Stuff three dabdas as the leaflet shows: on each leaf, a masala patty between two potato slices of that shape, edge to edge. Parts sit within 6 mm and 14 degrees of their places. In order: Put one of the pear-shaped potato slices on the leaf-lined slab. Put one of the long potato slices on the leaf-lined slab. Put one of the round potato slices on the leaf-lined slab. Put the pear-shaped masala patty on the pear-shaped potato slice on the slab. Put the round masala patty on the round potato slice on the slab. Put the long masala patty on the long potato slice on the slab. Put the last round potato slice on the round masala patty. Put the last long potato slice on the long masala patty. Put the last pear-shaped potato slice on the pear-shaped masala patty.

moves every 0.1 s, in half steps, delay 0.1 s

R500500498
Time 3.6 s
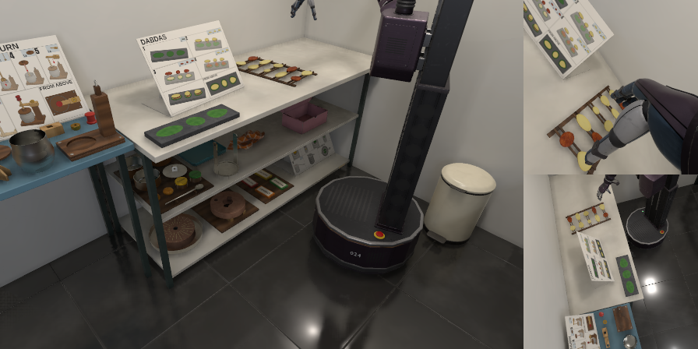C535 R548584658500600500408500539081t513490603i518589604m503590605r489590602l476588586e622534692

hold
Ri501500500r500491501l500498501
Rm501500500r500464495l502480506
Ri502500500m502500500r502447472l505455497
Rr502458456l506449473
Rl503469461
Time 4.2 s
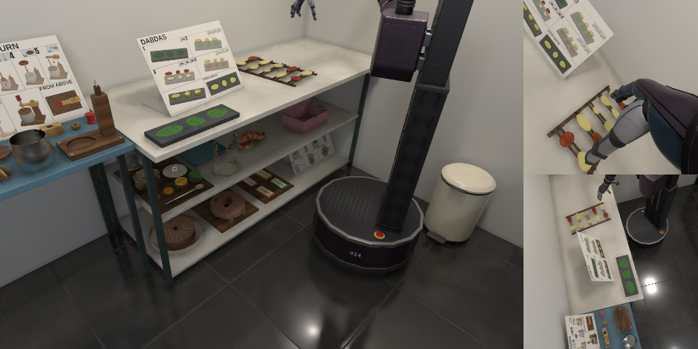C535 R548584658500600500408500539081t513490603i519589604m504590605r489551595l478564591e622534692

Rl502491469
Rl500500489
Rr500501496l501500496
Rr500500498 B502502500
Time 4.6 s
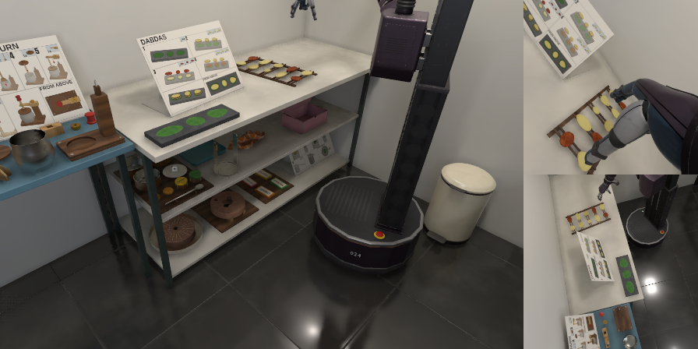C535 R548584658500600500408500539081t513489603i520589604m505590605r491533559l482532552e622534692

Rr500500498 B506508500
Rr500500499 B513517501
B519526502
B525534502
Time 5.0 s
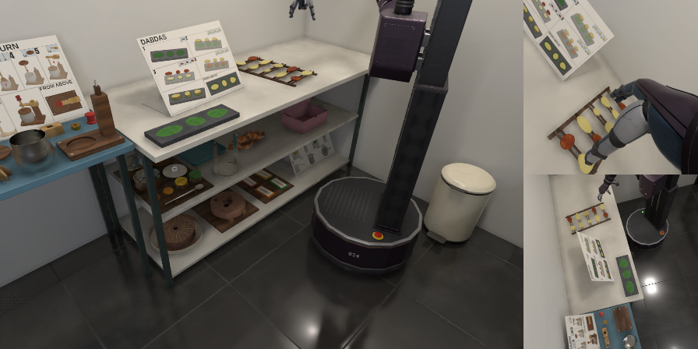C535 R543583655500600500408500539081t513489603i520589604m505590605r491533556l482532551e615534688

B530540502
Rr500500499 B535546502
B539551503
B541555503
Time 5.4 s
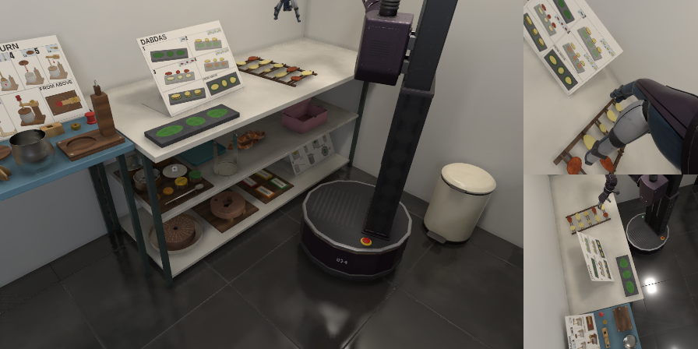C535 R527584645500600500408500539081t513489603i520589604m505590605r491533556l482532550e600534680

B543557503
B543558503
B543557503
B541554503
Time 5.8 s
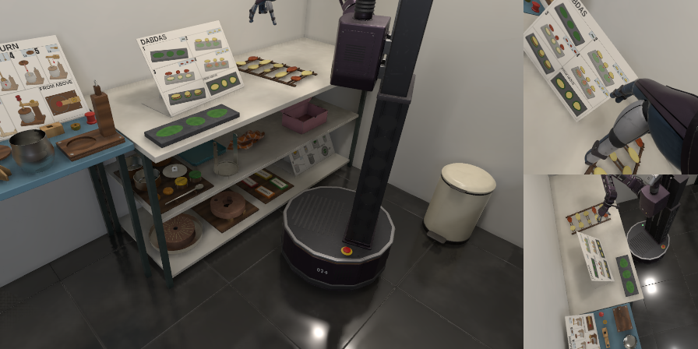C535 R501584630500600500407500538081t513489603i520589604m505590605r491533556l482532550e575534665

B538550502
B534545502
B530540502
R504498497 B525533502
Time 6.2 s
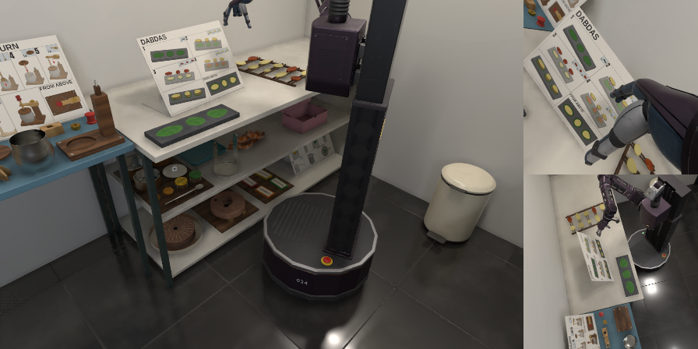C535 R475584614500600500407500537081t513489603i520589604m505590605r491533556l482532550e547534649

B519525501
B512516501
B505507501
hold
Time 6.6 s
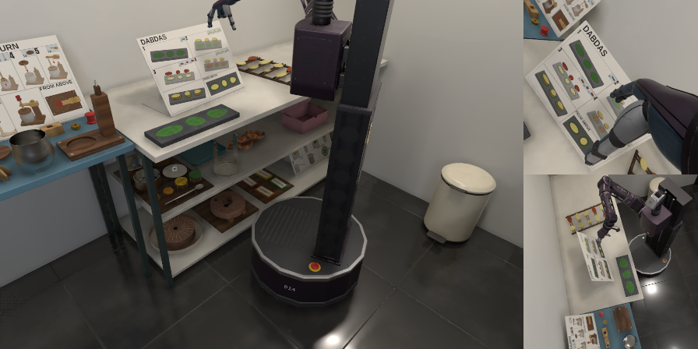C535 R465584607500600500407500537081t513489603i520589604m505590605r491533556l482532550e539534644

hold
hold
hold
hold
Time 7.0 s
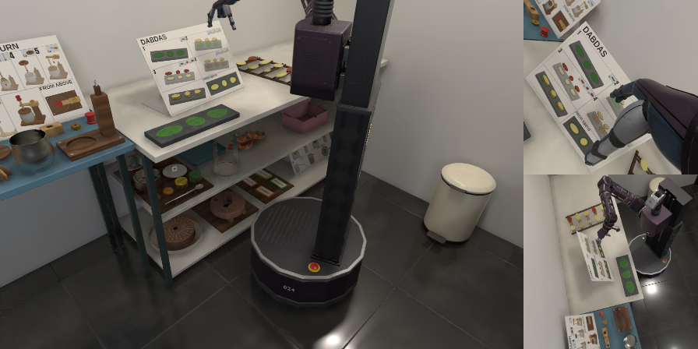C535 R466584608500600500407500537081t513489603i520589604m505590605r491533556l482532550e539534644

hold
hold
R508508509
R515518524500502500500
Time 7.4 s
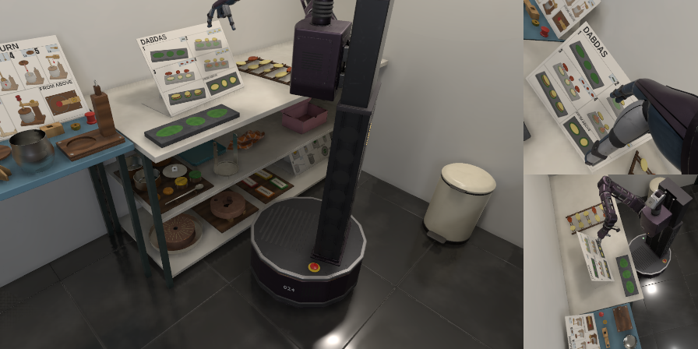C535 R465584608500600500407500537081t513489603i520589604m505590605r491533556l482532550e539535644

R527532542500504500500
R533542555500506500500t500505501i500493501m500494500
R542554567500506500500t500512501i500487501m500488500
R548562576500508500500t500508501i500493501m500488500e563560549
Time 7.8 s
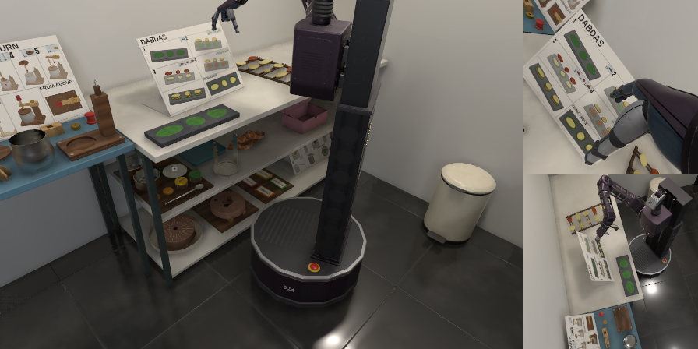C535 R470589615500600500408500539081t513491604i520587605m505588605r491533556l482532550e544539650

R551566584502508500500t500505500i500496500m500495500
R550566586502508500500t500503500
R546566589502508500500t500514501i500493500m500495500r500501498l500501499
R542566592500508500500t500505500i500499500m500497500r500501500
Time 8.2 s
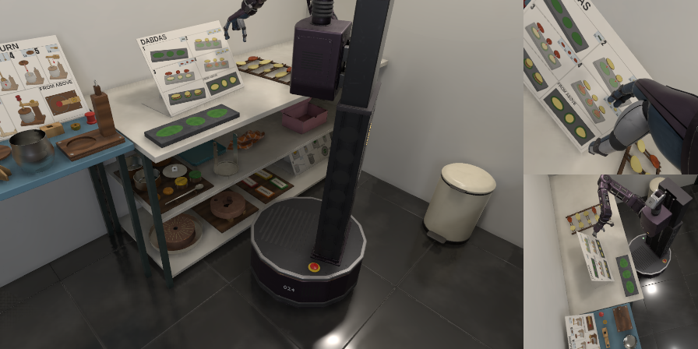C535 R480603633500600500410500544064t513501605i520577606m505578605r491533556l482532550e560557661

R541564594500508500500t500514499i500494500m500492499r500500498l500500498
R537562595500508500500t500495499i500502500m500501500r500500501l500500501e565600512
R531560598502508498500m500503500l500500501e560592506
R528560602502508498500
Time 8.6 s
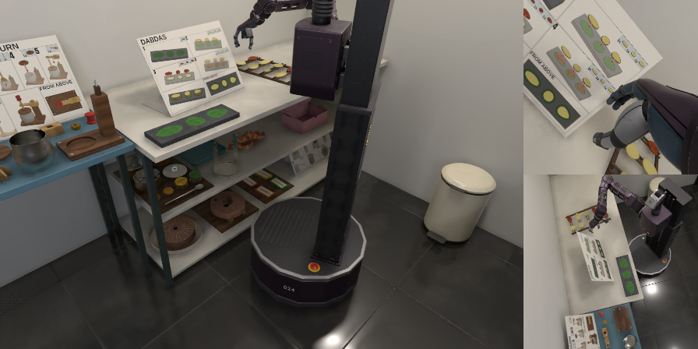C535 R487615651500600499412500548052t513509605i520574606m505573605r492534555l482533550e573575664

R525558605502510500500
R521556606502510502500
R515556607502510500500
R511554608502508500500
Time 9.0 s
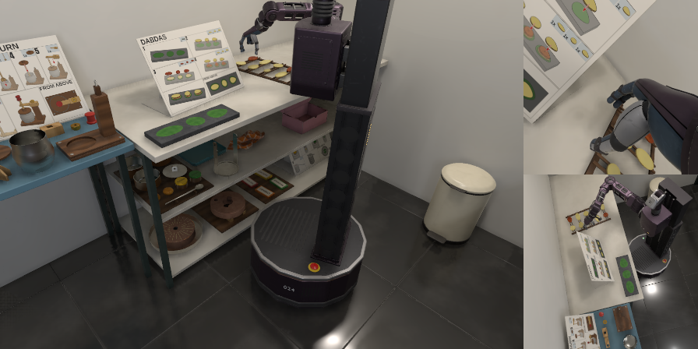C535 R491625669500600499415500553060t513503604i520576606m505576605r492534556l482533550e578582663

R509552606502508500500
R508552602500508502500
R508552590500508502500
R506552572502506502500
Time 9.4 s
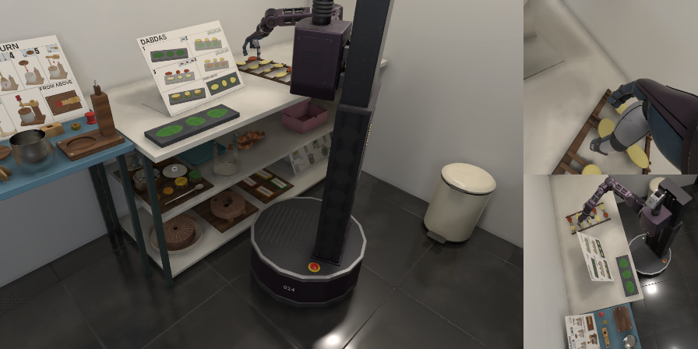C535 R493635689501600499418501557061t513503604i520576606m505576605r492534556l482533550e578583663

R503548546502504502500
R499540527e483506505
R498524509e491506504
Re496504503
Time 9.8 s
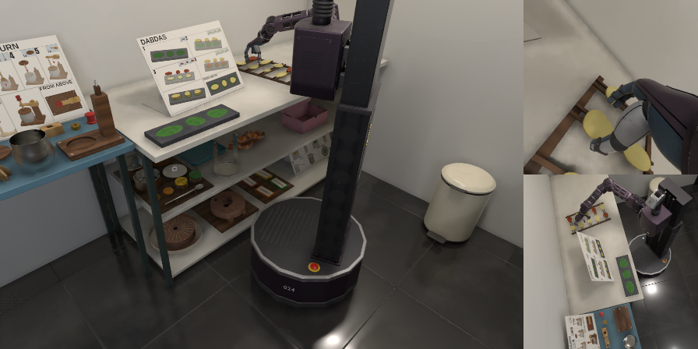C535 R494646700500600500420500559061t513503604i520576606m505576605r492534556l482533550e574584664

hold
hold
R500498498
R500506498
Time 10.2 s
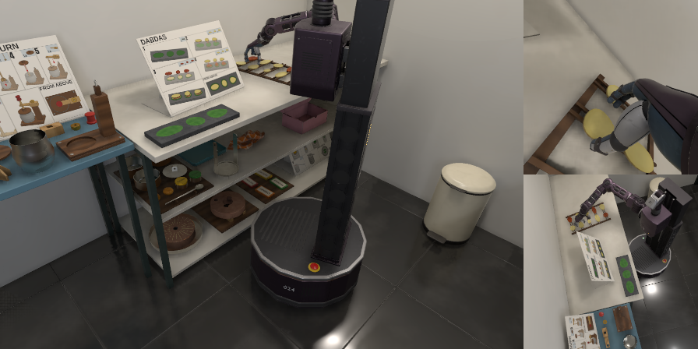C535 R494646701500600500420500559061t513503604i520576606m505576605r492534556l482533550e574584664

R500520498
R500530498t500504500m500498500
R500532500t500509500i500498500m500496500r500500498l500500499
R500522500t500503500i500501500m500499500r500499500l501500500
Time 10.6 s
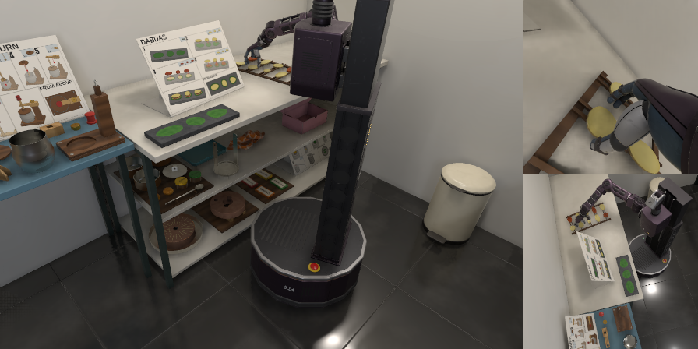C535 R494650701500600500420500559058t513505604i520576606m505575605r492534556l482533550e573584664

R500512498t500498500i500498500
Rm500501500r500500501
hold
Rt500506500i500497500m500495500
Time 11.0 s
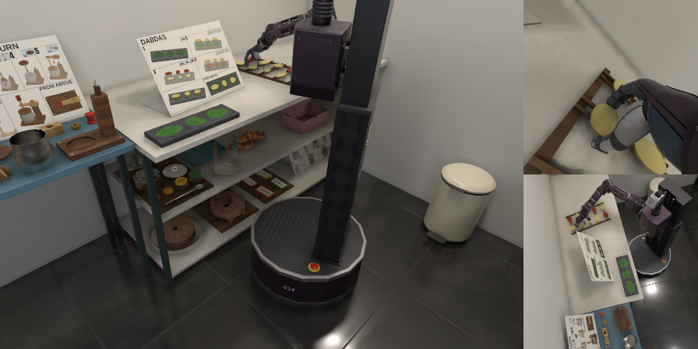C535 R494653701500600500420500560056t513505604i520574606m505574605r492533556l483533550e571584665

Rt500506500i500497500
Rt500506500i500496500m500495500
Rt500505500i500496500m500495500
Ri500496500m500495500
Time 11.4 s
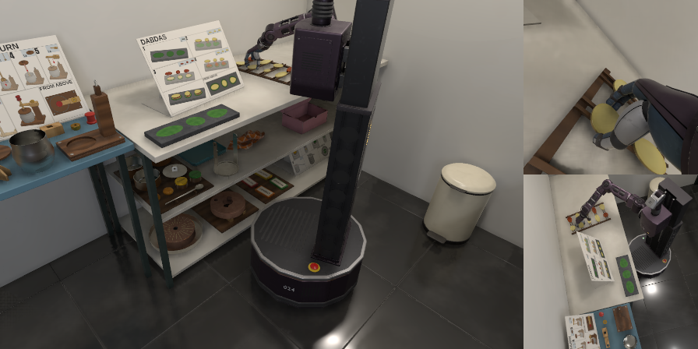C535 R494653701500600500420500559047t513511604i520570606m505570605r492534556l483533550e571584665

Rt500499500i500496500m500501500
Ri500500499m500499500
Rt500505500i500499500m500497500r500500499
Rt501511499i500497500m500495499r500500498l500500498
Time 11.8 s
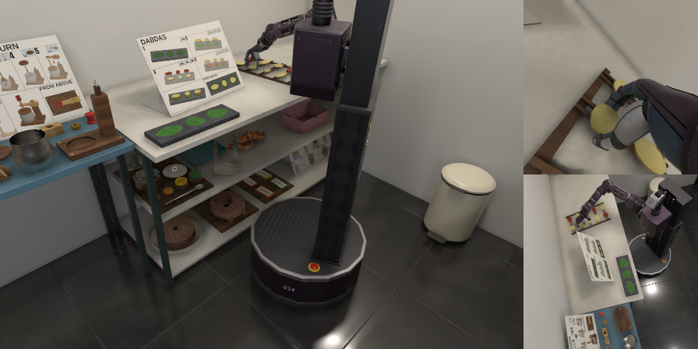C535 R494653701500600500420500559046t513510604i520568605m505568605r492534556l483533550e571584665

Rt501514499i500494500m500494499r500500497
Rt500512498l500500498
Rt500512498i499493499m500492498r500500498l500500498
Rr500500498
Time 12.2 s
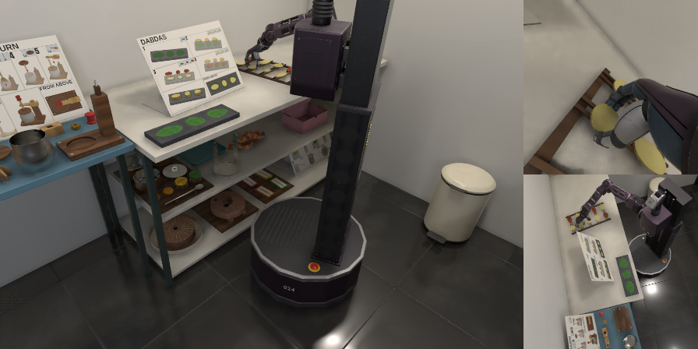C535 R494653701500600500420500560042t513513604i520567606m505568605r492534553l482533548e571584665

Rr500500498l501500498
Rr500500498
hold
Rm500494499r500500498l500500498
hold
R499498496
hold
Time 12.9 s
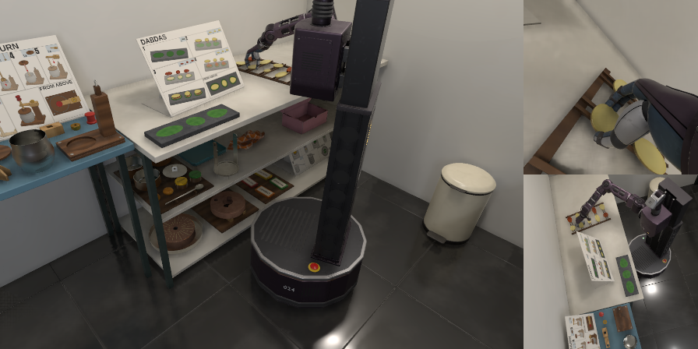C535 R494653701500600500420500560041t513513604i520566605m505567605r492533549l482533544e571584665

Rr500501499l500501499
hold
hold
R502482498
R502464498500502500500r499501499l500501499
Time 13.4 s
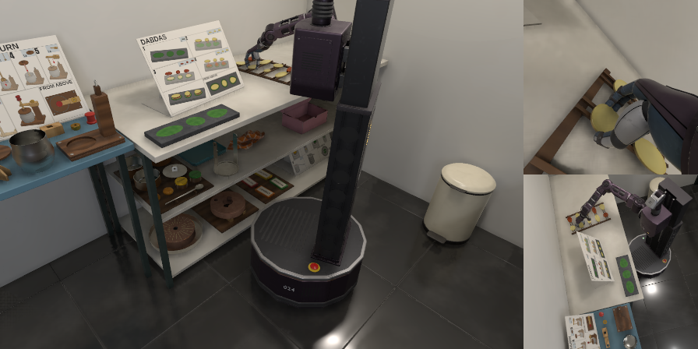C535 R494652701500600500420500559041t513513604i520566605m505567605r492534548l482534543e572584665

R499440496
R498424490
R496406480500502498500
R492396469
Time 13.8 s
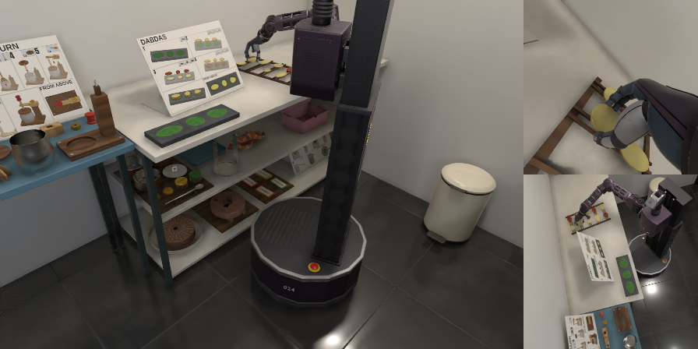C535 R494639699500600500420500560041t513513604i520566605m505567605r491535547l482535542e576583664

R486394452500502500500
R483400436500502500500
R480414418
R477428405500504498500
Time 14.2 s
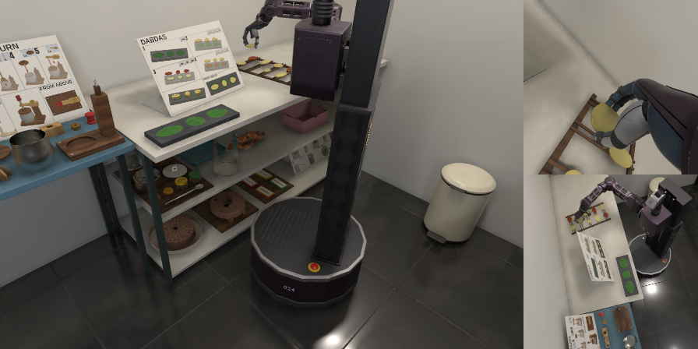C535 R492622690500600500421500562041t513513604i520566605m505567605r491535547l482535542e577582664

R473444393
R470456388
R469468384500502500500
R469478382
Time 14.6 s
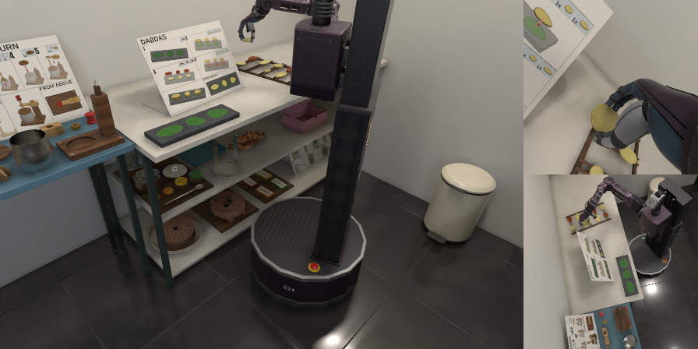C535 R487611671500600500422500563041t513513604i520566605m505567605r491535547l482535542e573579664

R468484380498502500500e443454501
R468488380498502500500e436434494
R471490381e428420486
R473494381500504498500e418414477
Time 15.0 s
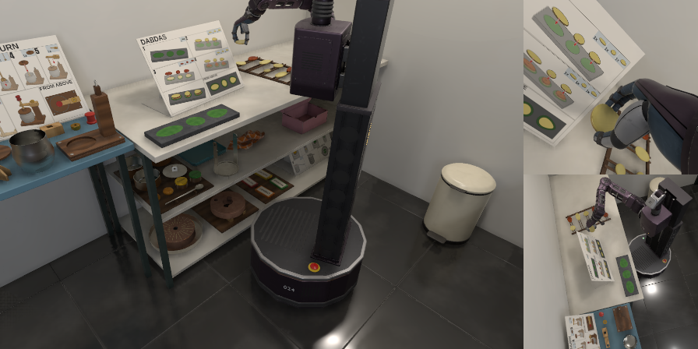C535 R481608646499600500423499564041t513513604i520566605m505567605r491535547l482535542e559566663

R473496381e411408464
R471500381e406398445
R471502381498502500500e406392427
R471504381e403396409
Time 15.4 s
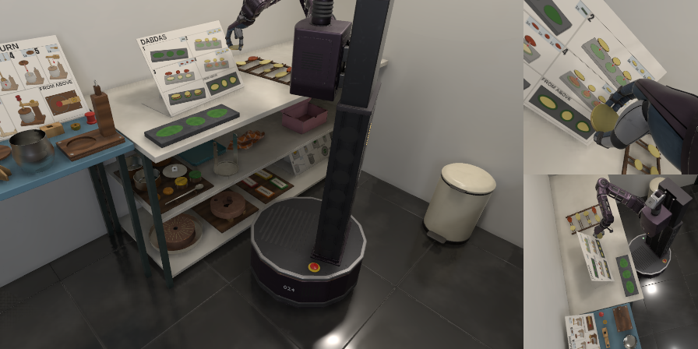C535 R476608626500600501424500566041t513513604i520566605m505567605r491535547l482535542e545552657

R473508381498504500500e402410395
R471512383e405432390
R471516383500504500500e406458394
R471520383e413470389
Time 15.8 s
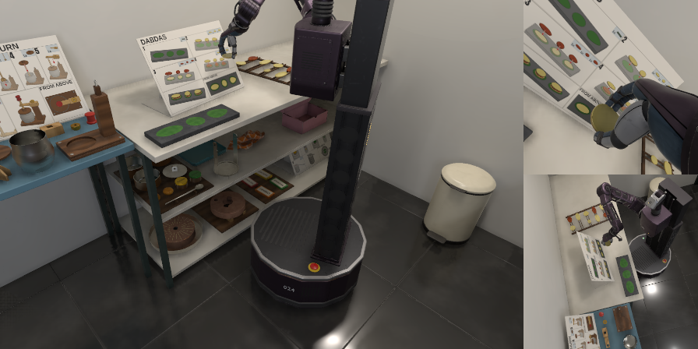C535 R470610601500600500426500568041t513513604i520566605m505567605r491535547l482535542e522532633

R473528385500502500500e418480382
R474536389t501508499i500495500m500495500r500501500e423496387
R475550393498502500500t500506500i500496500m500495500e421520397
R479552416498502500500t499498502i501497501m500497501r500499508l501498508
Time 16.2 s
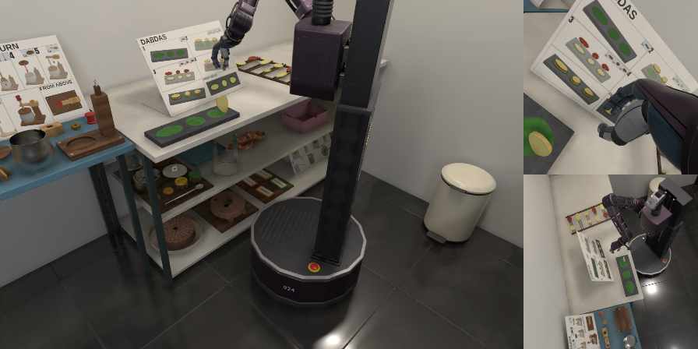C535 R466616583500600501427500568021t513526603i519559605m505559604r491535547l482535542e510530616

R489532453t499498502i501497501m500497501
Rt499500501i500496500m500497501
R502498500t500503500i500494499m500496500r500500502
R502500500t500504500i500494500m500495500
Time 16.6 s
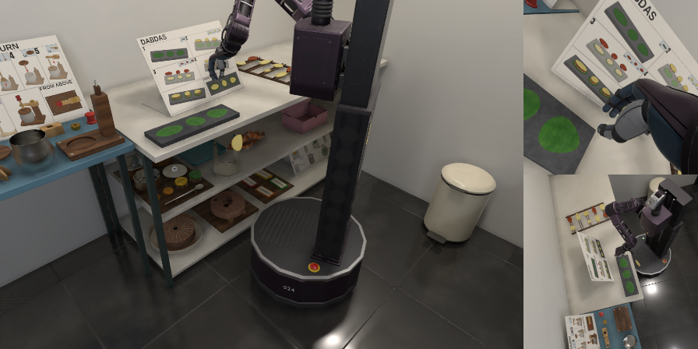C535 R464621574500600500428500569017t512525604i520555605m505555605r491534555l482533550e502534605

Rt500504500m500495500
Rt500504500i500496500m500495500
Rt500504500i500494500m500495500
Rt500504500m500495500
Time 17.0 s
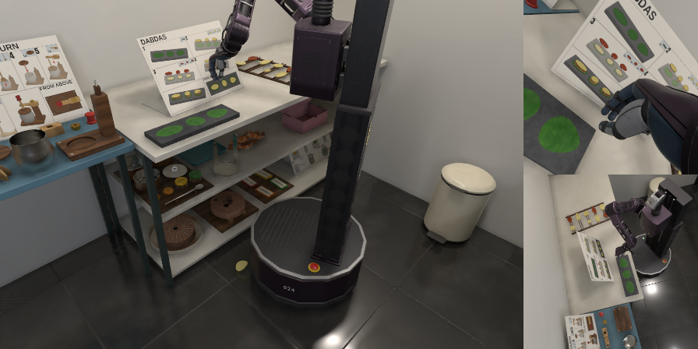C535 R464622574500600500428500569005t513531604i520548606m505548605r491534555l482533550e502534606

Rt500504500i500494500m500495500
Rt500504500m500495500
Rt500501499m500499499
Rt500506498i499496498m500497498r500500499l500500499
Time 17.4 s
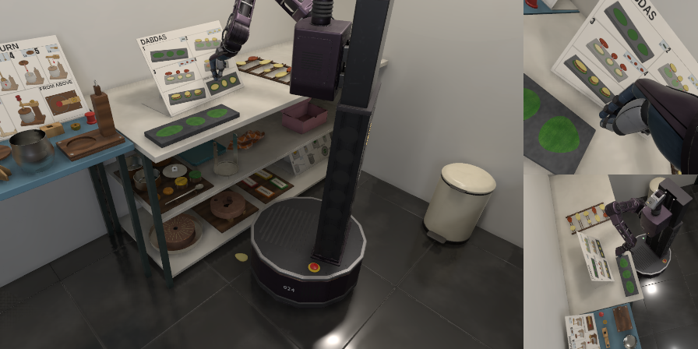C535 R464622574500600500428500569000t513534605i520543606m505543606r491534555l482533550e502534606

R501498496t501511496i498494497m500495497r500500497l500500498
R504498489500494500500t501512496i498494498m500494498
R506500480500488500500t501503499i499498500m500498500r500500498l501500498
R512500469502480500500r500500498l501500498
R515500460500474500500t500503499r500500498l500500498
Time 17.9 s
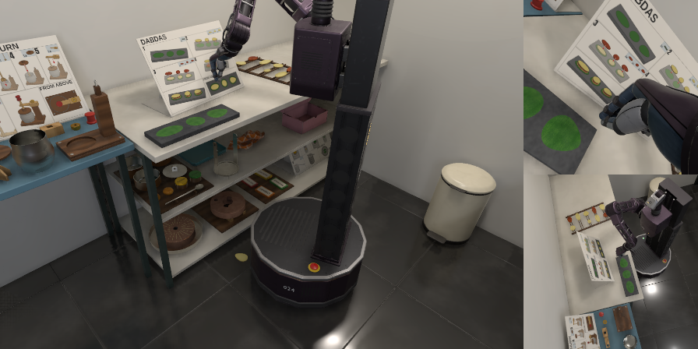C535 R464621573500600500425500566000t513536604i520542606m506542605r491534552l482533548e502534605

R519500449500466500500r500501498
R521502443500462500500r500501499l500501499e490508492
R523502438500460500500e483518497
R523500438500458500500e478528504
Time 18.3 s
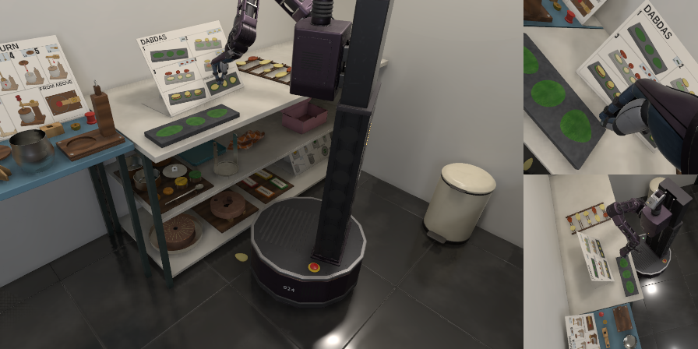C535 R467621564500600500413500550000t513535604i520542605m506542605r492535550l482533546e501534602

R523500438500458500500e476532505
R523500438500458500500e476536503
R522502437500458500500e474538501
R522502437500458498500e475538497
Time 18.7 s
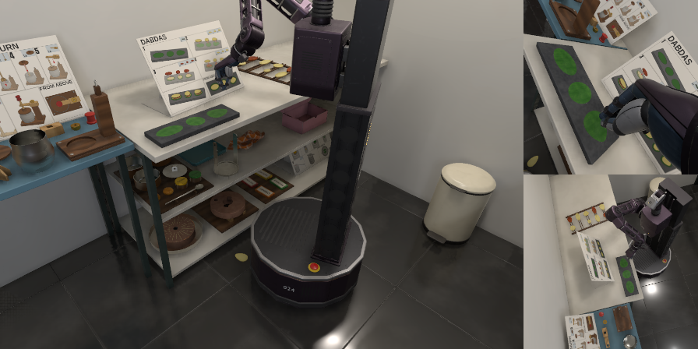C535 R472622553500600501403500525000t513535604i520542605m506542605r492535550l482534546e497540603

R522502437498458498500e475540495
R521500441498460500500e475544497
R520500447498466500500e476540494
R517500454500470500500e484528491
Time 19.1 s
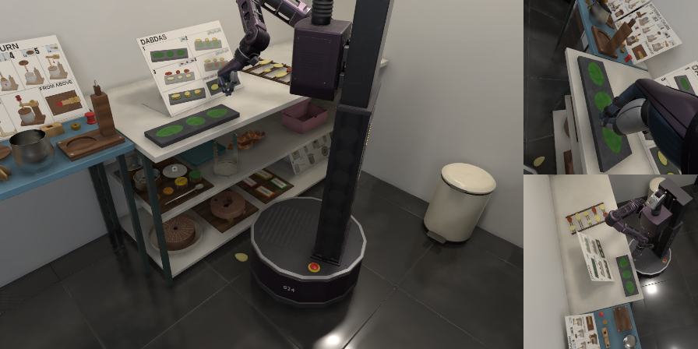C535 R476622541500600500400500497000t513535604i520542605m506542605r492535550l482534546e492547602

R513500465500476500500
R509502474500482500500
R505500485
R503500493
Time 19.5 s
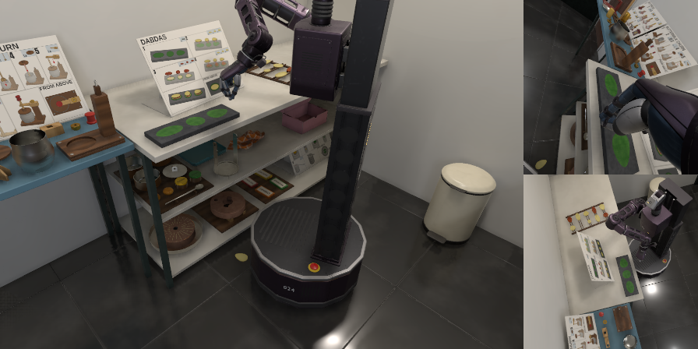C535 R479622534500600501402500481000t513535604i520542605m506542605r492535550l482534546e490551600

hold
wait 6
Ri500498499
Rt500498501i501506502r500500501
Rt500483503i501521504m498491486l500500501
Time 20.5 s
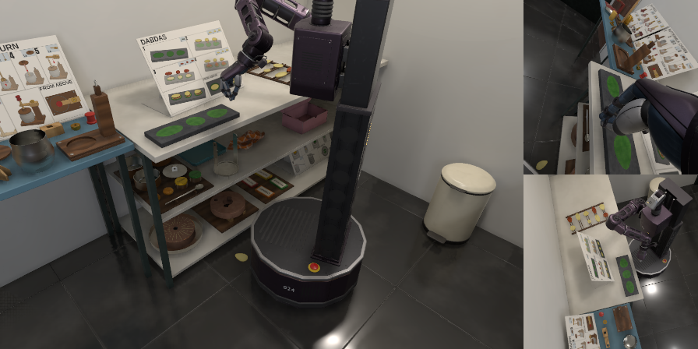C535 R479622533500600500402500480000t512535604i520541605m506542605r492535550l482534546e490551600

Rt500472503i498538502m498490471r500499502
Rt500461498i496536498m500497463r500499504l500500501
Ri493523497r500499504l500500501
Rt500482496i495514496m501504488r500500502l500500501
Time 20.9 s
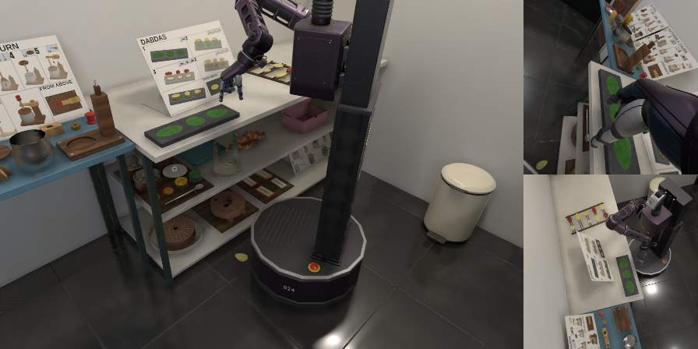C535 R479622533500600500402500480048t513497605i516582606m505534567r492534554l482534547e490551600

Ri497507498m501502496r500500501l500500501
Rl500500501
Rl500500501
Ri499500500 B499501503
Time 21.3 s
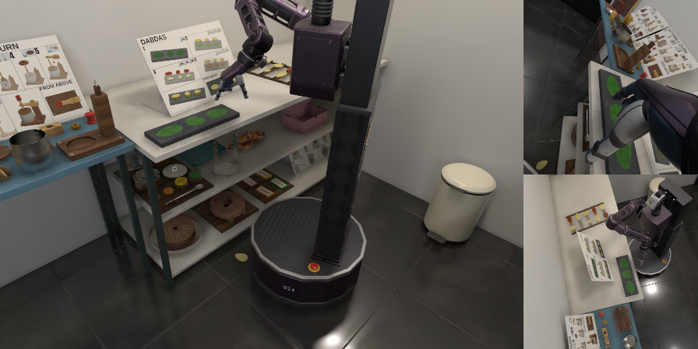C535 R479622533500600500402500480060t512490603i513589604m505536563r492534555l482534548e490551600

Rl501499502 B497503511
B493506524
R502502498l500499501 B489510538
B485513550
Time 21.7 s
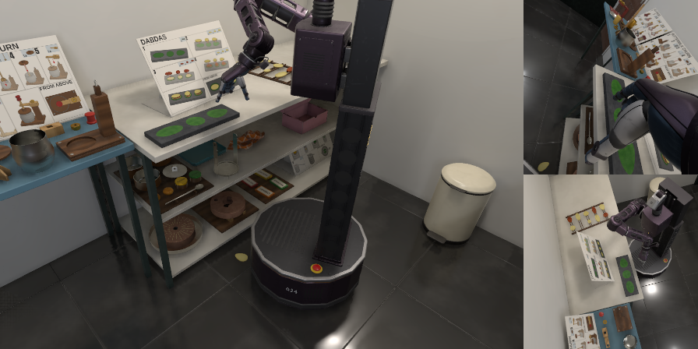C535 R481622526500600500404500474060t512490603i513589604m506536563r492534555l482533550e488551592

B482516560
B479517568
B477519575
B476520579
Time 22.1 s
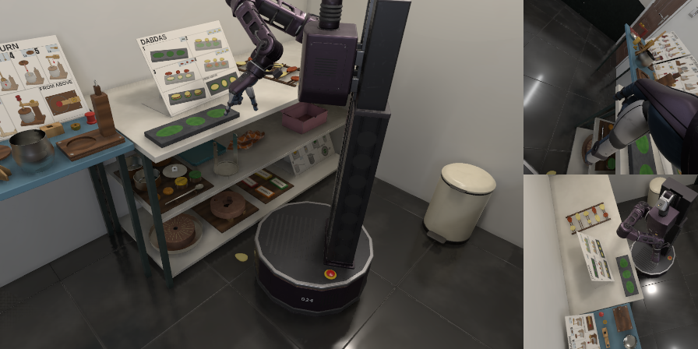C535 R490622505500600500409500459060t512490603i513589604m506536563r492534555l482533550e486551575

B475520581
B475520581
R502498500 B476519577
B479518571
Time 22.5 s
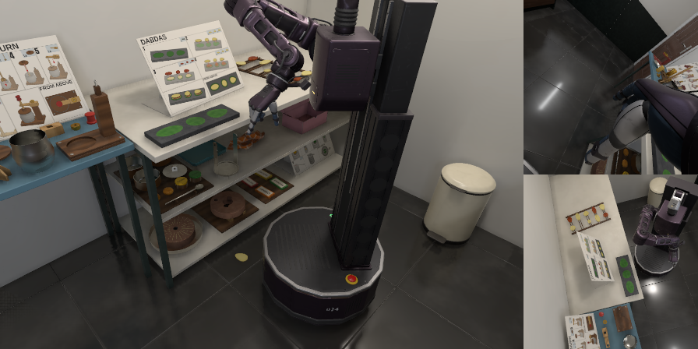C535 R510622476500600500423500437060t512490603i513589604m506536563r492534555l482533550e489551540

B481516565
B484514555
B486512545
B490508532
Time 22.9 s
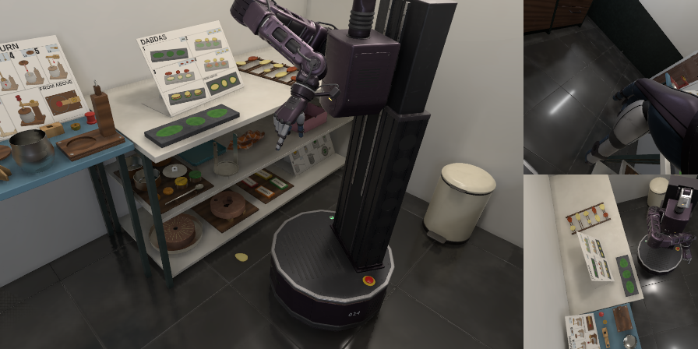C535 R525622462500600500433500426060t512490603i513589604m506536563r492534555l482533550e494551524

B494505519
hold
hold
hold
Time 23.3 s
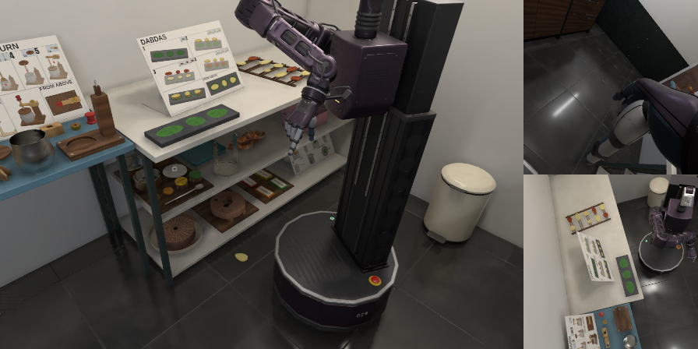C535 R530622458500600500437500423060t512490603i513589604m506536563r492534555l482533550e497551516

hold
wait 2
R500502500
R500508500e500508500
R502516500e500516500
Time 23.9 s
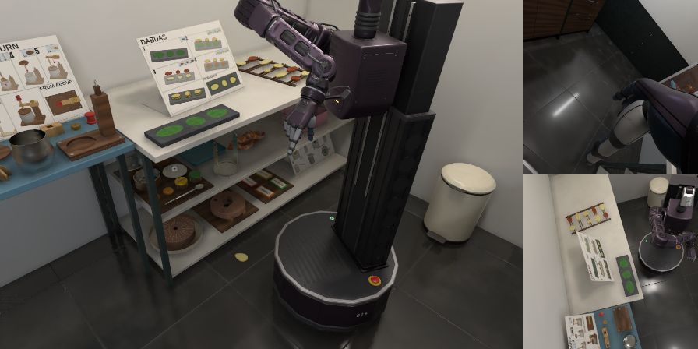C535 R530622458500600500437500423060t512490603i513589604m506536563r492534555l482533550e497552516

R502524500e500524500
R502528500e500530500
R502536500e500536500
R502544500e500544500
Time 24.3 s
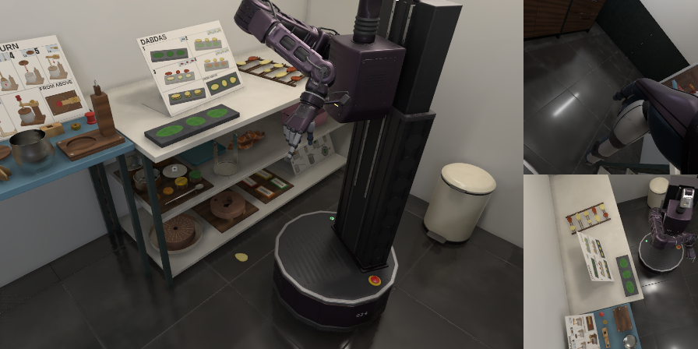C535 R530626458500600500436500423060t512490603i513589604m506536563r492534555l482533550e497555516

R500550500e500548498
R500554500e499550496
R500552500e499550496
R502546500e500546498
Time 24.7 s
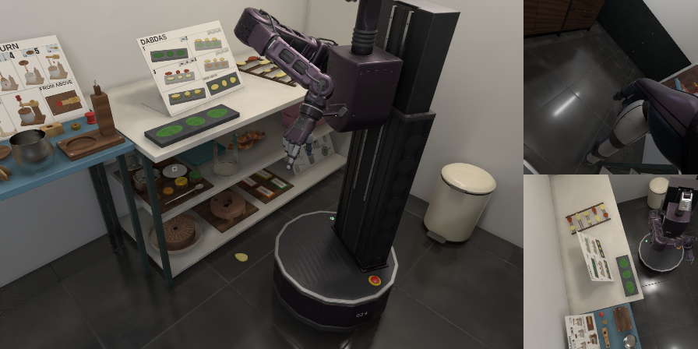C535 R530637458500600500436500423060t512490603i513589604m506536563r492534555l482533550e497566516

R502542500e500544500
R502542500e500544500
R500546500e500546500
R500544498e500544502
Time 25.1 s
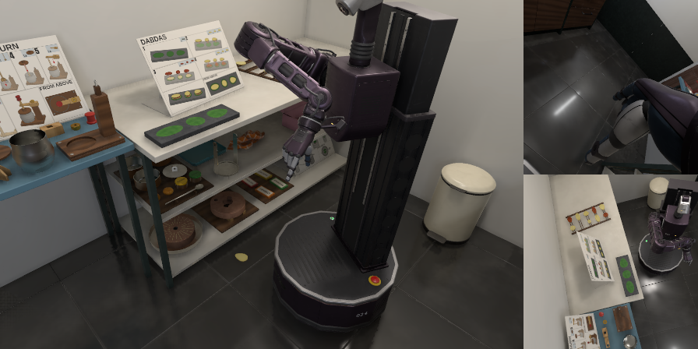C535 R530644458500600500436500423060t512490603i513589604m506536563r492534555l482533550e497573516

R500548500e500548500
R502546500e500546500
R502546500e500546500
R502546500e500546500
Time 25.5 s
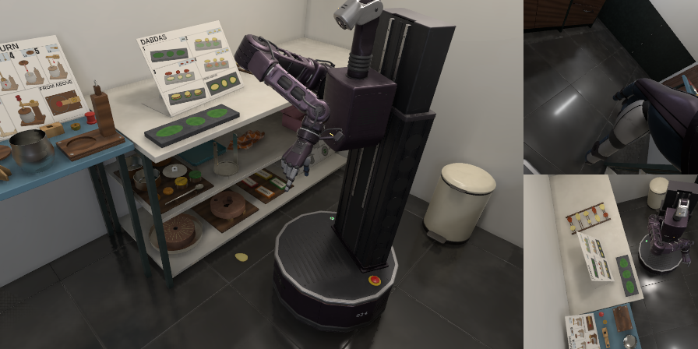C535 R530653458500600500436500423060t512490603i513589604m506536563r492534555l482533550e497582516

R500546500e500546500
R500546500e500546500
R500546500e500546500
R502544500e500544500
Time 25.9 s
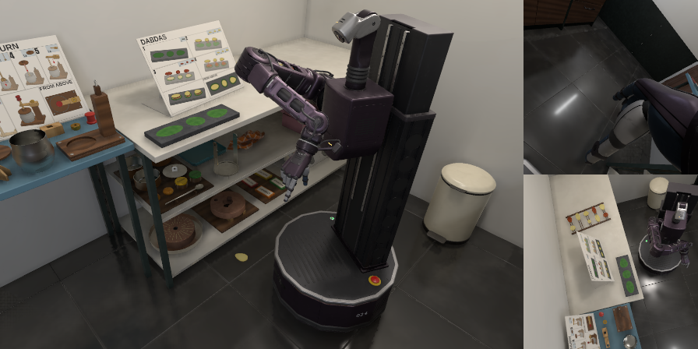C535 R530663458500600500437500423060t512490603i513589604m506536563r492534555l482533550e497593516

R502544500e500544500
R502544500e500544500
R500544500e500544500
R500542500e500542502
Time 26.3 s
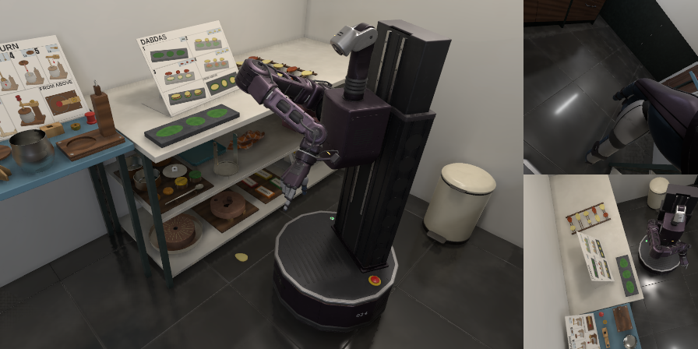C535 R530671458500600500437500423060t512490603i513589604m506536563r492534555l482533550e497599515

R500546500e500546500
R502542500e500544502
R502546500e500548500
R502546500e500546500
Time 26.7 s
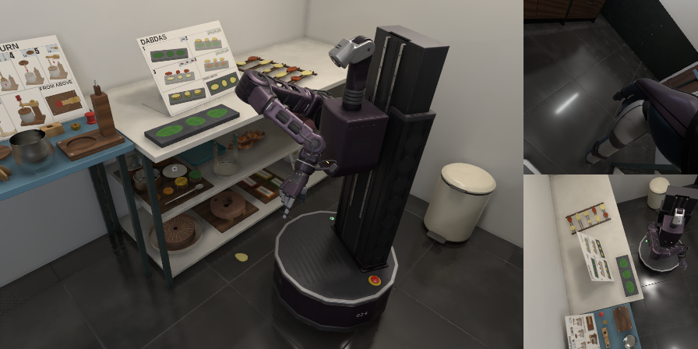C535 R530680458500600500437500423060t512490603i513589604m506536563r492534555l482533550e497610516

R500546500e500546500
R500546498e500546500
R500548498e500550500
R502550500e500550500
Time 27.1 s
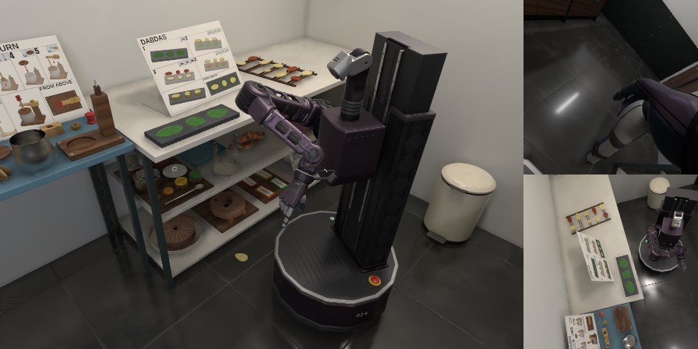C535 R530688458500600500437500423060t512490603i513589604m506536563r492534555l482533550e497616516

R502550500e500550500
R500548500e500548500
R500546500e500546500
R500544500e500544500
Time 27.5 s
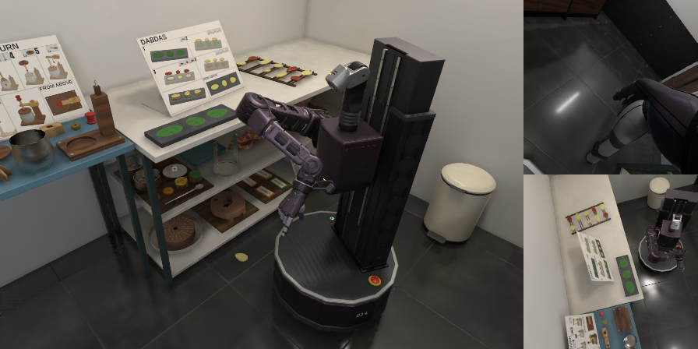C535 R530697458500600500437500423060t512490603i513589604m506536563r492534555l482533550e497626516

R502544500e500544500
R502544500e500546500
R500548500e500548500
R500548500e500548500
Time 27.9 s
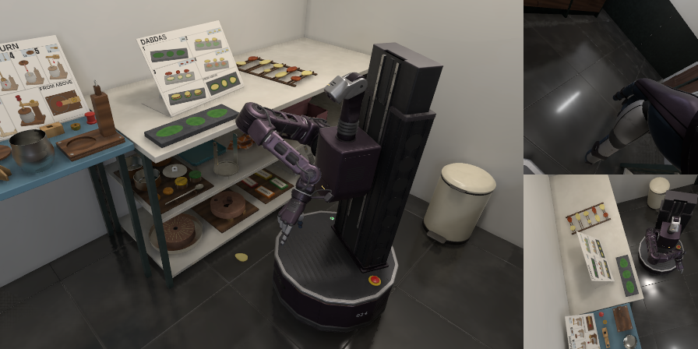C535 R530706458500600500436500423060t512490603i513589604m506536563r492534555l482533550e497634516

R500546500e500546500
R502542500e500544500
R502542500e500542502
R500540500e501542504
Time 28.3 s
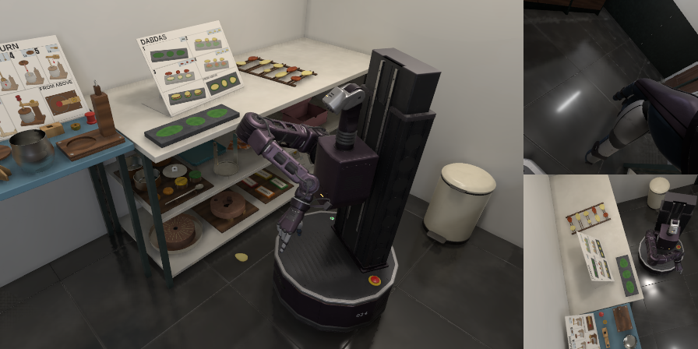C535 R530715458500600500436500423060t512490603i513589604m506536563r492534555l482533550e497645516

R500532500e501536506
R500524500e501528504
R502516500e500516502
R502510500e500510500
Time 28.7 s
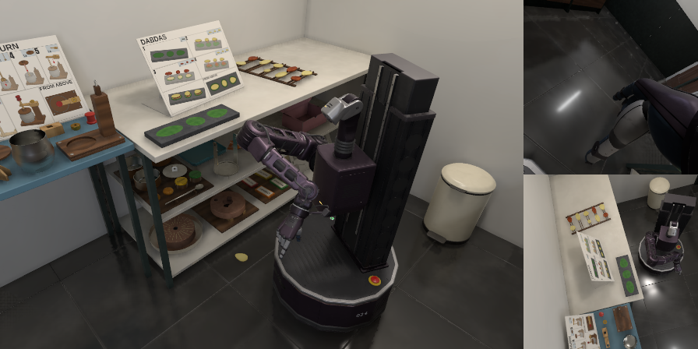C535 R530721458500600500437500423060t512490603i513589604m506536563r492534555l482533550e497650516

hold
hold
hold
R495516495500502500500t500506501i500494502
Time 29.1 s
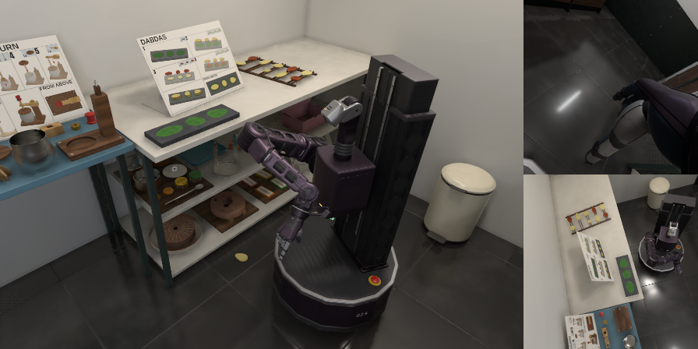C535 R530722458500600500437500423060t512490603i513589604m506536563r492534555l482533550e497651516

R490534490500504500500t500512498i500489496e487540486
R481556487500508500500t500514492i500488494e475576485
R472574491500510500500t500510491i500491490e467602490
R461590498500512500500t500504498i500498501m500500499l501500499e467612500
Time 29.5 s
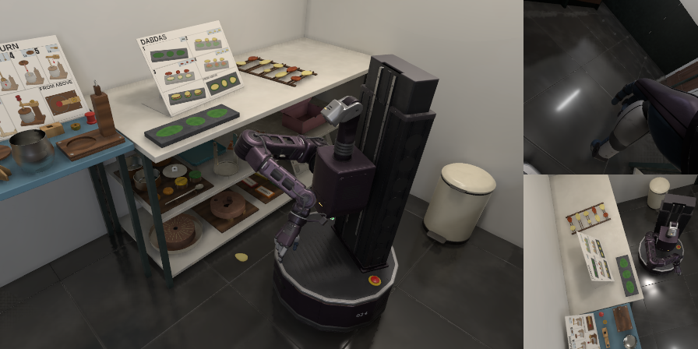C535 R528729456500600500434500425039t513504599i513575600m506536563r492534555l482533550e495658515

R452596505500514500500t500501497i500499497l501500500e472606512
R448600514500514500500t500502498i500498499e476602523
R447600519498514502500t500505497i501494497m500500499r500500499l500500499
R446598525498512502500t500500498i500500497m500500501r500500501l500500501
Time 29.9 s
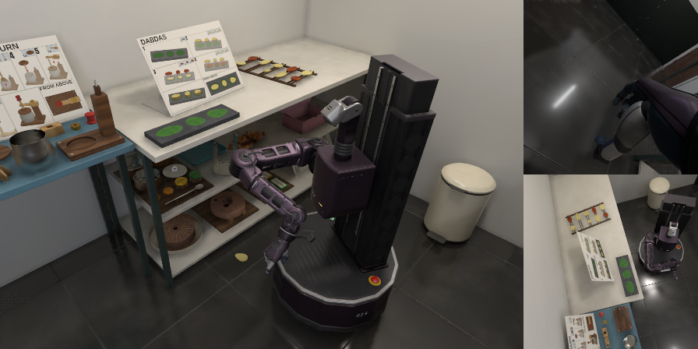C535 R519747457500600501428501431035t513507595i513572597m506536562r492534555l482533550e489678516

R444596527500512500500t500500501i500500499m499500500r500501500l500501500e491544524
R443594532500510500500t500498499i500502498m500500501r500500501l500500501e491540528
R443590534500508500500t500501500i500499500m500500499r500500499l500500499e492542532
R442590536500508500500t500499499i500501500m500500501r500499500l500499500
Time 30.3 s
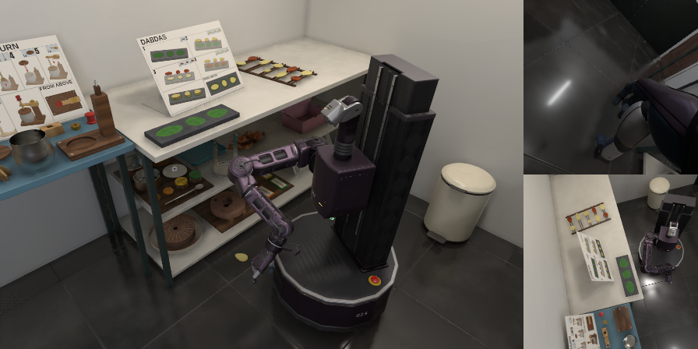C535 R508766463500600500423500436034t513507595i513571595m505536562r492534556l482533550e486689522

R442588538500506500500t500499499i500501499e494576560
R441590540e499596580
R441590542498504500500r500501500e509602586
R441588544498502502500m500500499e512578573
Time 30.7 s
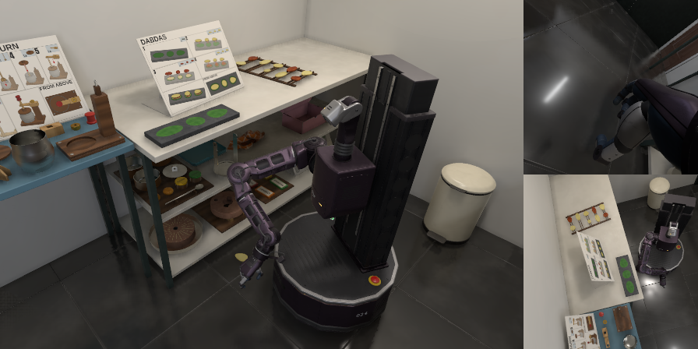C535 R497783470501600501421501439035t513507594i513572594m505536563r492533555l482532550e485702533

R444588548
R447584553500498502500
R450582559500496500500
R456580566500494500500
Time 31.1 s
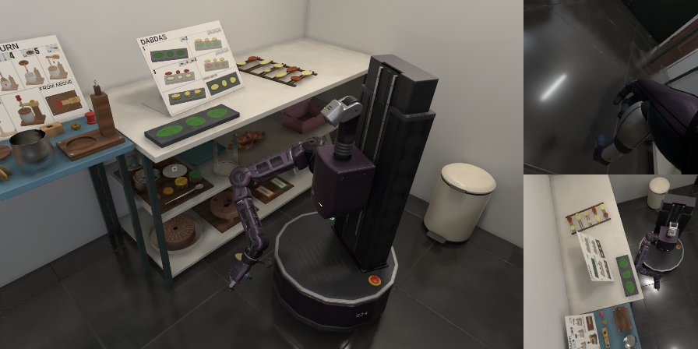C535 R485801480500600501421500439035t513507593i513572594m505536562r492534555l482532550e488717547

R461578571500494500500e524544559
R468574578498492500500e526542560
R471570583498490500500
R479566590500488502500
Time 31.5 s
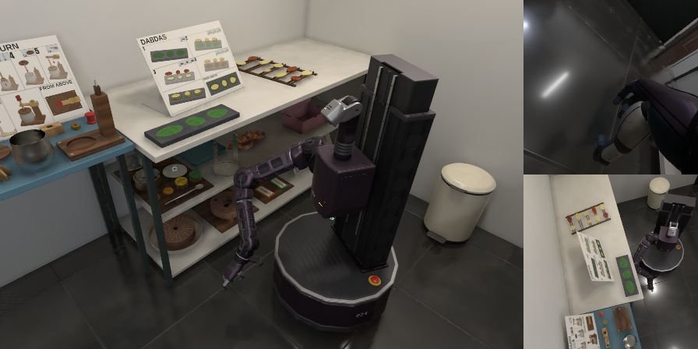C535 R479814493500600500424500435035t513507593i513572594m505536562r492534555l482532550e491723555

R486560594500486502500
R495554599500484500500
R500550604500484500500e536524568
R506544605500484500500e543522571
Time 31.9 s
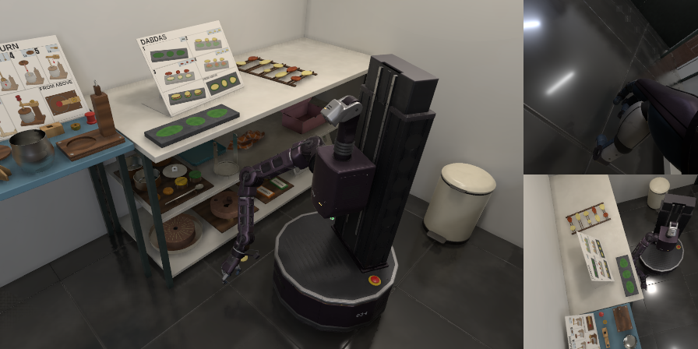C535 R476827513500600500431500427035t513507593i513572594m505536562r492534555l482532550e498729570

R512538604498482500500e551524574
R519530606498480500500
R523528608500478500500
R525522607500478502500
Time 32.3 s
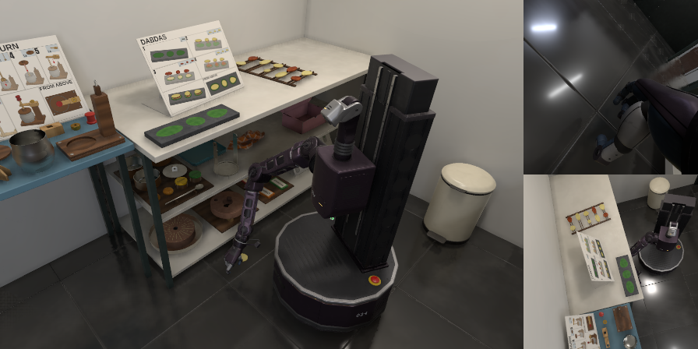C535 R479833531500600500440500420035t513507593i513572594m505536562r492534555l482532550e505733581

R527518607500478502500
R528512601502482502500
R525508587500484500500
R518504562500488500500
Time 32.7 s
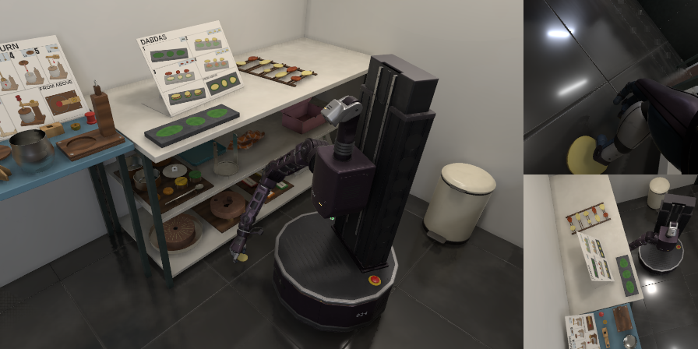C535 R484836551500600501451501413035t513507593i513572594m505536562r492534555l482532550e524739594

R515504544498490500500
R506500521
hold
hold
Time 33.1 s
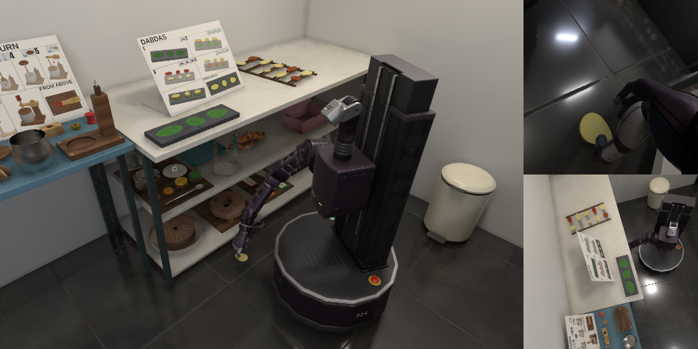C535 R486837558500600500456500410035t513507593i513572594m505536562r492534555l482532550e530740596

R500500500
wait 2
R500512500
R500528502500498500500
R500542502
R500548502502496500500
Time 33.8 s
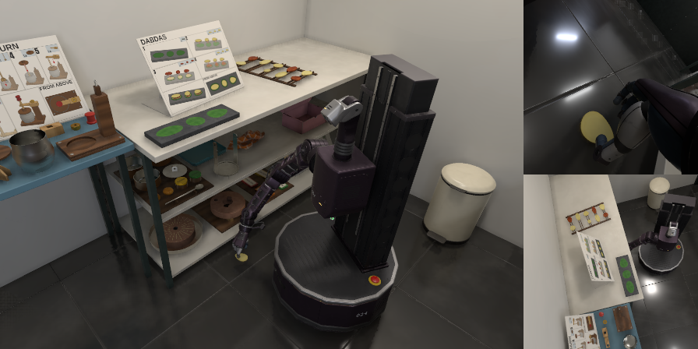C535 R486839559500600500457500410035t513507593i513572594m505536562r492534555l482532550e530742594

R498542500502498502500
R500532500
R500516500
R502508500500500500500
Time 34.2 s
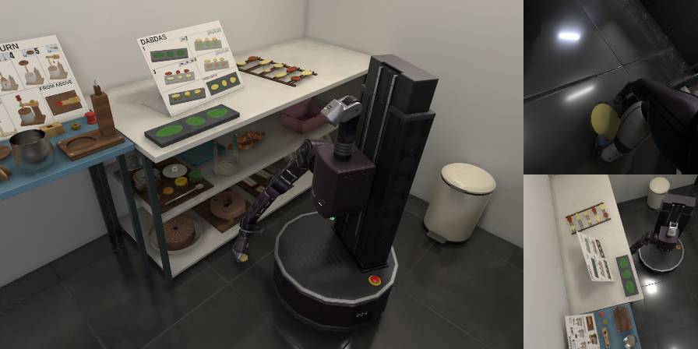C535 R486847559499600500458500409035t513507593i513572594m505536562r492534555l482532550e530748583

Rt501500500
hold
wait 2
R500504500i499500501
hold
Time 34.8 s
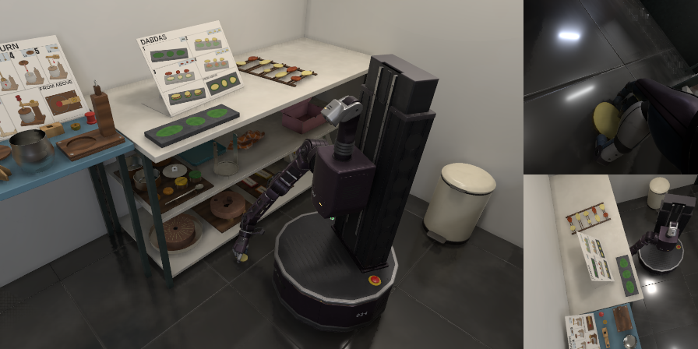C535 R486848559499600500458500409035t513507593i513572594m505536562r492534555l482532550e529749582

R500506500
hold
hold
hold
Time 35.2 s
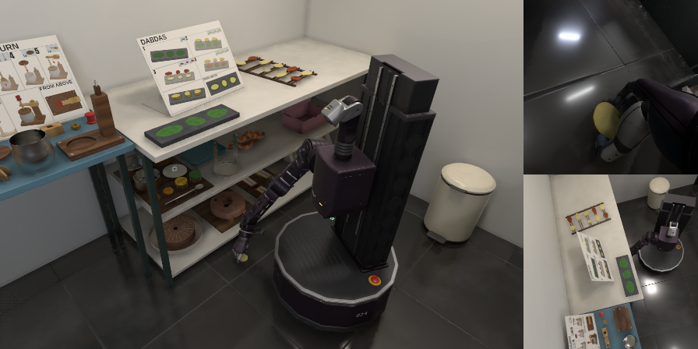C535 R486848559499600500458499409035t513507593i513572594m505536562r492534555l482532550e529749581

hold
R502504500t500506498i500495498
hold
Ri500495498
R500502500t500504499i500496499
R500502500t500506499r500500499l500501499
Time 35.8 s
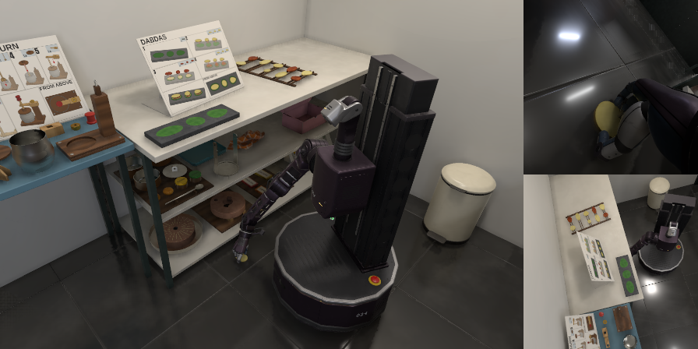C535 R486849559499600500458500409029t513511591i513569592m505536562r492534555l482532550e529749581

R500504500m500500498r500500498
R500506500t500506499i500496499l500501498
Rm500500498r500500498
hold
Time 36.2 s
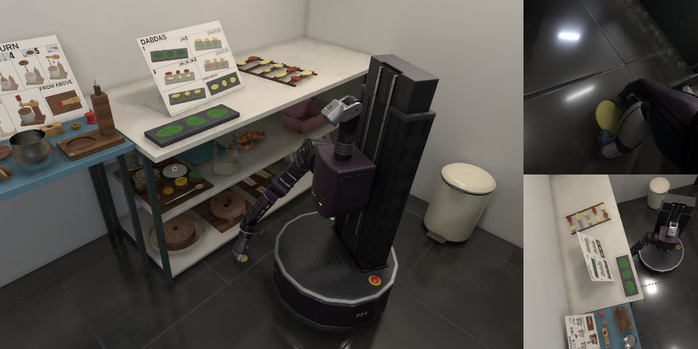C535 R486849559499600500458499409027t513513590i513568591m505536560r492534554l482533548e529750580

hold
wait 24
R500500498
R500498498
R500494500
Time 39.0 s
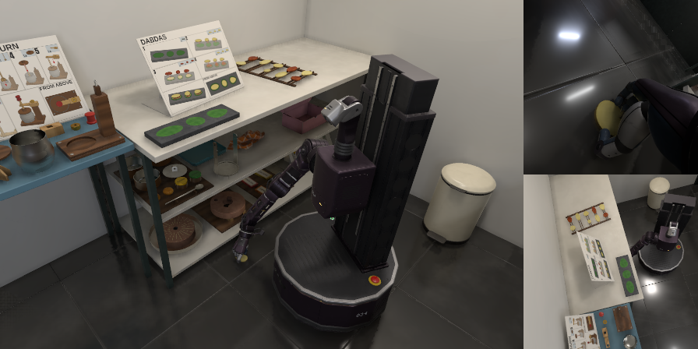C535 R486849559499600500458500409026t513514590i513568591m505536560r492534553l482533548e529750580

R502490500
R500484500m500500499
R502482500i500496500
R500480500t500504499i500495499r500500499l501500499
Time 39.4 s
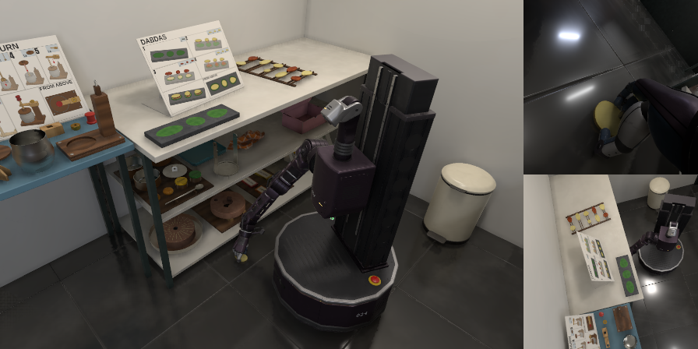C535 R486847559499600500458500409025t513515590i513568591m505536559r492534553l482533548e530749583

R500480500t501505499i501494499m500500499
R500478500t501506499i501493499l500500499
R500478500t500507499m500500499r500501499l500500499
R502480500t500508498i501492498m500500499
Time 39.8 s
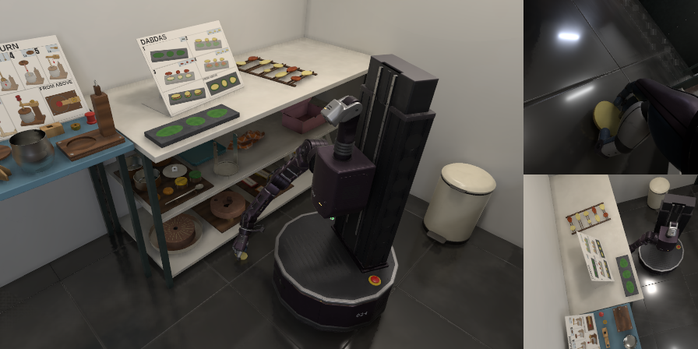C535 R486843559499600500458500409025t514515590i513567591m505536558r492534552l482533547e530746589

R500484500t500509498i501491498m500500498r500501499
hold
Rt501510498i502490497r499500498l500501499
hold
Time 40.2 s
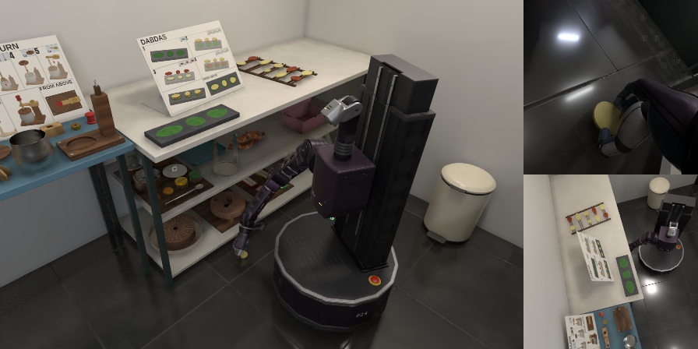C535 R486841559499600500458500409024t513515591i513567592m505536556r492535551l482534546e530743592

Rt501511497i502488496m500501499l500501499
hold
R499496496t501513496i501487496m500501499r500501499l500500499
R498488492500502500500
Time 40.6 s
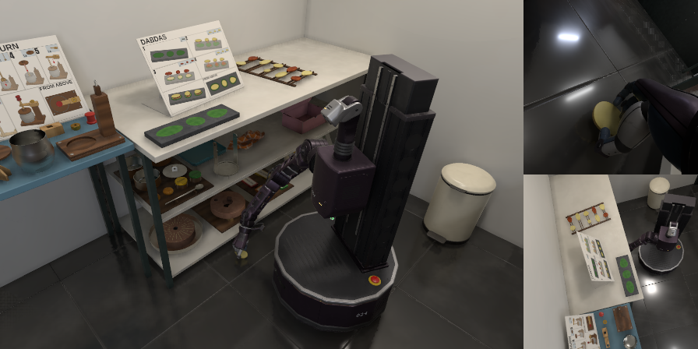C535 R486841559499600500458500409024t514515591i514567591m505537555r491535549l482535545e530743592

R495482487500504500500t501514496i502485496m500500499r500501499l500500499
R492478479500504500500
R486480470500506500500t501516495i503484495m500500498r500500499l500500499
R484486460500506500500
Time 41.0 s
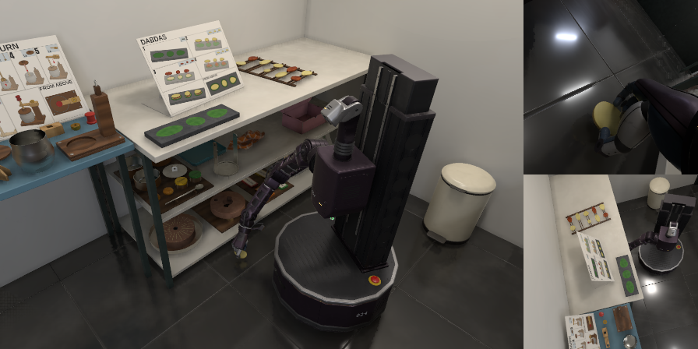C535 R485838556499600500456500410024t514516591i513567592m505538554r491536548l481535544e529741595

R480492451500508500500
R478492441500510500500
R474492430500510500500
R470492422500510500500
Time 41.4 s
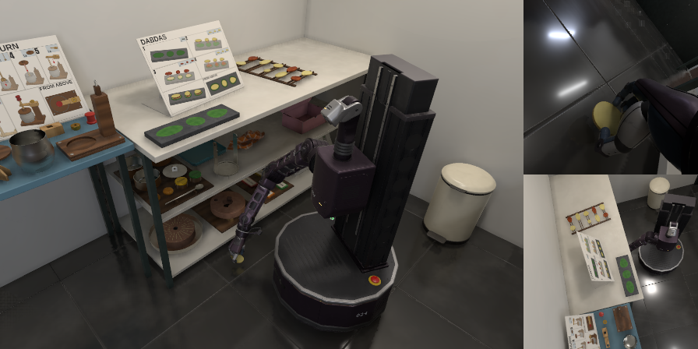C535 R481836546500600500451500413024t514516591i514567592m505538553r491536548l481535543e523739593

R467492417500512500500
R467490415500512500500
R467490415500510500500
R467490417502510500500
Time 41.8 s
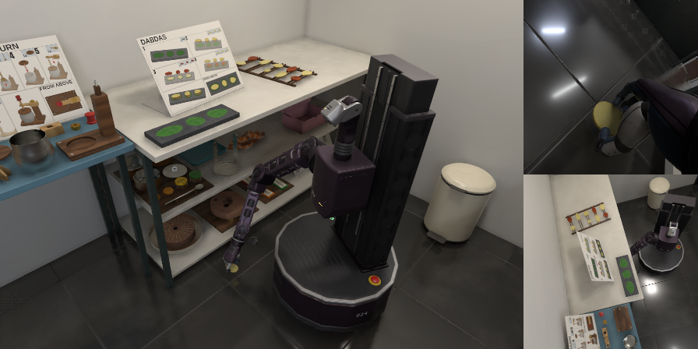C535 R475834530500600499444499417024t513516591i514567592m505538553r491536548l481535543e510736582

R471486416502510500500
R475478413502508500500
R483472414500506500500
R491466414500504500500
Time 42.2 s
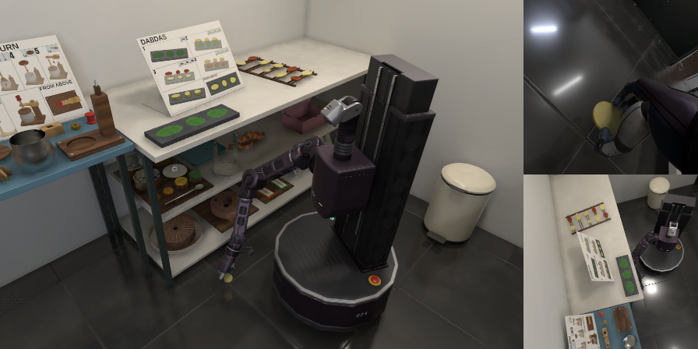C535 R470831514500600500440500420024t513516591i514567592m505538553r491536548l481535543e499732567

R500460418500504500500
R507452421502504500500
R514446426e471460457
R521444429e480468471
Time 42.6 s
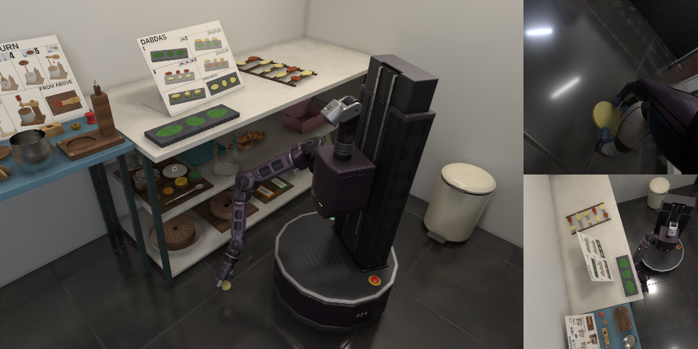C535 R470824498500600500437500422024t513516591i514567592m505538553r491536548l481535543e492725555

R526442434500500500500e487474484
R530438437e487476488
R534436442e487474488
R538436446
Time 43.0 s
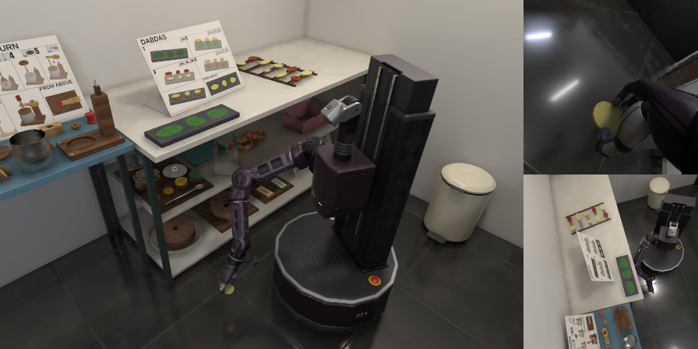C535 R476811485500600500437500422024t513516591i514567592m505538553r491536548l481535543e488718550

R539434448t502516495r500501499l501501499
R543432451
R544432453
R544432457e488462468
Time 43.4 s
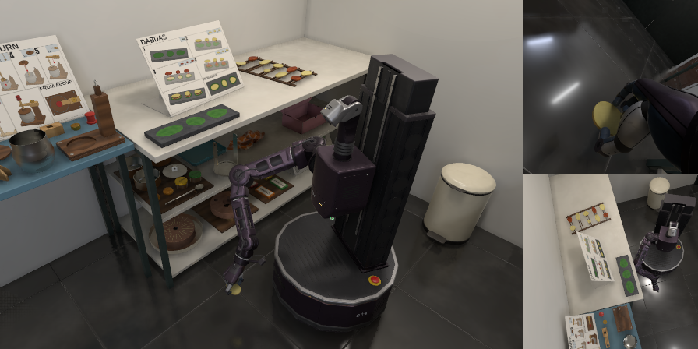C535 R483800477500600500437500422024t514516591i514567592m505538553r491537547l482535542e487714547

R547432458e489462465
R549430460e491466467
R550432462e498484478
R548430462e502500487
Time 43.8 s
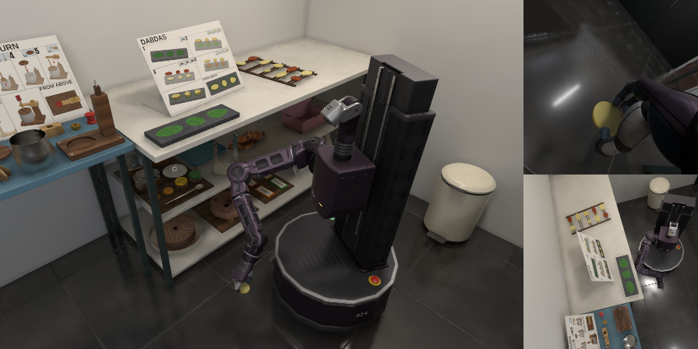C535 R493785468500600500437500422024t514516591i514567592m505538553r491537547l482535542e484706540

R548430462e503502485
R548428464
R548430466
R548428466e499454451
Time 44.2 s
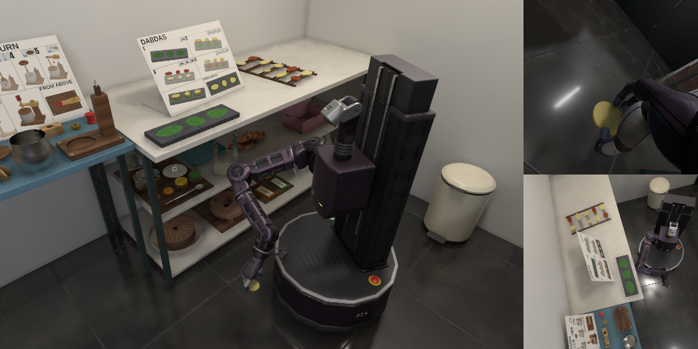C535 R502772461500600500437500422024t514516591i514567592m505538553r491537547l482535542e485704536

R549426468e502450447
R547424470e502442449
R546424473e506434448
R544424475e510414445
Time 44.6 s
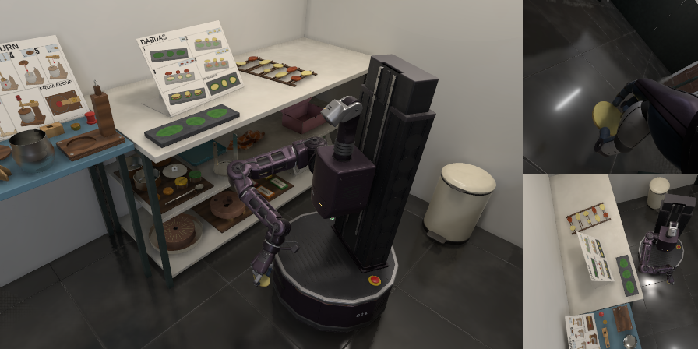C535 R510759456500600500437500422024t514516591i514567592m505538553r491537547l482535542e485697528

R544422477
R542424484t503516495i501484494e514450467
R537428489e512470477
R531432494e511462482
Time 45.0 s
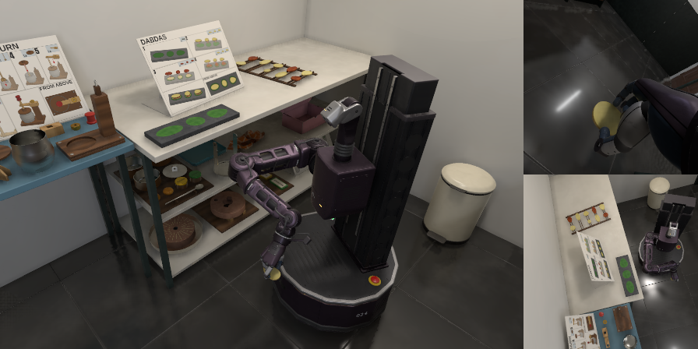C535 R518745453500600500437500422024t515516591i513567592m505538553r491537547l482535542e487684519

R526442497e509450486
R521448502e512448487
R515460505e509460494
R511468506e506468499
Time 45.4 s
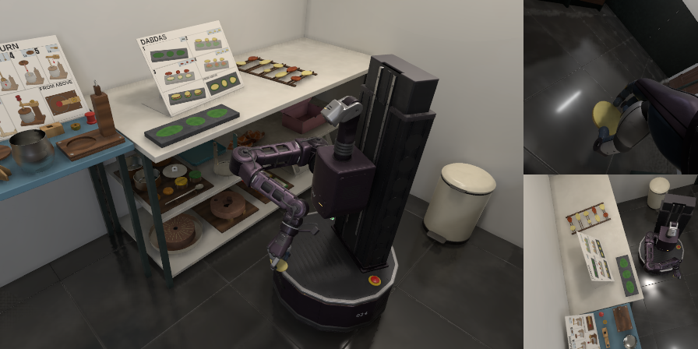C535 R523733453500600500437500422024t515516591i513567592m505538553r491537547l482535542e489674517

R507478505e504476501
hold
hold
hold
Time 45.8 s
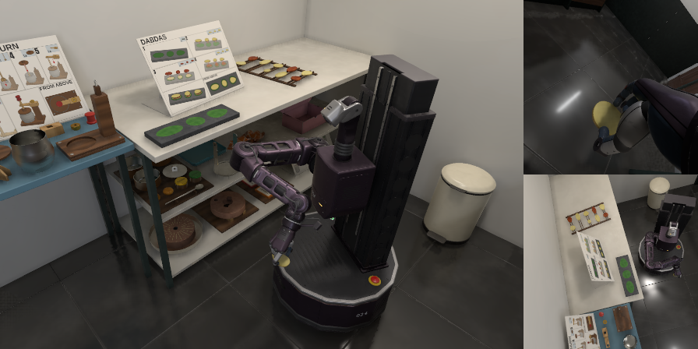C535 R524730453500600500437500422024t515516591i513567592m505538553r491537547l482535542e490671517

hold
R500496500
R500490500t500516494e500490500
R500482500e500482500
R500476500e502476498
R500470500e500468498
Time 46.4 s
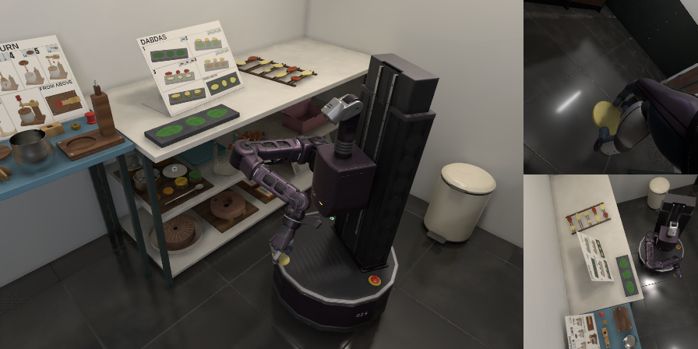C535 R524727453500600500437500422024t515516591i513567592m505538553r491537547l482535542e490668517

R500462500e500460500
R502454500e500454500
R502448500e502450500
R502440500e500446502
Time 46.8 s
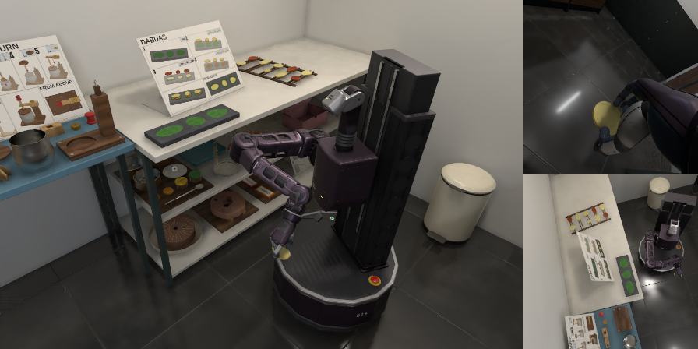C535 R524720453500600500437500422024t515516591i513567592m505538553r491537547l482535542e490662517

R500444500e500448502
R500446500e500450500
R500450500e500452500
R502450500e500452498
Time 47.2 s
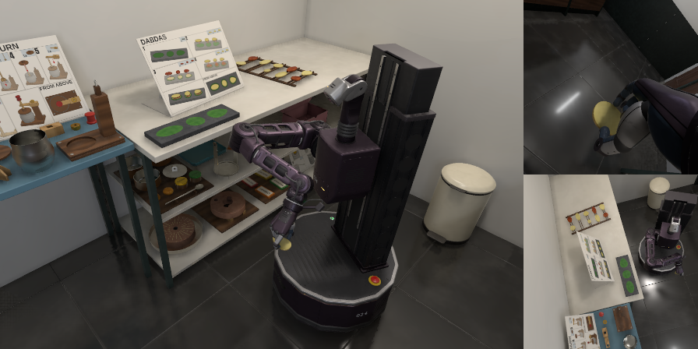C535 R524710453500600500437500422023t515516591i513567592m505538553r491537547l482535542e490652517

R502450500e500450500
R502452500e502452498
R500450500e500450500
R500448500e500448500
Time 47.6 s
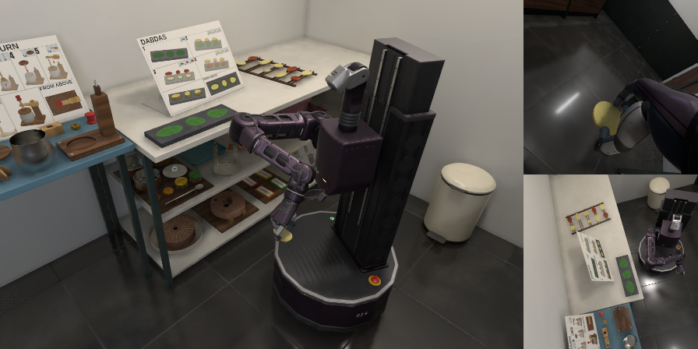C535 R524700453500600500437500422023t515516591i513567592m505538553r491537547l482535542e490642517

R500446500e500446500
R502446500e502448500
R502458500e500458498
R500458500e500456498
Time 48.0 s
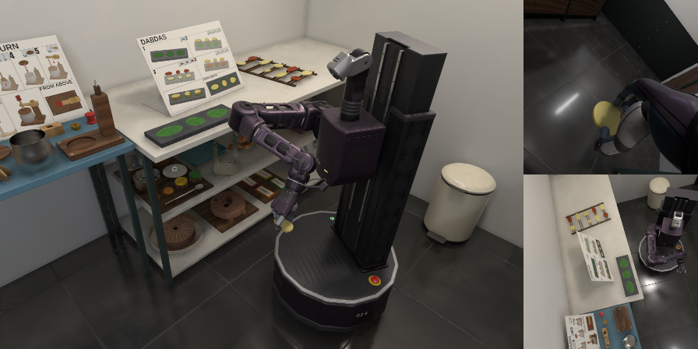C535 R524689453500600500437500422023t515516591i513567592m505538553r491537547l482535542e490631517

R500452500e500452498
R500446498e500446500
R502446500t500515495i503484494e500446500
R502450500e500448500
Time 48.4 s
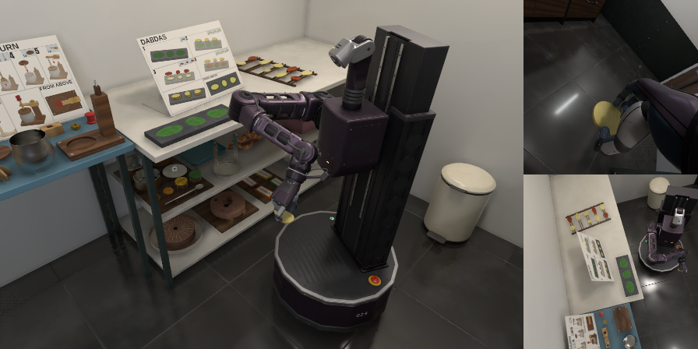C535 R524681453500600500437500422023t515516591i513567592m505538553r491537547l482535542e490623517

R502448500e500450500
R500452500e500452500
R500450500e500450500
R500450500e500450500
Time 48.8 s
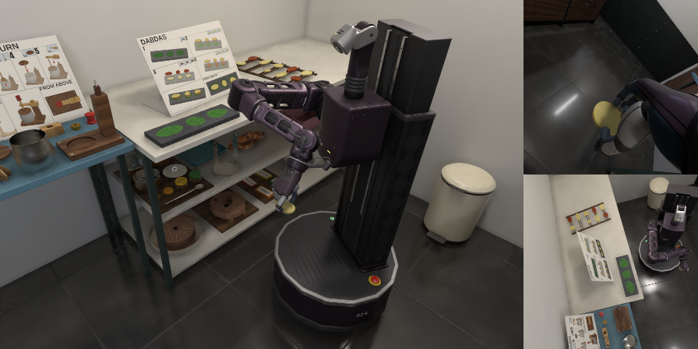C535 R524672453500600500437500422023t514516591i514567592m505538553r491537547l482535542e490614517

R502446500e500448500
R502446500e500448500
R502448500e502448500
R502456500e500456498
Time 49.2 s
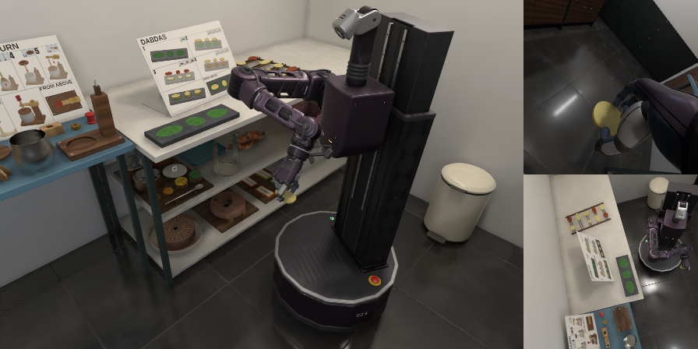C535 R524662453500600500437500422023t514516591i514567592m505538553r491537547l482535542e490604517

R502454500e500454500
R500454500e500454500
R500452500e500452500
R500454500e500452498
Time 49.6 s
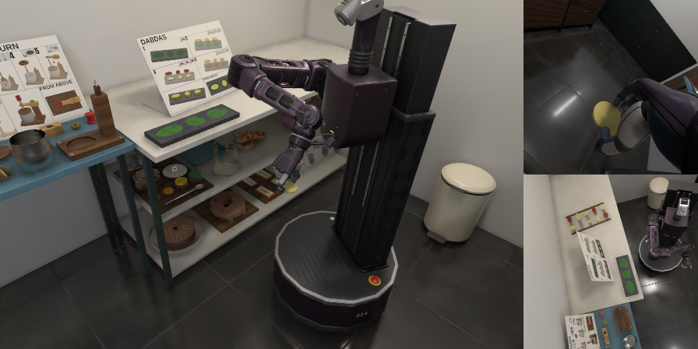C535 R524652453500600500437500422023t514516591i514567592m505538553r491537547l482535542e490593517

R502450500e500450498
R502448500e502448498
R502446500e500448500
R502448500e500448500
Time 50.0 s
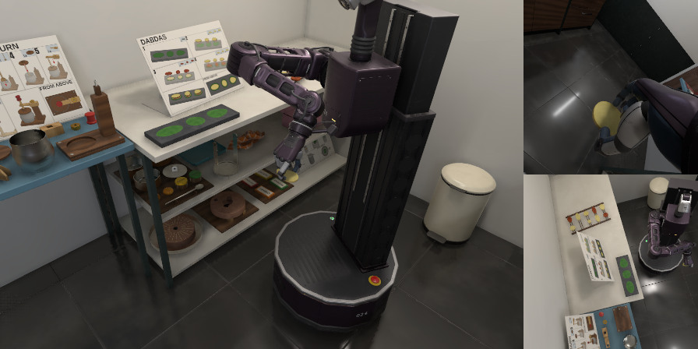C535 R524643453500600500437500422023t514516591i514567592m505538553r491537547l482535542e490586517

R502450500e500450500
R500454500e500454498
R500462500e500458498
R500470500e500466498
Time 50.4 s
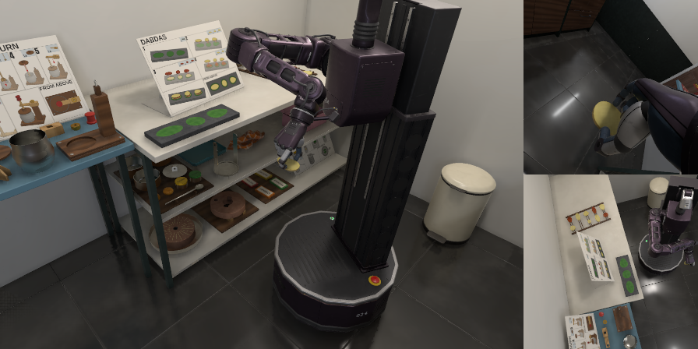C535 R524634453500600500437500422023t514516591i514567592m505538553r491537547l482535542e490576517

R502478500e502476498
R502486500e504484497
Re502490500
hold
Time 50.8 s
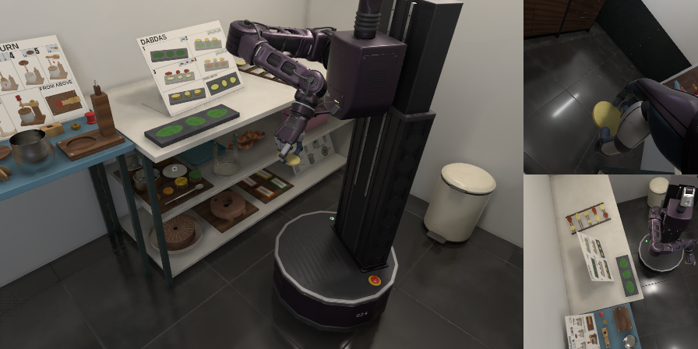C535 R524631453500600500437500422023t514516591i514567592m505538553r491537547l482535542e490571517

hold
B501499498
B503497490
B506494478
B510491464
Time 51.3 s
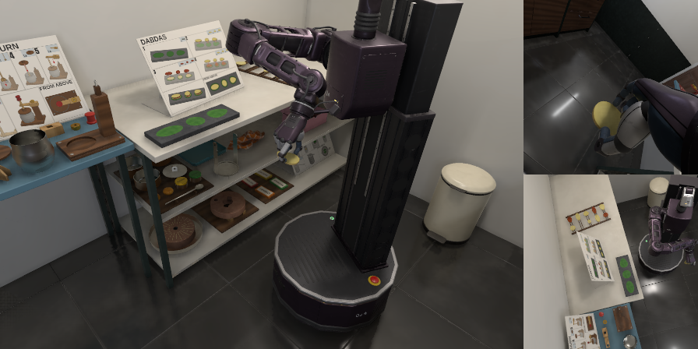C535 R523630454500600500436500423023t514516591i514567592m505538553r491537547l482535542e489570518

B513487452
B516484442
B518481433
B519479426
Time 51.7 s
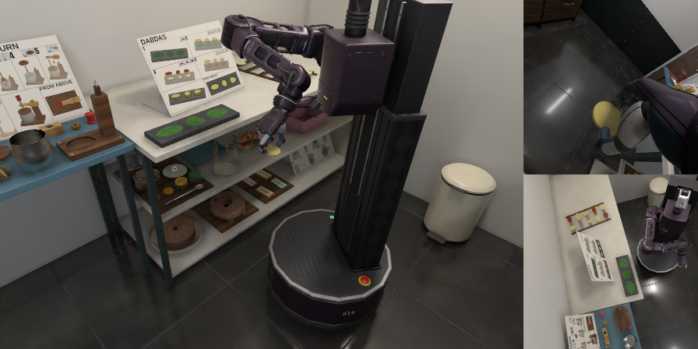C535 R509630466500600500427500432023t514516591i514567592m505538553r491537547l482535542e484570534

B520478422
B521477420
B522477418
B521478421
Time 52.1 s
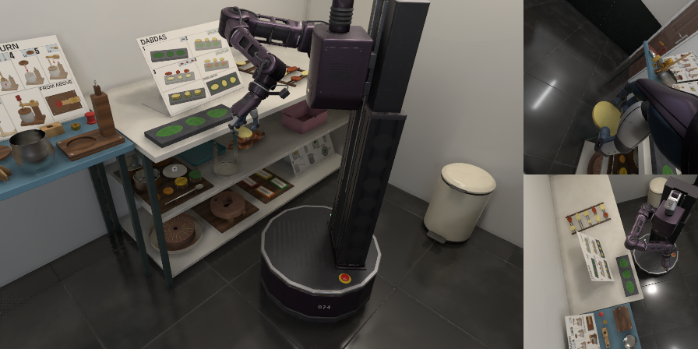C535 R487630495500600500412500452023t514516591i514567592m505538553r491537547l482535542e480570570

B520479425
B518480432
B516483440
B513487451
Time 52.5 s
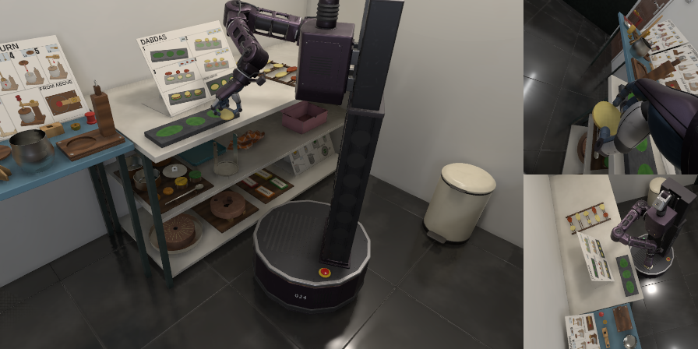C535 R475630519500600500405500469023t514516591i514567592m505538553r491537547l482535542e482570591

B510490462
B507493475
B503497488
hold
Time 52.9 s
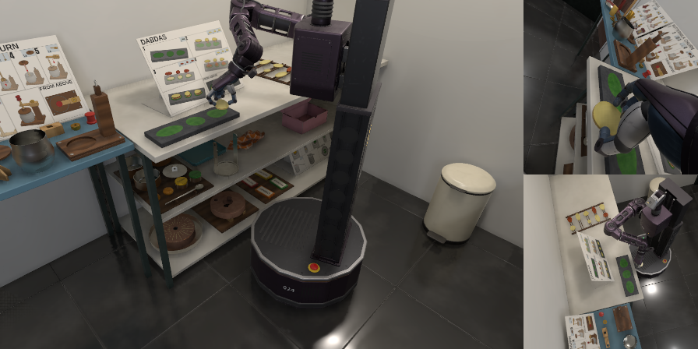C535 R471630535500600500402500480023t514516591i514567592m505538553r491537547l482535542e485570606

hold
hold
hold
R499502504500504500500
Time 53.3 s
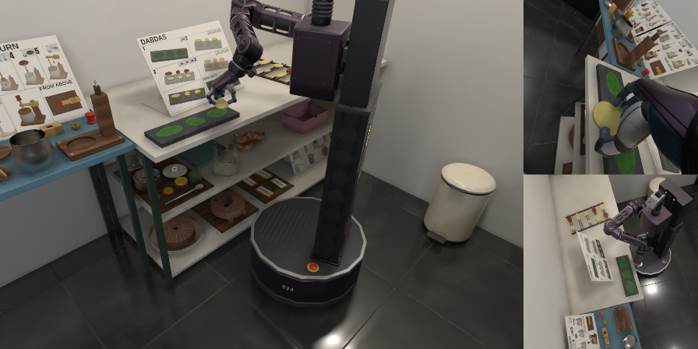C535 R471630536500600500402500481023t514516591i514567592m505538553r491537547l482535542e486570606

R498502509500510500500e502492498
R497504515500516500500e502486502
R496506519500520500500e504480497
R493508526500524500500e505476495
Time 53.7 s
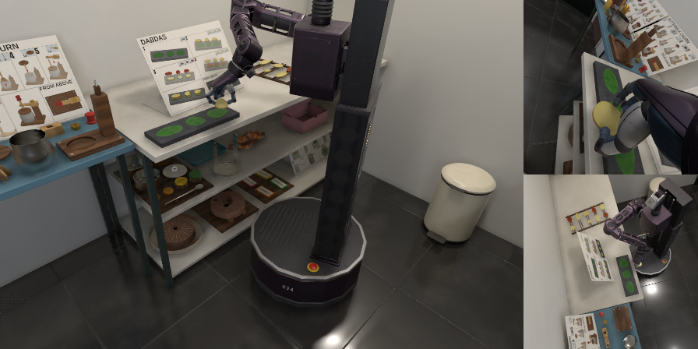C535 R470631538500600500401500488023t514516591i514567592m505538553r491537547l482535542e486568606

R492510532500530500500e506472497
R489512539500536500500e507468493
R490514543500540500500e507470493
R488514543502542500500e506470489
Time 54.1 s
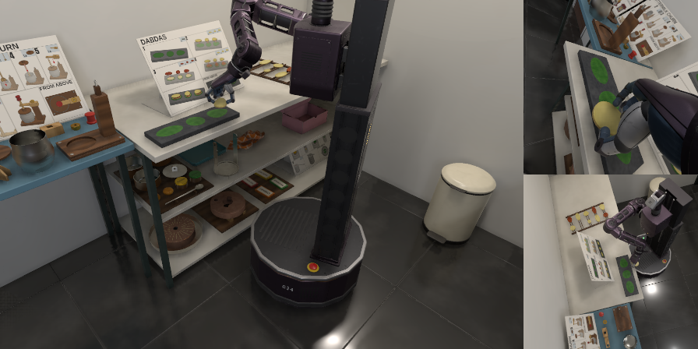C535 R469633543500600500400500505023t514516591i514567592m505538553r491537547l482535542e487564606

R488514545502542500500e506474489
R487516545502544500500e506474487
R487516545500544502500e504482491
R487516545500544502500e503490493
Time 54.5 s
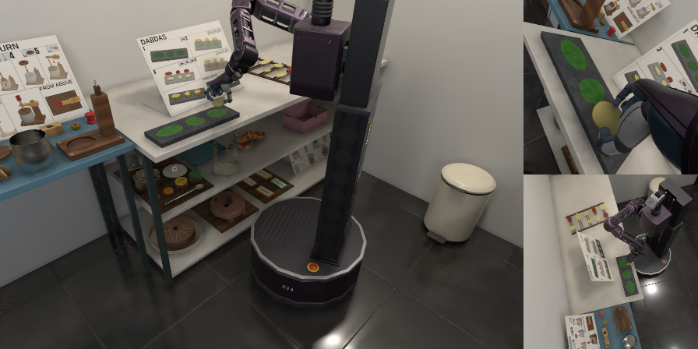C535 R466636552500600500405500532023t514516591i514567592m505538553r491537547l482535542e488559604

R488520545500542500500e501496496
R490522543500540500500e499500494
R491526536500536500500e497506494
R492528530502530500500e495510493
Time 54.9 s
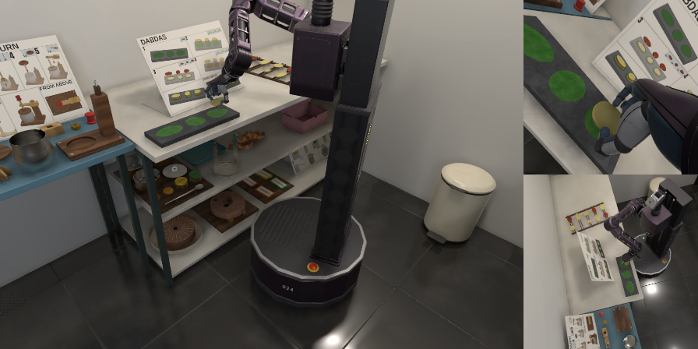C535 R464640561500600499418500557023t514516591i514567592m505538553r491537547l482535542e488558603

R494530522502522500500
R496526513500514500500
R499522506
R498512502
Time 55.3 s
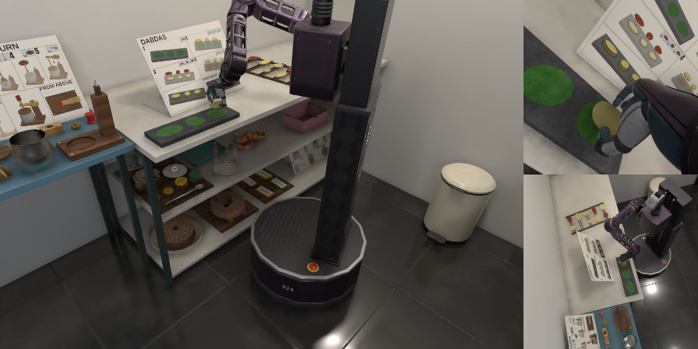C535 R462645565500600500428500570023t514516591i514567592m505538553r491537547l482535542e487561602

R500506500
hold
hold
hold
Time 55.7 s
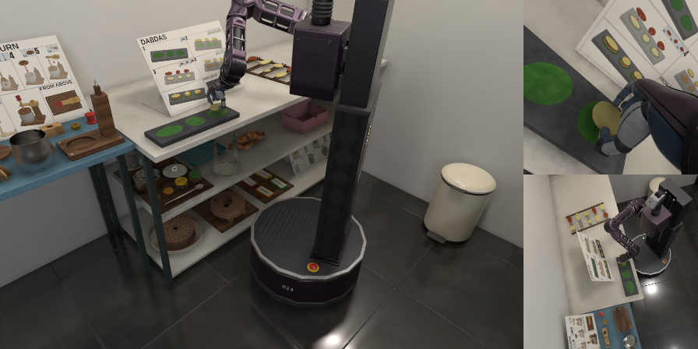C535 R462647566500600500429500570023t514516591i514567592m505538553r491537547l482535542e487562602

R502510500
R502522500
R500528498
R500526498t501511497i501487496
Rt500504499i500495499
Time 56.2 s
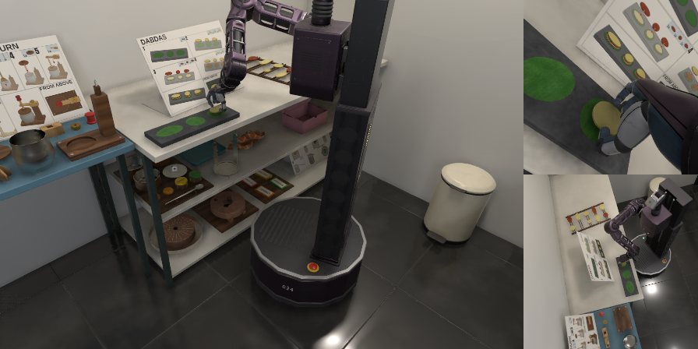C535 R462650566500600500429500570023t514516591i514567592m505538553r491537547l482535542e486565602

R502506500t500499500i500501500
Rt499497500i500504500
Rt499495500i500506503
Rt499491503m500499504r500498502l500499503
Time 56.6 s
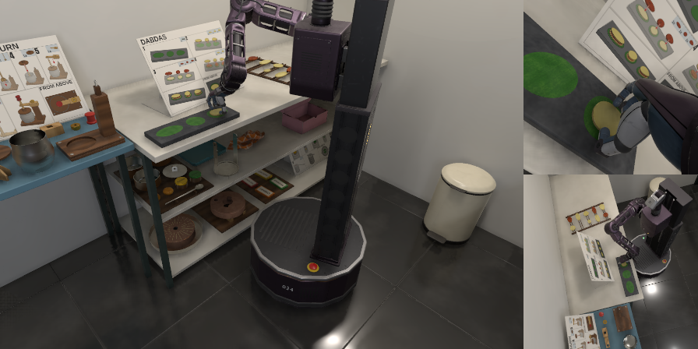C535 R462652566500600500429500570025t514515591i513568592m505538553r491537547l482535542e485567602

Rm500499506r500497504l500499502
Rt500496502m500499506r500499504l501498505
Rt500499500m500500505r500500503l500499502
Rr500500502l501498503
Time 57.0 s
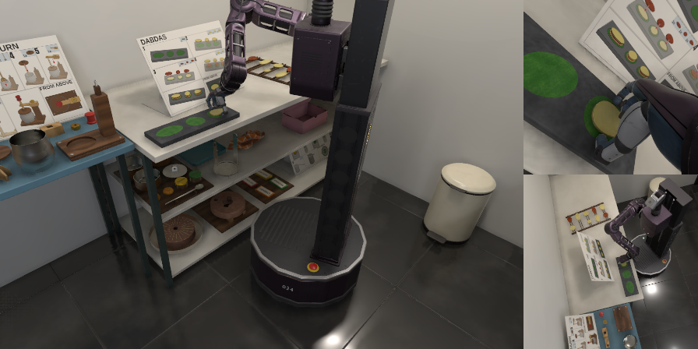C535 R462652566500600500429500570035t513507594i513572595m505536558r492534550l482534545e485567602

Rm500500502r500500502l500499502
hold
Rm500500501r500500502l500500501
Rl500500501
R500494498r500500502
R500482498l500500501
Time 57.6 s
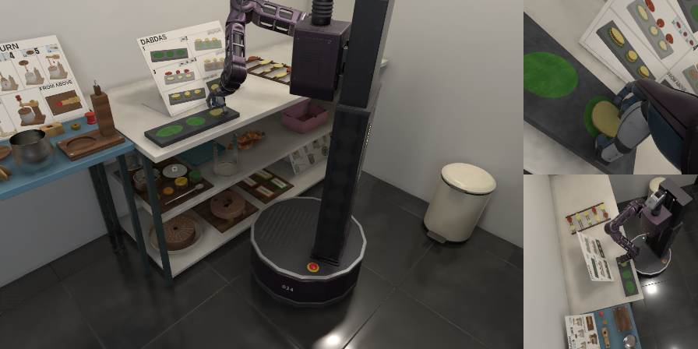C535 R462652566500600500429500570035t513507593i513572595m505536562r492534554l482532549e485567602

R502466498
R502454500e511464506
R502452498r500499500e513458502
R500456498
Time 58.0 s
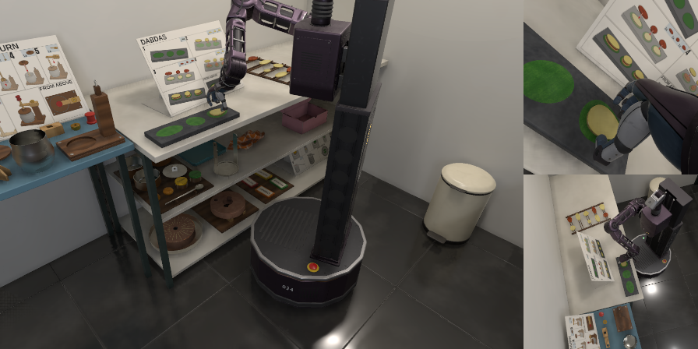C535 R462647566500600500429500570035t513507593i513572595m505536562r492534555l482532550e487563603

R500468498500502500500
hold
hold
hold
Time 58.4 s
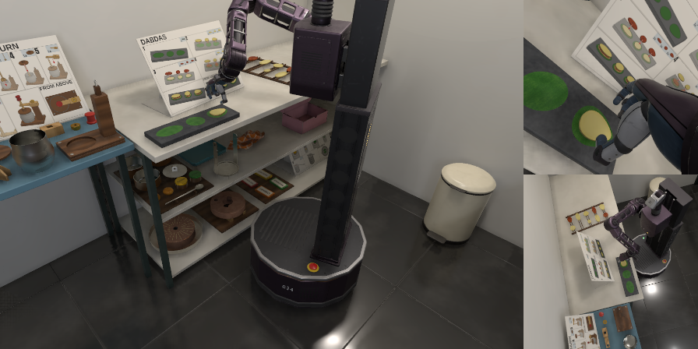C535 R462641566500600499429500571035t513507593i513572595m505536562r492533555l482532550e488557603

hold
Rt500499503i500502503m500500504
Rt500494508i502508508m499504519
Rt501488510i503513509m499523536
Rt502486507i506512506m500544537
Rt501490502i505505502m501546521
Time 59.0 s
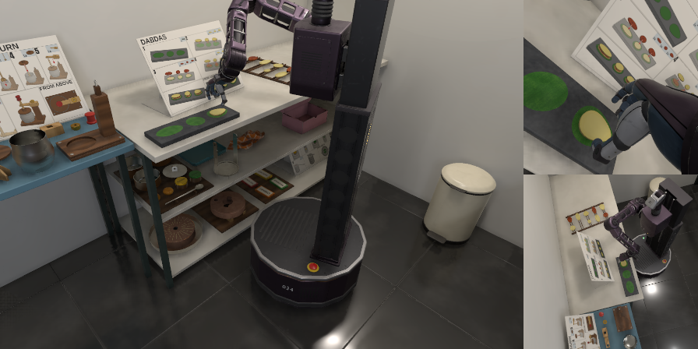C535 R462641566500600500430500571049t513500601i515582603m504541584r492533555l482532550e488558603

Rt499496500i503502500m501529505
Rt498498500m501514500
Rt499499500i501501500
Rm500503500
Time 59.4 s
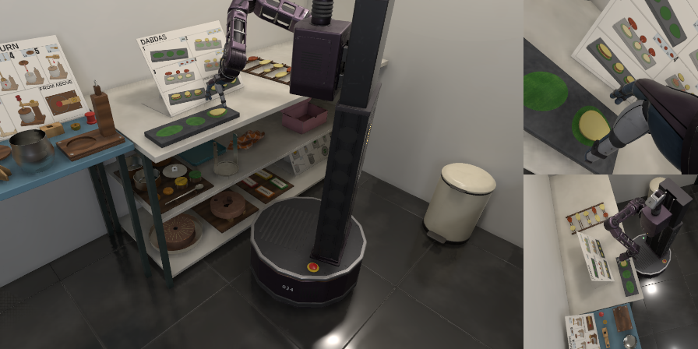C535 R462641566500600500429500571081t513490604i519589604m505588605r492533555l482532550e488558603

hold
R502496500
R502482500500498502500
R502464502498498502500
R504444507496498503500
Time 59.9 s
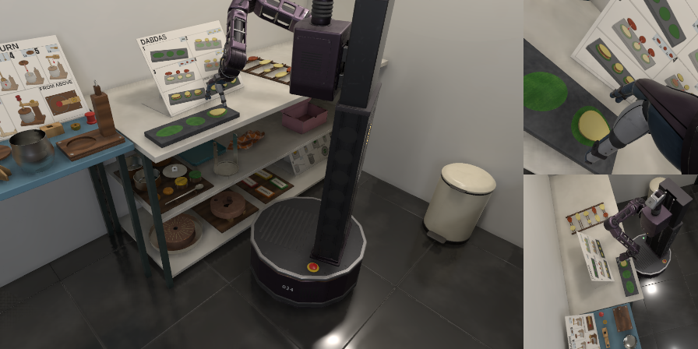C535 R462640566500600500429500571081t513490603i520589604m505590605r492533555l482532550e489557603

R506428519496498503500t500509501i500495501m500494500e540432525
R510420543497498505500t500516501i500488501m500488500e564402526
R517416566497496505500i500487501m500488500e586390534
R524426589496496503500t499504500i500491500m500490500e594414565
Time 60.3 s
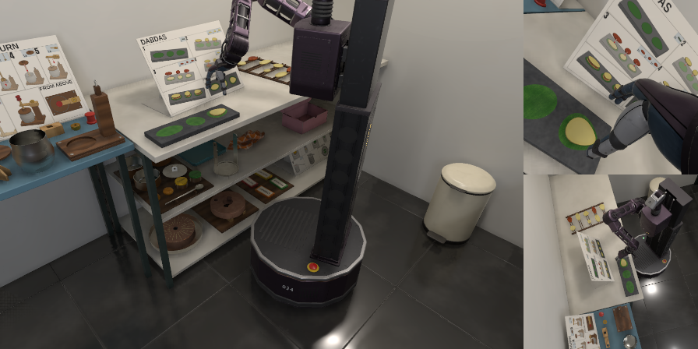C535 R463626571497600497428500569066t513502605i520580606m505581605r492533555l482532550e500540610

R526438601496496503500t500502500i500497500m500495500e593448590
R526454611496496503500t500503500i500502500m500499500e592476606
R524464613498496502500t500509500i499500500m500499500r500500499l501501499e595498612
R526472613498496502500t500503500m500498500r500501500l501500500e600518613
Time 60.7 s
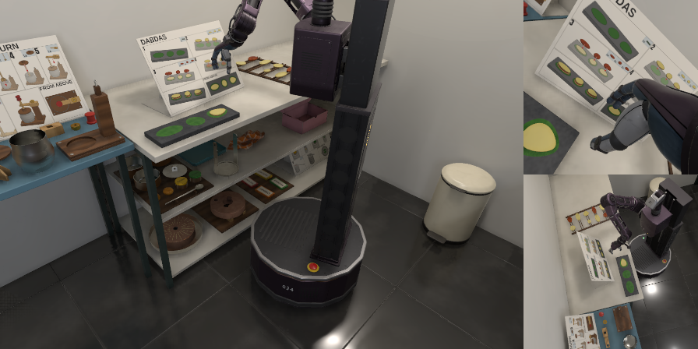C535 R467615588495600494426500567057t513505605i520575606m505574605r492533555l482532550e514533623

R527478615498496502500t500508500i500495500m500494500r500501499l500500499e607530609
R527482617496496503500t500496500i501498500m500499500r500500501l500500501e614542602
R527484617496496503500m500501500e617562597
R527486617498496502500e619578587
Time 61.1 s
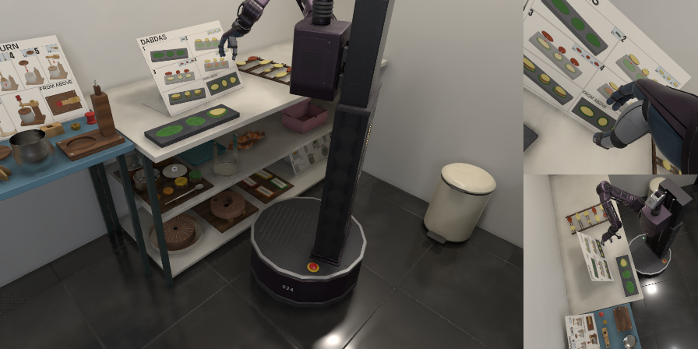C535 R472611610493599492424500565047t513512605i520572606m505571605r492534555l482533549e533538645

R529486617498496502500e617596577
R531490616498496502500e614600559
R531492616498496502500e605602545
R533494616499496504500e595592526
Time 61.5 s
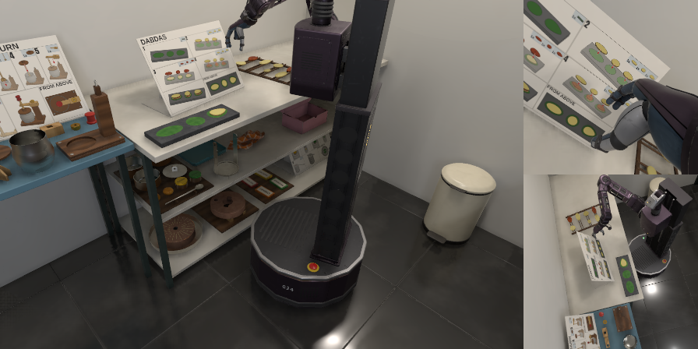C535 R478608636492599489422501563054t513506605i520573606m505573605r492534556l482533550e561559662

R535496615498496502500e585586516
R537500615496496503500e573578506
R539504617498496502500
R541506614498496502500
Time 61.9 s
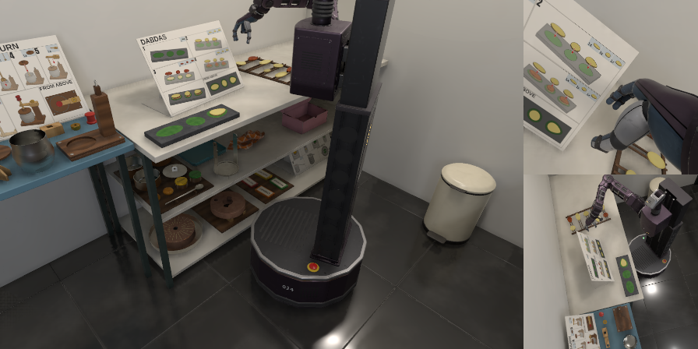C535 R483608655490599487420501561054t513506605i520573606m505573605r492534556l482533550e572571664

R543508614498496502500
R544510612496494503500
R546514611
R546518611498496502500
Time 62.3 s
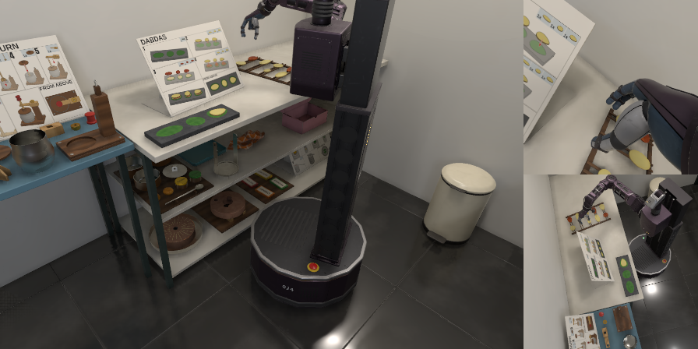C535 R491609677489598484419501558054t513506605i520573606m505573605r492534556l482533550e581580663

R546522609498496502500
R547532607498496502500
R545540603498496502500
R542554598498496502500
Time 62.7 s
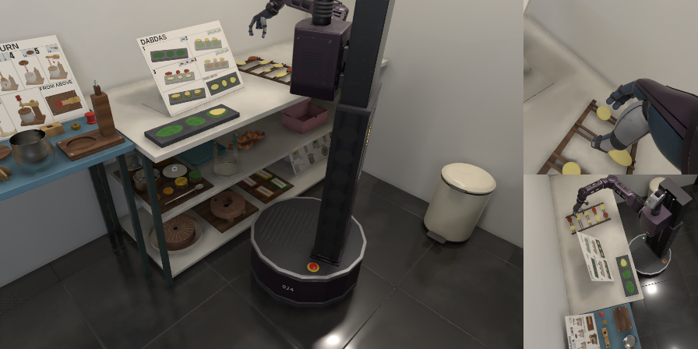C535 R500614698488597481417501556054t513506605i520573606m505573605r492534556l482533550e583583662

R538568588498496502500
R533584573498496502500
R526594560498496502500
R518594541498498502500
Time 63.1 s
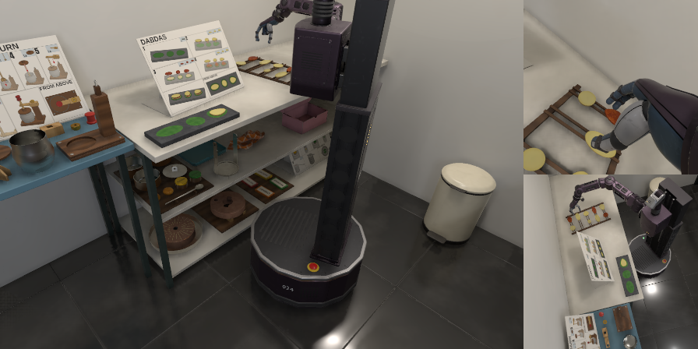C535 R507626716487597478415500553054t513506605i520573606m505573605r492534556l482533550e577581664

R511588524498498502500
R504570509496498503500
R501550504
R500528498e487530498
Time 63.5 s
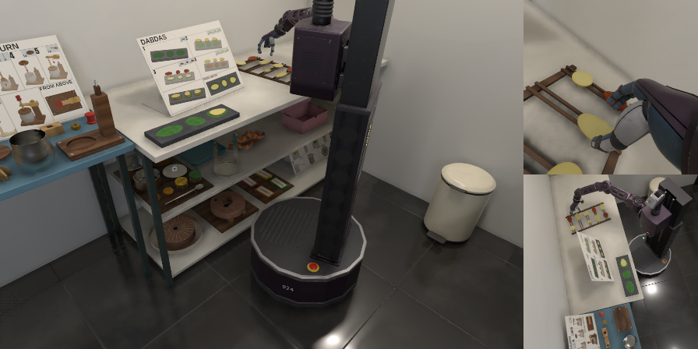C535 R510643722486596476414500551054t513506605i520573606m505573605r492534556l482533550e567585665

hold
hold
hold
hold
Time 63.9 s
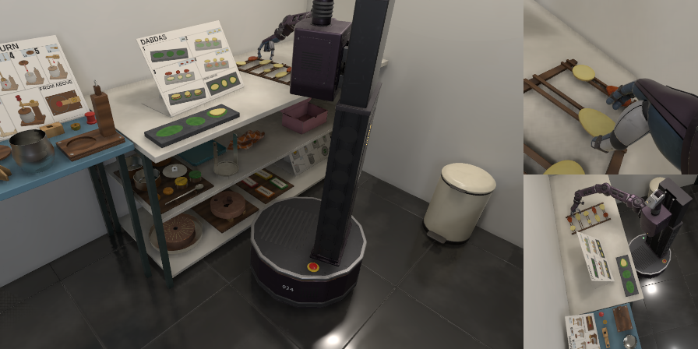C535 R510647722485596475414500551054t513506605i520573606m505573605r492534556l482533550e566588665

hold
hold
R501496496
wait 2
R499498496
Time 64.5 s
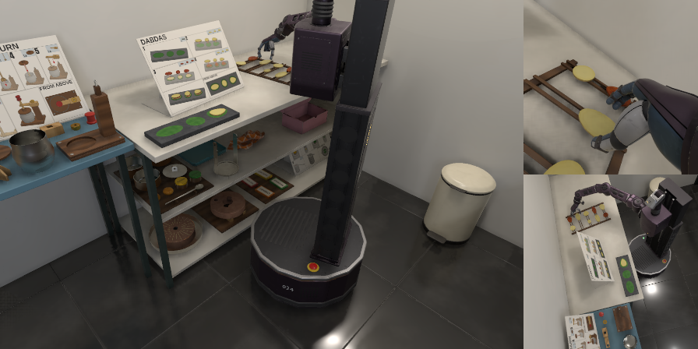C535 R510646722485596475414500551054t513506605i520573606m505573605r492534556l482533550e566588665

hold
hold
R499512496
R499526496i500501500
R500534498t500505500i499499500m500497500r500500499l500500499
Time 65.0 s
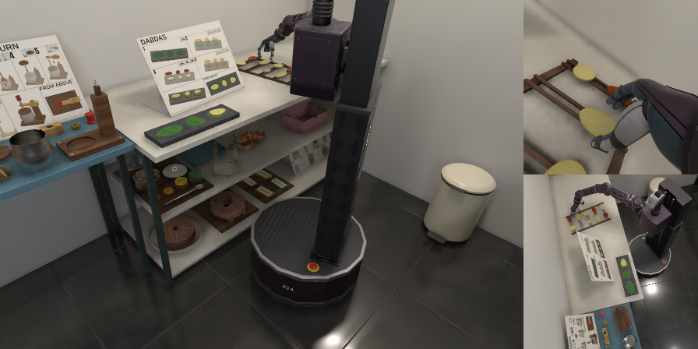C535 R510648722485596475414500551054t513506605i520573606m505573605r492534556l482533550e566588665

R500530498t500502500i500498500m500498500r500500499l501500500
R502518498t500504500i500499500m500498500l500500499
Rt500499500i500499500m501500500r500500501l500500501
Rm500501500
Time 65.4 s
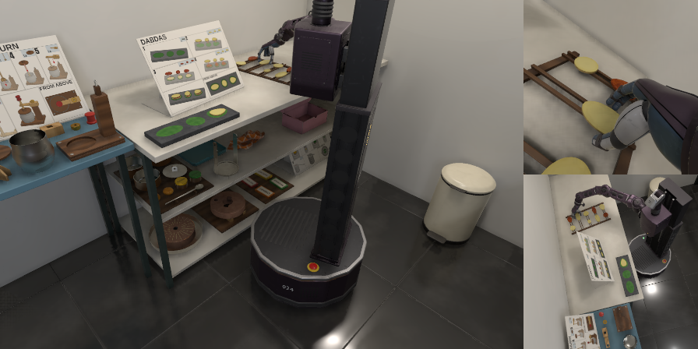C535 R510653722485596475414500551050t513509605i520571606m506571605r492534555l482533550e564591665

Rt500504500i500496500m500495500
R499498496t500504500
Rt500504500i500496500m500495500l500500499
Rt500504500i500495500m500495500
Rt500504500i500494500m500495500
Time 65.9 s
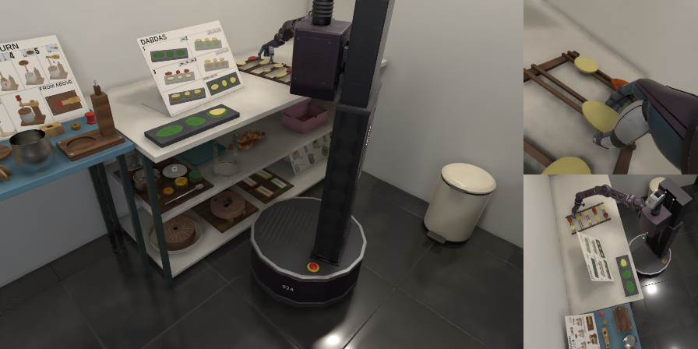C535 R510653722485596475414500551042t513512605i520568606m505566605r492534556l482533551e564591665

Rt500499500i500494500m500495500
Rt500503499i500498499m500499499r500500499
Rt500509499i500498499m500498499r500500498l500500499
Rt501515498i499497499m500497499r500500497l501500498
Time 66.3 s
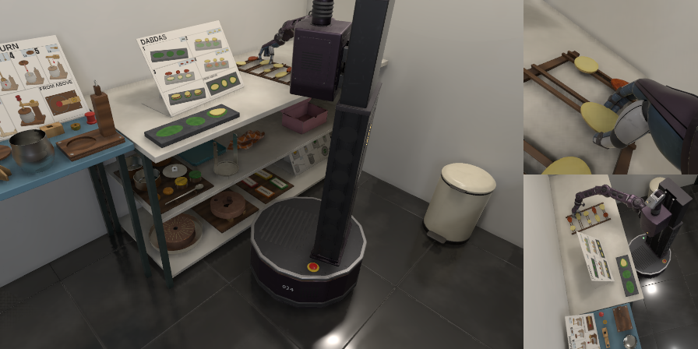C535 R510653722485596475414500551039t513511605i520563606m505562605r492534556l482533550e564591665

Ri499495499m500495499
Ri499493499m500493498r500500498l501501498
Rr500500498l501500498
Rr500500498l500500498
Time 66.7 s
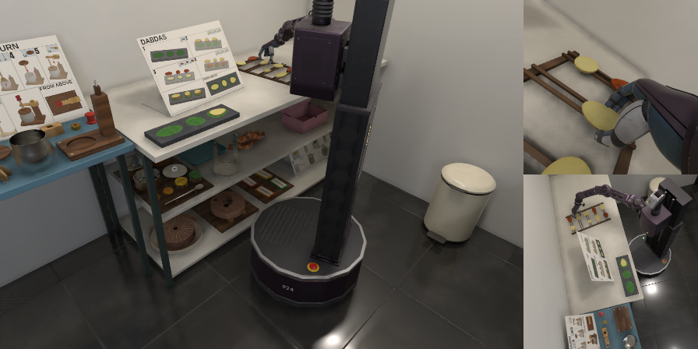C535 R510653722485596475414500551035t513515604i520564605m506563605r492534553l483533548e564591665

Rt501512498r500500498l500500498
hold
Rr500500498l500500498
R500490498
R499474496e509500502
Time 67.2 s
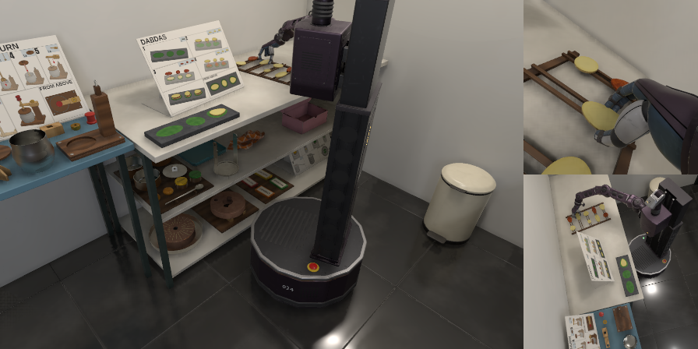C535 R510653722485596475414500551035t513515604i520563605m506562605r492533550l482533544e564591665

R500454492r500501498l500501499
R501434484
R497424466
R494424440
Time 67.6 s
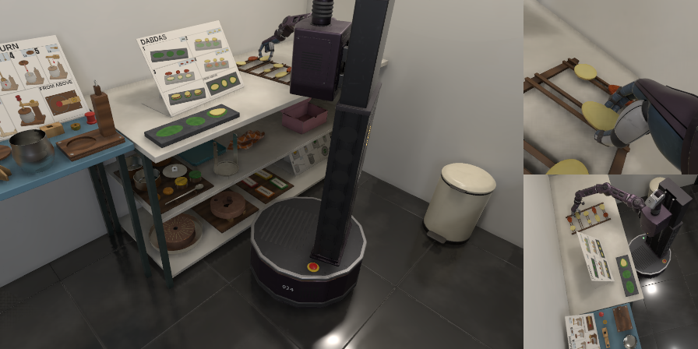C535 R510646721485596475414500551035t513515604i520563605m506562605r492534548l482534543e569589665

R494438416498502500500r499501499l500501500
R492454396
R489470384498502500500
R488482378
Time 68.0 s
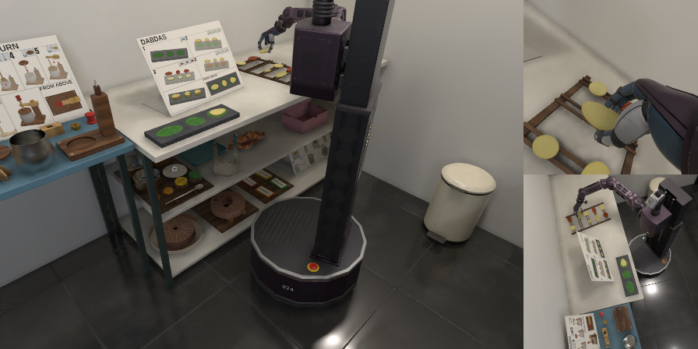C535 R509634707485596475415500552035t513515604i520563605m506562605r491535547l482535543e584585662

R486490374498502500500
R480494376498502500500
R474496377498502500500
R468498380498502500500
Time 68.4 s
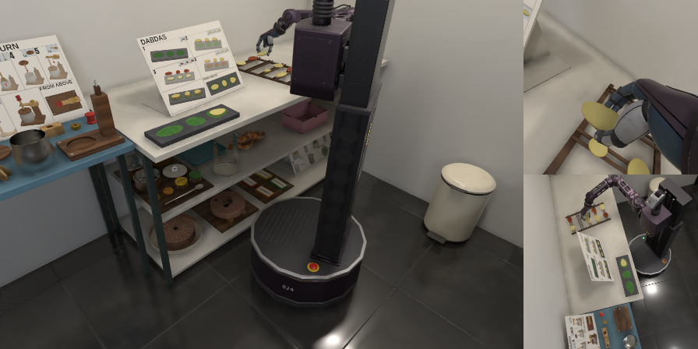C535 R506631682484596476416500554035t513515604i520563605m506562605r491535547l482535543e596584657

R462500381498502500500
R456500382498502500500
R453500385498502500500
R449500386
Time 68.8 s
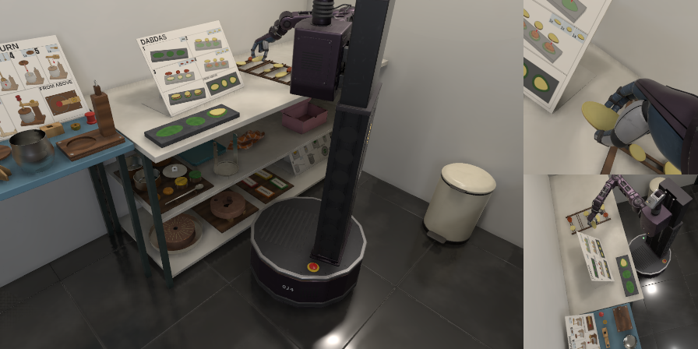C535 R500631662484596476417499555035t513515604i520563605m506562605r491535547l482535543e594584658

R444500389498502500500
R440502390
R438502394498502500500e386504531
R438502392e370498522
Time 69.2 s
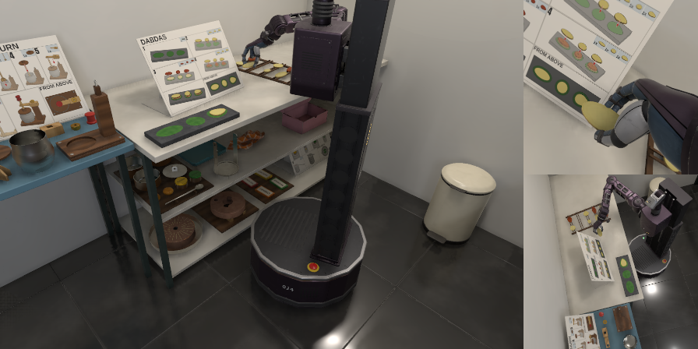C535 R490631641483596476417500556035t513515604i520563605m506562605r491535547l482535543e581585663

R437500396500504500500e360492513
R438502394
R438502392e342492486
R438502392500502500500
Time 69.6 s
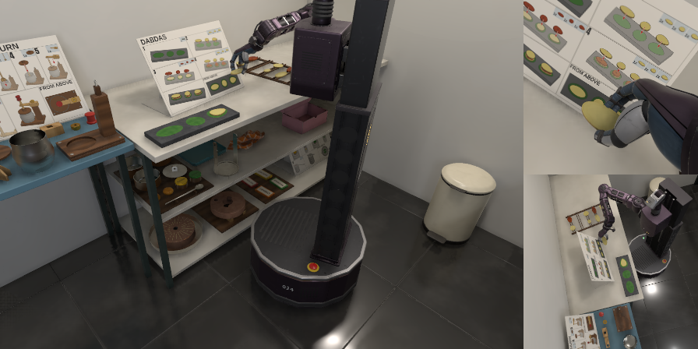C535 R479631622483596476418500558035t513515604i520563605m506562605r491535547l482535543e555585666

R436502392500504500500e342456452
R438502392e346434430
R438500394e359418418
R440500394500502500500e372426401
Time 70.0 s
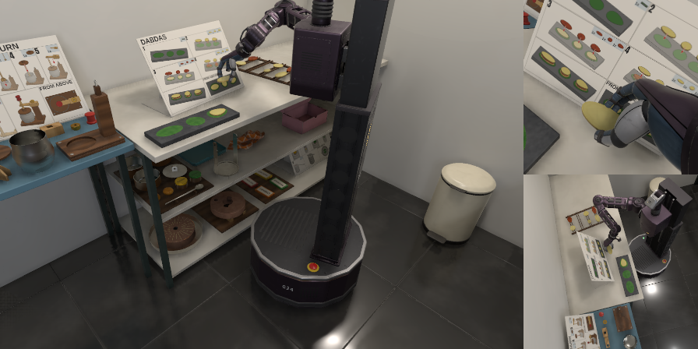C535 R465632599482596476420500559035t513515604i520563605m506562605r491535547l482535543e518574653

R440500394e386432386
R440500394500502500500e402430377
R438500394500502500500e417438369
R439500396500504500500e431464377
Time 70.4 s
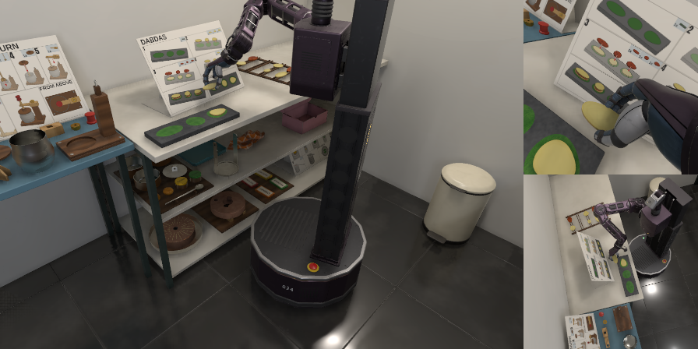C535 R455632581482596476420500560035t513515604i520563605m506562605r491535547l482535543e502564636

R438500394e441492387
R440500392e447520398
R440502394500502502500e454546411
R440502394e458572421
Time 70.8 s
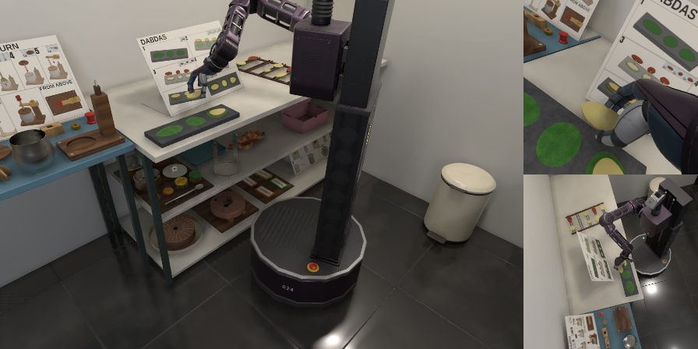C535 R443633561482596477421500562035t513515604i520563605m506562605r491535547l482535543e490561614

R441506395e462594420
R441512397498502500500e470584408
R445524409e479572404
R454538423500502502500e489566414
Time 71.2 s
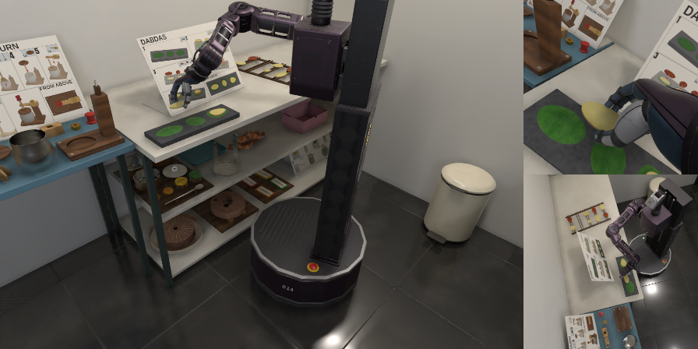C535 R431634539482596477423501563035t513515604i520563605m506562605r491535547l482535543e483578593

R469544447e497562435
R484546469e501562461
R494534489e501546485
R498518498
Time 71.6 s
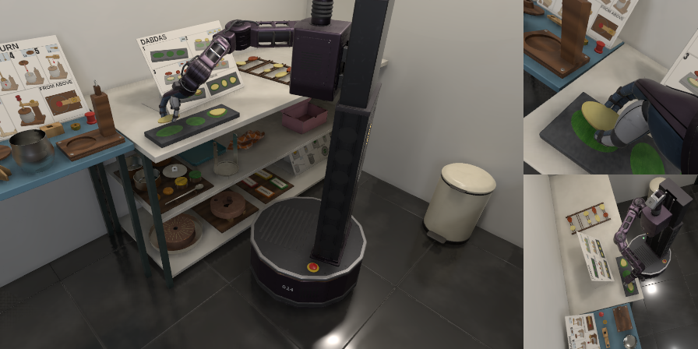C535 R425643529482596478423500564035t513515604i520563605m506562605r491535547l482535543e482589584

hold
hold
hold
hold
R502500500500502500500
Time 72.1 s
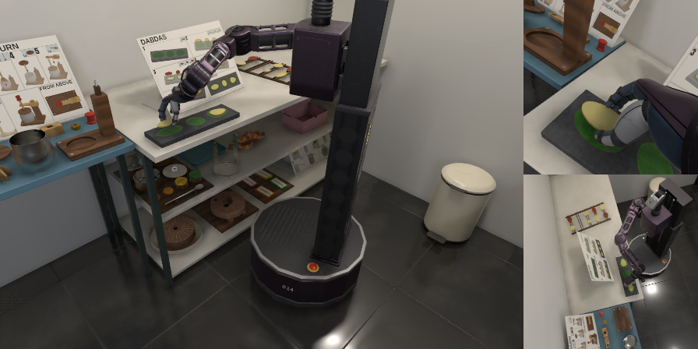C535 R425644529481596478423500564035t513515604i520563605m506562605r491535547l482535543e483590584

R502506500
R502518500
R502526502e502526500
R502526502e505534505
R502520502t500506499i500497500m499497500
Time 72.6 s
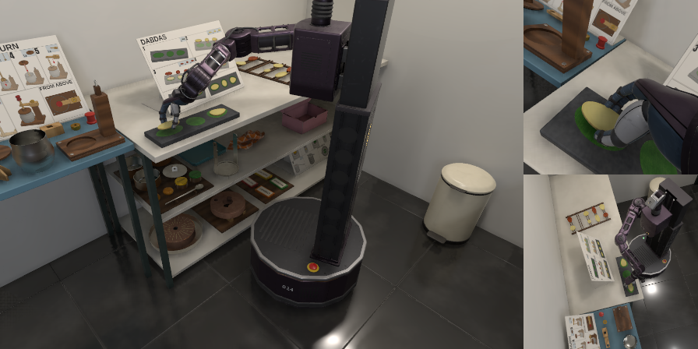C535 R425647529481596478423500564035t513515604i520563605m506562605r491535547l482535543e483592583

Rt500501500i500499500m500499500
Rt500498500i500502500m500502500
Rt500496500i500504500m501504500
Rt500494500i500507500m500507500r500500501l500500501
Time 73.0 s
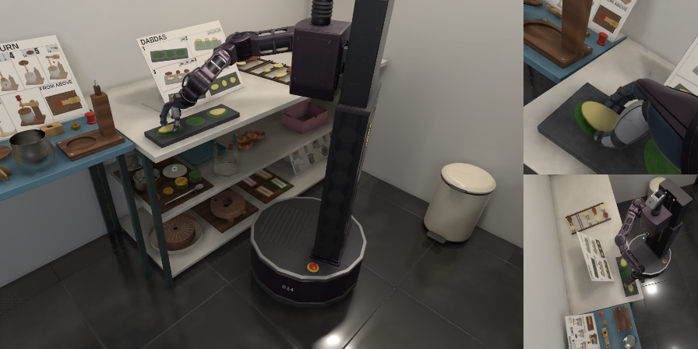C535 R425649530481596478423500564038t513513605i520564605m505563605r491535547l482535543e483596584

Ri500505500r500499505l500500503
R500500500t500497500i500502500r500499504l500499503
Rl501498505
Rr500500502l501498503
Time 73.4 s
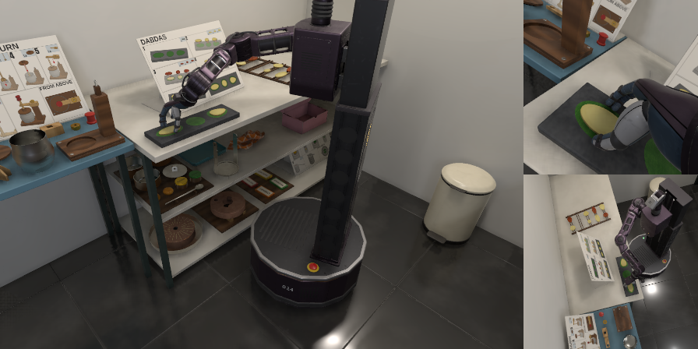C535 R425649530481596478423500564049t513508605i520570605m505570605r491534551l481535546e483596584

Rl501499502
Rt500501500r500500502l500500502
hold
Rr500500502
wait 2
R502500502r500500501
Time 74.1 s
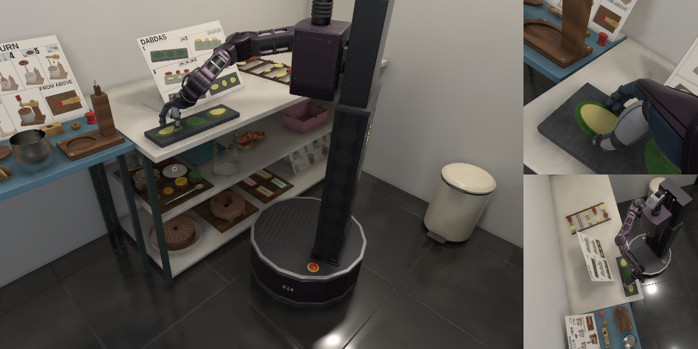C535 R425650530481596478423500564049t513509605i520570605m505570605r491534555l482533550e483596584

hold
R502500502
hold
hold
R502482500e498482502
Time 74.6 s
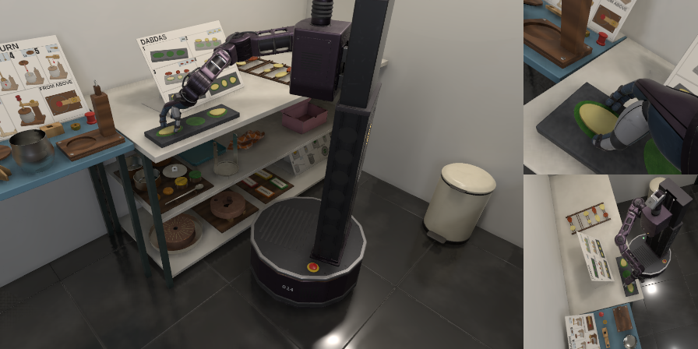C535 R425650530481596478423500564049t513509605i520570605m505570605r491534555l482533550e483596584

R502464502502500498500t500494500i500506500m500506500e496458503
R509444513504500497500t500492500i500508500m500508500e494432513
R517436525504500497500i500506500
R530438551504500497500t500497500
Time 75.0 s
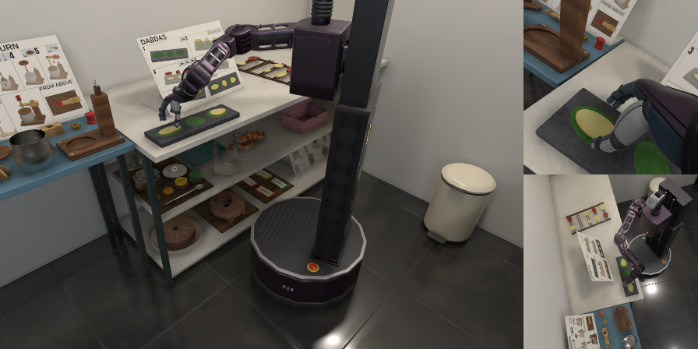C535 R426643531482596479423500564061t512503605i520576606m505576605r491534555l482533550e482589585

R545446573503500495500e509412576
R555466593503498495500e516420591
R561478602503498495500e523438597
R564490606503500495500e532444600
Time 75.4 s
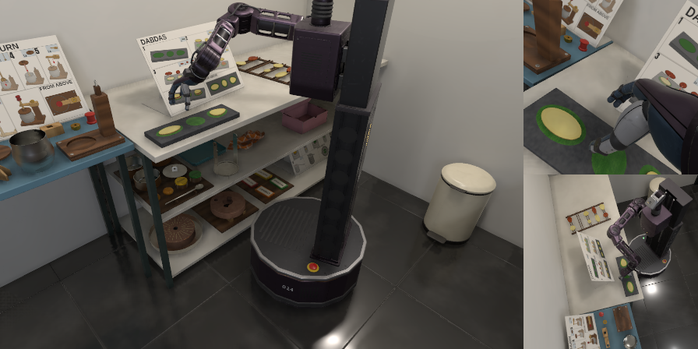C535 R434634546484597481423500564064t512501605i520577606m505578605r491534555l482533550e483574597

R566496605503500495500e539432582
R566496605506500497500e546418568
R566496607505500495500e554420567
R566498609e558446576
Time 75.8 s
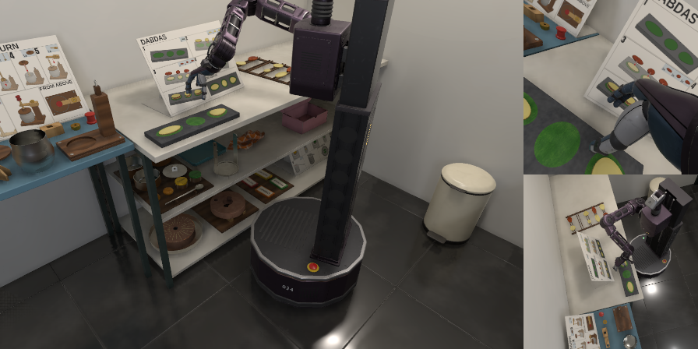C535 R446633566485597483423499563064t512501605i520577606m505578605r491534555l482533550e490562614

R566498607503500495500e562470588
R566498607505498495500e567486593
R566498605e577488591
R566498605503498495500e588494593
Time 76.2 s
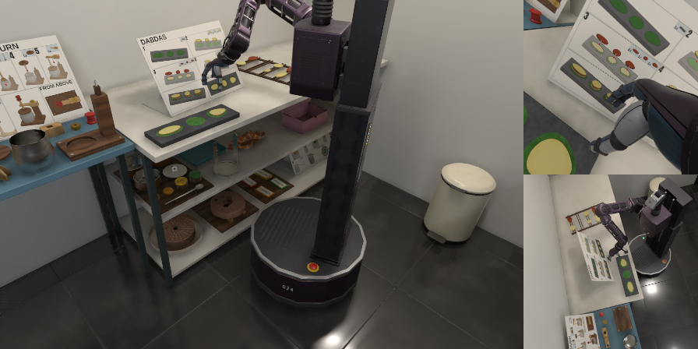C535 R460632590488598485422500563064t512501605i520577606m505578605r491534555l482533550e505554634

R566498605504500497500e598506593
R563496604506500497500
R564498606506500497500
R563496604e635534577
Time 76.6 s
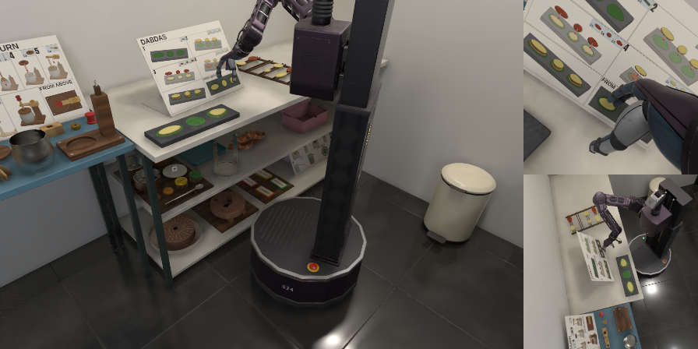C535 R470632608489599487422500562064t512501605i520577606m505578605r491534555l482533550e520555648

R563498604503500495500e652558576
R565498603503500495500e661580562
R563498604506498497500e663592543
R563498604506498497500e663596523
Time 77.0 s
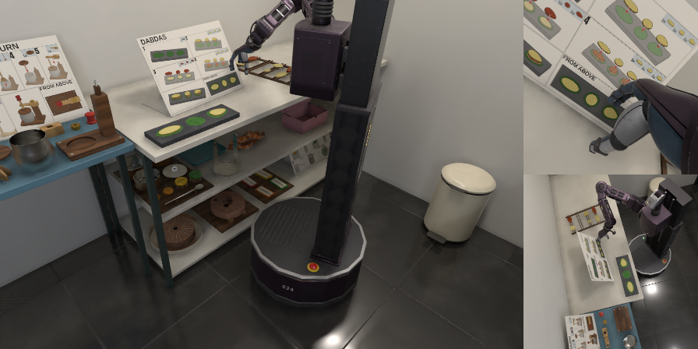C535 R484631630491599489421500562064t512501605i520577606m505578605r491534555l482533550e555569664

R562498608506500497500e649592501
R558498609506500497500
R551498612506500497500
R539498617
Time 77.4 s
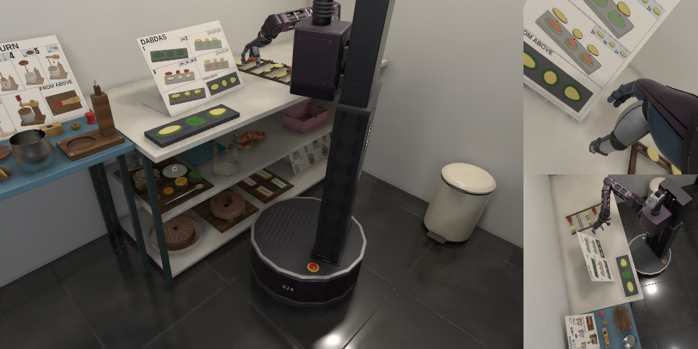C535 R494631649493599491421500561064t512501605i520577606m505578605r491534555l482533550e576581664

R529500619504500497500
R514502622506500497500
R497502621506498497500
R478502618506498497500
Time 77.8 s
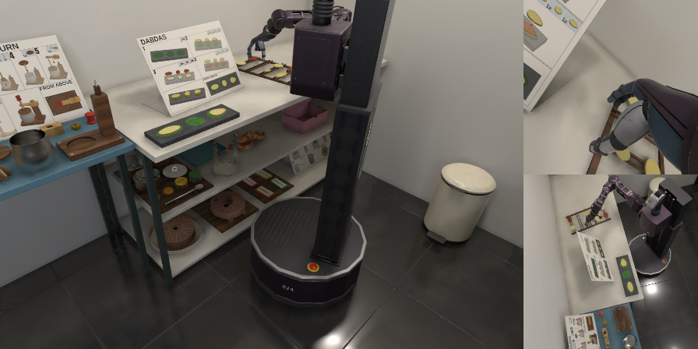C535 R498631672495600493421500561064t512501605i520577606m505578605r491534555l482533550e587587661

R464504617506498497500
R451506612506500497500
R442508607506500497500
R437516602506500497500
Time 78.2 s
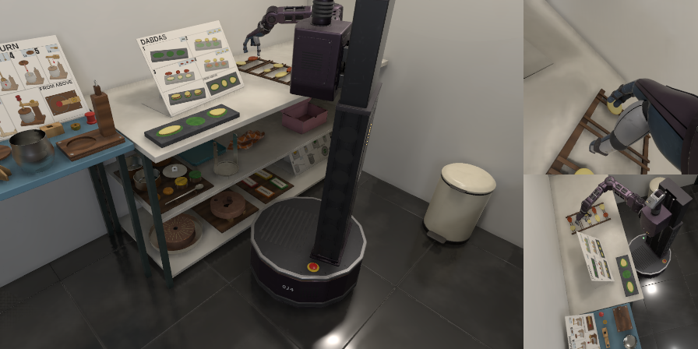C535 R492632694497600495420501560064t512501605i520577606m505578605r491534555l482533550e578583663

R438526598506500499500
R447542582506500499500
R459554561506500499500
R476554533506500497500
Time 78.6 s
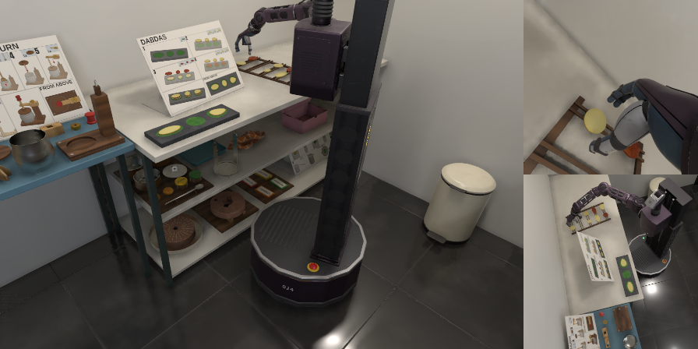C535 R481638712498600497420501560064t512501605i520577606m505578605r491534555l482533550e559580666

R487546515506500497500
R494528501
hold
hold
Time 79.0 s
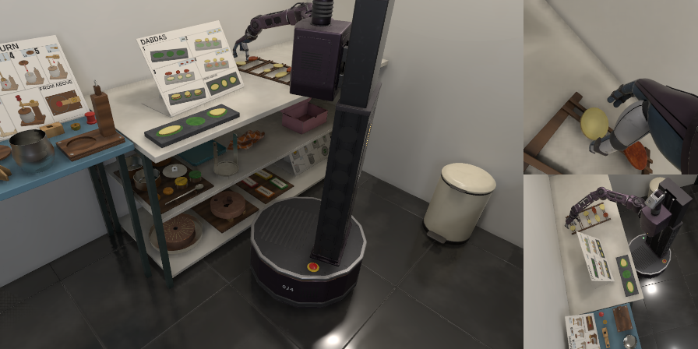C535 R479646716500600499420501560064t512501605i520577606m505578605r491534555l482533550e550584665

hold
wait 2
R499498496
R499496494
hold
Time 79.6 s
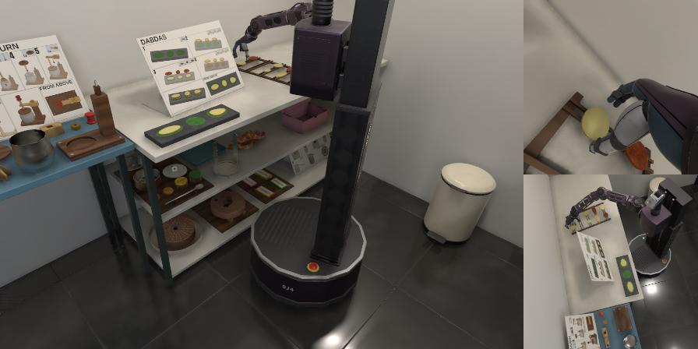C535 R479646716500600499420500560064t512501605i520577606m505578605r491534555l482533550e550584665

R499498496
hold
hold
R502512498
R502526498e492506500
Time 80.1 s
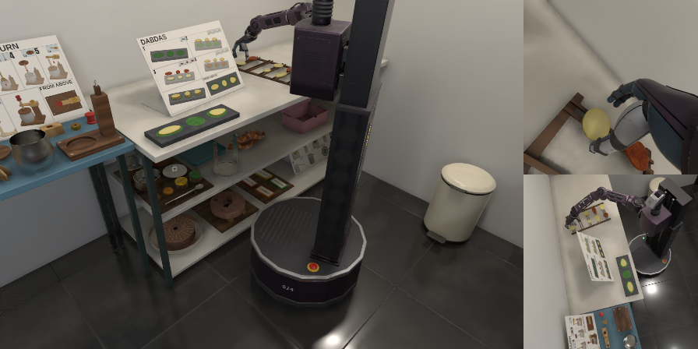C535 R478646715500600499420500560064t512501605i520577606m505578605r491534555l482533550e550584665

R502534498t500505500i500498500m500497500r500500499l501500499
R499530496t500502500m500498500r501500500l501500500
R502518498t500504500m500497500
R502506498t500499500m500499500r500500501
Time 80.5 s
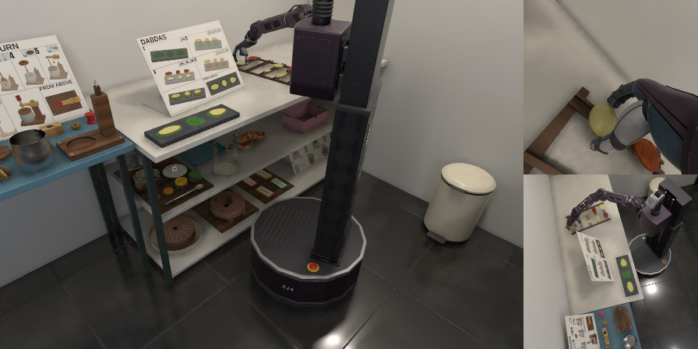C535 R478653715500600499420501560059t513504605i520576605m505576605r492534555l482533550e549585665

hold
Rt500504500i500496500m500495500
Rt500504500
Rt500504500i500496500m500495500
Rt500504500i500496500m500495500
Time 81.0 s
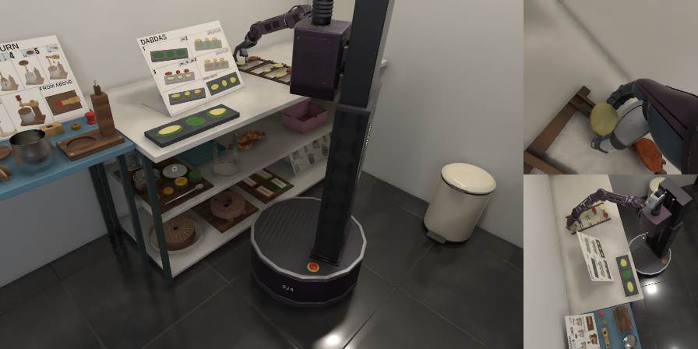C535 R479653715500600499420500560052t513507605i520572605m505571605r492534556l483533550e548586665

Ri500496500m500495500
Rt500499500i500495500m499500500
Ri500495500m500501500
Rt500504500i500499500m500498500r500500499
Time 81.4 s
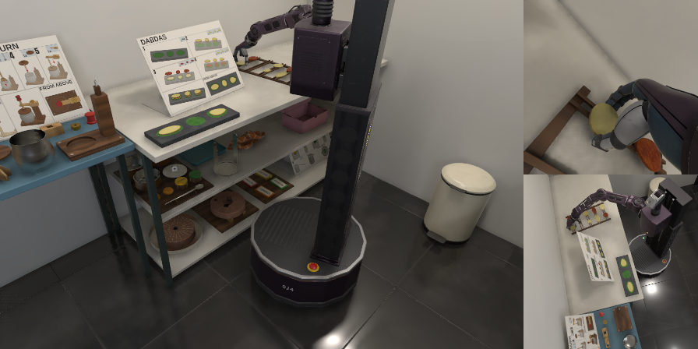C535 R479653715500600499420500560048t513507605i520568606m505568605r492534556l483533550e548586665

Rt501510499i500499499m500495499r500500498l500500498
Rt501515499i499497500m500493499r500500497
Rt501512499i499495500l500500498
Rt500512499i499492500m500492499r500500498l500500498
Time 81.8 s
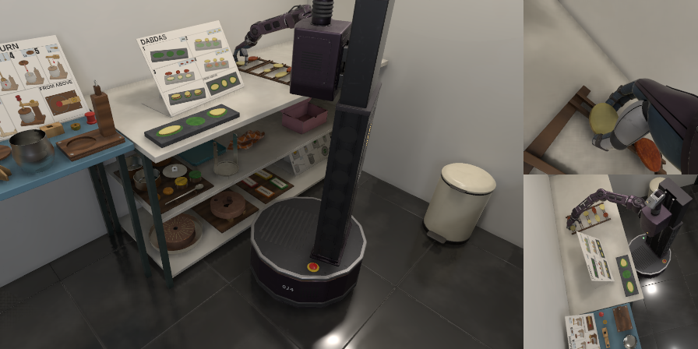C535 R479653715500600499420500560046t513509604i520568605m505567605r492534554l482533549e548586665

Ri500492499r500500498
Rt500512499i500493499r500500498l501500498
hold
Ri499495499r500500498l500500498
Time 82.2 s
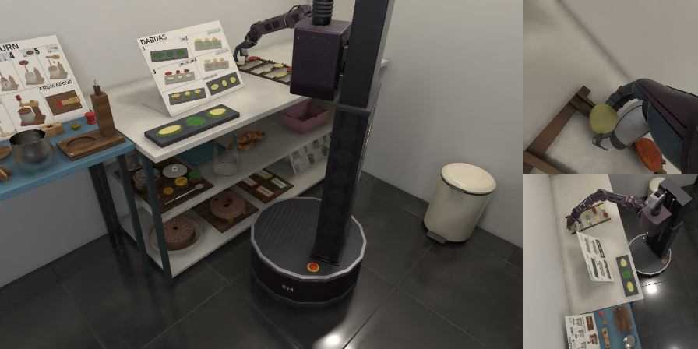C535 R479653715500600499420500560044t513510605i520566605m505566605r492534551l482533547e548586665

R499490496
R499474496
R504456491502498500500r500501498l500501498
R510444480502494502500
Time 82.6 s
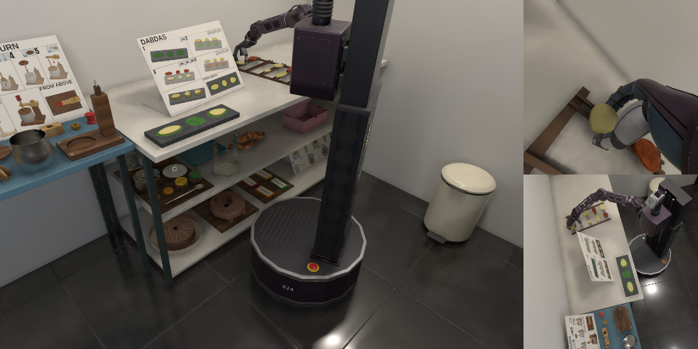C535 R478650715500600499420500560044t513510605i520566605m505566605r492534549l482533545e550584665

R521446459500488500500
R532458435498482500500
R542474414500474500500i500495500r499501499l500501500
R549488397500468500500
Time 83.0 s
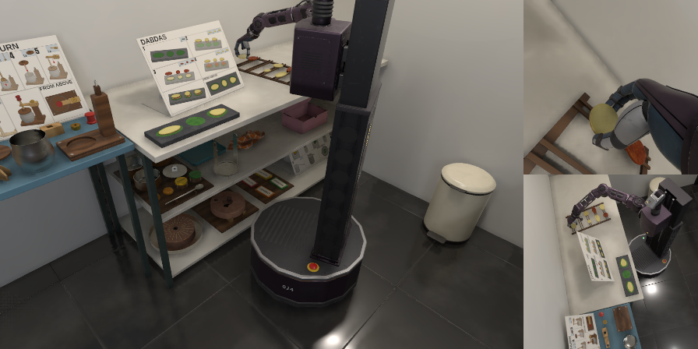C535 R483641707500600500415500553044t513510605i520566605m505566605r492535548l482534543e563581666

R554496390500466500500
R553500388498466498500
R553500386498466498500
R548500382498466498500
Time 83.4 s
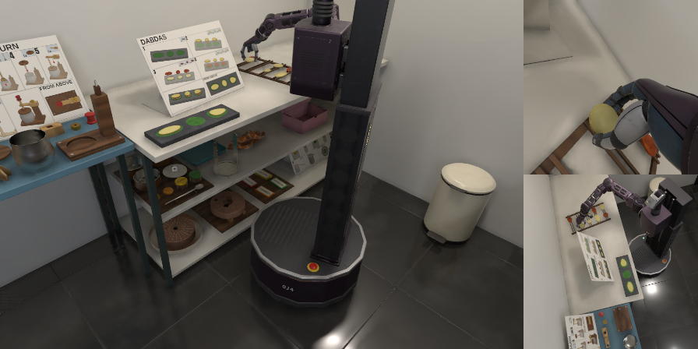C535 R493640687500600501406500534044t513510605i520566605m505566605r491535547l482535543e580585663

R542500380498464500500
R531500378498464500500
R518500376498466498500e528514486
R504500377498466498500e507510495
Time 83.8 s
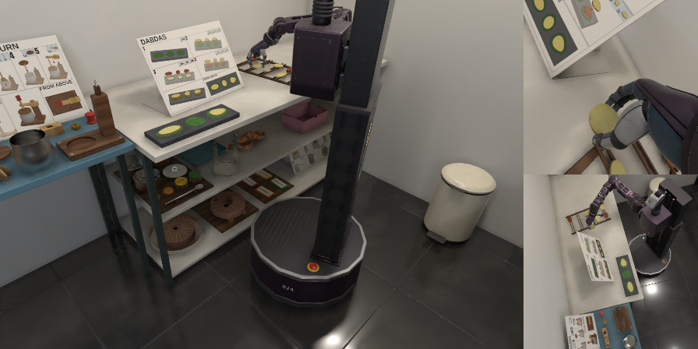C535 R500640668499600501401499514044t513510605i520566605m505566605r491535547l482535543e589587660

R490500376498464498500
R478502376498464498500
R466502378498464498500
R455502383498466500500
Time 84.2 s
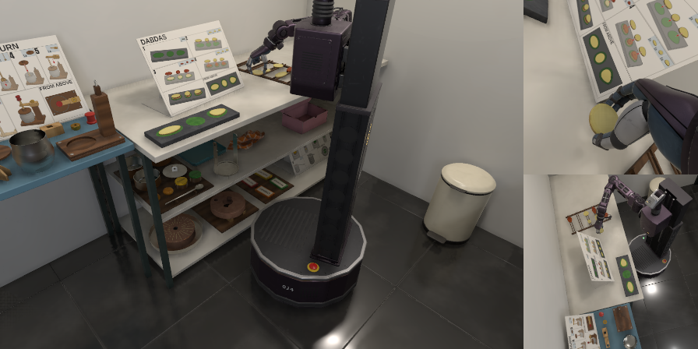C535 R499640645500600500400500492044t513510605i520566605m505566605r491535547l482535543e587587661

R445500386498466500500
R438500390500466500500e371464519
R434500393500466500500e361462509
R434500395500466500500
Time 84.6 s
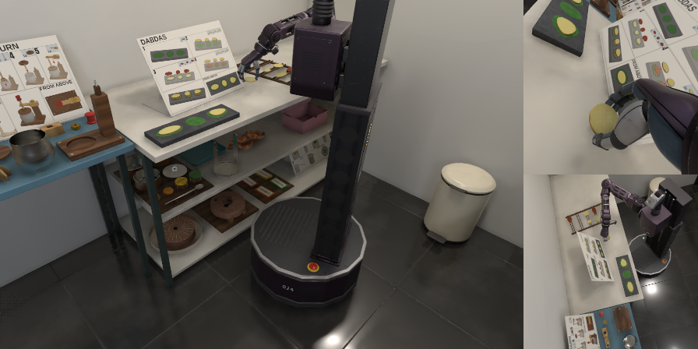C535 R488641621500600500405500467044t513510605i520566605m505566605r491535547l482535543e560579666

R436500394498466500500
R436498394498466500500
R434498395498472500500
R434498395e377494455
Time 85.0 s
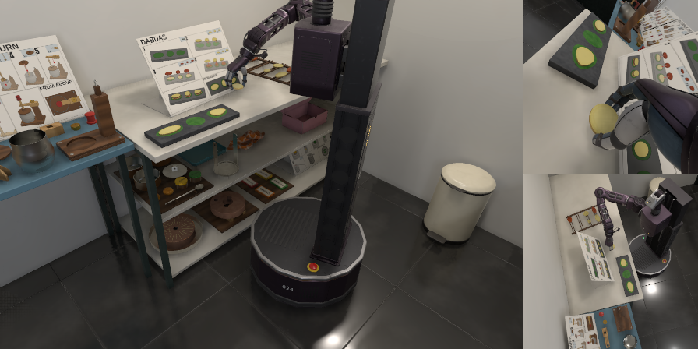C535 R478641604501600500414501450044t513510605i520566605m505566605r491535547l482535543e540576663

R434500393500492502500e379502442
R436498394500498502500e388506436
R436498394e397506431
R435498397e403506421
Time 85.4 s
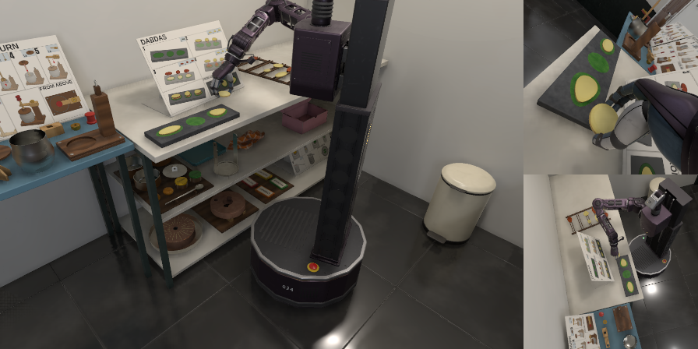C535 R466641583501600500418501443044t513510605i520566605m505566605r491535547l482535543e517576652

R435500397e410508414
R435498397e419508412
R440502404e432508415
R447506415
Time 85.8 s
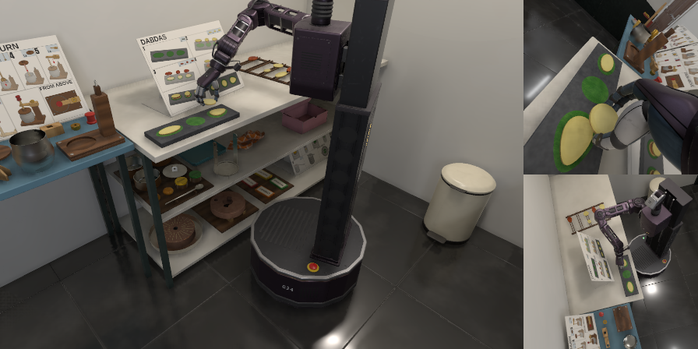C535 R454641564501600500418501443044t513510605i520566605m505566605r491535547l482535543e499577636

R456512433
R468520453
R483520475
R494512491
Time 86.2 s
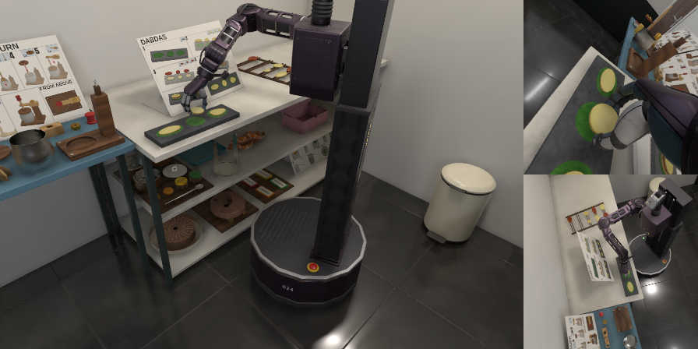C535 R445643550501600500418501443044t513510605i520566605m505566605r491535547l482535543e490580623

hold
R500500500
hold
R500502498
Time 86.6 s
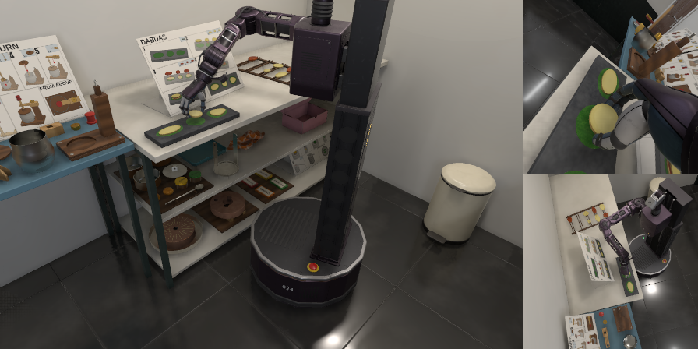C535 R444645549500600500418500443044t513510605i520566605m505566605r491535547l482535543e490581621

R500512500
R498522500
R498528500
R500526500t500510499i500496500m500495499r500501500
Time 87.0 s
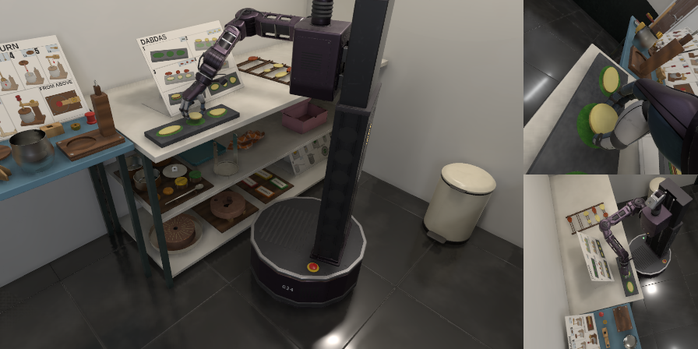C535 R444648549500600500418500443044t513510605i520566605m505566605r491535547l482535543e490584621

Rt500503500i500499500m500498500r500501500
R502506500t500499500i500501500m500501500r500499500
Rt500497500i500503500m500503500r500499500
R502500498t500495500i500505500m500505500
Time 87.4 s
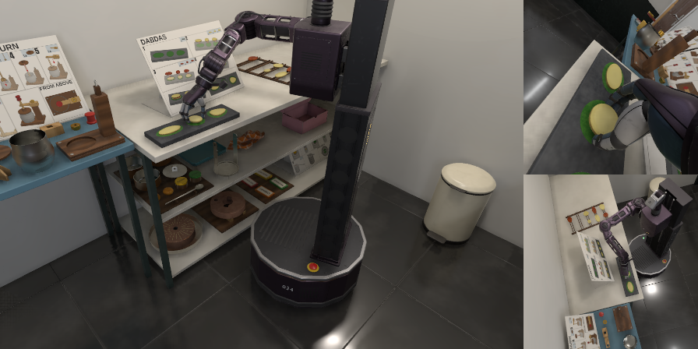C535 R444650549500600500418500443047t513508605i520567606m505567606r491535547l482535543e490585621

Rt500493500i500508500m500510500r500500501l501498502
Rt500497500i500506500m500510500r500499505l500499502
Rm500508499l500499504
hold
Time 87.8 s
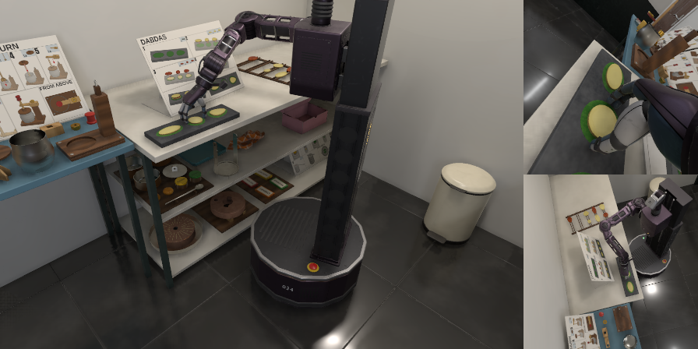C535 R444650549500600500418500443061t513503605i520575606m505577606r491534550l482534545e490585621

Rm500499500r500500502
Rm500497501r500500502l500500501
Rl500500501
Rm500498500r500500502l500500501
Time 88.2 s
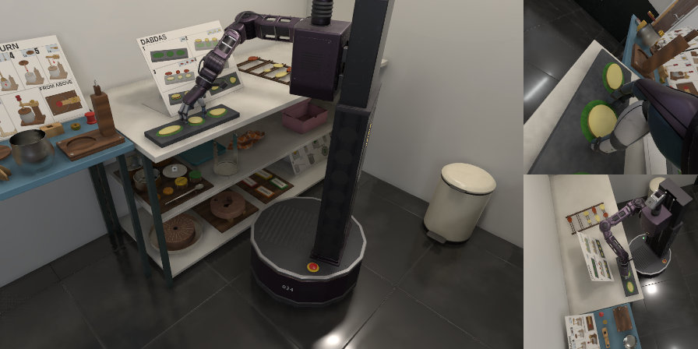C535 R444650549500600500418500443060t513503605i520575606m505577606r491534554l481534548e490586621

Rl501500501
hold
Rl500500501
R502500500
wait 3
R502484500
R503468504502500502500
R511456514
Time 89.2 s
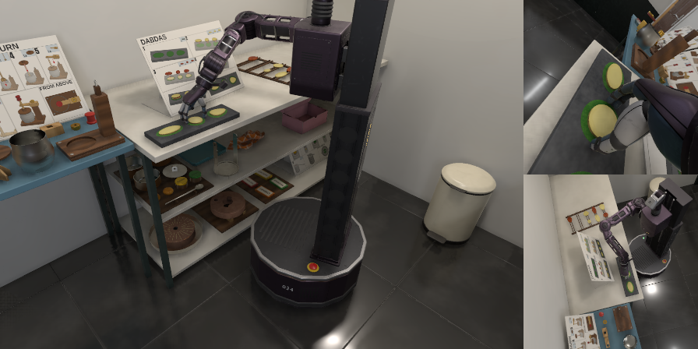C535 R444650549500600500418500443060t513503605i520575606m505575605r491534555l481534549e490585621

R520456529502500502500i500501500l501499501e518458531
R535466554t500505500i499499500m500497500l501499500
R548480576502500502500t500499500i500501500m500499500l501500500
R559490592t500504500i500498500m500498500
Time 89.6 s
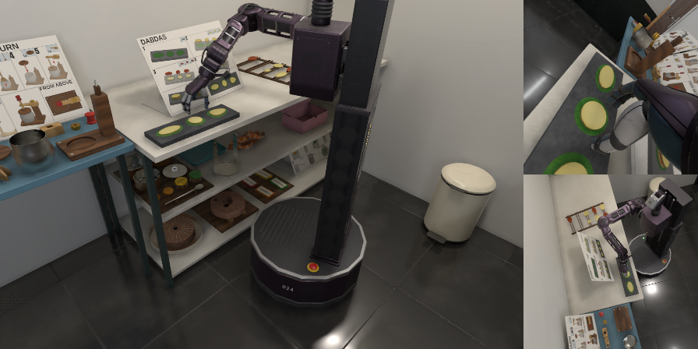C535 R447642555499600501418500443059t513504605i520576606m505575605r491534555l482533550e493578627

R564496599t500499500i500499500m500501500
R567500603502500500500e584488585
R567502603504500499500
R567500603
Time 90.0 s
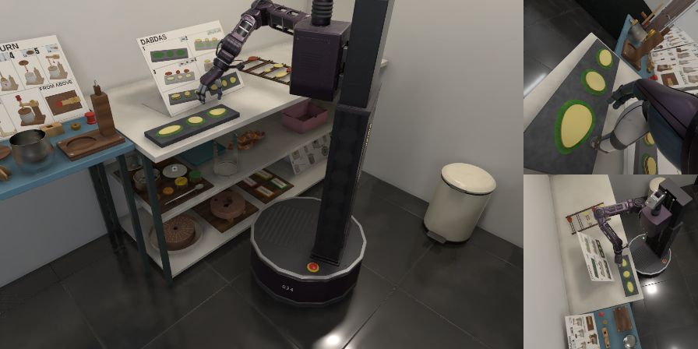C535 R460641576498600502418499443057t513505605i520575606m505574605r491534555l482533550e511576648

R565500603504500501500
R565500603
R565500603502504500500e627494555
R567500603502514500500e628498540
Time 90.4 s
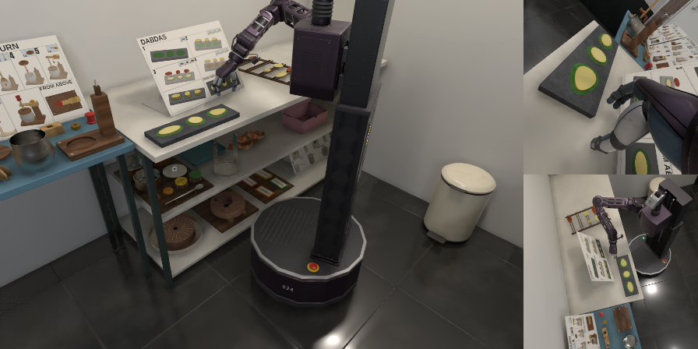C535 R471641594496600504418499443057t513505605i520575606m505575605r491534555l482533550e527576658

R565500603502526500500
R565502603504532499500
R563500604504534499500
R561500604504534499500
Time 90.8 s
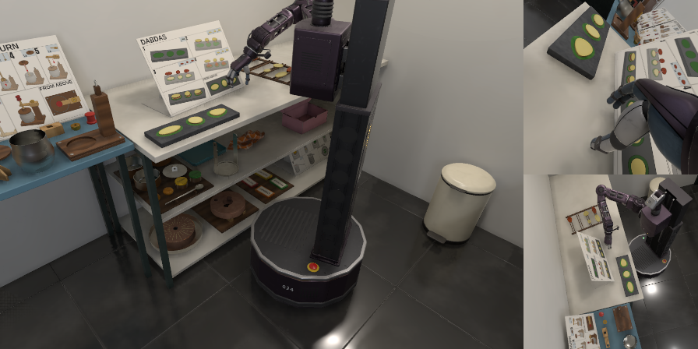C535 R483641614497600505411499455058t513505605i520575606m505575605r491534555l482533550e553577665

R558500609504536499500
R550500610504534499500
R543500614504534499500
R535500617504534499500
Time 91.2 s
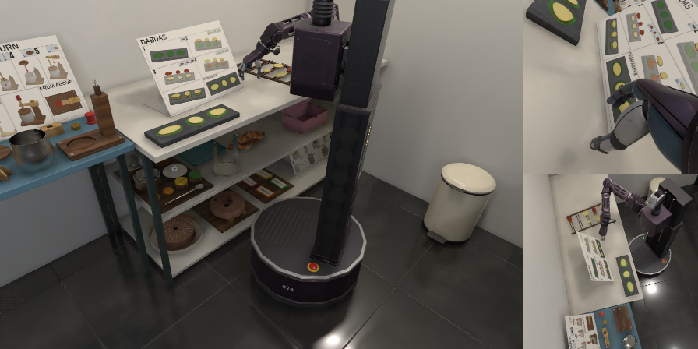C535 R494641634498600507403500476058t513505605i520575606m505575605r491534555l482533550e577584664

R529500619504536499500
R522500620504536499500
R514500622504534499500
R506500623504534499500
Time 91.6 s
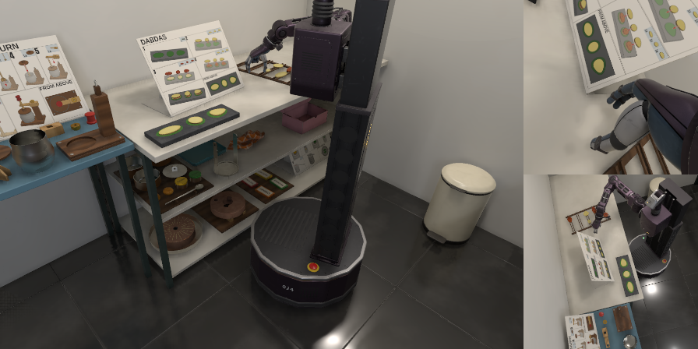C535 R500641657500600509400500499058t513505605i520575606m505575605r491534555l482533550e589588660

R498498623504534499500
R491498622504534499500
R487498623504534499500
R485498621504534499500
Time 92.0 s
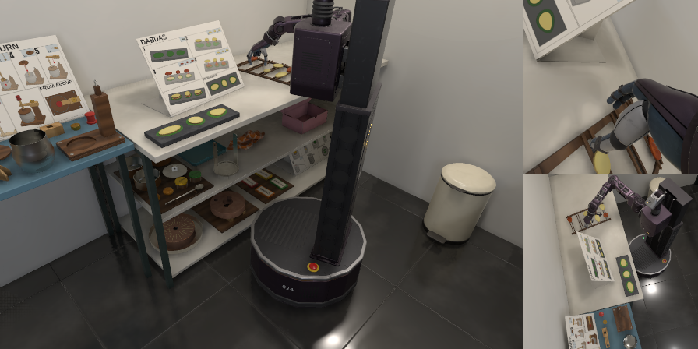C535 R500641681503599510402500521058t513505605i520575606m505575605r491534555l482533550e587587661

R485500621504536499500
R483500622504536499500e432480515
R483498622504534499500e419478514
R483498622506534499500
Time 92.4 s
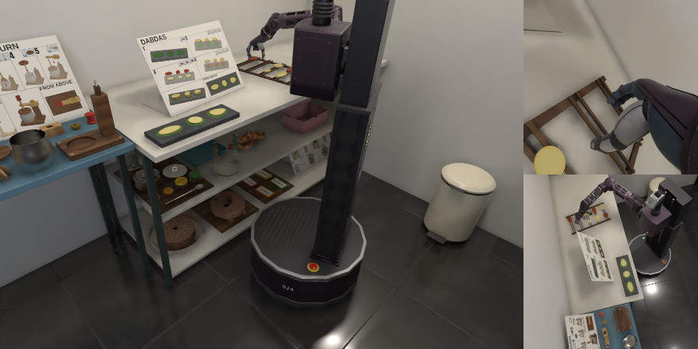C535 R498641704506599510409501542058t513505605i520575606m505575605r491534555l482533550e577584664

R485498619506534499500
R486504607506530499500
R487512590506526499500
R490522563506518499500
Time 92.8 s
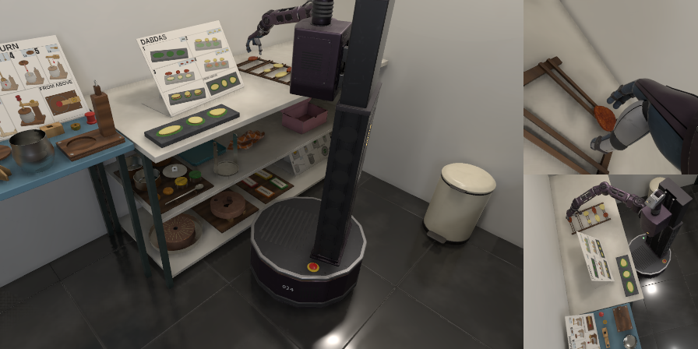C535 R495642729509599510422501562058t513505605i520575606m505575605r491534555l482533550e555583666

R491526536504512499500
R495520515
hold
hold
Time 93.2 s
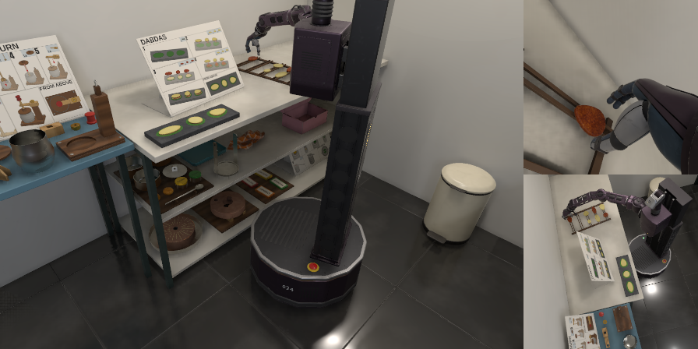C535 R494646736510599510427500568058t513505605i520575606m505575605r491534555l482533550e547587665

hold
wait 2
R499496496
hold
R499496496
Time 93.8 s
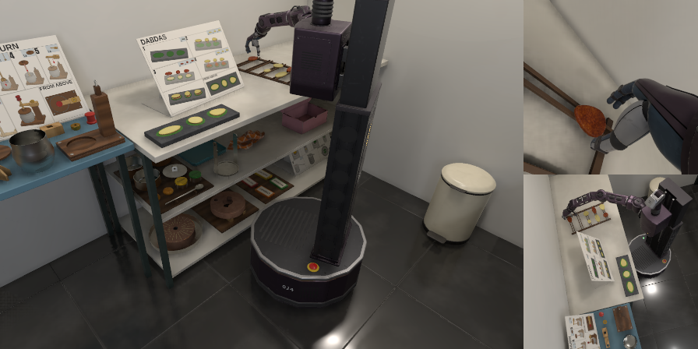C535 R494646736510599511426500568058t513505605i520575606m505575605r491534555l482533550e547587665

hold
hold
R499512496
R499526496500498500500i500501500
R501534496t500504500i500499500m500497500
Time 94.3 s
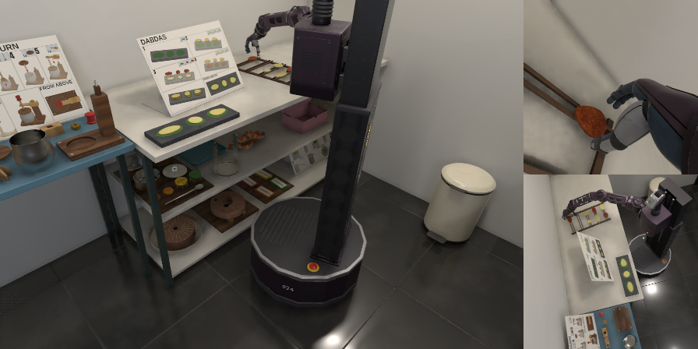C535 R494647736510599511426500568058t513505605i520575606m505575605r491534555l482533550e547587665

R501528496t500502500i500498500m500498500
R501516496t500504500i500499500m500498500
Rt500499500i500499500
Rt500499500
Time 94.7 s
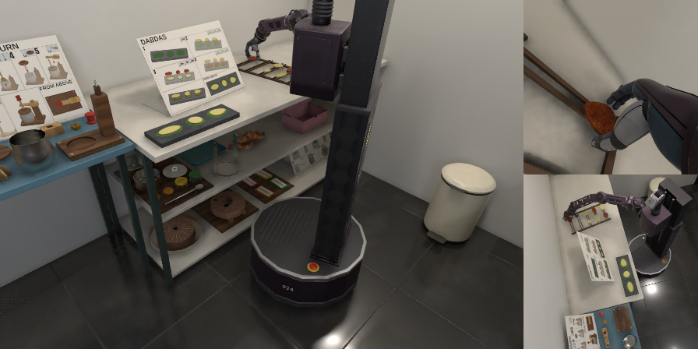C535 R494652736510599511426500567053t513507605i520573606m505572605r491534555l482533550e545591664

Rt500504500i500496500m500495500
Rt500504500
Ri500496500m500495500
Rt500504500i500496500m500495500
Ri500496500m500495500
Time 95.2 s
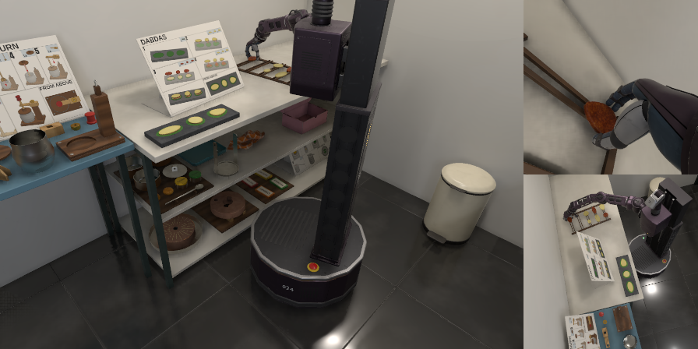C535 R494652736510599511426500567045t513510605i520569606m505567605r491534555l482533550e545591664

Rt500504500i500495500m500495500
Rt500499500i500495500m500500499
Ri500494500
Rt500504499i500498499m500497499
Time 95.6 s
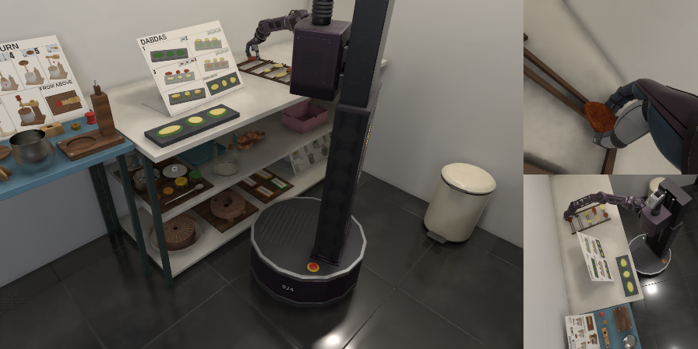C535 R494652736510599511426500567041t513510605i520564606m505565605r491534555l482533550e545591664

Rt500510498i500498499m500495499r500500499l500500499
Rt501515498i499496499m500493499r500500497l500500498
Ri499495499
Ri499494499m500493499l501500498
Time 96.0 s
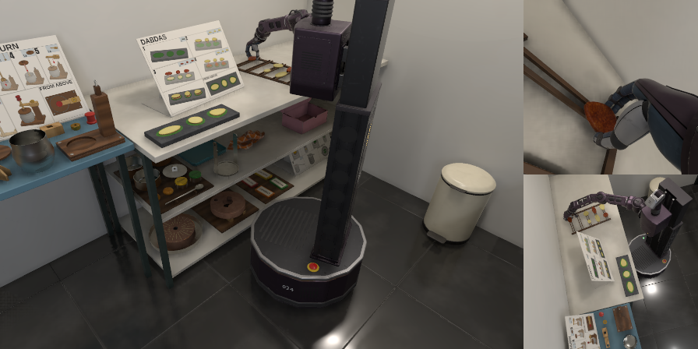C535 R494652736510599511426500567039t513512604i520564605m505563605r491534554l482533549e545591664

Ri500493499r500500498l501500498
Rr500500498
Rr500500498l500500498
hold
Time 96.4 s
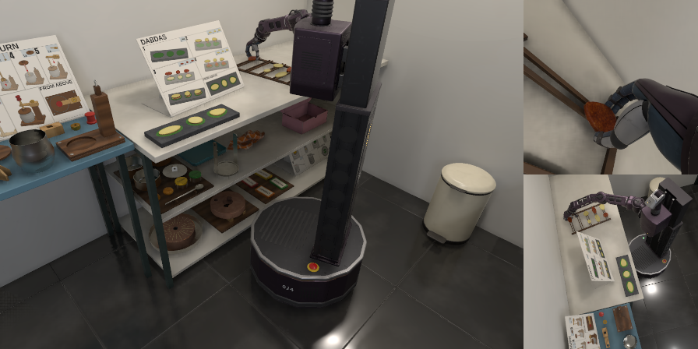C535 R494652736510599511426500567037t513513604i520563605m505563605r492534551l482533545e545591664

Ri499495499r500500498l500500498
R499490496
R499474496
R502458489500496500500r500501499l500501499
R504446477502490500500
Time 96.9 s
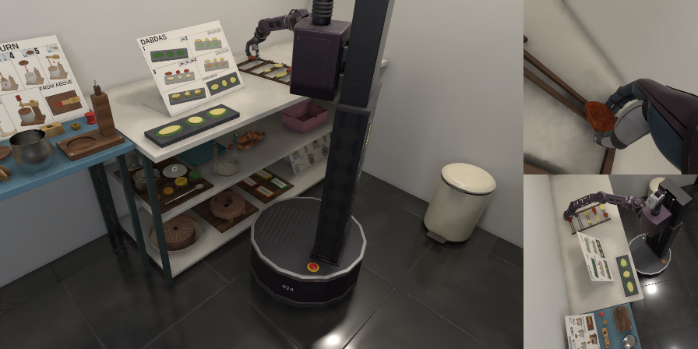C535 R494651736510599511426500567037t513513604i520563605m505563605r492534549l482533544e545590664

R506450460500482500500
R507462442500474500500
R510476427500468500500m500493498r500501499l500501499e576478501
R510488415500462500500
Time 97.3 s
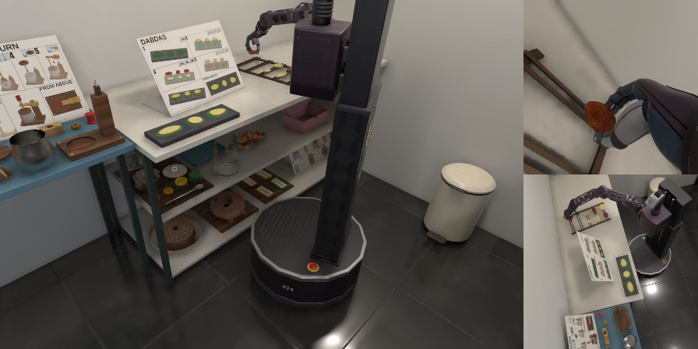C535 R494642730509599513419500559037t513513604i520563605m505563605r492534548l482534543e556584666

R511494410498458500500
R511498408498456500500
R511498408498456500500
R510500406500456500500
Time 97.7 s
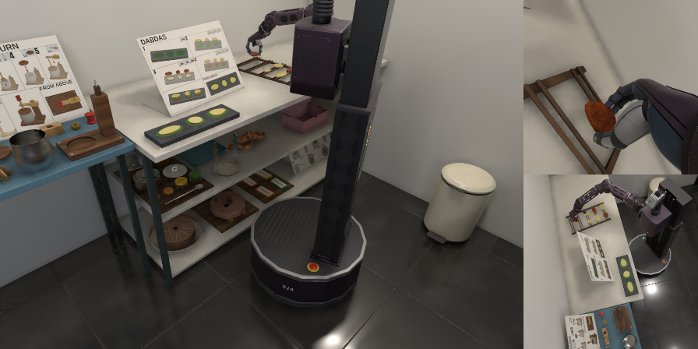C535 R496641714505599515407500536037t513513604i520563605m505562605r492535547l482535542e570582665

R508500407500456500500
R508500407498456498500
R509500409498456498500
R511500410498456500500e535514489
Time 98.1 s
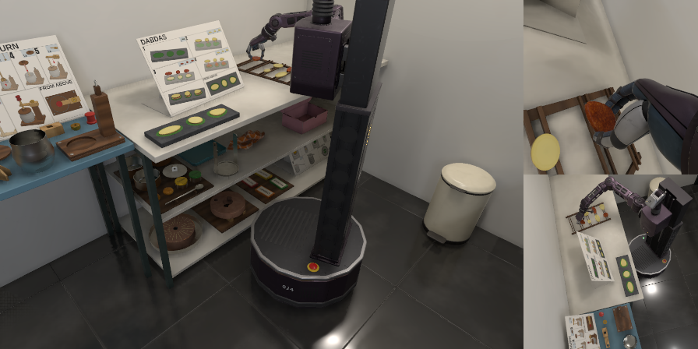C535 R498641697501599516400500509037t513513604i520563605m505562605r492535547l482535542e580584663

R511500408498456500500e531514490
R509500409498458500500e524512489
R507498409498458498500e518506490
R505500409500456498500e513504493
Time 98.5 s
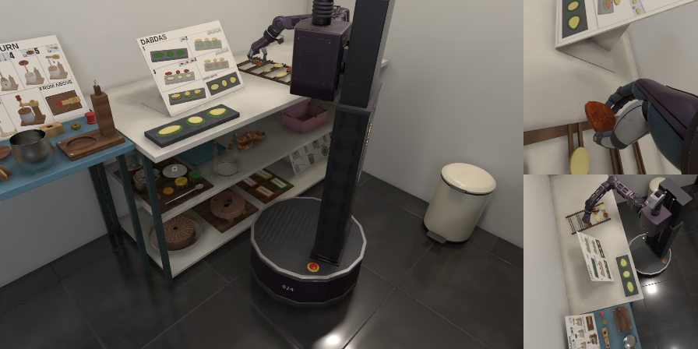C535 R500641680497599516402500481037t513513604i520563605m505562605r492535547l482535542e586586661

R503500410500456498500e506502497
R499500411498456500500e498500500
R494500409498456500500
R490500410498456500500
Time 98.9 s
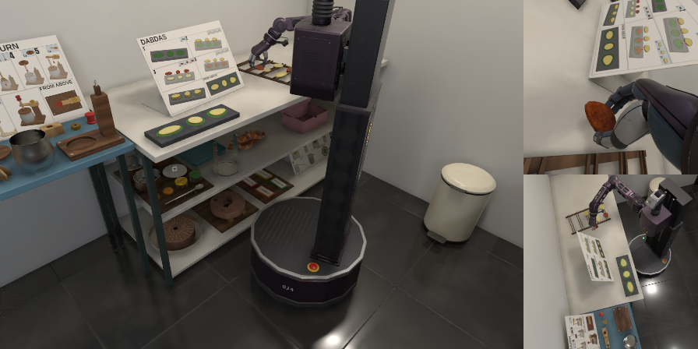C535 R501641661492599514413500451037t513513604i520563605m505562605r492535547l482535542e587587661

R487500411500458500500
R485500411500458500500
R481500414500458500500
R477498415498456498500
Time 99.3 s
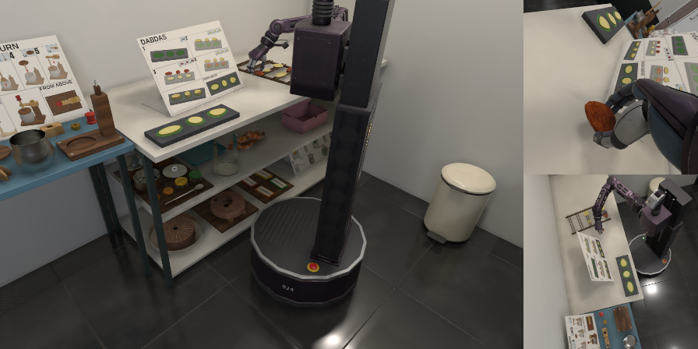C535 R499641647489599512428500431037t513513604i520563605m505562605r492535547l482535542e583586662

R473498414498456498500e433482513
R471500414500456500500e427478512
R467500417500458500500e419480512
R466500419500458500500e409480506
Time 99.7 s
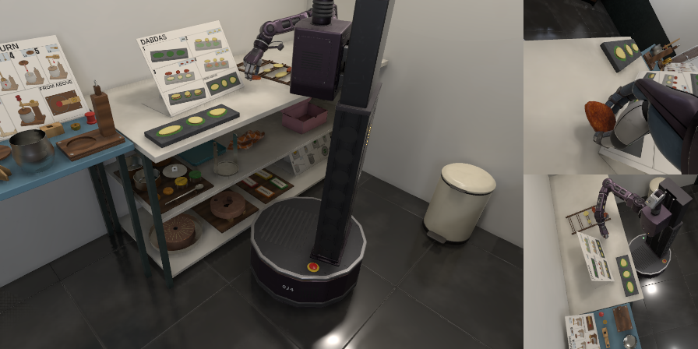C535 R493641629486599508453500412037t513513604i520563605m505562605r492535547l482535542e567582665

R461500418498458500500
R460498420500458500500
R460498420500458500500
R460500420500458500500
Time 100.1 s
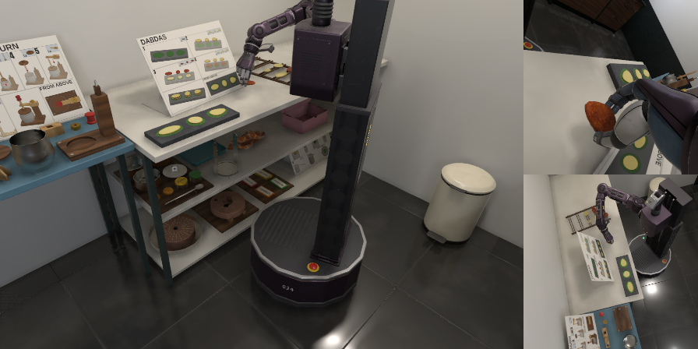C535 R487641615485599504476500403037t513513604i520563605m505562605r492535547l482535542e553579665

R460500420498458500500
R460500420498458500500e398498469
R460498420500458500500e399500463
R458498421500458502500e401500454
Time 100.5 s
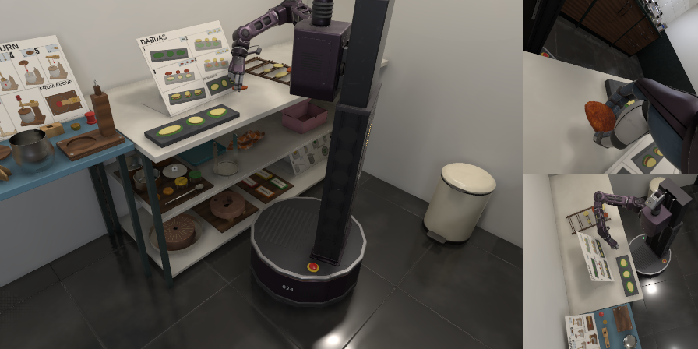C535 R480641600485599499504500400037t513513604i520563605m505562605r492535547l482535542e533579661

R460500420500458502500
R460500422500458500500
R460498420500458500500
R460500422500458500500e415512429
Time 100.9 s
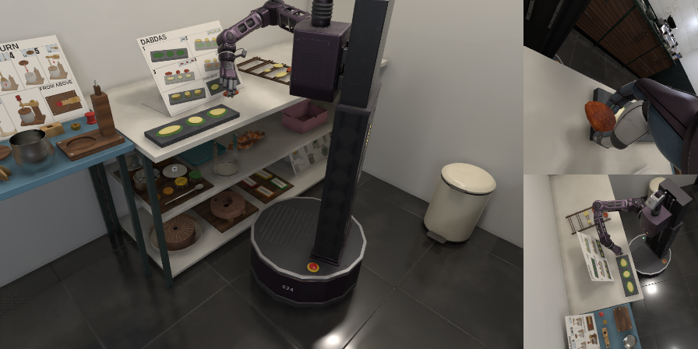C535 R471641583486599495535500406037t513513604i520563605m505562605r492535547l482535542e510580648

R463502428498462502500e425508429
R467504435498466502500e438512435
R474510448500472502500
R482514461500480500500
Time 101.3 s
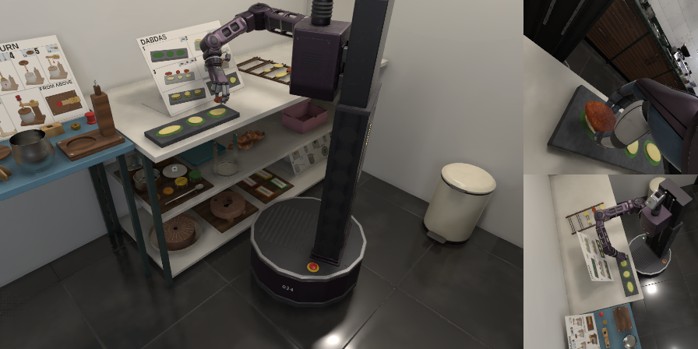C535 R465641571487599491555500416037t513513604i520563605m505562605r492535547l482535542e500582638

R489514474500488500500
hold
R499502496500498502500
hold
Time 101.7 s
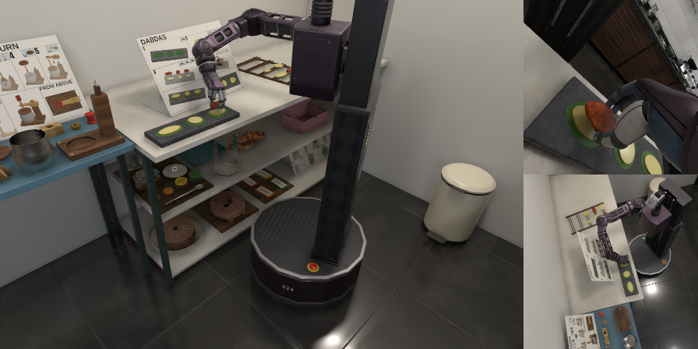C535 R462644566489599490563499423037t513513604i520563605m505562605r492535547l482535542e495585631

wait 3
R502500498
R502500500
hold
hold
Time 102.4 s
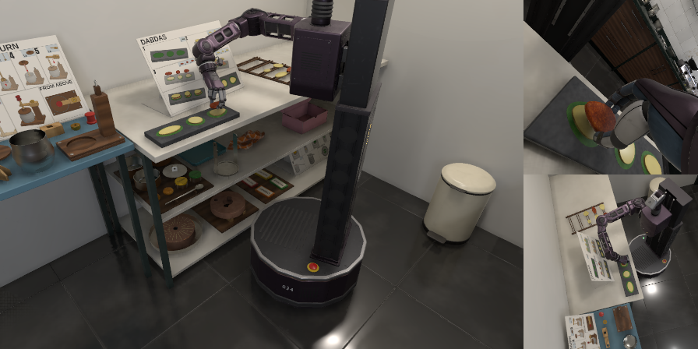C535 R462644566488599490563500423037t513513604i520563605m505562605r492535547l482535542e495585632

R502500498
hold
R502502498
R502510498502496500500
R500520498500490500500
R499526496
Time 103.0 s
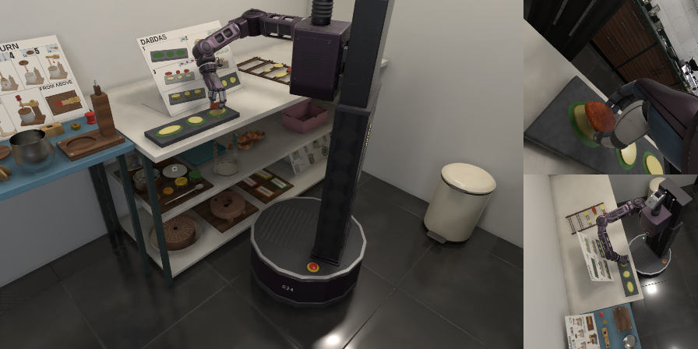C535 R462645566488599490565500424037t513513604i520563605m505562605r492535547l482535542e495585631

R500526498500496500500t500509499i500497500m500494498r500501500
R500518498t500503500i500499500m500498500
Rt500499500i500501500m500501500r500499500
Rt500497500i500503500m500503500r500499500
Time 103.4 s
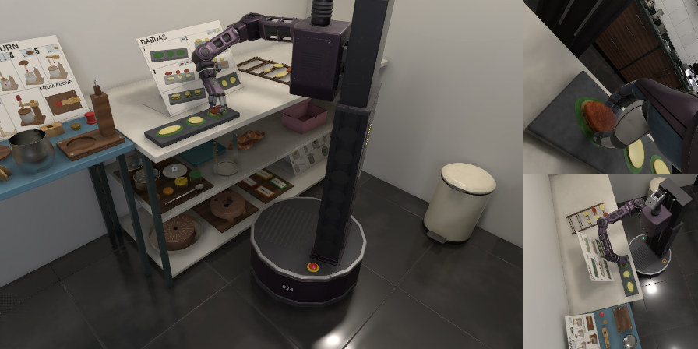C535 R462649566489599489567500426039t513512605i520563605m505563605r492536547l482535542e495589630

Rt500496500i500505500m500505500
Rt500494500i500508500m500509500r500500503l500499503
Rt500497500m500506500r500499503
Rt500499500i500503500r500499506l500498505
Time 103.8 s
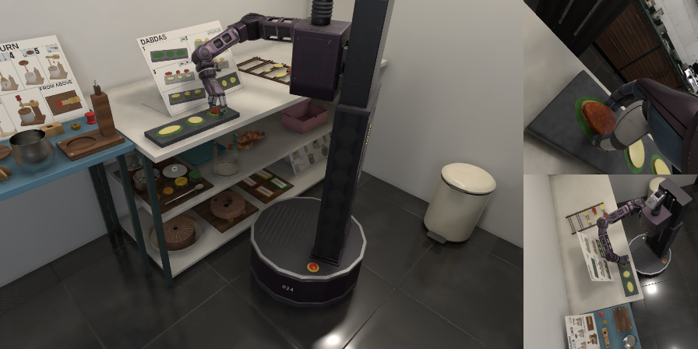C535 R462649566488599489567500426051t513507605i520570605m505570605r492535549l482534544e495589630

Rt500501500l500499502
Rl500500501
Rr500500502l501500503
Rl501499502
Rl501499502
Rl500500501
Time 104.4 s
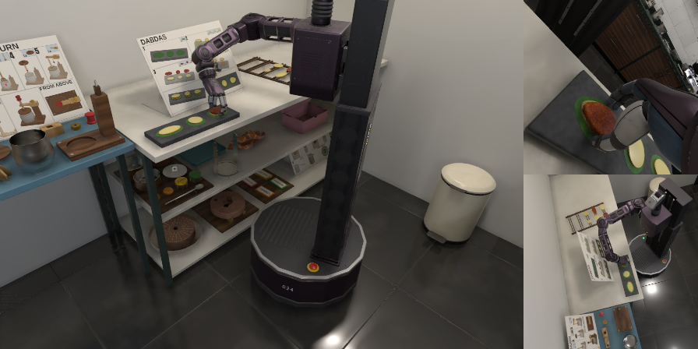C535 R462649566488599489567500426052t513507605i520572605m505571605r492534555l482532549e495589630

R502492498
R502480498
R502464498e498472500
R502450498
R500448498
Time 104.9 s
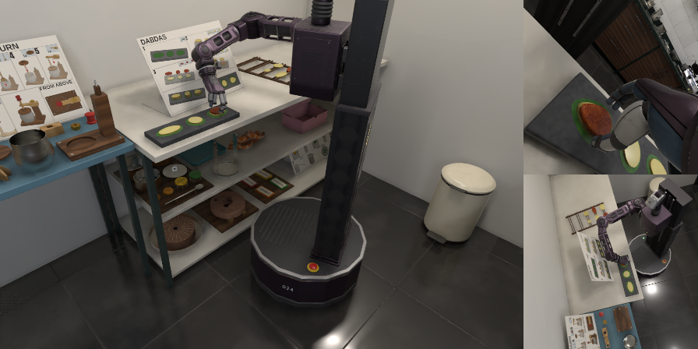C535 R462646566489599489567500425052t513507605i520572605m505571605r492534555l482533550e495587630

R500454498
R502468500
R502482498
R502494498
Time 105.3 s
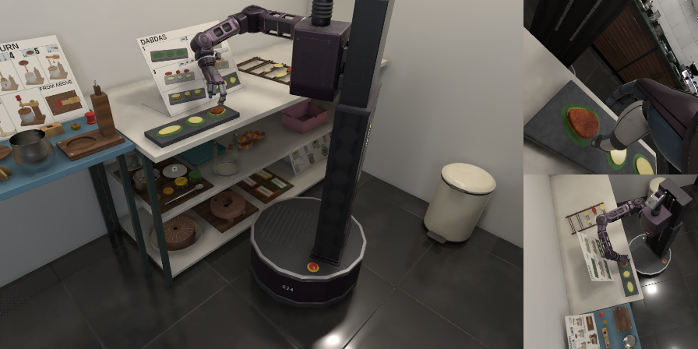C535 R462637566488599489567500425052t513507605i520572605m505571605r492534555l482533550e495581631

hold
hold
R502496498e497492496
R502482498e500480500
R502464498e500462500
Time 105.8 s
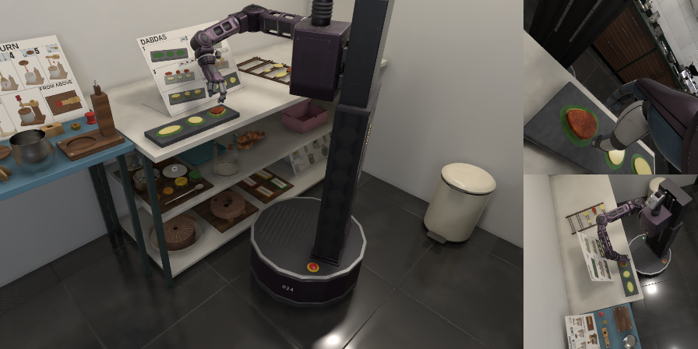C535 R462636566489599489567500426052t513507605i520572605m505571605r492534555l482533550e495580631

R500450498e500452500
R502448498e500450500
R502452498e500452500
R502466498e500464500
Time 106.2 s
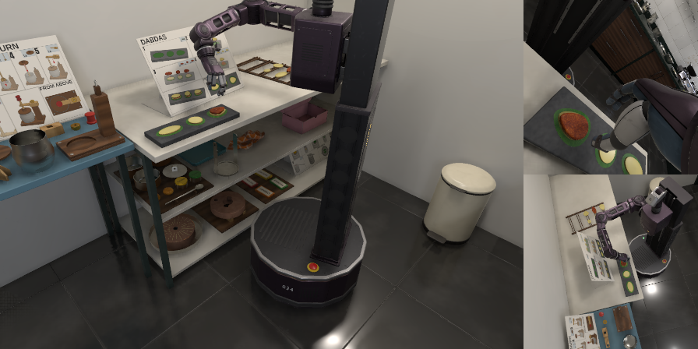C535 R462627566488599489567500426052t513507605i520572605m505571605r492534555l482533550e495571631

hold
hold
hold
hold
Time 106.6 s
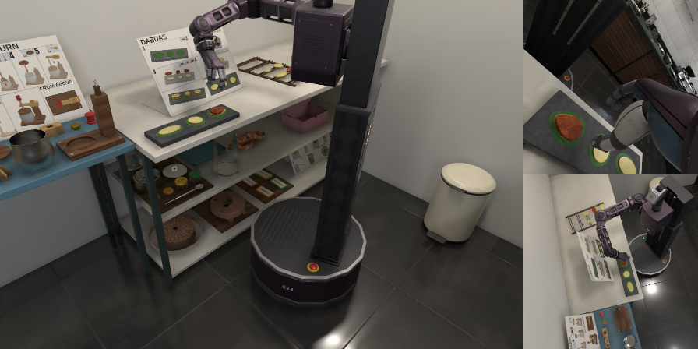C535 R462624566488599489567500426052t513507605i520572605m505571605r492534555l482533550e495568631

hold
B498502498
B491510492
B481522482
B472534472
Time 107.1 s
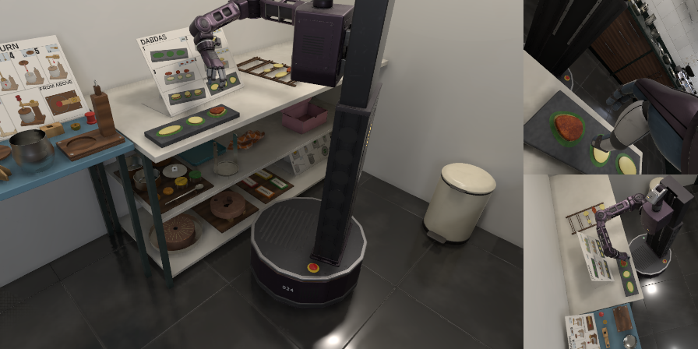C535 R463625565489599489566499424052t513507605i520572605m505571605r492534555l482533550e499568627

B467541467
B466542466
B470536470
B478527478
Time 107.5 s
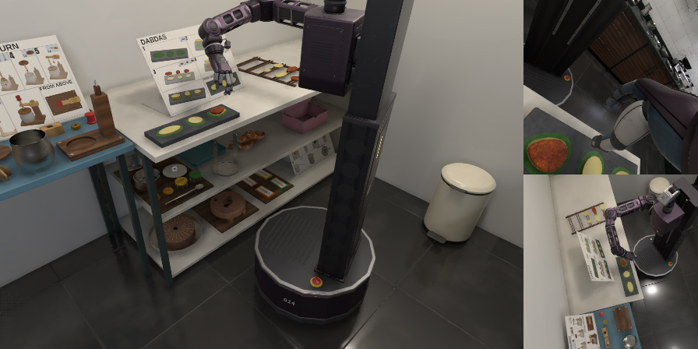C535 R470624553487599491559500420052t513507605i520572605m505571605r492534555l482533550e509568616

B489513489
hold
hold
hold
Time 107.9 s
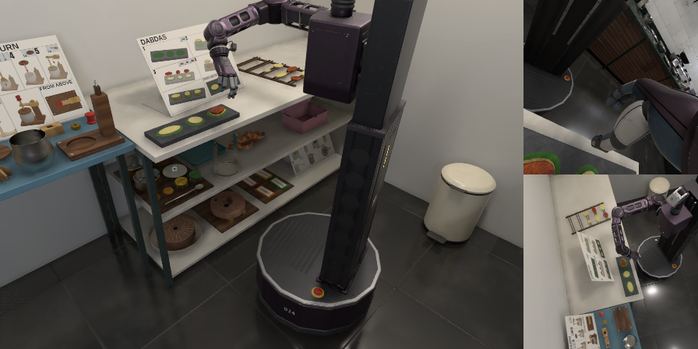C535 R474624548487599491556500417052t513507605i520572605m505571605r492534555l482533550e515568609

hold
hold
hold
hold
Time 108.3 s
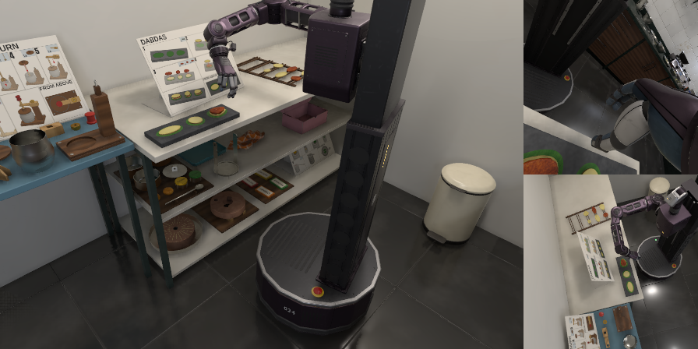C535 R473624549487599491556500417052t513507605i520572605m505571605r492534555l482533550e515568609

R509502513500506500500
R520504527502512498500t500496500i500504500m500504500
R534506546502518498500
R543508561501524496500e559496554
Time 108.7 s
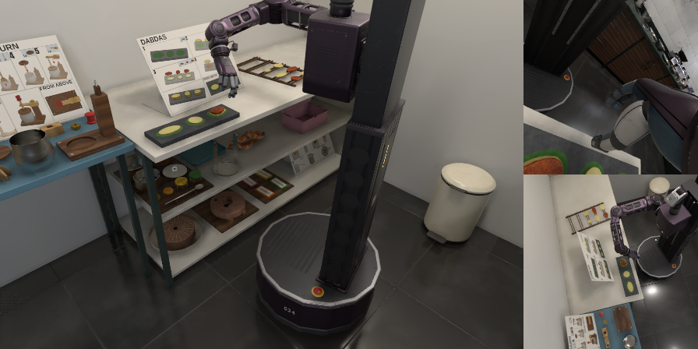C535 R475625552487599492553500415054t513506605i520573605m505572605r492534555l482533550e517568612

R552510577502530498500e580494564
R558512588501536496500e597490567
R564512596501538496500
R566512597501540496500
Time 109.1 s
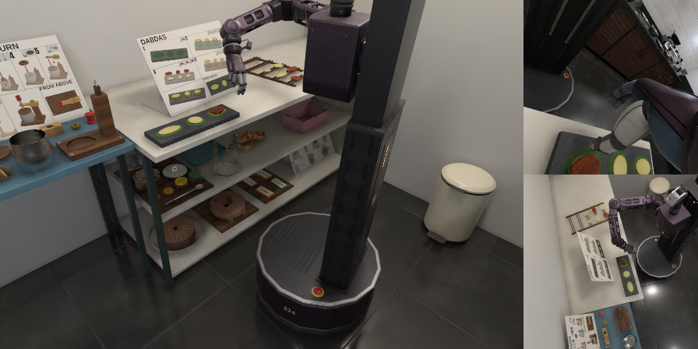C535 R485627568488599495533500406059t513503605i520575605m505575605r492534555l482533550e537567626

R564514597501538496500
R564514599501540496500e615504536
R564514597501540496500e613504527
R564514597501540496500e614504518
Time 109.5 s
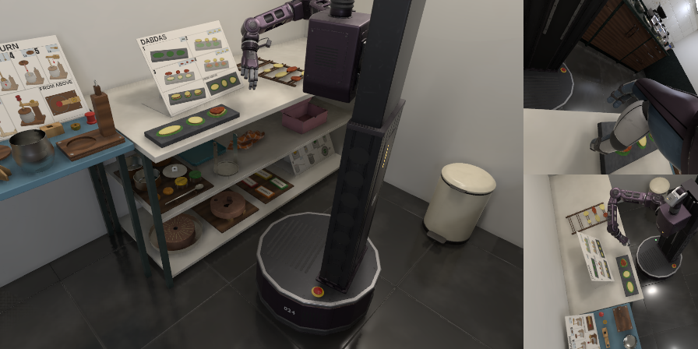C535 R496629585489599498511499401060t513503605i520575605m505575605r492534555l482533550e554569633

R566514599501538496500e612512511
R564514599501538496500e604510502
R564514599501540496500e601512496
R564514599501540496500e590512490
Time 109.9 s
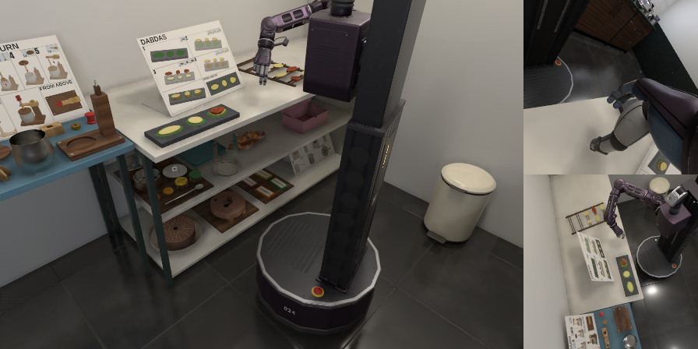C535 R508632605491600501485499401060t513503605i520575605m505575605r492534555l482533550e575570636

R564514597499538496500e581512488
R562514598499538496500e571508486
R564514599499540496500
R565512601499540496500
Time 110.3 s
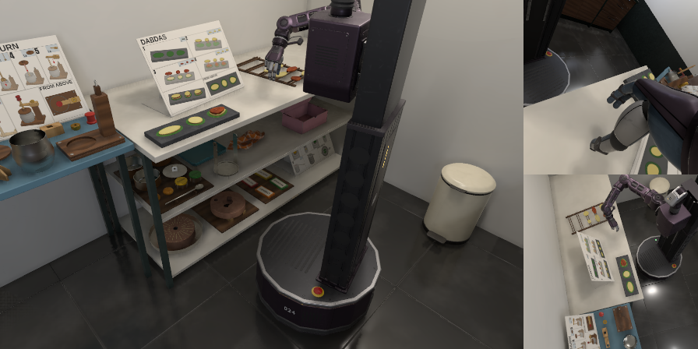C535 R520635624494600502460499408060t513503605i520575605m505575605r492534555l482533550e591572634

R564512599499538496500
R562514600499538496500
R562516598499540496500
R560516596499538496500
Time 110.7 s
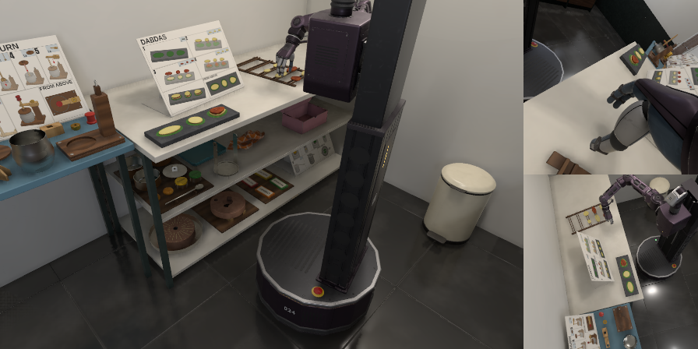C535 R534638646497600501435499424060t513503605i520575605m505575605r492534555l482533550e601574631

R553518585499534496500
R544522571500528498500
R530528549500520498500
R518528531500512498500
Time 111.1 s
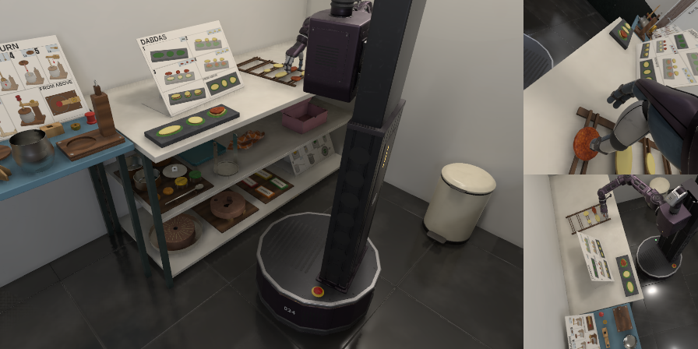C535 R544642662499600500420499439060t513503605i520575605m505575605r492534555l482533550e600575631

R507520513
R503508504502502498500
hold
hold
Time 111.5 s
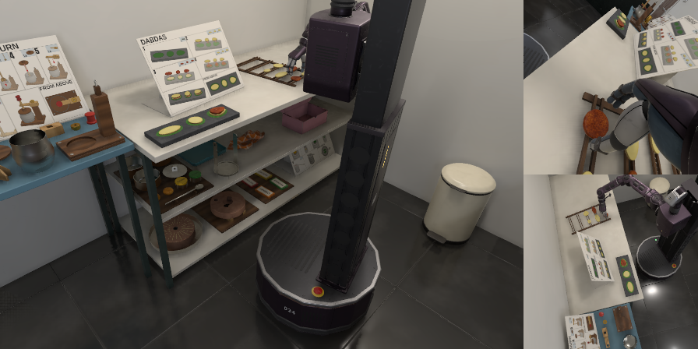C535 R546646665500600500418500442060t513503605i520575605m505575605r492534555l482533550e599576631

hold
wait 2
R497498496
hold
hold
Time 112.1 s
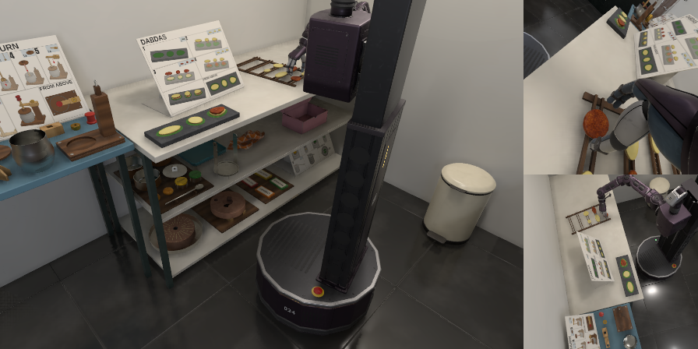C535 R546645665500600500418500442060t513503605i520575605m505575605r492534555l482533550e599576631

hold
R498514498
R497528496t500501500i500499500
R497534496t500506500i500497500m500497500l500500499
R497530496t500501500i500499500m500499500l501500500
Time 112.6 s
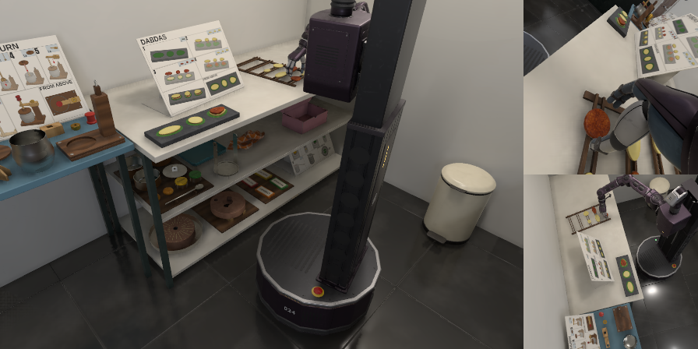C535 R545649665500600500418500442059t513504605i520575605m505575605r492534555l482533550e597577632

R500518498i500499500m500499500l500500501
Rt500499500l500500501
R500500498
Rt500504500i500494500m500495500
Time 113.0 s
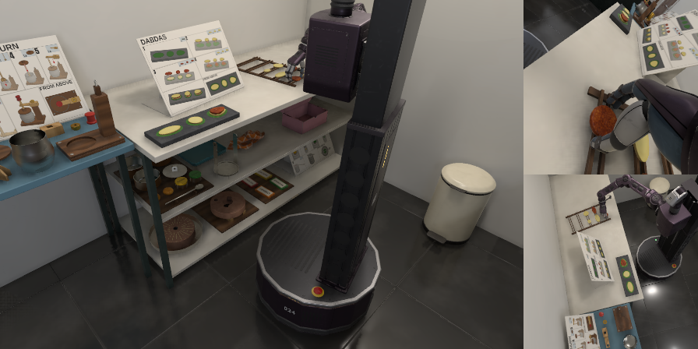C535 R545652665500600500418500442056t513505605i520574605m505574605r492534555l482533550e596577632

hold
Rt500505500m500495500
Rt500504500i500495500m500495500
Rt500504500i500495500m500495500
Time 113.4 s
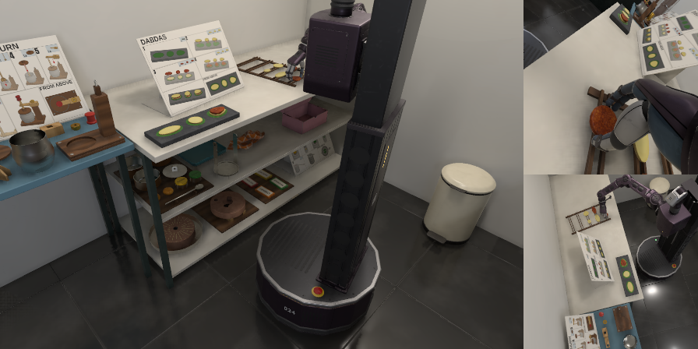C535 R545652664500600500418500442048t513508605i520569605m505568605r492534555l482533550e596577632

Rt500505500i500495500m500495500
Rt500500499i500495500m500499500
Rt500499500i500495500m500501500
Rt500502500i500499500m500499500
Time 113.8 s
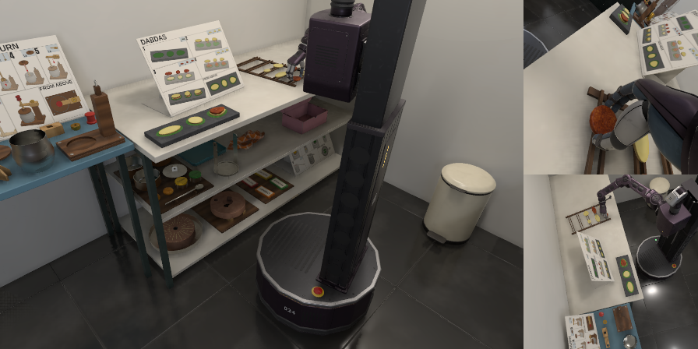C535 R545652664500600500418500442044t513508604i520565605m505566605r492534555l482533550e596577632

Rt500508500i499498500m500496499l500500499
Rt501514499i499497500m500494499r500500497l500500498
Rt501515499i499495500m500494499l501500498
Ri499494499m500493498l501500498
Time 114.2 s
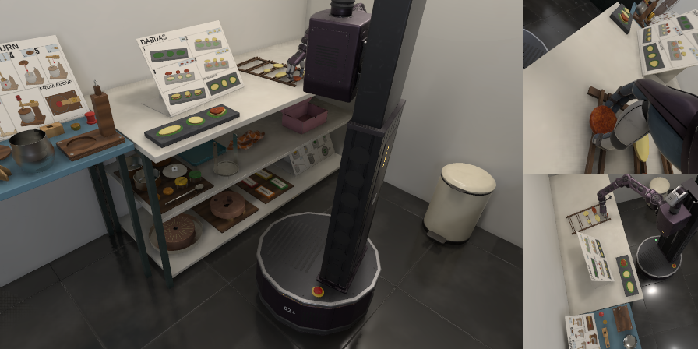C535 R545652665500600501418500442041t513511604i520565606m505564605r492534554l482533549e596577632

Ri499493498r500500498l501500498
Rt501513498i500493499m500493498r500500498l500500498
Ri500494499r500500498l500500498
hold
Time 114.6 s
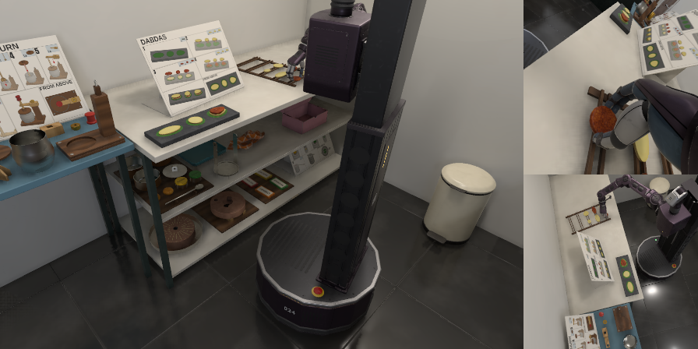C535 R545652665500600501418501442039t513511605i520563605m505563605r492534551l483533547e596577632

Rm500494499r499500498l500500498
R500492498
R499476496
R492458491r500501499l500501499
R484448481
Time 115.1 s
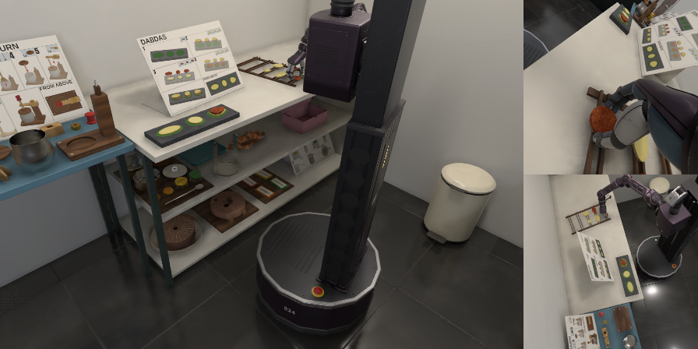C535 R545650664500600500418501442039t513512604i520563605m506563605r491534549l482533544e598576632

R468450463
R450464443
R434478425r500501499l500501499
R424490415
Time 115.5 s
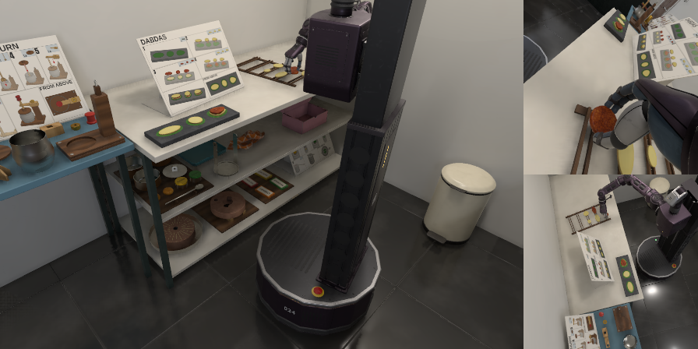C535 R540642659500600501418501442039t513512604i520563605m506563605r492534548l482534544e601575631

R419496408
R418498404
R418500404
R418498406
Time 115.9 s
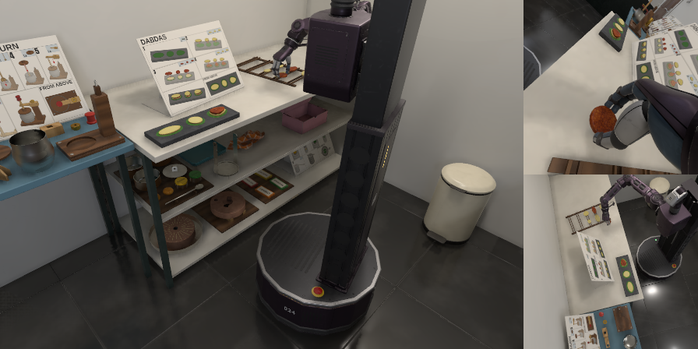C535 R523641640501600501418501442039t513512604i520563605m506563605r492535547l482535543e597575632

R416498406
R416498406
R418500404
R418500404
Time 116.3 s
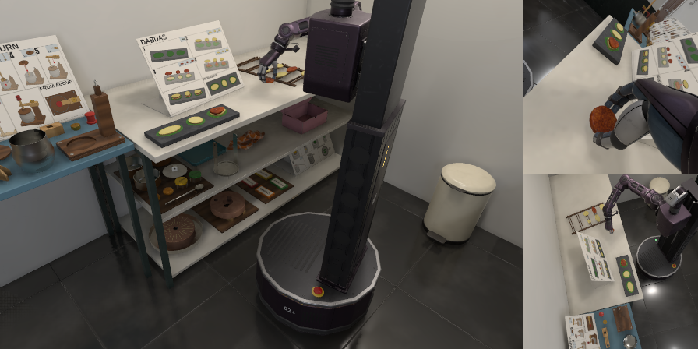C535 R510641624501600501418501442039t513512604i520563605m506563605r492535547l482535543e589575634

R418498404
R418498406
R419498408498502502500
R420500406
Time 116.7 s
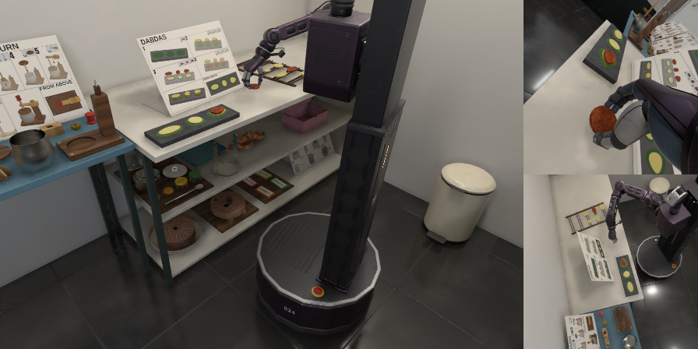C535 R494641607501600501418501442039t513512604i520563605m506563605r492535547l482535543e573576636

R418498404
R418498406500500500500
R418498406
R418500406
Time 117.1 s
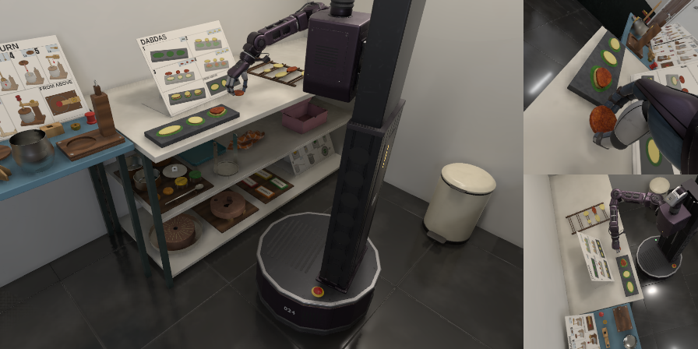C535 R479641589500600500418500443039t513512604i520563605m506563605r492535547l482535543e553578633

R420498406
R421498408
R421498408
R421500408
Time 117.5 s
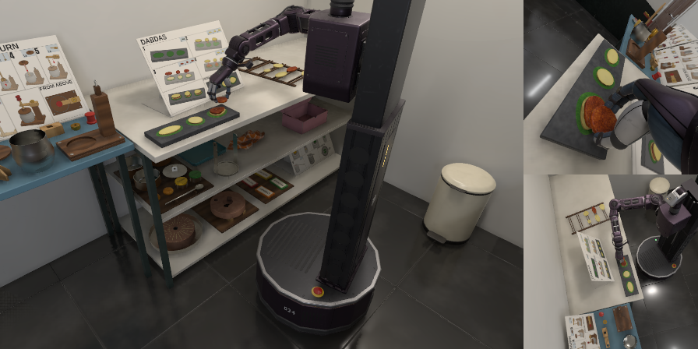C535 R462641569501600500418501443039t513512604i520563605m506563605r492535547l482535543e529581621

R426502413e396426416
R434504421
R444504444e431438428
R463514458
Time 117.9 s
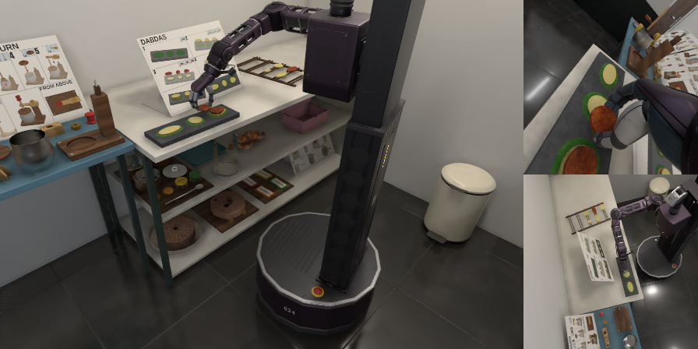C535 R448641553501600500418501443039t513512604i520563605m506563605r492535547l482535543e512572606

R477512478
R491510487
hold
R500498498
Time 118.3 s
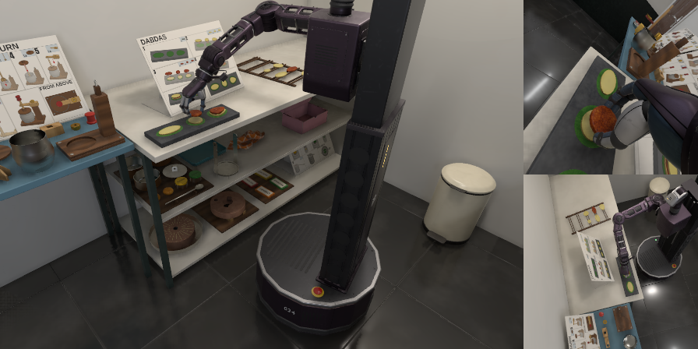C535 R444644549501600500418500443039t513512604i520563605m506563605r492535547l482535543e509573602

hold
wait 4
R504498499
hold
hold
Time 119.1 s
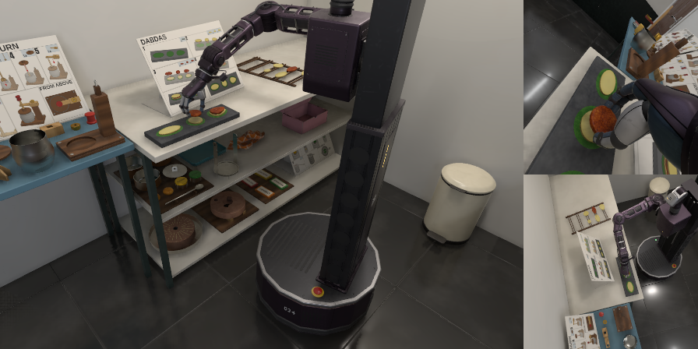C535 R444643549500600500418500443039t513512604i520563605m506563605r492535547l482535543e510573602

hold
R500512498
R500524498
R500530498
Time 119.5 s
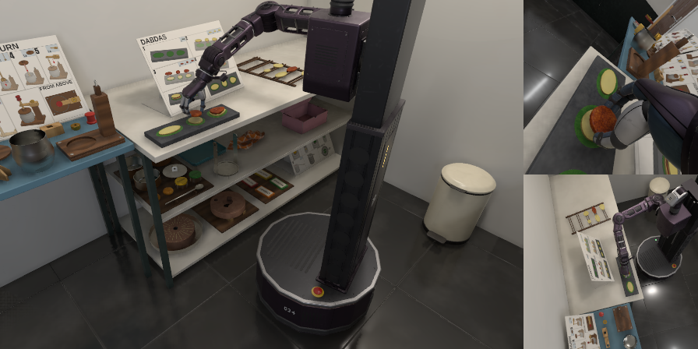C535 R444645549500600500418500443039t513512604i520563605m506563605r492535547l482535543e510573602

R500526498t500510499i500496500m499495499r500501500
R500516498t500503500i500499500m500498500
Rt500499500i500501500m500501500r500499500
Rt500497500i500503500m500503500r500499500
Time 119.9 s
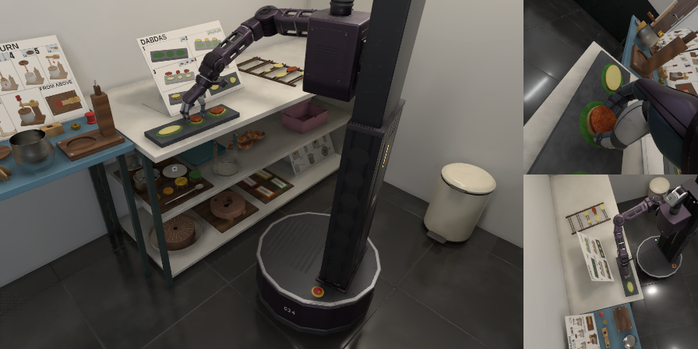C535 R444649549500600500418500443040t513511605i520564605m505563605r492536547l482535543e509577601

Rt500496500i500505500m500505500
Rt500493500i500508500m500509500r500500503l500500502
Rt500496500r500499503l500499503
Rt500499500m500504500r500499506l501498505
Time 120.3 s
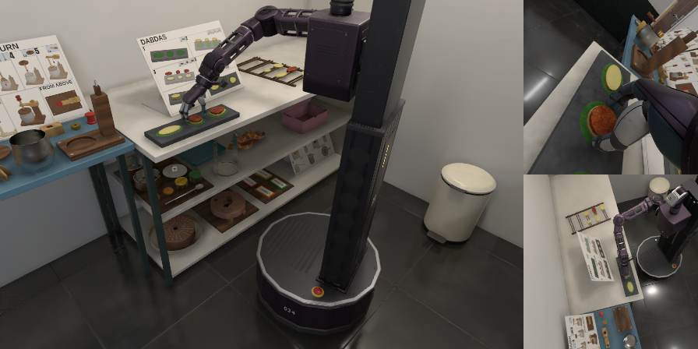C535 R444649549500600500418500443053t513505605i520571605m505571606r492535549l481535544e509577601

hold
Rl500500502
Rr500500502l500500501
Rl500500501
hold
Rr500500501l500500501
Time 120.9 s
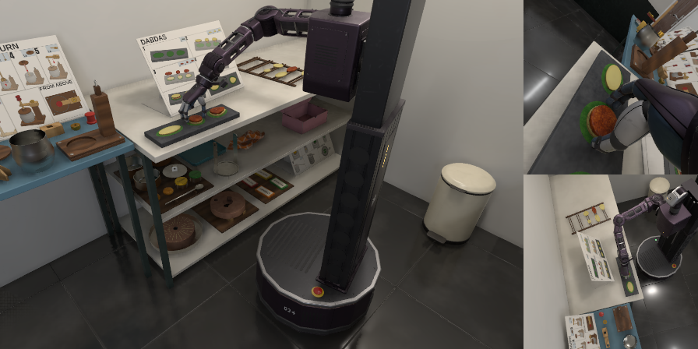C535 R444649549500600500418500443055t513505605i520573605m505573605r492534555l482533549e509577601

R502490498
R502476498
R505464507498502498500
R516460521498506498500e518468527
R531466543498510498500t500503500i499498500m500498500e533464542
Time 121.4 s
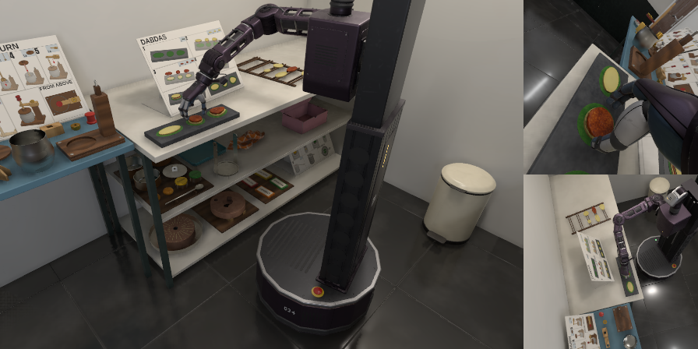C535 R444645550501600499417500444055t513505605i520573605m505573605r492534555l482533550e511573604

R545478564498514498500t500508500i499496500m500496499r500500498l501500499
R557488583498518498500t500503500i500499500m500499500r499500500l501500500
R565496593498522498500t500499500
R570498598498522498500i500501500m500501500r500500501l500500501e585490571
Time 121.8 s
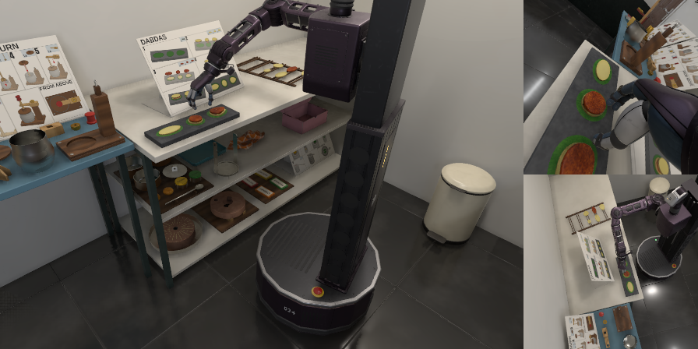C535 R453641563501600498412500452048t513510605i520571605m505571605r491534555l482533549e522569616

R573500600498522498500
R571500600498522498500
R570500598498524498500
R570500598498524498500
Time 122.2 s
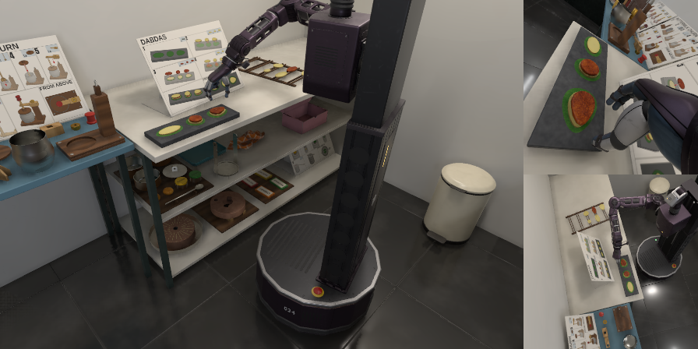C535 R465641580501600496407499464051t513508605i520571605m505571605r492534556l482533550e535569626

R570500598500522498500e599490536
R571500600500522498500
R568498599498522498500
R569498601498524498500
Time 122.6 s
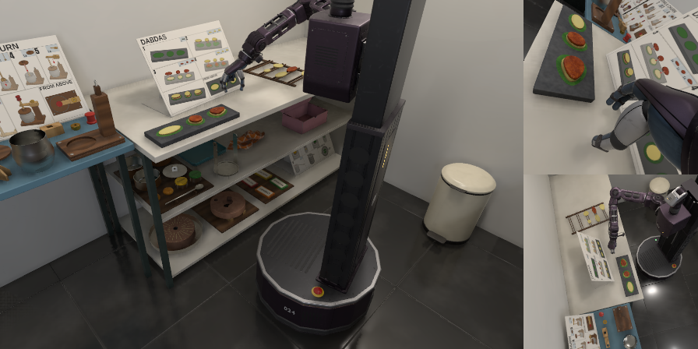C535 R478641599501600494402499479051t513508605i520571605m505571605r492534556l482533550e554568633

R571500600498524498500e604512510
R571500600498522498500
R571500600498522498500
R569498601498522498500
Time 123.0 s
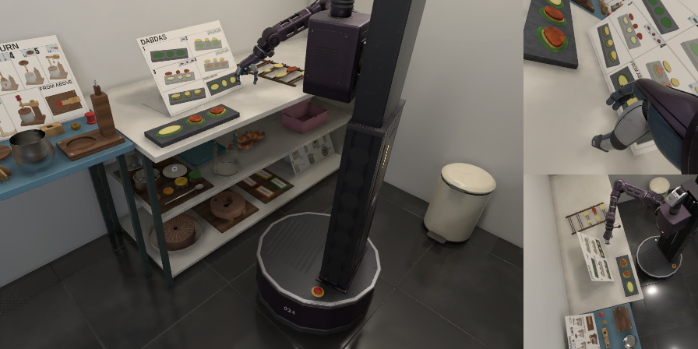C535 R493641621500600492400500496051t513508605i520571605m505571605r492534556l482533550e578570636

R569498601498524498500
R568498599498522500500
R571500600498522500500
R571500600500522500500
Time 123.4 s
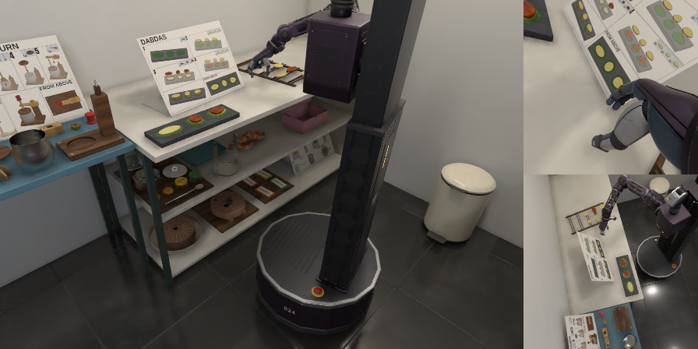C535 R504641638499599490400500509051t513508605i520571605m505571605r492534556l482533550e589572634

R571500600498524498500e539504490
R568500599498524500500e529502490
R569500601498524500500e521500494
R571500600500524500500
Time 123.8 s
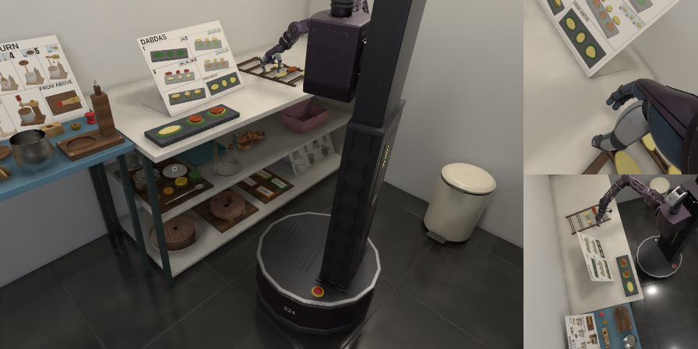C535 R517641658497599488403500524051t513508605i520571605m505571605r492534556l482533550e597573632

R571498600500522500500
R569498601498522500500
R569500601498522500500
R563504592498522500500
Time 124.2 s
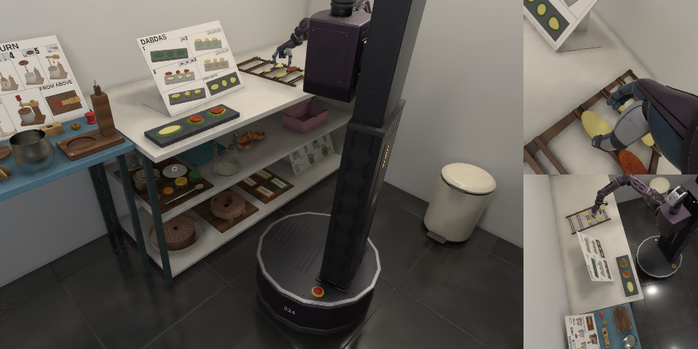C535 R531641678495599488407500538051t513508605i520571605m505571605r492534556l482533550e598574632

R557508581500520500500
R543516563500516500500
R528526541500510500500
R514524520
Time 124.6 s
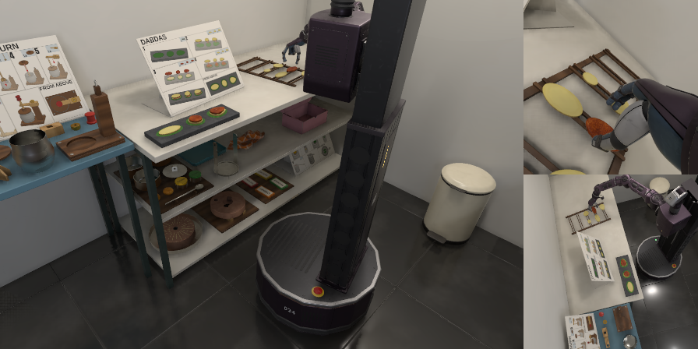C535 R542642694493599487413500549051t513508605i520571605m505571605r492534556l482533550e592577633

R505516507500502500500
hold
hold
hold
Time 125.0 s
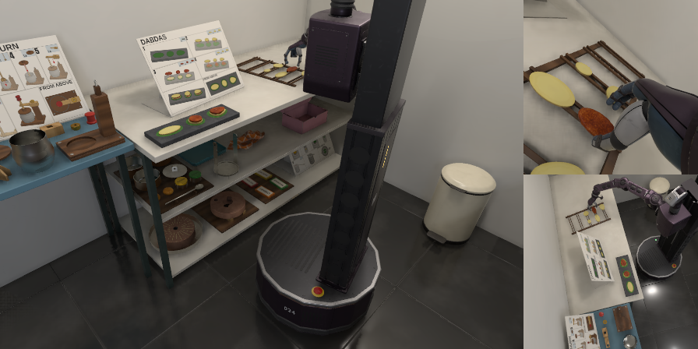C535 R543646697492599487414500551051t513508605i520571605m505571605r492534556l482533550e588580634

hold
hold
R499496496
hold
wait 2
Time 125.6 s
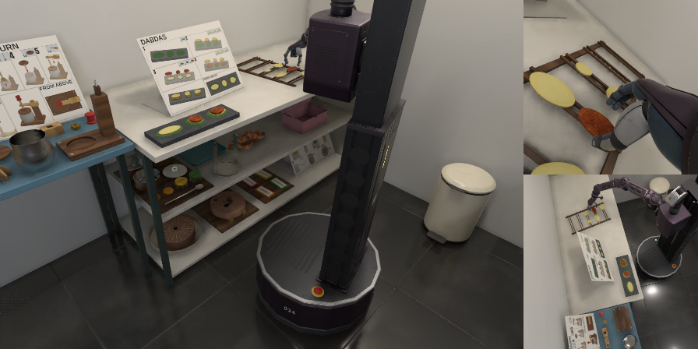C535 R543646697492599487414500551051t513508605i520571605m505571605r492534556l482533550e588579634

R499512496500498500500
R497526496500496500500t500501500
R497534496500496500500t500506500i500497500m500497500r500500499l500500499
R497530496t500501500i501500500m500500501r499500500l500499500e482532500
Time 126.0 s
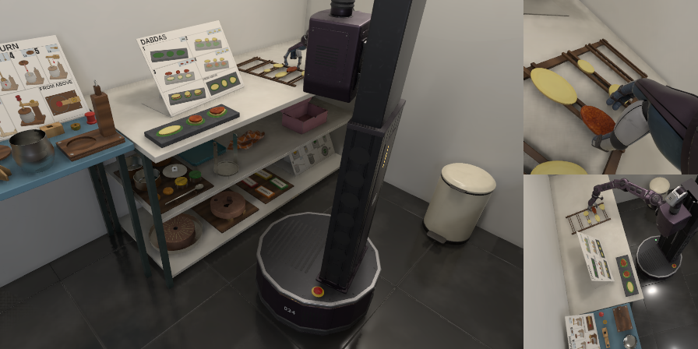C535 R543649697492599486413500550051t513508605i520571605m505571605r492534556l482533550e587581634

R499518496t500505500i500497500m500497500r500500499l500500499
Rt500499500i500499500m500499500r500500501l500500501
hold
Rt500504500i500495500m500495500
hold
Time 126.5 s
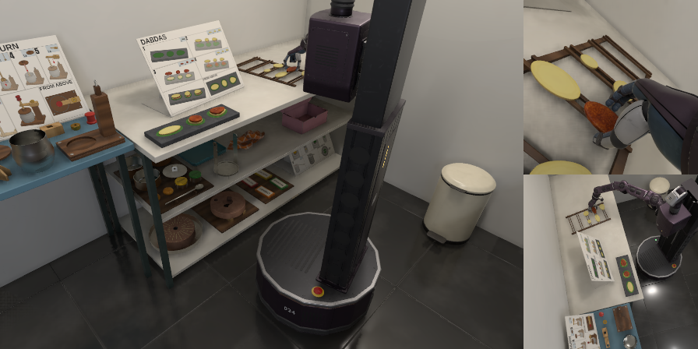C535 R543652697492599486413500550046t513511605i520569605m505569605r492534556l482533550e585585634

Ri500495500m500495500
Rt500504500i500495500m500495500
Rt500504500i500495500m500495500
Rt500499500i500500499m500495500
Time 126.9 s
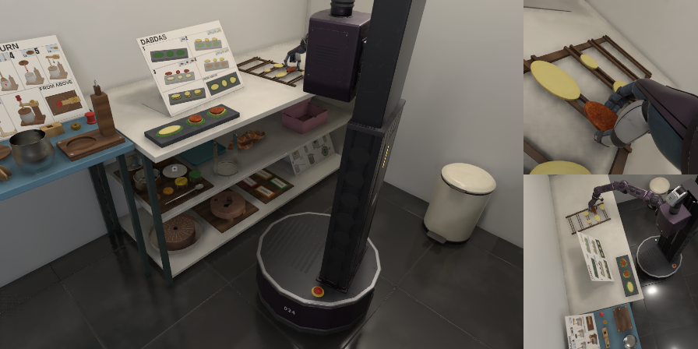C535 R543652697492599486413500550036t513515605i520563606m505563605r492534556l482533551e585585634

Rt500504499i500498499m500499499r500500499l500500499
Rt501509498i499496499m500498499r500500498l501500498
Rt501515497i499494499m500496498r500500497
Rt501512498l501500498
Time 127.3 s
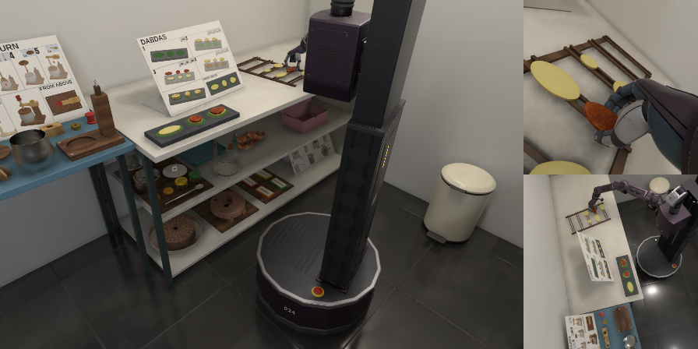C535 R543652697492599486413500550033t513516604i520562605m505561605r492534555l482533549e585585634

Rt501512498i499493499m500494498r500500498l501500498
Rr500500498
Rr500500498l500500498
hold
Rr500500498l500500498
hold
R500490498i500494499r500500498l500501498
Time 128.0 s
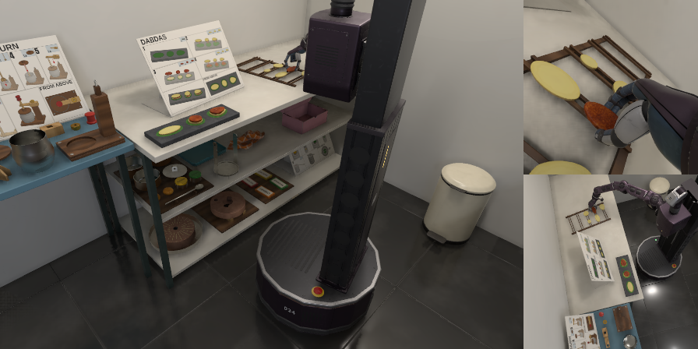C535 R543652697492599486413500550032t513517604i520561605m505561605r492533550l482533545e585585634

R499474496
R496456489
R487444476t500511498r500501499l500501499
R473448458
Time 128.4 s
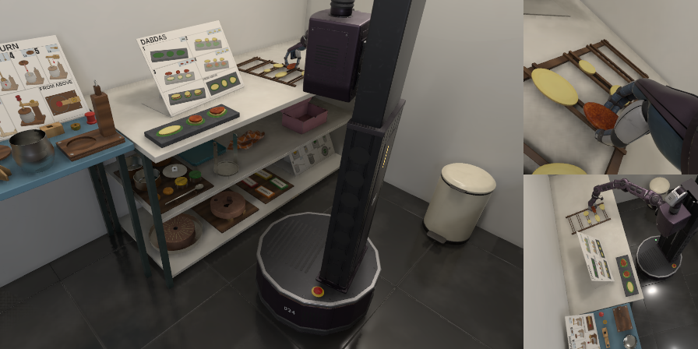C535 R542646695492599487413500550032t513517604i520561605m506561605r492534549l482534544e590580634

R455460436
R441478416500502500500
R430490404t502511498r500501499
R427496398498502500500
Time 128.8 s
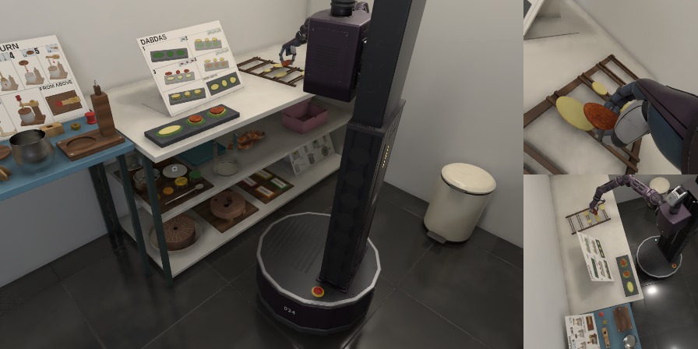C535 R532641681492599487414500551032t512517604i520561605m506561605r492534548l482535543e599575631

R426498394498502500500
R426498394498504500500
R426498394m499495499r499501499
R424498395
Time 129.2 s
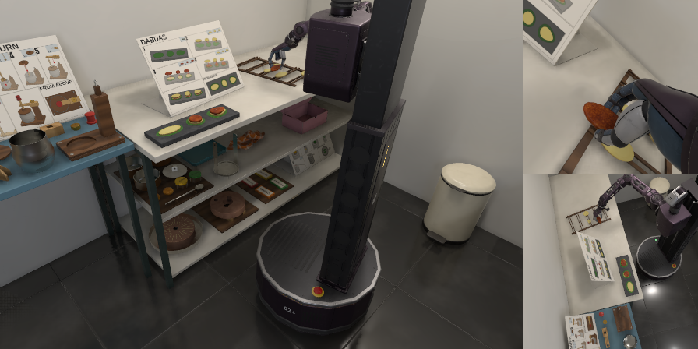C535 R520641664492599487415500552032t513517604i520561605m505561605r492535547l482535543e601575631

R424500395500502500500
R427500396500504500500
R427500396
R425498397498504502500
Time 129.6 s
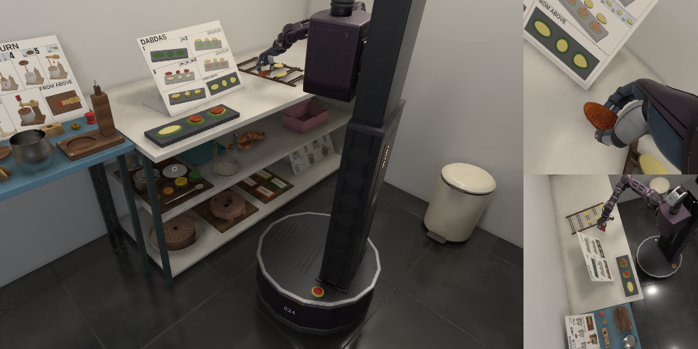C535 R506641644492599487415500553032t513517604i520561605m505561605r491536547l482535543e595576633

R427500396
R425498397e414512511
R427500396500502500500e408510508
R427498396500504500500
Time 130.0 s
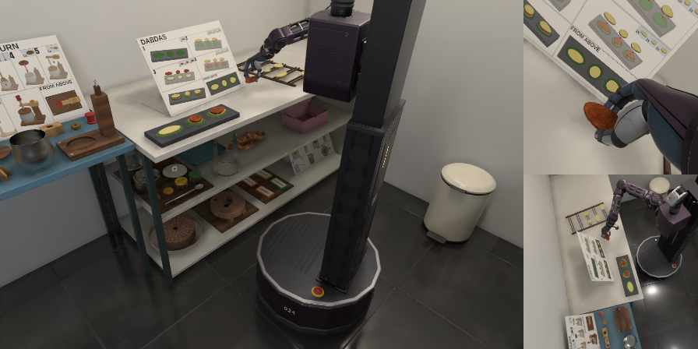C535 R492641625491599487416500555032t513517604i520561605m505561605r491536547l482535543e581578635

R427498396
R427498396500502500500
R427500396500502500500e381510476
R427500396500504500500e380504469
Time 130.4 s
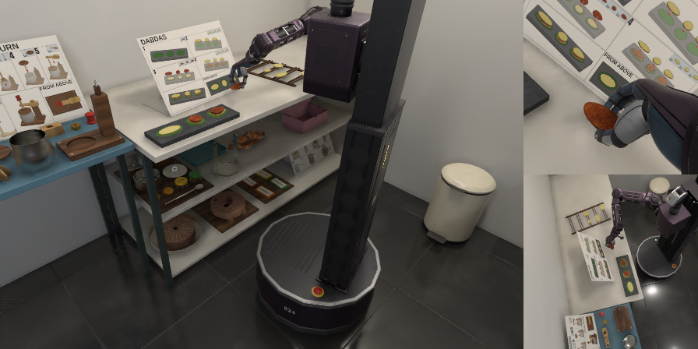C535 R479641606491599487417500556032t513517604i520561605m505561605r491536547l482535543e561582634

R427498396
R429500396500502500500t500511498e384506447
R429500396500502500500e382484438
R429498396e379460426
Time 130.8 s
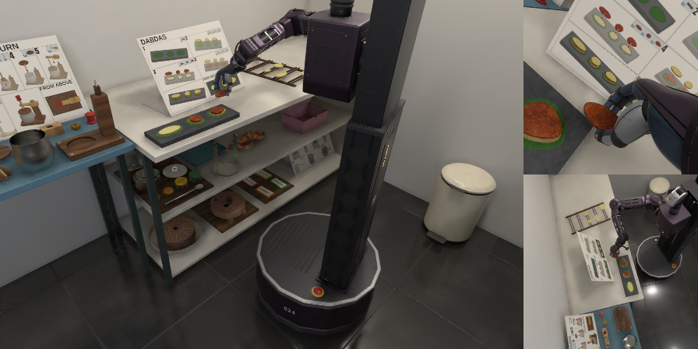C535 R465641586491599487418501558032t513517604i520561605m505561605r491536547l482535543e538583626

R427496396500504500500e383450413
R429498396e393456403
R429498396500504502500e407466398
R429498396e420490395
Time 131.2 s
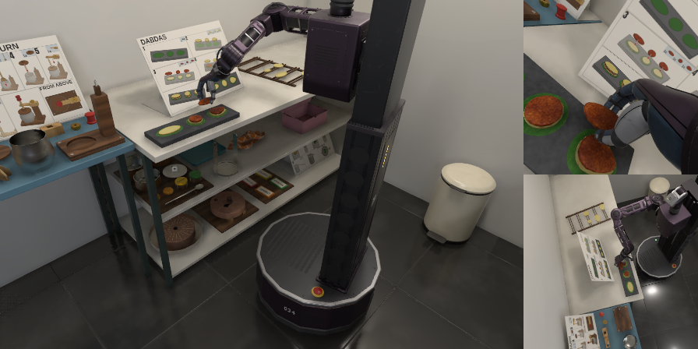C535 R451641566491599487420501560032t512517604i520561605m505561605r491536547l482535543e516575611

R427496396
R427496396500502500500e447540398
R429500398e457564394
R434502405500502502500e467564394
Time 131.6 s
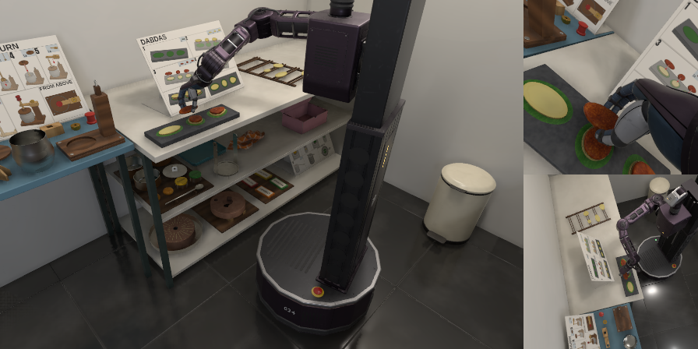C535 R435640544491599487421501561032t512517604i520561605m505561605r491536547l482535543e501579586

R443504415500502502500e475554395
R454508432500502502500e486542409
R468516453
R480516473
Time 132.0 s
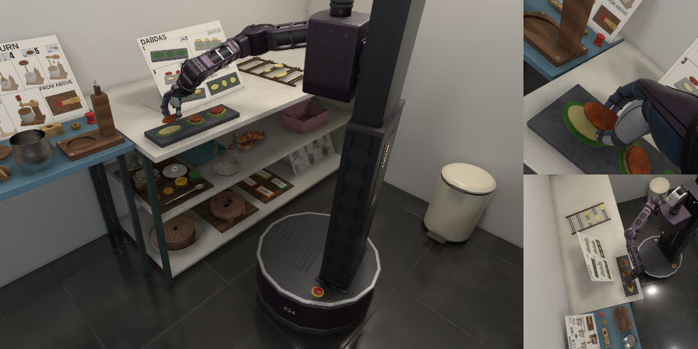C535 R427642531491599487422501562032t512517604i520561605m505561605r491536547l482535543e498586571

R492510489
hold
hold
hold
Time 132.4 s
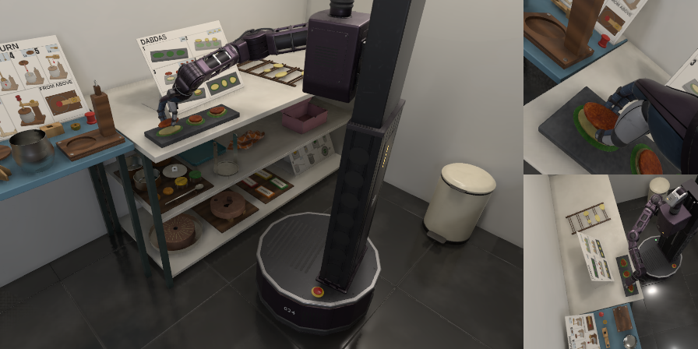C535 R425643529490599487422500562032t512517604i520561605m505561605r491536547l482535543e498589565

hold
R500500502500502500500
R502500502
R502500502
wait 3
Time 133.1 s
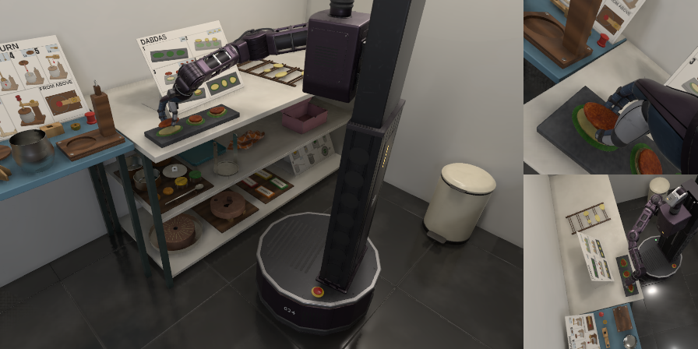C535 R425644529490599487422500563032t512517604i520561605m505561605r491536547l482535543e498589565

R500512500t501511498i499493499m501496499
R500522502500502500500
R500528500
R500524500t501508499i499495499m500497499
R500516498t500503500i500498500m500499500
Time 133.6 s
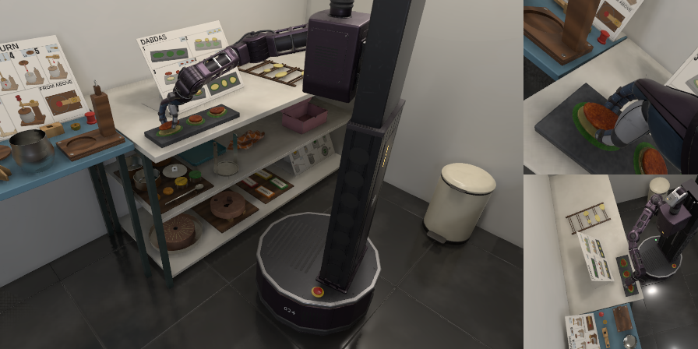C535 R425647530490599488423501563032t512517604i520561605m506561605r491536547l482535543e499591564

Rt500499500i500501500m500501500
Rt500497500i500503500m500503500
Rt500496500i500505500m500505500
Rt501495500i500506500m500506500r500500503l500500502
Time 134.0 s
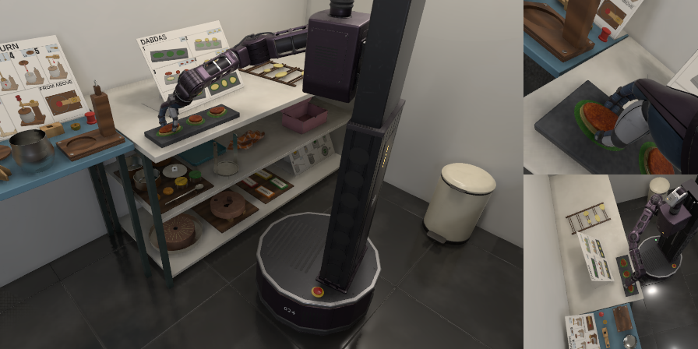C535 R424649530490599488423500563036t512514604i520563605m506563605r491536547l482535543e499592563

Rt501497500i500504500r500499503l500499503
Rr500498505l501498505
Rr500499503
Rl500500502
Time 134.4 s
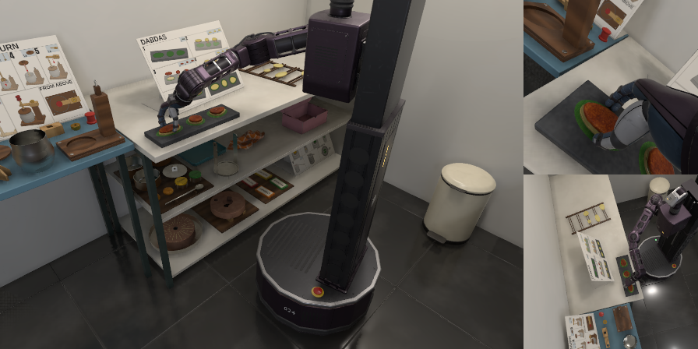C535 R425649530490599487423500563045t513510604i520568605m506568605r491534551l482533547e499592563

Rr500500502l500500502
hold
Rr500500502
Rr500500502
R502490500
R502476500502500500500
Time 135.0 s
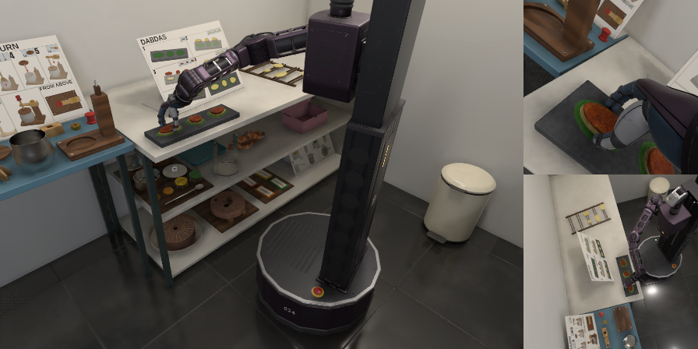C535 R425649530490599487423500563046t513510604i520568605m506568605r491534555l482533550e499592563

R507464507t500491500i500510500m499509500
R516460519502502500500
R528466541502504498500i500507500m500507500
R541476563502504498500
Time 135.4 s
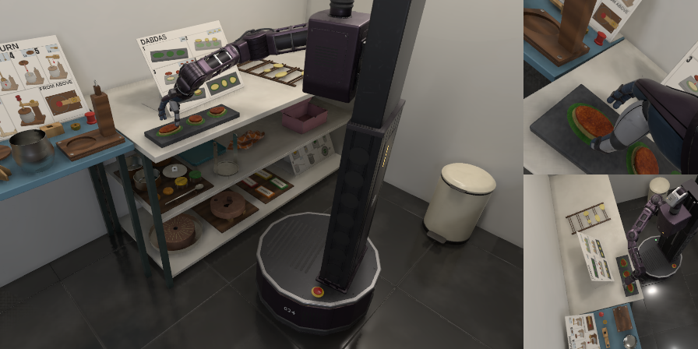C535 R426643532490599489423500564061t513503605i520577605m505576605r491534555l482533550e498589567

R555486581502506498500e521486598
R563494592502506498500e529472606
R568498597502506498500e533452604
R568500599504506497500e537436597
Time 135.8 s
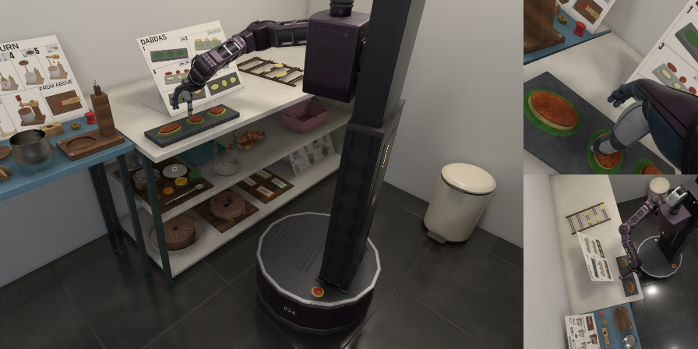C535 R436641548491599490425500567064t513501604i520578605m506577605r491534555l482533550e502586584

R568500599504506497500e539426584
R569500601501506496500
R571500600501506496500
R569502601501508496500
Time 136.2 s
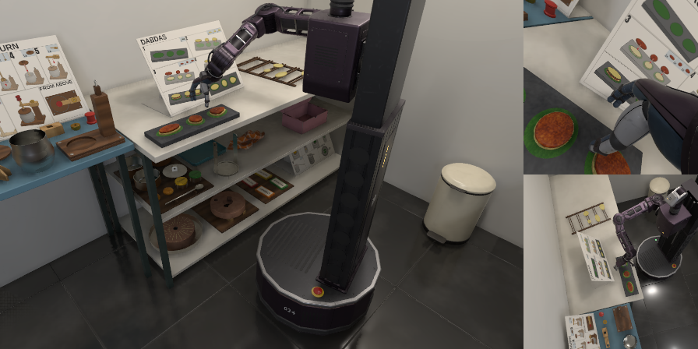C535 R449640567492599492428500569064t513501604i520578605m506577605r491534555l482533550e509575602

R569500601502508498500
R568500599502506498500
R568500599502506498500
R568500597502506498500
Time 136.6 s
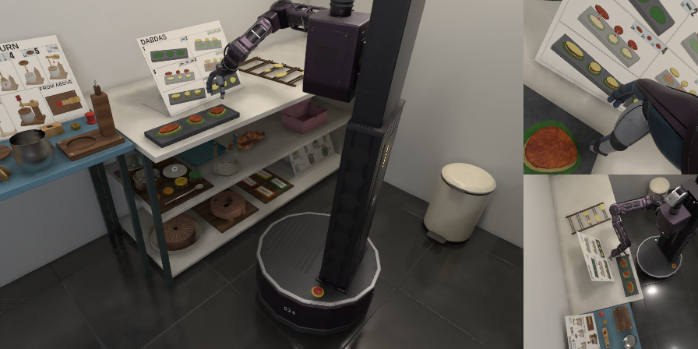C535 R462641586492599493431500572064t513501604i520578605m506577605r491534555l482533550e523574617

R568500597504506497500
R568498597504506497500
R566498597502506498500
R566498599502508498500
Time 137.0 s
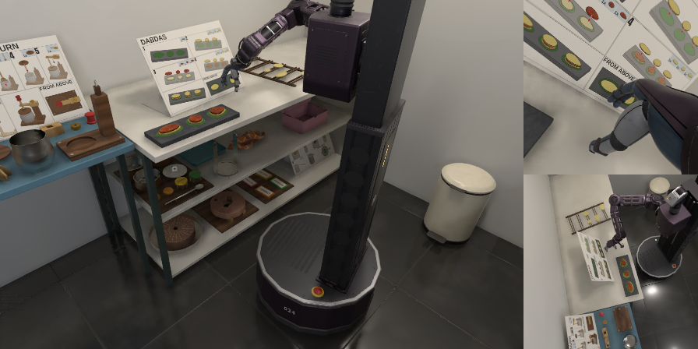C535 R474641605493600494434500575064t513501604i520578605m506577605r491534555l482533550e541573629

R566500599502508498500
R566500597502506498500
R564500599502506498500
R563498602504506497500
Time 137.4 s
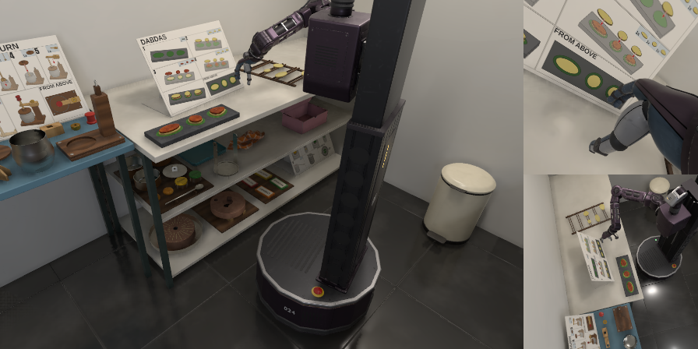C535 R488641627495600495438500578064t513501604i520578605m506577605r491534555l482533550e564573635

R561498604504506497500
R559498603502506498500
R557500605502508498500
R555498605
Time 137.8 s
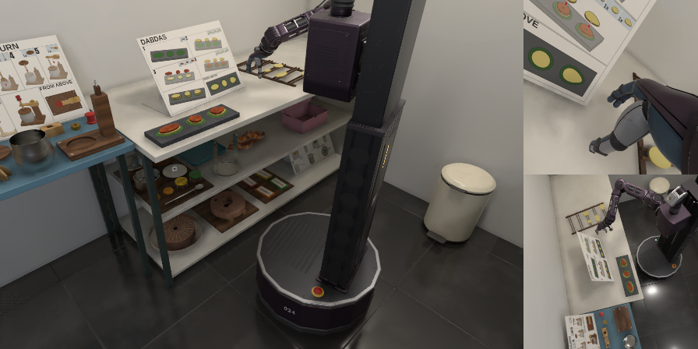C535 R498641645496600496440501580064t513501604i520578605m506577605r491534555l482533550e576573636

R554500608502506498500
R551498606502506500500
R549498606504508499500
R548498609504508497500
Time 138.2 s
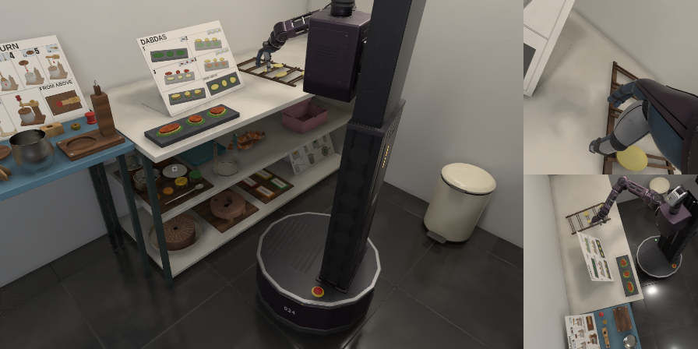C535 R508641665497600497444501583064t513501604i520578605m506577605r491534555l482533550e585573635

R548498609502506498500
R546498607502506498500
R547498607504506499500
R546500607504506497500e462496505
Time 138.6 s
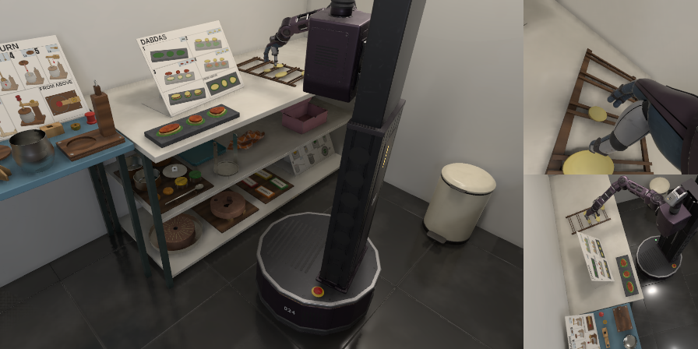C535 R517641687498600498447501585064t513501604i520578605m506577605r491534555l482533550e586574635

R544504599504506497500e450500506
R536508589504506497500
R529520564
R518530539502504498500
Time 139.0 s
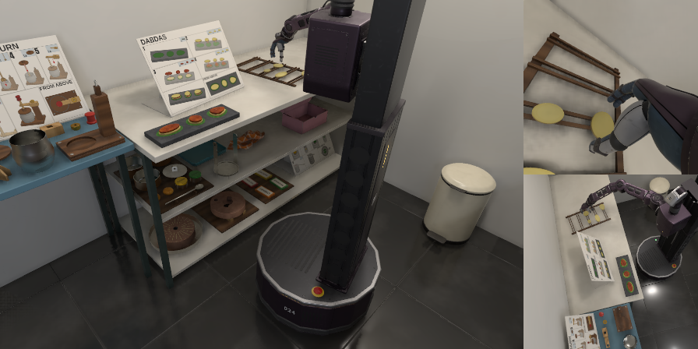C535 R525642705499600499450501587064t513501604i520578605m506577605r491534555l482533550e577575636

R510528518
hold
R500504498502500500500
hold
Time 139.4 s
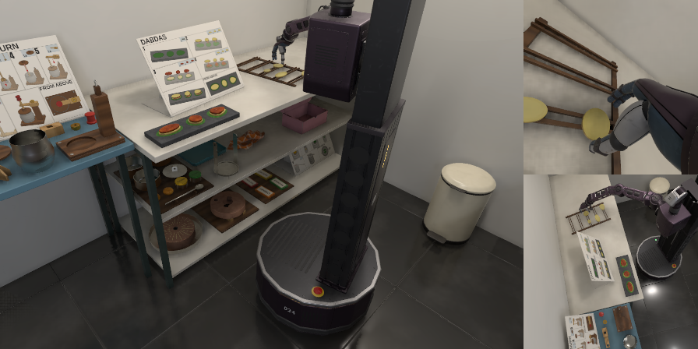C535 R527647709500600499452500587064t513501604i520578605m506577605r491534555l482533550e571580635

hold
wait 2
R501496496
R499496494
hold
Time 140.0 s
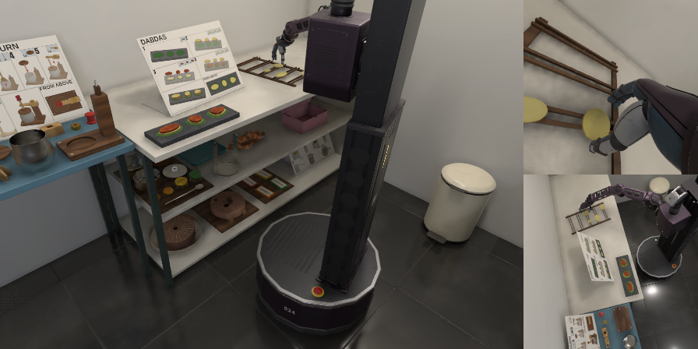C535 R526647709500600500451500587064t513501604i520578605m506577605r491534555l482533550e571580635

hold
hold
R501510496
R501524496t500501500
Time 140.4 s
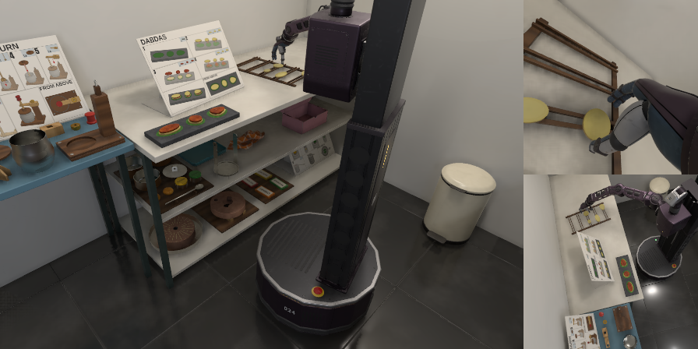C535 R526647709500600500452500587064t513501604i520578605m506577605r491534555l482533550e571580635

R501532496t500506500i500497500m500497500r500500499
R502528498t500501500i499500500m499500500r501500500
R501518496t500505500i500497500m500497500
Rt500499500i500499500m500499500r500500501
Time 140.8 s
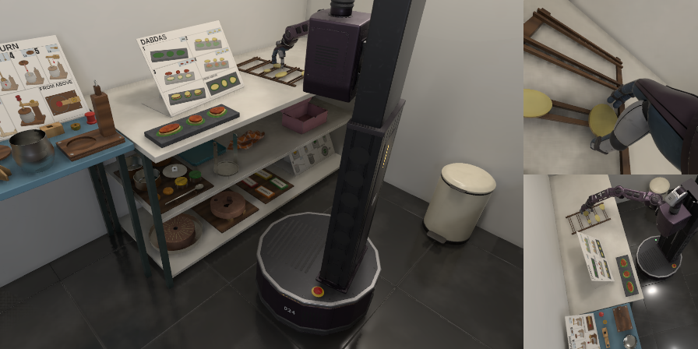C535 R527653709500600500451500587059t513504605i520576605m505576605r492534555l482533550e569584635

hold
Rt500505500i500495500m500495500
Rt500505500
Ri500495500m500495500
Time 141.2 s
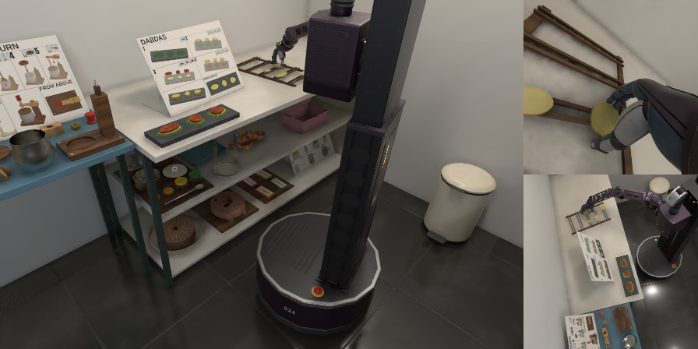C535 R527653709500600500451500587051t513508605i520571605m505571605r492534556l482533550e569584635

Rt500504500i500495500m500495500
Rt500499500i500495500m500495500
Rt500501500i500499500m500499500
Rt500507500i500499500m500499500r500500499
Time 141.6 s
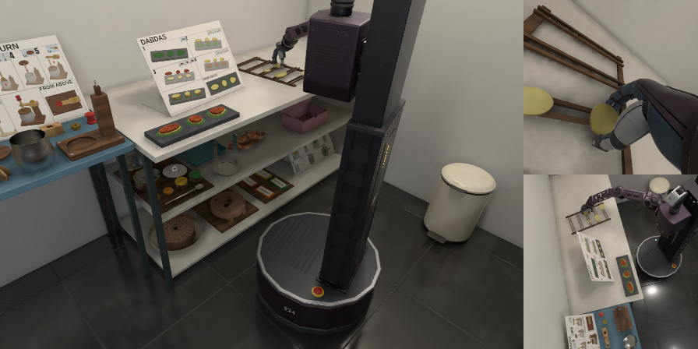C535 R527653709500600500451500587048t513507605i520568605m505568606r492534556l482533550e569584635

Rt501514499i500498500m500497499r500500497l501500498
Rt501514499i499496500m500495499
Ri499493499m500493498
Ri499492499m500492498r500500498l500500498
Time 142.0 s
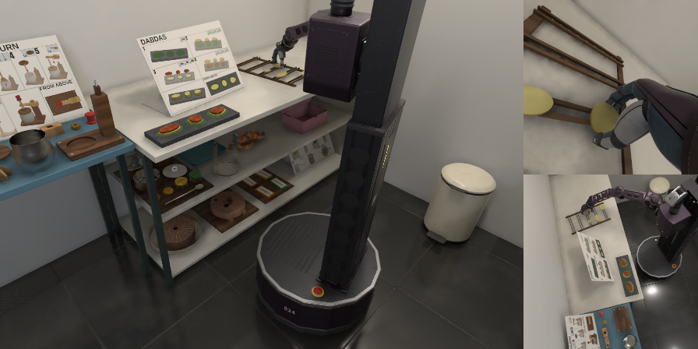C535 R527653709500600500452500587045t513511605i520569606m505569605r492534553l483533548e569584635

Rt500512498r500500498
Rr500500498l500500498
hold
R499488496m500494499r500500498l501501498
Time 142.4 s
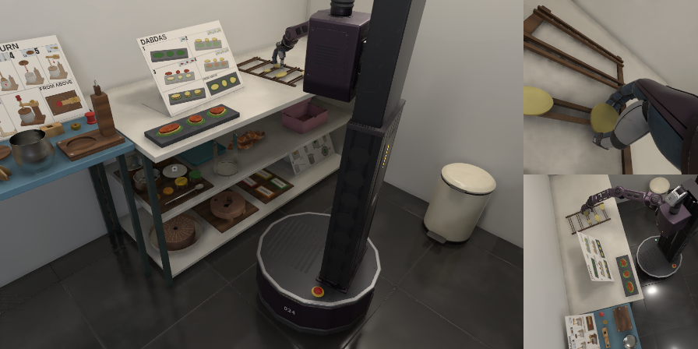C535 R527653709500600500452500587044t513511604i520567605m505567605r492534551l482533546e569584635

R499472496
R496454491
R493444477500498500500r500501498l500501499
R483446454500494500500
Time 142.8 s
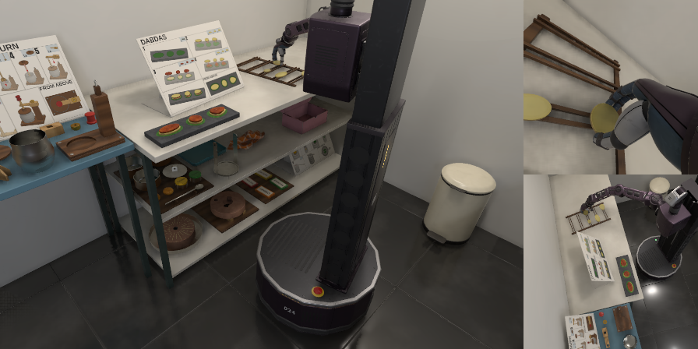C535 R526648708500600500451500587044t513511604i520567605m505567605r492534549l483534544e571581635

R472458428500492500500
R461474406500490500500
R454488391500490500500
R451496385498488500500r499501499l499501499
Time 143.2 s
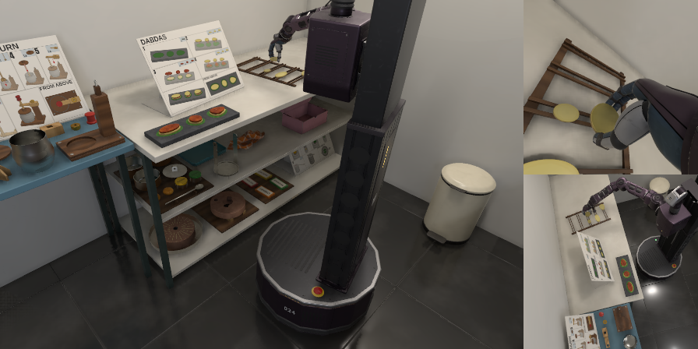C535 R519640692500600501446500584044t513511604i520567605m505567605r492535548l482535543e583573635

R450500381498486500500
R450500381498486500500
R450500381498488500500
R448500380498488498500
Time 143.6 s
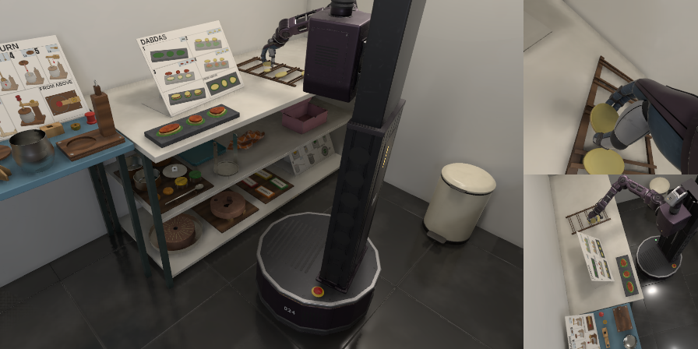C535 R510640670500600500440500580044t513511604i520567605m505567605r491536547l481536543e586573635

R446500382500486498500
R444500383500486500500
R445500384500488500500
R445500386498488500500
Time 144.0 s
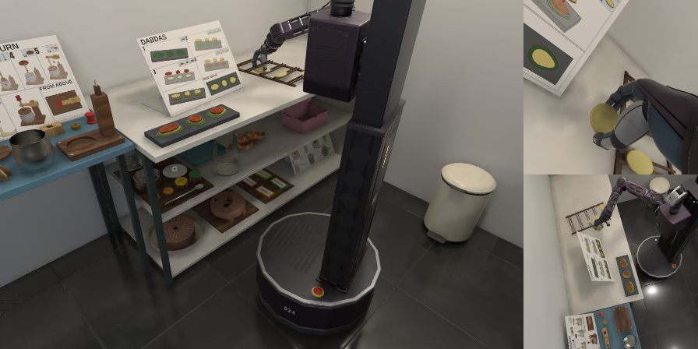C535 R502640651500600501434499575044t513511604i520567605m505567605r491536547l481536543e582573635

R443500387498486500500
R441500387498486500500
R442500389500488500500
R440500390500488500500
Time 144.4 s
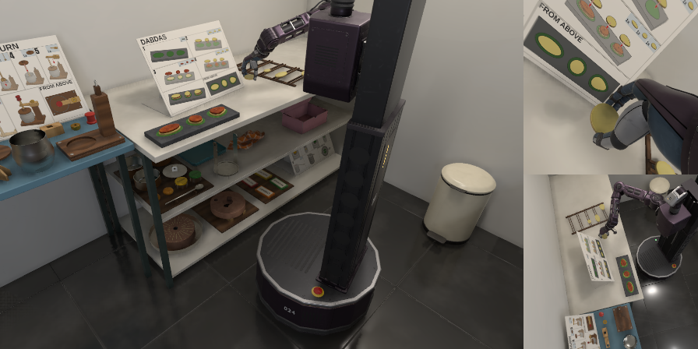C535 R491640630500600500428500569044t513511604i520567605m505567605r491536547l481536543e571575636

R440500390500488500500
R438498390500486500500
R438498390500488498500
R436498390500488500500e378450459
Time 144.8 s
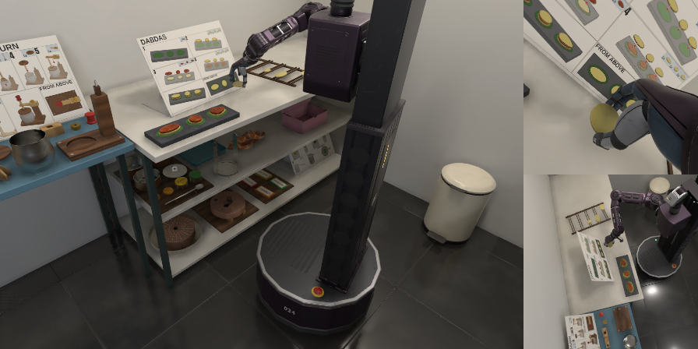C535 R479640609500600500422500563044t513511604i520567605m505567605r491536547l481536543e554578633

R438500390498488500500e378446449
R436496392500486500500e386444437
R440500390498488500500e399482432
R438498390500488500500e399472420
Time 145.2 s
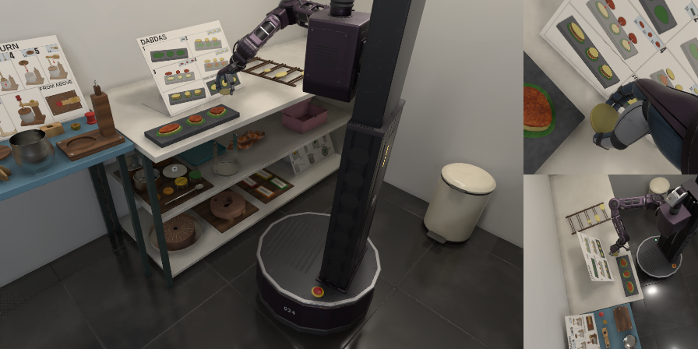C535 R466640586500600500417500556044t513511604i520567605m505567605r491536547l481536543e527570620

R438500392500488500500e410482418
R436496392500486500500
R440500392500486500500
R443498397500488502500
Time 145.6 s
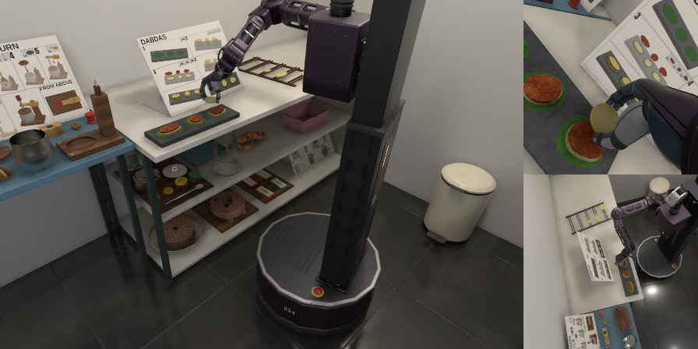C535 R454641565501600500413501548043t513511604i520567605m505567605r491536547l481536543e511568604

R449500408500490502500e450510424
R459504425500492502500
R469508445500494502500
R481508465498496500500
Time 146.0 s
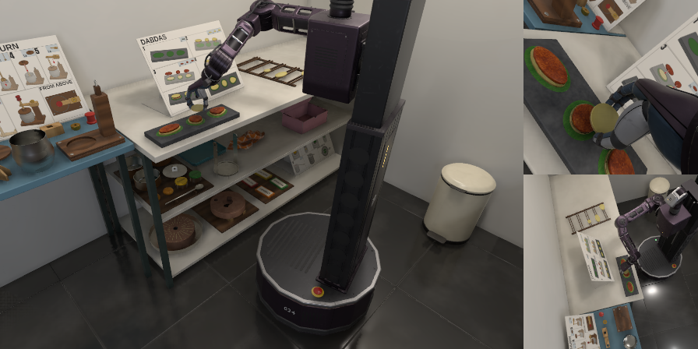C535 R446641550500600500410500544043t513511604i520567605m505567605r491536547l481536543e504571592

R493506483
hold
R502500500500500502500
hold
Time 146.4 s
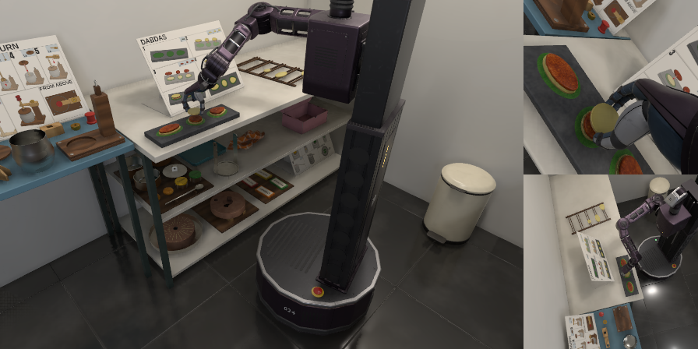C535 R444642548500600499410501543043t513511604i520567605m505567605r491536547l481536543e503572590

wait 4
R502500500
hold
hold
R500500500
hold
R500502500
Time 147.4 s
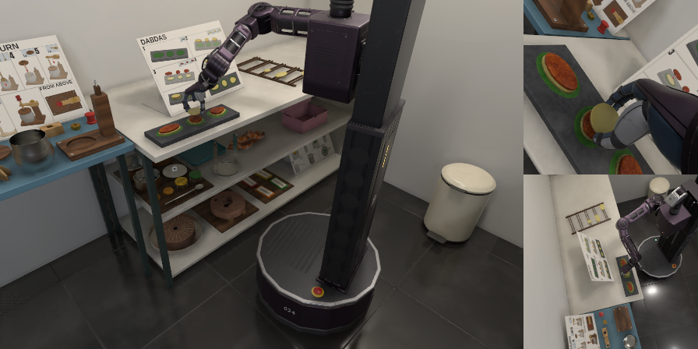C535 R445642549500600500410500543043t513511604i520567605m505567605r491536547l481536543e503572590

R502512500
R502522500
R502528498
R500524498t501509499i500496500m500496500
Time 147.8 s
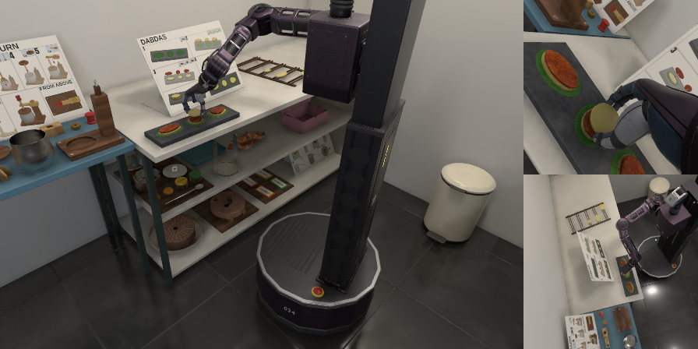C535 R445645549500600500410500543043t513511604i520567605m505567605r491536547l481536543e503574590

R500514498t500503500i500499500m500499500e502518502
Rt500499500i500501500m500501500
Rt500497500i500503500m500503500
Rt500495500i500505500m500505500
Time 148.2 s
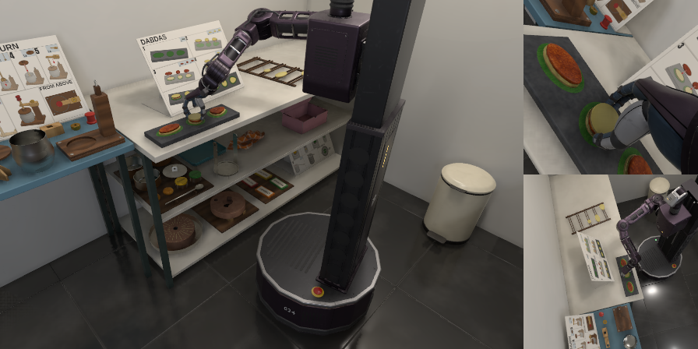C535 R444648549500600500410500543046t513510604i520568605m505568605r491536547l481536543e503577590

Rt500493500i500507500m500507500r500500503l500500502
Rt500495500i500504500m500504500r500499503l500499503
Rt500498500m500502500r500500504l501498504
Rr500500503l501498505
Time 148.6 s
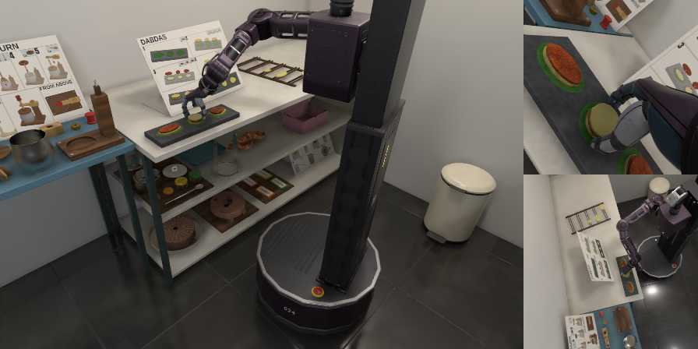C535 R444648549500600500410500543059t513504604i520575605m505575605r491535549l481535544e503577590

Rr500500503l501498503
Rl501499502
Rr500500502l500500501
Rl500500501
Rr500500501
R502492498
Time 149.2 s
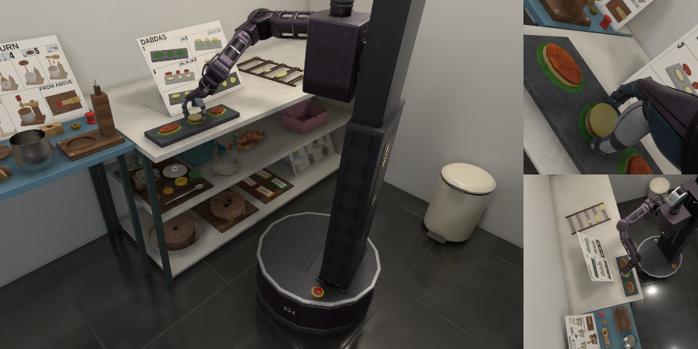C535 R444648549500600500410500543059t513503604i520575605m505575605r491535554l482533549e503577590

R502478500r500499501
R508468509498500500500
R517466523
R531472543498502502500t500504500i500499500m500498500
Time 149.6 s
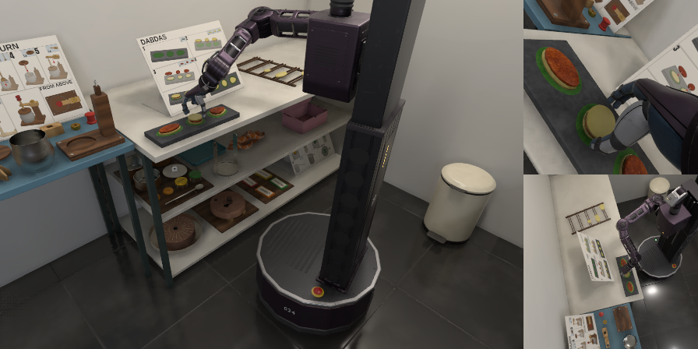C535 R445644550500600499410500543059t513503604i520575605m505575605r491534555l482533550e504574593

R543482563498502502500t500509500i500496500m500496500r500500499l501500499e540478568
R557490581496502501500t500503500i500499500m500498500r501500500l501500500
R565496593t500498500i500499500r500500501
R568500599498502500500m500501500r500500501l500500501e579484589
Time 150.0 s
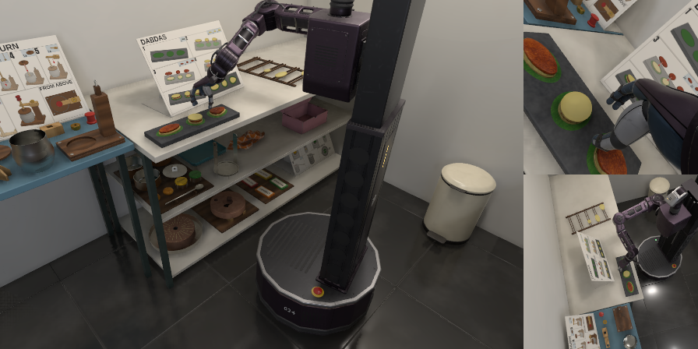C535 R452641560498600498410500544051t513509605i520573605m505572605r492534555l482533549e510571603

R569500601498502500500t500498500
R569498601498504500500
R571498600498502500500e599492570
R571498602498502500500e606490563
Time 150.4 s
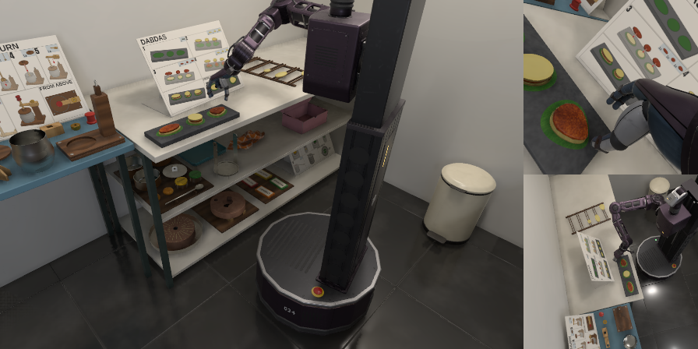C535 R465641580498600496411500545054t513506605i520573605m505573605r492534556l482533550e526569620

R571500602498502500500e613494555
R569500601498504500500e615498547
R569498601498502500500e618494538
R569498601496502501500e622504529
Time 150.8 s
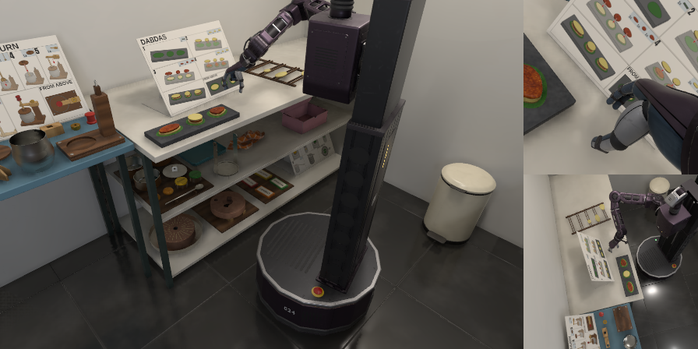C535 R478641600497600494411500546054t513506605i520573605m505573605r492534556l482533550e547568631

R569500601e624512520
R569502601498504502500
R569500601498504502500
R569498601
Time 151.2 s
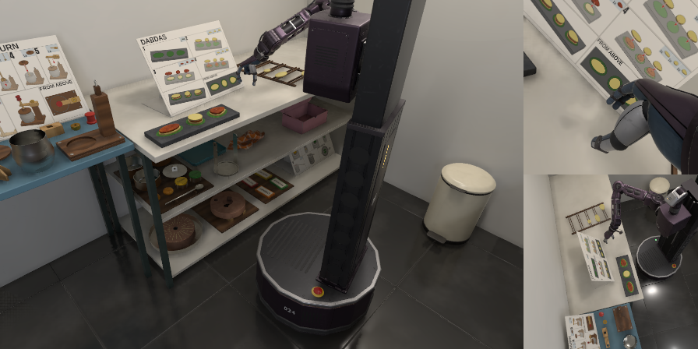C535 R491641619496600492412500547054t513506605i520573605m505573605r492534556l482533550e571569636

R569498601498502500500
R568500599498502500500
R569500601498502500500
R569500601498502500500
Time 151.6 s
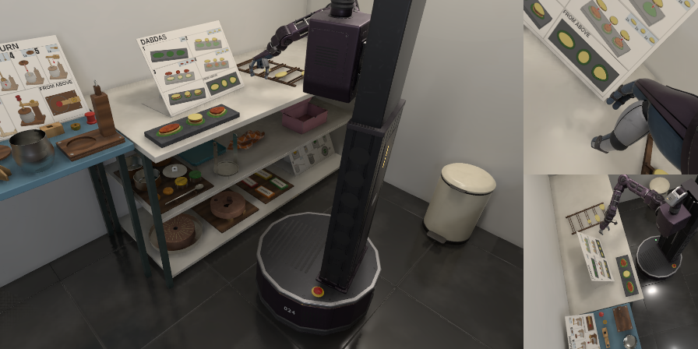C535 R504641639495599491413500549054t513506605i520573605m505573605r492534556l482533550e589571634

R567498603498502502500
R567498601498502502500
R567498601498502500500
R563504592498502500500
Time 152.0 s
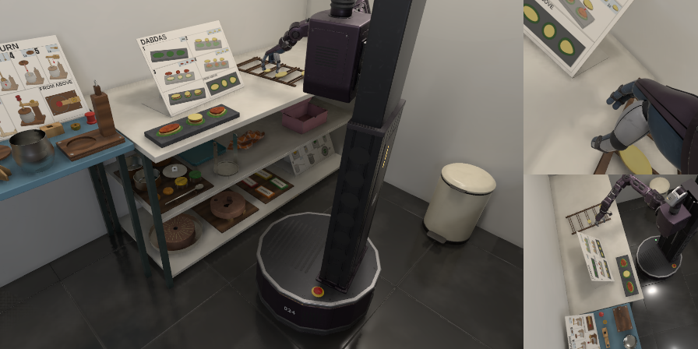C535 R518641661493599488414500550054t513506605i520573605m505573605r492534556l482533550e599573631

R557512581
R543522561500502502500
R526530540
R512528520500502500500
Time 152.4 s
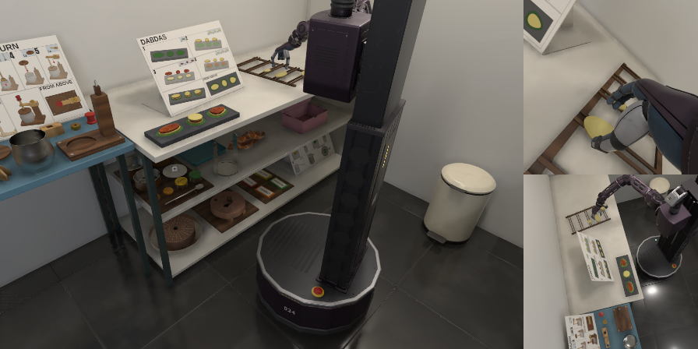C535 R527643675492599487414500551054t513506605i520573605m505573605r492534556l482533550e599574631

hold
R500504500500500500500
hold
hold
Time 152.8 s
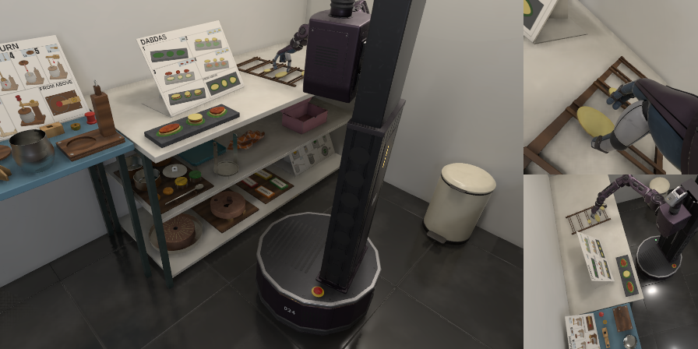C535 R529647678492599487414500552054t513506605i520573605m505573605r492534556l482533550e597575632

hold
R499498496
hold
R501506496
R499520496
R500530498t500503500i500498500m500498500
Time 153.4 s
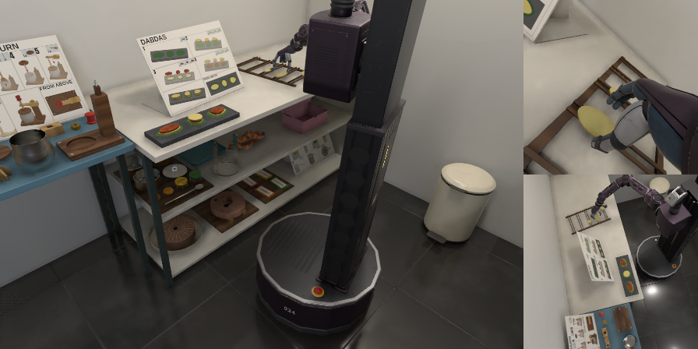C535 R529647678492599487414500552054t513506605i520573605m505573605r492534556l482533550e597575632

R500532498t500508500i500496500m500496500r500500498l500500498
R500524498t500503500i500499500m500499500r500500499l501500500
Rt500499500r500500501l500500501
Ri500501500m500501500r500500501l500500501
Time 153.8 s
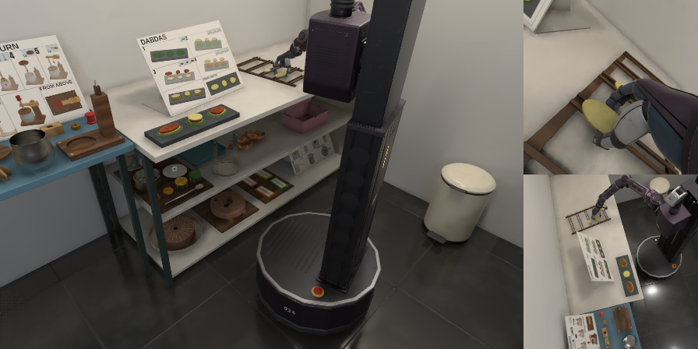C535 R529653678492599487414500552047t513511605i520570605m505571605r492534555l482533549e595576633

hold
Rt500505500i500495500m500495500
Rt500505500
Ri500495500m500495500
Rt500504500i500495500m500495500
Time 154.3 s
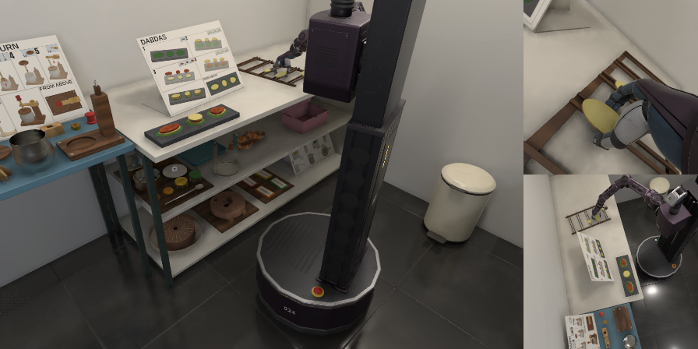C535 R529653678492599487414500552043t513512605i520567605m505568605r492534556l482533550e594577633

Rt500504500i500495500m500495500
Rt500499500i500500499m500495500
Rt500501500i500499500m500499500
Rt501507499i499497500m500498499r500500499l500500499
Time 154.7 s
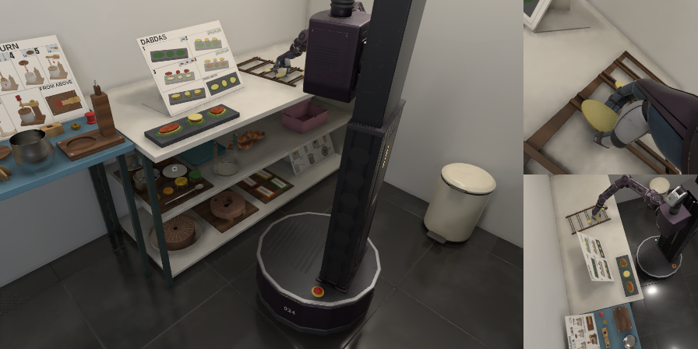C535 R529653678492599487414500552039t512512605i520564605m505563606r492534556l482533550e594576633

Rt501513498i499494499m500497498r500500497l501500498
Rt501513498i499494499m500495498
Ri500494499r500500498l501500498
Rt501512498i500493499m500494499r500500498l501500498
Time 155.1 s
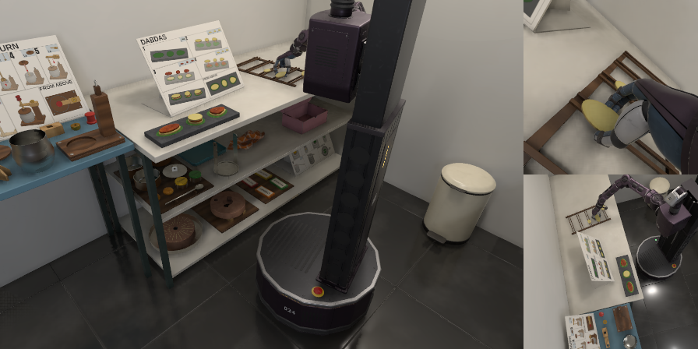C535 R529653678492599487414500552036t513515604i520563605m505562605r492534553l483533548e594576633

R499498496r500500498
Rr500500498l500500498
hold
Rr500500498l500500498
hold
Rr500500498l500501498
R497496496
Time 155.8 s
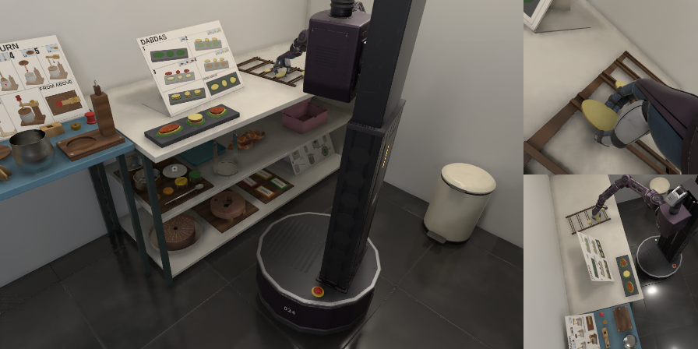C535 R529653678492599487414500552035t513515604i520563605m505562605r492534549l482533544e594576633

hold
Rr500501499l500501499
hold
hold
R499482496
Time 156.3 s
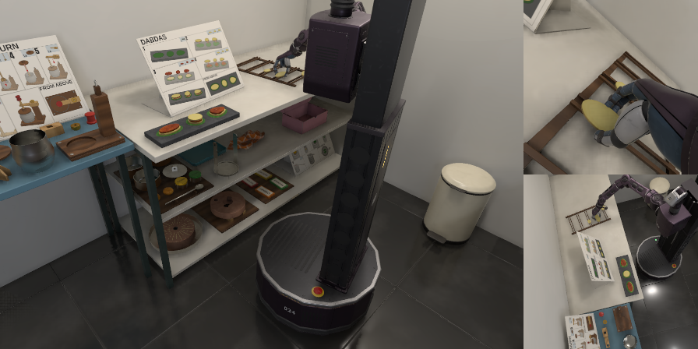C535 R529653677492599487414500552035t513515604i520563605m505562605r492534548l482534543e594576633

R499464494t500511498r499501499l500501500
R491446485
R480442471
R463452448
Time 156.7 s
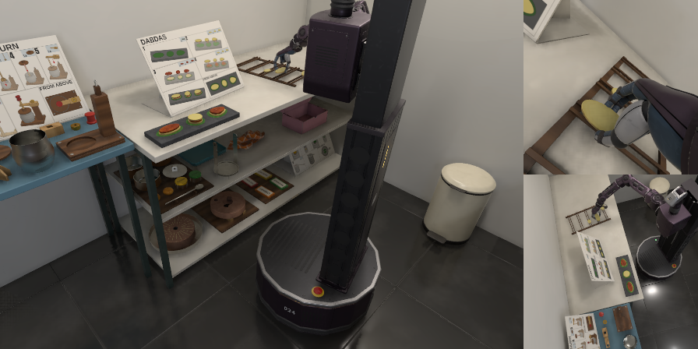C535 R528646676492599487414500552035t512515604i520563605m505562605r491535547l482535543e597575632

R449466428498502500500
R438482410
R432492401500504500500
R427498396500504500500
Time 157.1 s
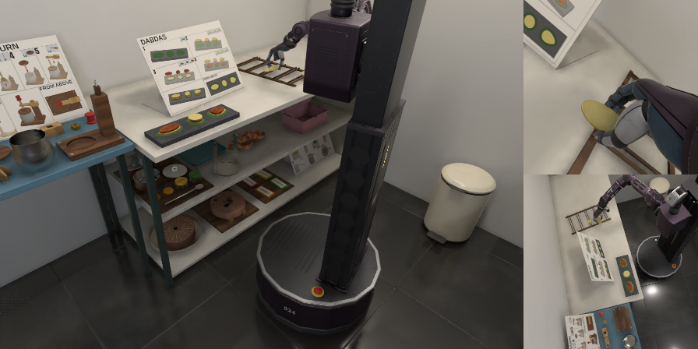C535 R519640663492599487415500553035t512515604i520563605m505562605r491535547l482535543e599573631

R426498394
R424498395498502500500
R427500396498504500500
R427500396
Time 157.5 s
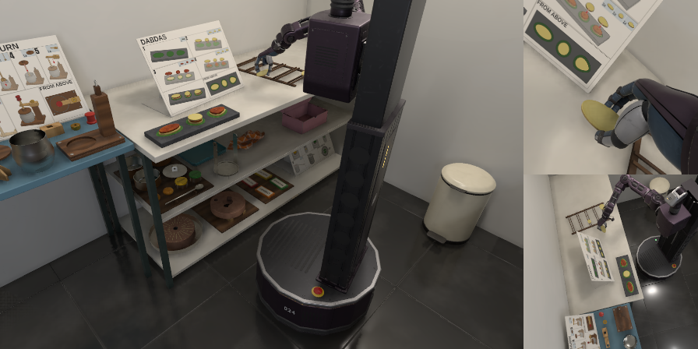C535 R505640643492599487416500554035t512515604i520563605m505562605r491535547l482535543e593573633

R427500396500504500500
R426500394t502511498r500501500e406504508
R427500396500504500500e399502504
R427498396
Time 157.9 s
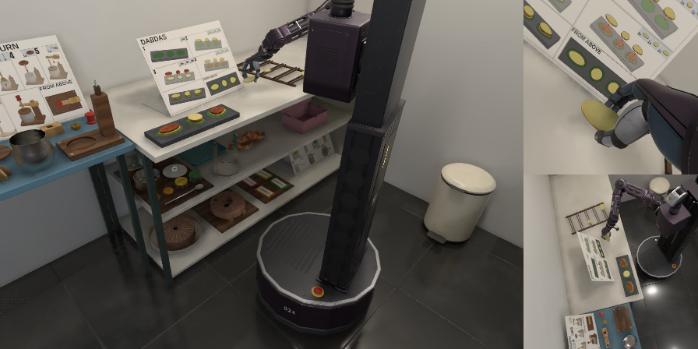C535 R491640623492599487417500556035t512515604i520563605m505562605r491536547l482535543e577574636

R427498396500504502500
R429498396
R428500394500504500500e382510470
R427500396e378496461
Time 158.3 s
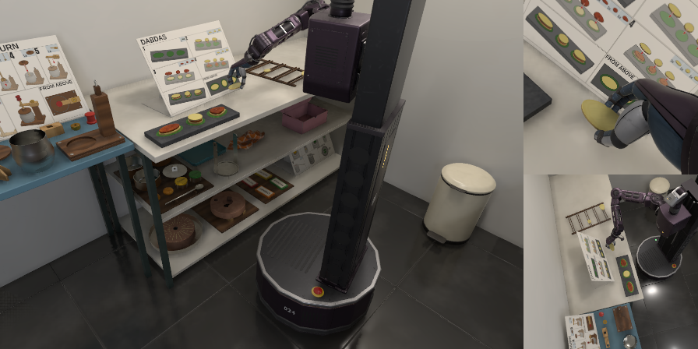C535 R476640602491599487419500558035t513515604i520563605m505562605r491536547l482535543e551576632

R427500396500504500500e380498450
R427500396e386508441
R429496396500504502500e393504433
R431498395e393486421
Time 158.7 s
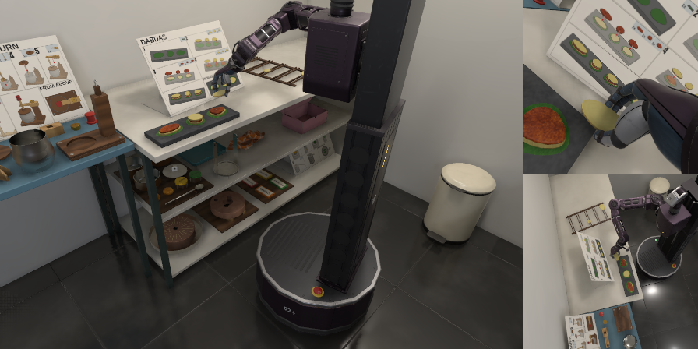C535 R462641582491599487420500560035t513515604i520563605m505562605r491536547l482535543e529576621

R429498396500504500500e399478414
R427498396e408490406
R427498396500504500500e420502402
R429500396e429512400
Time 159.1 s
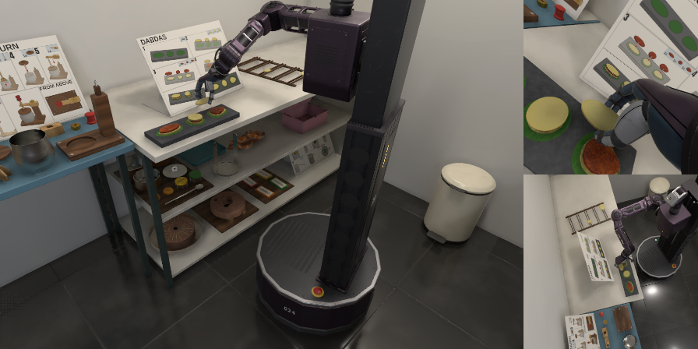C535 R450640565491599488421501562035t513515604i520563605m505562605r491536547l482535543e514574608

R429498396500502502500e442530399
R429498396500502502500e454556399
R431498399500504502500e460554392
R437502408
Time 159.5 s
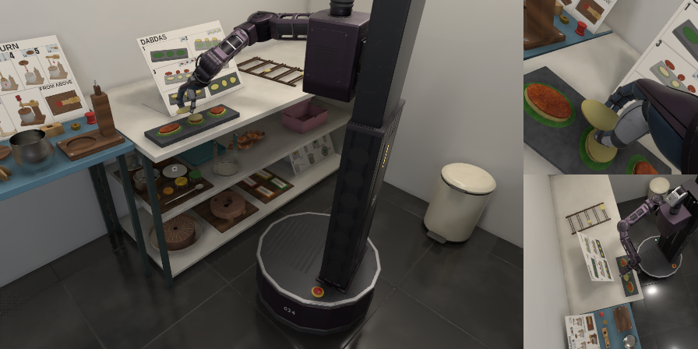C535 R435641543491599488423501563035t513515604i520563605m505562605r491536547l482535543e501582583

R446502423500502502500
R460506441
R472508459e494528438
R486508478500502502500
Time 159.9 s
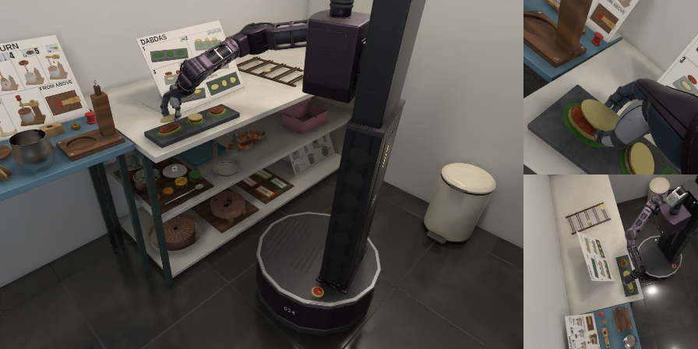C535 R426642530491599488423501564035t513515604i520563605m505562605r491536547l482535543e498586567

R495504493
hold
hold
hold
hold
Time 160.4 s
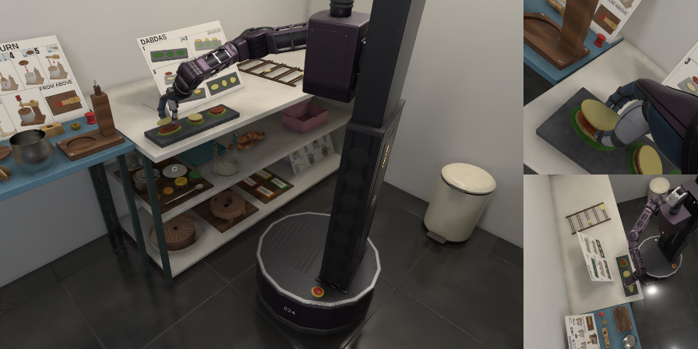C535 R425642529490599488424500565035t513515604i520563605m505562605r491536547l482535543e498588565

hold
R502500502t500511498
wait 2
R502500500
hold
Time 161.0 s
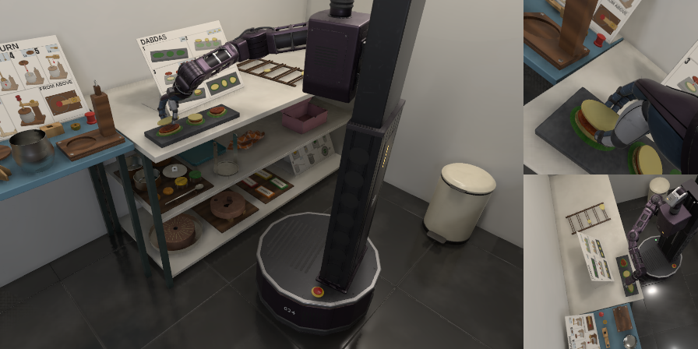C535 R425642530490599488424500565035t512515604i520563605m505562605r491536547l482535543e498588565

hold
R502512500
R502524500500502500500
R502528500
R502524500t501509499i499495499m500497499
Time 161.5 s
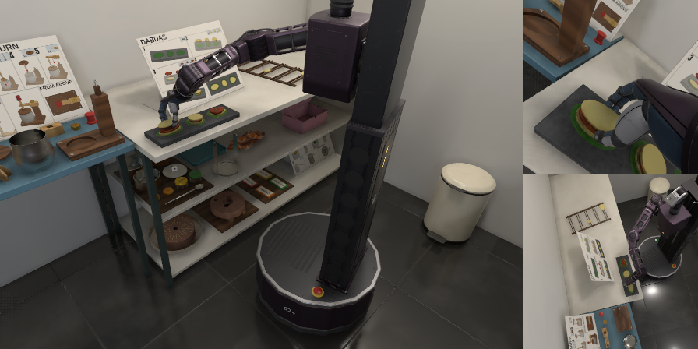C535 R425645530490599488424500565035t512515604i520563605m505562605r491536547l482535543e498589565

R502514500t500503500i500498500m500499500
Rt500499500i500501500m500501500
Rt500497500i500503500m500503500
Rt500495500i500505500m500505500
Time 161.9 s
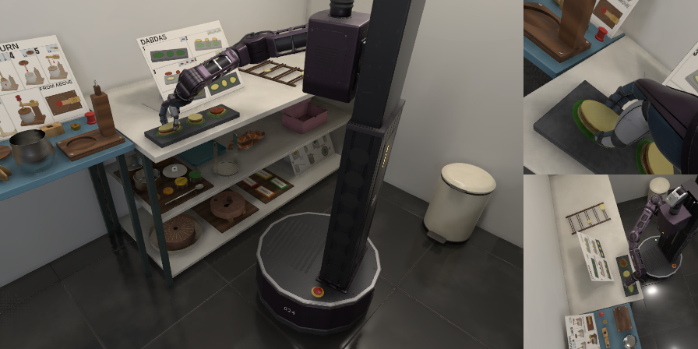C535 R425648530490599488425500566038t512513604i520564605m506563605r491536547l482535543e499591564

Rt500494500i500506500m500507500r500498502l501498502
Rt500497500i500504500m500505500r500497503l501497503
Rr500500504l500499504
Rr500500503l500500503
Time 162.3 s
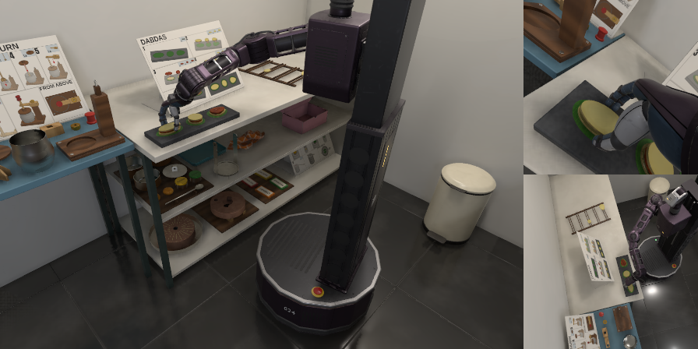C535 R425648530490599488424500566049t512508604i520570605m506570605r491534550l482533546e498591564

Rl500500502
Rr500500502
Rl500500501
Rr500500502l500500501
Rl500500501
R500492500r500500502l501500501
R500478500502500498500l501500501
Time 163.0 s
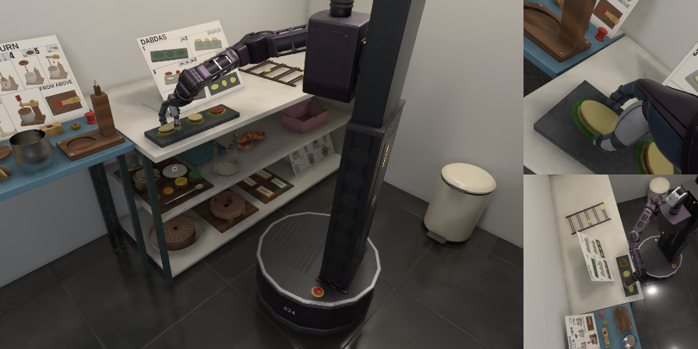C535 R425648530490599488424500566049t512508604i520570605m506570605r491534554l482533548e498591564

R507468507504500497500t501494500i500507500m500507500r500500501
R520466517504500497500l500500501
R534472536504502497500
R547480554504502497500t500498500e511478579
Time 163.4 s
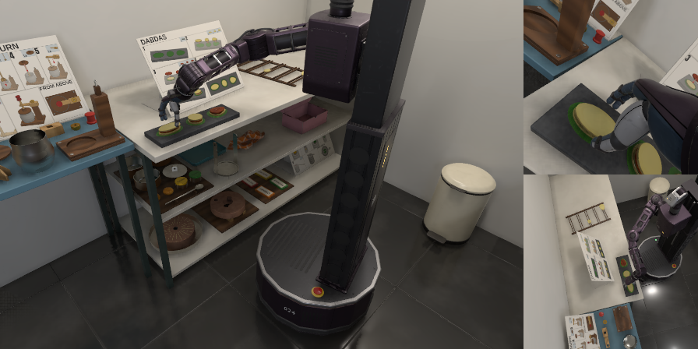C535 R427642532491599490425500566060t513504604i520576605m506576605r491534555l482533550e498588570

R563490569504500497500e517466595
R573496581503500495500e524458601
R581500588503500495500e529450598
R583500590503500495500e534434591
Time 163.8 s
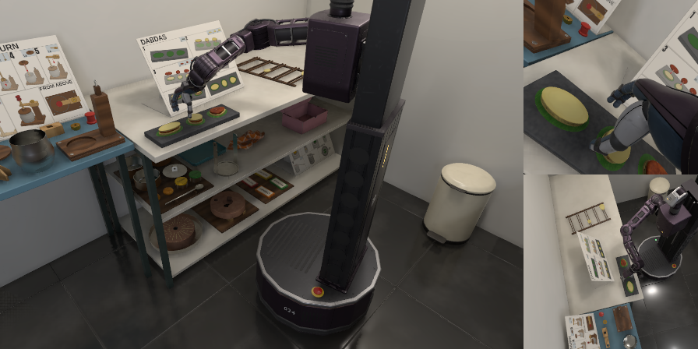C535 R439641546493599492425500566062t513502604i520577605m506577605r491534555l482533550e502581588

R583500590503500495500
R583500590503502495500
R583500592503502495500
R583500590505502495500
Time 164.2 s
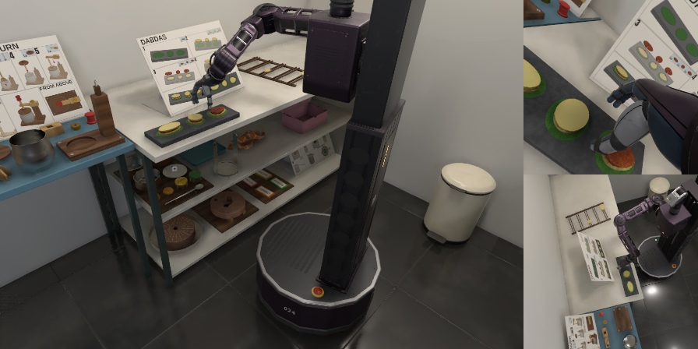C535 R452641561494600494425499566062t513502604i520577605m506577605r491534555l482533550e509574601

R581500590e548406548
R581500590503500495500e551404543
R581496592505502495500e565428550
R582500588503502493500
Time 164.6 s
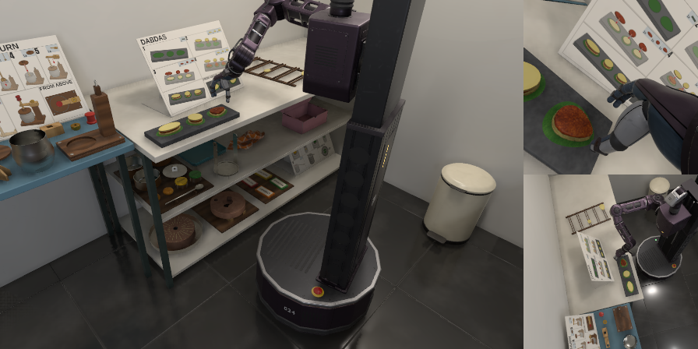C535 R469641580496600497425499566062t513502604i520577605m506577605r491534555l482533550e523561616

R581500590503502495500
R581500588503500495500
R580500586505500495500
R580500586e619512548
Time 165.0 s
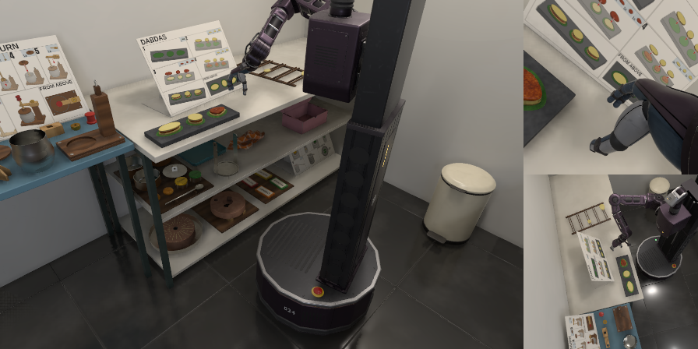C535 R483641596498600498426500567062t513502604i520577605m506577605r491534555l482533550e537560626

R580500586504502497500e637532544
R578500587504502497500e648542536
R581498588505502495500e655552522
R581500588e650544505
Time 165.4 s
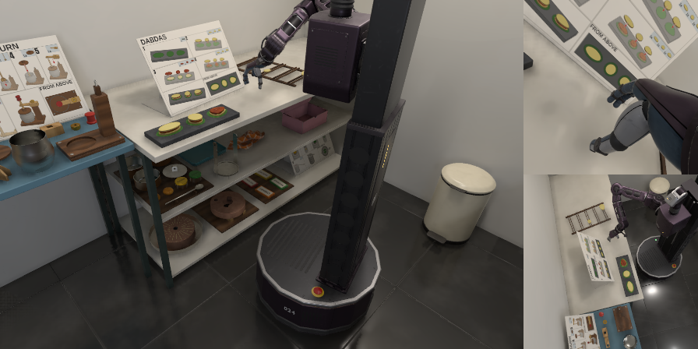C535 R500641615501600501426500567062t513502604i520577605m506577605r491534555l482533550e569567635

R581500588504500497500e644540494
R579500589504500497500e630526478
R581498590506500497500
R581498588506502497500
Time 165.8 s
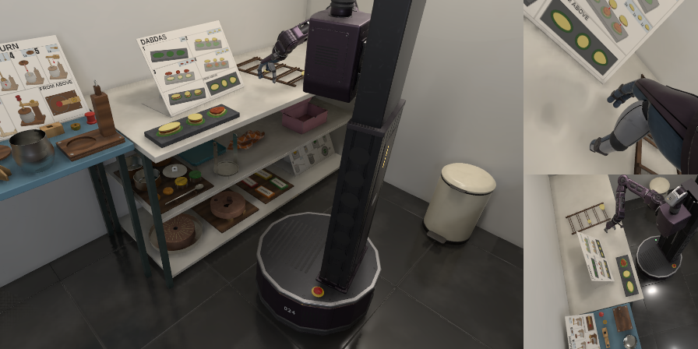C535 R513641630503600502426500567062t513502604i520577605m506577605r491534555l482533550e589572634

R579498589506502497500
R576500587
R579500589503500495500
R581500588503500495500
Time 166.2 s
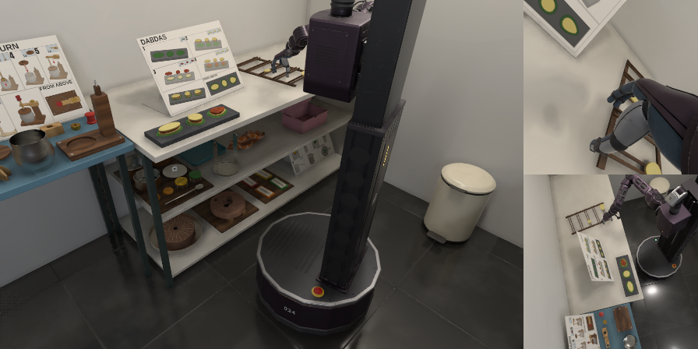C535 R528641648505600505427500568062t513502604i520577605m506577605r491534555l482533550e608575628

R581498588505500495500
R579498589506502497500
R576500587e527506480
R576500587504502497500e518508486
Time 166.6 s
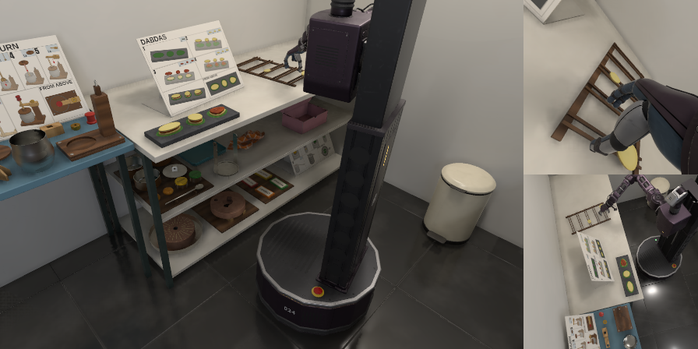C535 R543641665507599507427500568062t513502604i520577605m506577605r491534555l482533550e617576622

R571506580506500497500
R563512569505500495500
R549522554505500495500
R529528533
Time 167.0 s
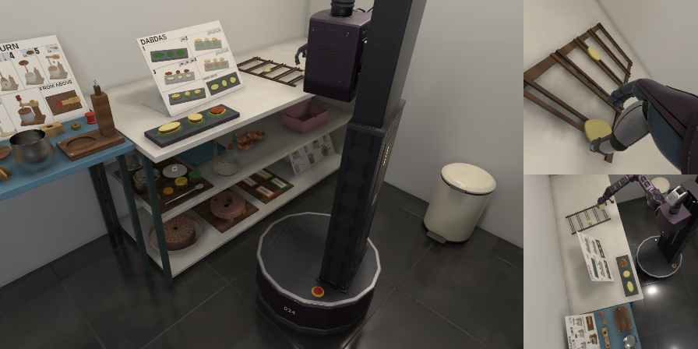C535 R557642681509599509427500568062t513502604i520577605m506577605r491534555l482533550e619576621

R513526516504500497500
hold
R500504500
hold
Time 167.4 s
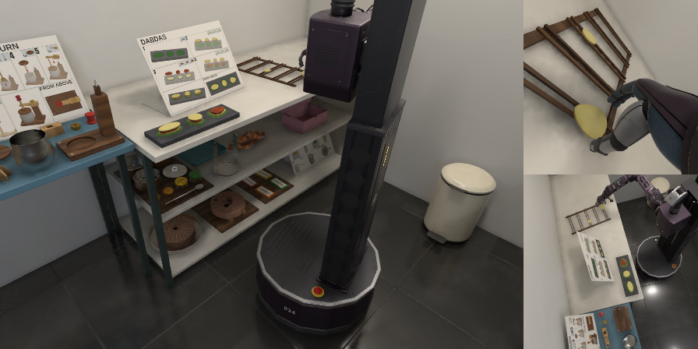C535 R561646686511599511427500568062t513502604i520577605m506577605r491534555l482533550e617576622

hold
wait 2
R497498496
R495498497
hold
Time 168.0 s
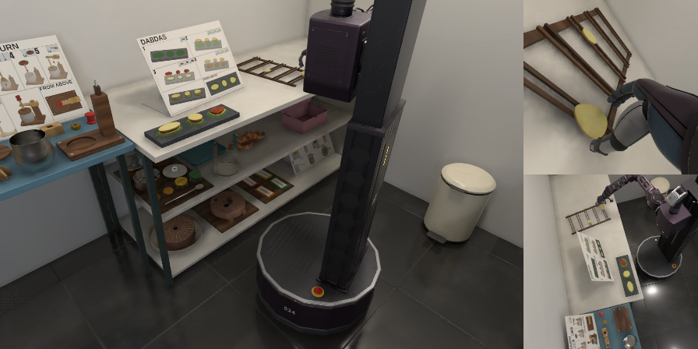C535 R561646685511599511427500568062t513502604i520577605m506577605r491534555l482533550e617576622

hold
hold
R500514498
R500528498t500502500i500499500m500499500
R500534498t500506500i499497500m500497500l500500499
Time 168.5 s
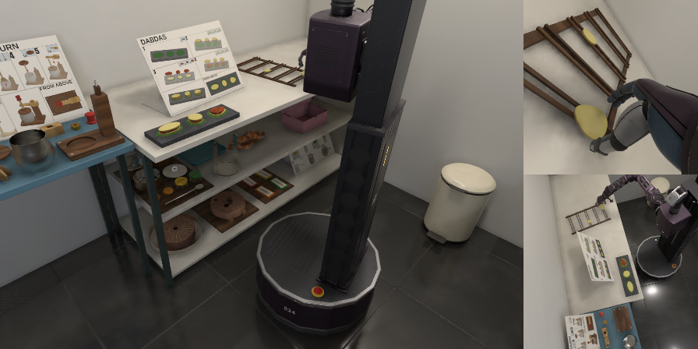C535 R561647685511599511427500568062t513502604i520577605m506577605r491534555l482533550e617576622

R500530498t500501500i500499500m500499500l501500500
Ri500499500m500499500
R500508498
hold
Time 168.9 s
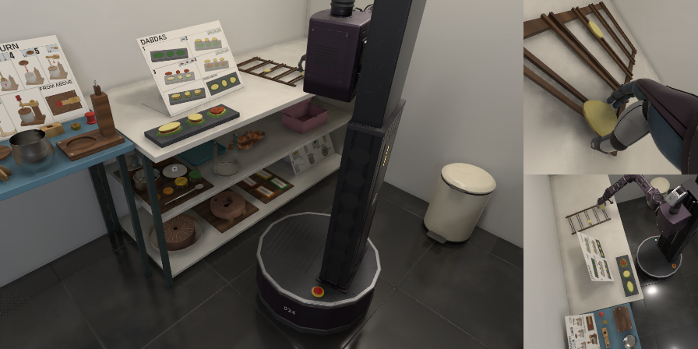C535 R561653686511599511427500568058t513505604i520575605m506575605r491534555l482533550e615576624

Rt500505500i500494500m500495500
hold
Rt500505500i500495500m500495500
Rt500505500i500495500m500495500
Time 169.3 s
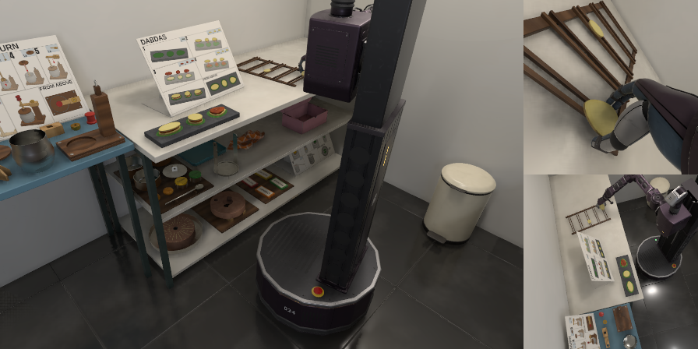C535 R561653686511599511427500568050t513508604i520570605m506571605r491534555l483533550e614576624

Rt500505500i500495500m500495500
Rt500499500i500495500m500495500
Rt500503500i500499500m500499500
Rt500509500i500498500m500498500r500500499l500500499
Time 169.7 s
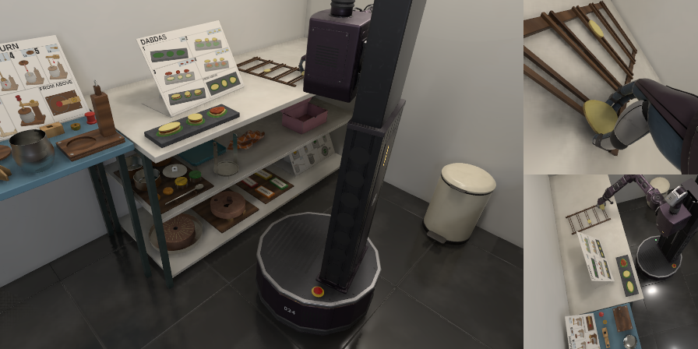C535 R561653686511599511427500568045t513509605i520566605m506567605r491534555l483533550e614576624

Rt501515499i499497500m500497499r500500497l500500498
Ri499495500m500496499
Rt501513498i499492499m500493498l500500498
Rm499492498r500500498l501500498
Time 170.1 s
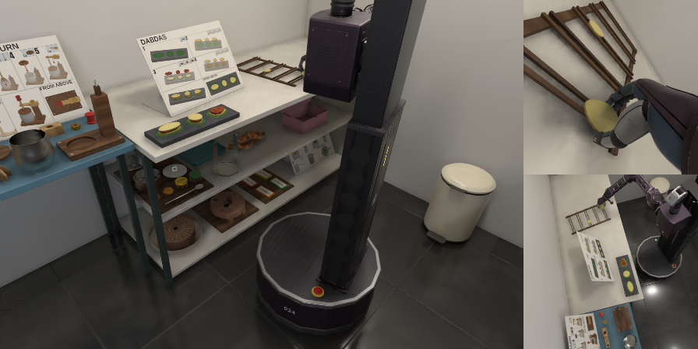C535 R561653686511599511427500568042t513512605i520567606m506567605r492534553l482533548e614576624

Rr500500498
Rr500500498l500500498
hold
Rm500494499r500500498l500500498
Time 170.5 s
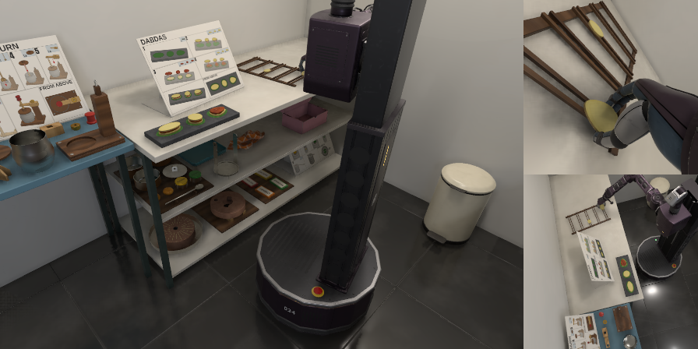C535 R561653686511599511427500568041t513512605i520565605m505566605r492534550l482533545e614576624

R497490496
R497474496
R493458495500496500500t500512498r500501498l500501499
R484448493500490500500
R467450488500482500500
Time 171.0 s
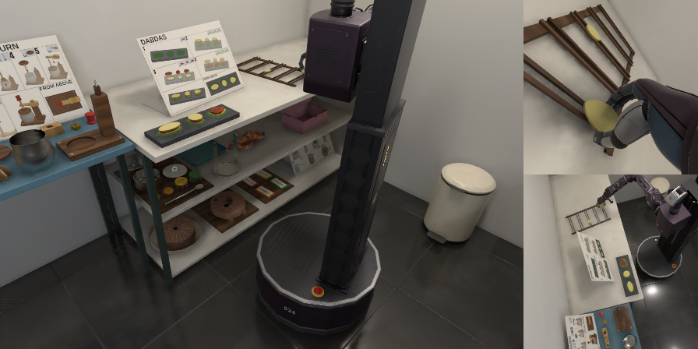C535 R561649685511599511427500568041t513512605i520565605m505566605r492534549l482533544e616576623

R452460483500474500500
R438474477500468500500
R430486475500462500500
R426494474500458500500
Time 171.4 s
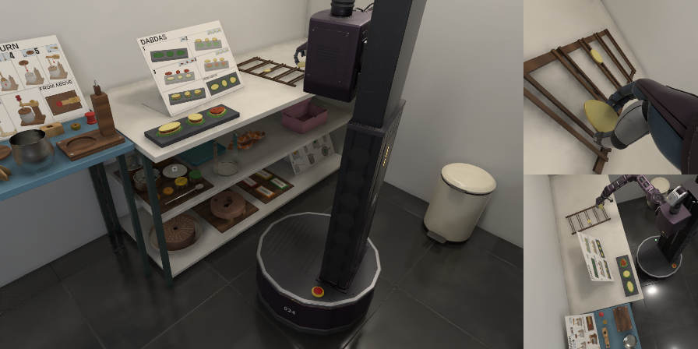C535 R551641682508599513416500554041t512512604i520565605m505566605r492535548l482534543e614575624

R421496473500456500500
R421498473500458500500
R421498471500458500500
R424500468500458500500
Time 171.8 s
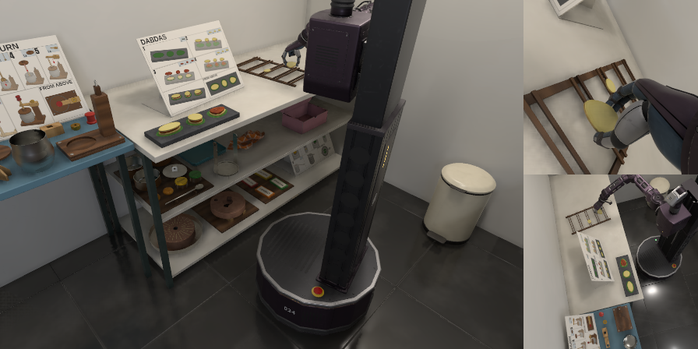C535 R539641678505599515405500531041t512512604i520565605m505566605r492535548l482534543e608574627

R426500466500456500500
R429500461500458500500
R430498457500458500500
R433498452500458500500e452494516
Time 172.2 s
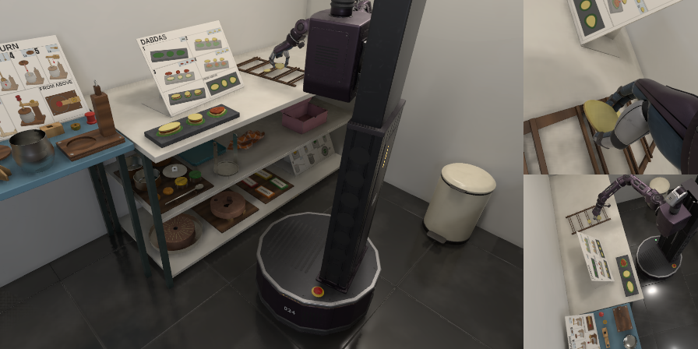C535 R523641671500599516400500500041t512512604i520565605m505566605r492535548l482534543e596574632

R437498449500458500500e452494516
R440498444500458500500e453496511
R443498440500456500500e457502508
R445498437500456500500e457500508
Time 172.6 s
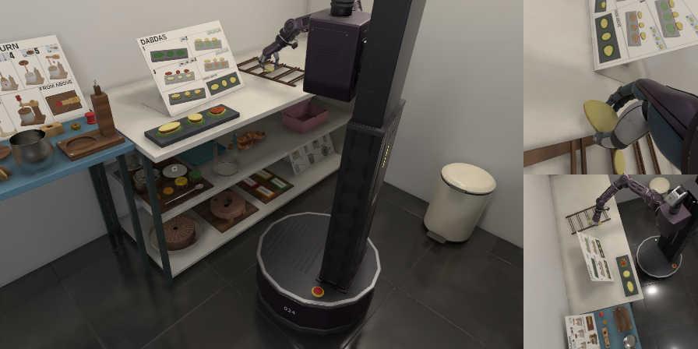C535 R512641663497599515403501476041t512512604i520565605m505566605r492535548l482534543e590573634

R448498435500456500500
R452498432500458500500
R457498429500458500500
R461500428500458500500
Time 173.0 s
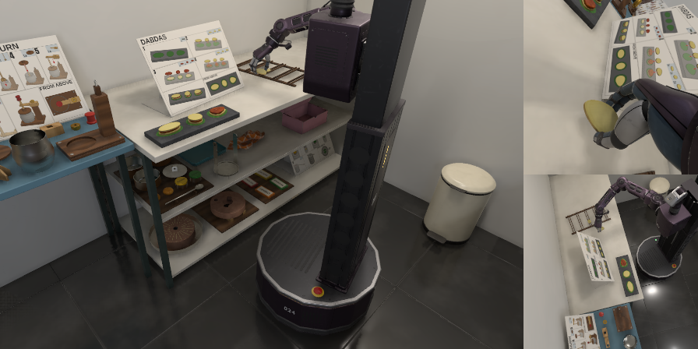C535 R502641650492599514414501449041t512512604i520565605m505566605r492535548l482534543e581573635

R463498428498458500500
R463500426498458500500
R463498426500458500500e453498501
R465500425500458500500
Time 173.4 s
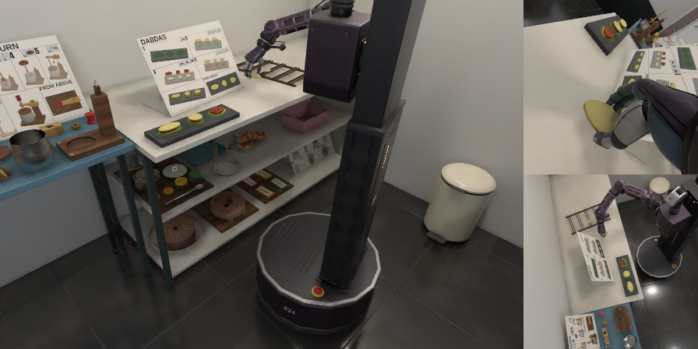C535 R494641635489599510434500425040t512512604i520565605m505566605r492535548l482534543e571575636

R465498427500456500500
R467498425500456500500
R467498425500458500500
R467498425500458500500t499512498m501494499r500501499l500501499
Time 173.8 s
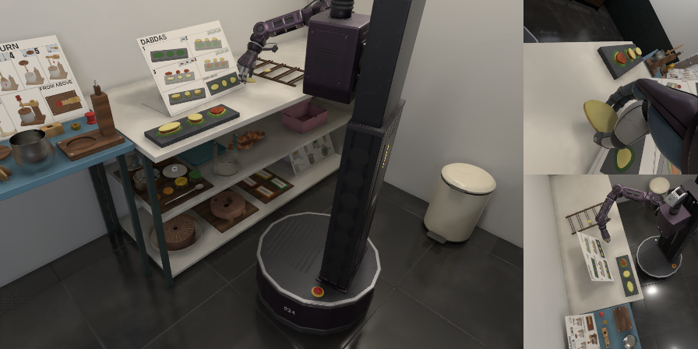C535 R488641623486599507455500411040t512512604i520565605m505566605r492535548l482534543e564575635

R465500425500458500500e434504486
R465500425500458500500e431500483
R465498425500458500500
R467500425498458500500
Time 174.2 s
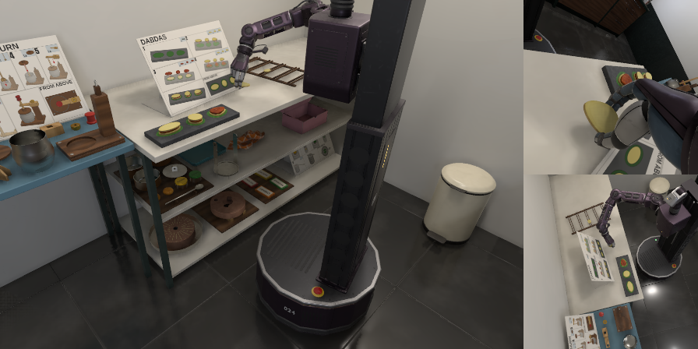C535 R481641607485599503484500401041t511512604i520565605m506566605r492536547l482535542e549575632

R465498425498456500500t502512499
R465498425500458500500
R465498425500458502500e428504463
R467500425500458502500e429502459
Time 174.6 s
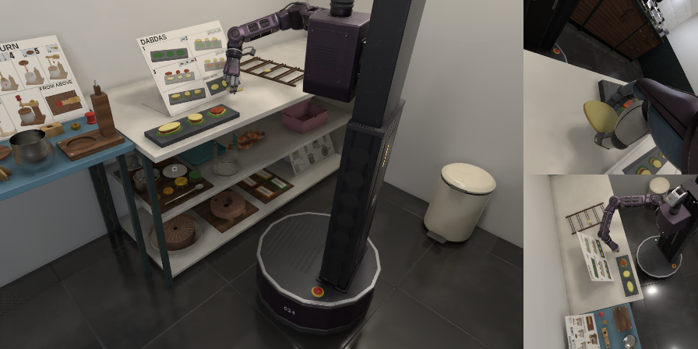C535 R474641593485599498513500401041t512512604i520565605m506566605r492536547l482535542e535578625

R465498425500458500500
R465498425502458500500
R465500425502458500500
R468502429500460500500e432506436
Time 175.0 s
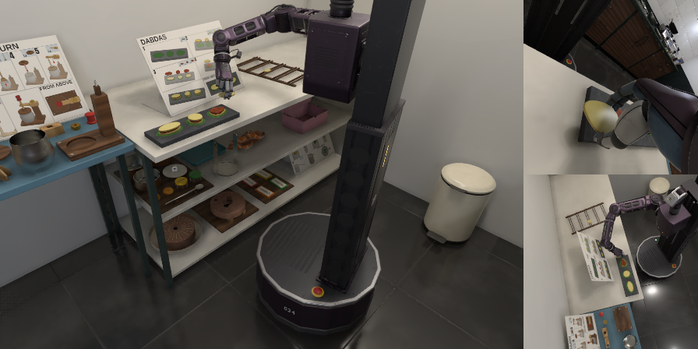C535 R468641581486599494536500407041t512512605i520565605m506566605r492536547l482535542e525578618

R471502436500464500500e436494435
R478504449500472502500e451492446
R484510462500480502500t502512498m499494499e465498458
R491510475500488502500e479510474
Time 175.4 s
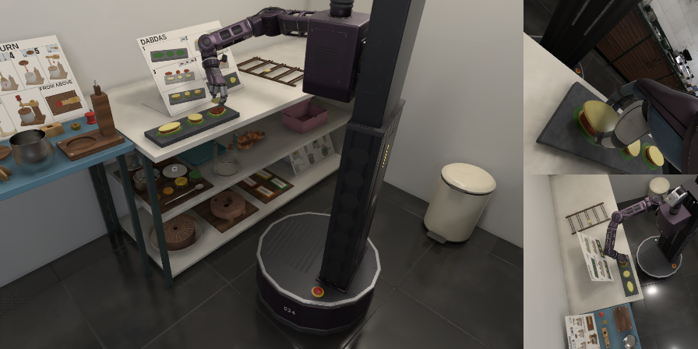C535 R463641569487599491558500418041t512512605i520565605m506566605r492536547l482535542e513578606

R495506487e489504486
Re495504495
R500498500500500500500
hold
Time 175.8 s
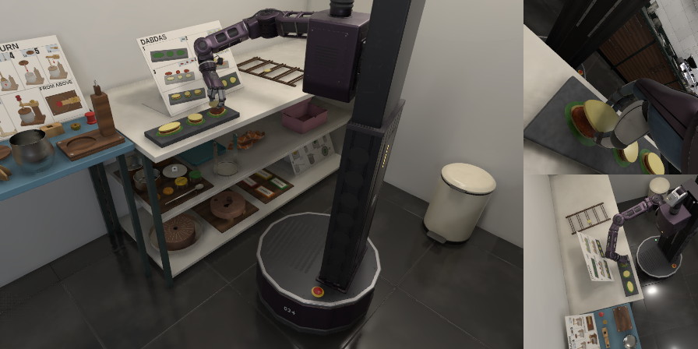C535 R461643566487599490562500422041t513512604i520565605m505566605r492536547l482535542e510579603

hold
hold
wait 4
R502512498
R502524498
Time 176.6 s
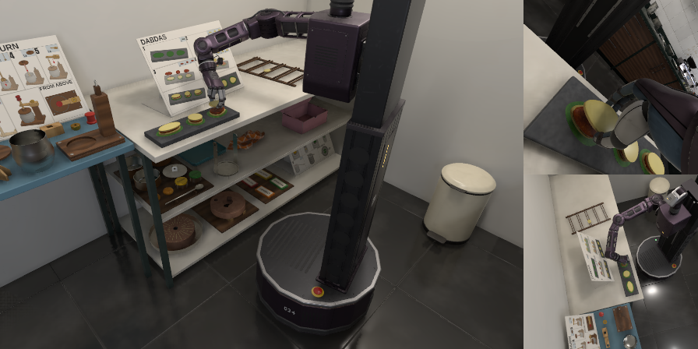C535 R462643566487599490562500422041t513512604i520565605m505566605r492536547l482535542e510580603

R502530498
R500524498t500509499i500495499m500496499
R501514496t500503500i500498500m500499500
Rt500499500i500501500m500501500
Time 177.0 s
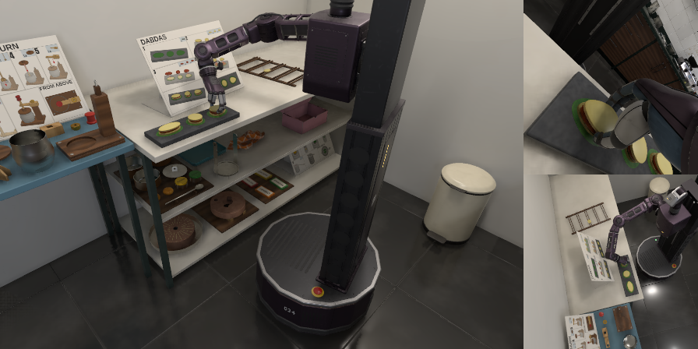C535 R462648566488599490562500422041t513512604i520565605m505566605r492536547l482535542e510583602

Rt500497500i500503500m500503500
Rt500496500i500505500m500505500
Rt500493500i500508500m500507500r500500503l501498502
Rt500496500i500506500m500505500r500499503l500498504
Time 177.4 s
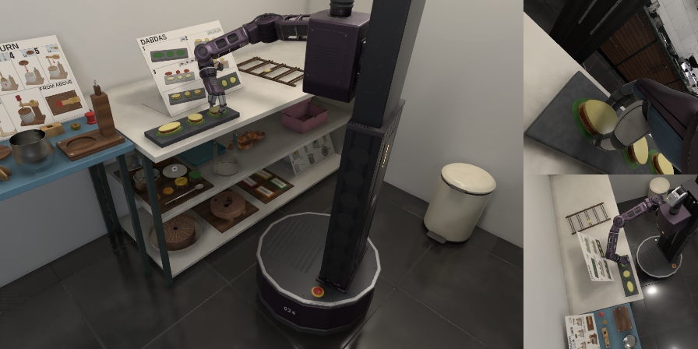C535 R462648566487599490562500422052t513507605i520571605m505571605r492536547l482534543e510583602

Ri500503500r500498506l500499503
Rr500500503l500500505
Rr500500503
hold
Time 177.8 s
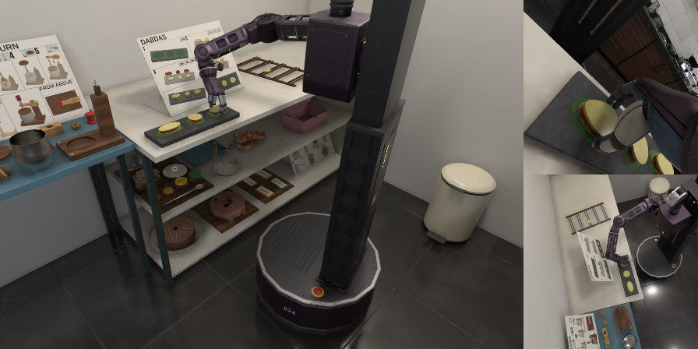C535 R462648566487599490562500422057t513505604i520574605m505574605r492535552l482533548e510583602

Rr500500502
Rl500500501
hold
R500492498r500499501
R500478498
R502458500t500489500i500511500m500512500
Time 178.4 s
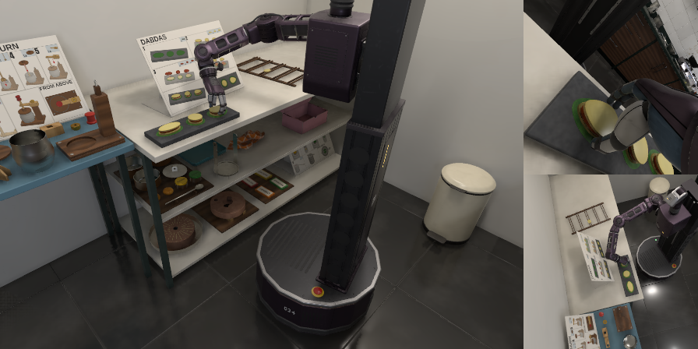C535 R462647566487599490562500422057t513505604i520574605m505574605r492534555l482533550e510582602

R506438499t500485499i500513500m500516500
R518424500e516444528
R535416499i500505499
R555416501e539418545
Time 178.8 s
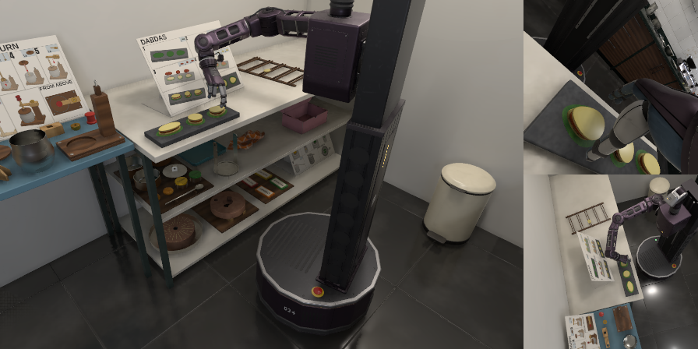C535 R463638566487599490562500422081t512491604i520586605m505588606r492534555l482533550e512576605

R574424502
R578434505
R574444502
R560454503
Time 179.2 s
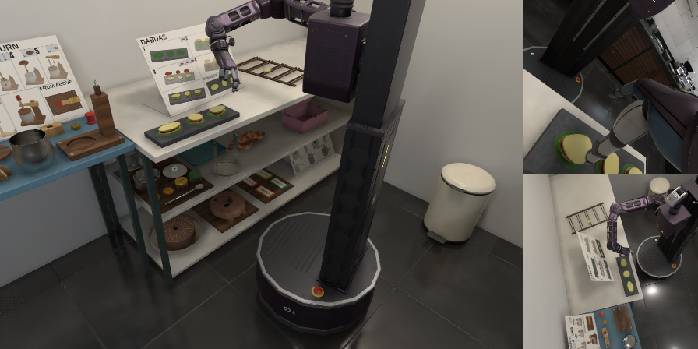C535 R475623567487599490562501422081t512490603i520589604m505590605r492534555l482533550e521563615

R545466499
R528478499e523478512
R514488497e509488504
Re502492500
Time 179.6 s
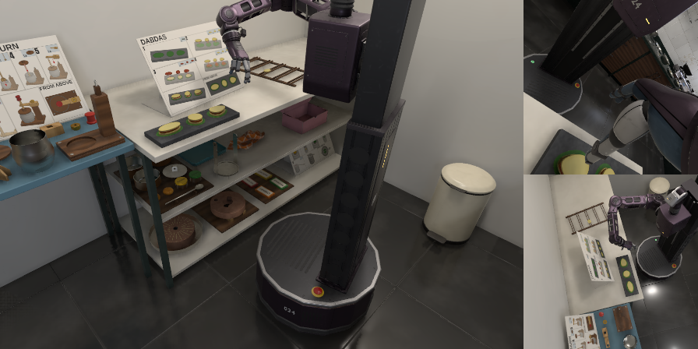C535 R484616567487599490562500422081t512490603i520589604m505590605r492534555l482533550e528558620

R502500498
hold
hold
hold
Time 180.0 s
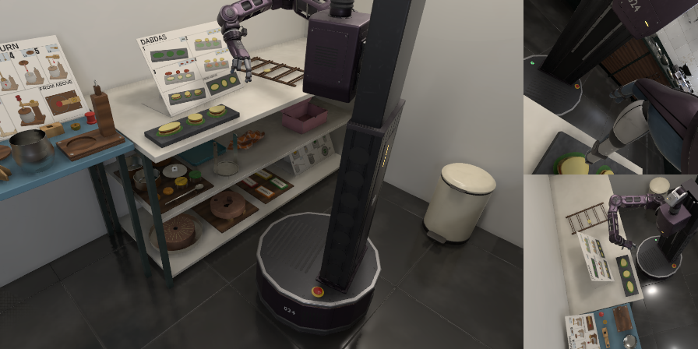C535 R485616568487599490562500422081t512490603i520589604m505590605r492534555l482533550e529557620

hold
hold
hold
hold
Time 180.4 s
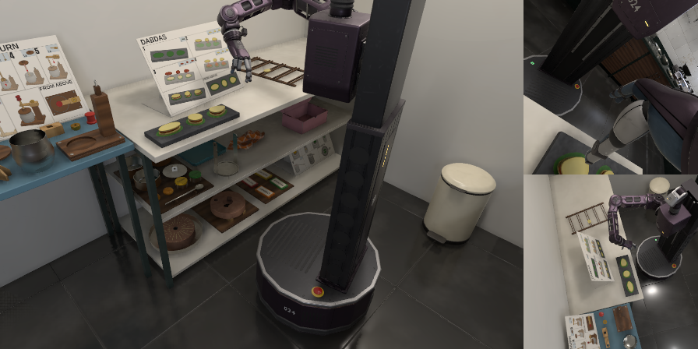C535 R485616568487599490562500422081t512490603i520589604m505590605r492534555l482533550e529557620

hold
hold
hold
hold
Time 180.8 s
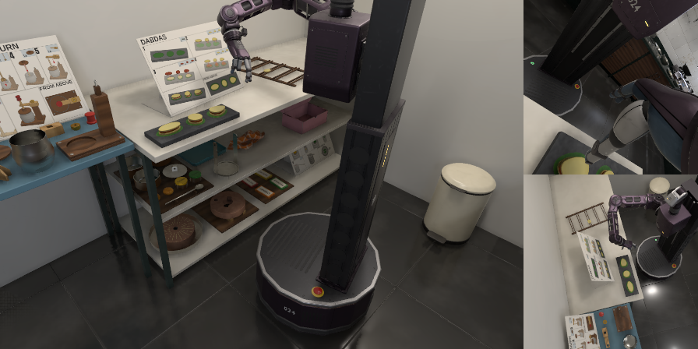C535 R485616568487599490562500422081t512490603i520589604m505590605r492534555l482533550e529557620

done
